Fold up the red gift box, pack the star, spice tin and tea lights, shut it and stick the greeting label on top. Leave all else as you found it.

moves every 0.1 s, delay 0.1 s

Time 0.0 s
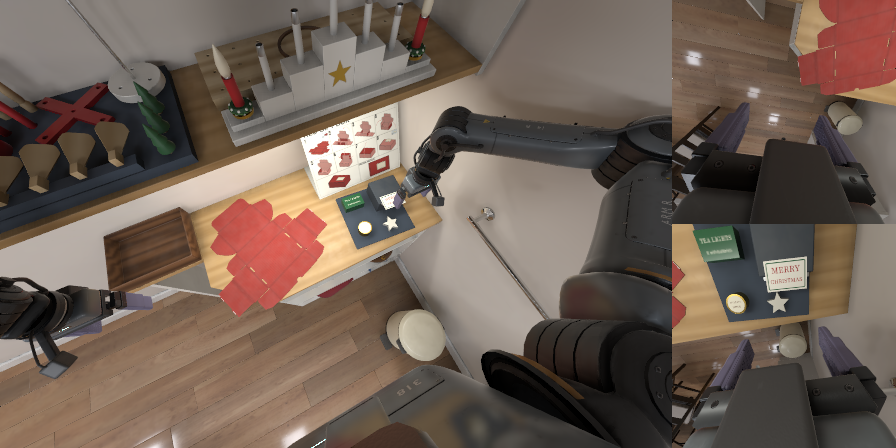C568 R565666341500600500590500544094e621567305 L387631251500600500590500544094e383530184

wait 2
R498501500500499500500
R495502500501498500500
R491504500502496499500e495506503
R488506500502494499500e492509505
R485508499502493500500e490511506
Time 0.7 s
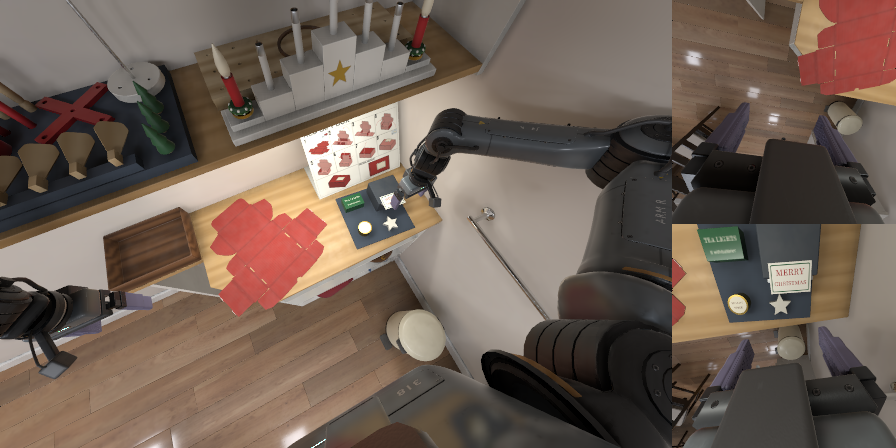C568 R562667341501600502588498548094e619568306 L387630251500600500590500544094e383530184

R481509498503493500500e489512506
R478511496503491500500e488515506
R474513495503490500500e486519506
R471514493503490500500e485523505
R468515490503489501500e486526503
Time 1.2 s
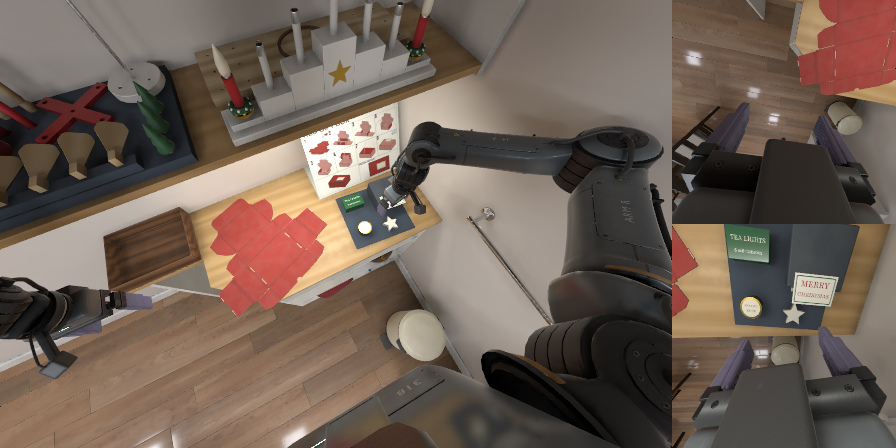C568 R550673339500600507579495561094e613576309 L387631251500600500590500544094e383530184

R466517487503489502500e485529501
R465517485503490503500e485531499
R463517482503491504500e485534496
R464517480503491504500e486537492
R466517477502492504500e486539489
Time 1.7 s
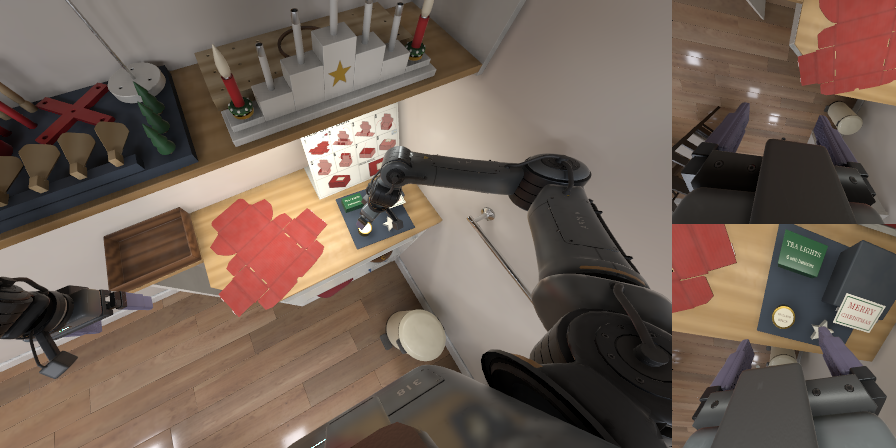C568 R530683331494599512566495575094e604592309 L387631251500600500590500544094e383530184

R468517477502494504500e488539485
R471516476501496504500e489539482
R475515476501497504500e491539478
R480515477501498504500e493538474
R485514478500500503500e495535471
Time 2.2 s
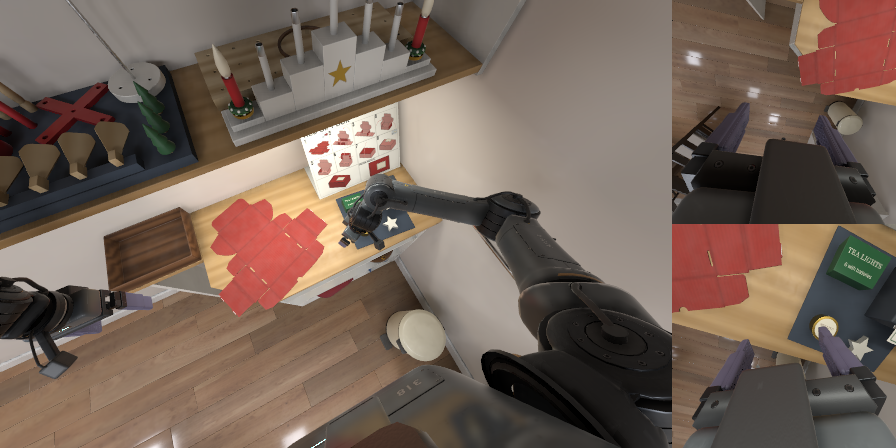C568 R514691318485598513559498581094e597614301 L387631251500600500590500544094e383530184

R490514479500501502500e495533469
R494514480499502501500e497530468
R499514481499503501500e498527468
R503514483499504500500e500524467
R507514485499504499500e500521468
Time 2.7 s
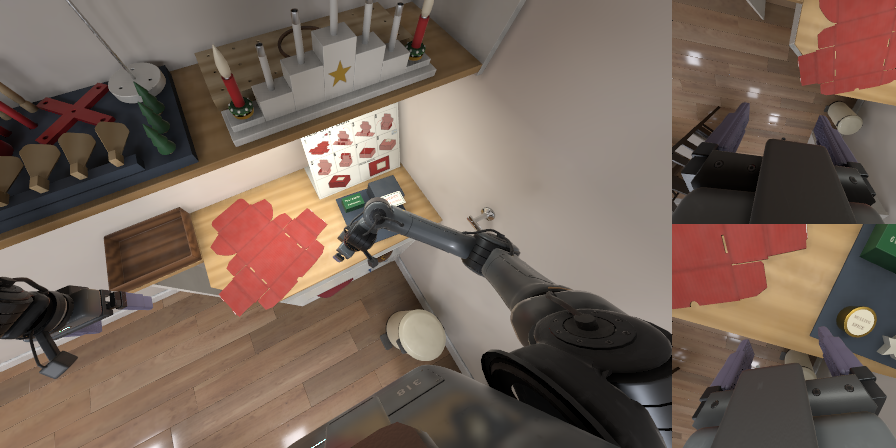C568 R511699307483598513562500579094e595631284 L387631251500600500590500544094e383530184

R509513486499504498500e500516470
R511512487498504498500e500513473
R511510488498504498500e501511476
R510509490499504498500e501509480
R509508492499503498500e501506484
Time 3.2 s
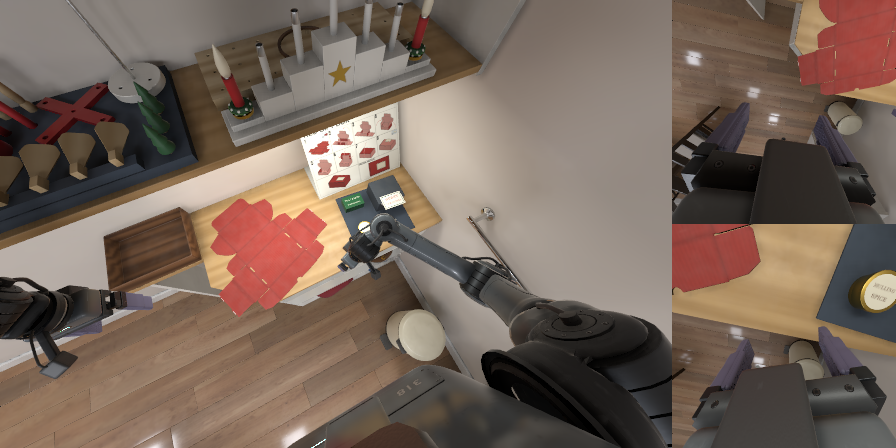C568 R516706300488599511568501574094e595640268 L387631251500600500590500544094e383530184

R507506495e500504488
R504503497500501499500e500503493
Re499501497
hold
hold
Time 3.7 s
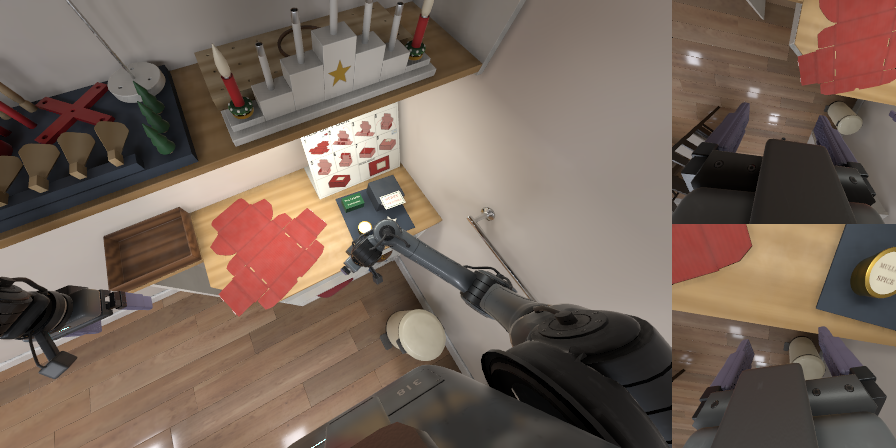C568 R519708298490599510569500572094e595643262 L387631251500600500590500544094e383530184

hold
R500499500 L500499500
R500495500e500495500 L500495500e500495500
R500488500e500487500 L500488500e500487500
R500481500e499481500 L500480500e500481500
R500475500e497480501 L500475500e501478499
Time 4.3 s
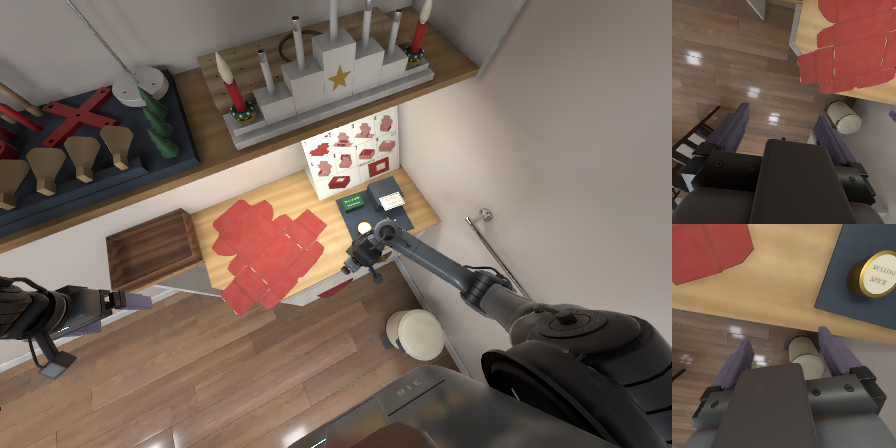C568 R519708298490599510569500572094e595644262 L387630251500600500590500544094e383531184

R500475500e497481501 L500476500e501479499
R499479500e498481500 L500480500e500480500
R500480500e498480500 L500480500e500480500
R500481500e499480500 L500480500e500480500
R500481500e500480500 L500480500e500481500
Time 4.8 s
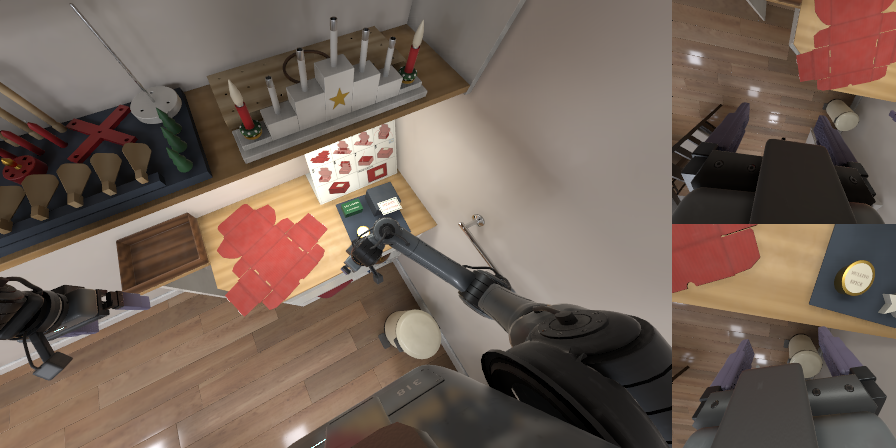C568 R519706298490599510569500572094e594644262 L388629251500600500590500544094e383531183

R500481499e500480500 L500482500e500481500
R500481500e500480500 L500481500e500480500
R500482500e500480500 L500482500e500481501
R500487500e503479500 L500487500e499483502
Re503488500
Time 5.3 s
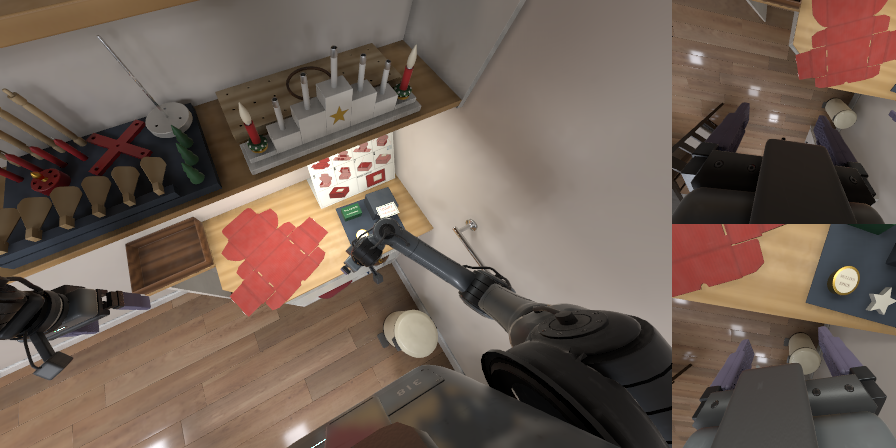C568 R519707298490599510569500572094e595644262 L388629251500600500590500544094e383531183

hold
hold
hold
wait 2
L499500499
L496501498501499500500
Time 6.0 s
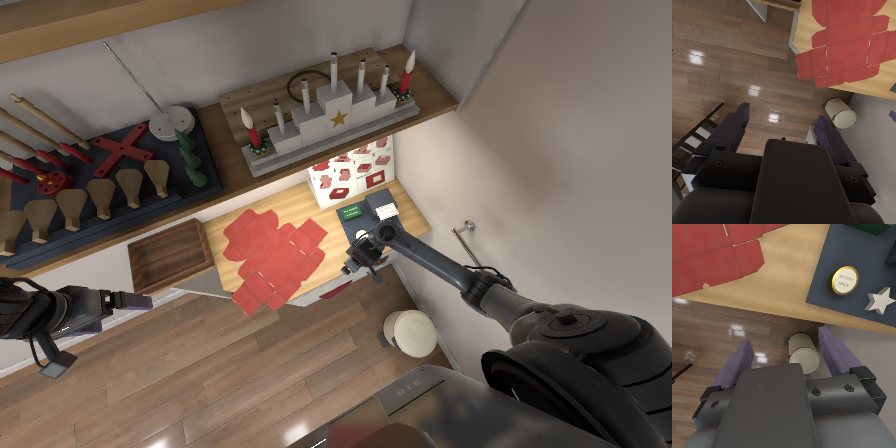C568 R519708298490599510569500572094e596642262 L388631251500600500590500544094e383530184

L492504496501497500500
L489506494502496500500
L487508491503495500500
L484511488503494500500
L483515486503493500500
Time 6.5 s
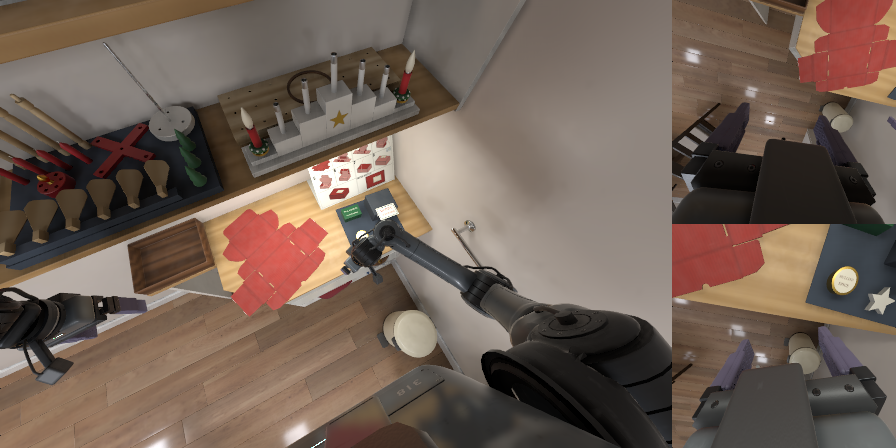C568 R519708298490599510569500572094e596642262 L383633248500600503587498549094e381534178

L482519484503491500500
L483523481503491500500e497521476
L484527479503491500500
L487531477503490499500
L492537477503490499500
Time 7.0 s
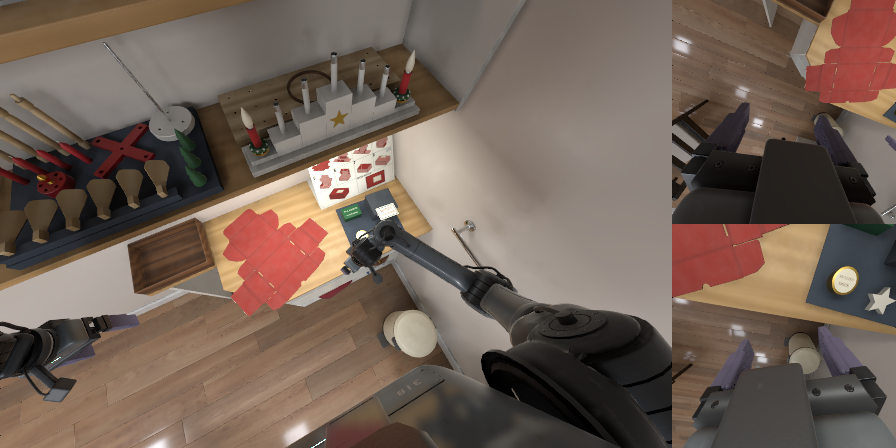C568 R519708298490599510569500572094e596642262 L373645239500600509578495562094e379546165

L499542477502490498500e502538475
L505546478502490497500e505542478
L512548481502491497500e508548478
L521552484501492496500e511552480
L528554488500493496500
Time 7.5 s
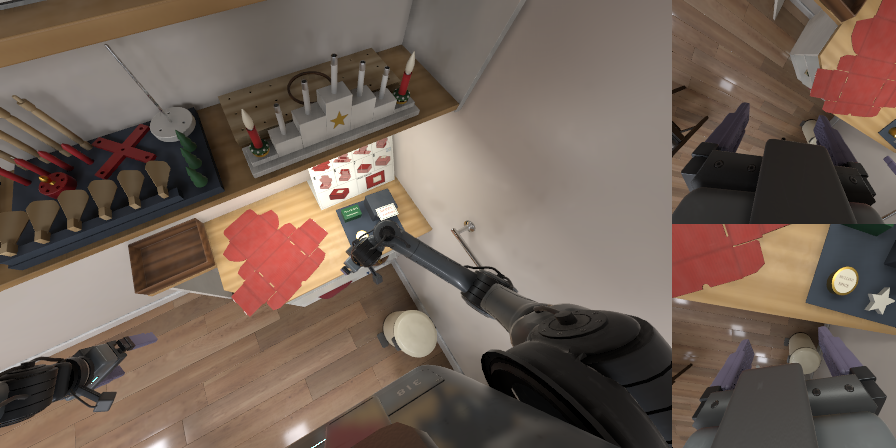C568 R519708298490599510569500572094e596642262 L374669227502599513565488575094e381569151

L534553494500494496500
L541552498499495497500
L545550502499496498500
L549548507498497499500
L551543510497498500500
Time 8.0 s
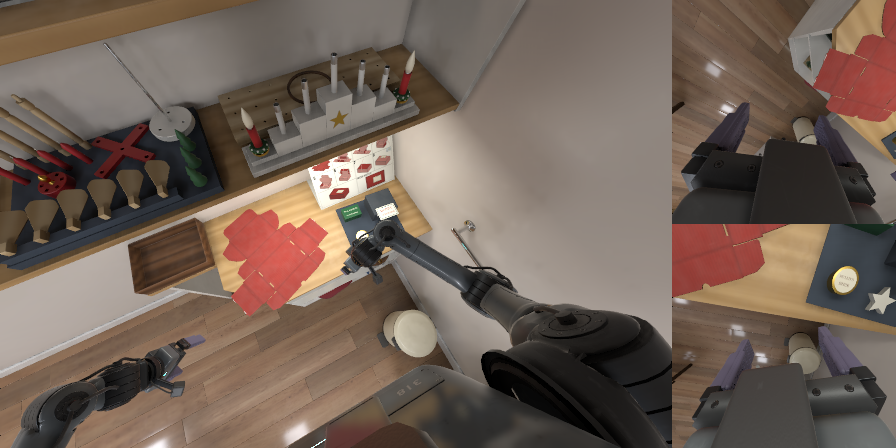C568 R519708298490599510569500572094e596642262 L394698224508599513556485582094e390599147

L552537515497499501500
L553531518497500503500
L553525521497502504500e524538524
L552519523498503504500e523533526
L549513524499504504500e524530526
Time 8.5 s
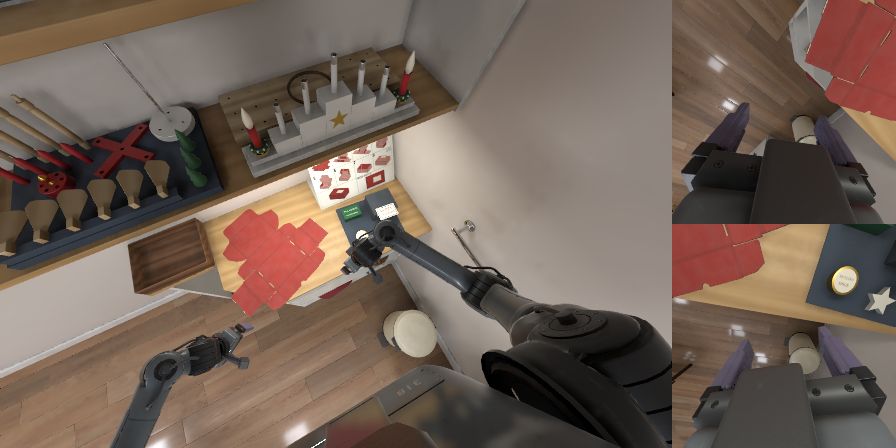C568 R519708298490599510569500572094e596642262 L423717232505600507556492583094e404624157

L548508523499505504500e525527526
L545503524500505505500e524523526
L540499524501505505500e521518525
L535497521501505504500e519515523
L530496518501505504500e517512520
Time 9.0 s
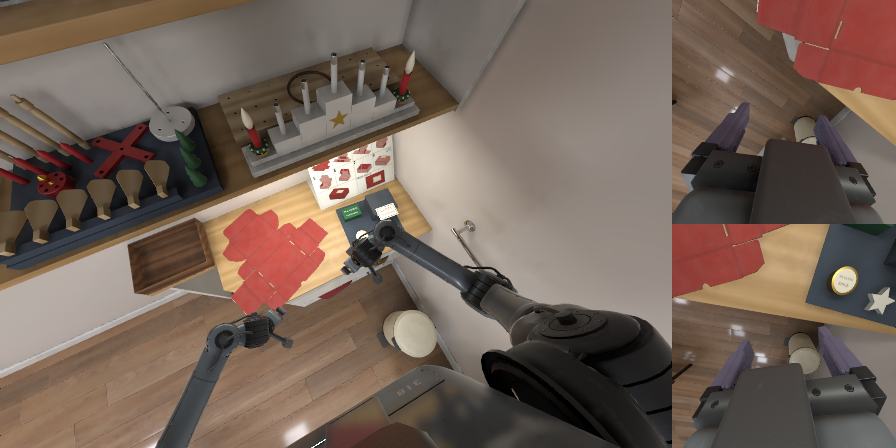C568 R519708298490599510569500572094e596642262 L448721245496600506563497577094e417638172

L526495516502504504500e515509518
L522495514502503503500e512506514
L515495510501503502500e509504511
L509497506
L505499503500501501500
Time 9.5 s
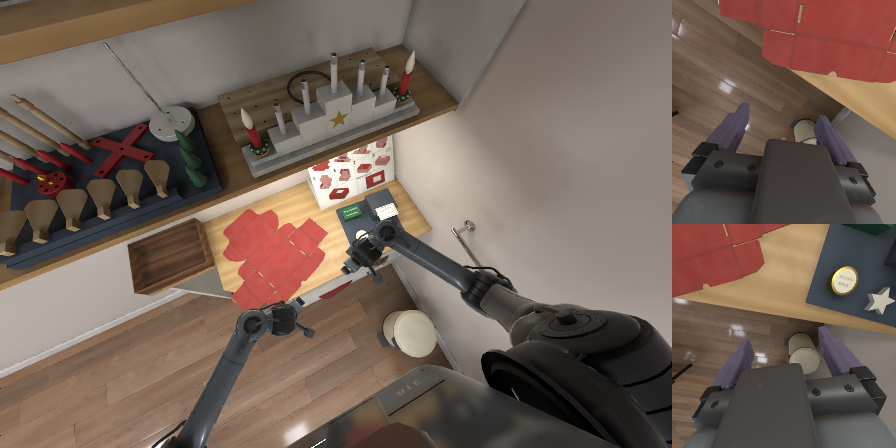C568 R519708298490599510569500572094e596642262 L462718253491599509569500573094e425643181

hold
hold
hold
B502501500
B509505501
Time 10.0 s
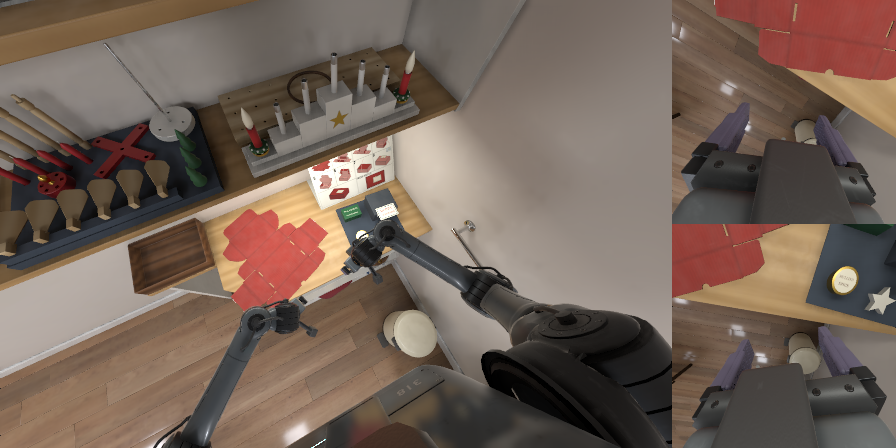C568 R519708298490599510569500572094e596642262 L463718254490599509569500572094e426643182

B519510502
L497499502 B530517504
B540522505
B548526506
B553529506
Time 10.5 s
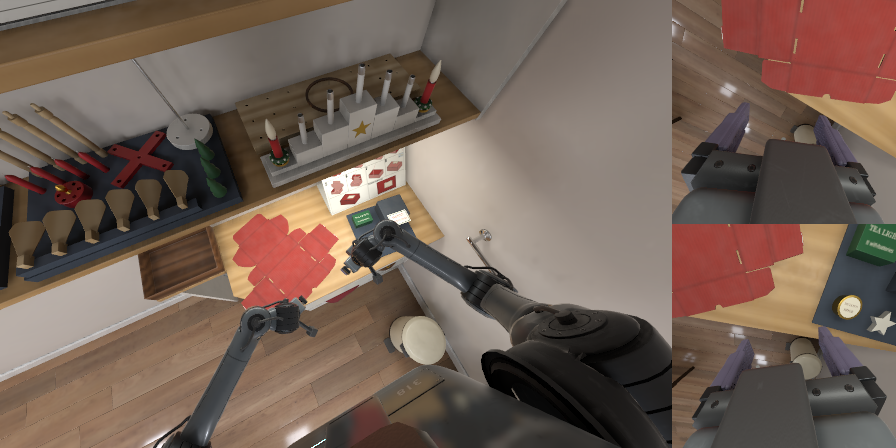C568 R519708297490599510569500572094e598642260 L463718254490599509569500572094e429643180

B554530506
B553529507
B550528507
B545525505
B538520504
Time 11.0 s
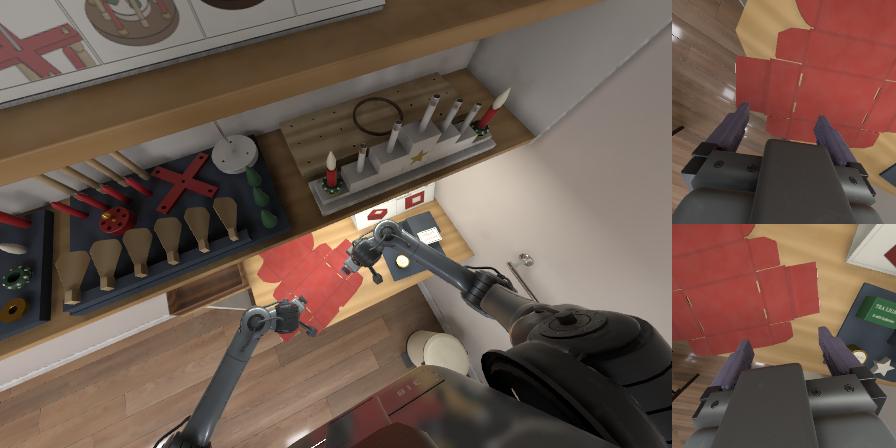C568 R519708298490599510569500572094e598642260 L463718254490599509569500572094e429643180

B528515503
B517509502
hold
hold
R502500499
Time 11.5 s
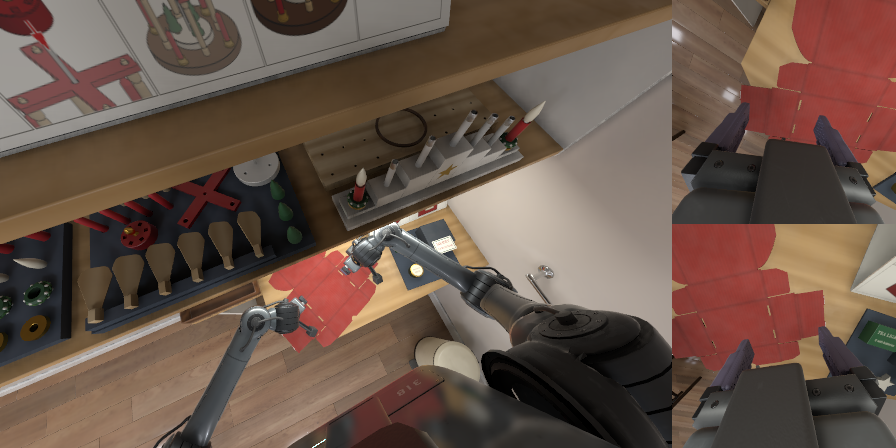C568 R519708298490599510569500572094e596642262 L463718254490599509569500572094e426643182

hold
hold
hold
R499503501500500500460 L500502501500500500460
R491518506498500500460 L498513505500500498460
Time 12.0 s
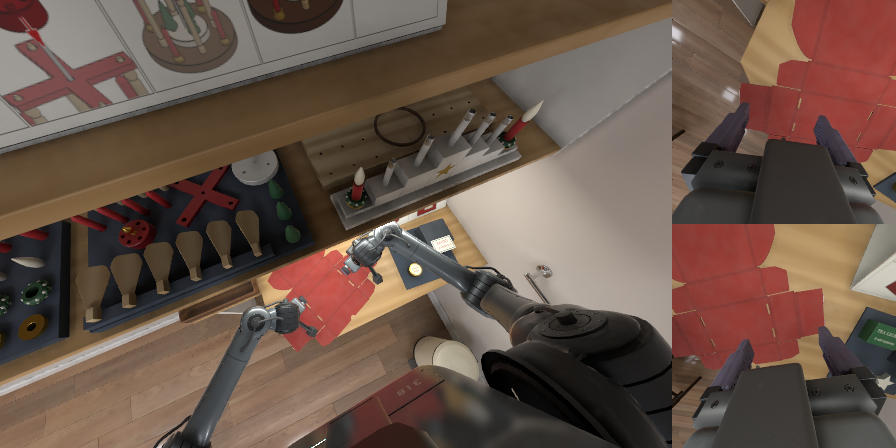C568 R519708298490599510569500572094e596642262 L463718254490599509569500572094e426643182

R483535512495500499460 L495526510499500495460
R478541515494500499500 L492531513499500494500
R478542515495499499462 L492531514500500494500
R480543513495499500500 L494531512500500494462
R479542513494500500500 L494531512500500494500
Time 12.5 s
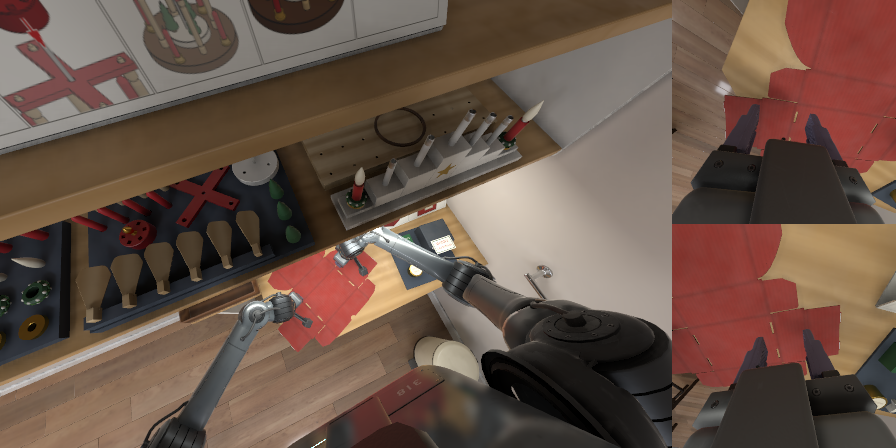C568 R509728304492600501569505572046e585643269 L460733260499600508569495572060e423641188

R479541515495500499500 L494530512500500494500e503499518
R480538514495500499500e449493512 L494527512500500495500
R488524508e465496505 L496517508
R497509501 L500506502
hold
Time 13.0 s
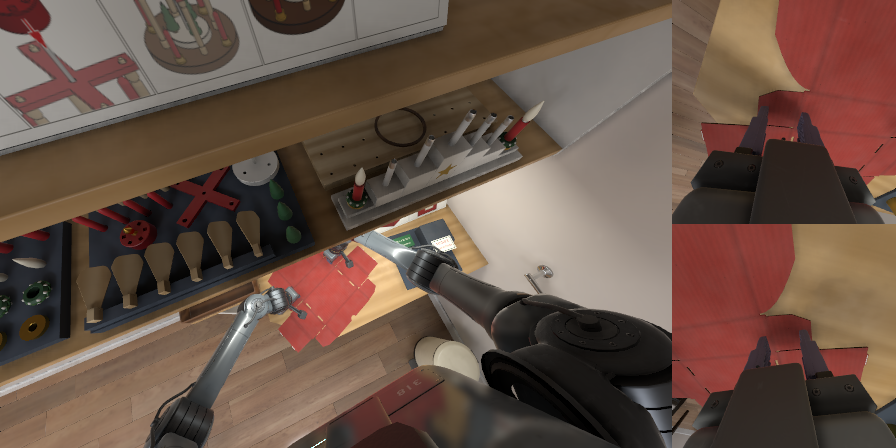C568 R500746310493599492569510572043e562640276 L457746266507600507569490572043e425642196

hold
R500505499 L500506500
R502511499 L501511499
R502508499 L501508499
R501502500 L500502501500501500500
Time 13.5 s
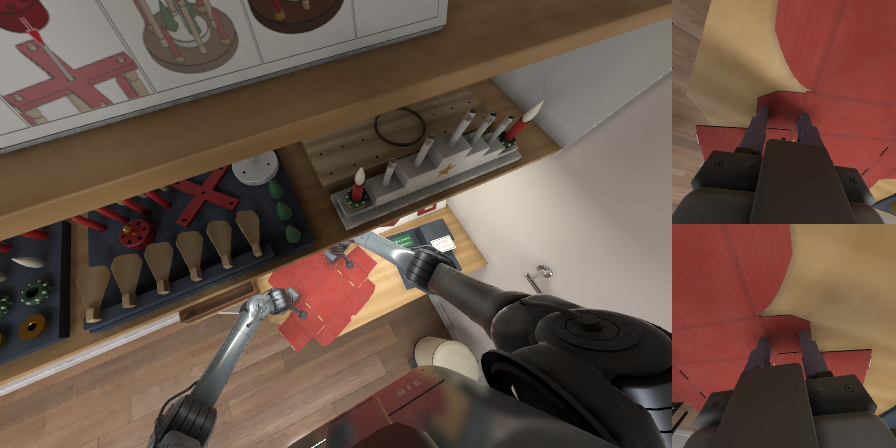C568 R501749310493599493569510572043e561640276 L458749265507600507569490572043e426642197

R504501499500504500500 L499500506500504499500
R510501499500508500500 L498500512501508499500
R516501498500511500500 L498501517501511500500
R519501497500513500500 L500501518500513500500
R519501496499513500500 L501501520500514500500
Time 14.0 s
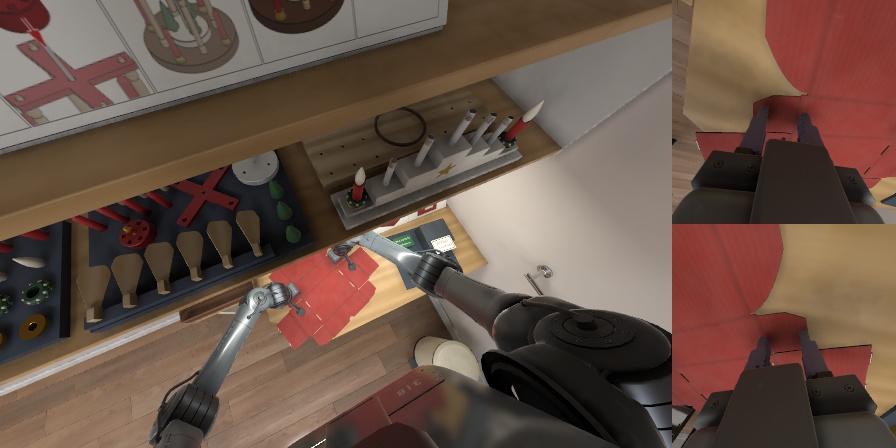C568 R505749310492600494578510562043e565642274 L457749271508599506577490562044e427641202

R518501496499513500500 L501501520500514500500
R515501495500512500500 L501501518500512499500
R513500497500510500500 L500500513501509499500
R516496502 L491496503501505500500
R519492507 L483492493
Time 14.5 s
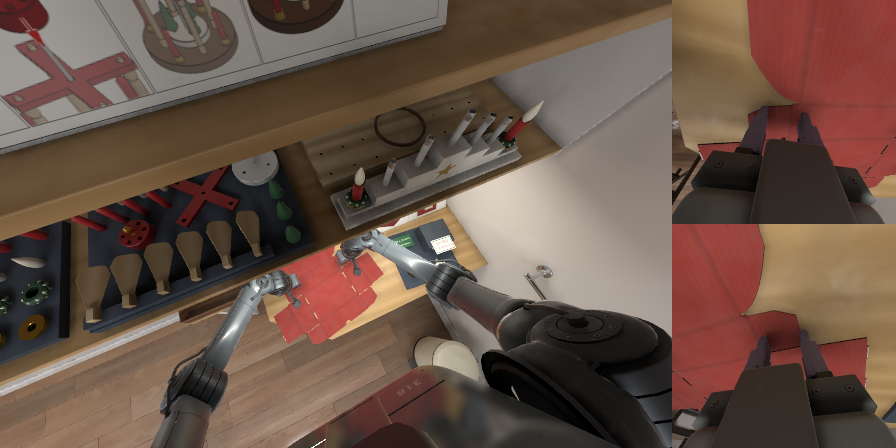C568 R514749308491599495589510545043e575644267 L457749279509599505589490545043e430638215

R513493507 L486494493
hold
L501500500
hold
R498500501500499500500 L500500498500499500500
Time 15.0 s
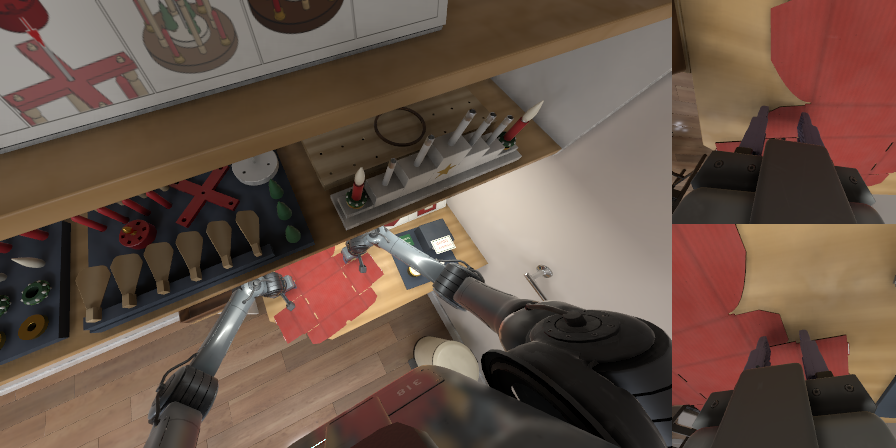C568 R519746310491599495589510545043e579644267 L453747277509599505589490544043e426638212

R492500503500493500500 L501500486500493500500
R485502504500488500500 L502502476500488500500
R487508501501491500500 L501508482499491501500
R494512499501496499500 L502512496499496501500e505501504
R499509500 L506508504
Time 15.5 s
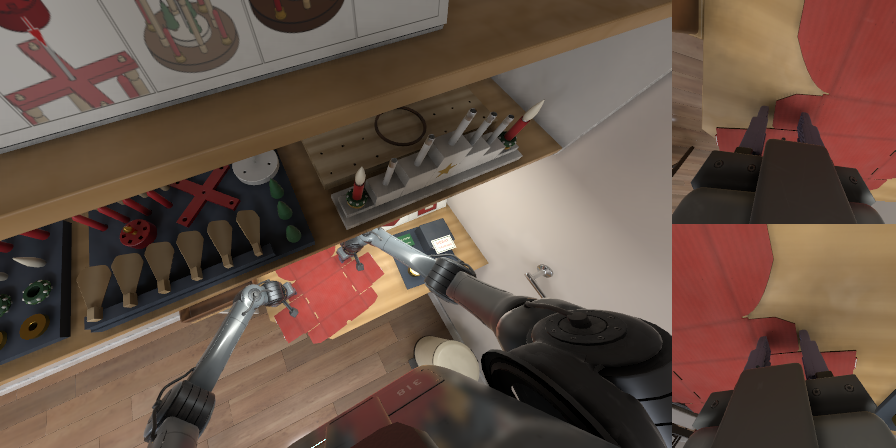C568 R514749311492600495583510556043e574643271 L453749270508600505583491555043e425640204

R496503499 L504503504
R494502497 L505502503
R492502496500500501500 L507502505
R492500496 L507500505
R493498496 L507498504
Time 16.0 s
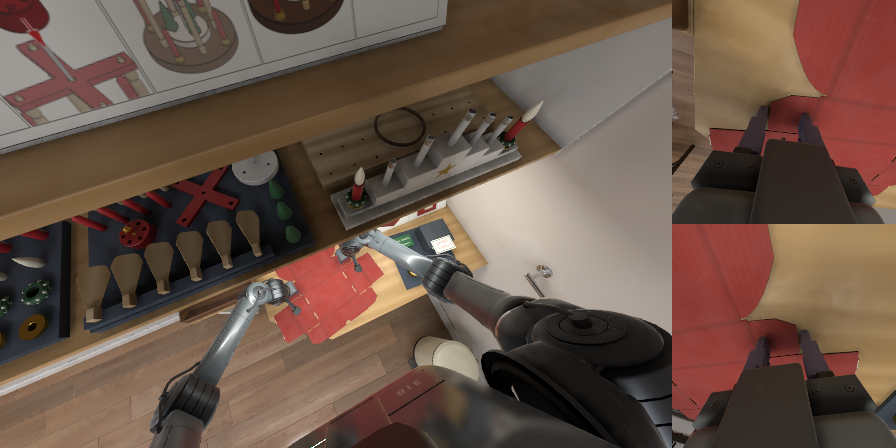C568 R513750310494600496583507555045e572643271 L455750271506600504583493556045e427640207

R495493497500499501500 L505493503501501499500
R495488497500500500500 L505488504500500500500
R494487496501500498500 L507486505499500502500
R492488495503500496500 L508487505498500504500
R491490494504500495500 L509489505496501505500
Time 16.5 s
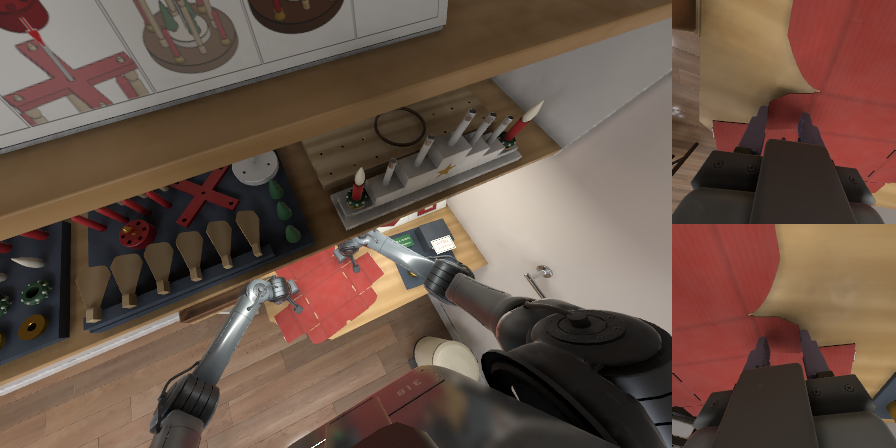C568 R512745310498600499583502556045e573643270 L455745272502600501583498556045e427639207

R492492494503500496500 L508491505497501504500
R497496497499500502500 L503496502501500498500
R503500501494500509500 L497500498506500492500
R508502505492500512500 L492502495508500489500
R510502506493500510500 L490502493507500490500
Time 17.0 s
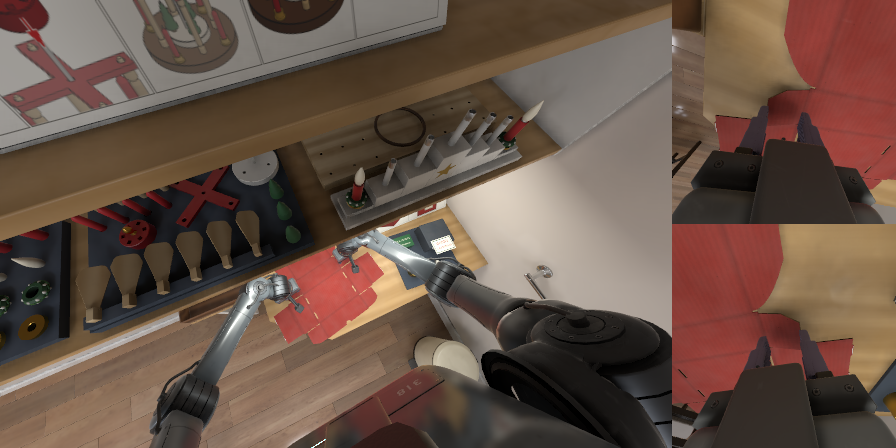C568 R512743310496600497583505556043e574644269 L456743272504600503583496556043e427639207

R507501504496500506500 L493501496504500494500
L498500499502500497500
hold
hold
hold
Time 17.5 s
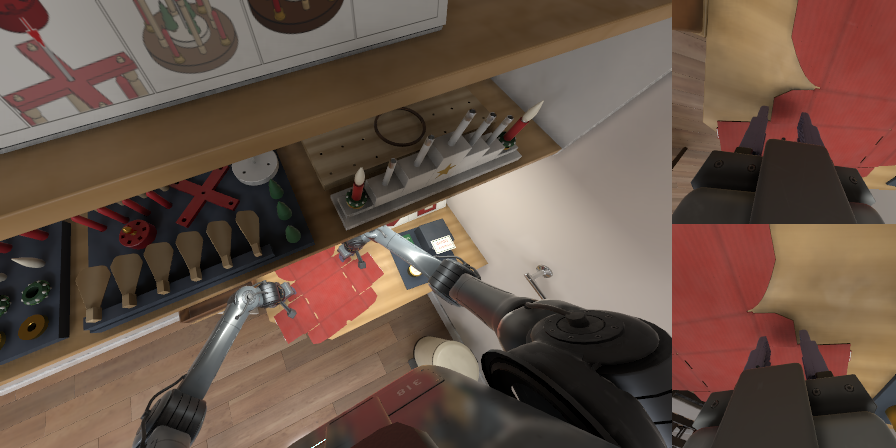C568 R514743311488599492582514555043e576643269 L453743270512599508582486555043e422639201

L500500500
R499507500 L500506500
R498518499499500501500 L501517501501500499500
R496517498500500500500 L504517503500501500500
R494504497502500498500 L507504504498500503500
R493490495503500497490 L508490506498500504490
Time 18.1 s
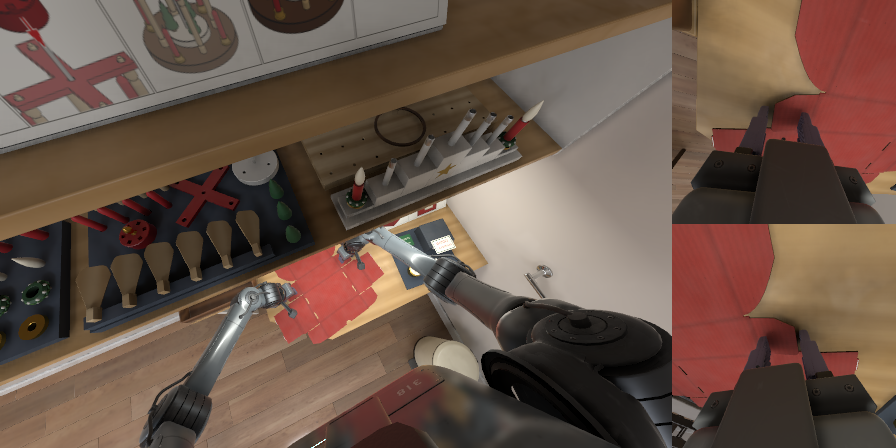C568 R513748311488599492582514555043e573643271 L454748271512599508582486555043e424640203

R493482494 L507482505
R489479492500500500482 L512479508500500500482e498498504
R483480489 L517480511
R478484485 L522483515501500498500
R475489483498500503500e491502495 L526488517502500497500
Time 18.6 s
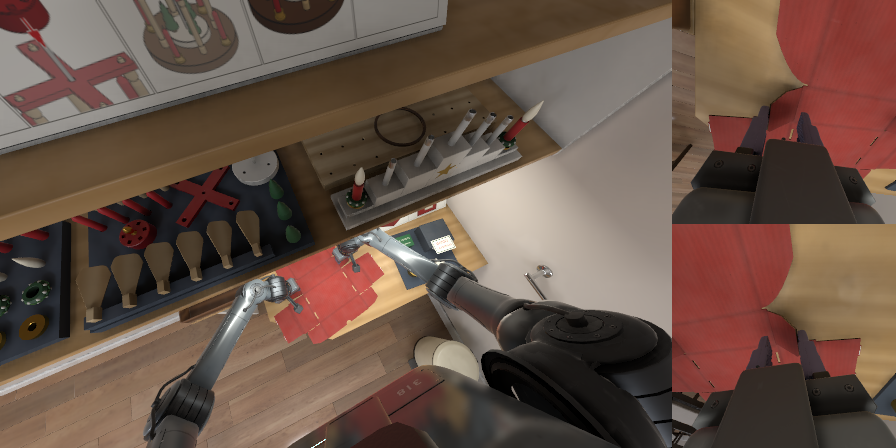C568 R508740307491599495583510555032e574645267 L459740274508600506583490555035e425639205

R475496483496500506500e490501497 L526496517504500494500
R474504483493500510500 L527504518507500490500
R476514483491500513500 L524515515508500487500
R481524487491500514500 L520525512509500486500
R491511494494500509500 L510511507507500491500
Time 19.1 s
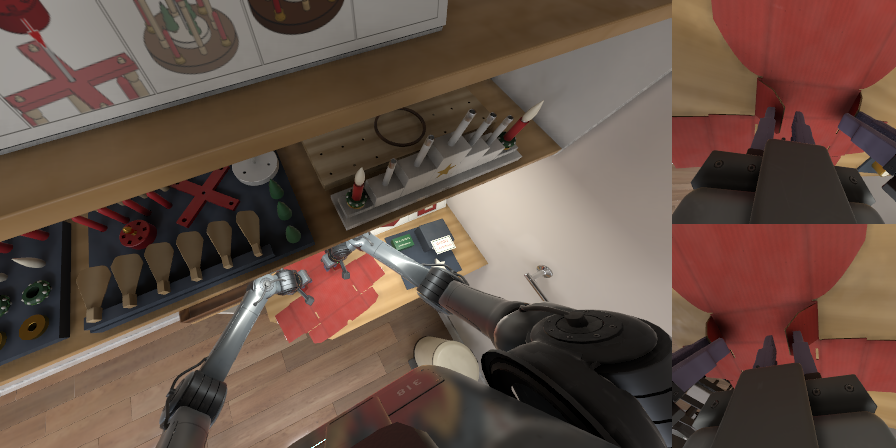C568 R495740298478596485580527554026e568645265 L473740283522596514580474554026e431641209

R502480501499500501500 L498480499501500499500
R512461504503500495517 L490461490497500505517
R523462502505500492500 L489462480495500508500e478496484
R533475493505500492500 L494475467495500508500
R540491482504500494500 L502491457496500506500
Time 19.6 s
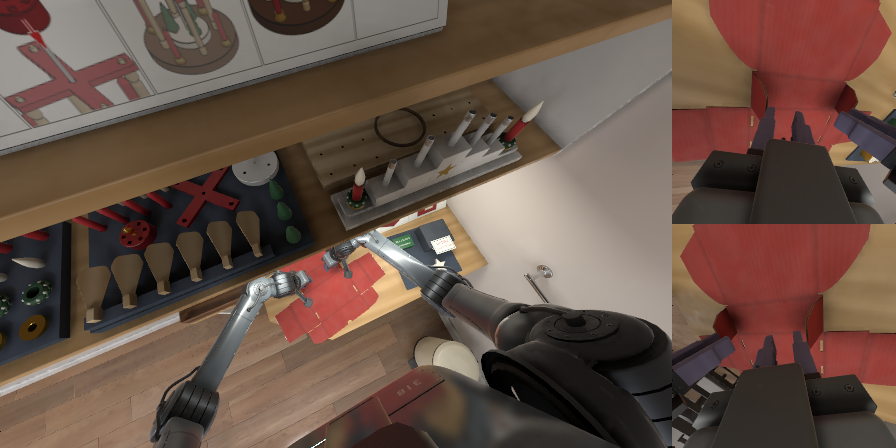C568 R497731297477596484580528553030e573646263 L472731281523596516580472554026e426640203

R544502473503500495500 L508502449496500505500
R545505470503500495500 L510505447496500504500
R543504472503500495500 L510504450497500504500
R543504472503500495500 L510504450497500504500e494498473
R541510473502500496500 L509510452497500504500
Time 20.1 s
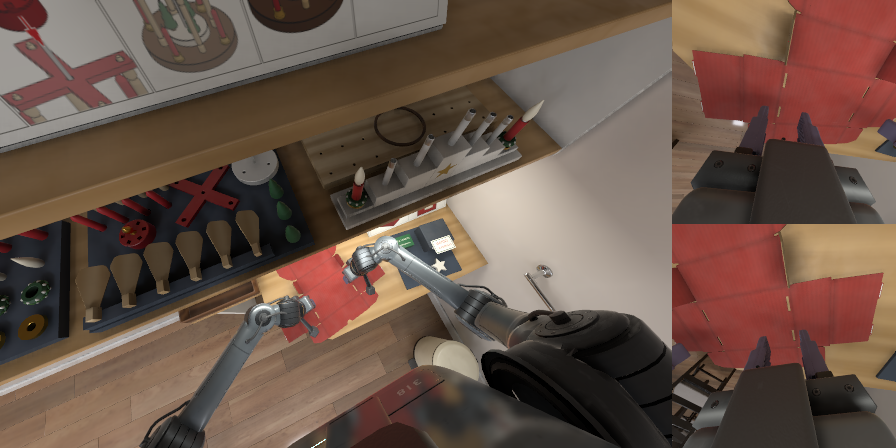C568 R520729285486599491582516555043e594646250 L476729255514599510582483555043e422641187

R538519477502500497500 L507519457498500504500
R531530483502500498500 L505530464498500502500
R524540489 L502540473
R514534495 L498534485e503501503
R506516499 L499516495e500500504
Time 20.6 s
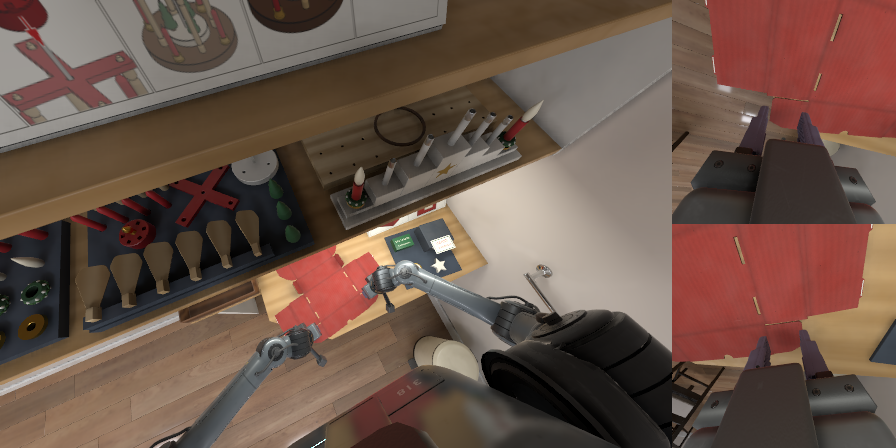C568 R539743273491599494583510555043e609641245 L479743233509599505582490556043e421641178

Le500500501
hold
hold
hold
R501507500500500499500 L503507502500500501500
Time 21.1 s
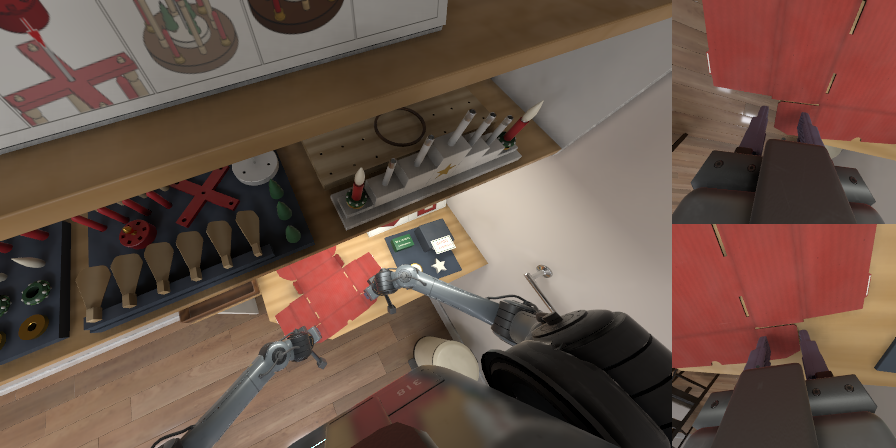C568 R540747273491599494583510555043e609641245 L479747232509599506582489556043e421641179

R502513500501500498500 L506513503499500502500
R500509499 L507509503
R497503497 L505502503
R494502495 L504501503
R493502494 L505500503
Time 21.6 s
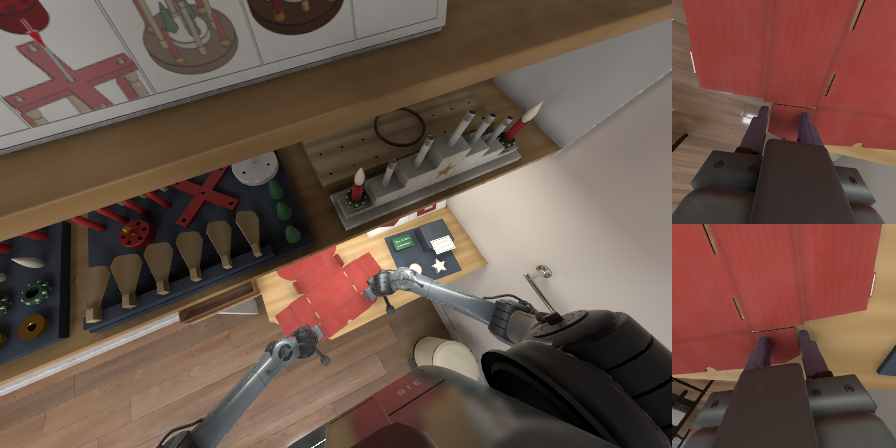C568 R541750273494600496583508555044e607642245 L481750233507600505583491556043e425643181

R493500494 L503499502
R493498495 L502497501
R494493495 L503492501500500500500
R495488496500500500500 L506487503499500501500
R494487495502500498500 L507486504498500502500
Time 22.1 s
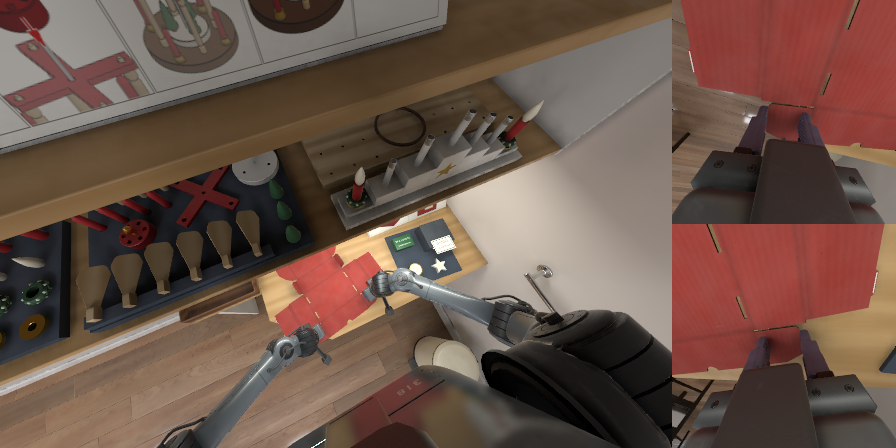C568 R539749272494600496583507555045e608642245 L482749233506600504583493556045e426643181

R492488495503500496500 L508487505498500504500
R491490494503499495500 L508489505497500505500
R492492495503500496500 L508491505497500504500
R497496498499500502500 L502496502501500498500e497499502
R503500502494500509500 L496500498505500492500e478491495
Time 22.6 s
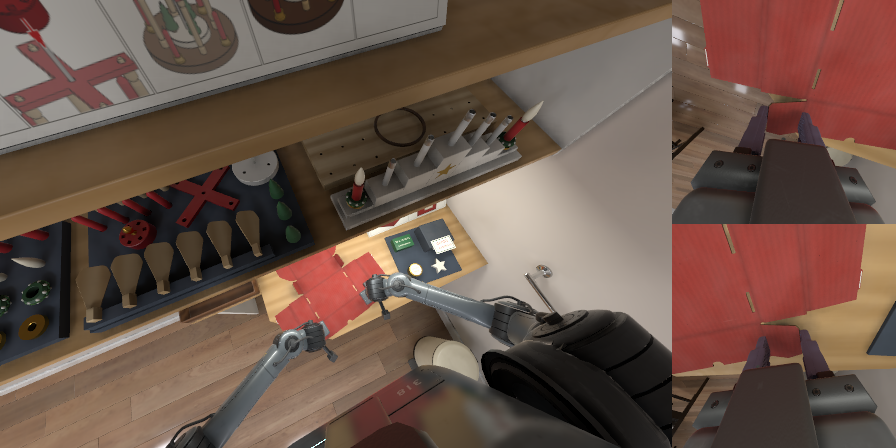C568 R538743271504600503583495555045e607642245 L484743235496600498583505556045e431645182

R507502504492500511500e509496498 L492502494507501489500
R509502506493500510500 L491502493507501490500
R507501505496500506500 L493501496505500493500
hold
hold
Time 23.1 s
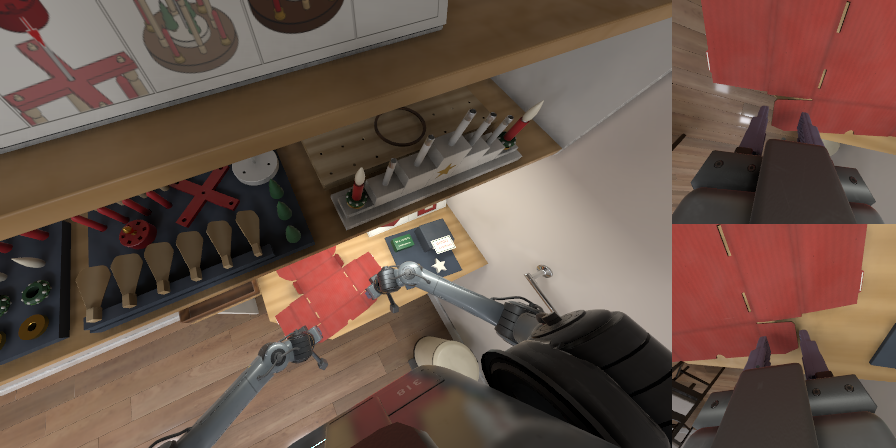C568 R541743273489599492582513555043e611640244 L480743232511599508582486555043e420640178

hold
R498511501500500501500 L501511501
R497521500499499502500 L503520502500499499500
R495512497501499499500 L506512504499499501500
R493497495503500496491 L508498505498500504491
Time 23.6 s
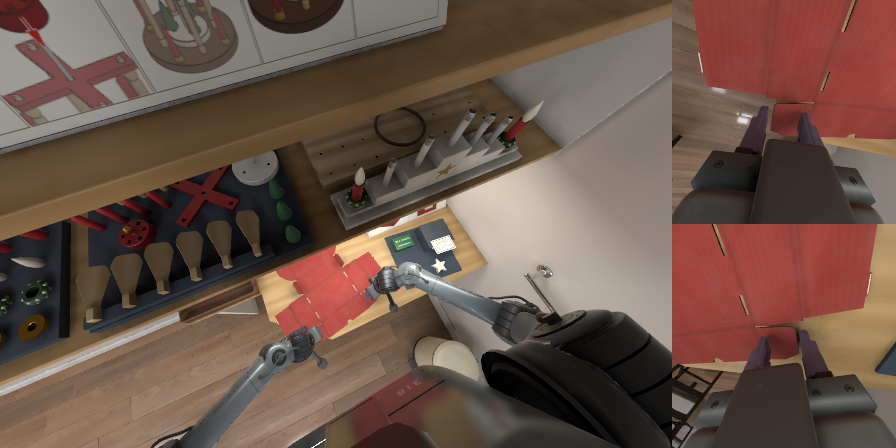C568 R540748273487599492582515555043e609641245 L481748233512599508582485555043e421641179

R493486495502500497500 L507486505
R491480494500500499482 L509479506500500501482
R485479490 L514478510
R477482483 L522480515e509505507
R476487482499500503500 L527487518501500497500e512506511
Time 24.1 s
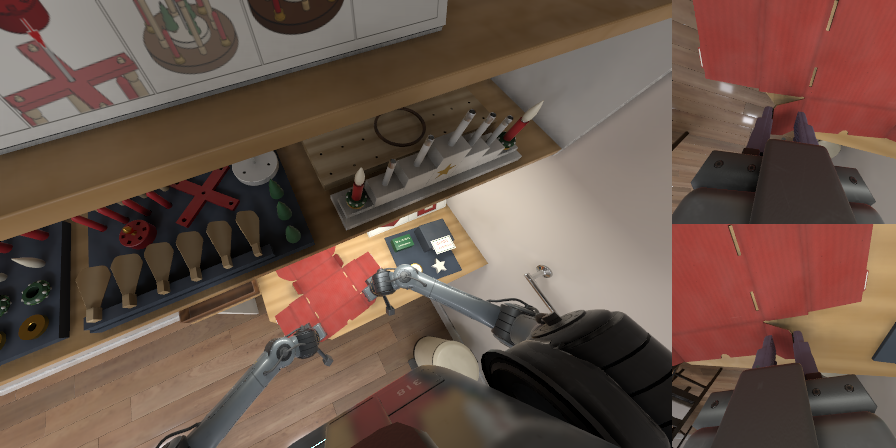C568 R537741271492600495582509556027e609641242 L484741235507600506582491556027e424642179

R476492484497500505500 L526492517503500495500e511504510
R474500482494500508500 L525500517506500492500e505502508
R474509482492500511500 L524509517508500489500e503501507
R479519485491500513500 L521519515508500487500e504501505
R485522490492500512500 L516522511508500487500e504501503
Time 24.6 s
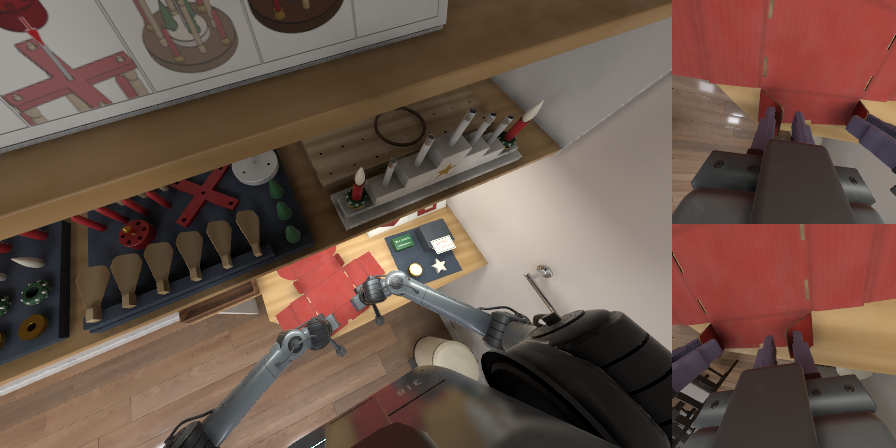C568 R523739261481597487580523555026e603644238 L499739245519597513580477555026e429645185

R496498497 L504498503504500494500e494498496
R506469504501500498518 L492469495499500502518e484494490
R515460513505500494500 L483460491496500506500e482492489
R520466522506500492500 L474466490495500508500e484493490
R523480532505500492500 L462481491495500507500e483492490
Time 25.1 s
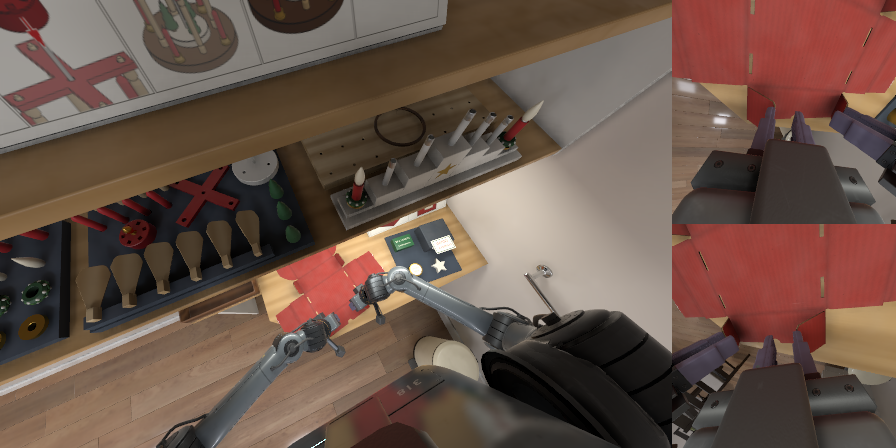C568 R522733261474595483579531554026e605643238 L499733245525595517579470554026e425643182

R523494541504500494500 L453495492496500506500e481490491
R524501544503500495500 L449501492496500505500e479488492
R526503544503500495500 L450502493496500505500e480487493
R525503544503500495500 L450504493497500505500e481487494
R523506543503500496500 L452507494497500505500e482488495
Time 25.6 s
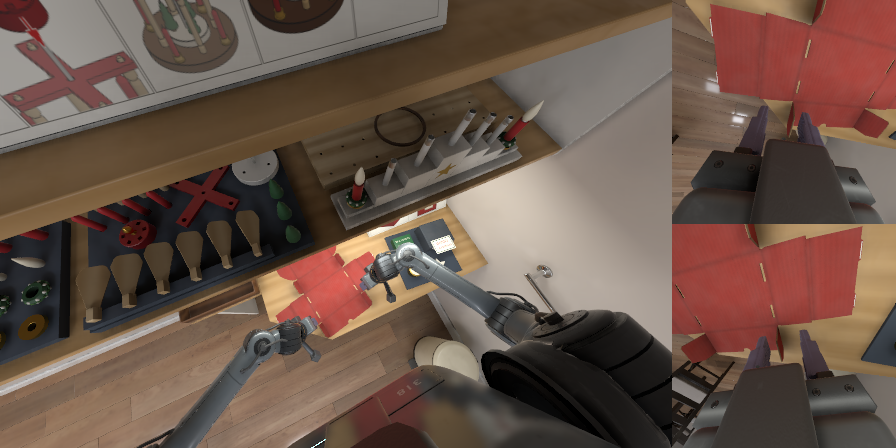C568 R535729282485598490581518555044e607642247 L475729241515598510581482555044e415637178

R519516539502500497500 L456516495497500504500e488491498
R516526534502500497500 L463526498498500502500e494496502
R511536525 L473537499e501502506
R505540516 L483540501500500501500
R502526508 L492526501
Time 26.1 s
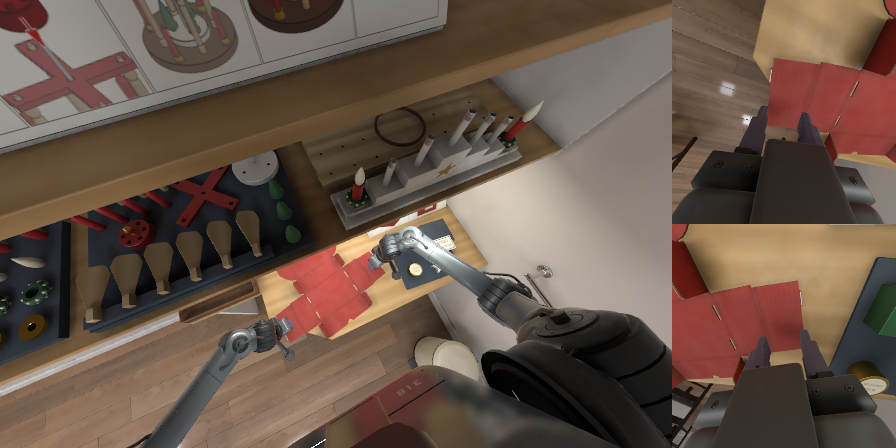C568 R545740302491599494582511556044e603641258 L453740239509599506582489556044e410634178

R500508503
L499500500
hold
hold
hold
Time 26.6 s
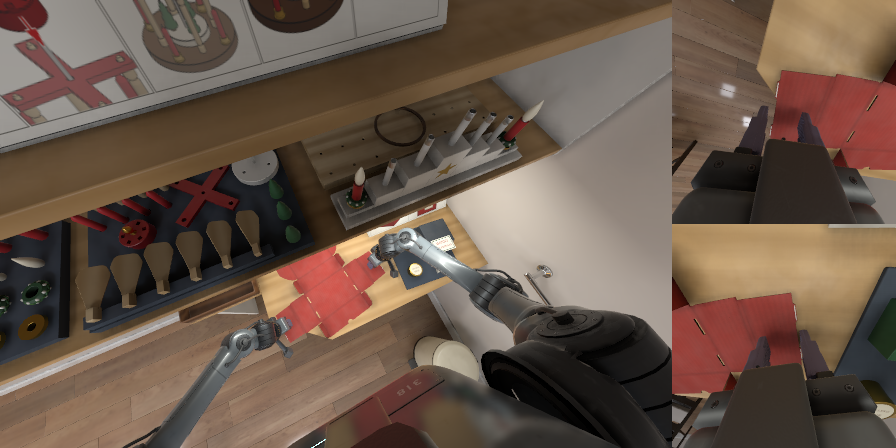C568 R545747304491599494582511556044e600641260 L451747240508599506582490556044e411635179

R501507500501500499500 L502507501499500501500
R501513500501500498500 L503513502
R499509499 L505509504
R496503498 L504503503
R494502497 L505501504
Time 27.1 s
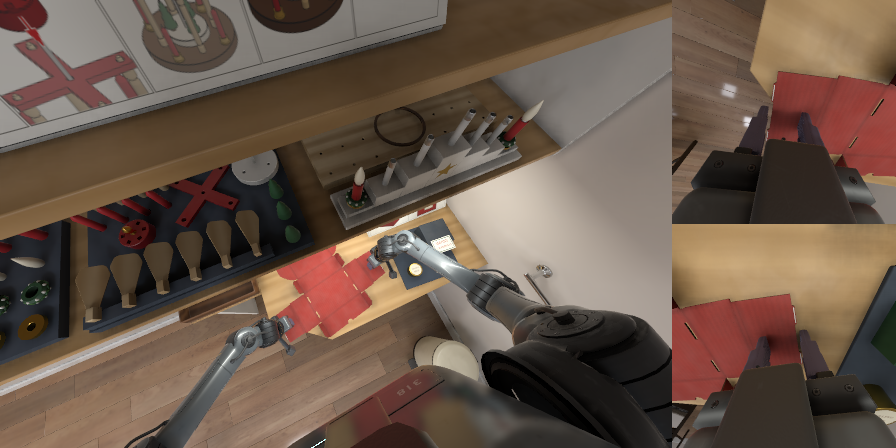C568 R545750304493600495583508556044e599642260 L452750240508600505582491556044e414637181

R492502495 L506500504
R492500495 L504499502
R494498496 L502497501
R495492496500499501500 L503491502500500501500
R495487497501500499500 L505486503499500502500
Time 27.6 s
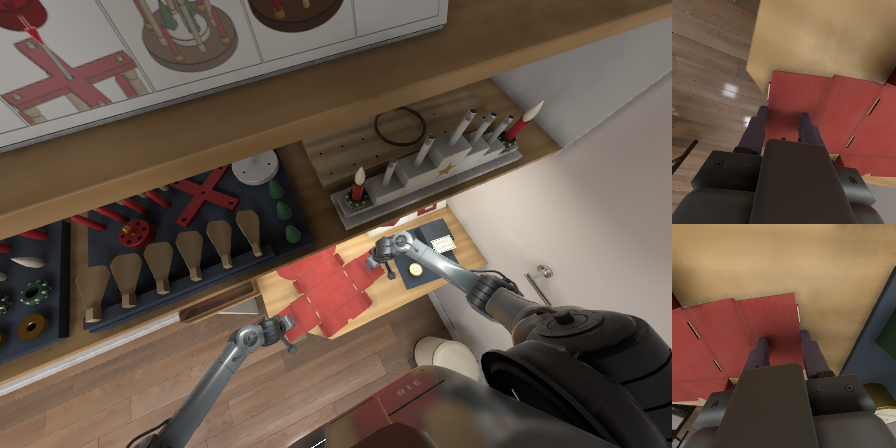C568 R544749303494600496583507556045e599642260 L453749241506600504582492556045e415637182

R494485496502500497500 L507484505498500503500
R492486494504500495500 L508485506496500505500
R490488493505499493500 L510487507494500508500
R489489492506499491500 L511488507494500509500
R489490492506500491500 L512490508494500509500e521509520
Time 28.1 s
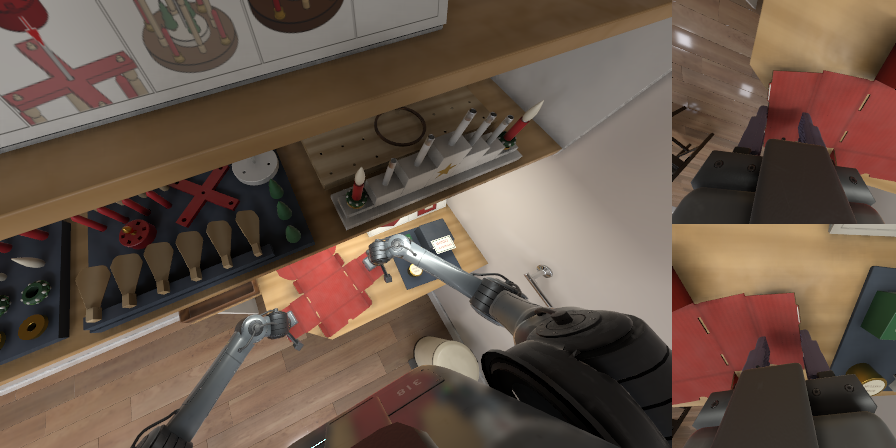C568 R542741302506600504582493556046e600642258 L455742242494600496582508556046e418639185

R490494492505500493500 L510493507495500507500
R496500497500500501500 L504498503501500499500
R503504502494500509500 L497503498506500491500
R507506504491500513500 L493505494509501487500
R509505505491500514500 L491504494509501487500
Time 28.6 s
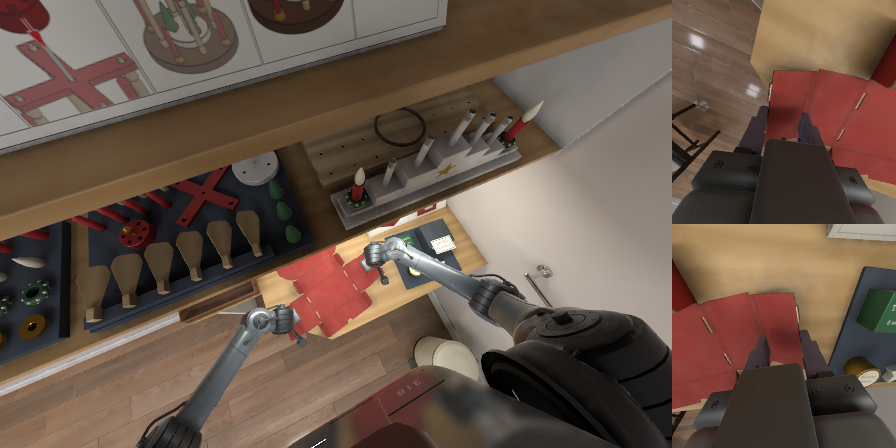C568 R542740302507600505582491556045e600643257 L456740243493600495582509556045e421640188

R510504506491500513500 L490504493509500487500
R510503507492500511500 L490504494508500488500
R506502505495500507500 L493502495505500493500
hold
hold
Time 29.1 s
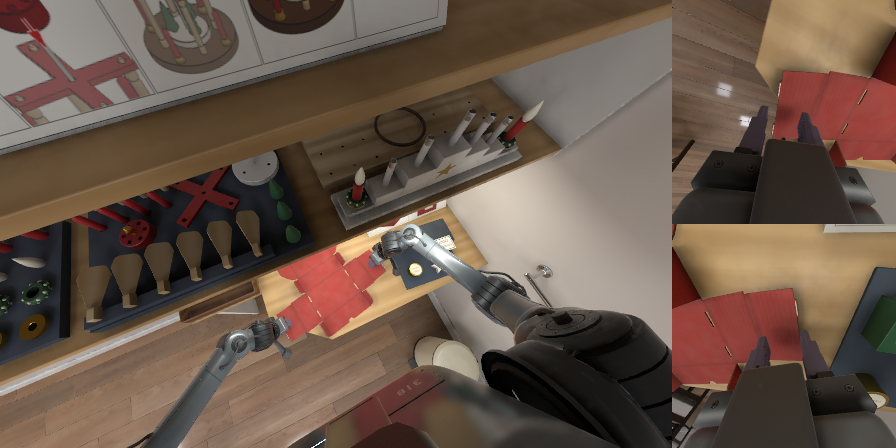C568 R546742304488599492582514556044e601642259 L451742240511599508582486556044e410634177

hold
R500513502500499501500 L503514502501499499500
R500524504 L507525504
R498515501499499501500 L510515505
R493498497 L508498506e501501506
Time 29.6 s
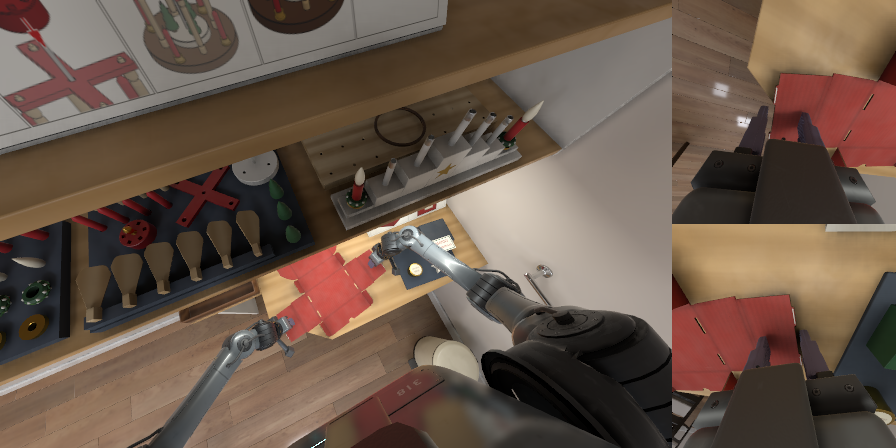C568 R546748305488599491581515556044e599642260 L454749241512599509581485556044e413636179

R490486493500500501500 L508485507501500499500
R488479491499500502500 L510478507502500497500
R484476487496500505500 L517475511504500494500
R479476485493500509500 L521475514506500491500
R478474483492500511500 L522473514507500489500
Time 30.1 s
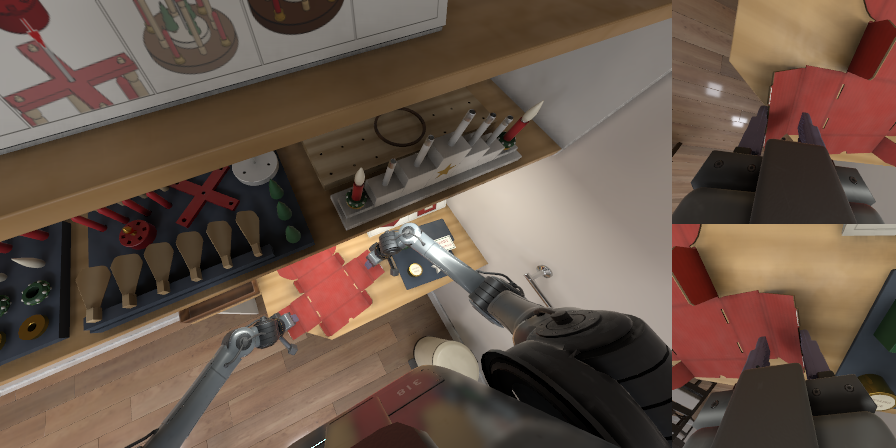C568 R540739302483598488580521556045e600642258 L459739245517598513580479556045e411635178

R478471484492500511500 L520470513507500489500
R478472484493500509500e500500499 L522472515506500491500
R476475484495500507500e502498503 L524475516505500494500
R474480482e501499503 L527480519
R473486480e496502499 L528487520
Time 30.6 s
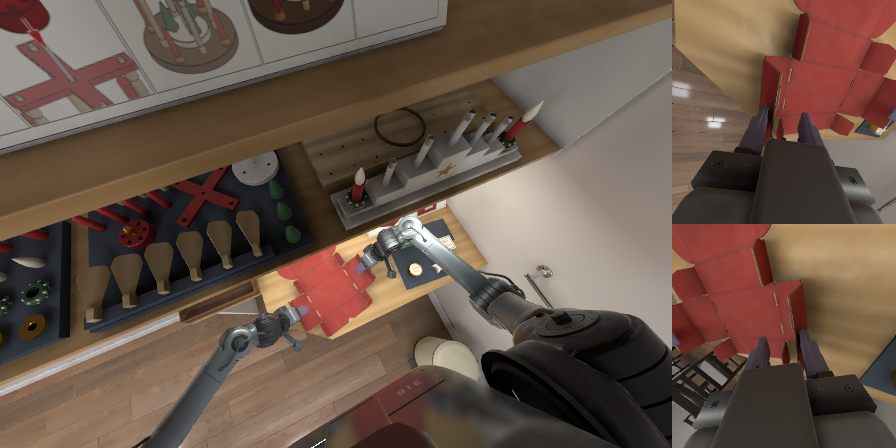C568 R528724293468592478576539552044e600642257 L471724253532592523576461553045e410633176

R471493479500500500500e489506494 L529493521499500500500
R470499479501500498500 L529498520498500502500
R470503479502500497500 L529503520498500503500e522512528
R475504482502500497500 L525505517498500503500
R497499497 L503500502
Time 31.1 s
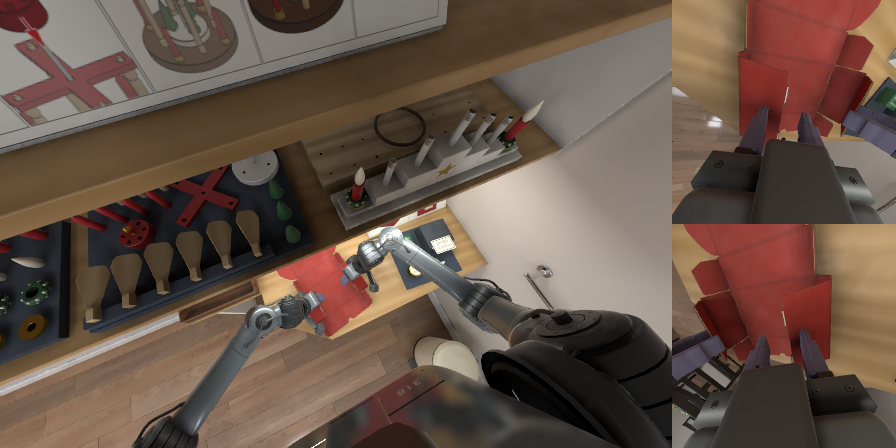C568 R512722282471594480577535553044e594645255 L487722264529594520577465553044e419640188

R520493513 L480494486
R531491521 L469491478
R532491522e526485519 L469490477
R531489522e531479527 L469489478
R528489522501500500496e528478527 L473489480501500500496
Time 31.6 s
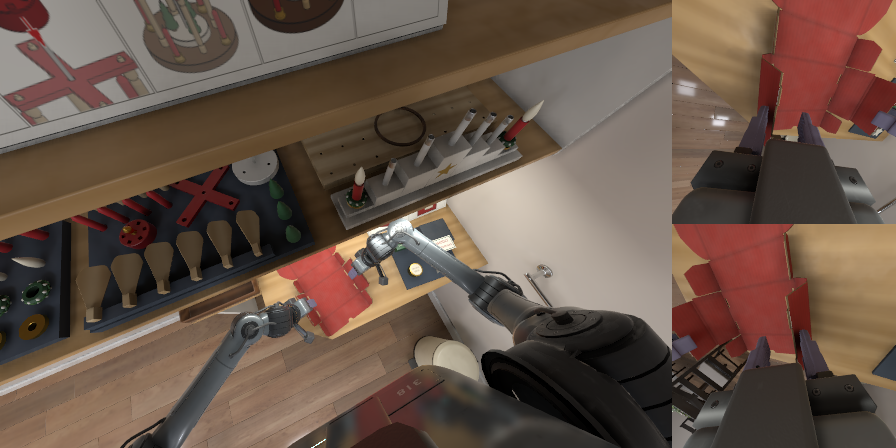C568 R524718290472594480577534553044e600642259 L476718256528594520577466554044e414637183

R510493519502500499500e512485524 L489494483506498503500
R493499514502500498500e495493521 L508498486511495506500
R485501512503500497500e486499515 L516500486513494507500
R485501512504500497500 L516499488513494507500
R485501512504500497500 L514499488513494507500e514504475
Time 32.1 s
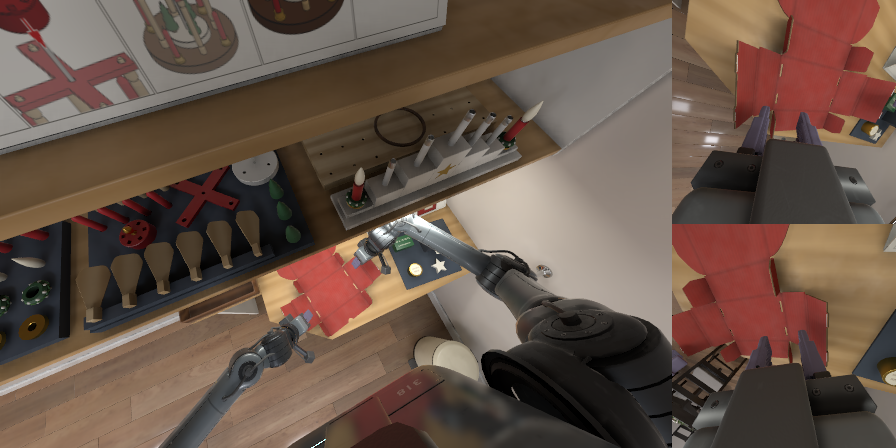C568 R524716299475596485578529555040e604636271 L475716248519591536576464553040e409632168

R485501512503501497500 L515499488513494507500e522510476
R485501512503501497500 L516500486513494507500e529513478
R484502512504500497500 L515500486514494508500e535514482
R484504512504500497496 L515502486514493509492
R485506512504500496500 L515506486514493510500
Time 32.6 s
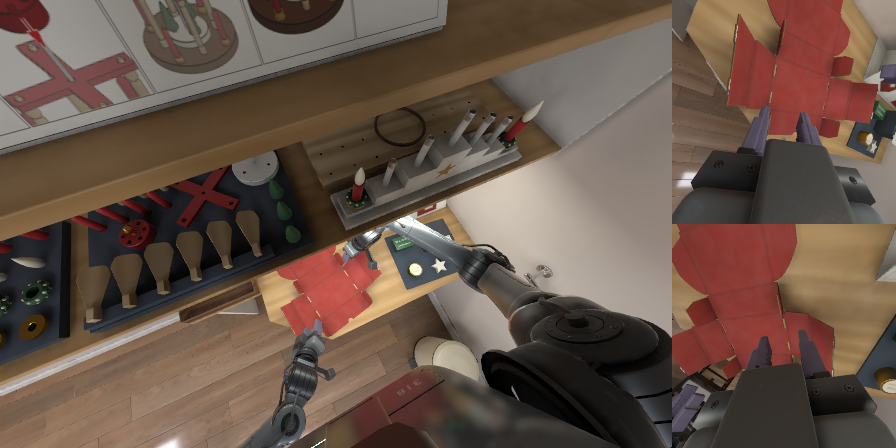C568 R516717305480598491580521556040e594637275 L483716241502581558575460553040e421636156

R486509511504500495500 L515512486513494511500
R488513509503500494500 L514519487511494512500
R490516507503500493500 L514525488510494513500
R492517507503500493500 L514529488509494513500
R493517505503500494500 L512529489509495513500
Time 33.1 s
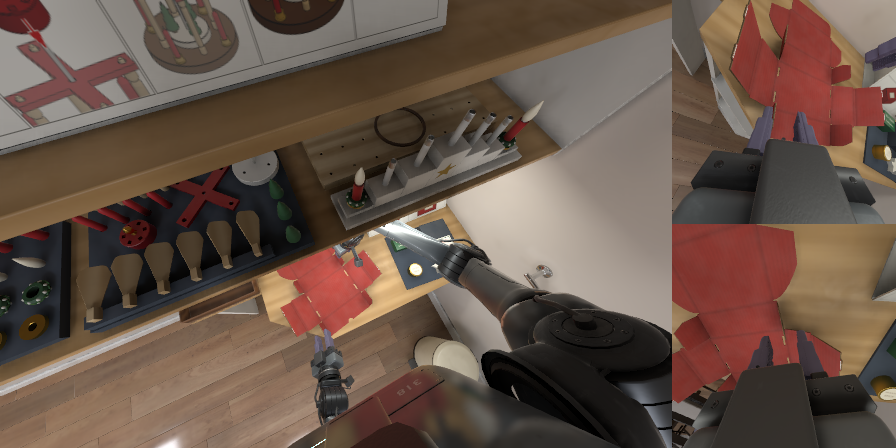C568 R509724311492600497582509557036e582638279 L491725234479565573577465553032e446644153

R494515504502500495500 L510526491508495511500
R495514503502500495500 L508523491506495510500e562499512
R496509503502500496500 L506515492503497507500e544497507
Le517498503
hold
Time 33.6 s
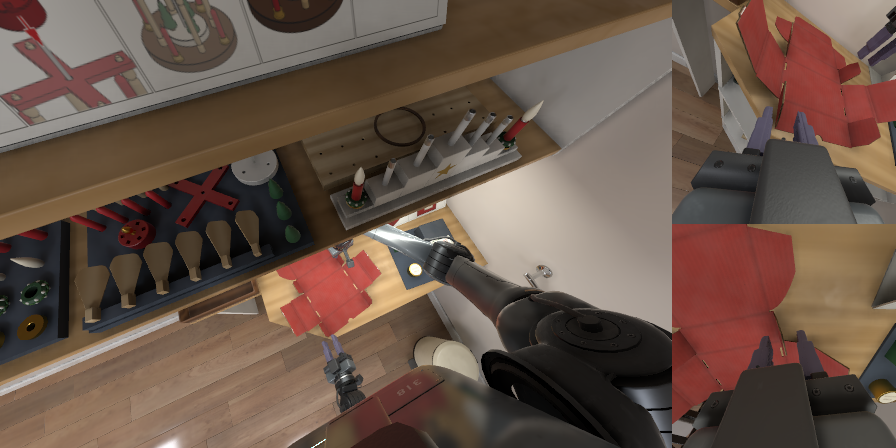C568 R507731313501600500582499557036e572638281 L496736229463551578579472555032e476645159

hold
R499508500 L495505507
R498517499 L491509513e501501504
R496520499 L489510515e502501506
R497518499500500501478 L491510512500501500482
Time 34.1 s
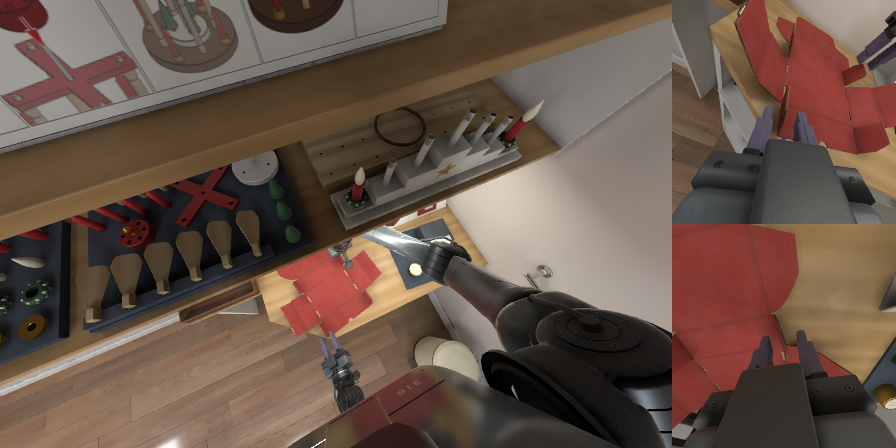C568 R505735312500600500582499557036e571638280 L493739233463551578579473555032e477646160

R495511497 L492506507
R493504495500500500500 L495502501
R495500495
hold
R500500501
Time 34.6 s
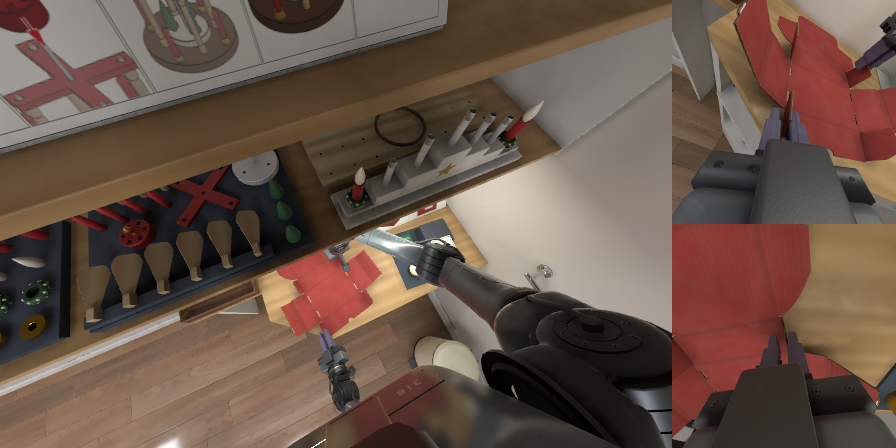C568 R503739311500600500582500557014e567638280 L490741235464551578579473555014e476646162

R500500501500500500486 L500500500500500500486
hold
R500500500
hold
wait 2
R502498499504501502500 L495499502493500496500
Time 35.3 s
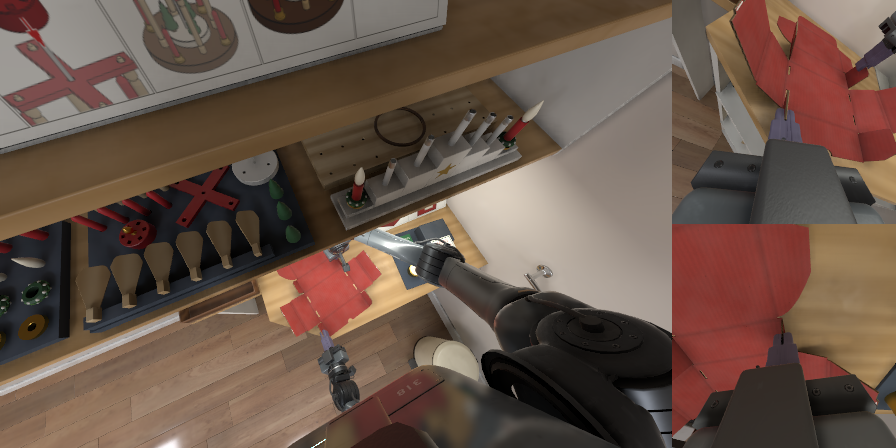C568 R503739311500600500582500557002e567638280 L490741236464551578579472554002e476646162

R504497497508502505500 L492497504487501492500
R504497495509502506500 L490496504485502490500
R504496496509502506500 L491497505485502490500
R504497496509502506500 L491497506485502491500
R505497496509502506500 L491497507484503491500e468497498
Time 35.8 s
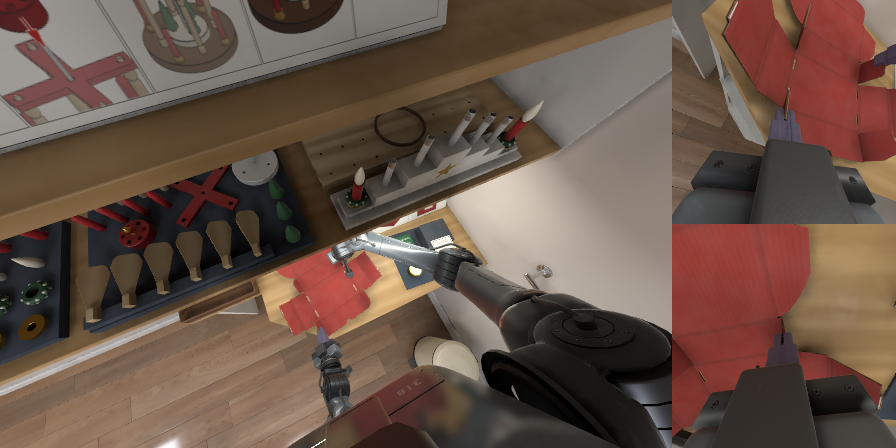C568 R505738309492599513584500554002e580640277 L487739238474570567577473558002e458646155

R505497495509502505500 L491497507484503491500e470497502
R504497495509502505500 L491498508484502491500
R504498494509501505500 L492499508484502492500
R504498494509501506500 L492499508484503494500
R504498494509501506500 L492500509484504495500
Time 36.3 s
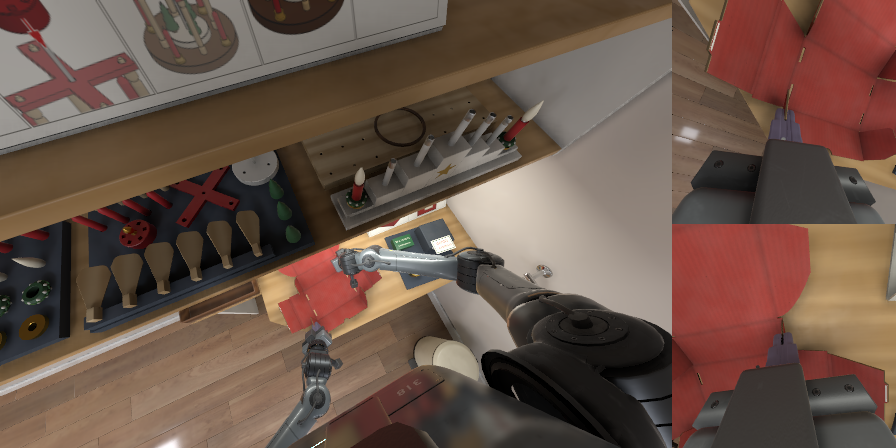C568 R507736306483594530587499550002e592638275 L483737242491589544576478561002e444644155

R504499493509501505500 L492500509484505495500
R504499493509502505500 L492501509484505495500
R503499493508501505500e502499502 L493502509484505495500
R503500493508501504500e499500502 L494502509484505496500
R503500493509501504500 L494503509484505496500
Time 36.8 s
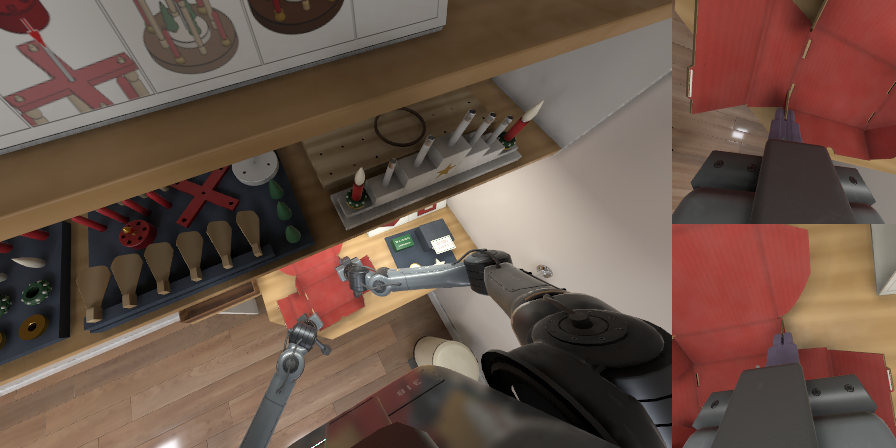C568 R509735303476585547589500546002e596637275 L480737246504599515581488557002e449647160

R503500493509500505500 L495504508484505496500
R503500494509499505500 L497504508484505496500
R503501494510499504500 L497505508484505495500
R502501494510500504500 L497506507485504495500
R502502495509499504500 L497507507485504495500
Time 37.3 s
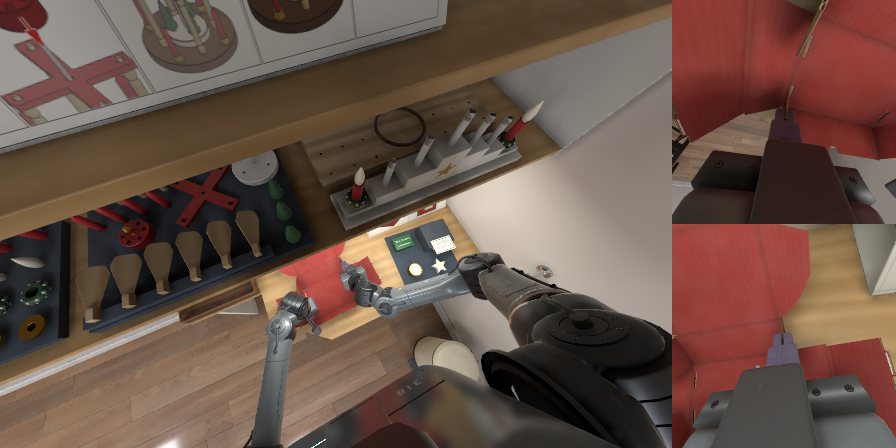C568 R511734300469572562590500544002e594639272 L477737251514598483586497551002e466650177

R502502495509499504500 L498507506485504494500
R502502495510499504500 L498508506485504494500
R502502495510500504528 L498507505487504494500
R501502497 L499505503492502496500
hold
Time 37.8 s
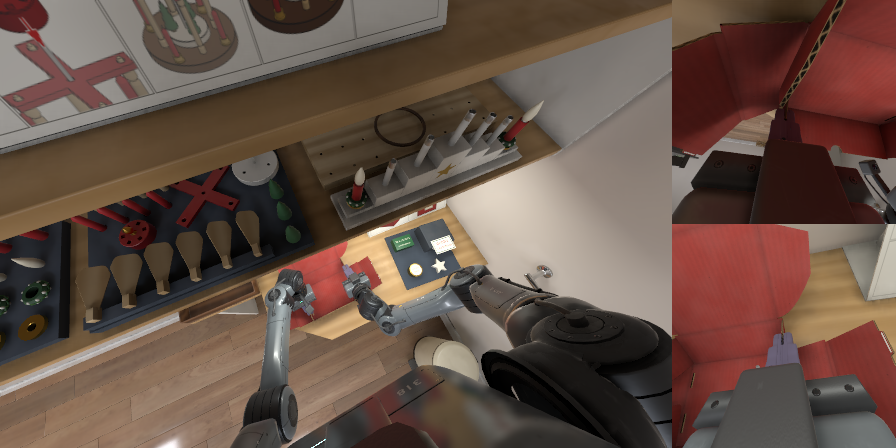C568 R512734297464557574590501544002e589643265 L477740254523586454589500545002e468647203

R500502500
hold
hold
hold
hold
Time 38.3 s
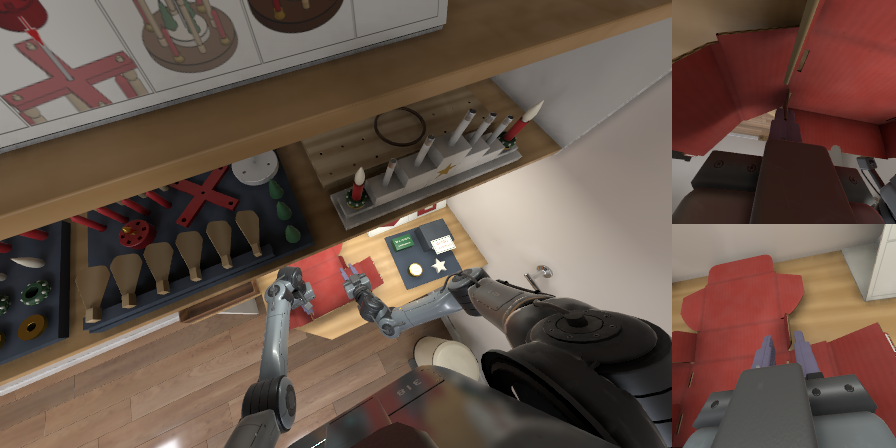C568 R513734297464556574590500544030e589644264 L476740255524584452589500545002e467647205

R501498497
R507489484e507498501
R512480471499500500540e514496500
R507481467494500497540
R499487470489500494540
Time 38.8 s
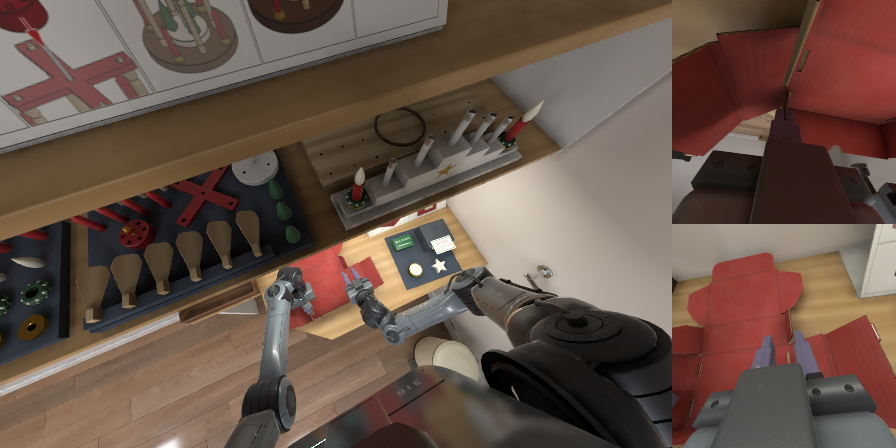C568 R515729290463557574590500544030e592643264 L476740255524584452589500545002e467647205

R493491474486500493540
R491493476485500493540
R490494476485500493539
R490496475486500493500e499499504
R488500473486500493500
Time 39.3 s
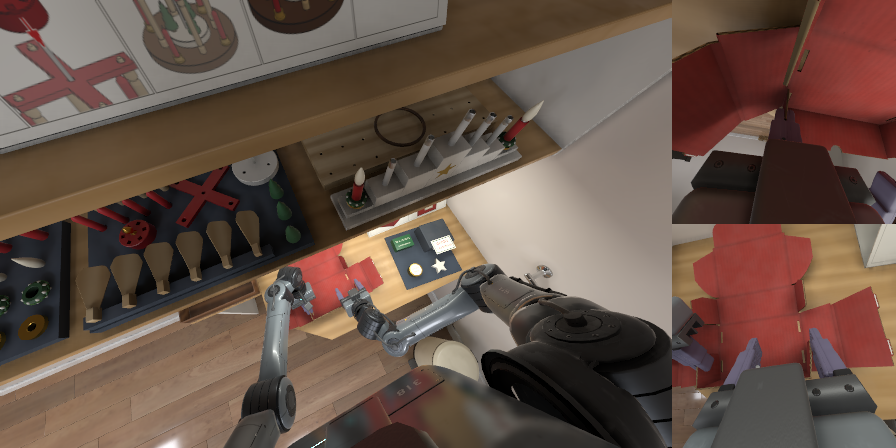C568 R512724275472578556590500544070e596641266 L476740255524584452590500545002e467647205

R485505471485500493500
R483512467485500492500
R482516466486500493500
R488511478491500496500
R497504492
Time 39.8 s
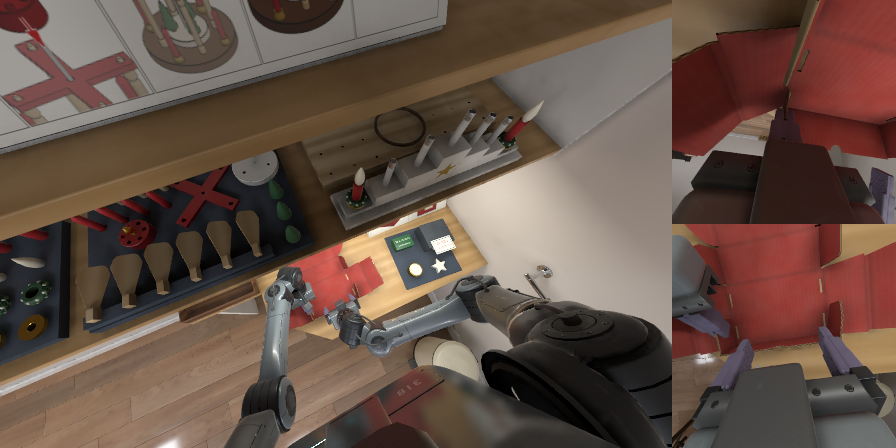C568 R504728259484593533590500544094e592645258 L476740255524584452589500545002e467647205

hold
R500500500
R499501500
R499506499500502500500
R499512498500504500500
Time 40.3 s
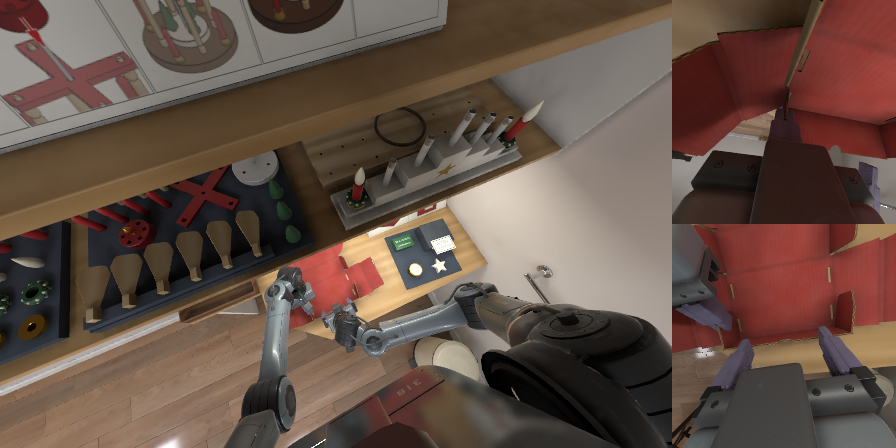C568 R503730257485594531590500544094e592645256 L476740255524584452590500544002e467647205

R498511501
R498507504 L501502500501500500528
R498506505
hold
hold
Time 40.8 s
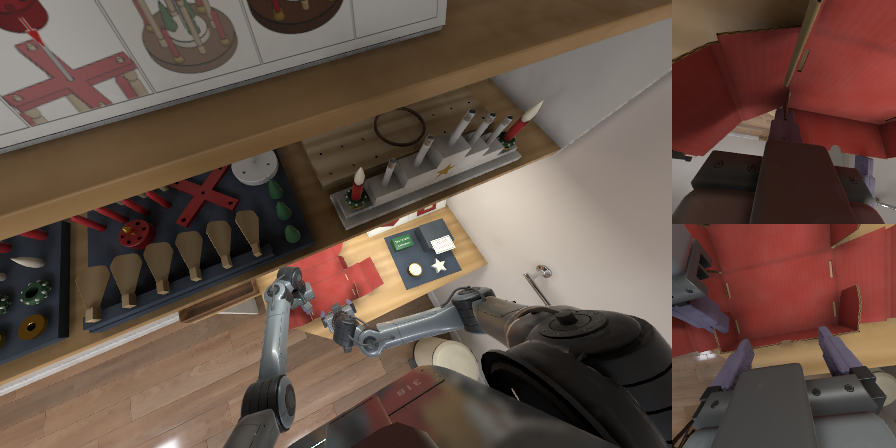C568 R502733257486594531591500541094e590646254 L476740255524584452590500544002e467647206

hold
hold
hold
hold
L499498501501500501500
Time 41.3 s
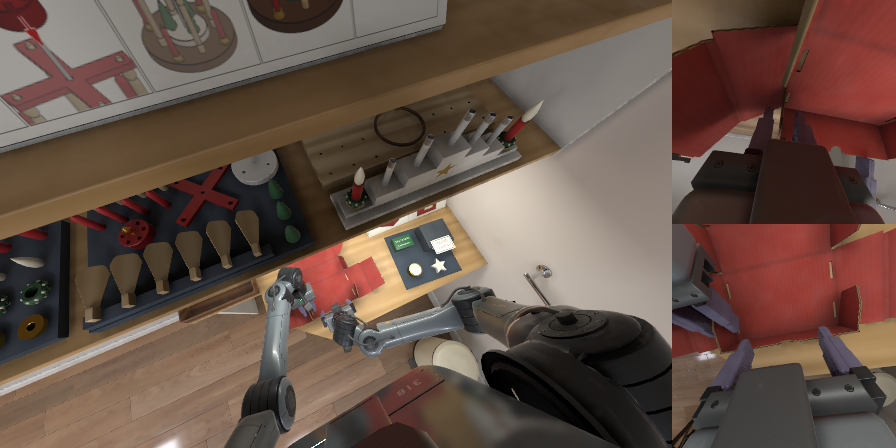C568 R502733257486594531591500541094e590646254 L477741254524585452590500544030e467647205

L498492503508501502500
L496485504515502502500
L495482503517503502500
L496481506516505501540
L496485508512510500540
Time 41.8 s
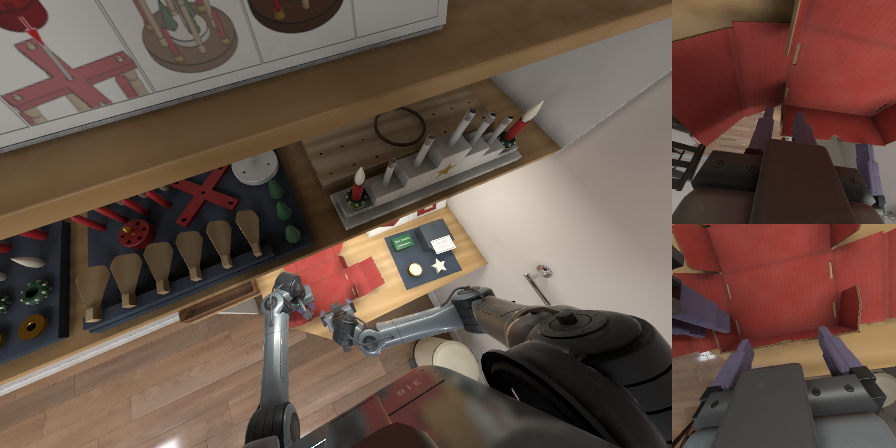C568 R502733257486594531591500541094e590646254 L475734256520594471591494540030e470649193

L494490509508514499540
L494493511506517499540
L494495511504518499538
L495496510503518498500
L495495509503518498500
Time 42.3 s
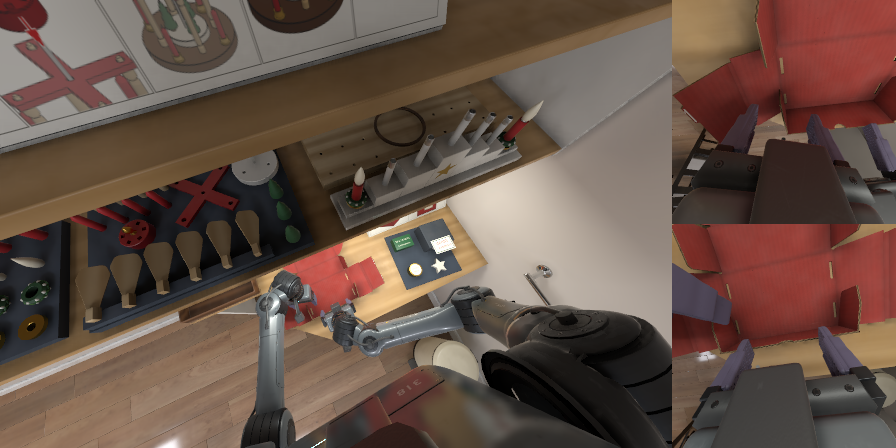C568 R502733257486594531591500541094e590646254 L473729262514597478599488511078e468650190

L495495510503517499500
L494496510503517499500
L494496510503518498500
L495497510503518498500e491498513
L495498510503517499500e489498513
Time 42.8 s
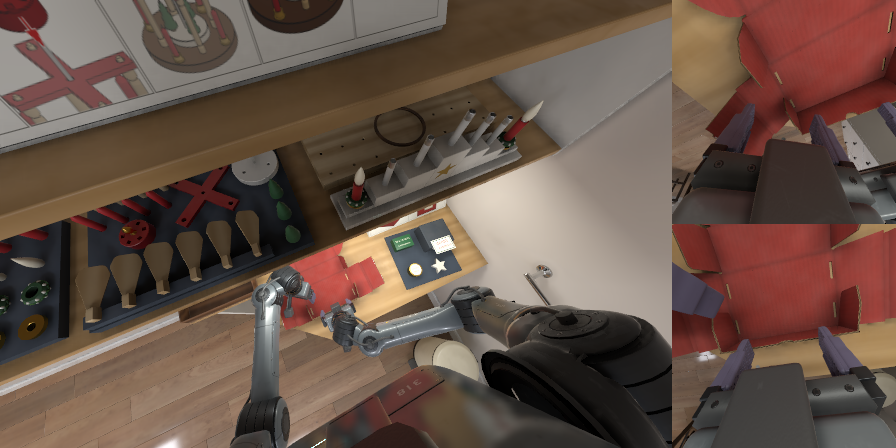C568 R502733257486594531591500541094e590646254 L470727267510597480596485477080e464649195

L494499510503517499500
L494500510503518498500
L494501511504518498500
L495504511504518498500
L494505510503517499500
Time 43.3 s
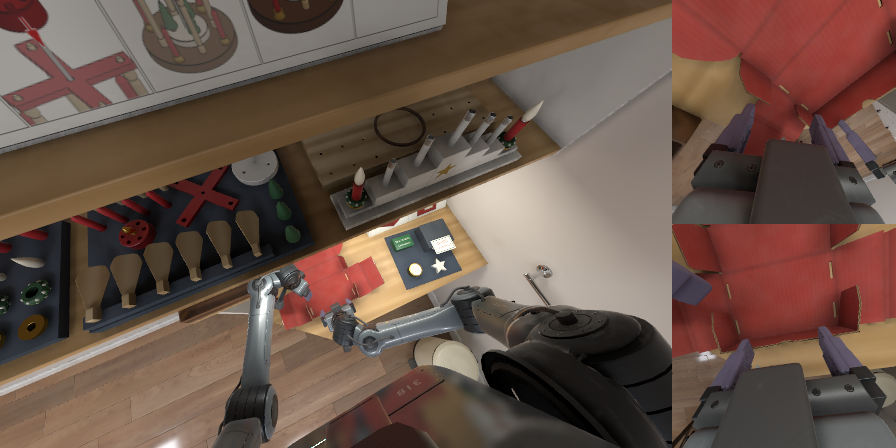C568 R502733257486594531591500541094e590646254 L467727273507598484582485445080e458648202

L494505510503517499500
L494506510503518498500
L493507511503518498500
L494507511504517499500
L494508510504517499500
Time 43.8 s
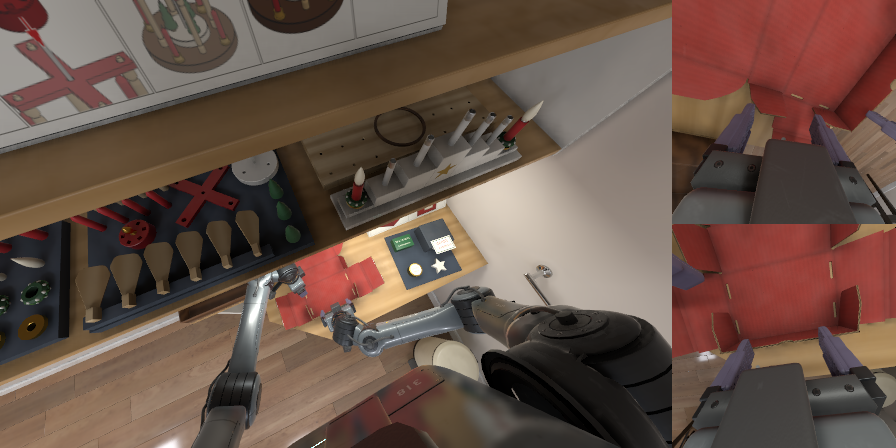C568 R502733257486594531591500541094e590646254 L464731279505599487558487420080e449645209

L495511509503516498500
L496519507502511499500
L499524502501505500500
L503512493
L506495486
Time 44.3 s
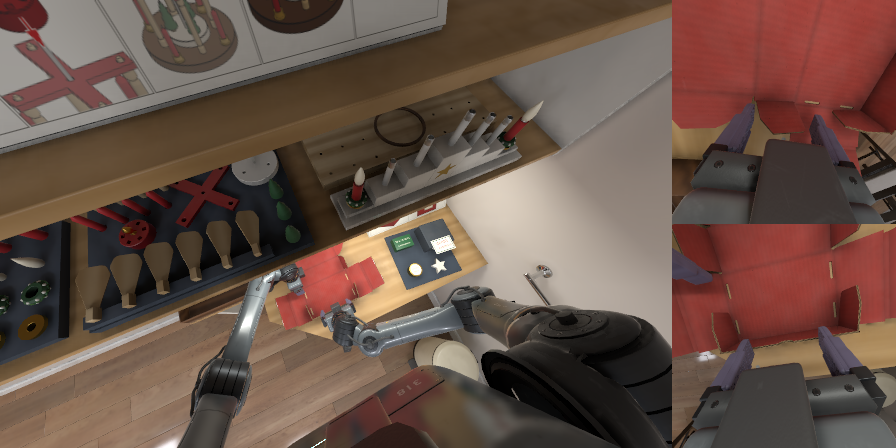C568 R502733257486594531591500541094e590646254 L463740282504599490541489409080e443642215

L507488481
L508488480
L509490477
L509494475
L510498474
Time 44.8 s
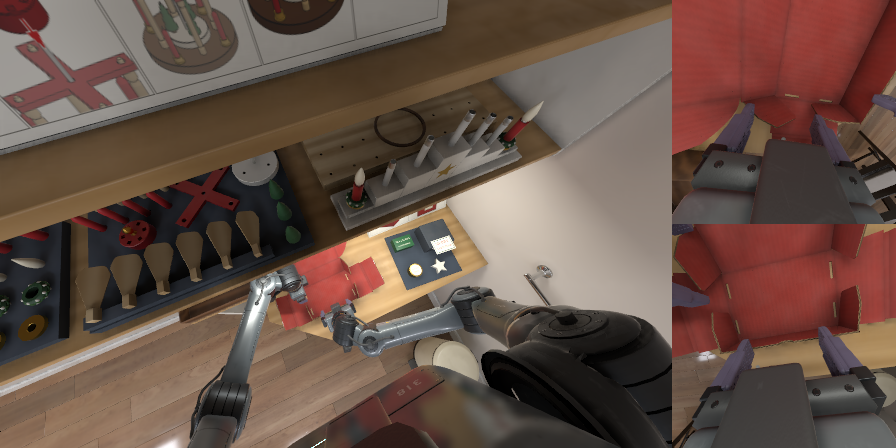C568 R502733257486594531591500541094e590647253 L467733273503600492541491409081e444646204

L510501474
L511505474
L511508476500500500500
L508509484504500502500
L504509490506500503500
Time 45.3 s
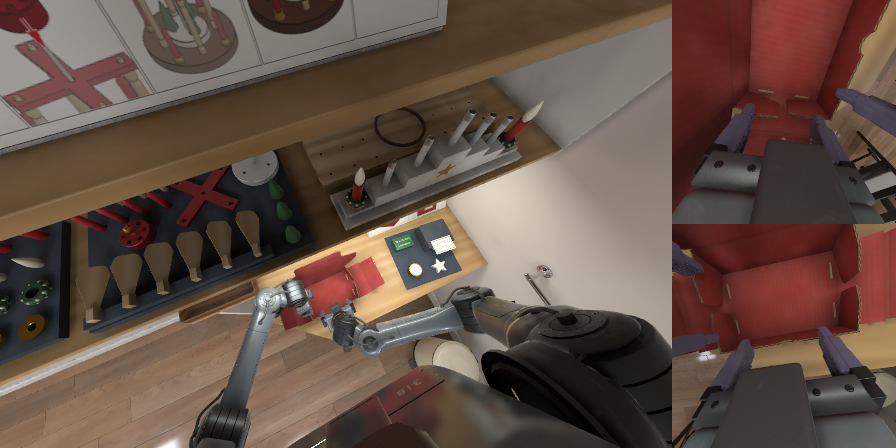C568 R502733257486594531591500541094e590646254 L472733262502600495541494409081e443648193

L502507494504500502500
hold
hold
hold
hold
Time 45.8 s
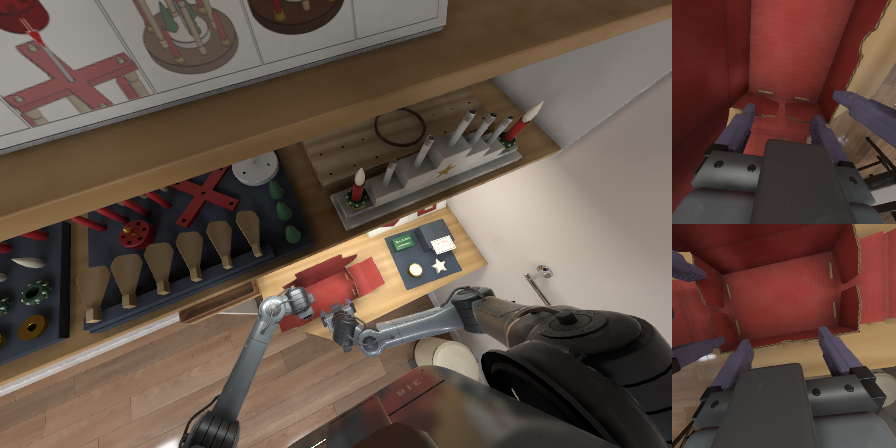C568 R502733257486594531591500541094e590646253 L473734261499600501541501409080e438647189

R509489505501500501460
R518474510501500501460
R530472518502500502460e533483521
R536479523502500503460e540479519 L500505496500500500483
R540483527502500503460 L501505497
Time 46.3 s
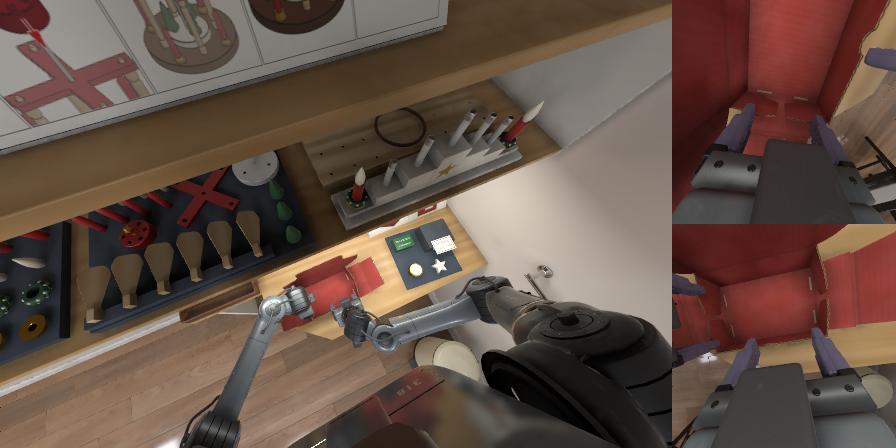C568 R511723263484593533591501541068e598643259 L473734261500600500541500409080e439647189

R539485528503500503469 L502506498
R539490528503500504500 L502506500
R539495531504501505500 L501505503
R539500534504501506500e532469510 L501505504
R538503534504500506500e527469512 L502505505501500500500
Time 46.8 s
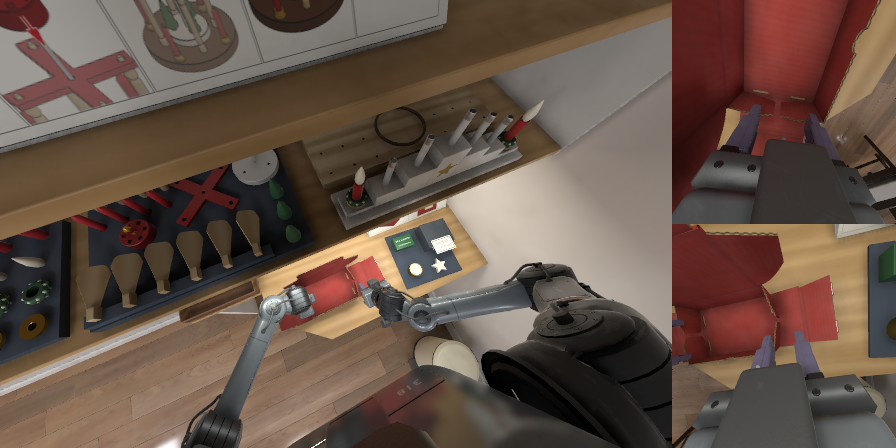C568 R533718279477589539591506540030e621628264 L473734260500600499540499409064e439647189

R538504535505500506500e522472509
R537506534505501506500e518476506
R532514529505501507500e510486502
R526524526506501507500e502499498
R514536517507501507500
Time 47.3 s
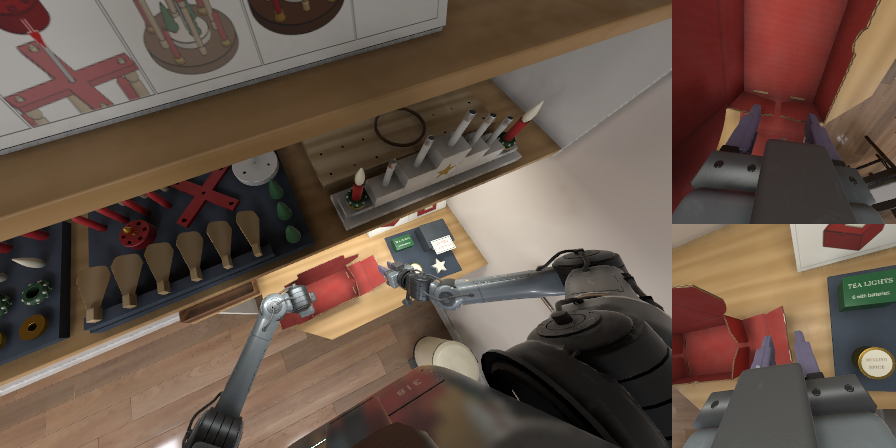C568 R552723297467582547591514540030e632615268 L474734262500600499540499408064e440648190

R503541509507501507500
R498527502504501504500
R500509501
hold
hold
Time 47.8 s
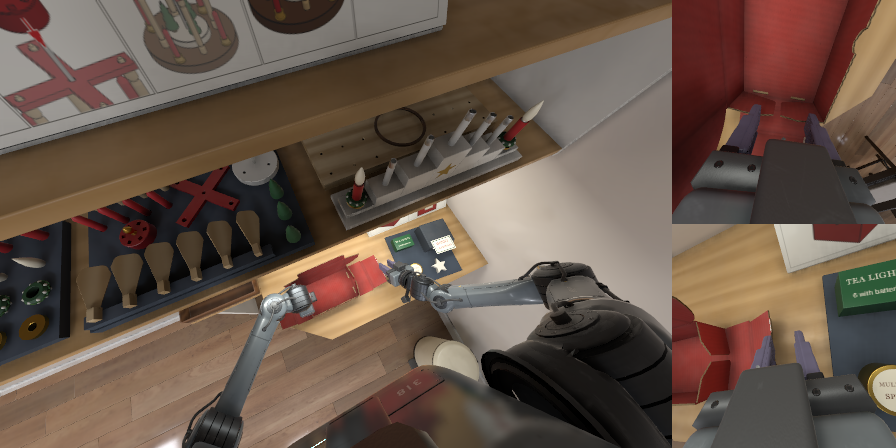C568 R554736301462575553590518540030e627623264 L474734262500600499540499408064e440648190

R505508504
R507512507500501500522
R495497501499501503500
R481480493498500505536
R473474488497500506500
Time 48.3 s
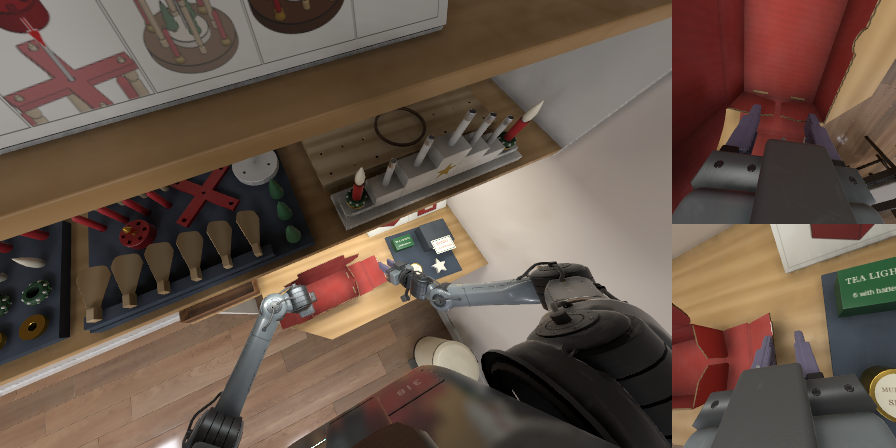C568 R553736302460575553590520539037e626624264 L474734262500600499540499408064e440648190

R469475486497500507500
R468479485497500507500e499500503
R467485485497500507500
R466491486497500507500
R468496486497500506500
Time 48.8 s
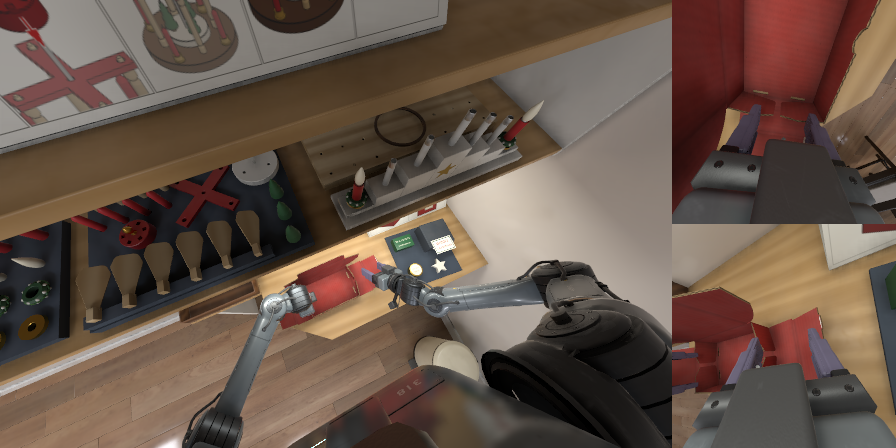C568 R535725294451572549586534537066e626623264 L474734262500600499540499408064e440648190

R471502487498500506500
R474507488498500506500
R477512489498499505500
R479515491498499504500
R480517491499500501500
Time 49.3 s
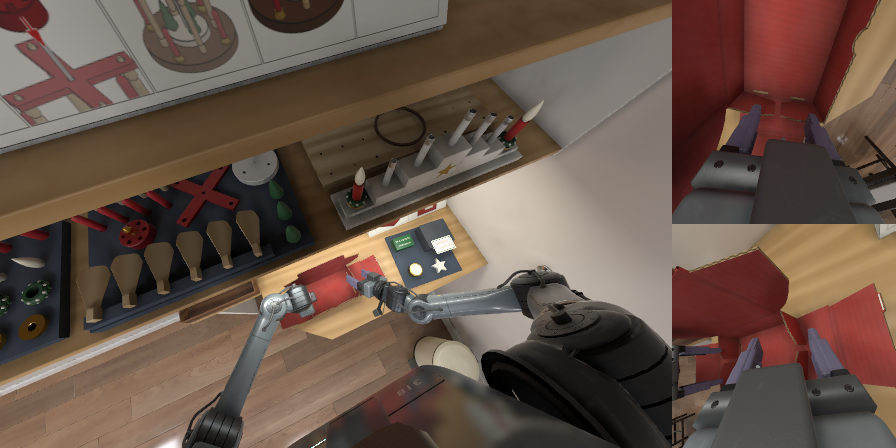C568 R520728287443568545582544536066e619631261 L474734262500600499540499408064e440648190

R482517492501500498496e478515495
R488512494503500492500
R496508498506500486493
R497510498506500484500
R498510500506500483495
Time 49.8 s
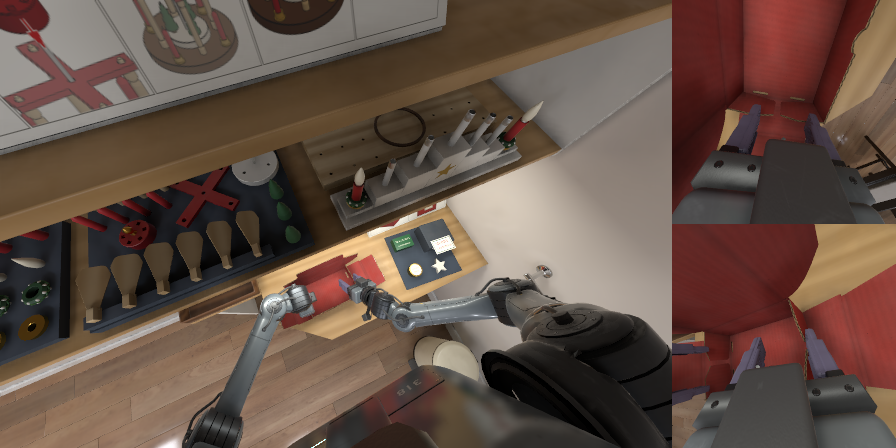C568 R514734285453573550587530538059e609639257 L474734262500600499540499408064e440648190

R499511501506500483500
R499513504506499485488
R499516508505499489500
R500521513503499493496
R500524515
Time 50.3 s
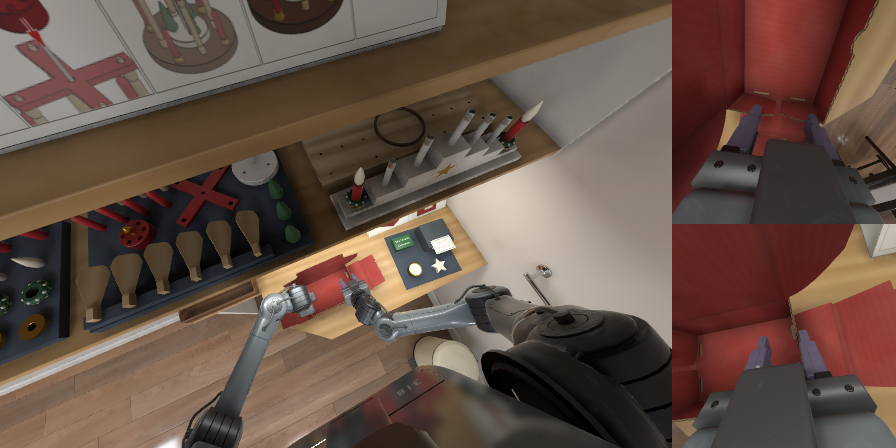C568 R514739287474576559592501540038e598644254 L474734262500600500540500408063e439647191

R503517510
R506512507
R508508504499500500462e503498505
R506500502
R504499501
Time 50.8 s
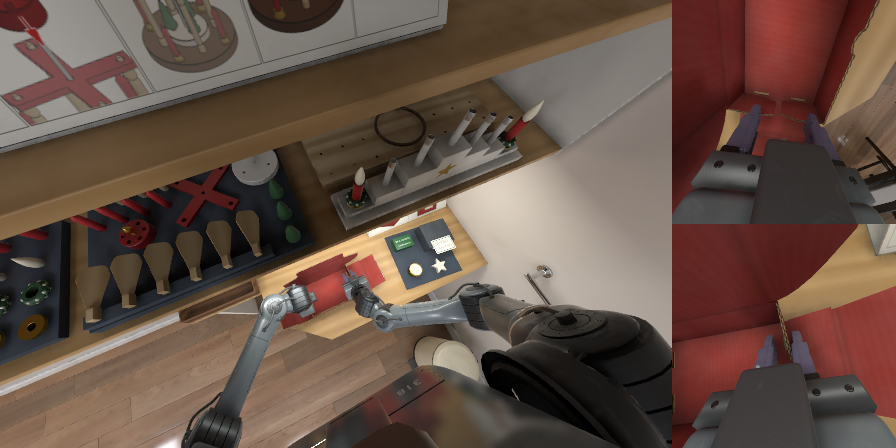C568 R515745292475577559592499540017e594645255 L474734262500600500540500408063e439647190

hold
hold
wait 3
R502500500500500500523
R502500501
R503500502
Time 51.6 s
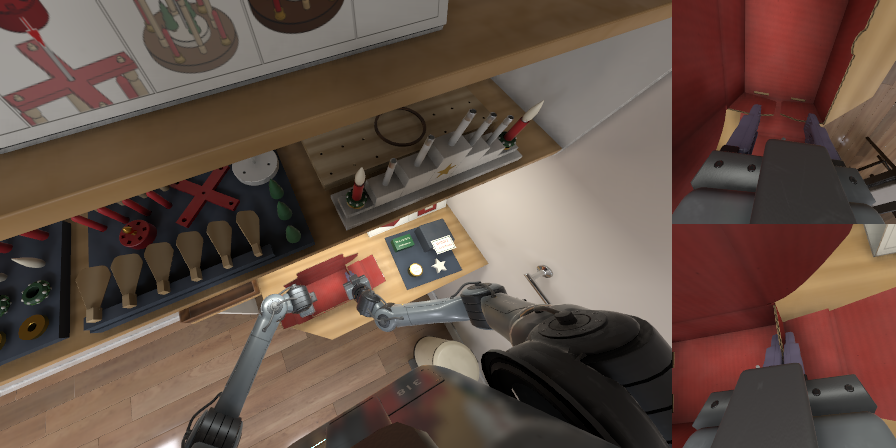C568 R516745292474577559591500541007e595645256 L474734262500600500540500408063e439647190

R503496501500500500500
R506479495
R507462488
R513458488499500501500e530485507
R520461494e533481511
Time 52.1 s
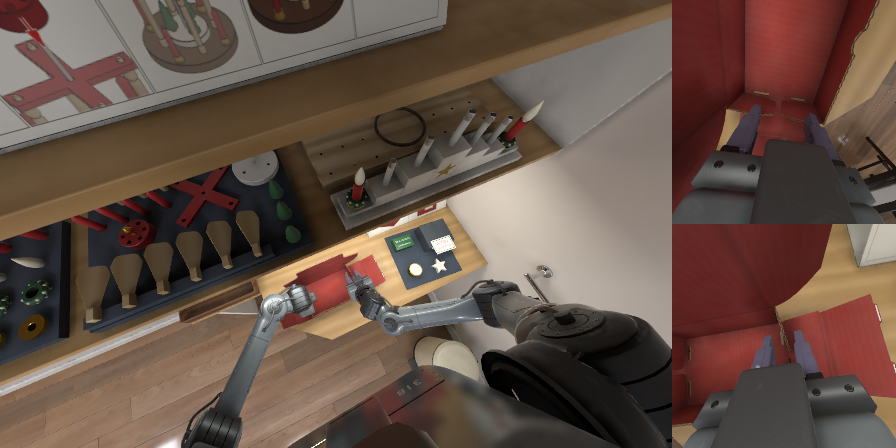C568 R519734289474577558591500541030e602642257 L474734262500600500540500408063e439647190

R532474505498500502500
R540488514497500503500
R545494520496500504500
R545496520496500504500
R545496519496500503500e531463516
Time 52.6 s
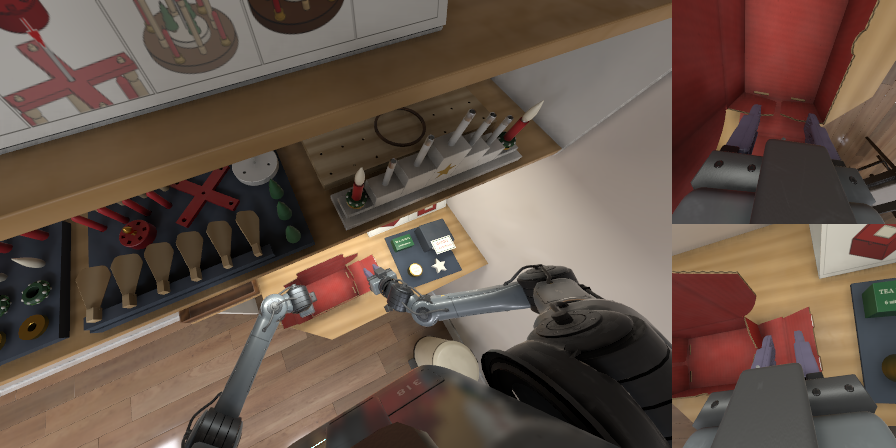C568 R539724295470578554591507541030e622628263 L474734262500600500540500408063e439647190

R543498518496499503500
R535508517498500504500
R524522512499500505500
R506536506501500505500
R495540503503501504500
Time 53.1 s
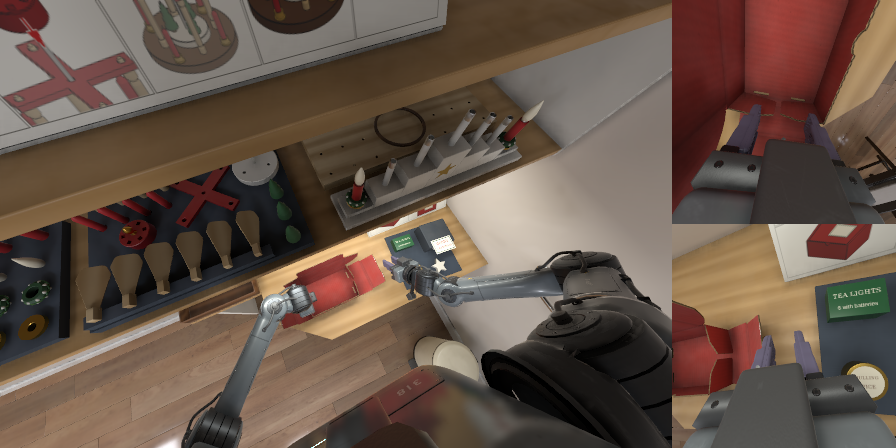C568 R557729303464578551590515541030e632615268 L474734262500600500540500408063e439647190

R493527499502501503500
hold
R501500501
hold
R498498499500500500522
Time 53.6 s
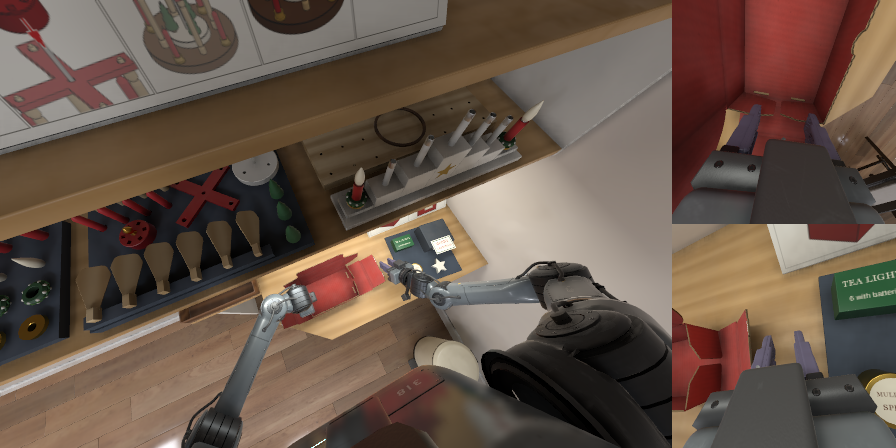C568 R555739303462576553590518540030e626624264 L474734262500600500540500408063e439647190

R488490494499500503500
R476481489497500506536
R471476487497500508500e503495505
R470476486497500508500
R468480485497500507500
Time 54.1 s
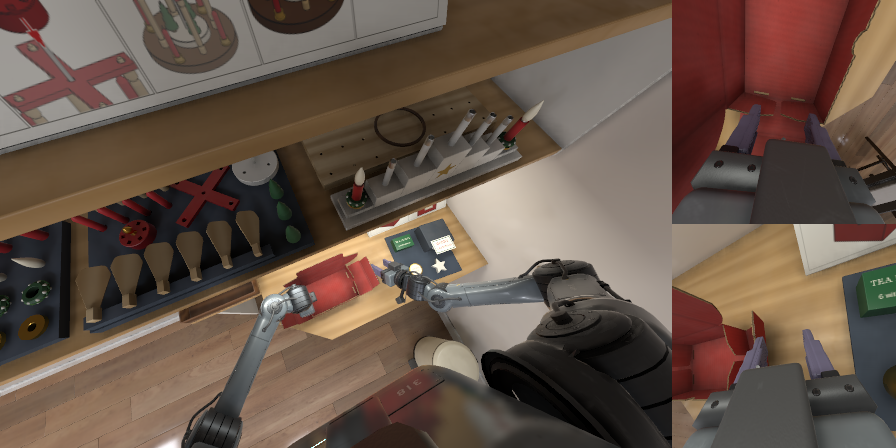C568 R545730299455573551588527539059e627623265 L474734262500600500540500408065e439647190

R467485484497500506500
R467492484497499505500
R470498485497499505500
R473504487498500506500
R475509488498500506500
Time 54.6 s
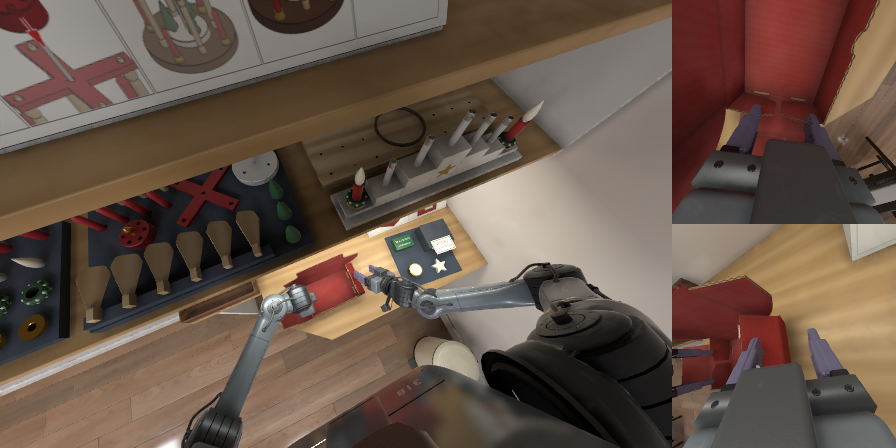C568 R527725291447571546584539538065e624626263 L474734262500600500540500408063e439647190

R477512489498500505500
R479515490498500504500e482514496
R481517491499500501500
R483517492501499497497
R488513493503499491500
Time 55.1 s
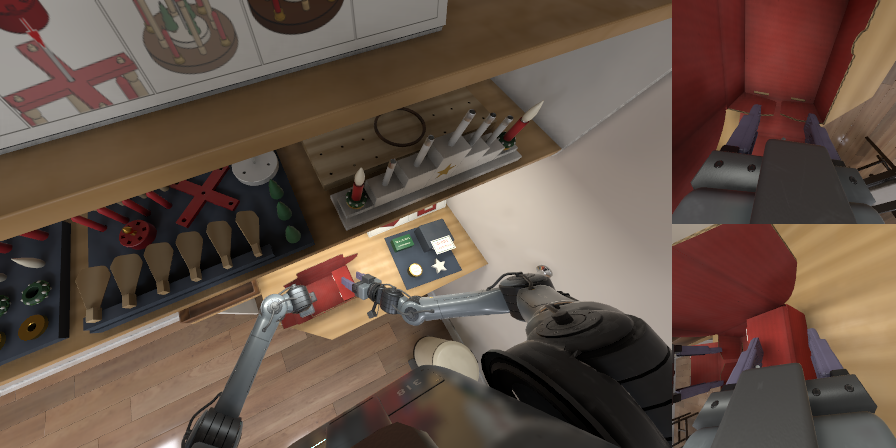C568 R516732286442568545582545536065e614635260 L474734262500600500540500408063e439647190

R495509497506500486493
R499507500507500483500
R499507501507500483489
R499507503507500484500
R499508504507500485487
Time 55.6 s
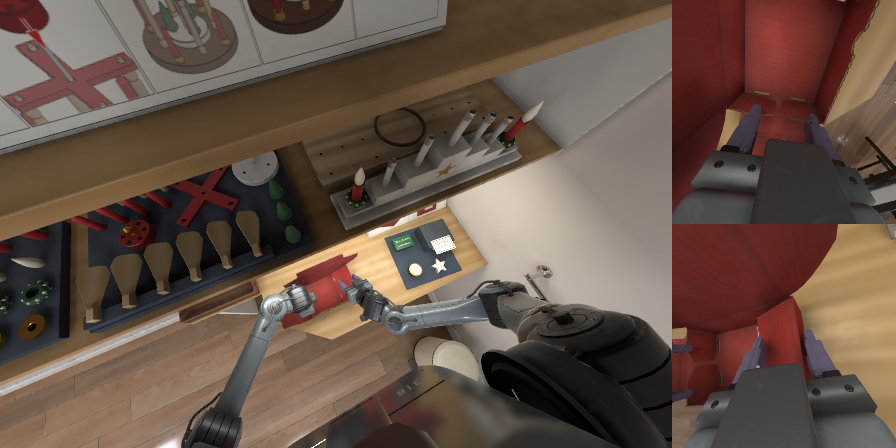C568 R513737285462576553590517540054e604641256 L474734262500600500540500408063e439647190

R501511509506500488500
R499514510503500493493e482506502
R499517512e486504504
R499516511
R504510509
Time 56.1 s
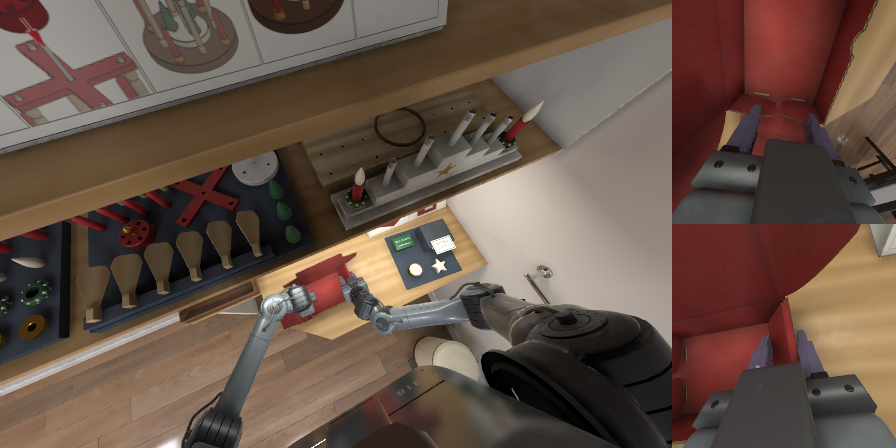C568 R513743290473577558591500541036e595645256 L474734262500600500540500408063e439647190

R507503506501500500463
R507500504
R508501504
R506501503501501498500
hold
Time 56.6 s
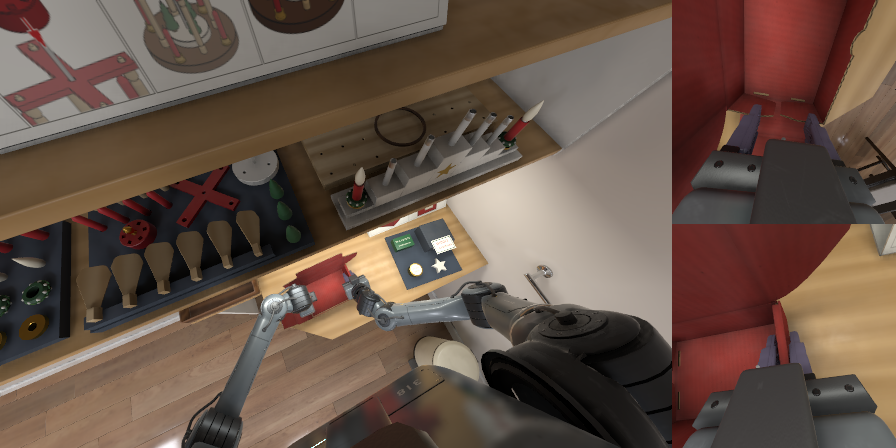C568 R515744292472577558591502541016e595644256 L474734262500600500540500409063e439647190

hold
hold
hold
R501500500500500500500
hold
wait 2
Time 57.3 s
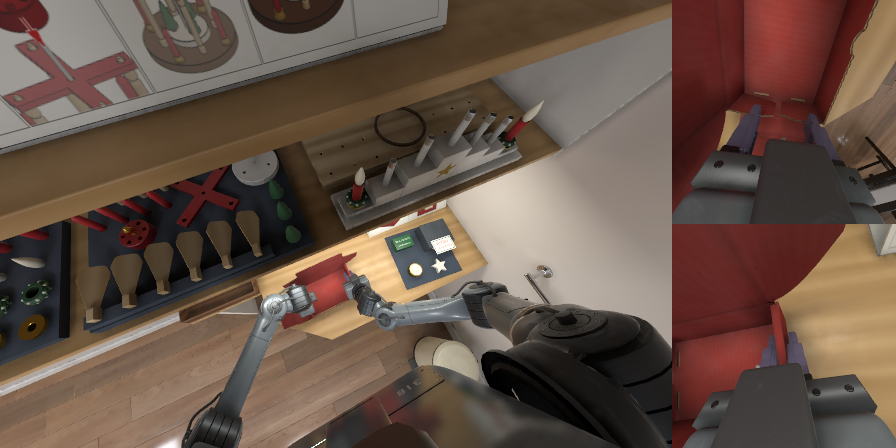C568 R515744292472577558591502541013e596644256 L474734262500600500540500408063e439647190

R500500499500500500510
R500500499500500500505
hold
hold
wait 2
R500500500500501500482
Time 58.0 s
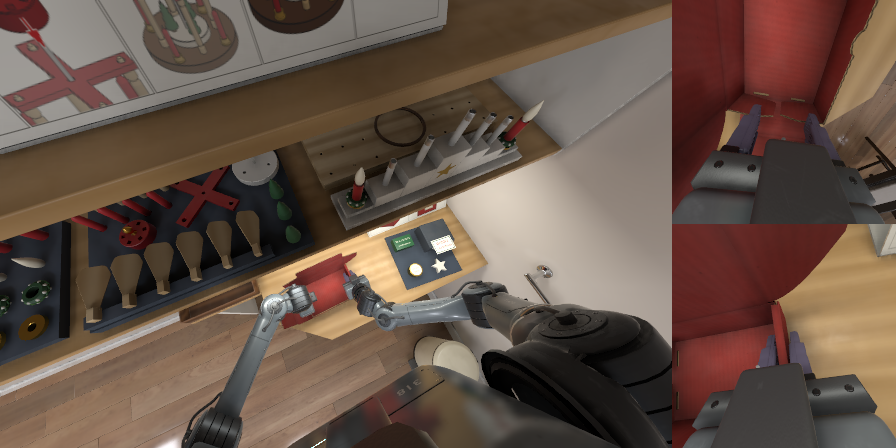C568 R515744292472577558591502541018e596644256 L474734262500600500540500408063e439647190

hold
R499500500500500500500
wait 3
R499500500500500501507
R499501500
R501504500500500500500
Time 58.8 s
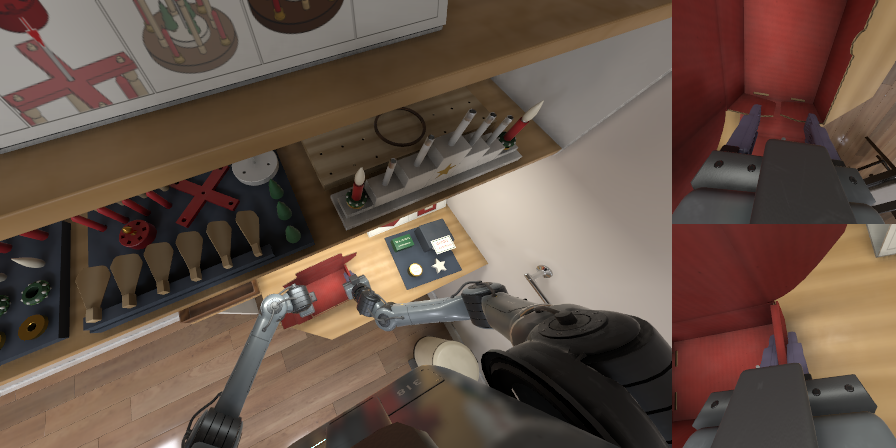C568 R515744292473577558591501541013e595644256 L474734262500600500540500408063e439647190

R502507501500501499500
R502509501
R502510501501500499507
R502510501
R502509501501501500500
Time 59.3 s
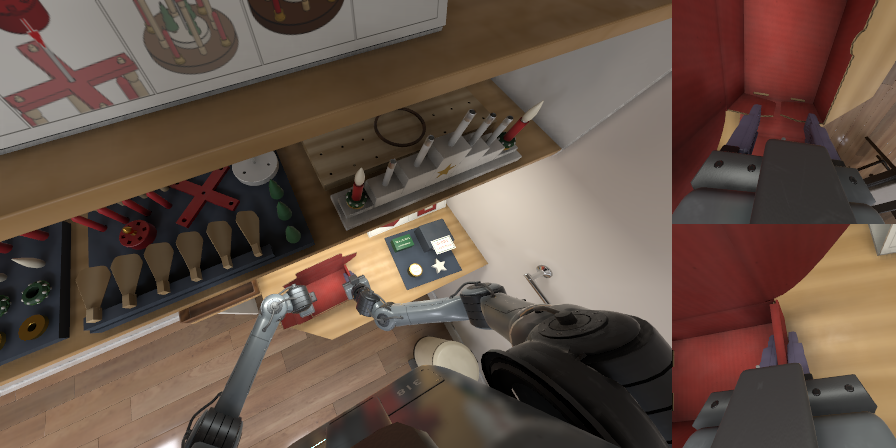C568 R515745292474577558591500541014e595645256 L474734262500600500540500408063e439647190

R502508501
hold
L499503498500499500482
L499489499502495499500
L498475500504490498500
L496474498505486497500
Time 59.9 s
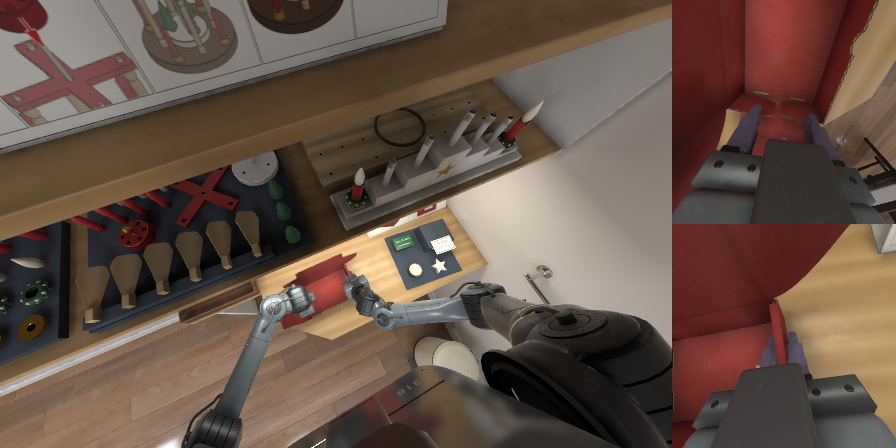C568 R515745292474578557591500541014e595645256 L474732262501600501543500410057e439648188

L495482494506484496500
R502507502 L495487492507484495500
L495488492507484495500
L494489492507483496500
R501506502 L492491492507483496485
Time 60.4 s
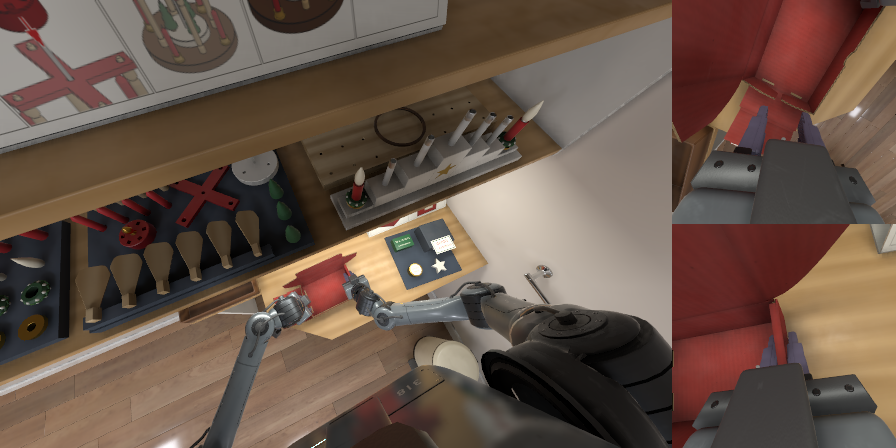C568 R515745292474578557591500541014e595645256 L472722259507599514567506426045e438647174

L490493493507484496500
L489494494507484496500
R501506502502500501500 L487495493507484496500
L485497493506484495500
L483498494506483495500
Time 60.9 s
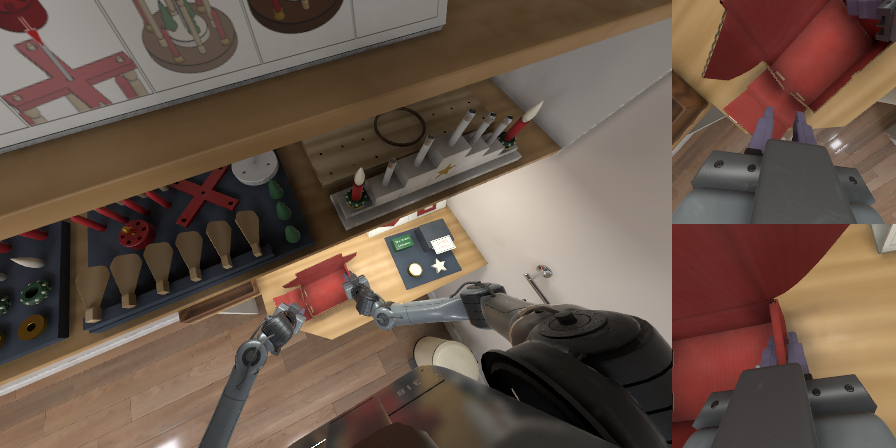C568 R515745292474578557591500541014e595645256 L467718255508595529587508452030e431642160

R501505502 L481499495506483496500
L479501495506484497500
R500505503 L479502495506483497500
L479501494507483496500
L479501494507484496500
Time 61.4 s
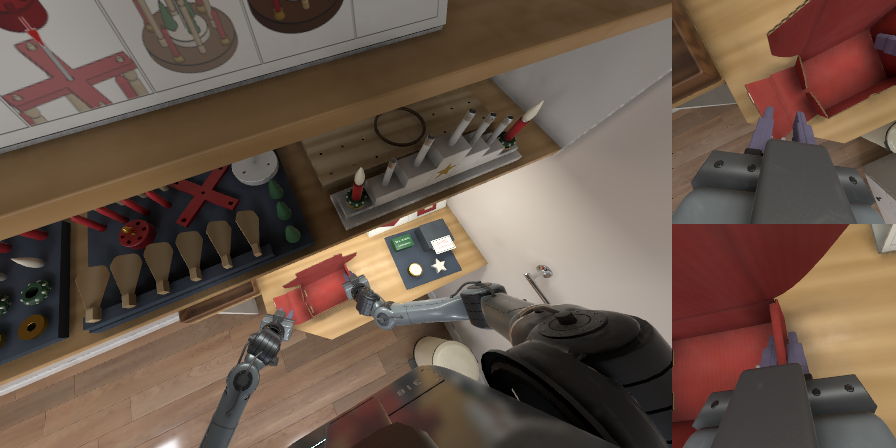C568 R515745292474578557591501541014e595645256 L456718253504591541598504483030e429637149

R500504503 L478501495506484496500
L478502495506483496500
L478502495506483496500
L479502494506483496500
L478502494506483496500
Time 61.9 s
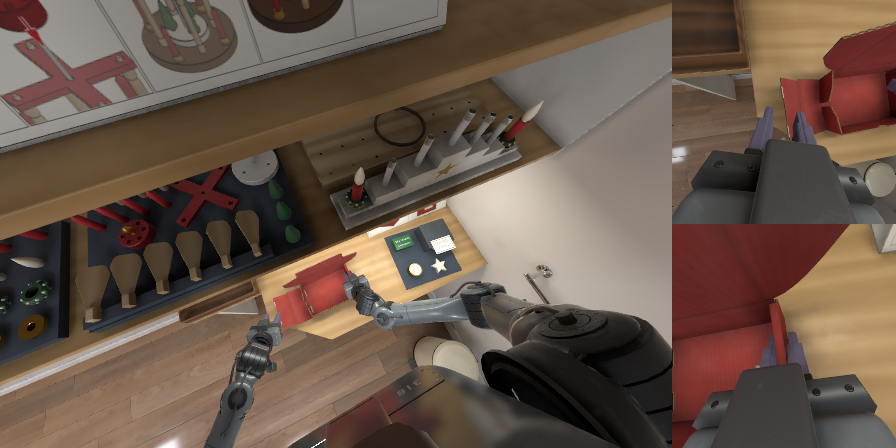C568 R515745292474578557591501541014e595645256 L445718250496585552599496514030e430633140

L479505495506484496500
L484516498507486497500
R499503503 L490529501507489498500
L498540505507493499500
R499503504502499501500 L503544508506497500500
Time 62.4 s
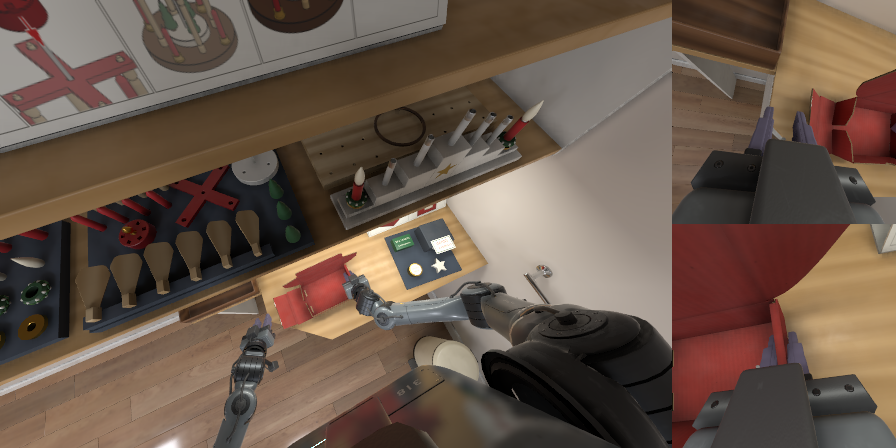C568 R515745292474578557591500541014e595645256 L436726248486579560591485540030e438635138

L504529505503500500500
hold
L499500499500500500500
L500500500
hold
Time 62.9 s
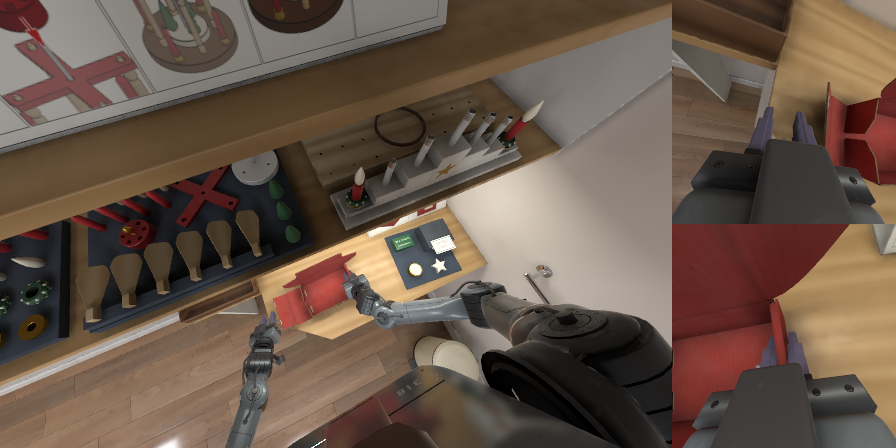C568 R515745292473578557591501542014e595644256 L437738250485575564590483541030e443640144

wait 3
L499500500
hold
hold
L512487507502500496536
L526474513504500492500
L534472516504500491500
L536476517504500492500
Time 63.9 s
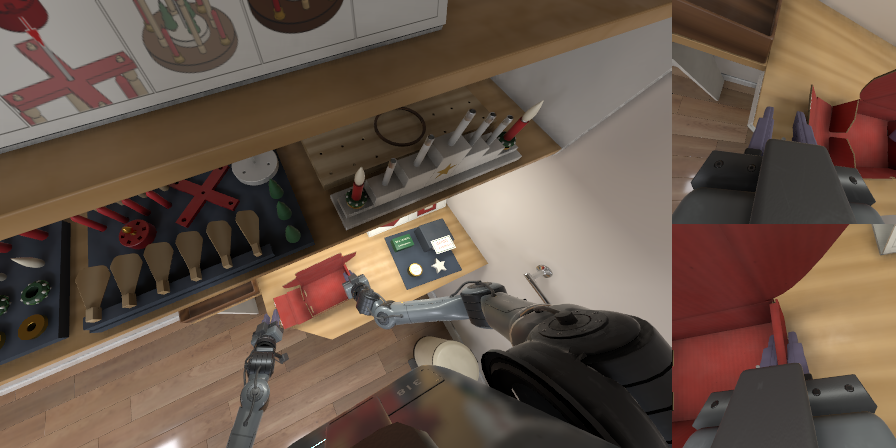C568 R515745292473578557591501542014e595644256 L442732253489574566588476541030e444639143

L538483518503500493500e511504504
L538490518503500493500
L534498517503500493500
L531505514503500494500
L527511513503500494500
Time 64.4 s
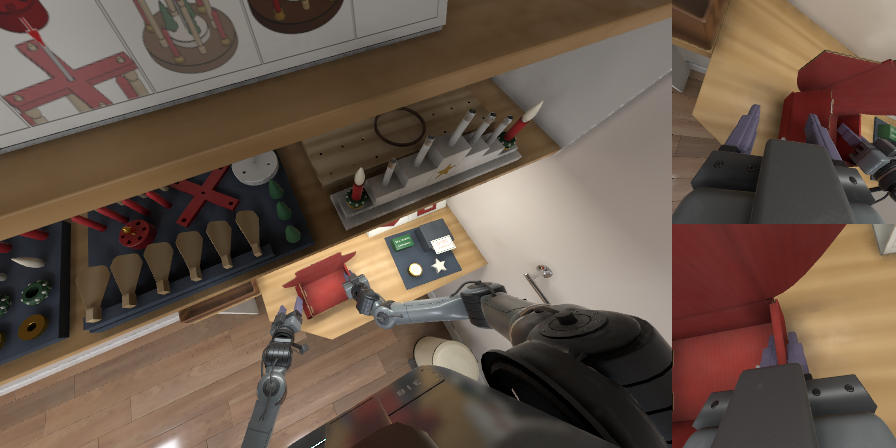C568 R515745292473578557591501542014e595644256 L462725262500571570584462539066e451641145

L525516511503501495500
L522518510501501498500
L521519510499500502496
L515515507496500508500
L506509503493500514493
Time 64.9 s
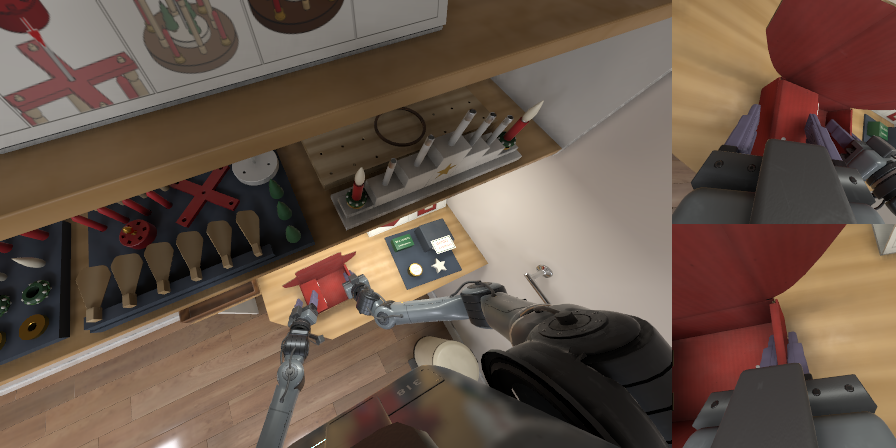C568 R515746292473578557591501542014e595644256 L476733268503569573582456538066e459646154

L502507501492500516500
L501507501492500516494
L499508502492501516500
L498509504492501515488
L494512505494500511500
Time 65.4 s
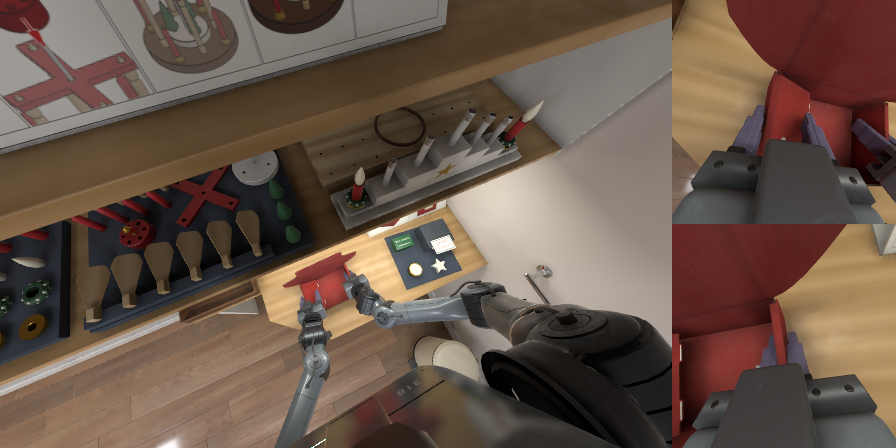C568 R515745292473578557591501542014e595644256 L477737269482576563590487542054e468648162

R500503501 L494514508497500506492
L492516509
L492516509
L492511504500500500500
hold
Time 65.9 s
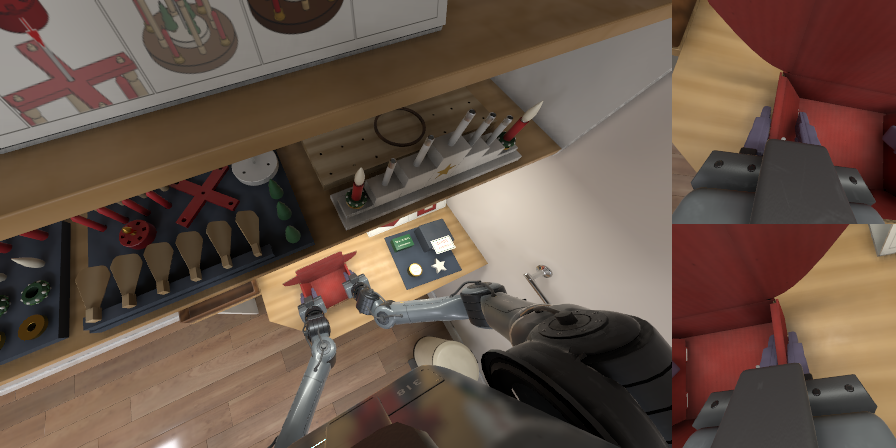C568 R515745293474578557591500541014e595644256 L473744272473577558591500542037e471649172

hold
hold
R499500499500500500500 L499500500
hold
hold
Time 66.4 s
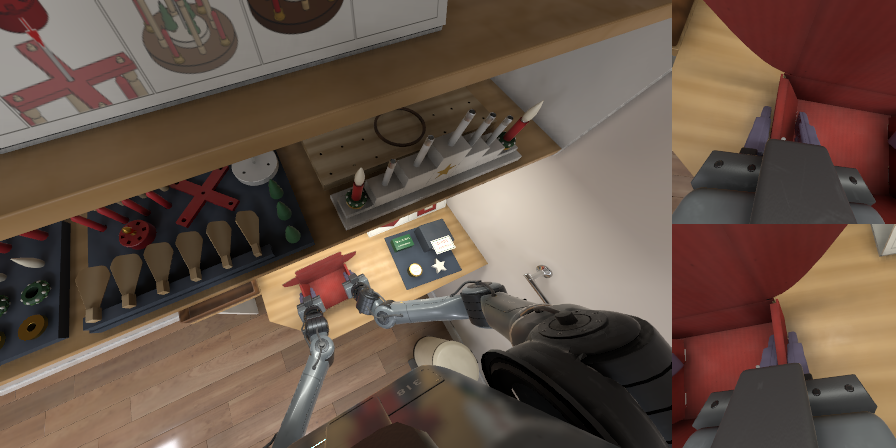C568 R515745292473578557591501542014e595644256 L472745273473577558591500542036e470649172

hold
hold
L498501499
L496501498500500500490
L495501497500500500463
L496500498
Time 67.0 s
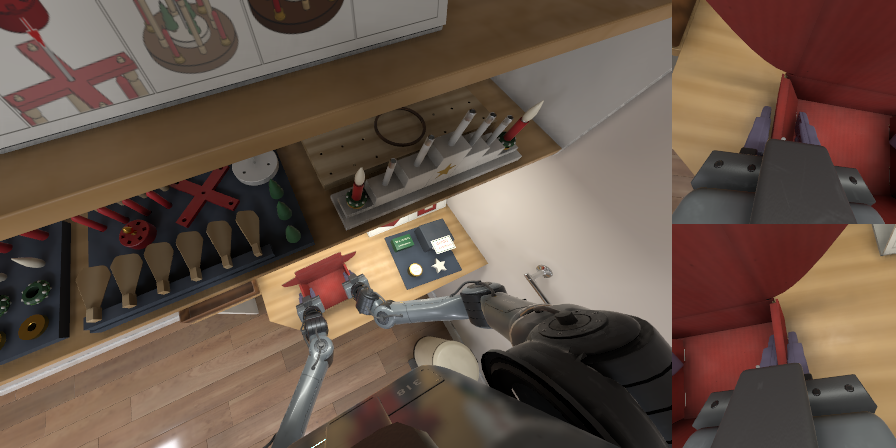C568 R515745292473578557591501542014e595644256 L471745272473577558591500542036e470649172

hold
hold
hold
hold
hold
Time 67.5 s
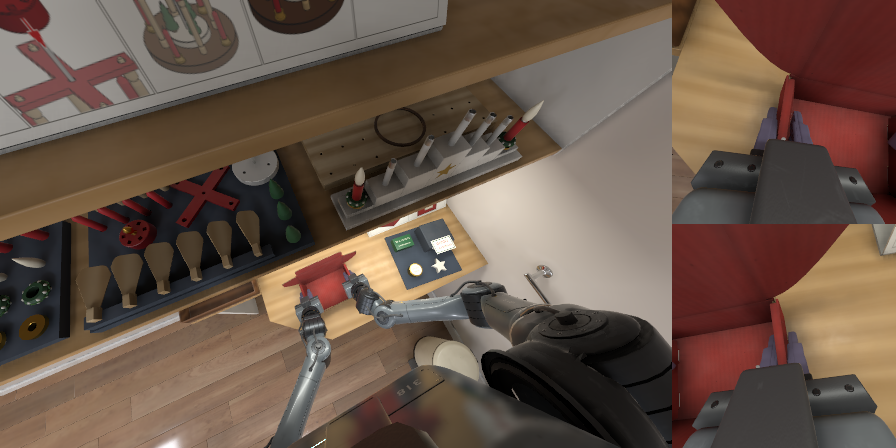C568 R515745292474578557591500542014e595644256 L470744272475577559591498542020e469649171

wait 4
L501501500500500502510
L501501500500500502492
L501501500500500502492
L501501500500500502492
hold
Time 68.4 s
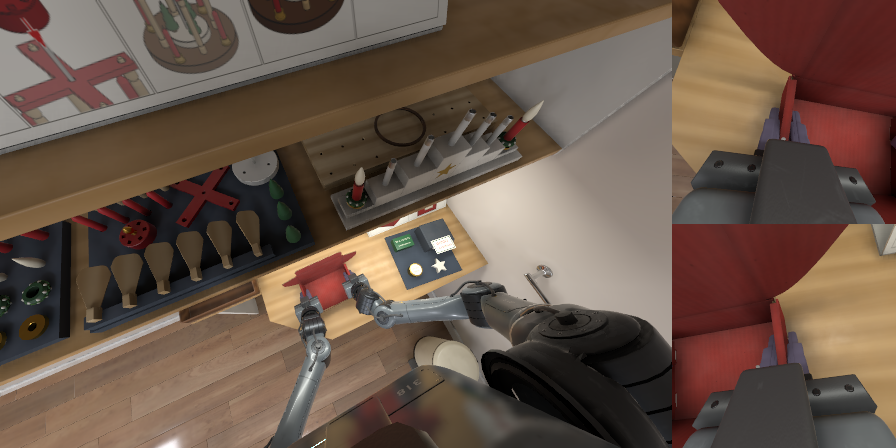C568 R515745292474578557591500542014e595644256 L470745272474577559591499542016e469649171

L503501500500500500474
hold
L501501499500500501500
hold
hold
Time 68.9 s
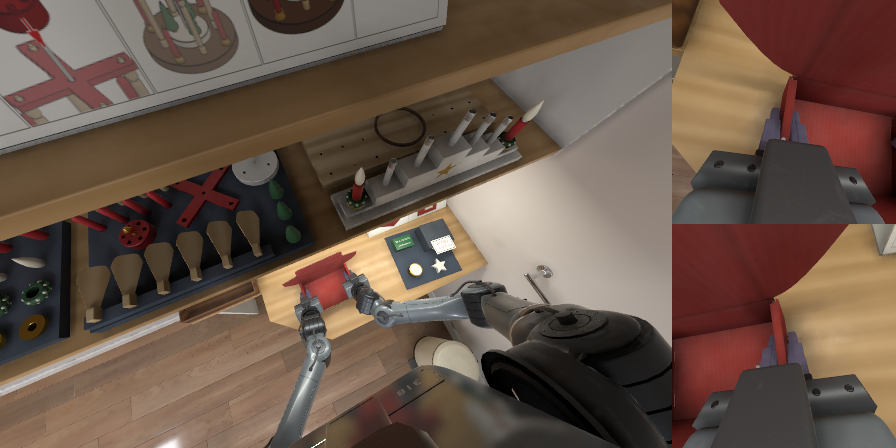C568 R515745292474578557591500542014e595644256 L470745272474577558591499542014e469649171

L502501500
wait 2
L502501500500500501507
hold
L502504500
L502506500
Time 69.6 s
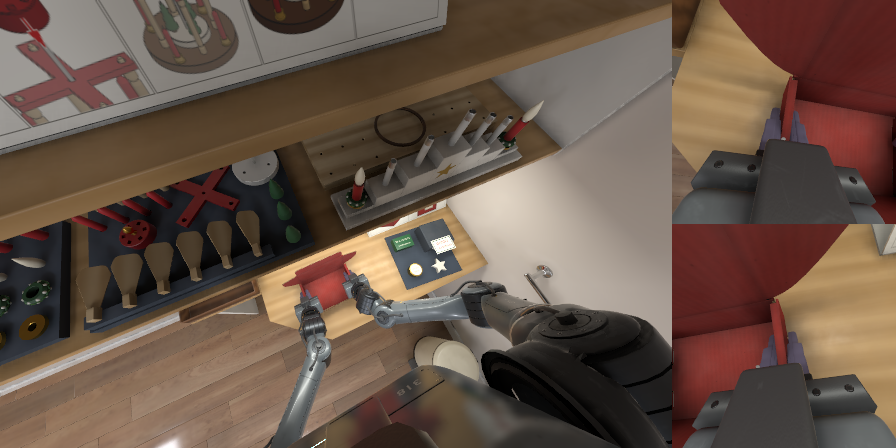C568 R515745292474578556591500542014e595644256 L470745272474577558591500542013e469649171

L502508499
L502511499
R500500500 L502511499500500500507
hold
hold
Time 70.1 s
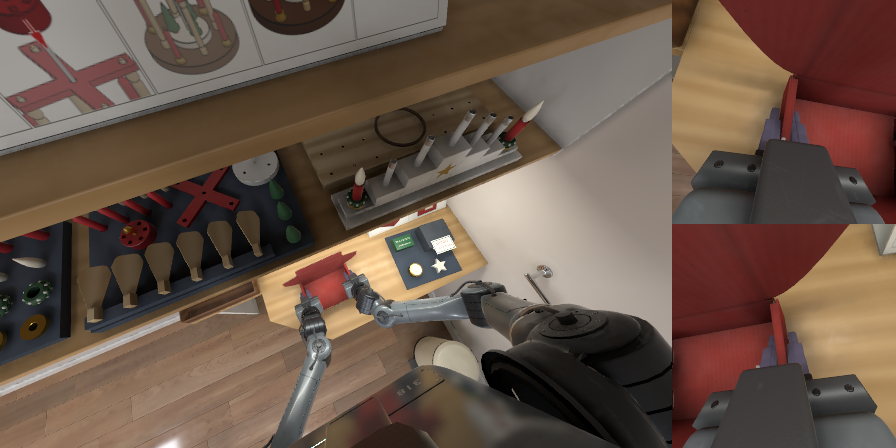C568 R515746292474578556591500542014e595644256 L470745272474578557591500542014e469649172

L502506500501500501490
L502503500
L502501500
L502498500502500501510
L502498500502500501504
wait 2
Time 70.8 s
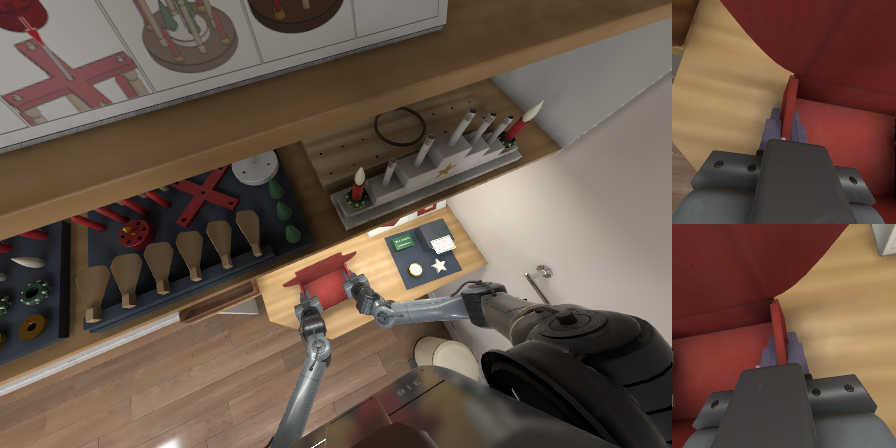C568 R515745292473578557591501542014e595644256 L470745271473577557591500542013e469649171

L502499501501501500494
L501501500501500501482
hold
hold
hold
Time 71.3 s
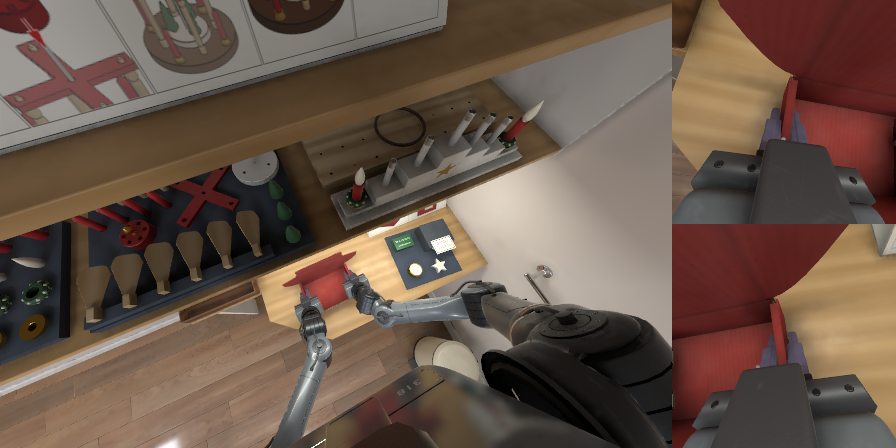C568 R515745292474578557591500542014e595644256 L470744272473577558591500542013e470649171

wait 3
L502501500501501500507
L502502500
L502504500
L502506500
L502509500501500500500
L502510500501500500507
hold
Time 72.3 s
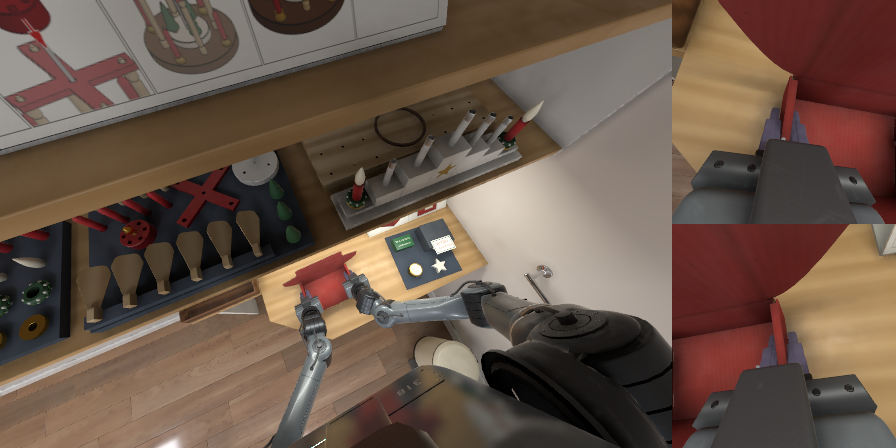C568 R515746292474578556591500542014e595644256 L470745272473577558591500542014e470649172

hold
hold
R500500501501500501516 L501507501501500500516
R500501502502500501500 L500505502
R500501503 L499502503
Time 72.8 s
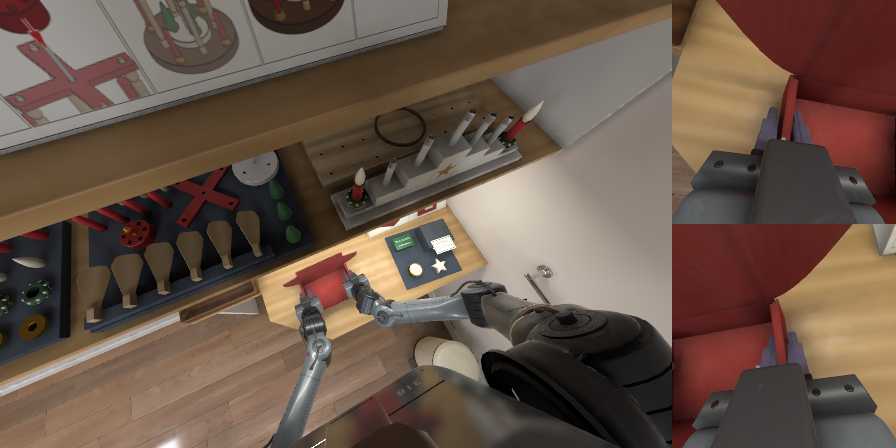C568 R515745292474578556591500542014e595644257 L470746272474578557591500542028e470649172

R500498503503500501500 L499499503
R503480497 L500493501
R509462488501500500500 L502486498
R520459485499499499500 L504483494501500501500
R530466487497498498500e538479510 L504482493
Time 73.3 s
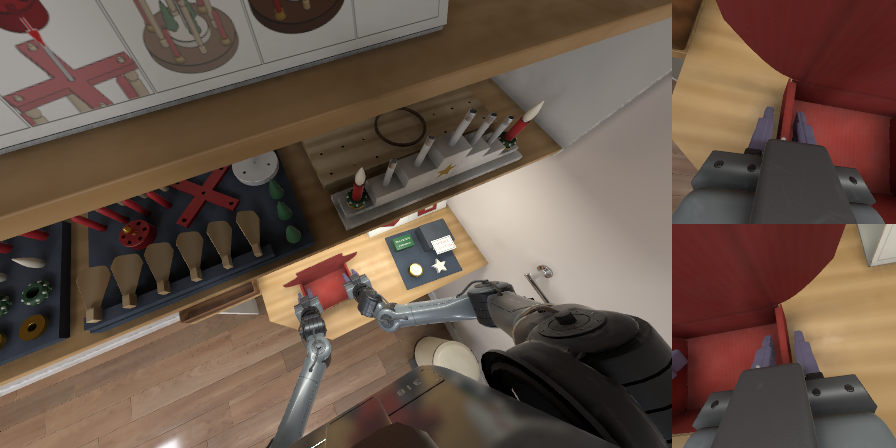C568 R517737290473577558591500542030e601642257 L470742272474577558591500542030e469649169

R540477492494497496500e542472514 L503482494
R549487496492496495500e544466515 L503482494
R553492498492495495500 L502483493500500500500
R553494499492495495540 L500484492499500499540
R553496502492496495540 L496485491499500498540
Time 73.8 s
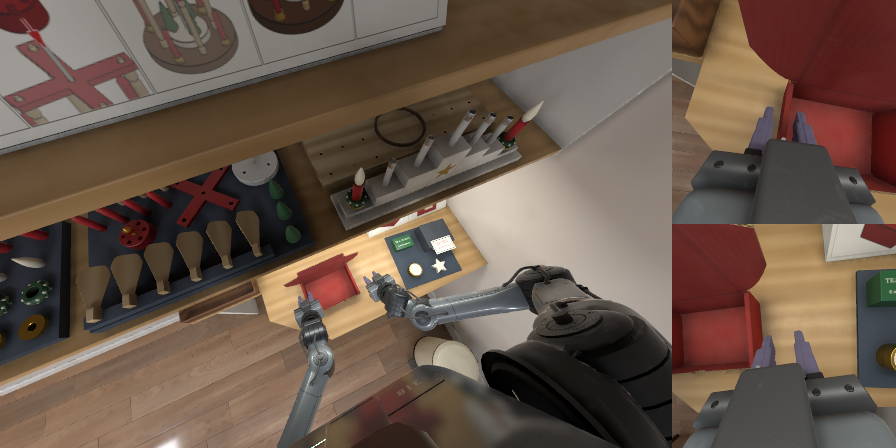C568 R539725286475585547588499548030e623626263 L472733268474577558591500542030e469647161

R552498505493497496540 L492487490498500497540
R551502508494497497540 L489490490498501496540
R551505511495497497540 L487492489497501495540
R550506512496498497536 L487493489497500495540e484496487
R550505513496498498500 L487493490497500495527
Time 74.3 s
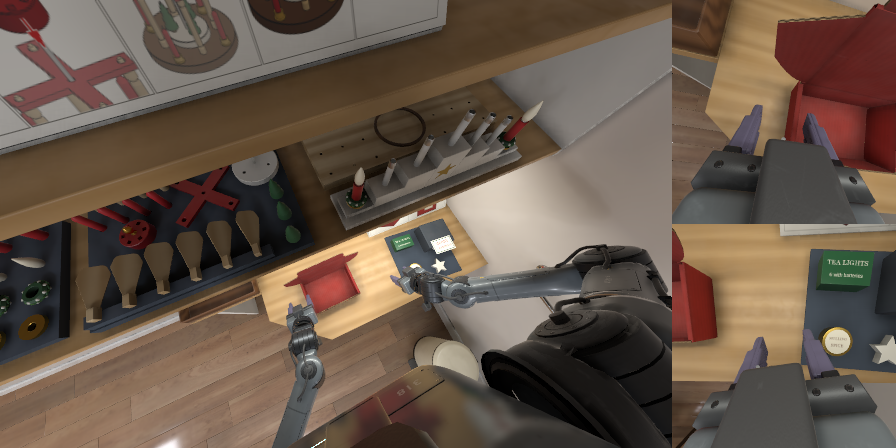C568 R568725289479591535584499554059e638606269 L467726262479581555591495541067e464645153

R550506513496498498500 L487494490497501495500
R551506513496498498500 L486494490497501495500
R550506513496498498500 L486494489497500495500
R550506513496498497500 L487493489497500495500
R550506514496498497500 L487493489497501495500
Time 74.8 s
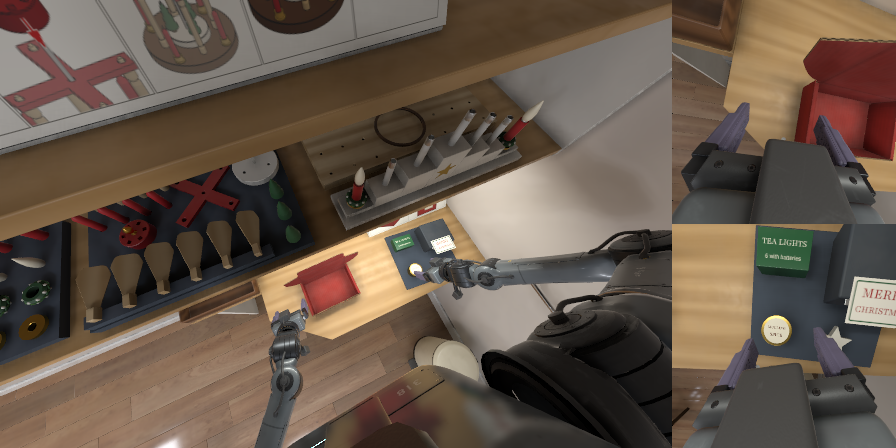C568 R595728296482594527582500557081e643594272 L460722256487585550591489541094e456642146

R548509513497498498500 L486493489497501495500
R536522509498499499500 L487494490497500495500
R521534505498499499500e489528499 L488494490497500495500
R508526502 L491496493
hold
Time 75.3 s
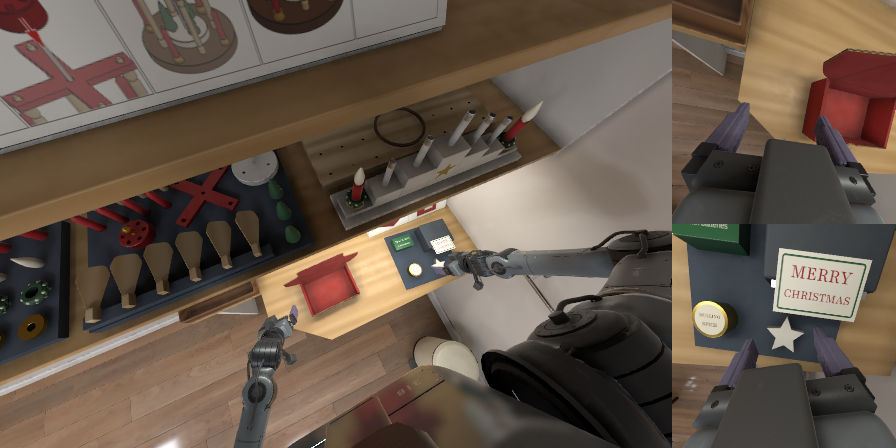C568 R617738301484596521581500559081e641597272 L453718251496589545590483541094e452639140

R503500500
hold
hold
hold
R500508500
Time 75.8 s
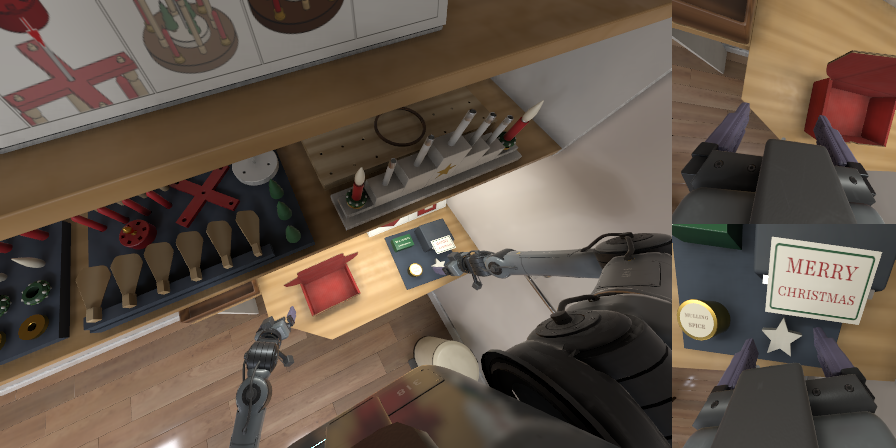C568 R618740302484596521580500559081e640599272 L452718250497589545589483541094e452639140

R500515501
R499516500 L499500500
R500512500
R500507500
hold
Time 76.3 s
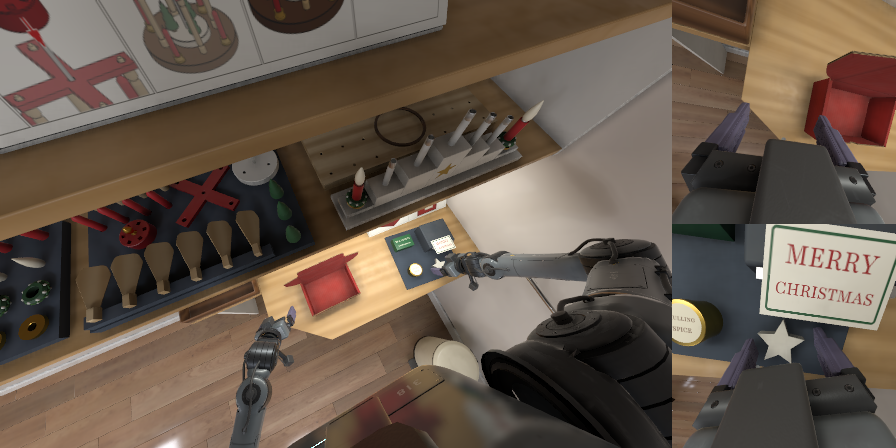C568 R618746302484596521580500559081e638605271 L452718250497589545589483541094e452639140

hold
R500500500500500500472
hold
R500500500
hold
hold
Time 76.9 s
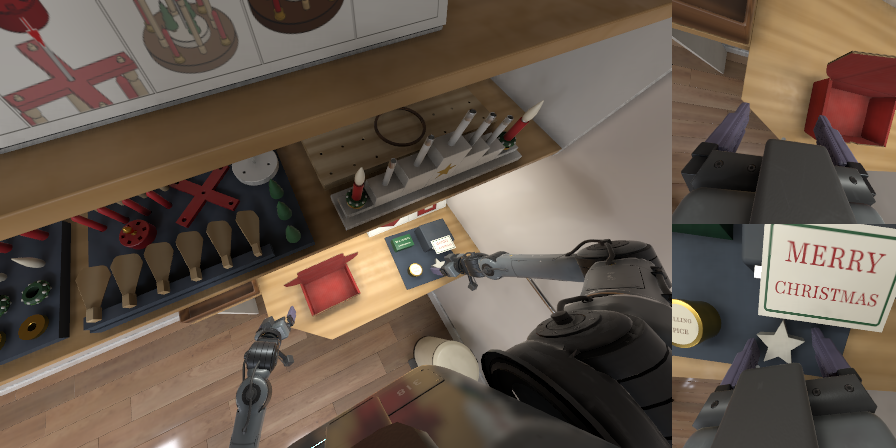C568 R618747302484596521580500559069e637606271 L452718250497589545589483541094e452639140

hold
R500498500
R501491500
R501485500500500500494
R501489501
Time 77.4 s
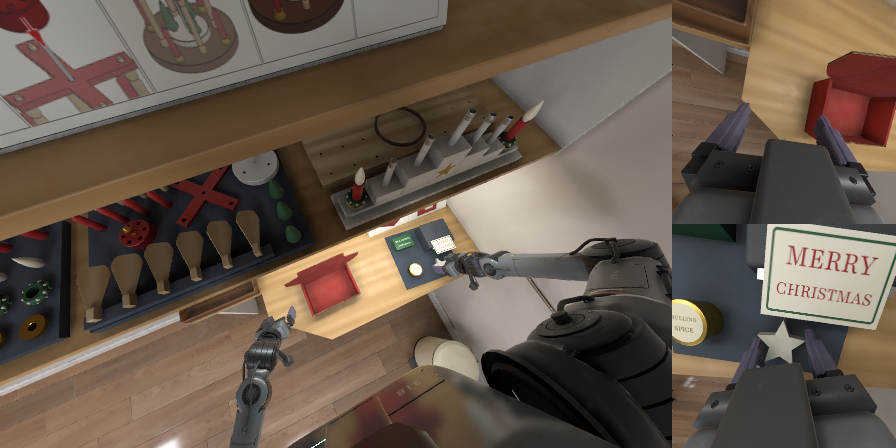C568 R618744302484596521580500559058e638604271 L452718250497589545589483541094e452639140

R499496500
hold
hold
hold
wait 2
R488486491500498500500
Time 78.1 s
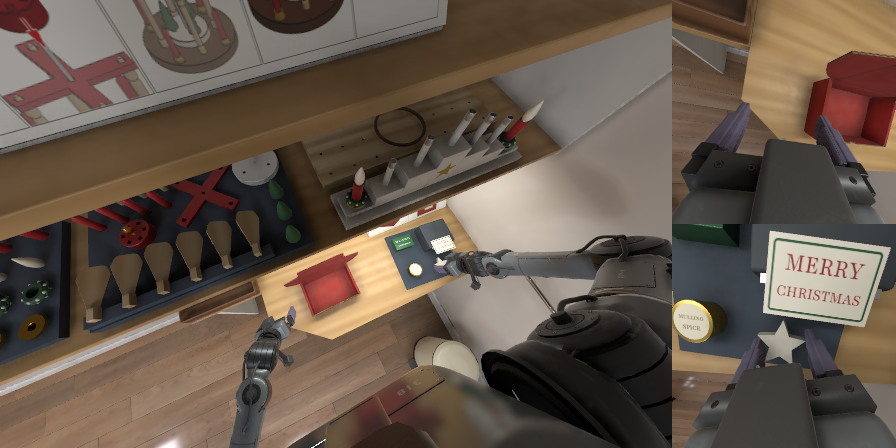C568 R618742302484596521580500559058e639601271 L452718250497589545589483541094e452639140

R473474483500494500500
R462478485500489499500
R452487490500486500500
R447491493500485501500
R447492493500484500500
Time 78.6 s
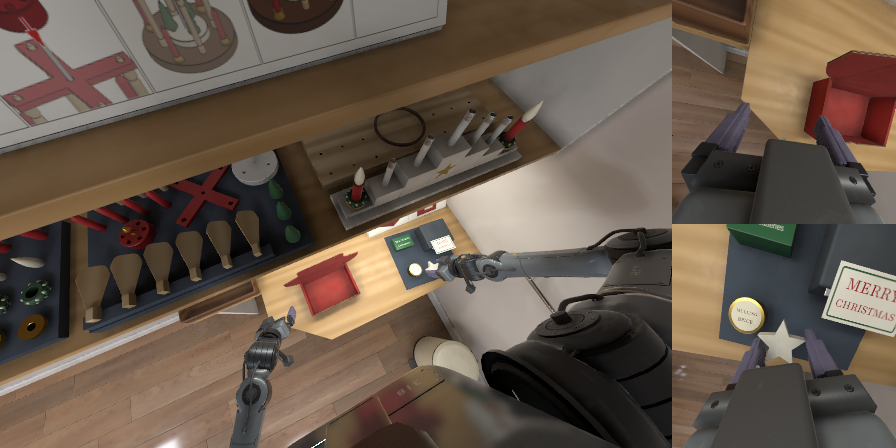C568 R602733296482597519571500571058e641596273 L452718250497589545589483541094e452639140

R448493493500484500500
R448493493500484500500
R448492493500484500500e487514509
R449492493500484500500
R449493494499484500500
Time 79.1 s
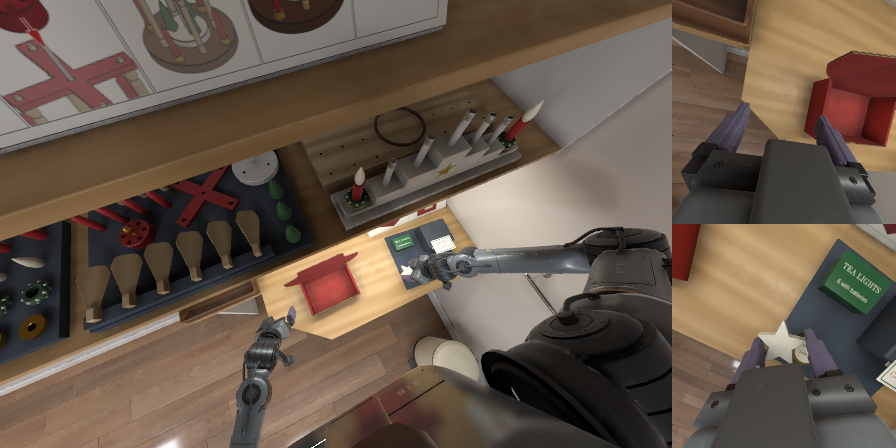C568 R573729292477596513546499589058e637602276 L452718250496589545589483541094e452639140

R448493492499485500500
R448492493500484500500
R450493492500483500500
R453495491500483500500
R456497491500483500500
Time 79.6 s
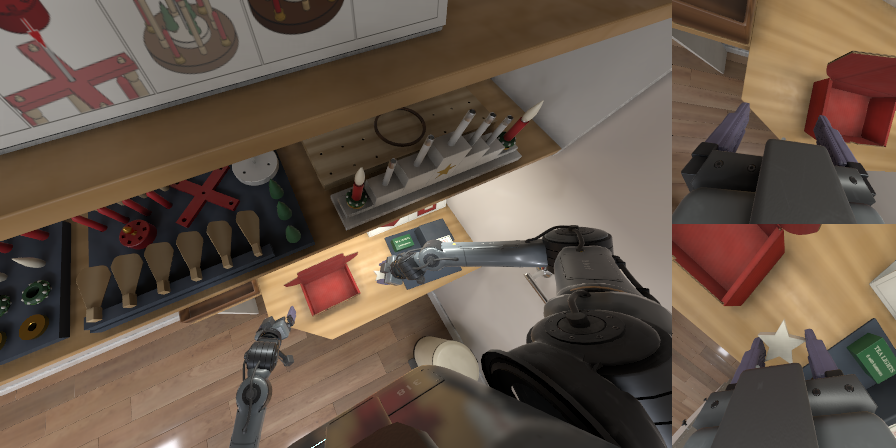C568 R545725288474597505517500599058e625613281 L452718250496589545589483541094e452639140

R460498490500483500500e471517512
R464499490500482500500
R467500490500482500500
R468501489500482500500
R468504489500482500500
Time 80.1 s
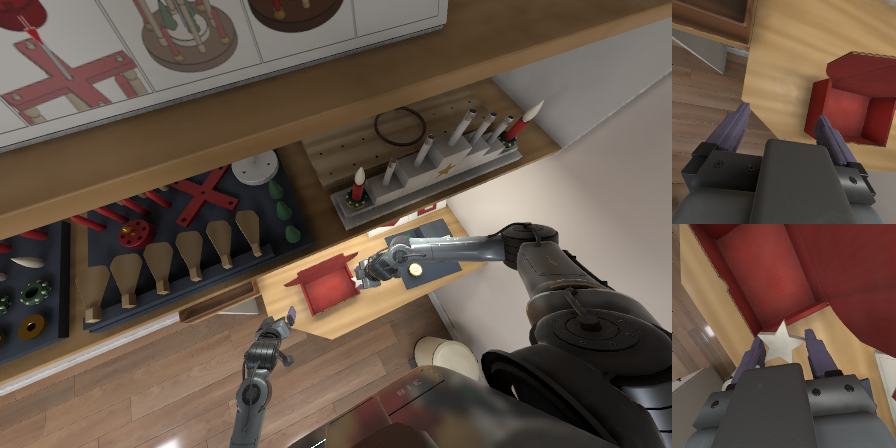C568 R523724283474597496483499599058e610622286 L452718250496589545589483541094e452639140

R470508490500484499500
R479521493500489500500
R490534497500494500500
R498541499
R499541500
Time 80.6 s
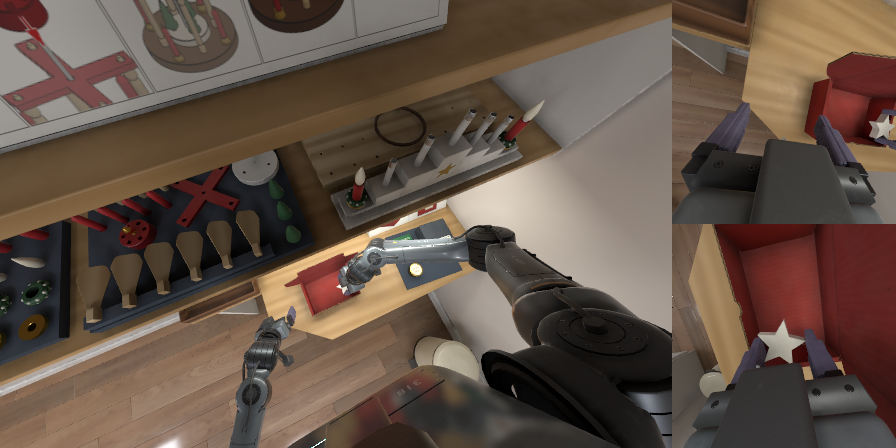C568 R510733279477597490459500591058e594630287 L452718250496589545589483541094e452639140

R500532500
R501520500500500500510
R501509501500500500509
hold
hold
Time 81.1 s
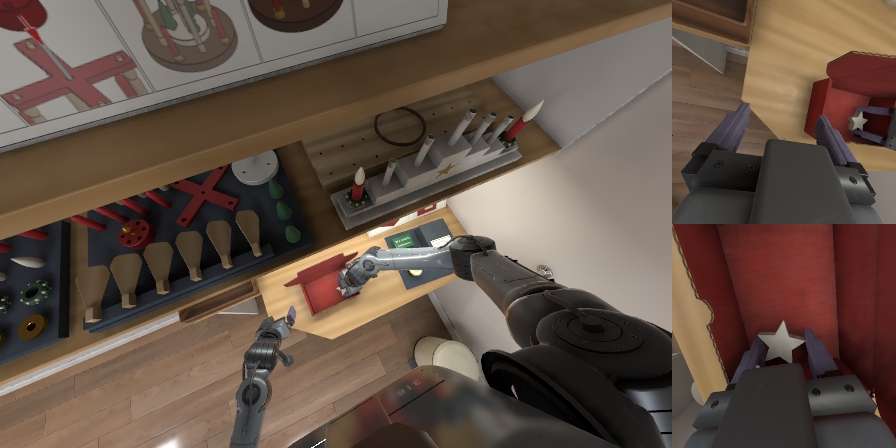C568 R510748279476597489459500591063e587634283 L452718250497589545589483541094e452639140

hold
hold
hold
hold
R500486500e506493506
R500471500e513488510
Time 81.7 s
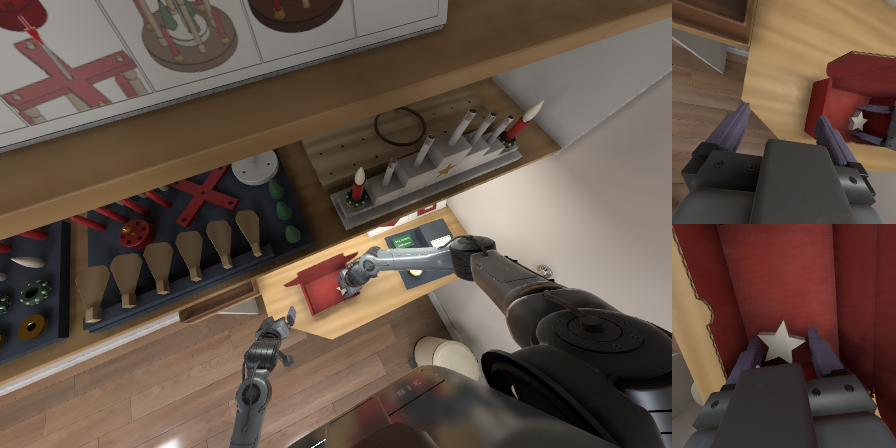C568 R510747278476597490459500591067e587634283 L452718250497589545589483541094e452639140

R501460501e518486511
R504456501500502500500e521485511
R517463506500507500500
R533475511500512500500
R544486513499516500500
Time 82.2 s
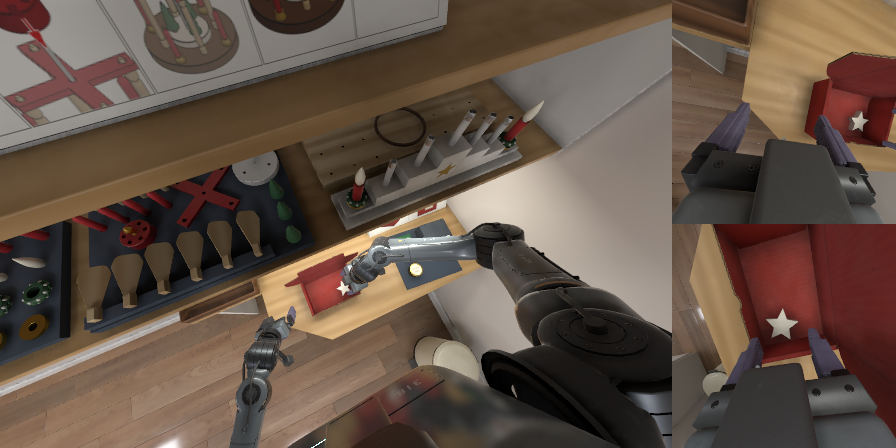C568 R515727281475597492466499594067e599627288 L452718250497589545589483541094e452639140

R546491514499517500512
R547494514500517500500
R548497513500516500500
R550499511500514500500
R550501510500513500500
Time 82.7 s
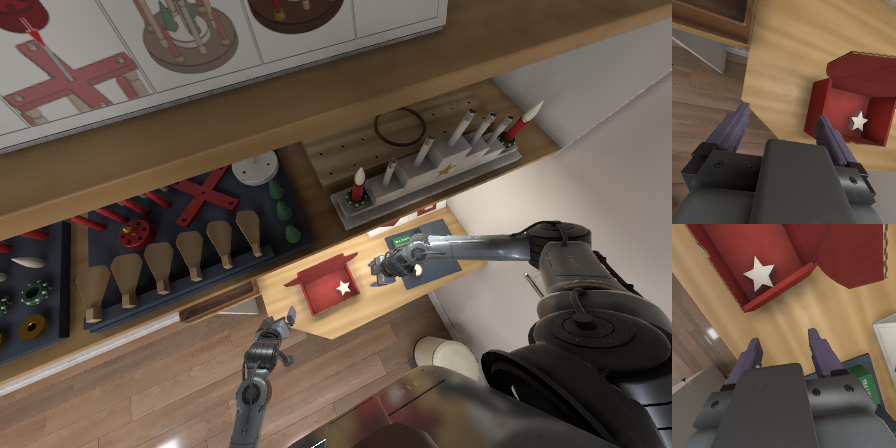C568 R541723288474597499496500600072e621615284 L452718250497589545589482541094e452639140

R550502509500513500500
R550503508500512500500
R550503508500512500500
R550503508500512500500
R550503508500512500500
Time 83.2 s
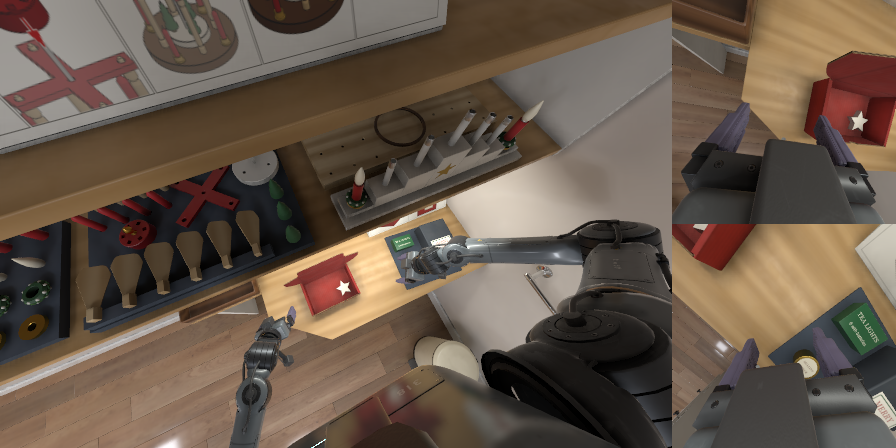C568 R569724292475597505520500598079e635601279 L452718250497589545589483541094e452639140

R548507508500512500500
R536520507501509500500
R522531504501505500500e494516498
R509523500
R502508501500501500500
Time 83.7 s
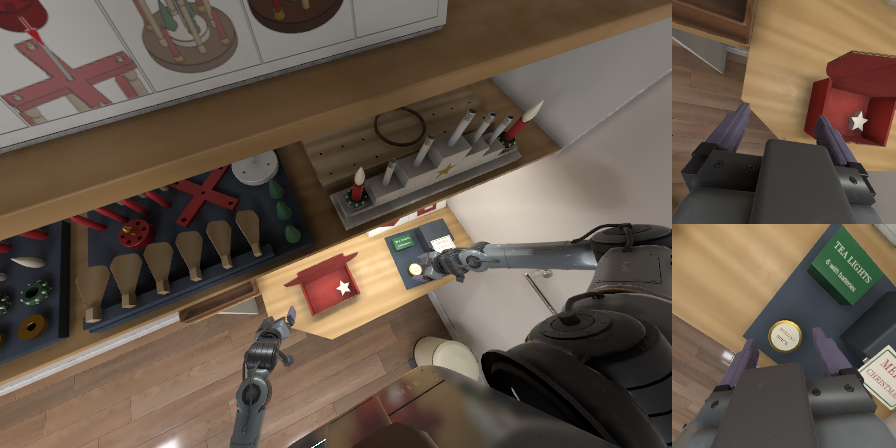C568 R588734296476597510535499594079e639598276 L452718250497589545589483541094e452639140

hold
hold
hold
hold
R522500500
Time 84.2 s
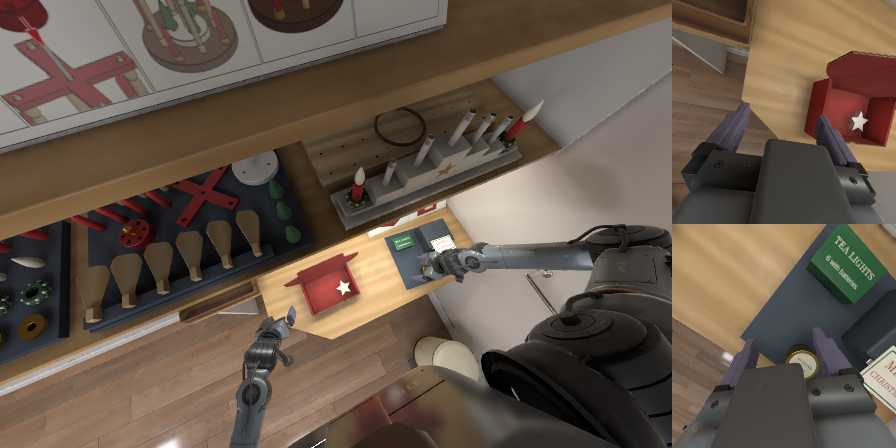C568 R588734296476597510536500593079e638600276 L452718250497589545589483541094e452639140

R539500501
R531499501
R510499501
hold
hold
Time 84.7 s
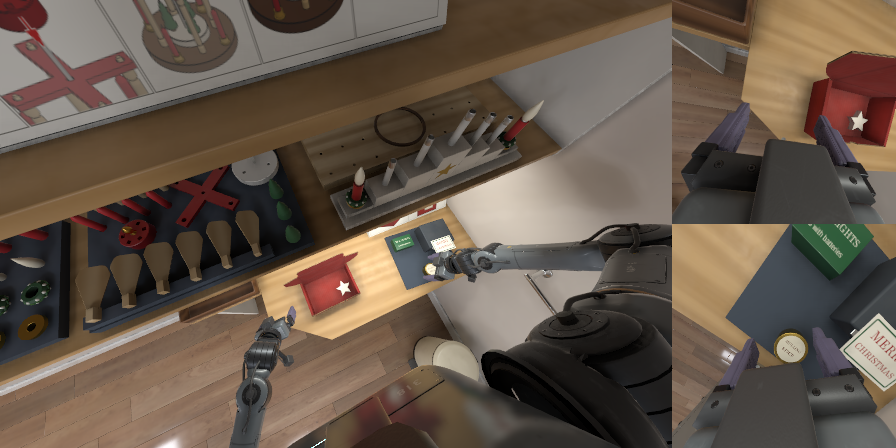C568 R599734296476597510536500593079e640596275 L452718250497589545589483541094e452639140

R511500500
R519500500
R515500500
hold
hold
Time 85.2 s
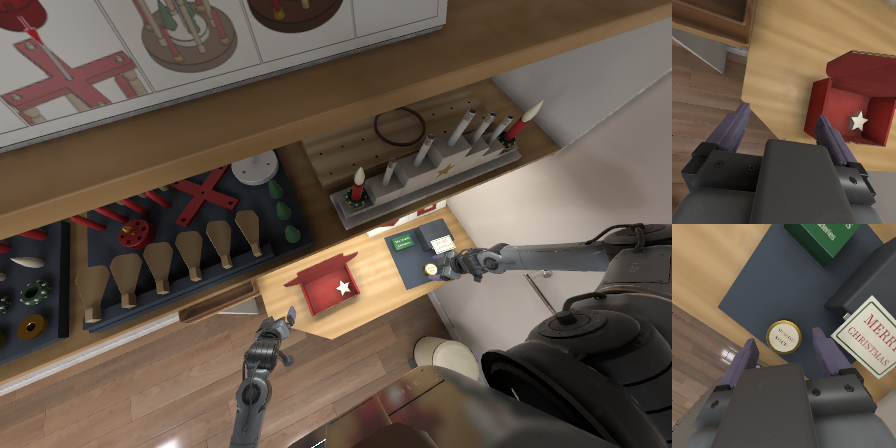C568 R605734296476597510536500593079e641595274 L452718250497589545589483541094e452639140

R500500500
R501500500500501500500
R500500500500508500500
R500501500500515500500
R500506500500517500500
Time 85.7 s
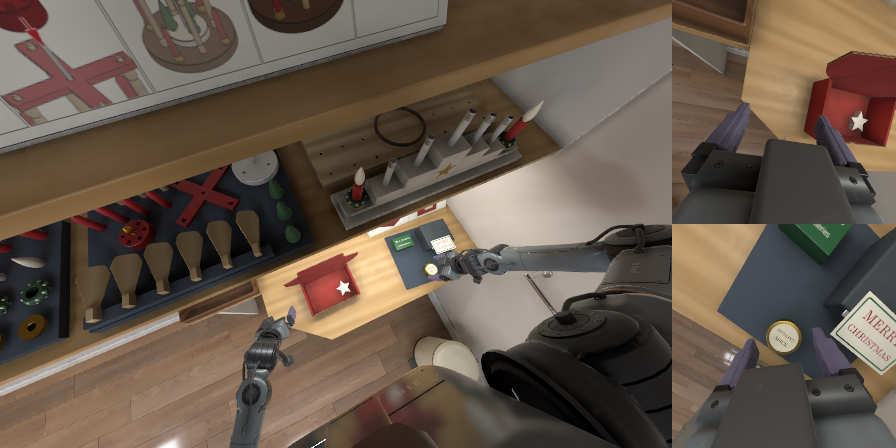C568 R605734296477597512543500590079e641595274 L452718250497589545589483541094e452639140

R500511500500515500500
R499519500500509500500
R500523500
R499515500
R500505500
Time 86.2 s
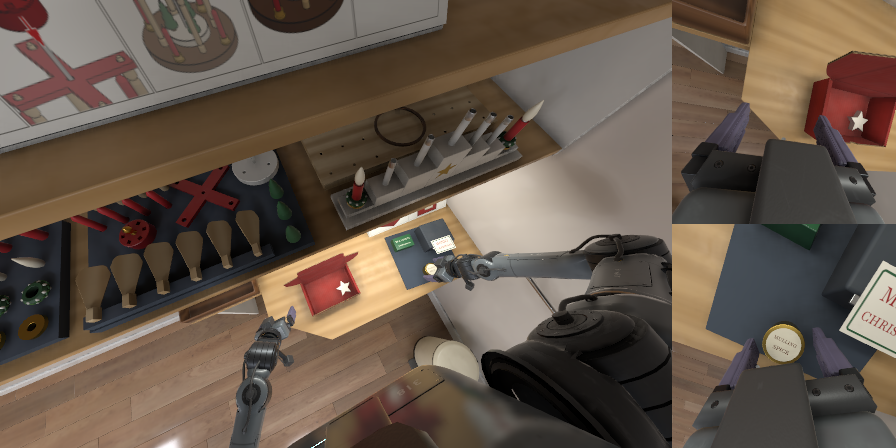C568 R605743296479597515559500581079e639602272 L452718250496589545589483541094e452639140

hold
R500500500500500500472
hold
hold
hold
hold
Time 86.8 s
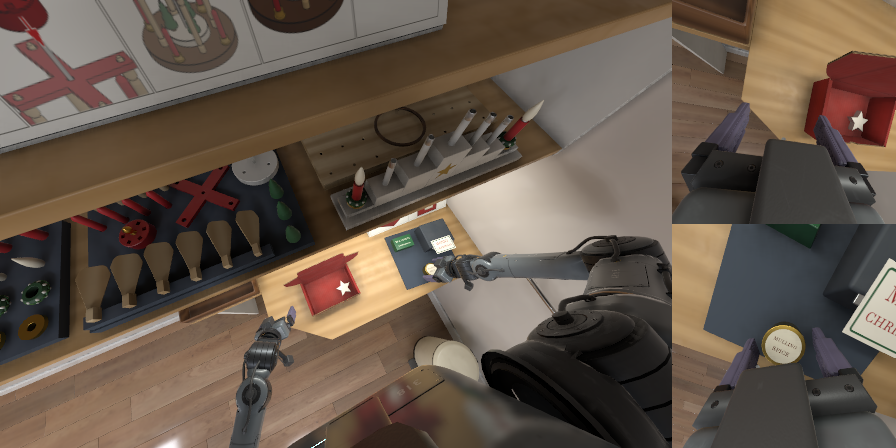C568 R605743296479597515559500581070e638604272 L452718250497589545589483541094e452639140

hold
R500498500
R500491500
R501485501500500500495
R501488501
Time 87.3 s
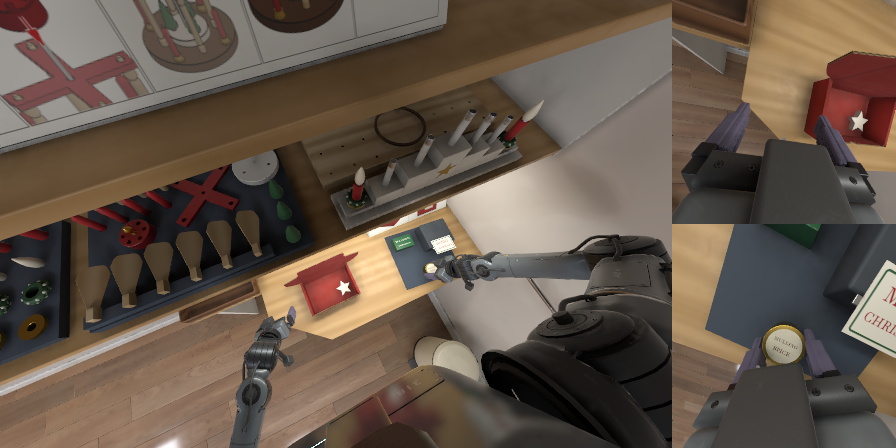C568 R605742296479597515559500581054e639602272 L452718250497589545589483541094e452639140

hold
hold
hold
hold
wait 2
R495480499
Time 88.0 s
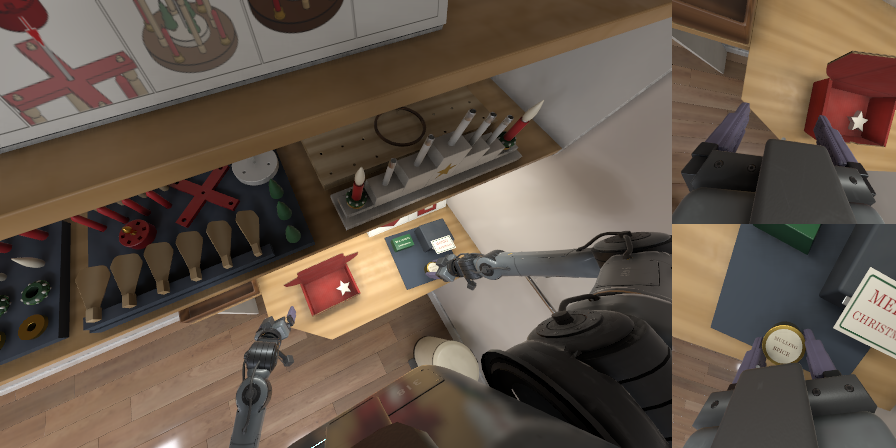C568 R605739296479597515559500581054e640599272 L452718250497589545589483541094e452639140

R487462498500502500500
R473468497500504500500
R456484494500506501500
R446492493500507501500
R448494493500507500500e490518504
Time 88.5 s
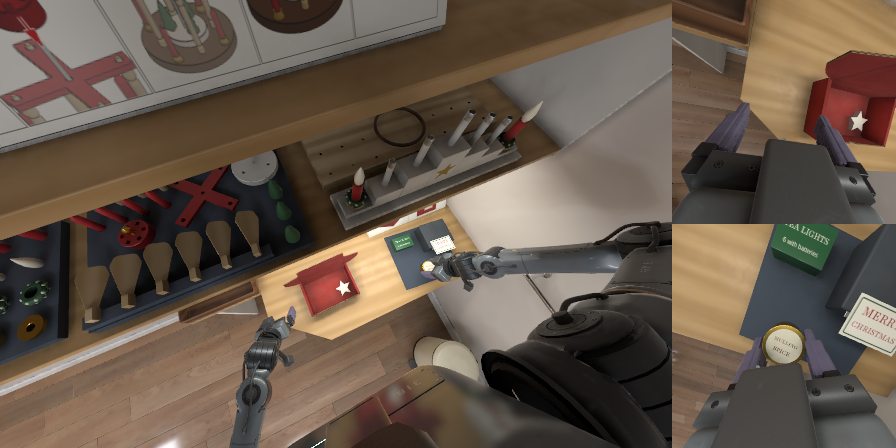C568 R593727295480596517563500577054e642592274 L452718250497589545589483541094e452639140

R449494494500507500500
R448494493500507500500
R448494493500507500500
R449495493500507500500
R449495494500507500500
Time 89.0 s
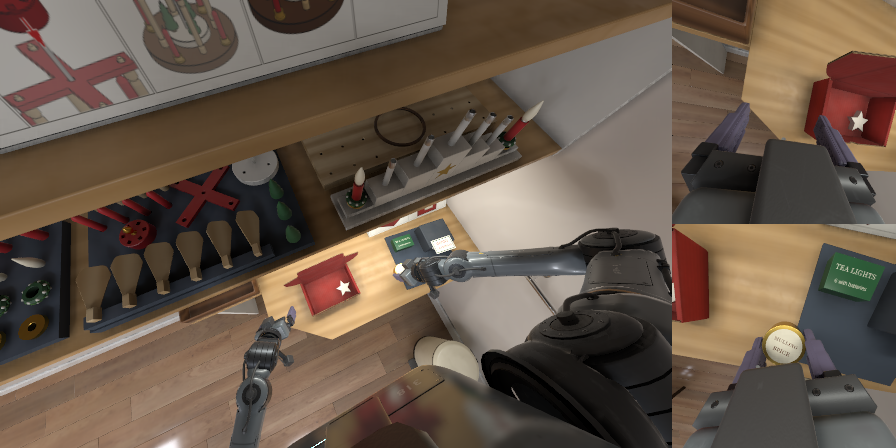C568 R564723291482596519573500568054e636604275 L452718250496589545589483541094e452639140

R448494494500507500500
R448495494500507500500e471532502
R448497495500507500500e467532501
R448498496500507500500e464533497
R448499496500507500500e461533494
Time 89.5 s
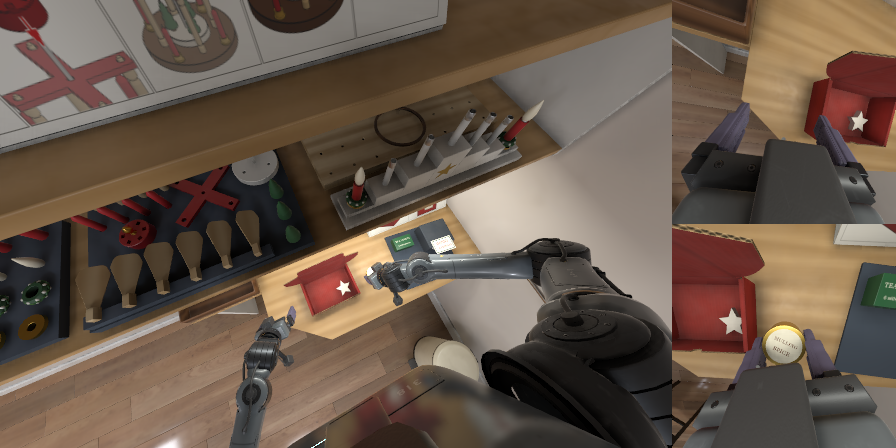C568 R536721288485596522582500558054e621622275 L452718250496589545589483541094e452639140

R449501497500508500500e458531493
R449501498500508500500e455528492
R449503498500507500500
R452507498500507500500
R468520499500505500500
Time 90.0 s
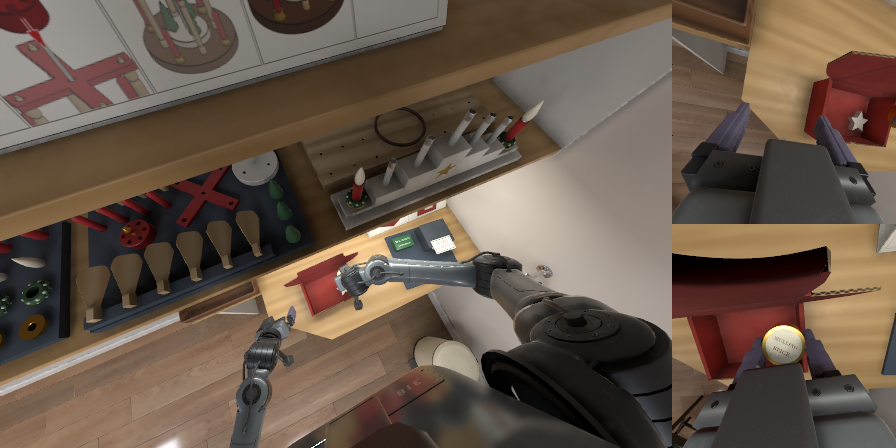C568 R508722286488597524589500545054e597638271 L452718250496589545589483541094e452639140

R486534500
R498541501
R500541500500500501500e484501505
R501532500e487501503
R501520501500500500510
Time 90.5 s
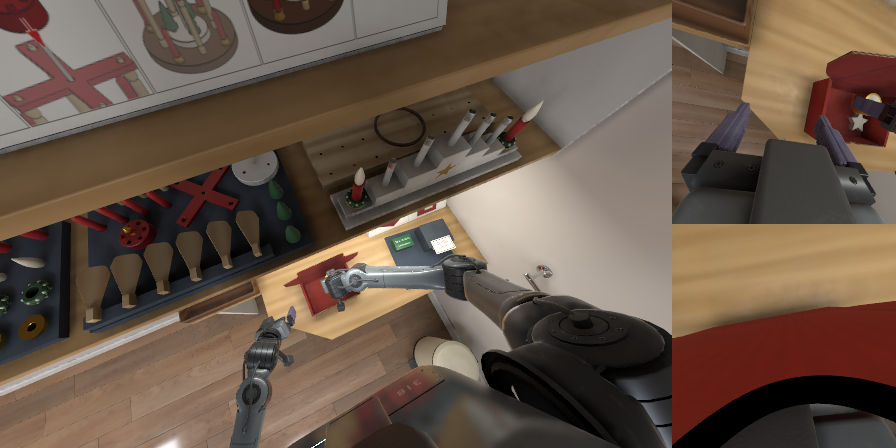C568 R498739286490597524591500541054e582642272 L452718250496589545589483541094e452639140

R501510500500500500500
hold
hold
R501500500
hold
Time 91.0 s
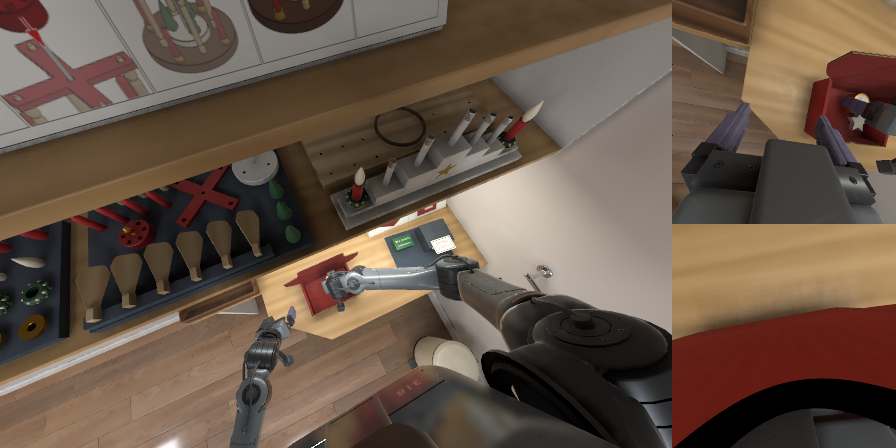C568 R498745286489596524591500541064e580642272 L452718250497589545589483541094e452639140

hold
hold
R500484500
R501468500
R507459501500497500500
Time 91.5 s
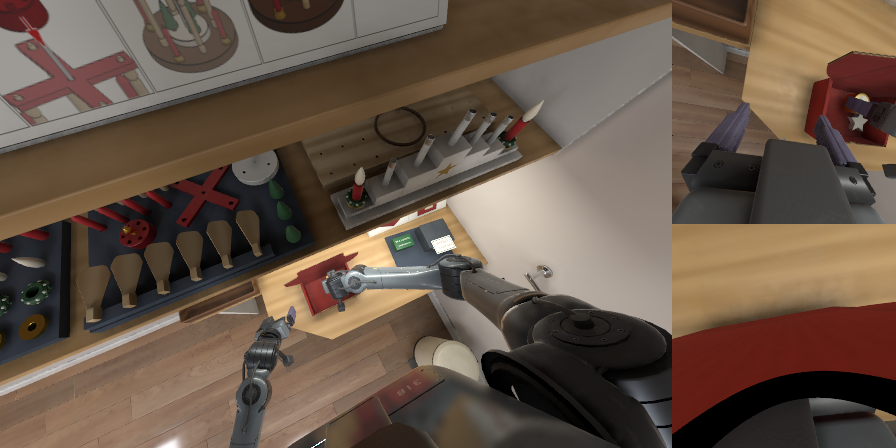C568 R498740286489596524591500541064e581642272 L452718250497589545589483541094e452639140

R514460500500493499500e528492504
R526472501500488499500
R534487502499483499500
R539496502499481498500
R538497502499481498500
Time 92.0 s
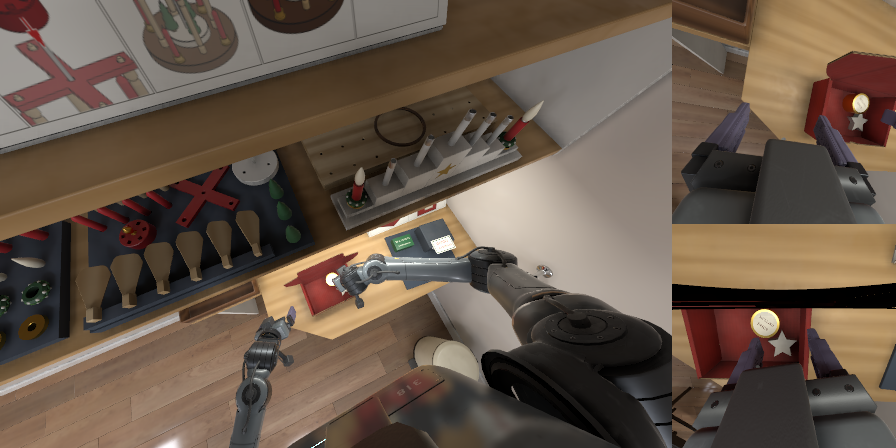C568 R511725287486597521580499559064e597636275 L452718250497589545589482541094e452639140

R538496501499481499500
R539496502500481499500e531472513
R538497505500481499500
R536498509499481499513
R536500513499481499500
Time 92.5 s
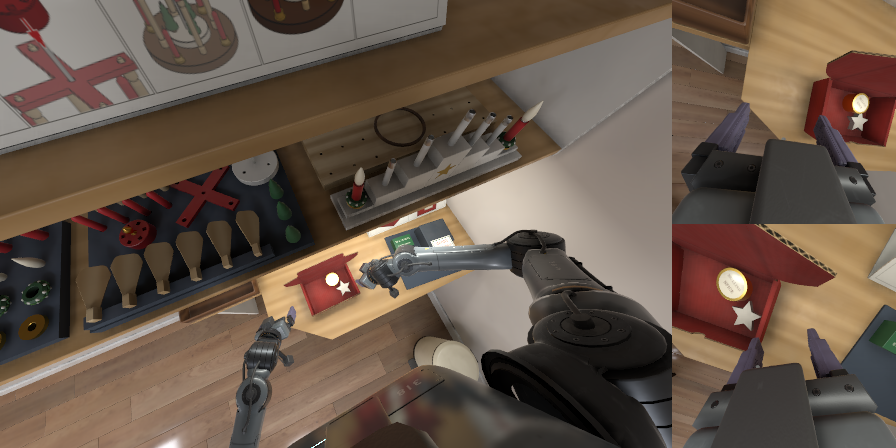C568 R532723288481597514554498584064e615622282 L452718250497589545589483541094e452639140

R536501519500482498500
R535503525500482498500
R533505529499481499500
R533506531499481499500
R533506531499481499500
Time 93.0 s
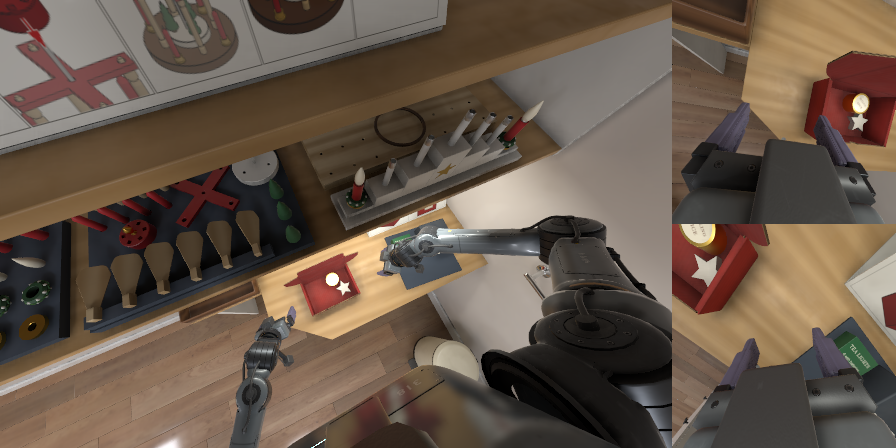C568 R551725301480598506520498598077e624610285 L452718250497589545589483541094e452639140

R533506532499482499500
R533505532500482499500
R533505531500481498500
R533507531500481498500e493495511
R530514529500483499500
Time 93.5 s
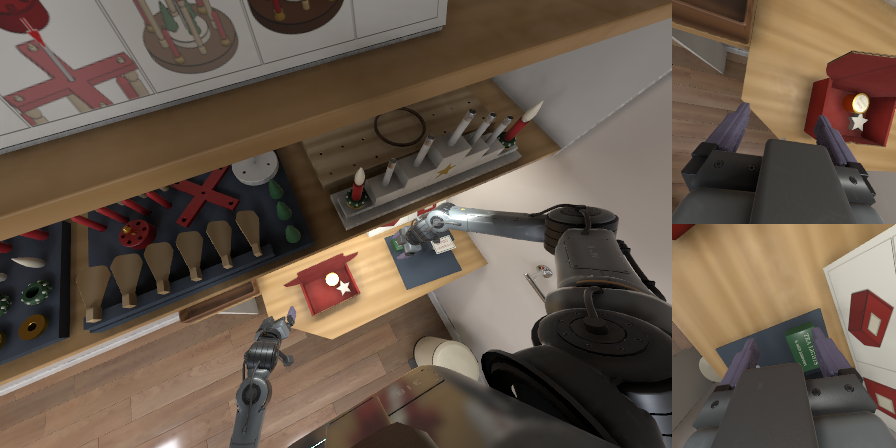C568 R569728318482598498484499599077e625605289 L452718250497589545589483541094e452639140

R525519525500486499500
R514513513500492499500
R504504504
hold
hold
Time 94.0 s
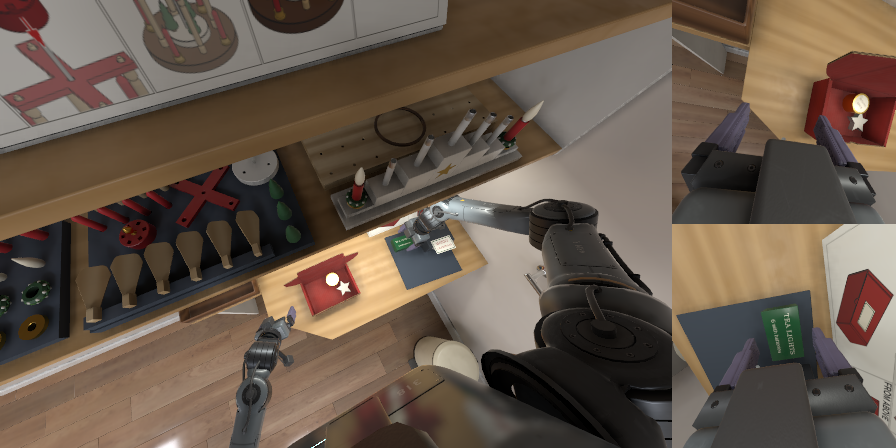C568 R578734327483598495468499595077e619607292 L452718250497589545589483541094e452639140

R500511500
R500521500500500500500
R499522499
R500517500
R501510500
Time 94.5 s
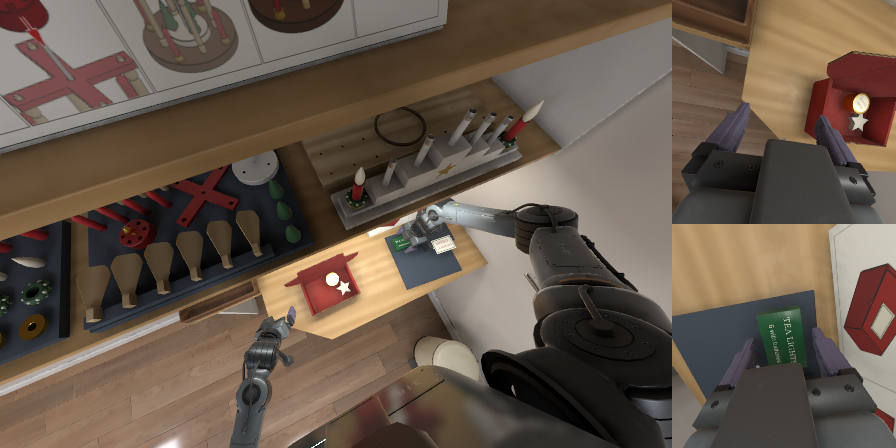C568 R578741327483598495468499595077e615612292 L452718250496589545589483541094e452639140

hold
hold
R500500500500500500497
hold
hold
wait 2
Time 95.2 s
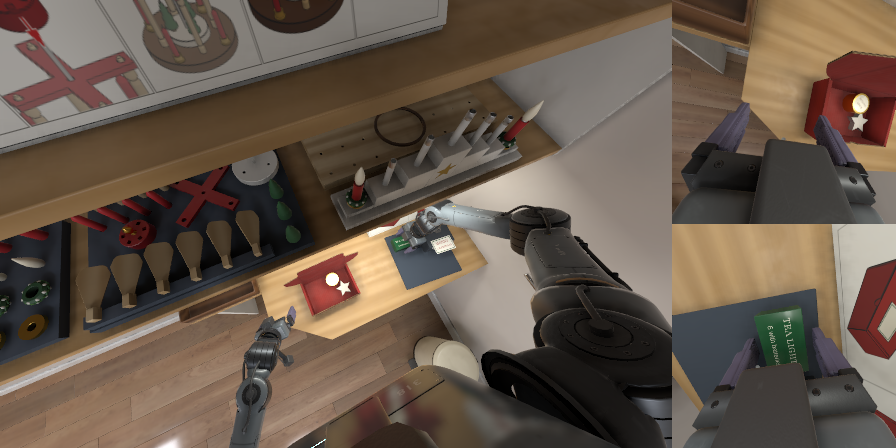C568 R578743326483598495468499595077e613614292 L452718250497589545589483541094e452639140

R499500500500500500497
hold
R500499500500500500497
hold
R500500500500500500497
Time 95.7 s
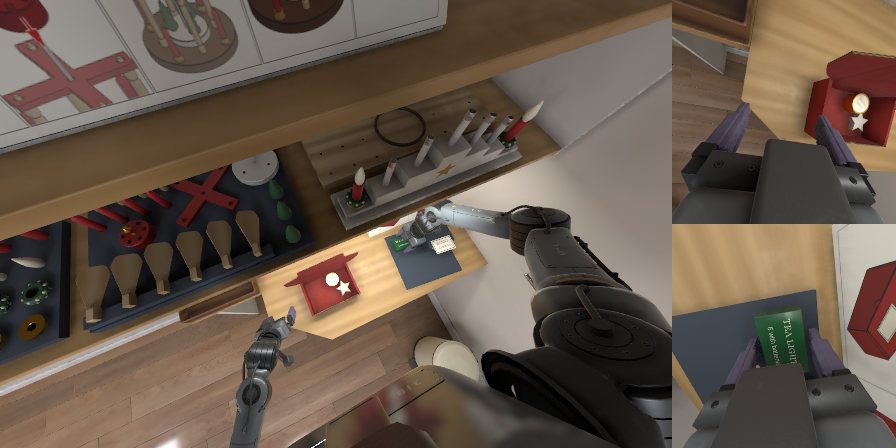C568 R578743326483598495468499595068e613614292 L452718250497589545589483541094e452639140

hold
R500500500500500500497
hold
R500500500500500500497
hold
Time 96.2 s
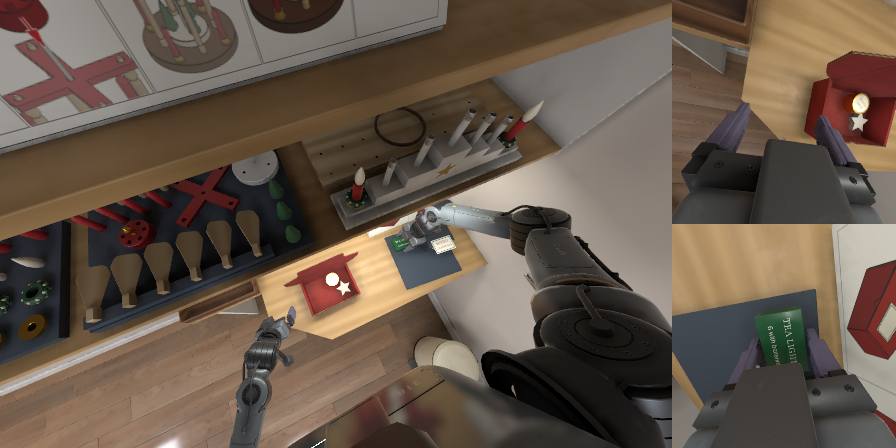C568 R578743326483598495468499595062e613614292 L452718250497589545589483541094e452639140

R500500500500500500497
hold
R500500500500500500497
hold
R500500500500500500497
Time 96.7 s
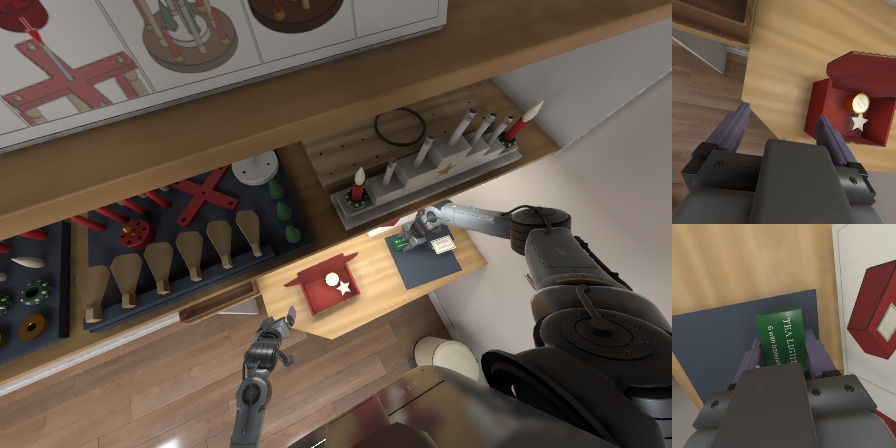C568 R578743326483598495468499595055e613614292 L452718250497589545589483541094e452639140

hold
R500500500500500500497
R500499500500500500497
R500491500
R500485500500500500497
R501488501
hold
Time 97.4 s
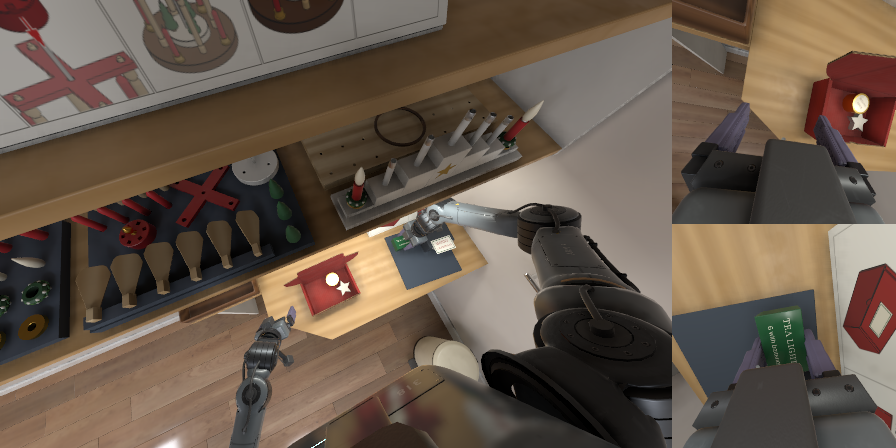C568 R578739326484599495468499595054e615611292 L452718250497589545589483541094e452639140

hold
hold
R490486487500504500500
R479475473500509500500
R475478470500513500500
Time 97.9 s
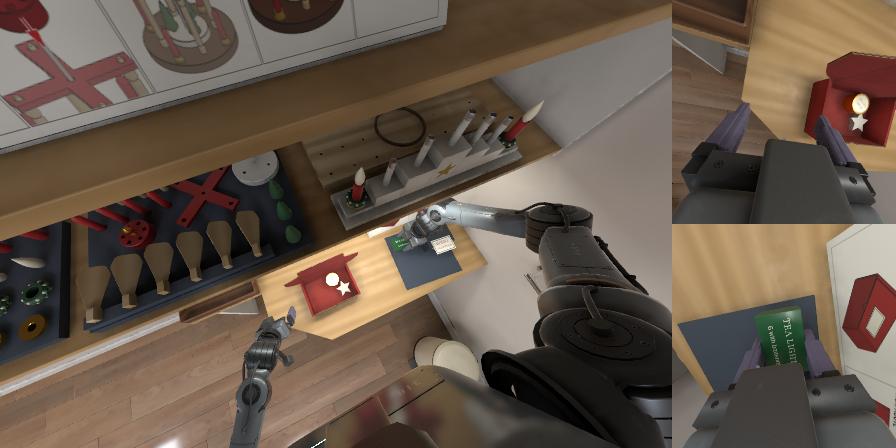C568 R575734323483599496472499596054e618609291 L452718250497589545589483541094e452639140

R472486473500517500500
R471490475499519501500
R472492475499519501500
R472492475500518500500e499504497
R472491475500518500500
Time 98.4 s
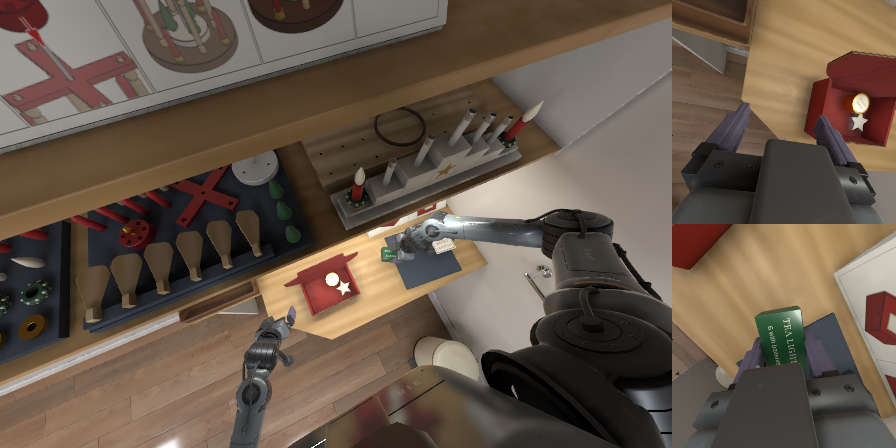C568 R560727308483598501505500600054e624608287 L452718250497589545589483541094e452639140

R472491476500519500500
R473492475500519500500
R471491475500518501500
R470491475500518501500
R467493477500519500500
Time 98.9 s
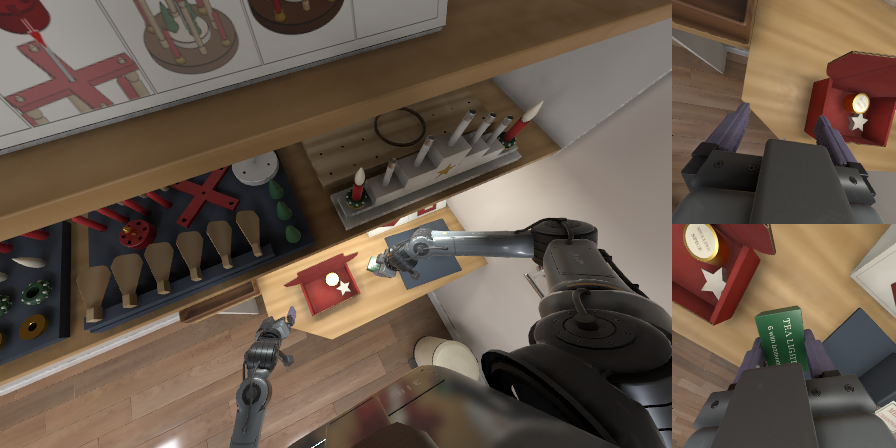C568 R544723294484598508539499592054e622613285 L452718250497589545589483541094e452639140

R463495477499519500500e477524497
R457496479499518500500
R453498481500517500500
R450500482500517500500
R449501483500517500500
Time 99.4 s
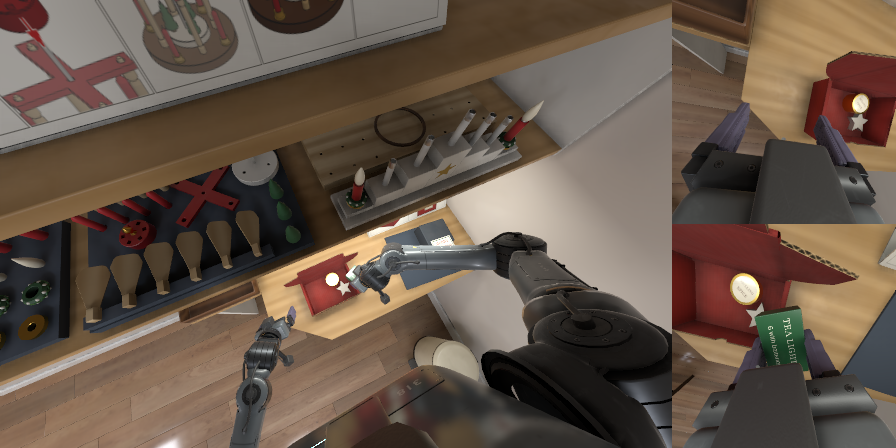C568 R522720283487598512568500573054e608627282 L452718250496589545589483541094e452639140

R448500485500516500500
R448501484500516500500e450525481
R449501484500516500500e450520481
R452504485500515500500e453515483
R466519489500510500500e464506495
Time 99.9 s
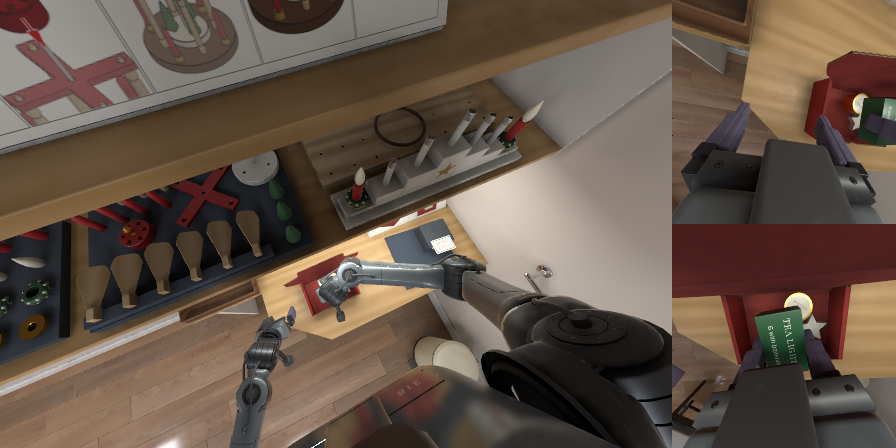C568 R493721274492598515588500548054e582642272 L452718250496589545589483541094e452639140

R482534495500505500500e475498505
R495541500e482496508
R499542501501501501500e485497506
R501534501
R502522501500500500509
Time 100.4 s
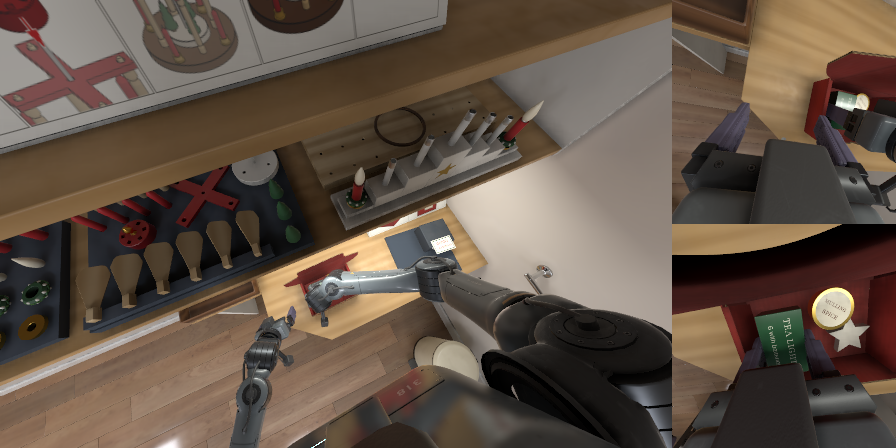C568 R486740272493598516591500541054e567643271 L452718250496589545589483541094e452639140

R501511501
hold
hold
hold
hold
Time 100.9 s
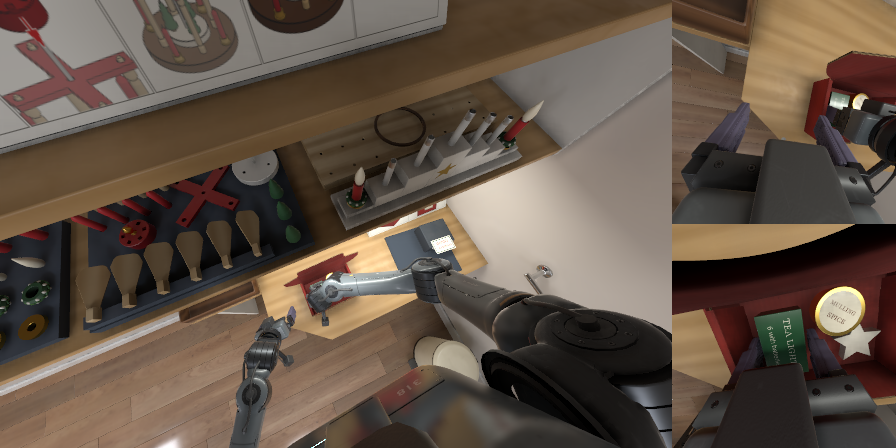C568 R486744272493598516591500541063e564643271 L452718250497589545589483541094e452639140

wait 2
R500485500 L500500503501506501488
R500470500500499500500 L501499505502512503500
R503459501500498501500 L501498507503514504500
R507456501501496501519e523499502 L501499507503514503500
R518466504503491502500e528493512 L501499507503514503500
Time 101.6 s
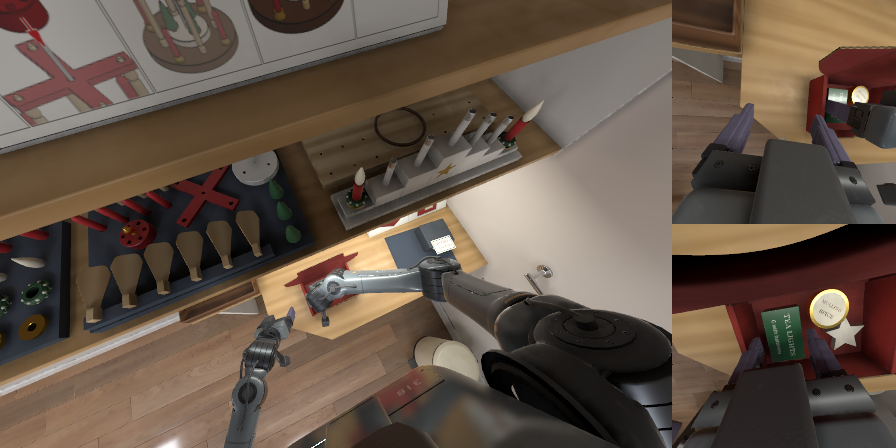C568 R486733272492598516591500542063e570643271 L452717252500588548595485527082e448639141

R526480507505486503500 L500499506503514504500
R532490507505484503500 L502499506503514504500
R532494507505483504500 L502499506503514503500
R531495507505483504500 L501499506502514503500
R532494507505484504500 L501499507503514504500
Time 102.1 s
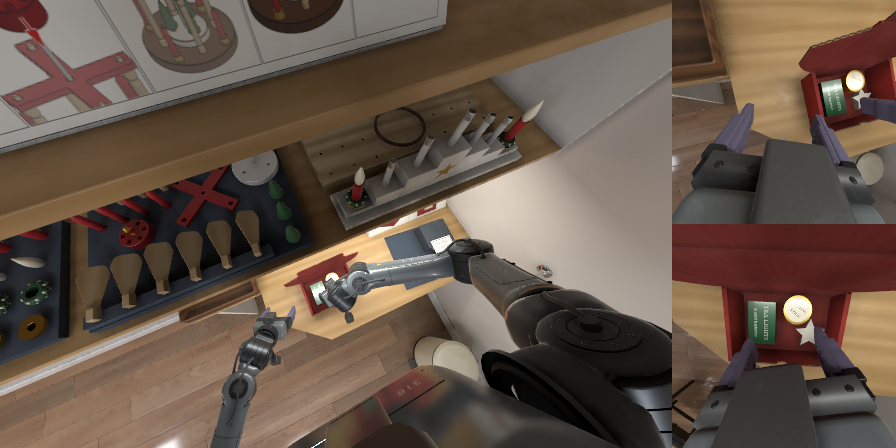C568 R500722275482596521577501563082e588634283 L453717255508585552600491500082e440638143

R531494506505484504500 L502499507503514504500
R531495506505483504500 L502499506503514503500
R529495507505483504500e526471514 L501499506503513503500
R528494508505484504500 L501499506503513504500
R525495510505484504500 L501499506503514504500
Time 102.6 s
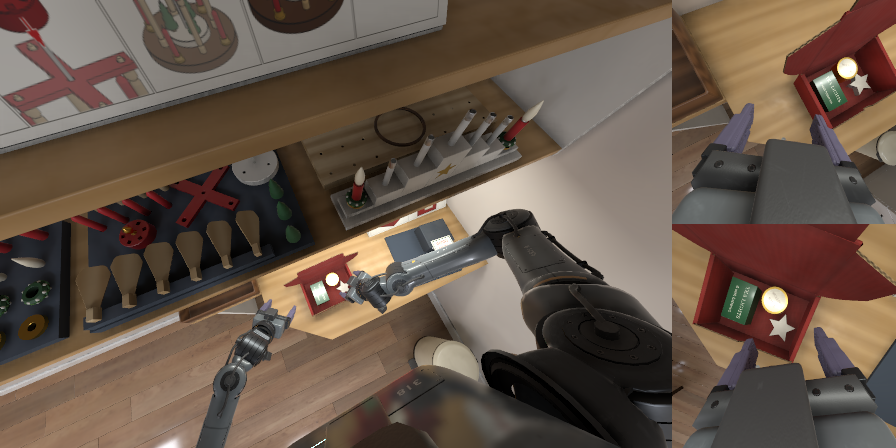C568 R517719278468592522554499584082e605618294 L454716259516583554597498474082e433638147

R521497511505483504500 L501499506503514503500
R516496514505483504500 L501499505502514503500
R513497516505483504500 L501499506503514504500
R510497519505484504500 L501499506503514504500
R507498520505484504500 L501499505503514503500
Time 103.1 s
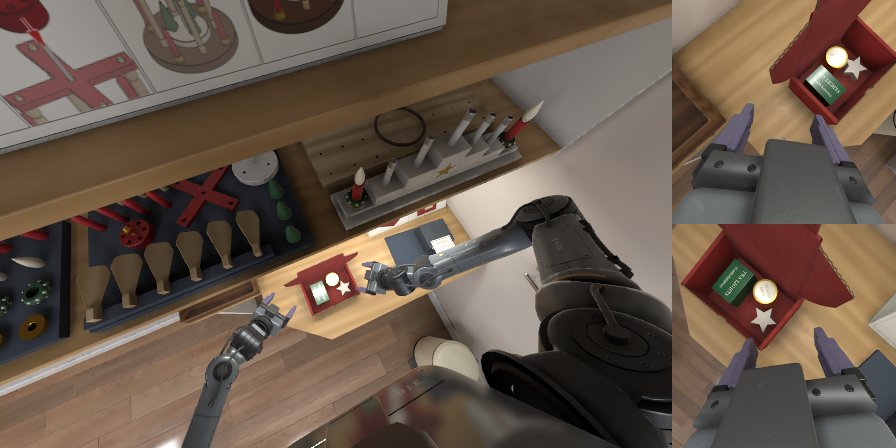C568 R527716285455587518525493597082e616607295 L455716262524581553586507450082e426637152

R505498522505483504500 L501499506503513503500
R504499521505483504500e502488506 L501499506503513504500
R504499522505484504500e500489507 L502499505502514504500
R503499520504485504500 L501499505502513503500
R503499512502491502500 L500499504502508502500
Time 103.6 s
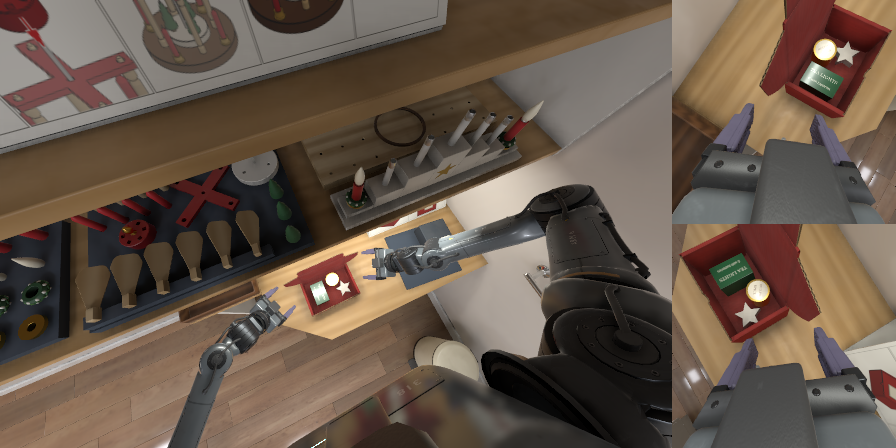C568 R531715297443582510494484598082e618600297 L455715265532581550569516430082e420637159

R502499504501497501500
hold
hold
hold
hold
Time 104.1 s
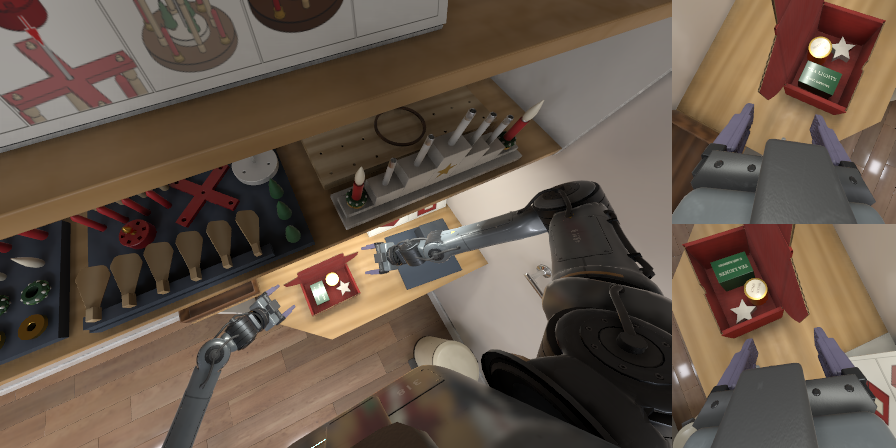C568 R531715300441580507486481597082e619599298 L455715266534580549564518425082e419637161

hold
L501500500
hold
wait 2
R490501499 L508501506
R480502497 L515502513
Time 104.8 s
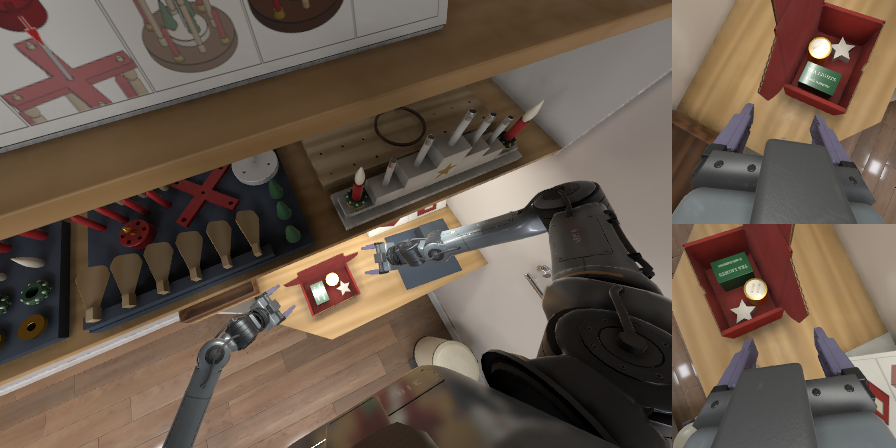C568 R531715300441580507487481597082e619599298 L456715266534580549564518425082e419637161

R477502497 L517502516
R480502497 L516501514
R488502498 L511501507
hold
hold
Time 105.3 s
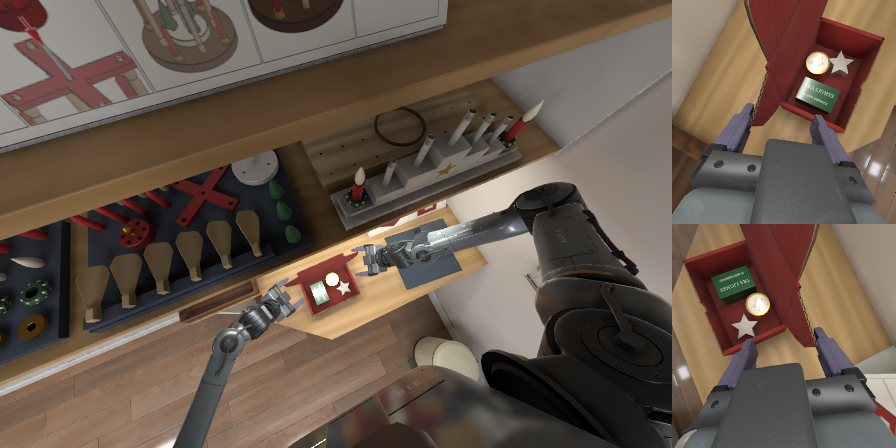C568 R522716299441580507487481597082e613603300 L464716273534581549564518425082e424641166

R500500500500500500460 L500500500500500500460
R500499500500500500460 L500500500500500500460
R500499500500500500460 L500500500500500500460
hold
R500500500500500500460
R500501500500500500460 L500500500500500500460
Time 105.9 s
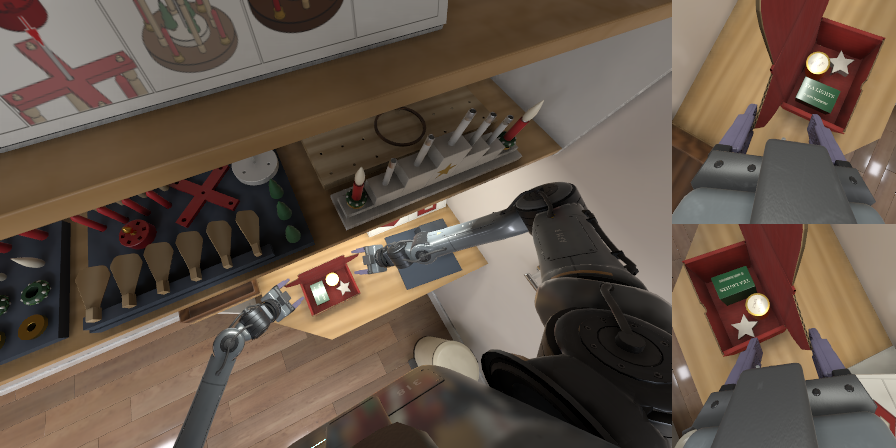C568 R521716299441580507487481597061e613603300 L464716273534581549564518425067e424641166

R500501500500500500460 L500500500500500500460
R500500499500500500460 L501500500500500500462
R500500499500500500462
R500500499
hold
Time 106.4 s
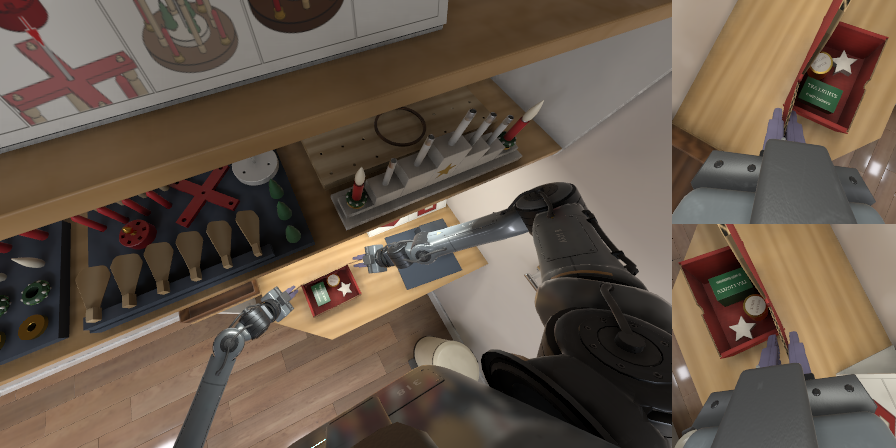C568 R522716299441580508487481597010e613603300 L464716272534581549564518425007e424641166

hold
R499500500500501500500 L501500501500499499500
R498500498500507501500 L502500499501492498500
R498501496499514503500 L504500498502485498500
R499502493499518503500 L507501496502483497500
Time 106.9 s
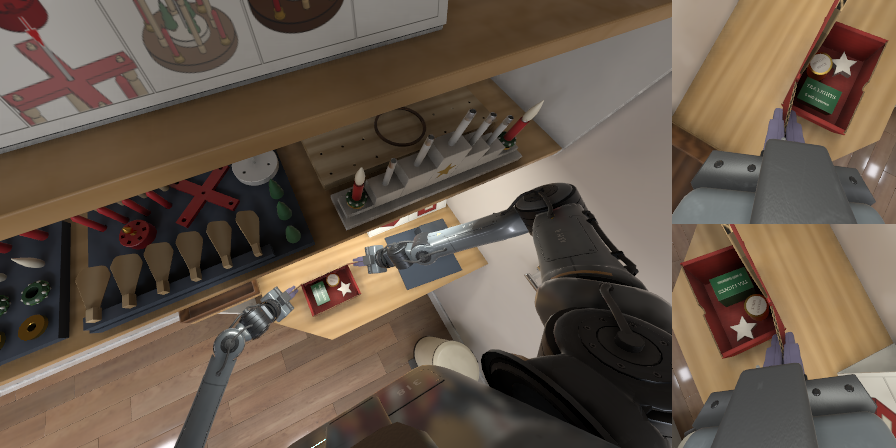C568 R521716299441580509491482598006e613604299 L464716272533580550567518428006e425641165

R499501493499518503500e500511492 L507501497502482497500
R497500494499518504500 L506500498502482497500
R497501494499518504500 L506500498502482497500
R497501494499518503500 L506501498502482497500
R497501494499517503500 L506501498502482497500
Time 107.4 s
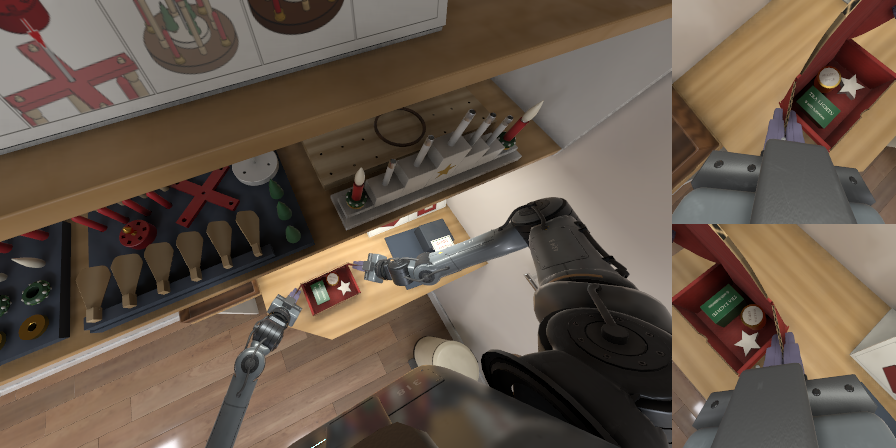C568 R521717296442577527525485596006e614610294 L466717271518577561588515455006e436642155

R496501494499517504500 L506501498502483497500
R496501494499518504500 L506501499502483497500
R496501494499518504500 L506501499502482497500
R496501494499517504500e488519489 L507501499502482497500
R496501494499517504500e487519489 L507501499502482497500
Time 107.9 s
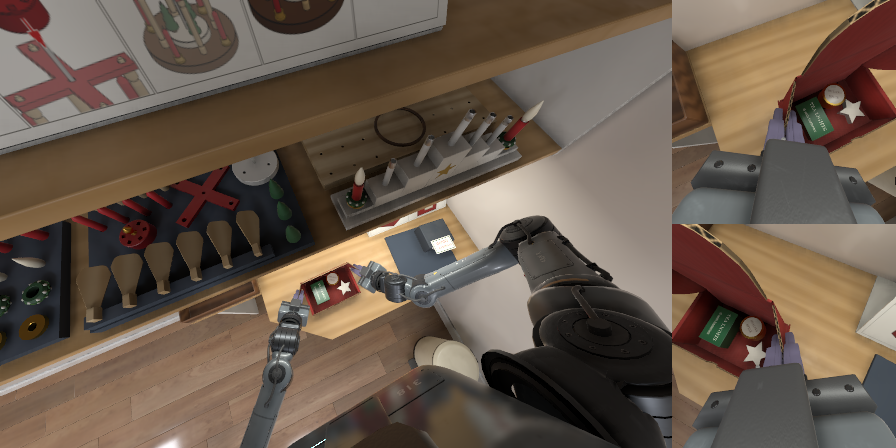C568 R520717293449574544556489582006e612619287 L469717270501574567599510487006e451644151

R496501495500518504500e486521486 L506501499502483497500
R496502495500518504500 L506501498503483497500
R496502494500517505500 L506502499504482498500
R496502494501517505500 L507502499504482498500
R496502495502517505500 L507502499505483498500
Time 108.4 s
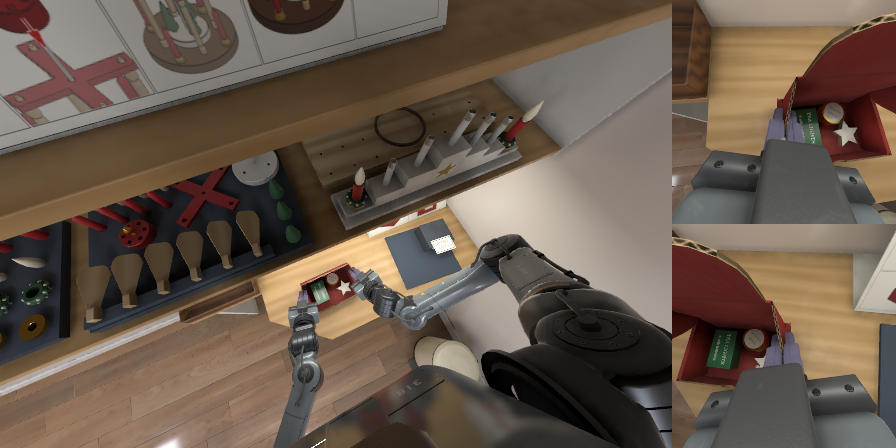C568 R518718290460571559580496560006e605630280 L472718269482571568598504521006e468644151

R496503494503516506500 L506503498507484498500
R498505493506514507500 L506505497508486500500
R500508492510509507500e484521465 L505507495512492503500
R502509492515503507500e488519460 L504509493515497506500
R504511492516501507500e488516459 L503510492516500507500
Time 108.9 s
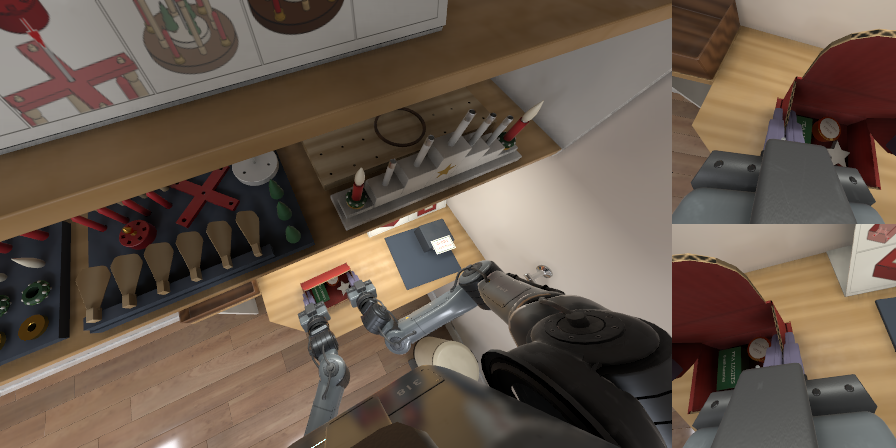C568 R516720287469560574593502537006e594642265 L475720269465560572589498545006e481643155

R504511493516500507500e484514458 L503511494516500507500
R503511494517500507500e478513456 L503511495516500507500
R503510494515500507500e474511455 L503510495514500507500
R502506495509500504500e482506470 L502506496508500504500
Re493502489
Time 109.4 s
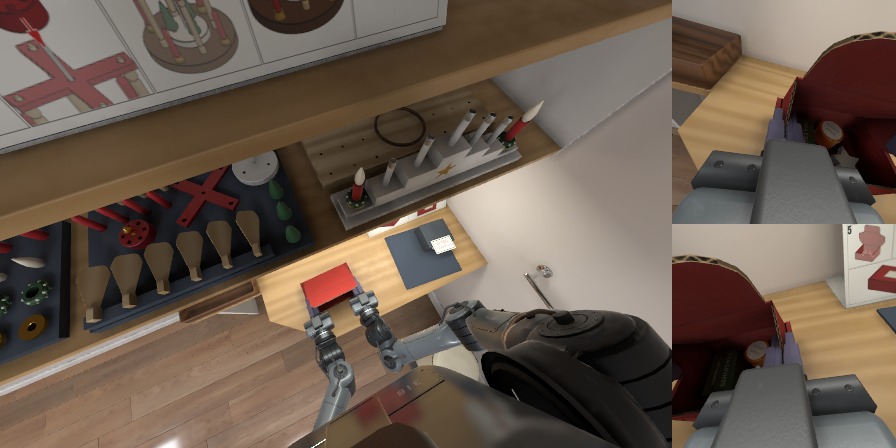C568 R518726284463530588593504538006e585649243 L477726265458530586589497544006e484645162

hold
L500500500500500500500
hold
hold
L500500500500500500510
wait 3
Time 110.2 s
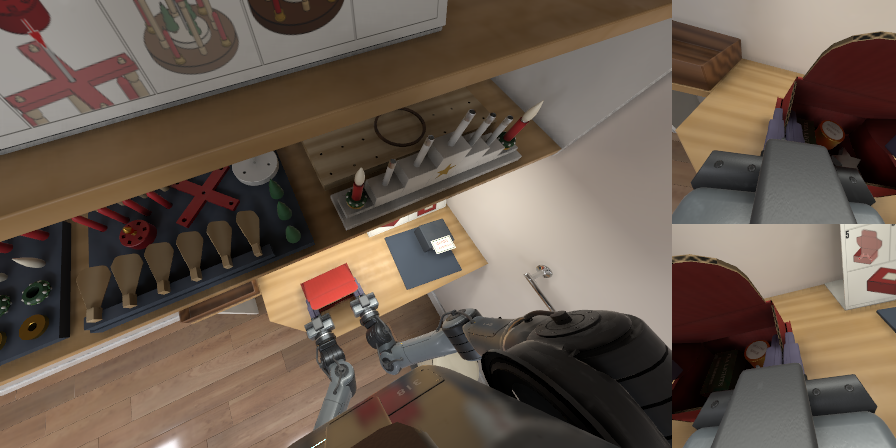C568 R518726283463528589593503538006e583649240 L477726265458528587590496544006e484645164

hold
hold
L502499497
L510493480
L517487463499501501528
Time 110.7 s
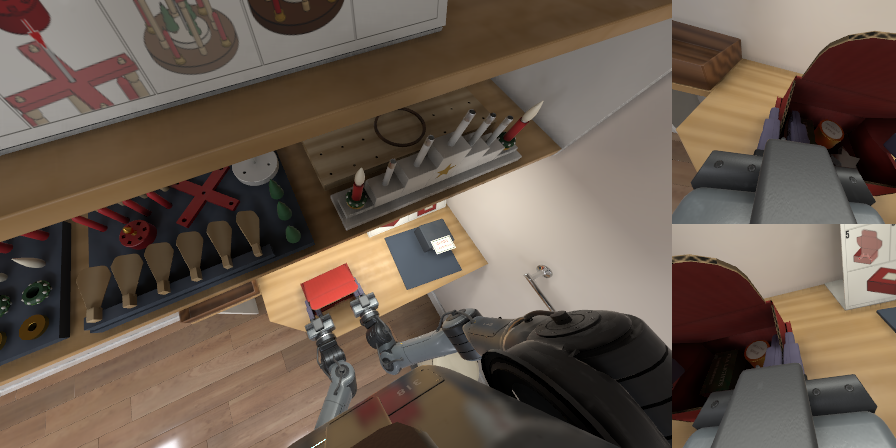C568 R518726283463528589593503538006e583649240 L478726263458528587590496544016e484645163

L517484462497506504500
L511481473495511506500
L505481484494513508500
L504482489494514508500
L504483492493515508500
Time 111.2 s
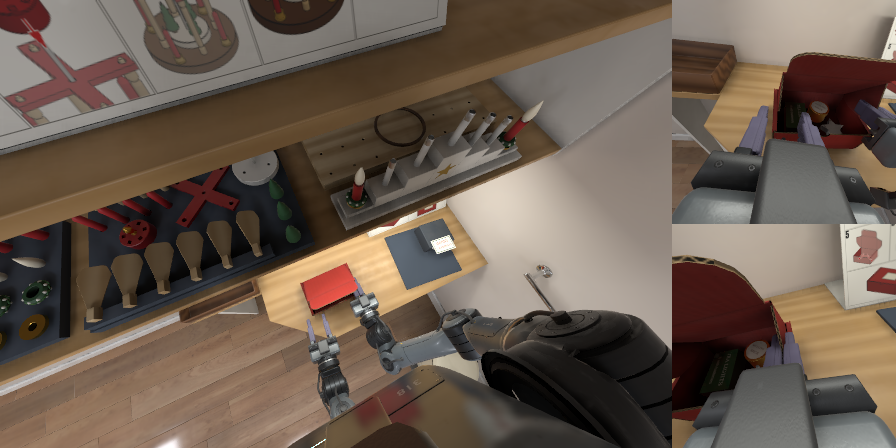C568 R518726283463528589593503538006e583649240 L485716248470532590595508529044e477639143

L502484492493515508500
L502485493493515508500
L503484494493515509500
L503484496493515509500
L504485498494515508500
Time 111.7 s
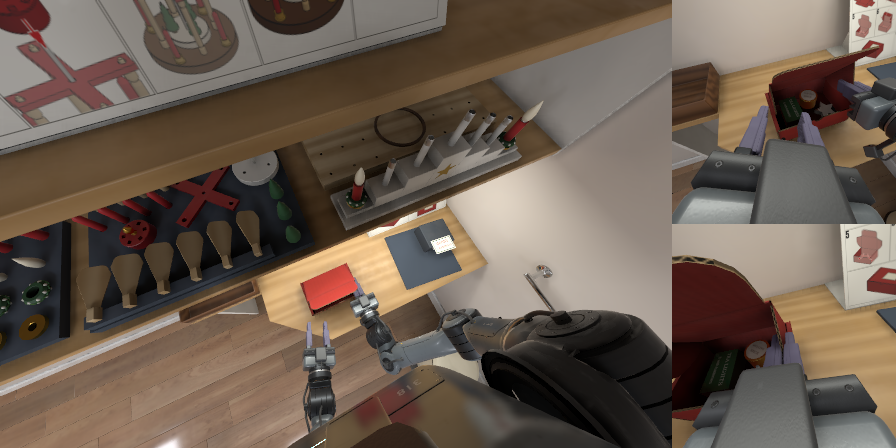C568 R518726283463528589592503538006e583649240 L486707244490542590597526499044e457635133

L505485501494515508500
L505485503493515508500e470496502
L506486506493515508500
L507486509493515508500
L508486512493515508500
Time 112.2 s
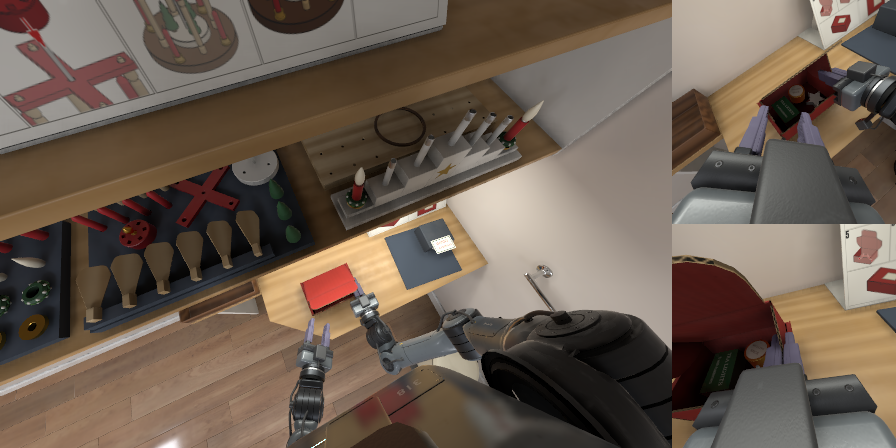C568 R518726283463528589593503538006e583649240 L489699245508553584587538468044e441632133

L509486514493515508500
L509486514493515508500
L509486515493515508500
L508486515493514508500
L509487517492514508500
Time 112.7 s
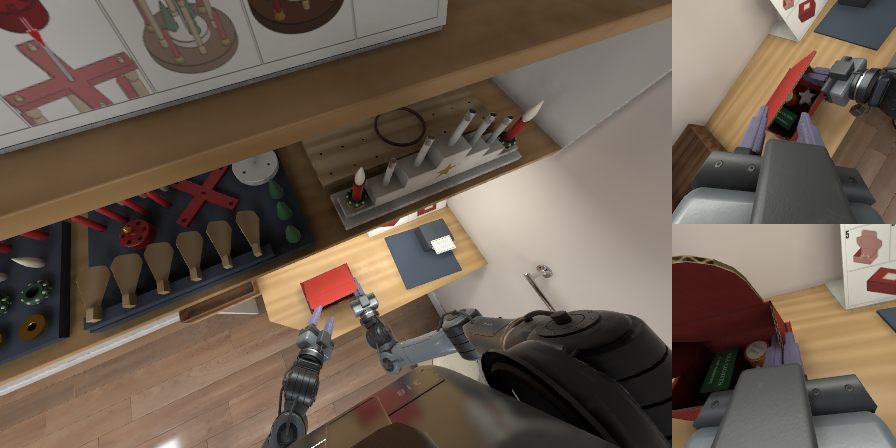C568 R518726283463528589593503538006e583649240 L494691253521566572567544440044e434634140

L510493522492515508500
L510500529493515508500
L510509537494513507500
L510515540494511506500
L507511526496507504500
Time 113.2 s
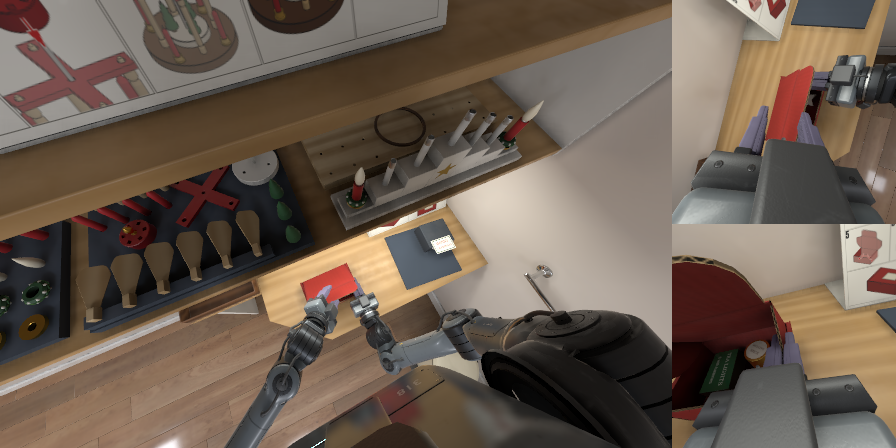C568 R518726283463528589593503538006e583649240 L499691269527578556541543420044e434643159

L503503509
hold
hold
L504508490
L508517481
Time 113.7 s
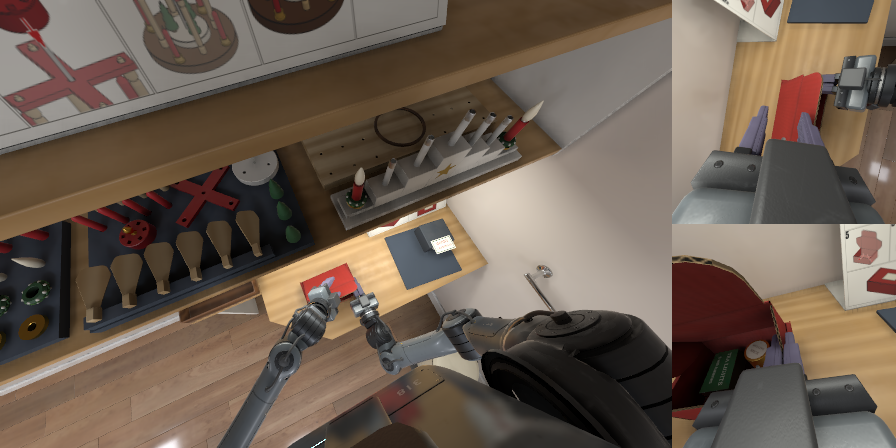C568 R518726284463528589593503538006e583649240 L501693273527580553537542417044e438646167

L508523480
L506527485
L503529493502500501500
L501526498503500501500
L501505498500500500500
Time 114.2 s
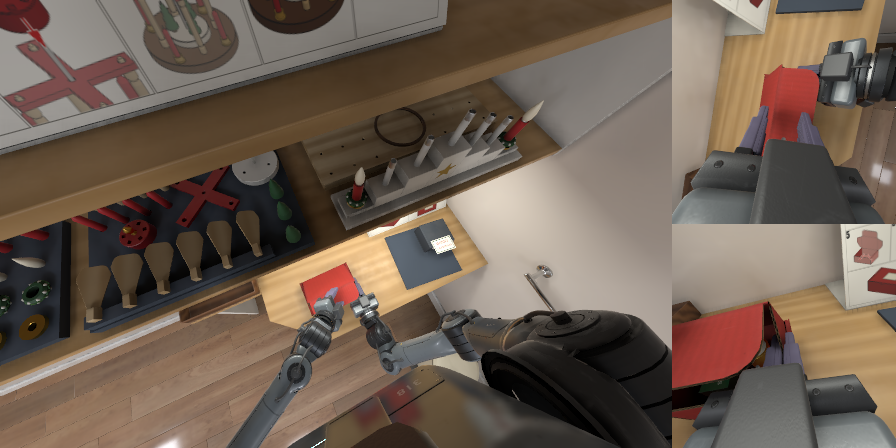C568 R518726283462527589592504538006e583650240 L504706266527579555537545418043e436645164

R500500501500501500510 L502484496497501499500
L501484498
hold
hold
R502499496
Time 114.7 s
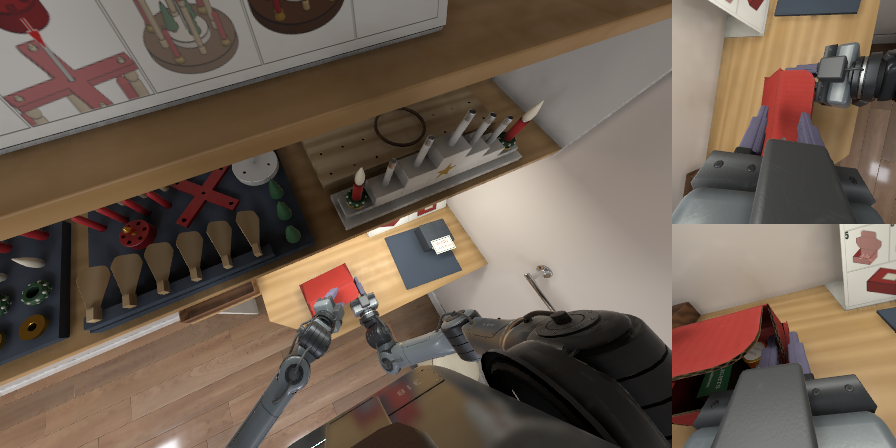C568 R518726284463527589593504537016e583650240 L504702265528580553537543417044e436645164

R508495479500499500500e516498484
R516491465499498499484e529495473
R518494472497493496500e539490488 L501500499
R514498490495487495500e544487510
R511501503494485494500e543485522
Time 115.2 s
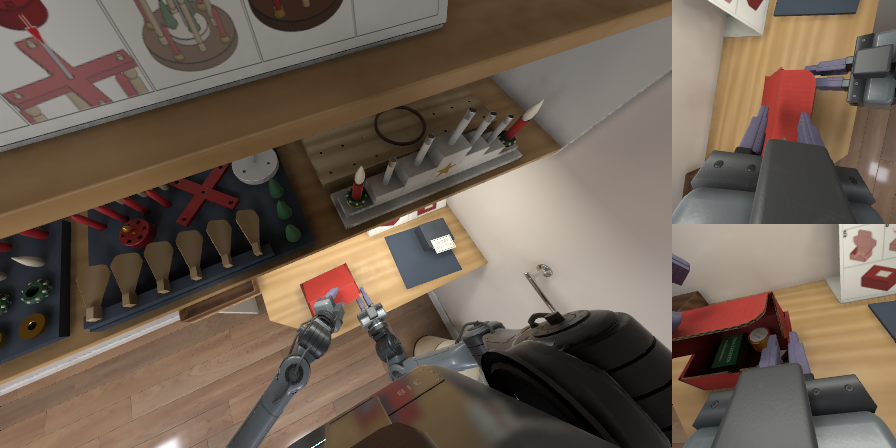C568 R524723273457532585590502544016e594647233 L504702265528580553537542417044e436645164

R509503505493484494500e539483526
R506504507493484494500e533482530
R504505508494484494500
R498505511494484493500
R492505516493485493500
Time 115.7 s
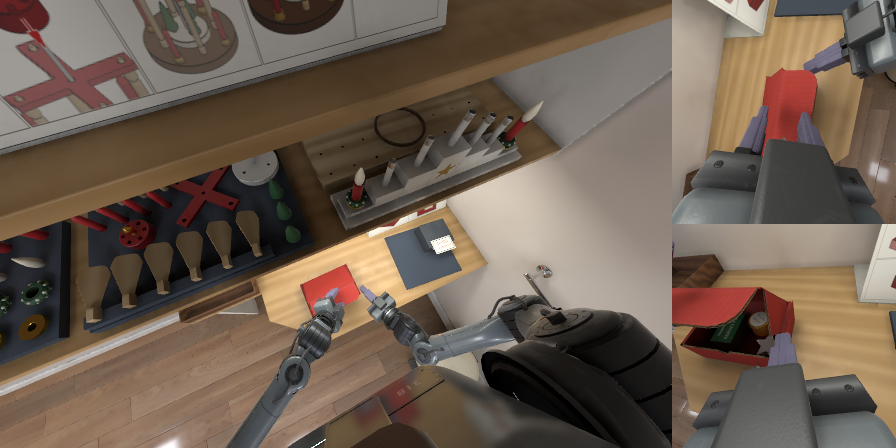C568 R528725276440547565573499568000e613638248 L504702265528580553537542417044e436645164

R486507518494487494500
R485509516495489496500
R490513509497493498500
R498515504
R500510499
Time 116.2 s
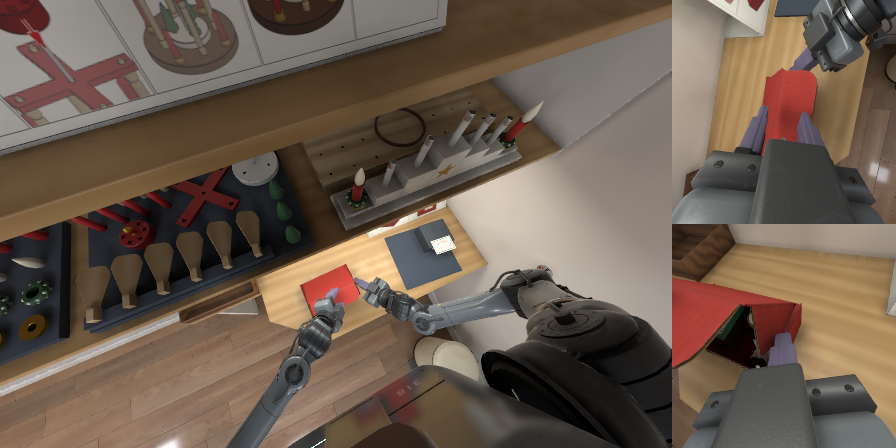C568 R522730283433556548558500581000e615633262 L504702266528580553537543417044e436645164

R500506499499500499500
hold
hold
R498494499
R498488499
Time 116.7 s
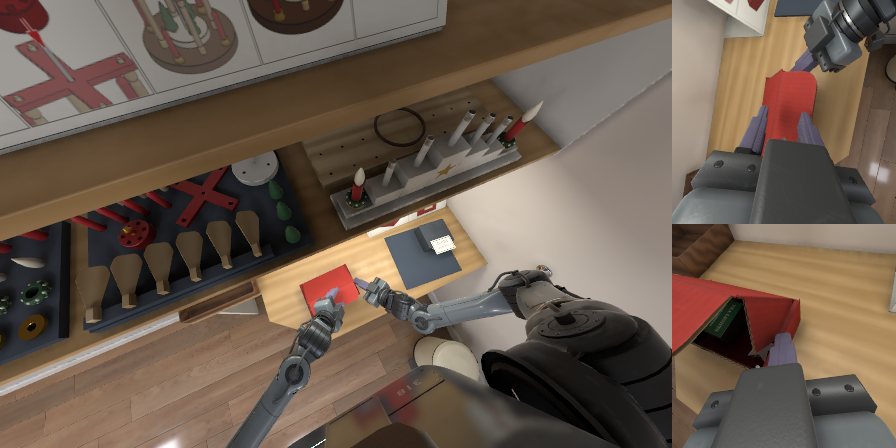C568 R523732283433557548558500581000e614634261 L504702265528580553537543417044e436645164

R496489498
R496495497500499500500
R497502496
R499507498
R499510499
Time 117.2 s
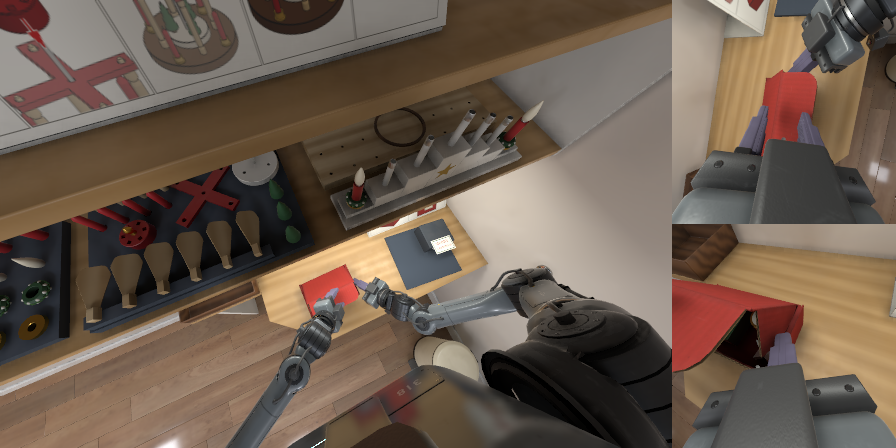C568 R521729282433557547558500582000e616633262 L504702265528580553537542417044e436645164

R499510500e493505500
R500508500e494504501
hold
hold
R500507500500500498500 L497511497500499500500
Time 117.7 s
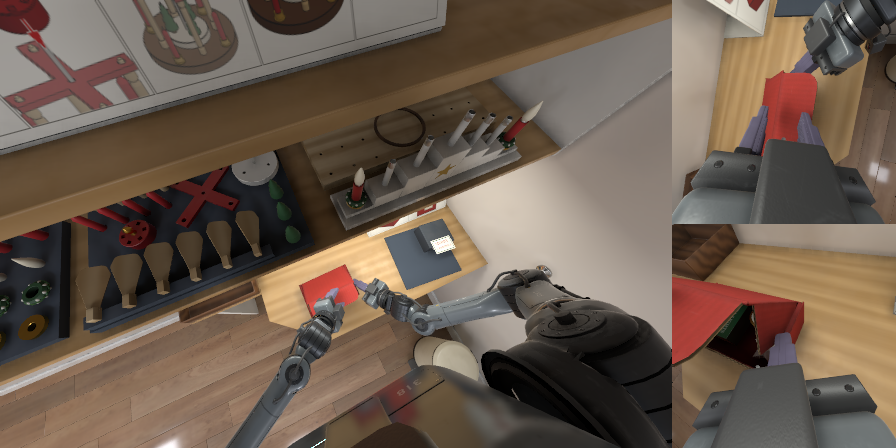C568 R521731282432556547558501582000e614634262 L504702265528580553537542417044e436645164

L495522495501499500500
L495526498504500502500
L495523502508500505500
L495518504512500506500
L495514504515500507500
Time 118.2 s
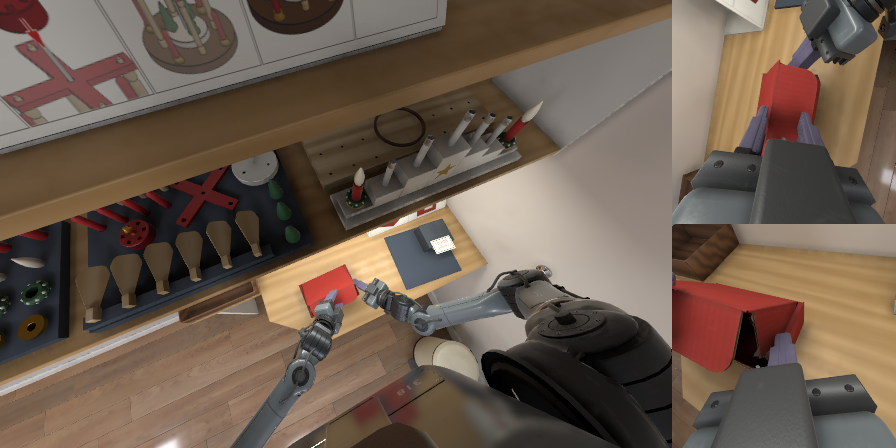C568 R521730282432556548558501582000e614634262 L503712265525576560536551421044e437645163

L496511502516499508500
L497509498515499509500
L498508497515500509500
L498508498516500508500
L498508499516499508500
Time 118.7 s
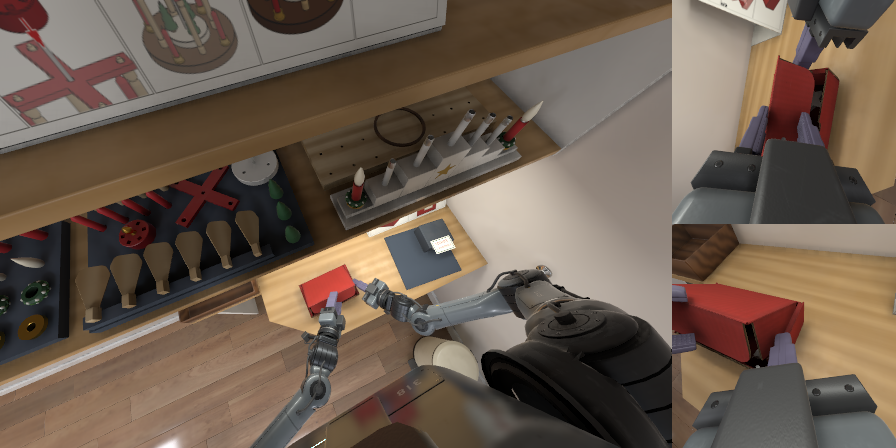C568 R521730282432556548558500582000e614634262 L503717266516558580527575440044e441646162

L498507499516499508500
L498507500516500508500
L498507499515500507500
L500510497510500505500
L501512494505500503500
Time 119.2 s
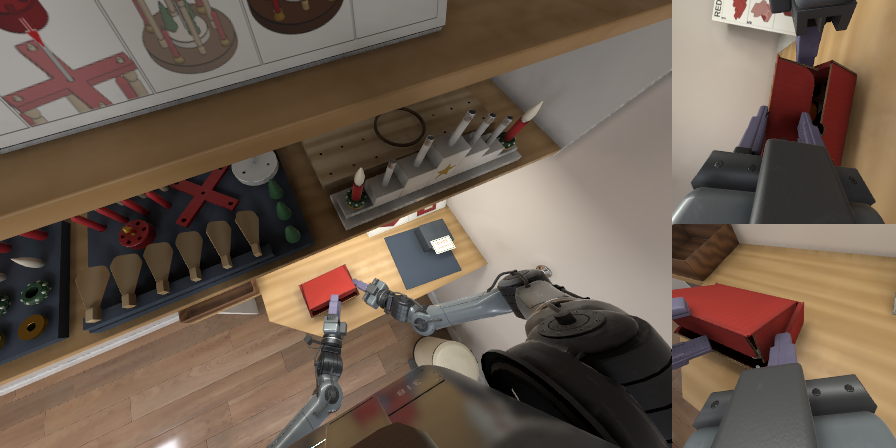C568 R521730282432556548558500582000e614634262 L503720265510535593517592464045e450648163

L501511494496500499500
L501508494488500495500
L500506495485500494500
L501507494485500494500
L502514492484500493500
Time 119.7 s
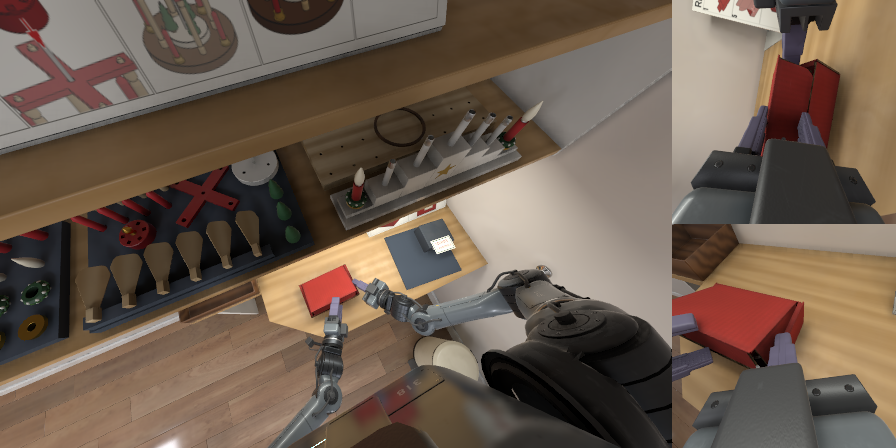C568 R521731282432556548558500582000e614634262 L504724262512547588522585452045e450648163

L503521490484500493500
L502526491487500495500
L502530491490500496500
L501527494493500497500
L501515498
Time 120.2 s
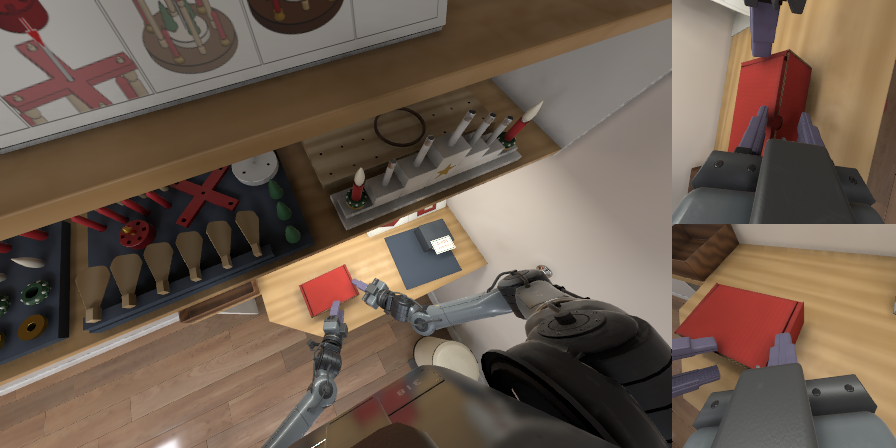C568 R521730282432556548558501582000e614634262 L506735259517562577530571436044e449647163

L500508498
hold
hold
R505492500502499495530 L500495492497501500460
R510479501505497491500 L498486487497501500460
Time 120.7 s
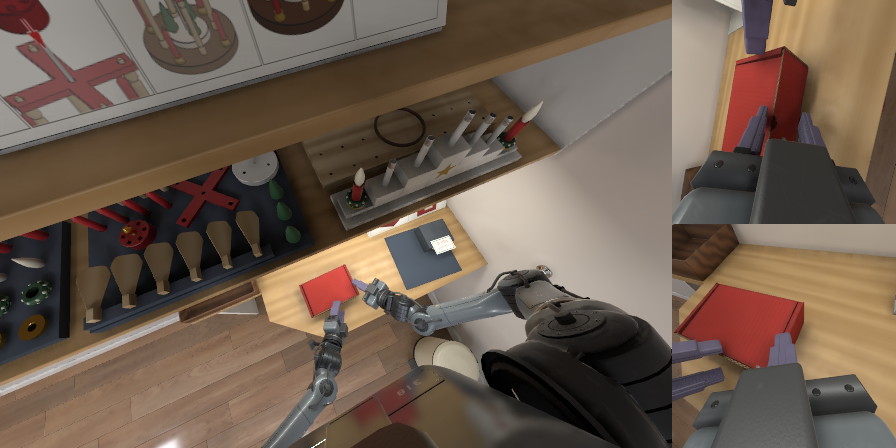C568 R521730282433556548558500582000e614634261 L506737258517562576530571436045e450648164

R516480502507495489500 L491479490498500499460
R521490504509494487500 L483477498498500499460
R522495505510493487500 L479477502498500499465
R522496503510493487500 L480479502498501498500
R524496503510493487500 L485485503496501495500
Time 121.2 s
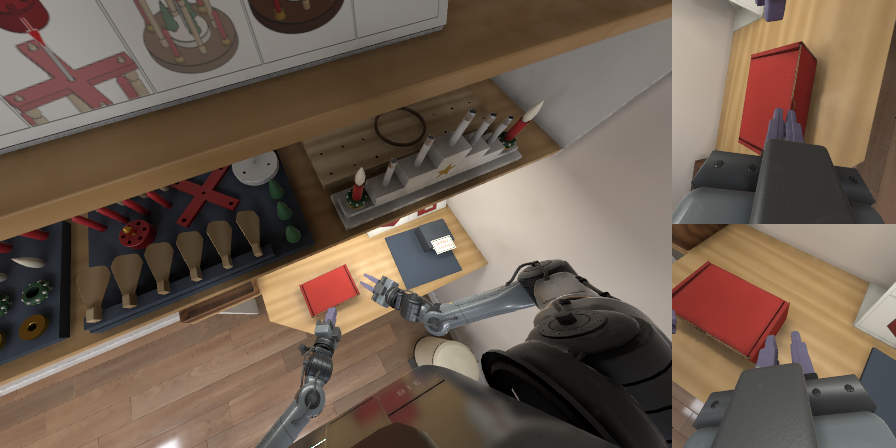C568 R531723284441563550546475585029e622627265 L499725255518565573531567432000e440644157

R523496504510493487500e508490506 L488492506495501493500
R525496505510493486500 L492496508494502492500
R526496505510494486500 L494499507494502491500
R529497506510494487500 L495500507494502491500
R532497507510493487500 L496501506494503492500
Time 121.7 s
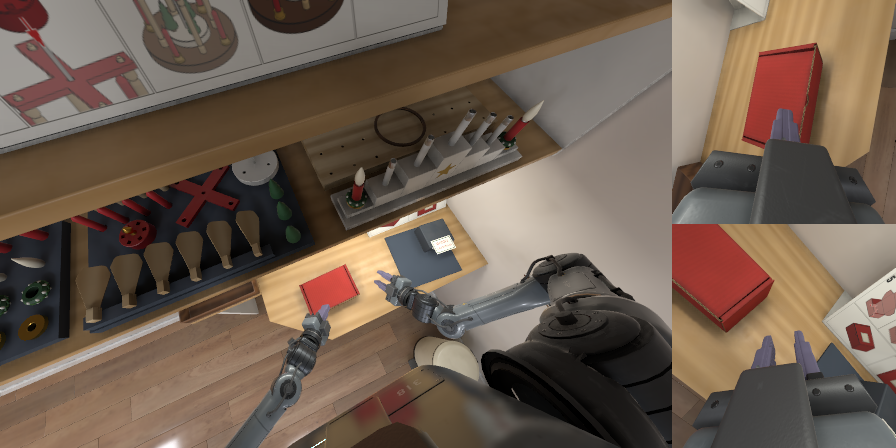C568 R545720286451567555525450583030e627621268 L493722258530569566537555425000e429641159

R540497509510493487500 L497501507494503492500
R546499511509494488500 L497501507494502491500
R550501512508495490500 L497501506494502491500
R552501513507495491500e511483503 L496501507494502492500
R552501512507495491500e509484503 L497500507494502492500
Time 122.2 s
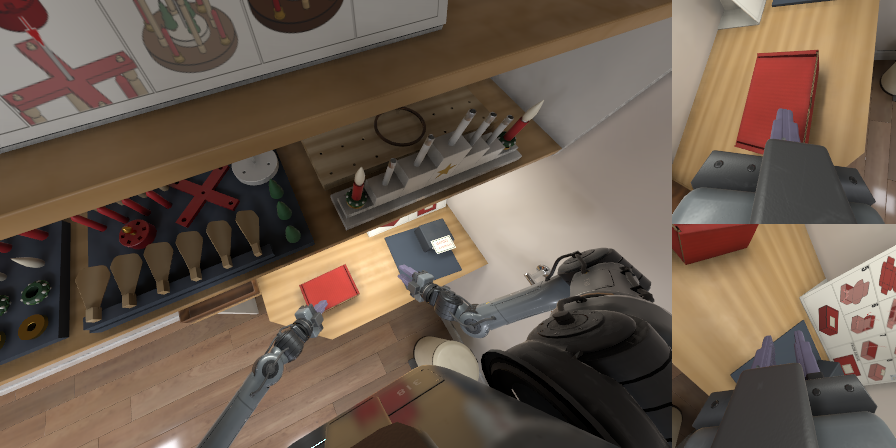C568 R569719291459567562502433574030e634612268 L491722262544570556541540418000e423640164

R552501514507496491500 L497500507494502491500
R552502513507496491500 L497500506494503491500
R551501513507496491500 L496500507494503492500
R551501513507496491500 L497500508494502492500
R551502515507497492512 L497500507494502492500
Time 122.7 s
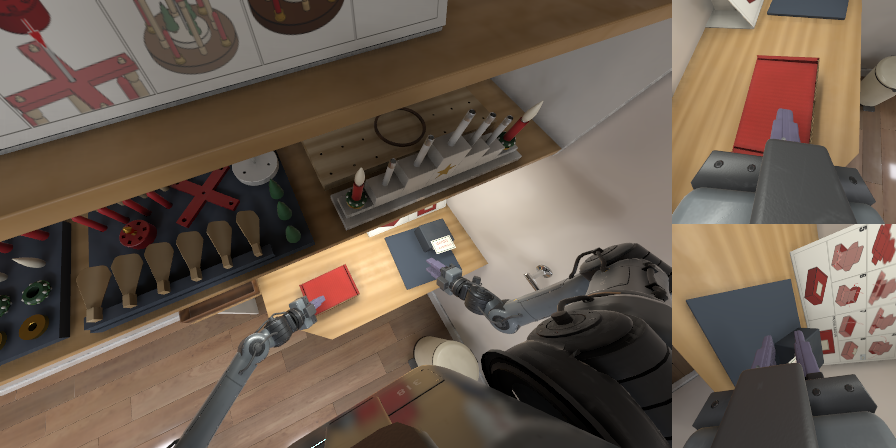C568 R598720298465565567484425564030e639605268 L489722266557568546543523413000e420640172

R550504518508499494500 L497500506494502491500
R548507521510502497500 L496500507494502491500
R545510525511506501500e487531484 L496500506494502492500
R539511526512508504500e481538478 L496499506494502493500
R524507517508506503500e486528481 L497499504496502495500
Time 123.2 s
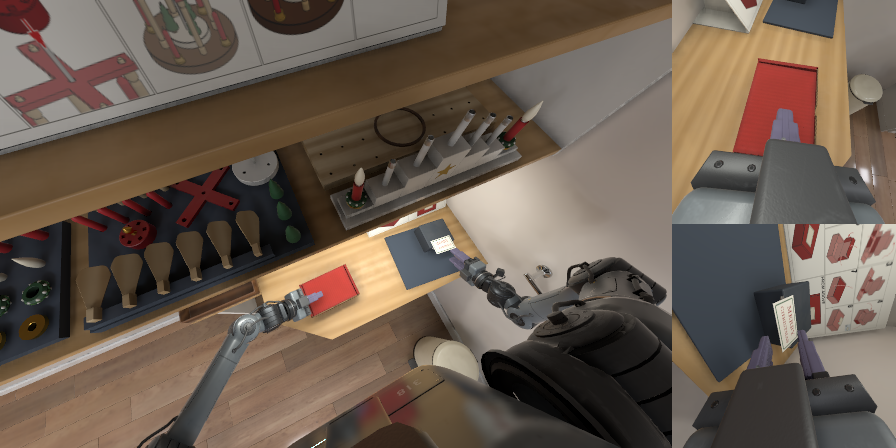C568 R624724310471554579481416551042e637612263 L488722269569563537542506410000e420640182

L499500501499501498500
L501501499
hold
hold
hold
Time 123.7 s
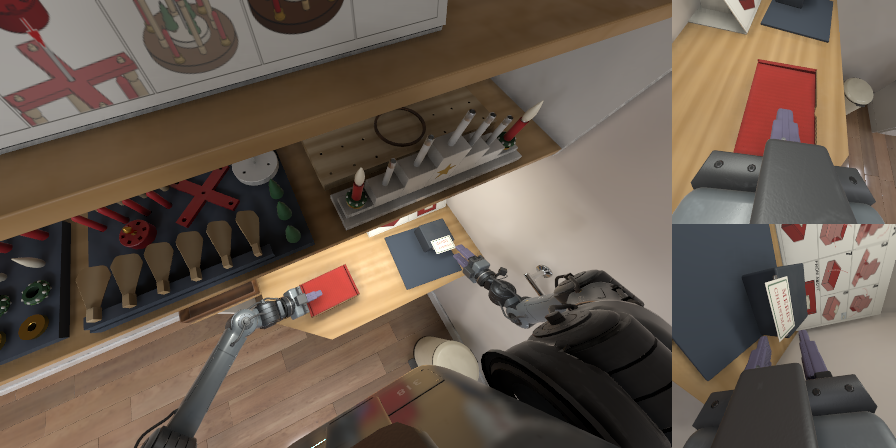C568 R628725313473550582484413547042e634618258 L487722270571561534541503409000e419640185

hold
R498504507
R496508513
R494509515
R495508513
R497506508
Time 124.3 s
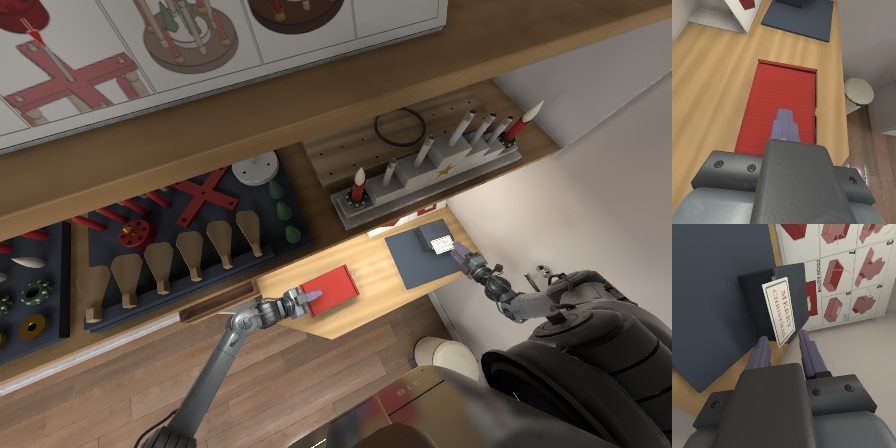C568 R627727317473550583485413547042e631621258 L487722270571561534541503409000e419640185

R499502503
hold
R501500500500500500460
R500500500500500500460
R500500500500500500460
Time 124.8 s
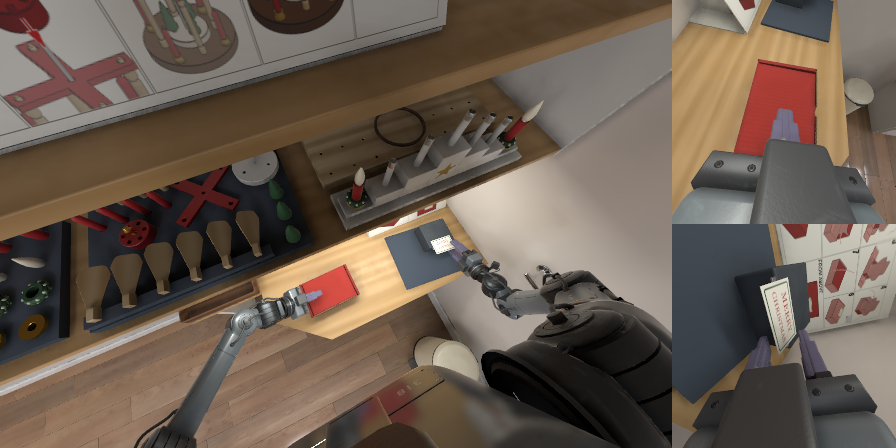C568 R626729319473550582485413547042e630623258 L487722270571561534541503409000e419640185

R500500500
hold
R500500499500500500473
R500500500
hold
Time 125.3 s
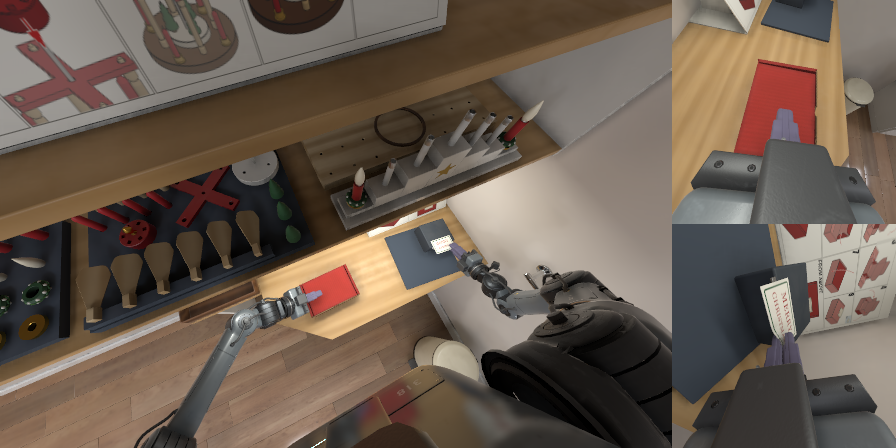C568 R626729319473550582485413547000e630623258 L487722270571561534541503409000e419640185

hold
hold
R500499500501500499500
R500499500502500494500
R500498500504500489500
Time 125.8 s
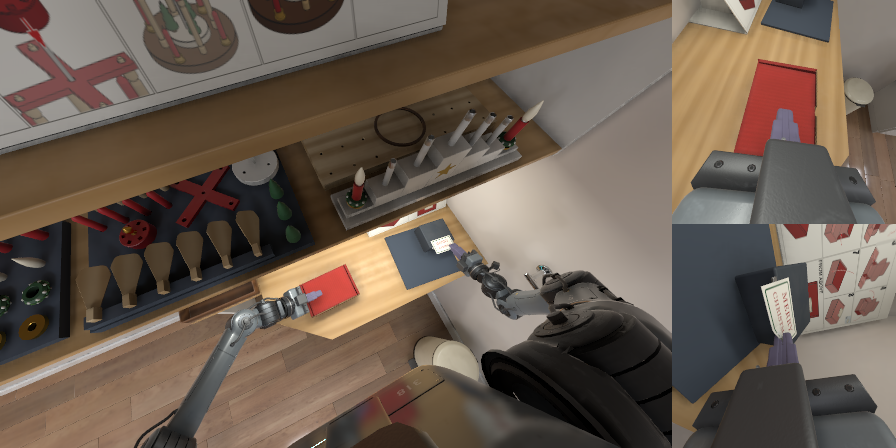C568 R626729319474550583483413546000e630623258 L487722270571561534541503409000e419640185

R499497500505500486500
R499497500505500485500
R499497500505500486500
R499496499504500488500
R500492498501500499500
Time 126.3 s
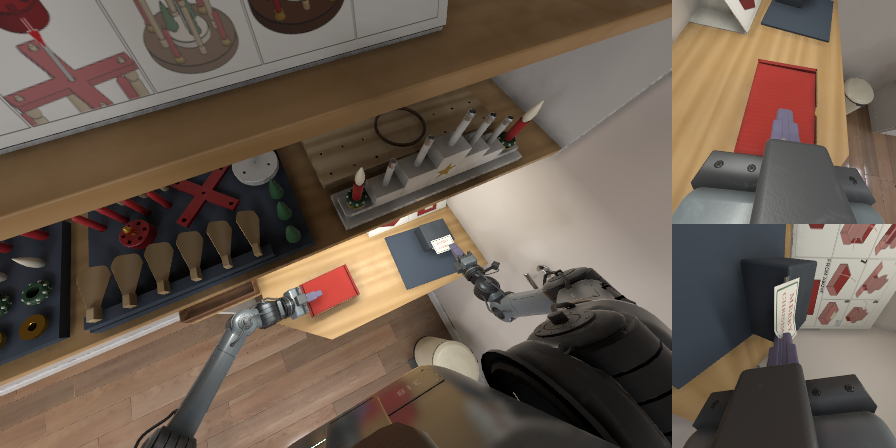C568 R626728319487548587460417539000e631621260 L487722270571561534541503409000e419640185

R502488496498500509500
R503491496497500508500
hold
R498501499500499501500
hold
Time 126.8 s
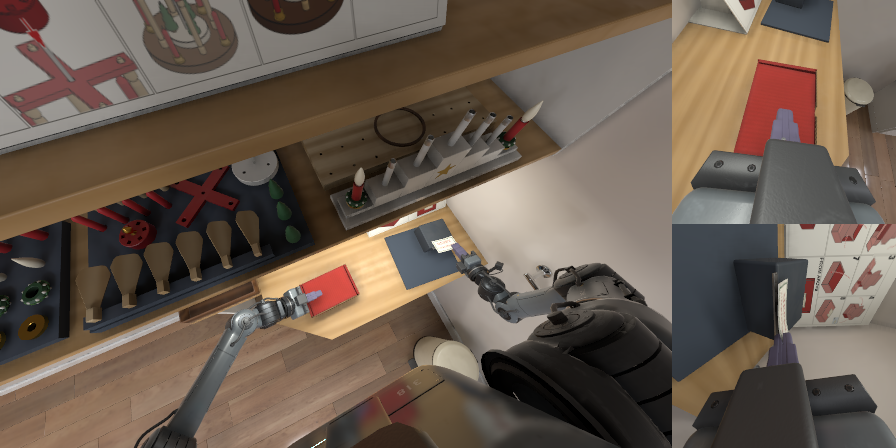C568 R626724318484549586466416541000e634617261 L487722270571561534541503409000e419640185

hold
R502490498498500508500
R500480494495500515500
R489478488494499514500
R471482483494498511500
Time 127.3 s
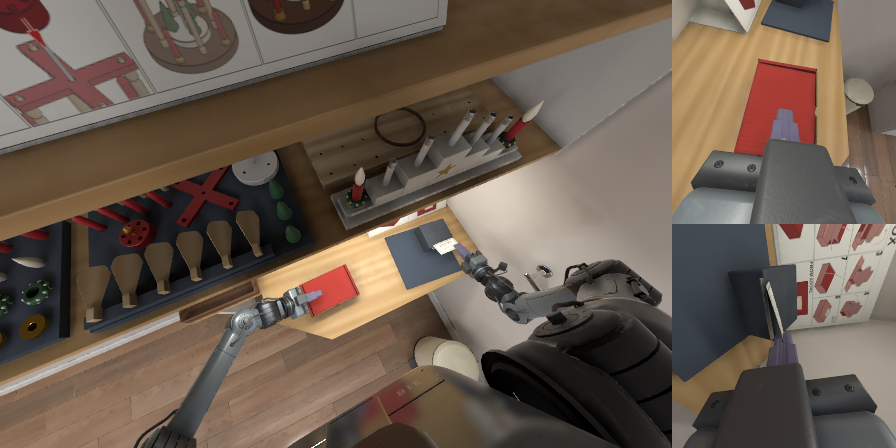C568 R626719316477550584477414545000e636613262 L487722270571561534541503409000e419640185

R457490480495498506500e504487510
R452495480497497501500
R450498480497497499500
R449498478496497498500
R449498479497497498500
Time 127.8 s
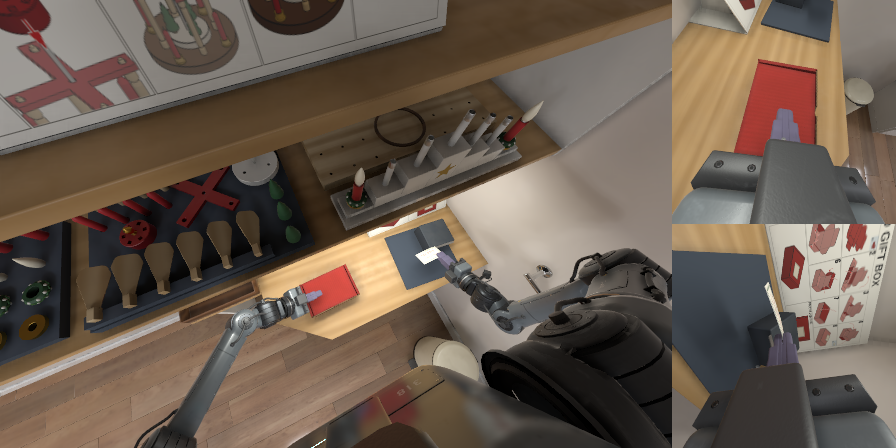C568 R602715305470555578480417551000e639607266 L487722270571561534541503409000e419640185

R450498480497497499500
R449498479497497499500
R449498480497497499500e489516501
R449500482497498499500e486519501
R448500484497498499500e484522498
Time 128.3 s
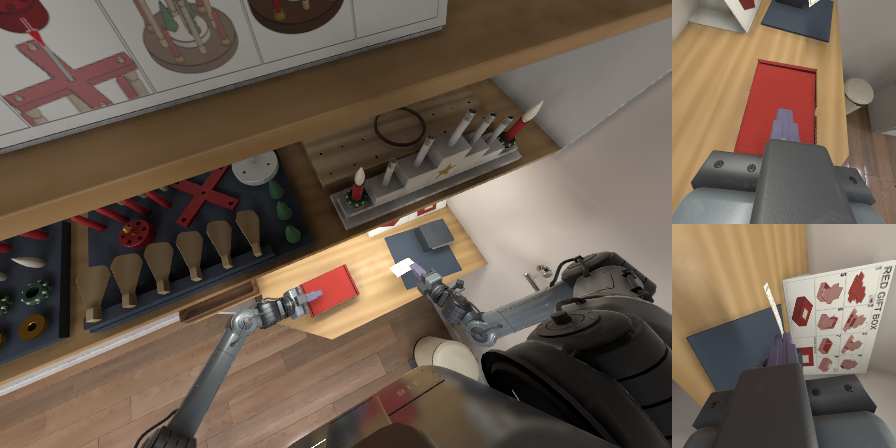C568 R573713294468561573475420555000e635612266 L487722270571561534541503409000e419640185

R448501485497499499500e481525495
R448503486e477527494 L500500500
R447503487498500500500
R447504488497500499500
R448504488497500499500
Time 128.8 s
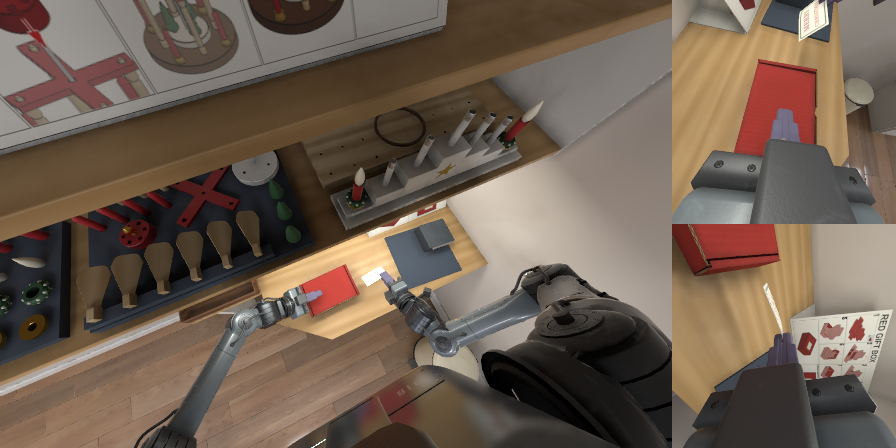C568 R544715286468564570473424559000e624627263 L487722270571561534541503409000e419640185

R448503488498500499500
R448503487498500499500e462526491
R448505488497500499500e459523492
R453511494496500498500e462518493
R461517498495500498500e468513495
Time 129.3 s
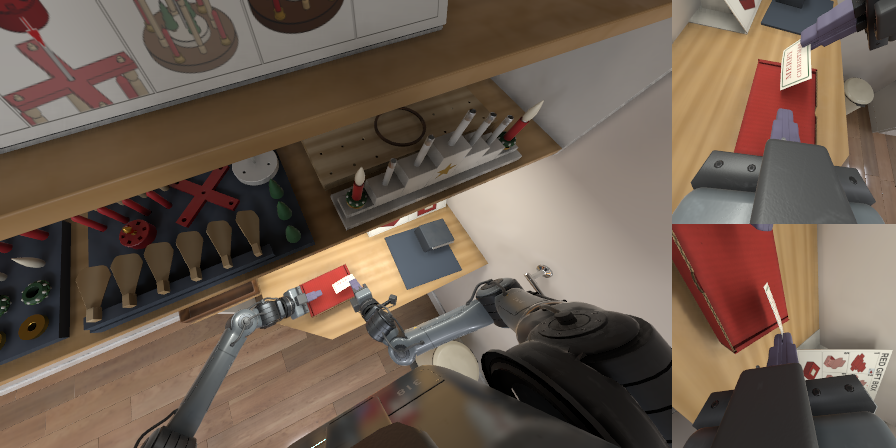C568 R516717280470569566472427562000e604641258 L487722270571561534541503409000e419640185

R477512500
R493504500499500499500
hold
hold
R501510496493500497500 L509504505
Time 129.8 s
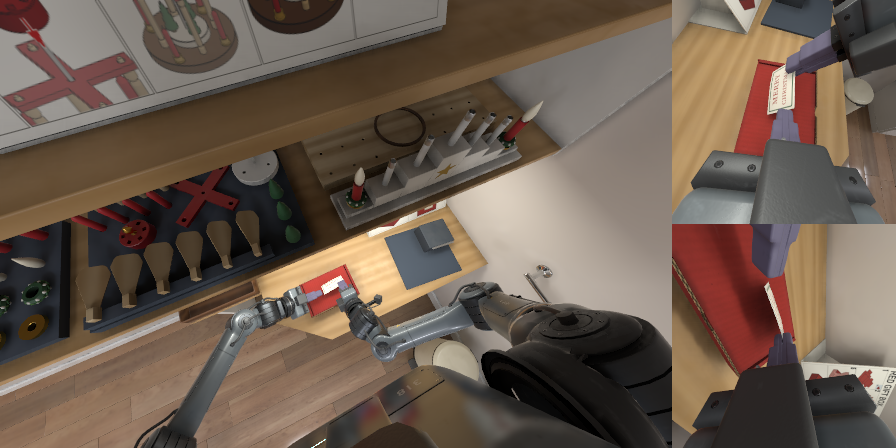C568 R507721280471572564470430565000e594645256 L487722270571561534541503409000e419640185

R502520492486500494500 L519507509
R503518494483500492500 L523508511
R502512496483500492500 L520508509
R500508498483499493500 L516508507
R500506499483499493500 L514507506
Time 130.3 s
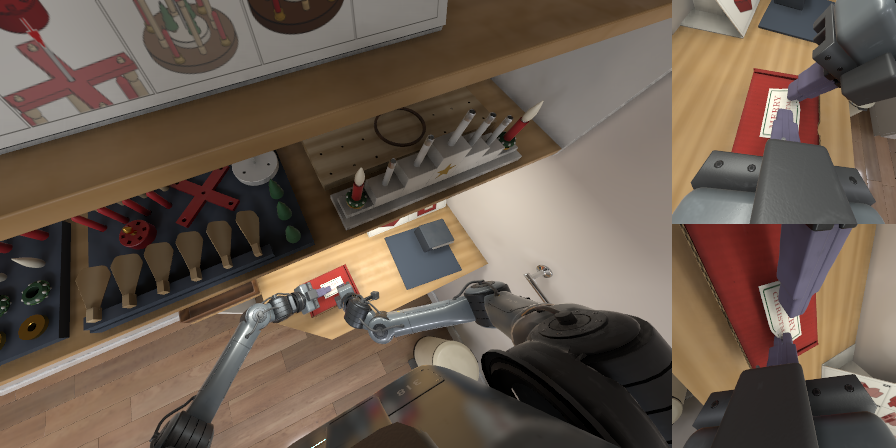C568 R508729277481588543463453580000e597644257 L497725275571561534541503409000e426643190

R501505499483500492500 L513507505
R500505499484500493500 L511508505
R501504499490499495500 L506510503
R501501499496499498530 L503511501
R500500500 L500507500
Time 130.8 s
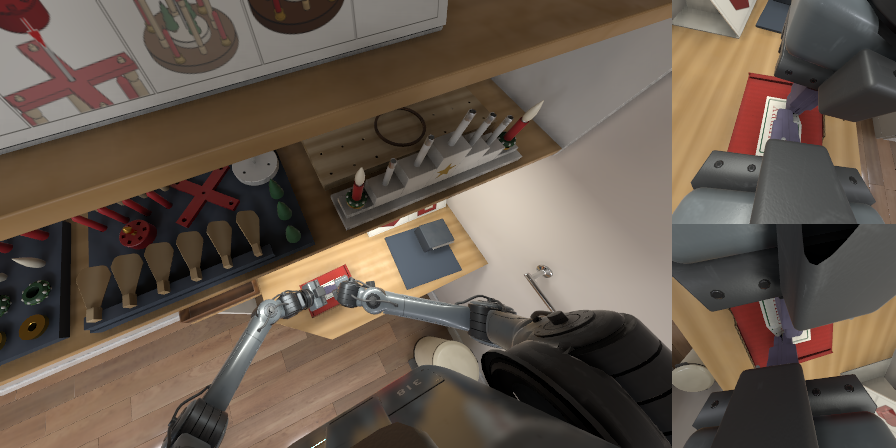C568 R508731277492598520459479589000e596646246 L502730277571561534541503409000e431644195

L499504499
hold
hold
hold
hold
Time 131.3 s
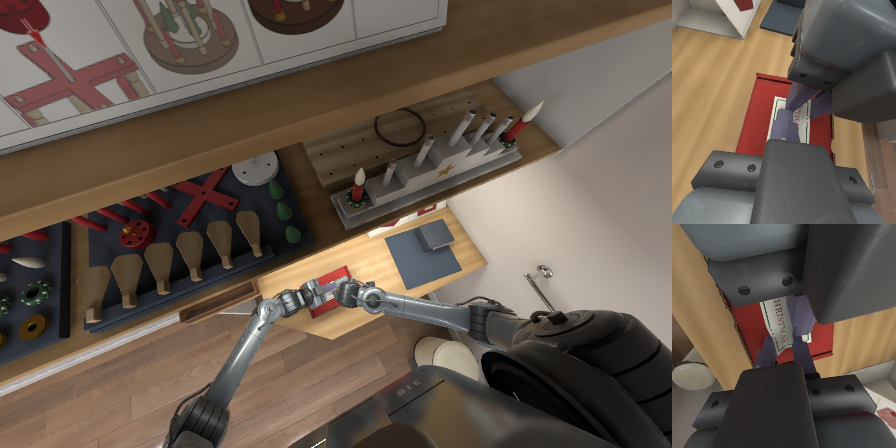C568 R509732276492598518458480589028e596646245 L501730279571561536542504409000e432644196

R498498504501501501500
R497497504
R500492501499500500500
R500485501496500499471
R498485504493500497500
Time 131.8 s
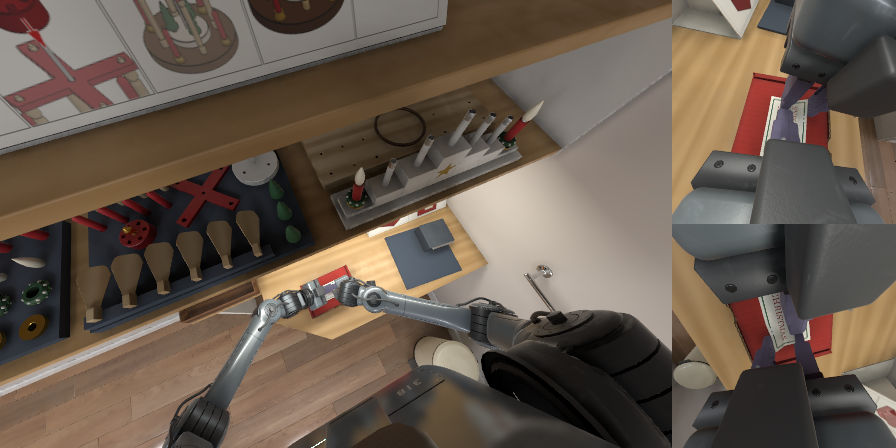C568 R509730276493598517458481589030e596646244 L502730277572560535542504409000e432645195

R496492505490500496500
R497496504493500497500
hold
hold
hold
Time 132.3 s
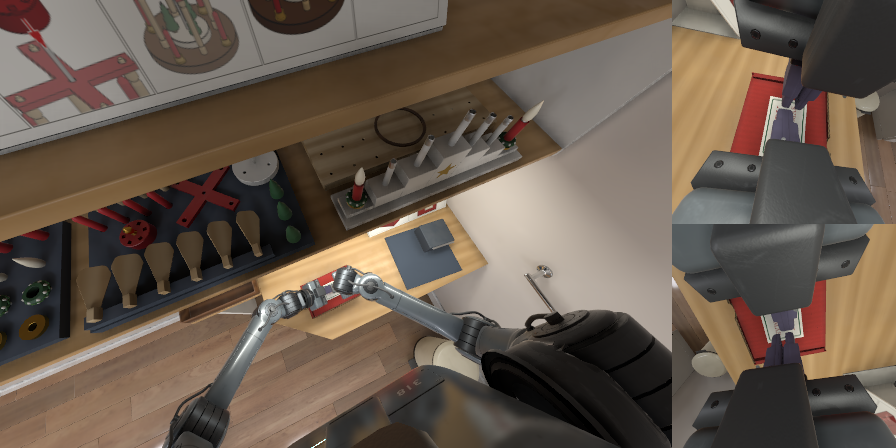C568 R508726278497600507458493590000e588649236 L502730277572560535541503409000e432645195

hold
hold
hold
R498505502498500499500 L499500498
R497510504497500499500 L498496499
R497512503498500499500 L494495508
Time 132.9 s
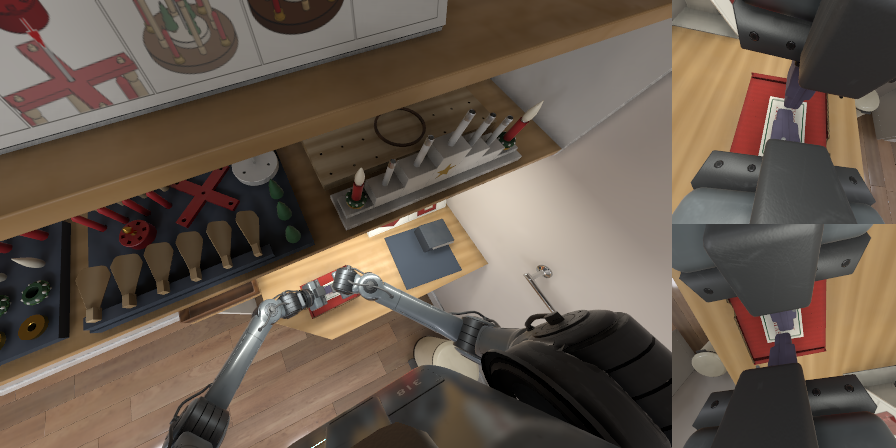C568 R508727278498600506458494590000e587649236 L502730277571561534541503409000e432645195

R500512502 L492497517
R501512501 L495503513
R501511500 L498508504
R500507499 L500507498
R500504499 L499504498
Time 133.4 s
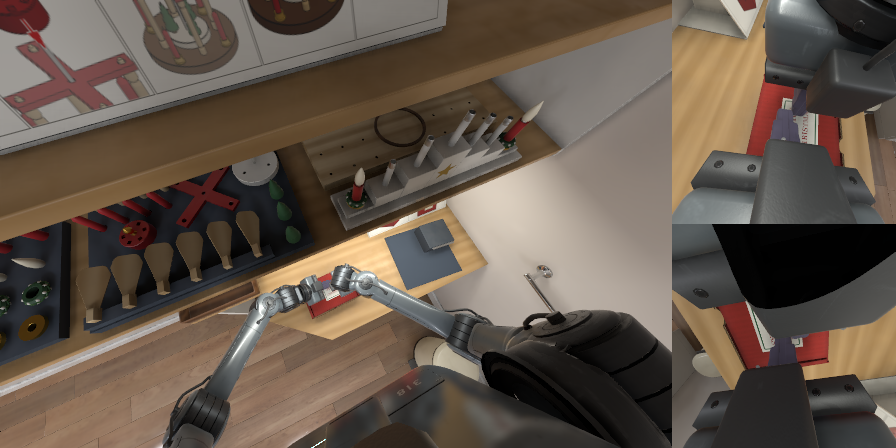C568 R507733280498600504458496591000e584649237 L500730282571561535541503409000e432644200

R500500499 L499500497
R500496500 L497496496
R496495508 L487495493
R493497517 L477498490
R493503513 L481504493
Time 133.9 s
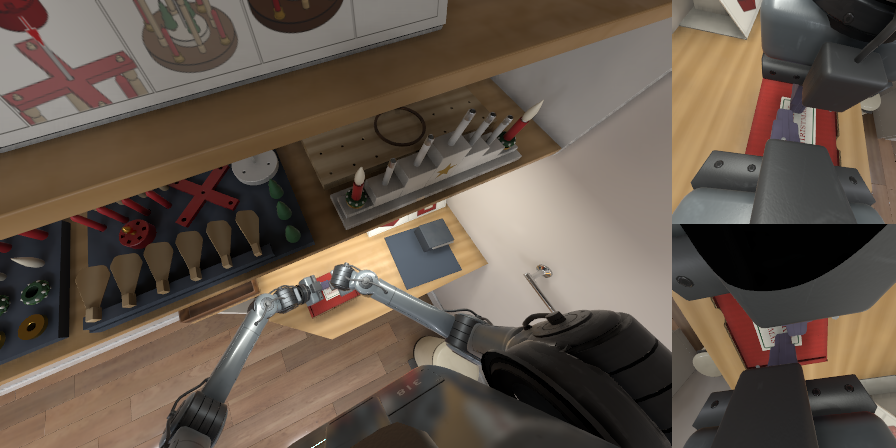C568 R507732281499600504458496591000e583650238 L498729280571561534541503409000e430643198

R499508504 L494508497
R503507500 L502506499
R503504500
R503500500 L500500498
R504496497 L501496497
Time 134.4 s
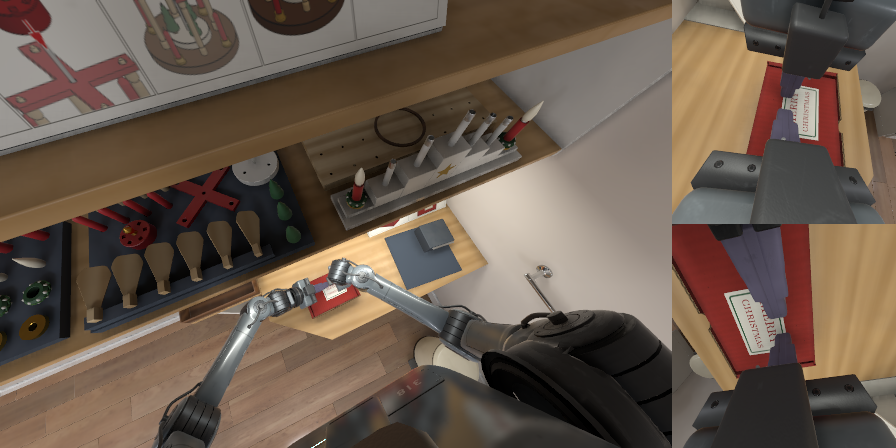C568 R505733284498600504458496591000e580650240 L493730279571561535541503409000e428643197

R510496481 L506495491
R515500468 L508499484
R512506474 L507506486
R504509491 L503509496
R499505503 L499505503
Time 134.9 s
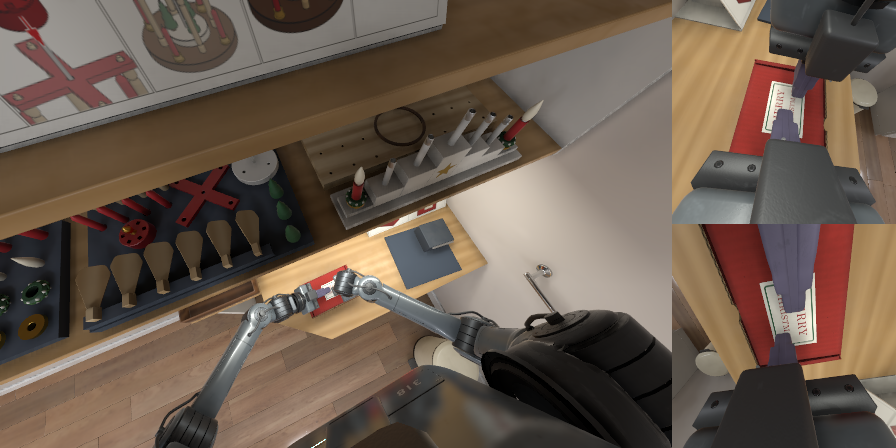C568 R510733274499600504458496591000e588649236 L495730273571561534541503409000e427643192

L499504500
R499500503 L499500498
R497496502 L499496497
R486495496 L503495491
R477498490 L507499484
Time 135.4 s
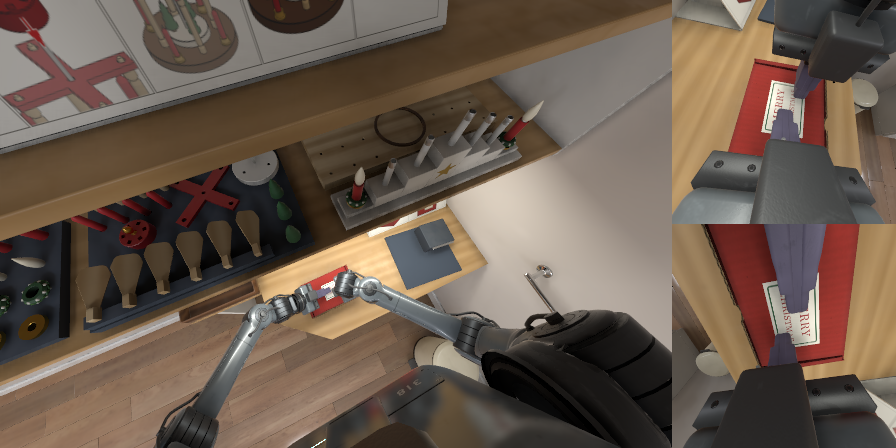C568 R510733274499600504458496591000e588649236 L495730273571561534541503409000e427643191

R482504491 L505505486
R494508497 L501508495
R501506501 L501506501
R501505501
hold
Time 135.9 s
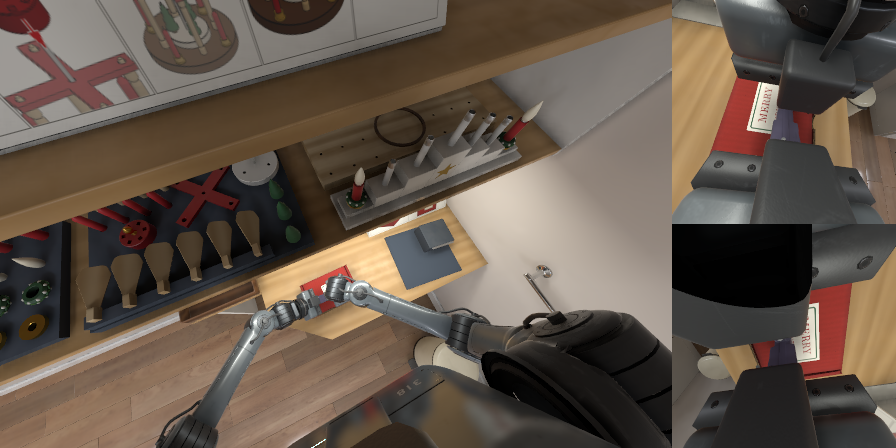C568 R503733271498600504458496591000e583650238 L498731269571561535541503409000e428644188

hold
R510487496500501500540 L497487489499500501540
R520471491500501500540 L494470478499500501540
R530466485500500500540 L491465469500500500540
R537470486500500500540 L487470463500500500540
R540472485500500500540 L486471461500500500540e473478461
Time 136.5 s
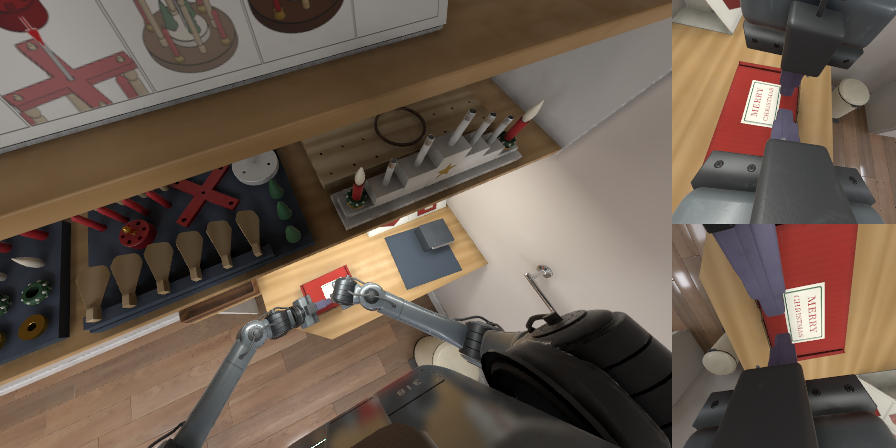C568 R510723268498600504459496591003e592648232 L495721261571562534541503409000e421641177

R538474486500499500540 L487474463500500500540e475477466
R523484492500499500540 L492484477500500500540
R508495498500500499540 L497494493501500499540
R501499501500500499533 L499499501501500499536
R500500500500500500500
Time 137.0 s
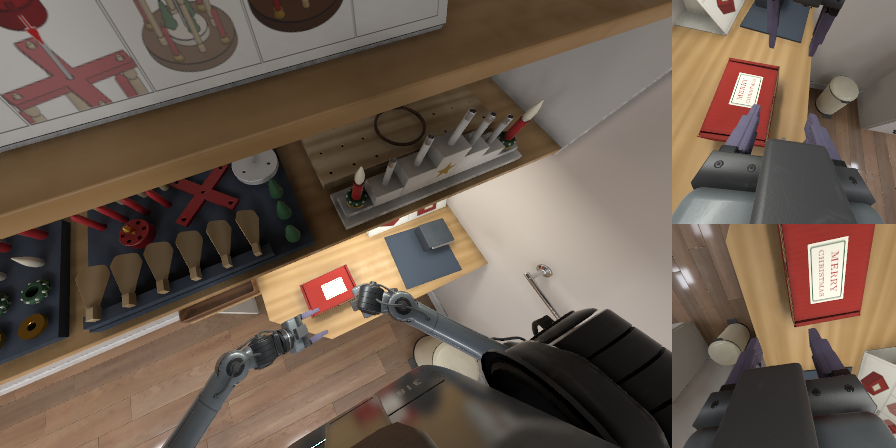C568 R525713262498600504458496591075e606642222 L490710246571562535542503409072e411632163

hold
hold
hold
hold
hold
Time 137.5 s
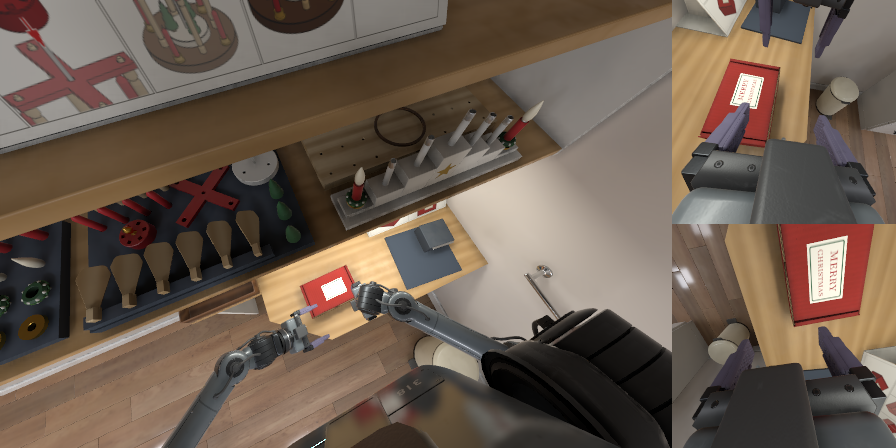C568 R525713262498600504458496591094e606642222 L490710246571561535542503409094e411632162

hold
hold
hold
hold
hold
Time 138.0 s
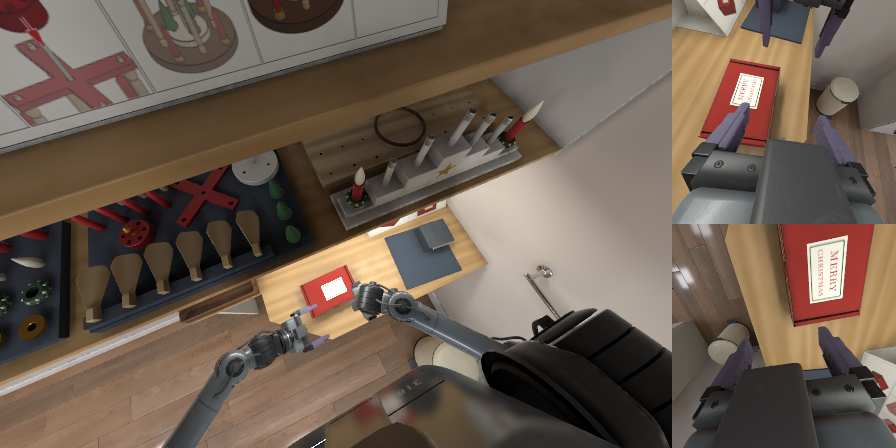C568 R525713262498600504458496591094e606642222 L490710246571561535541503409094e411632163

hold
hold
hold
hold
hold
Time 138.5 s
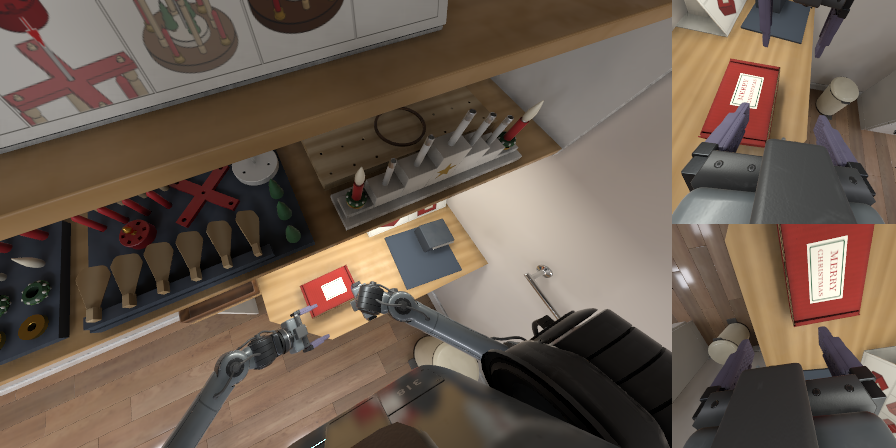C568 R525713262498600504458496591094e606642222 L490710246571561535541503409094e411632163

done
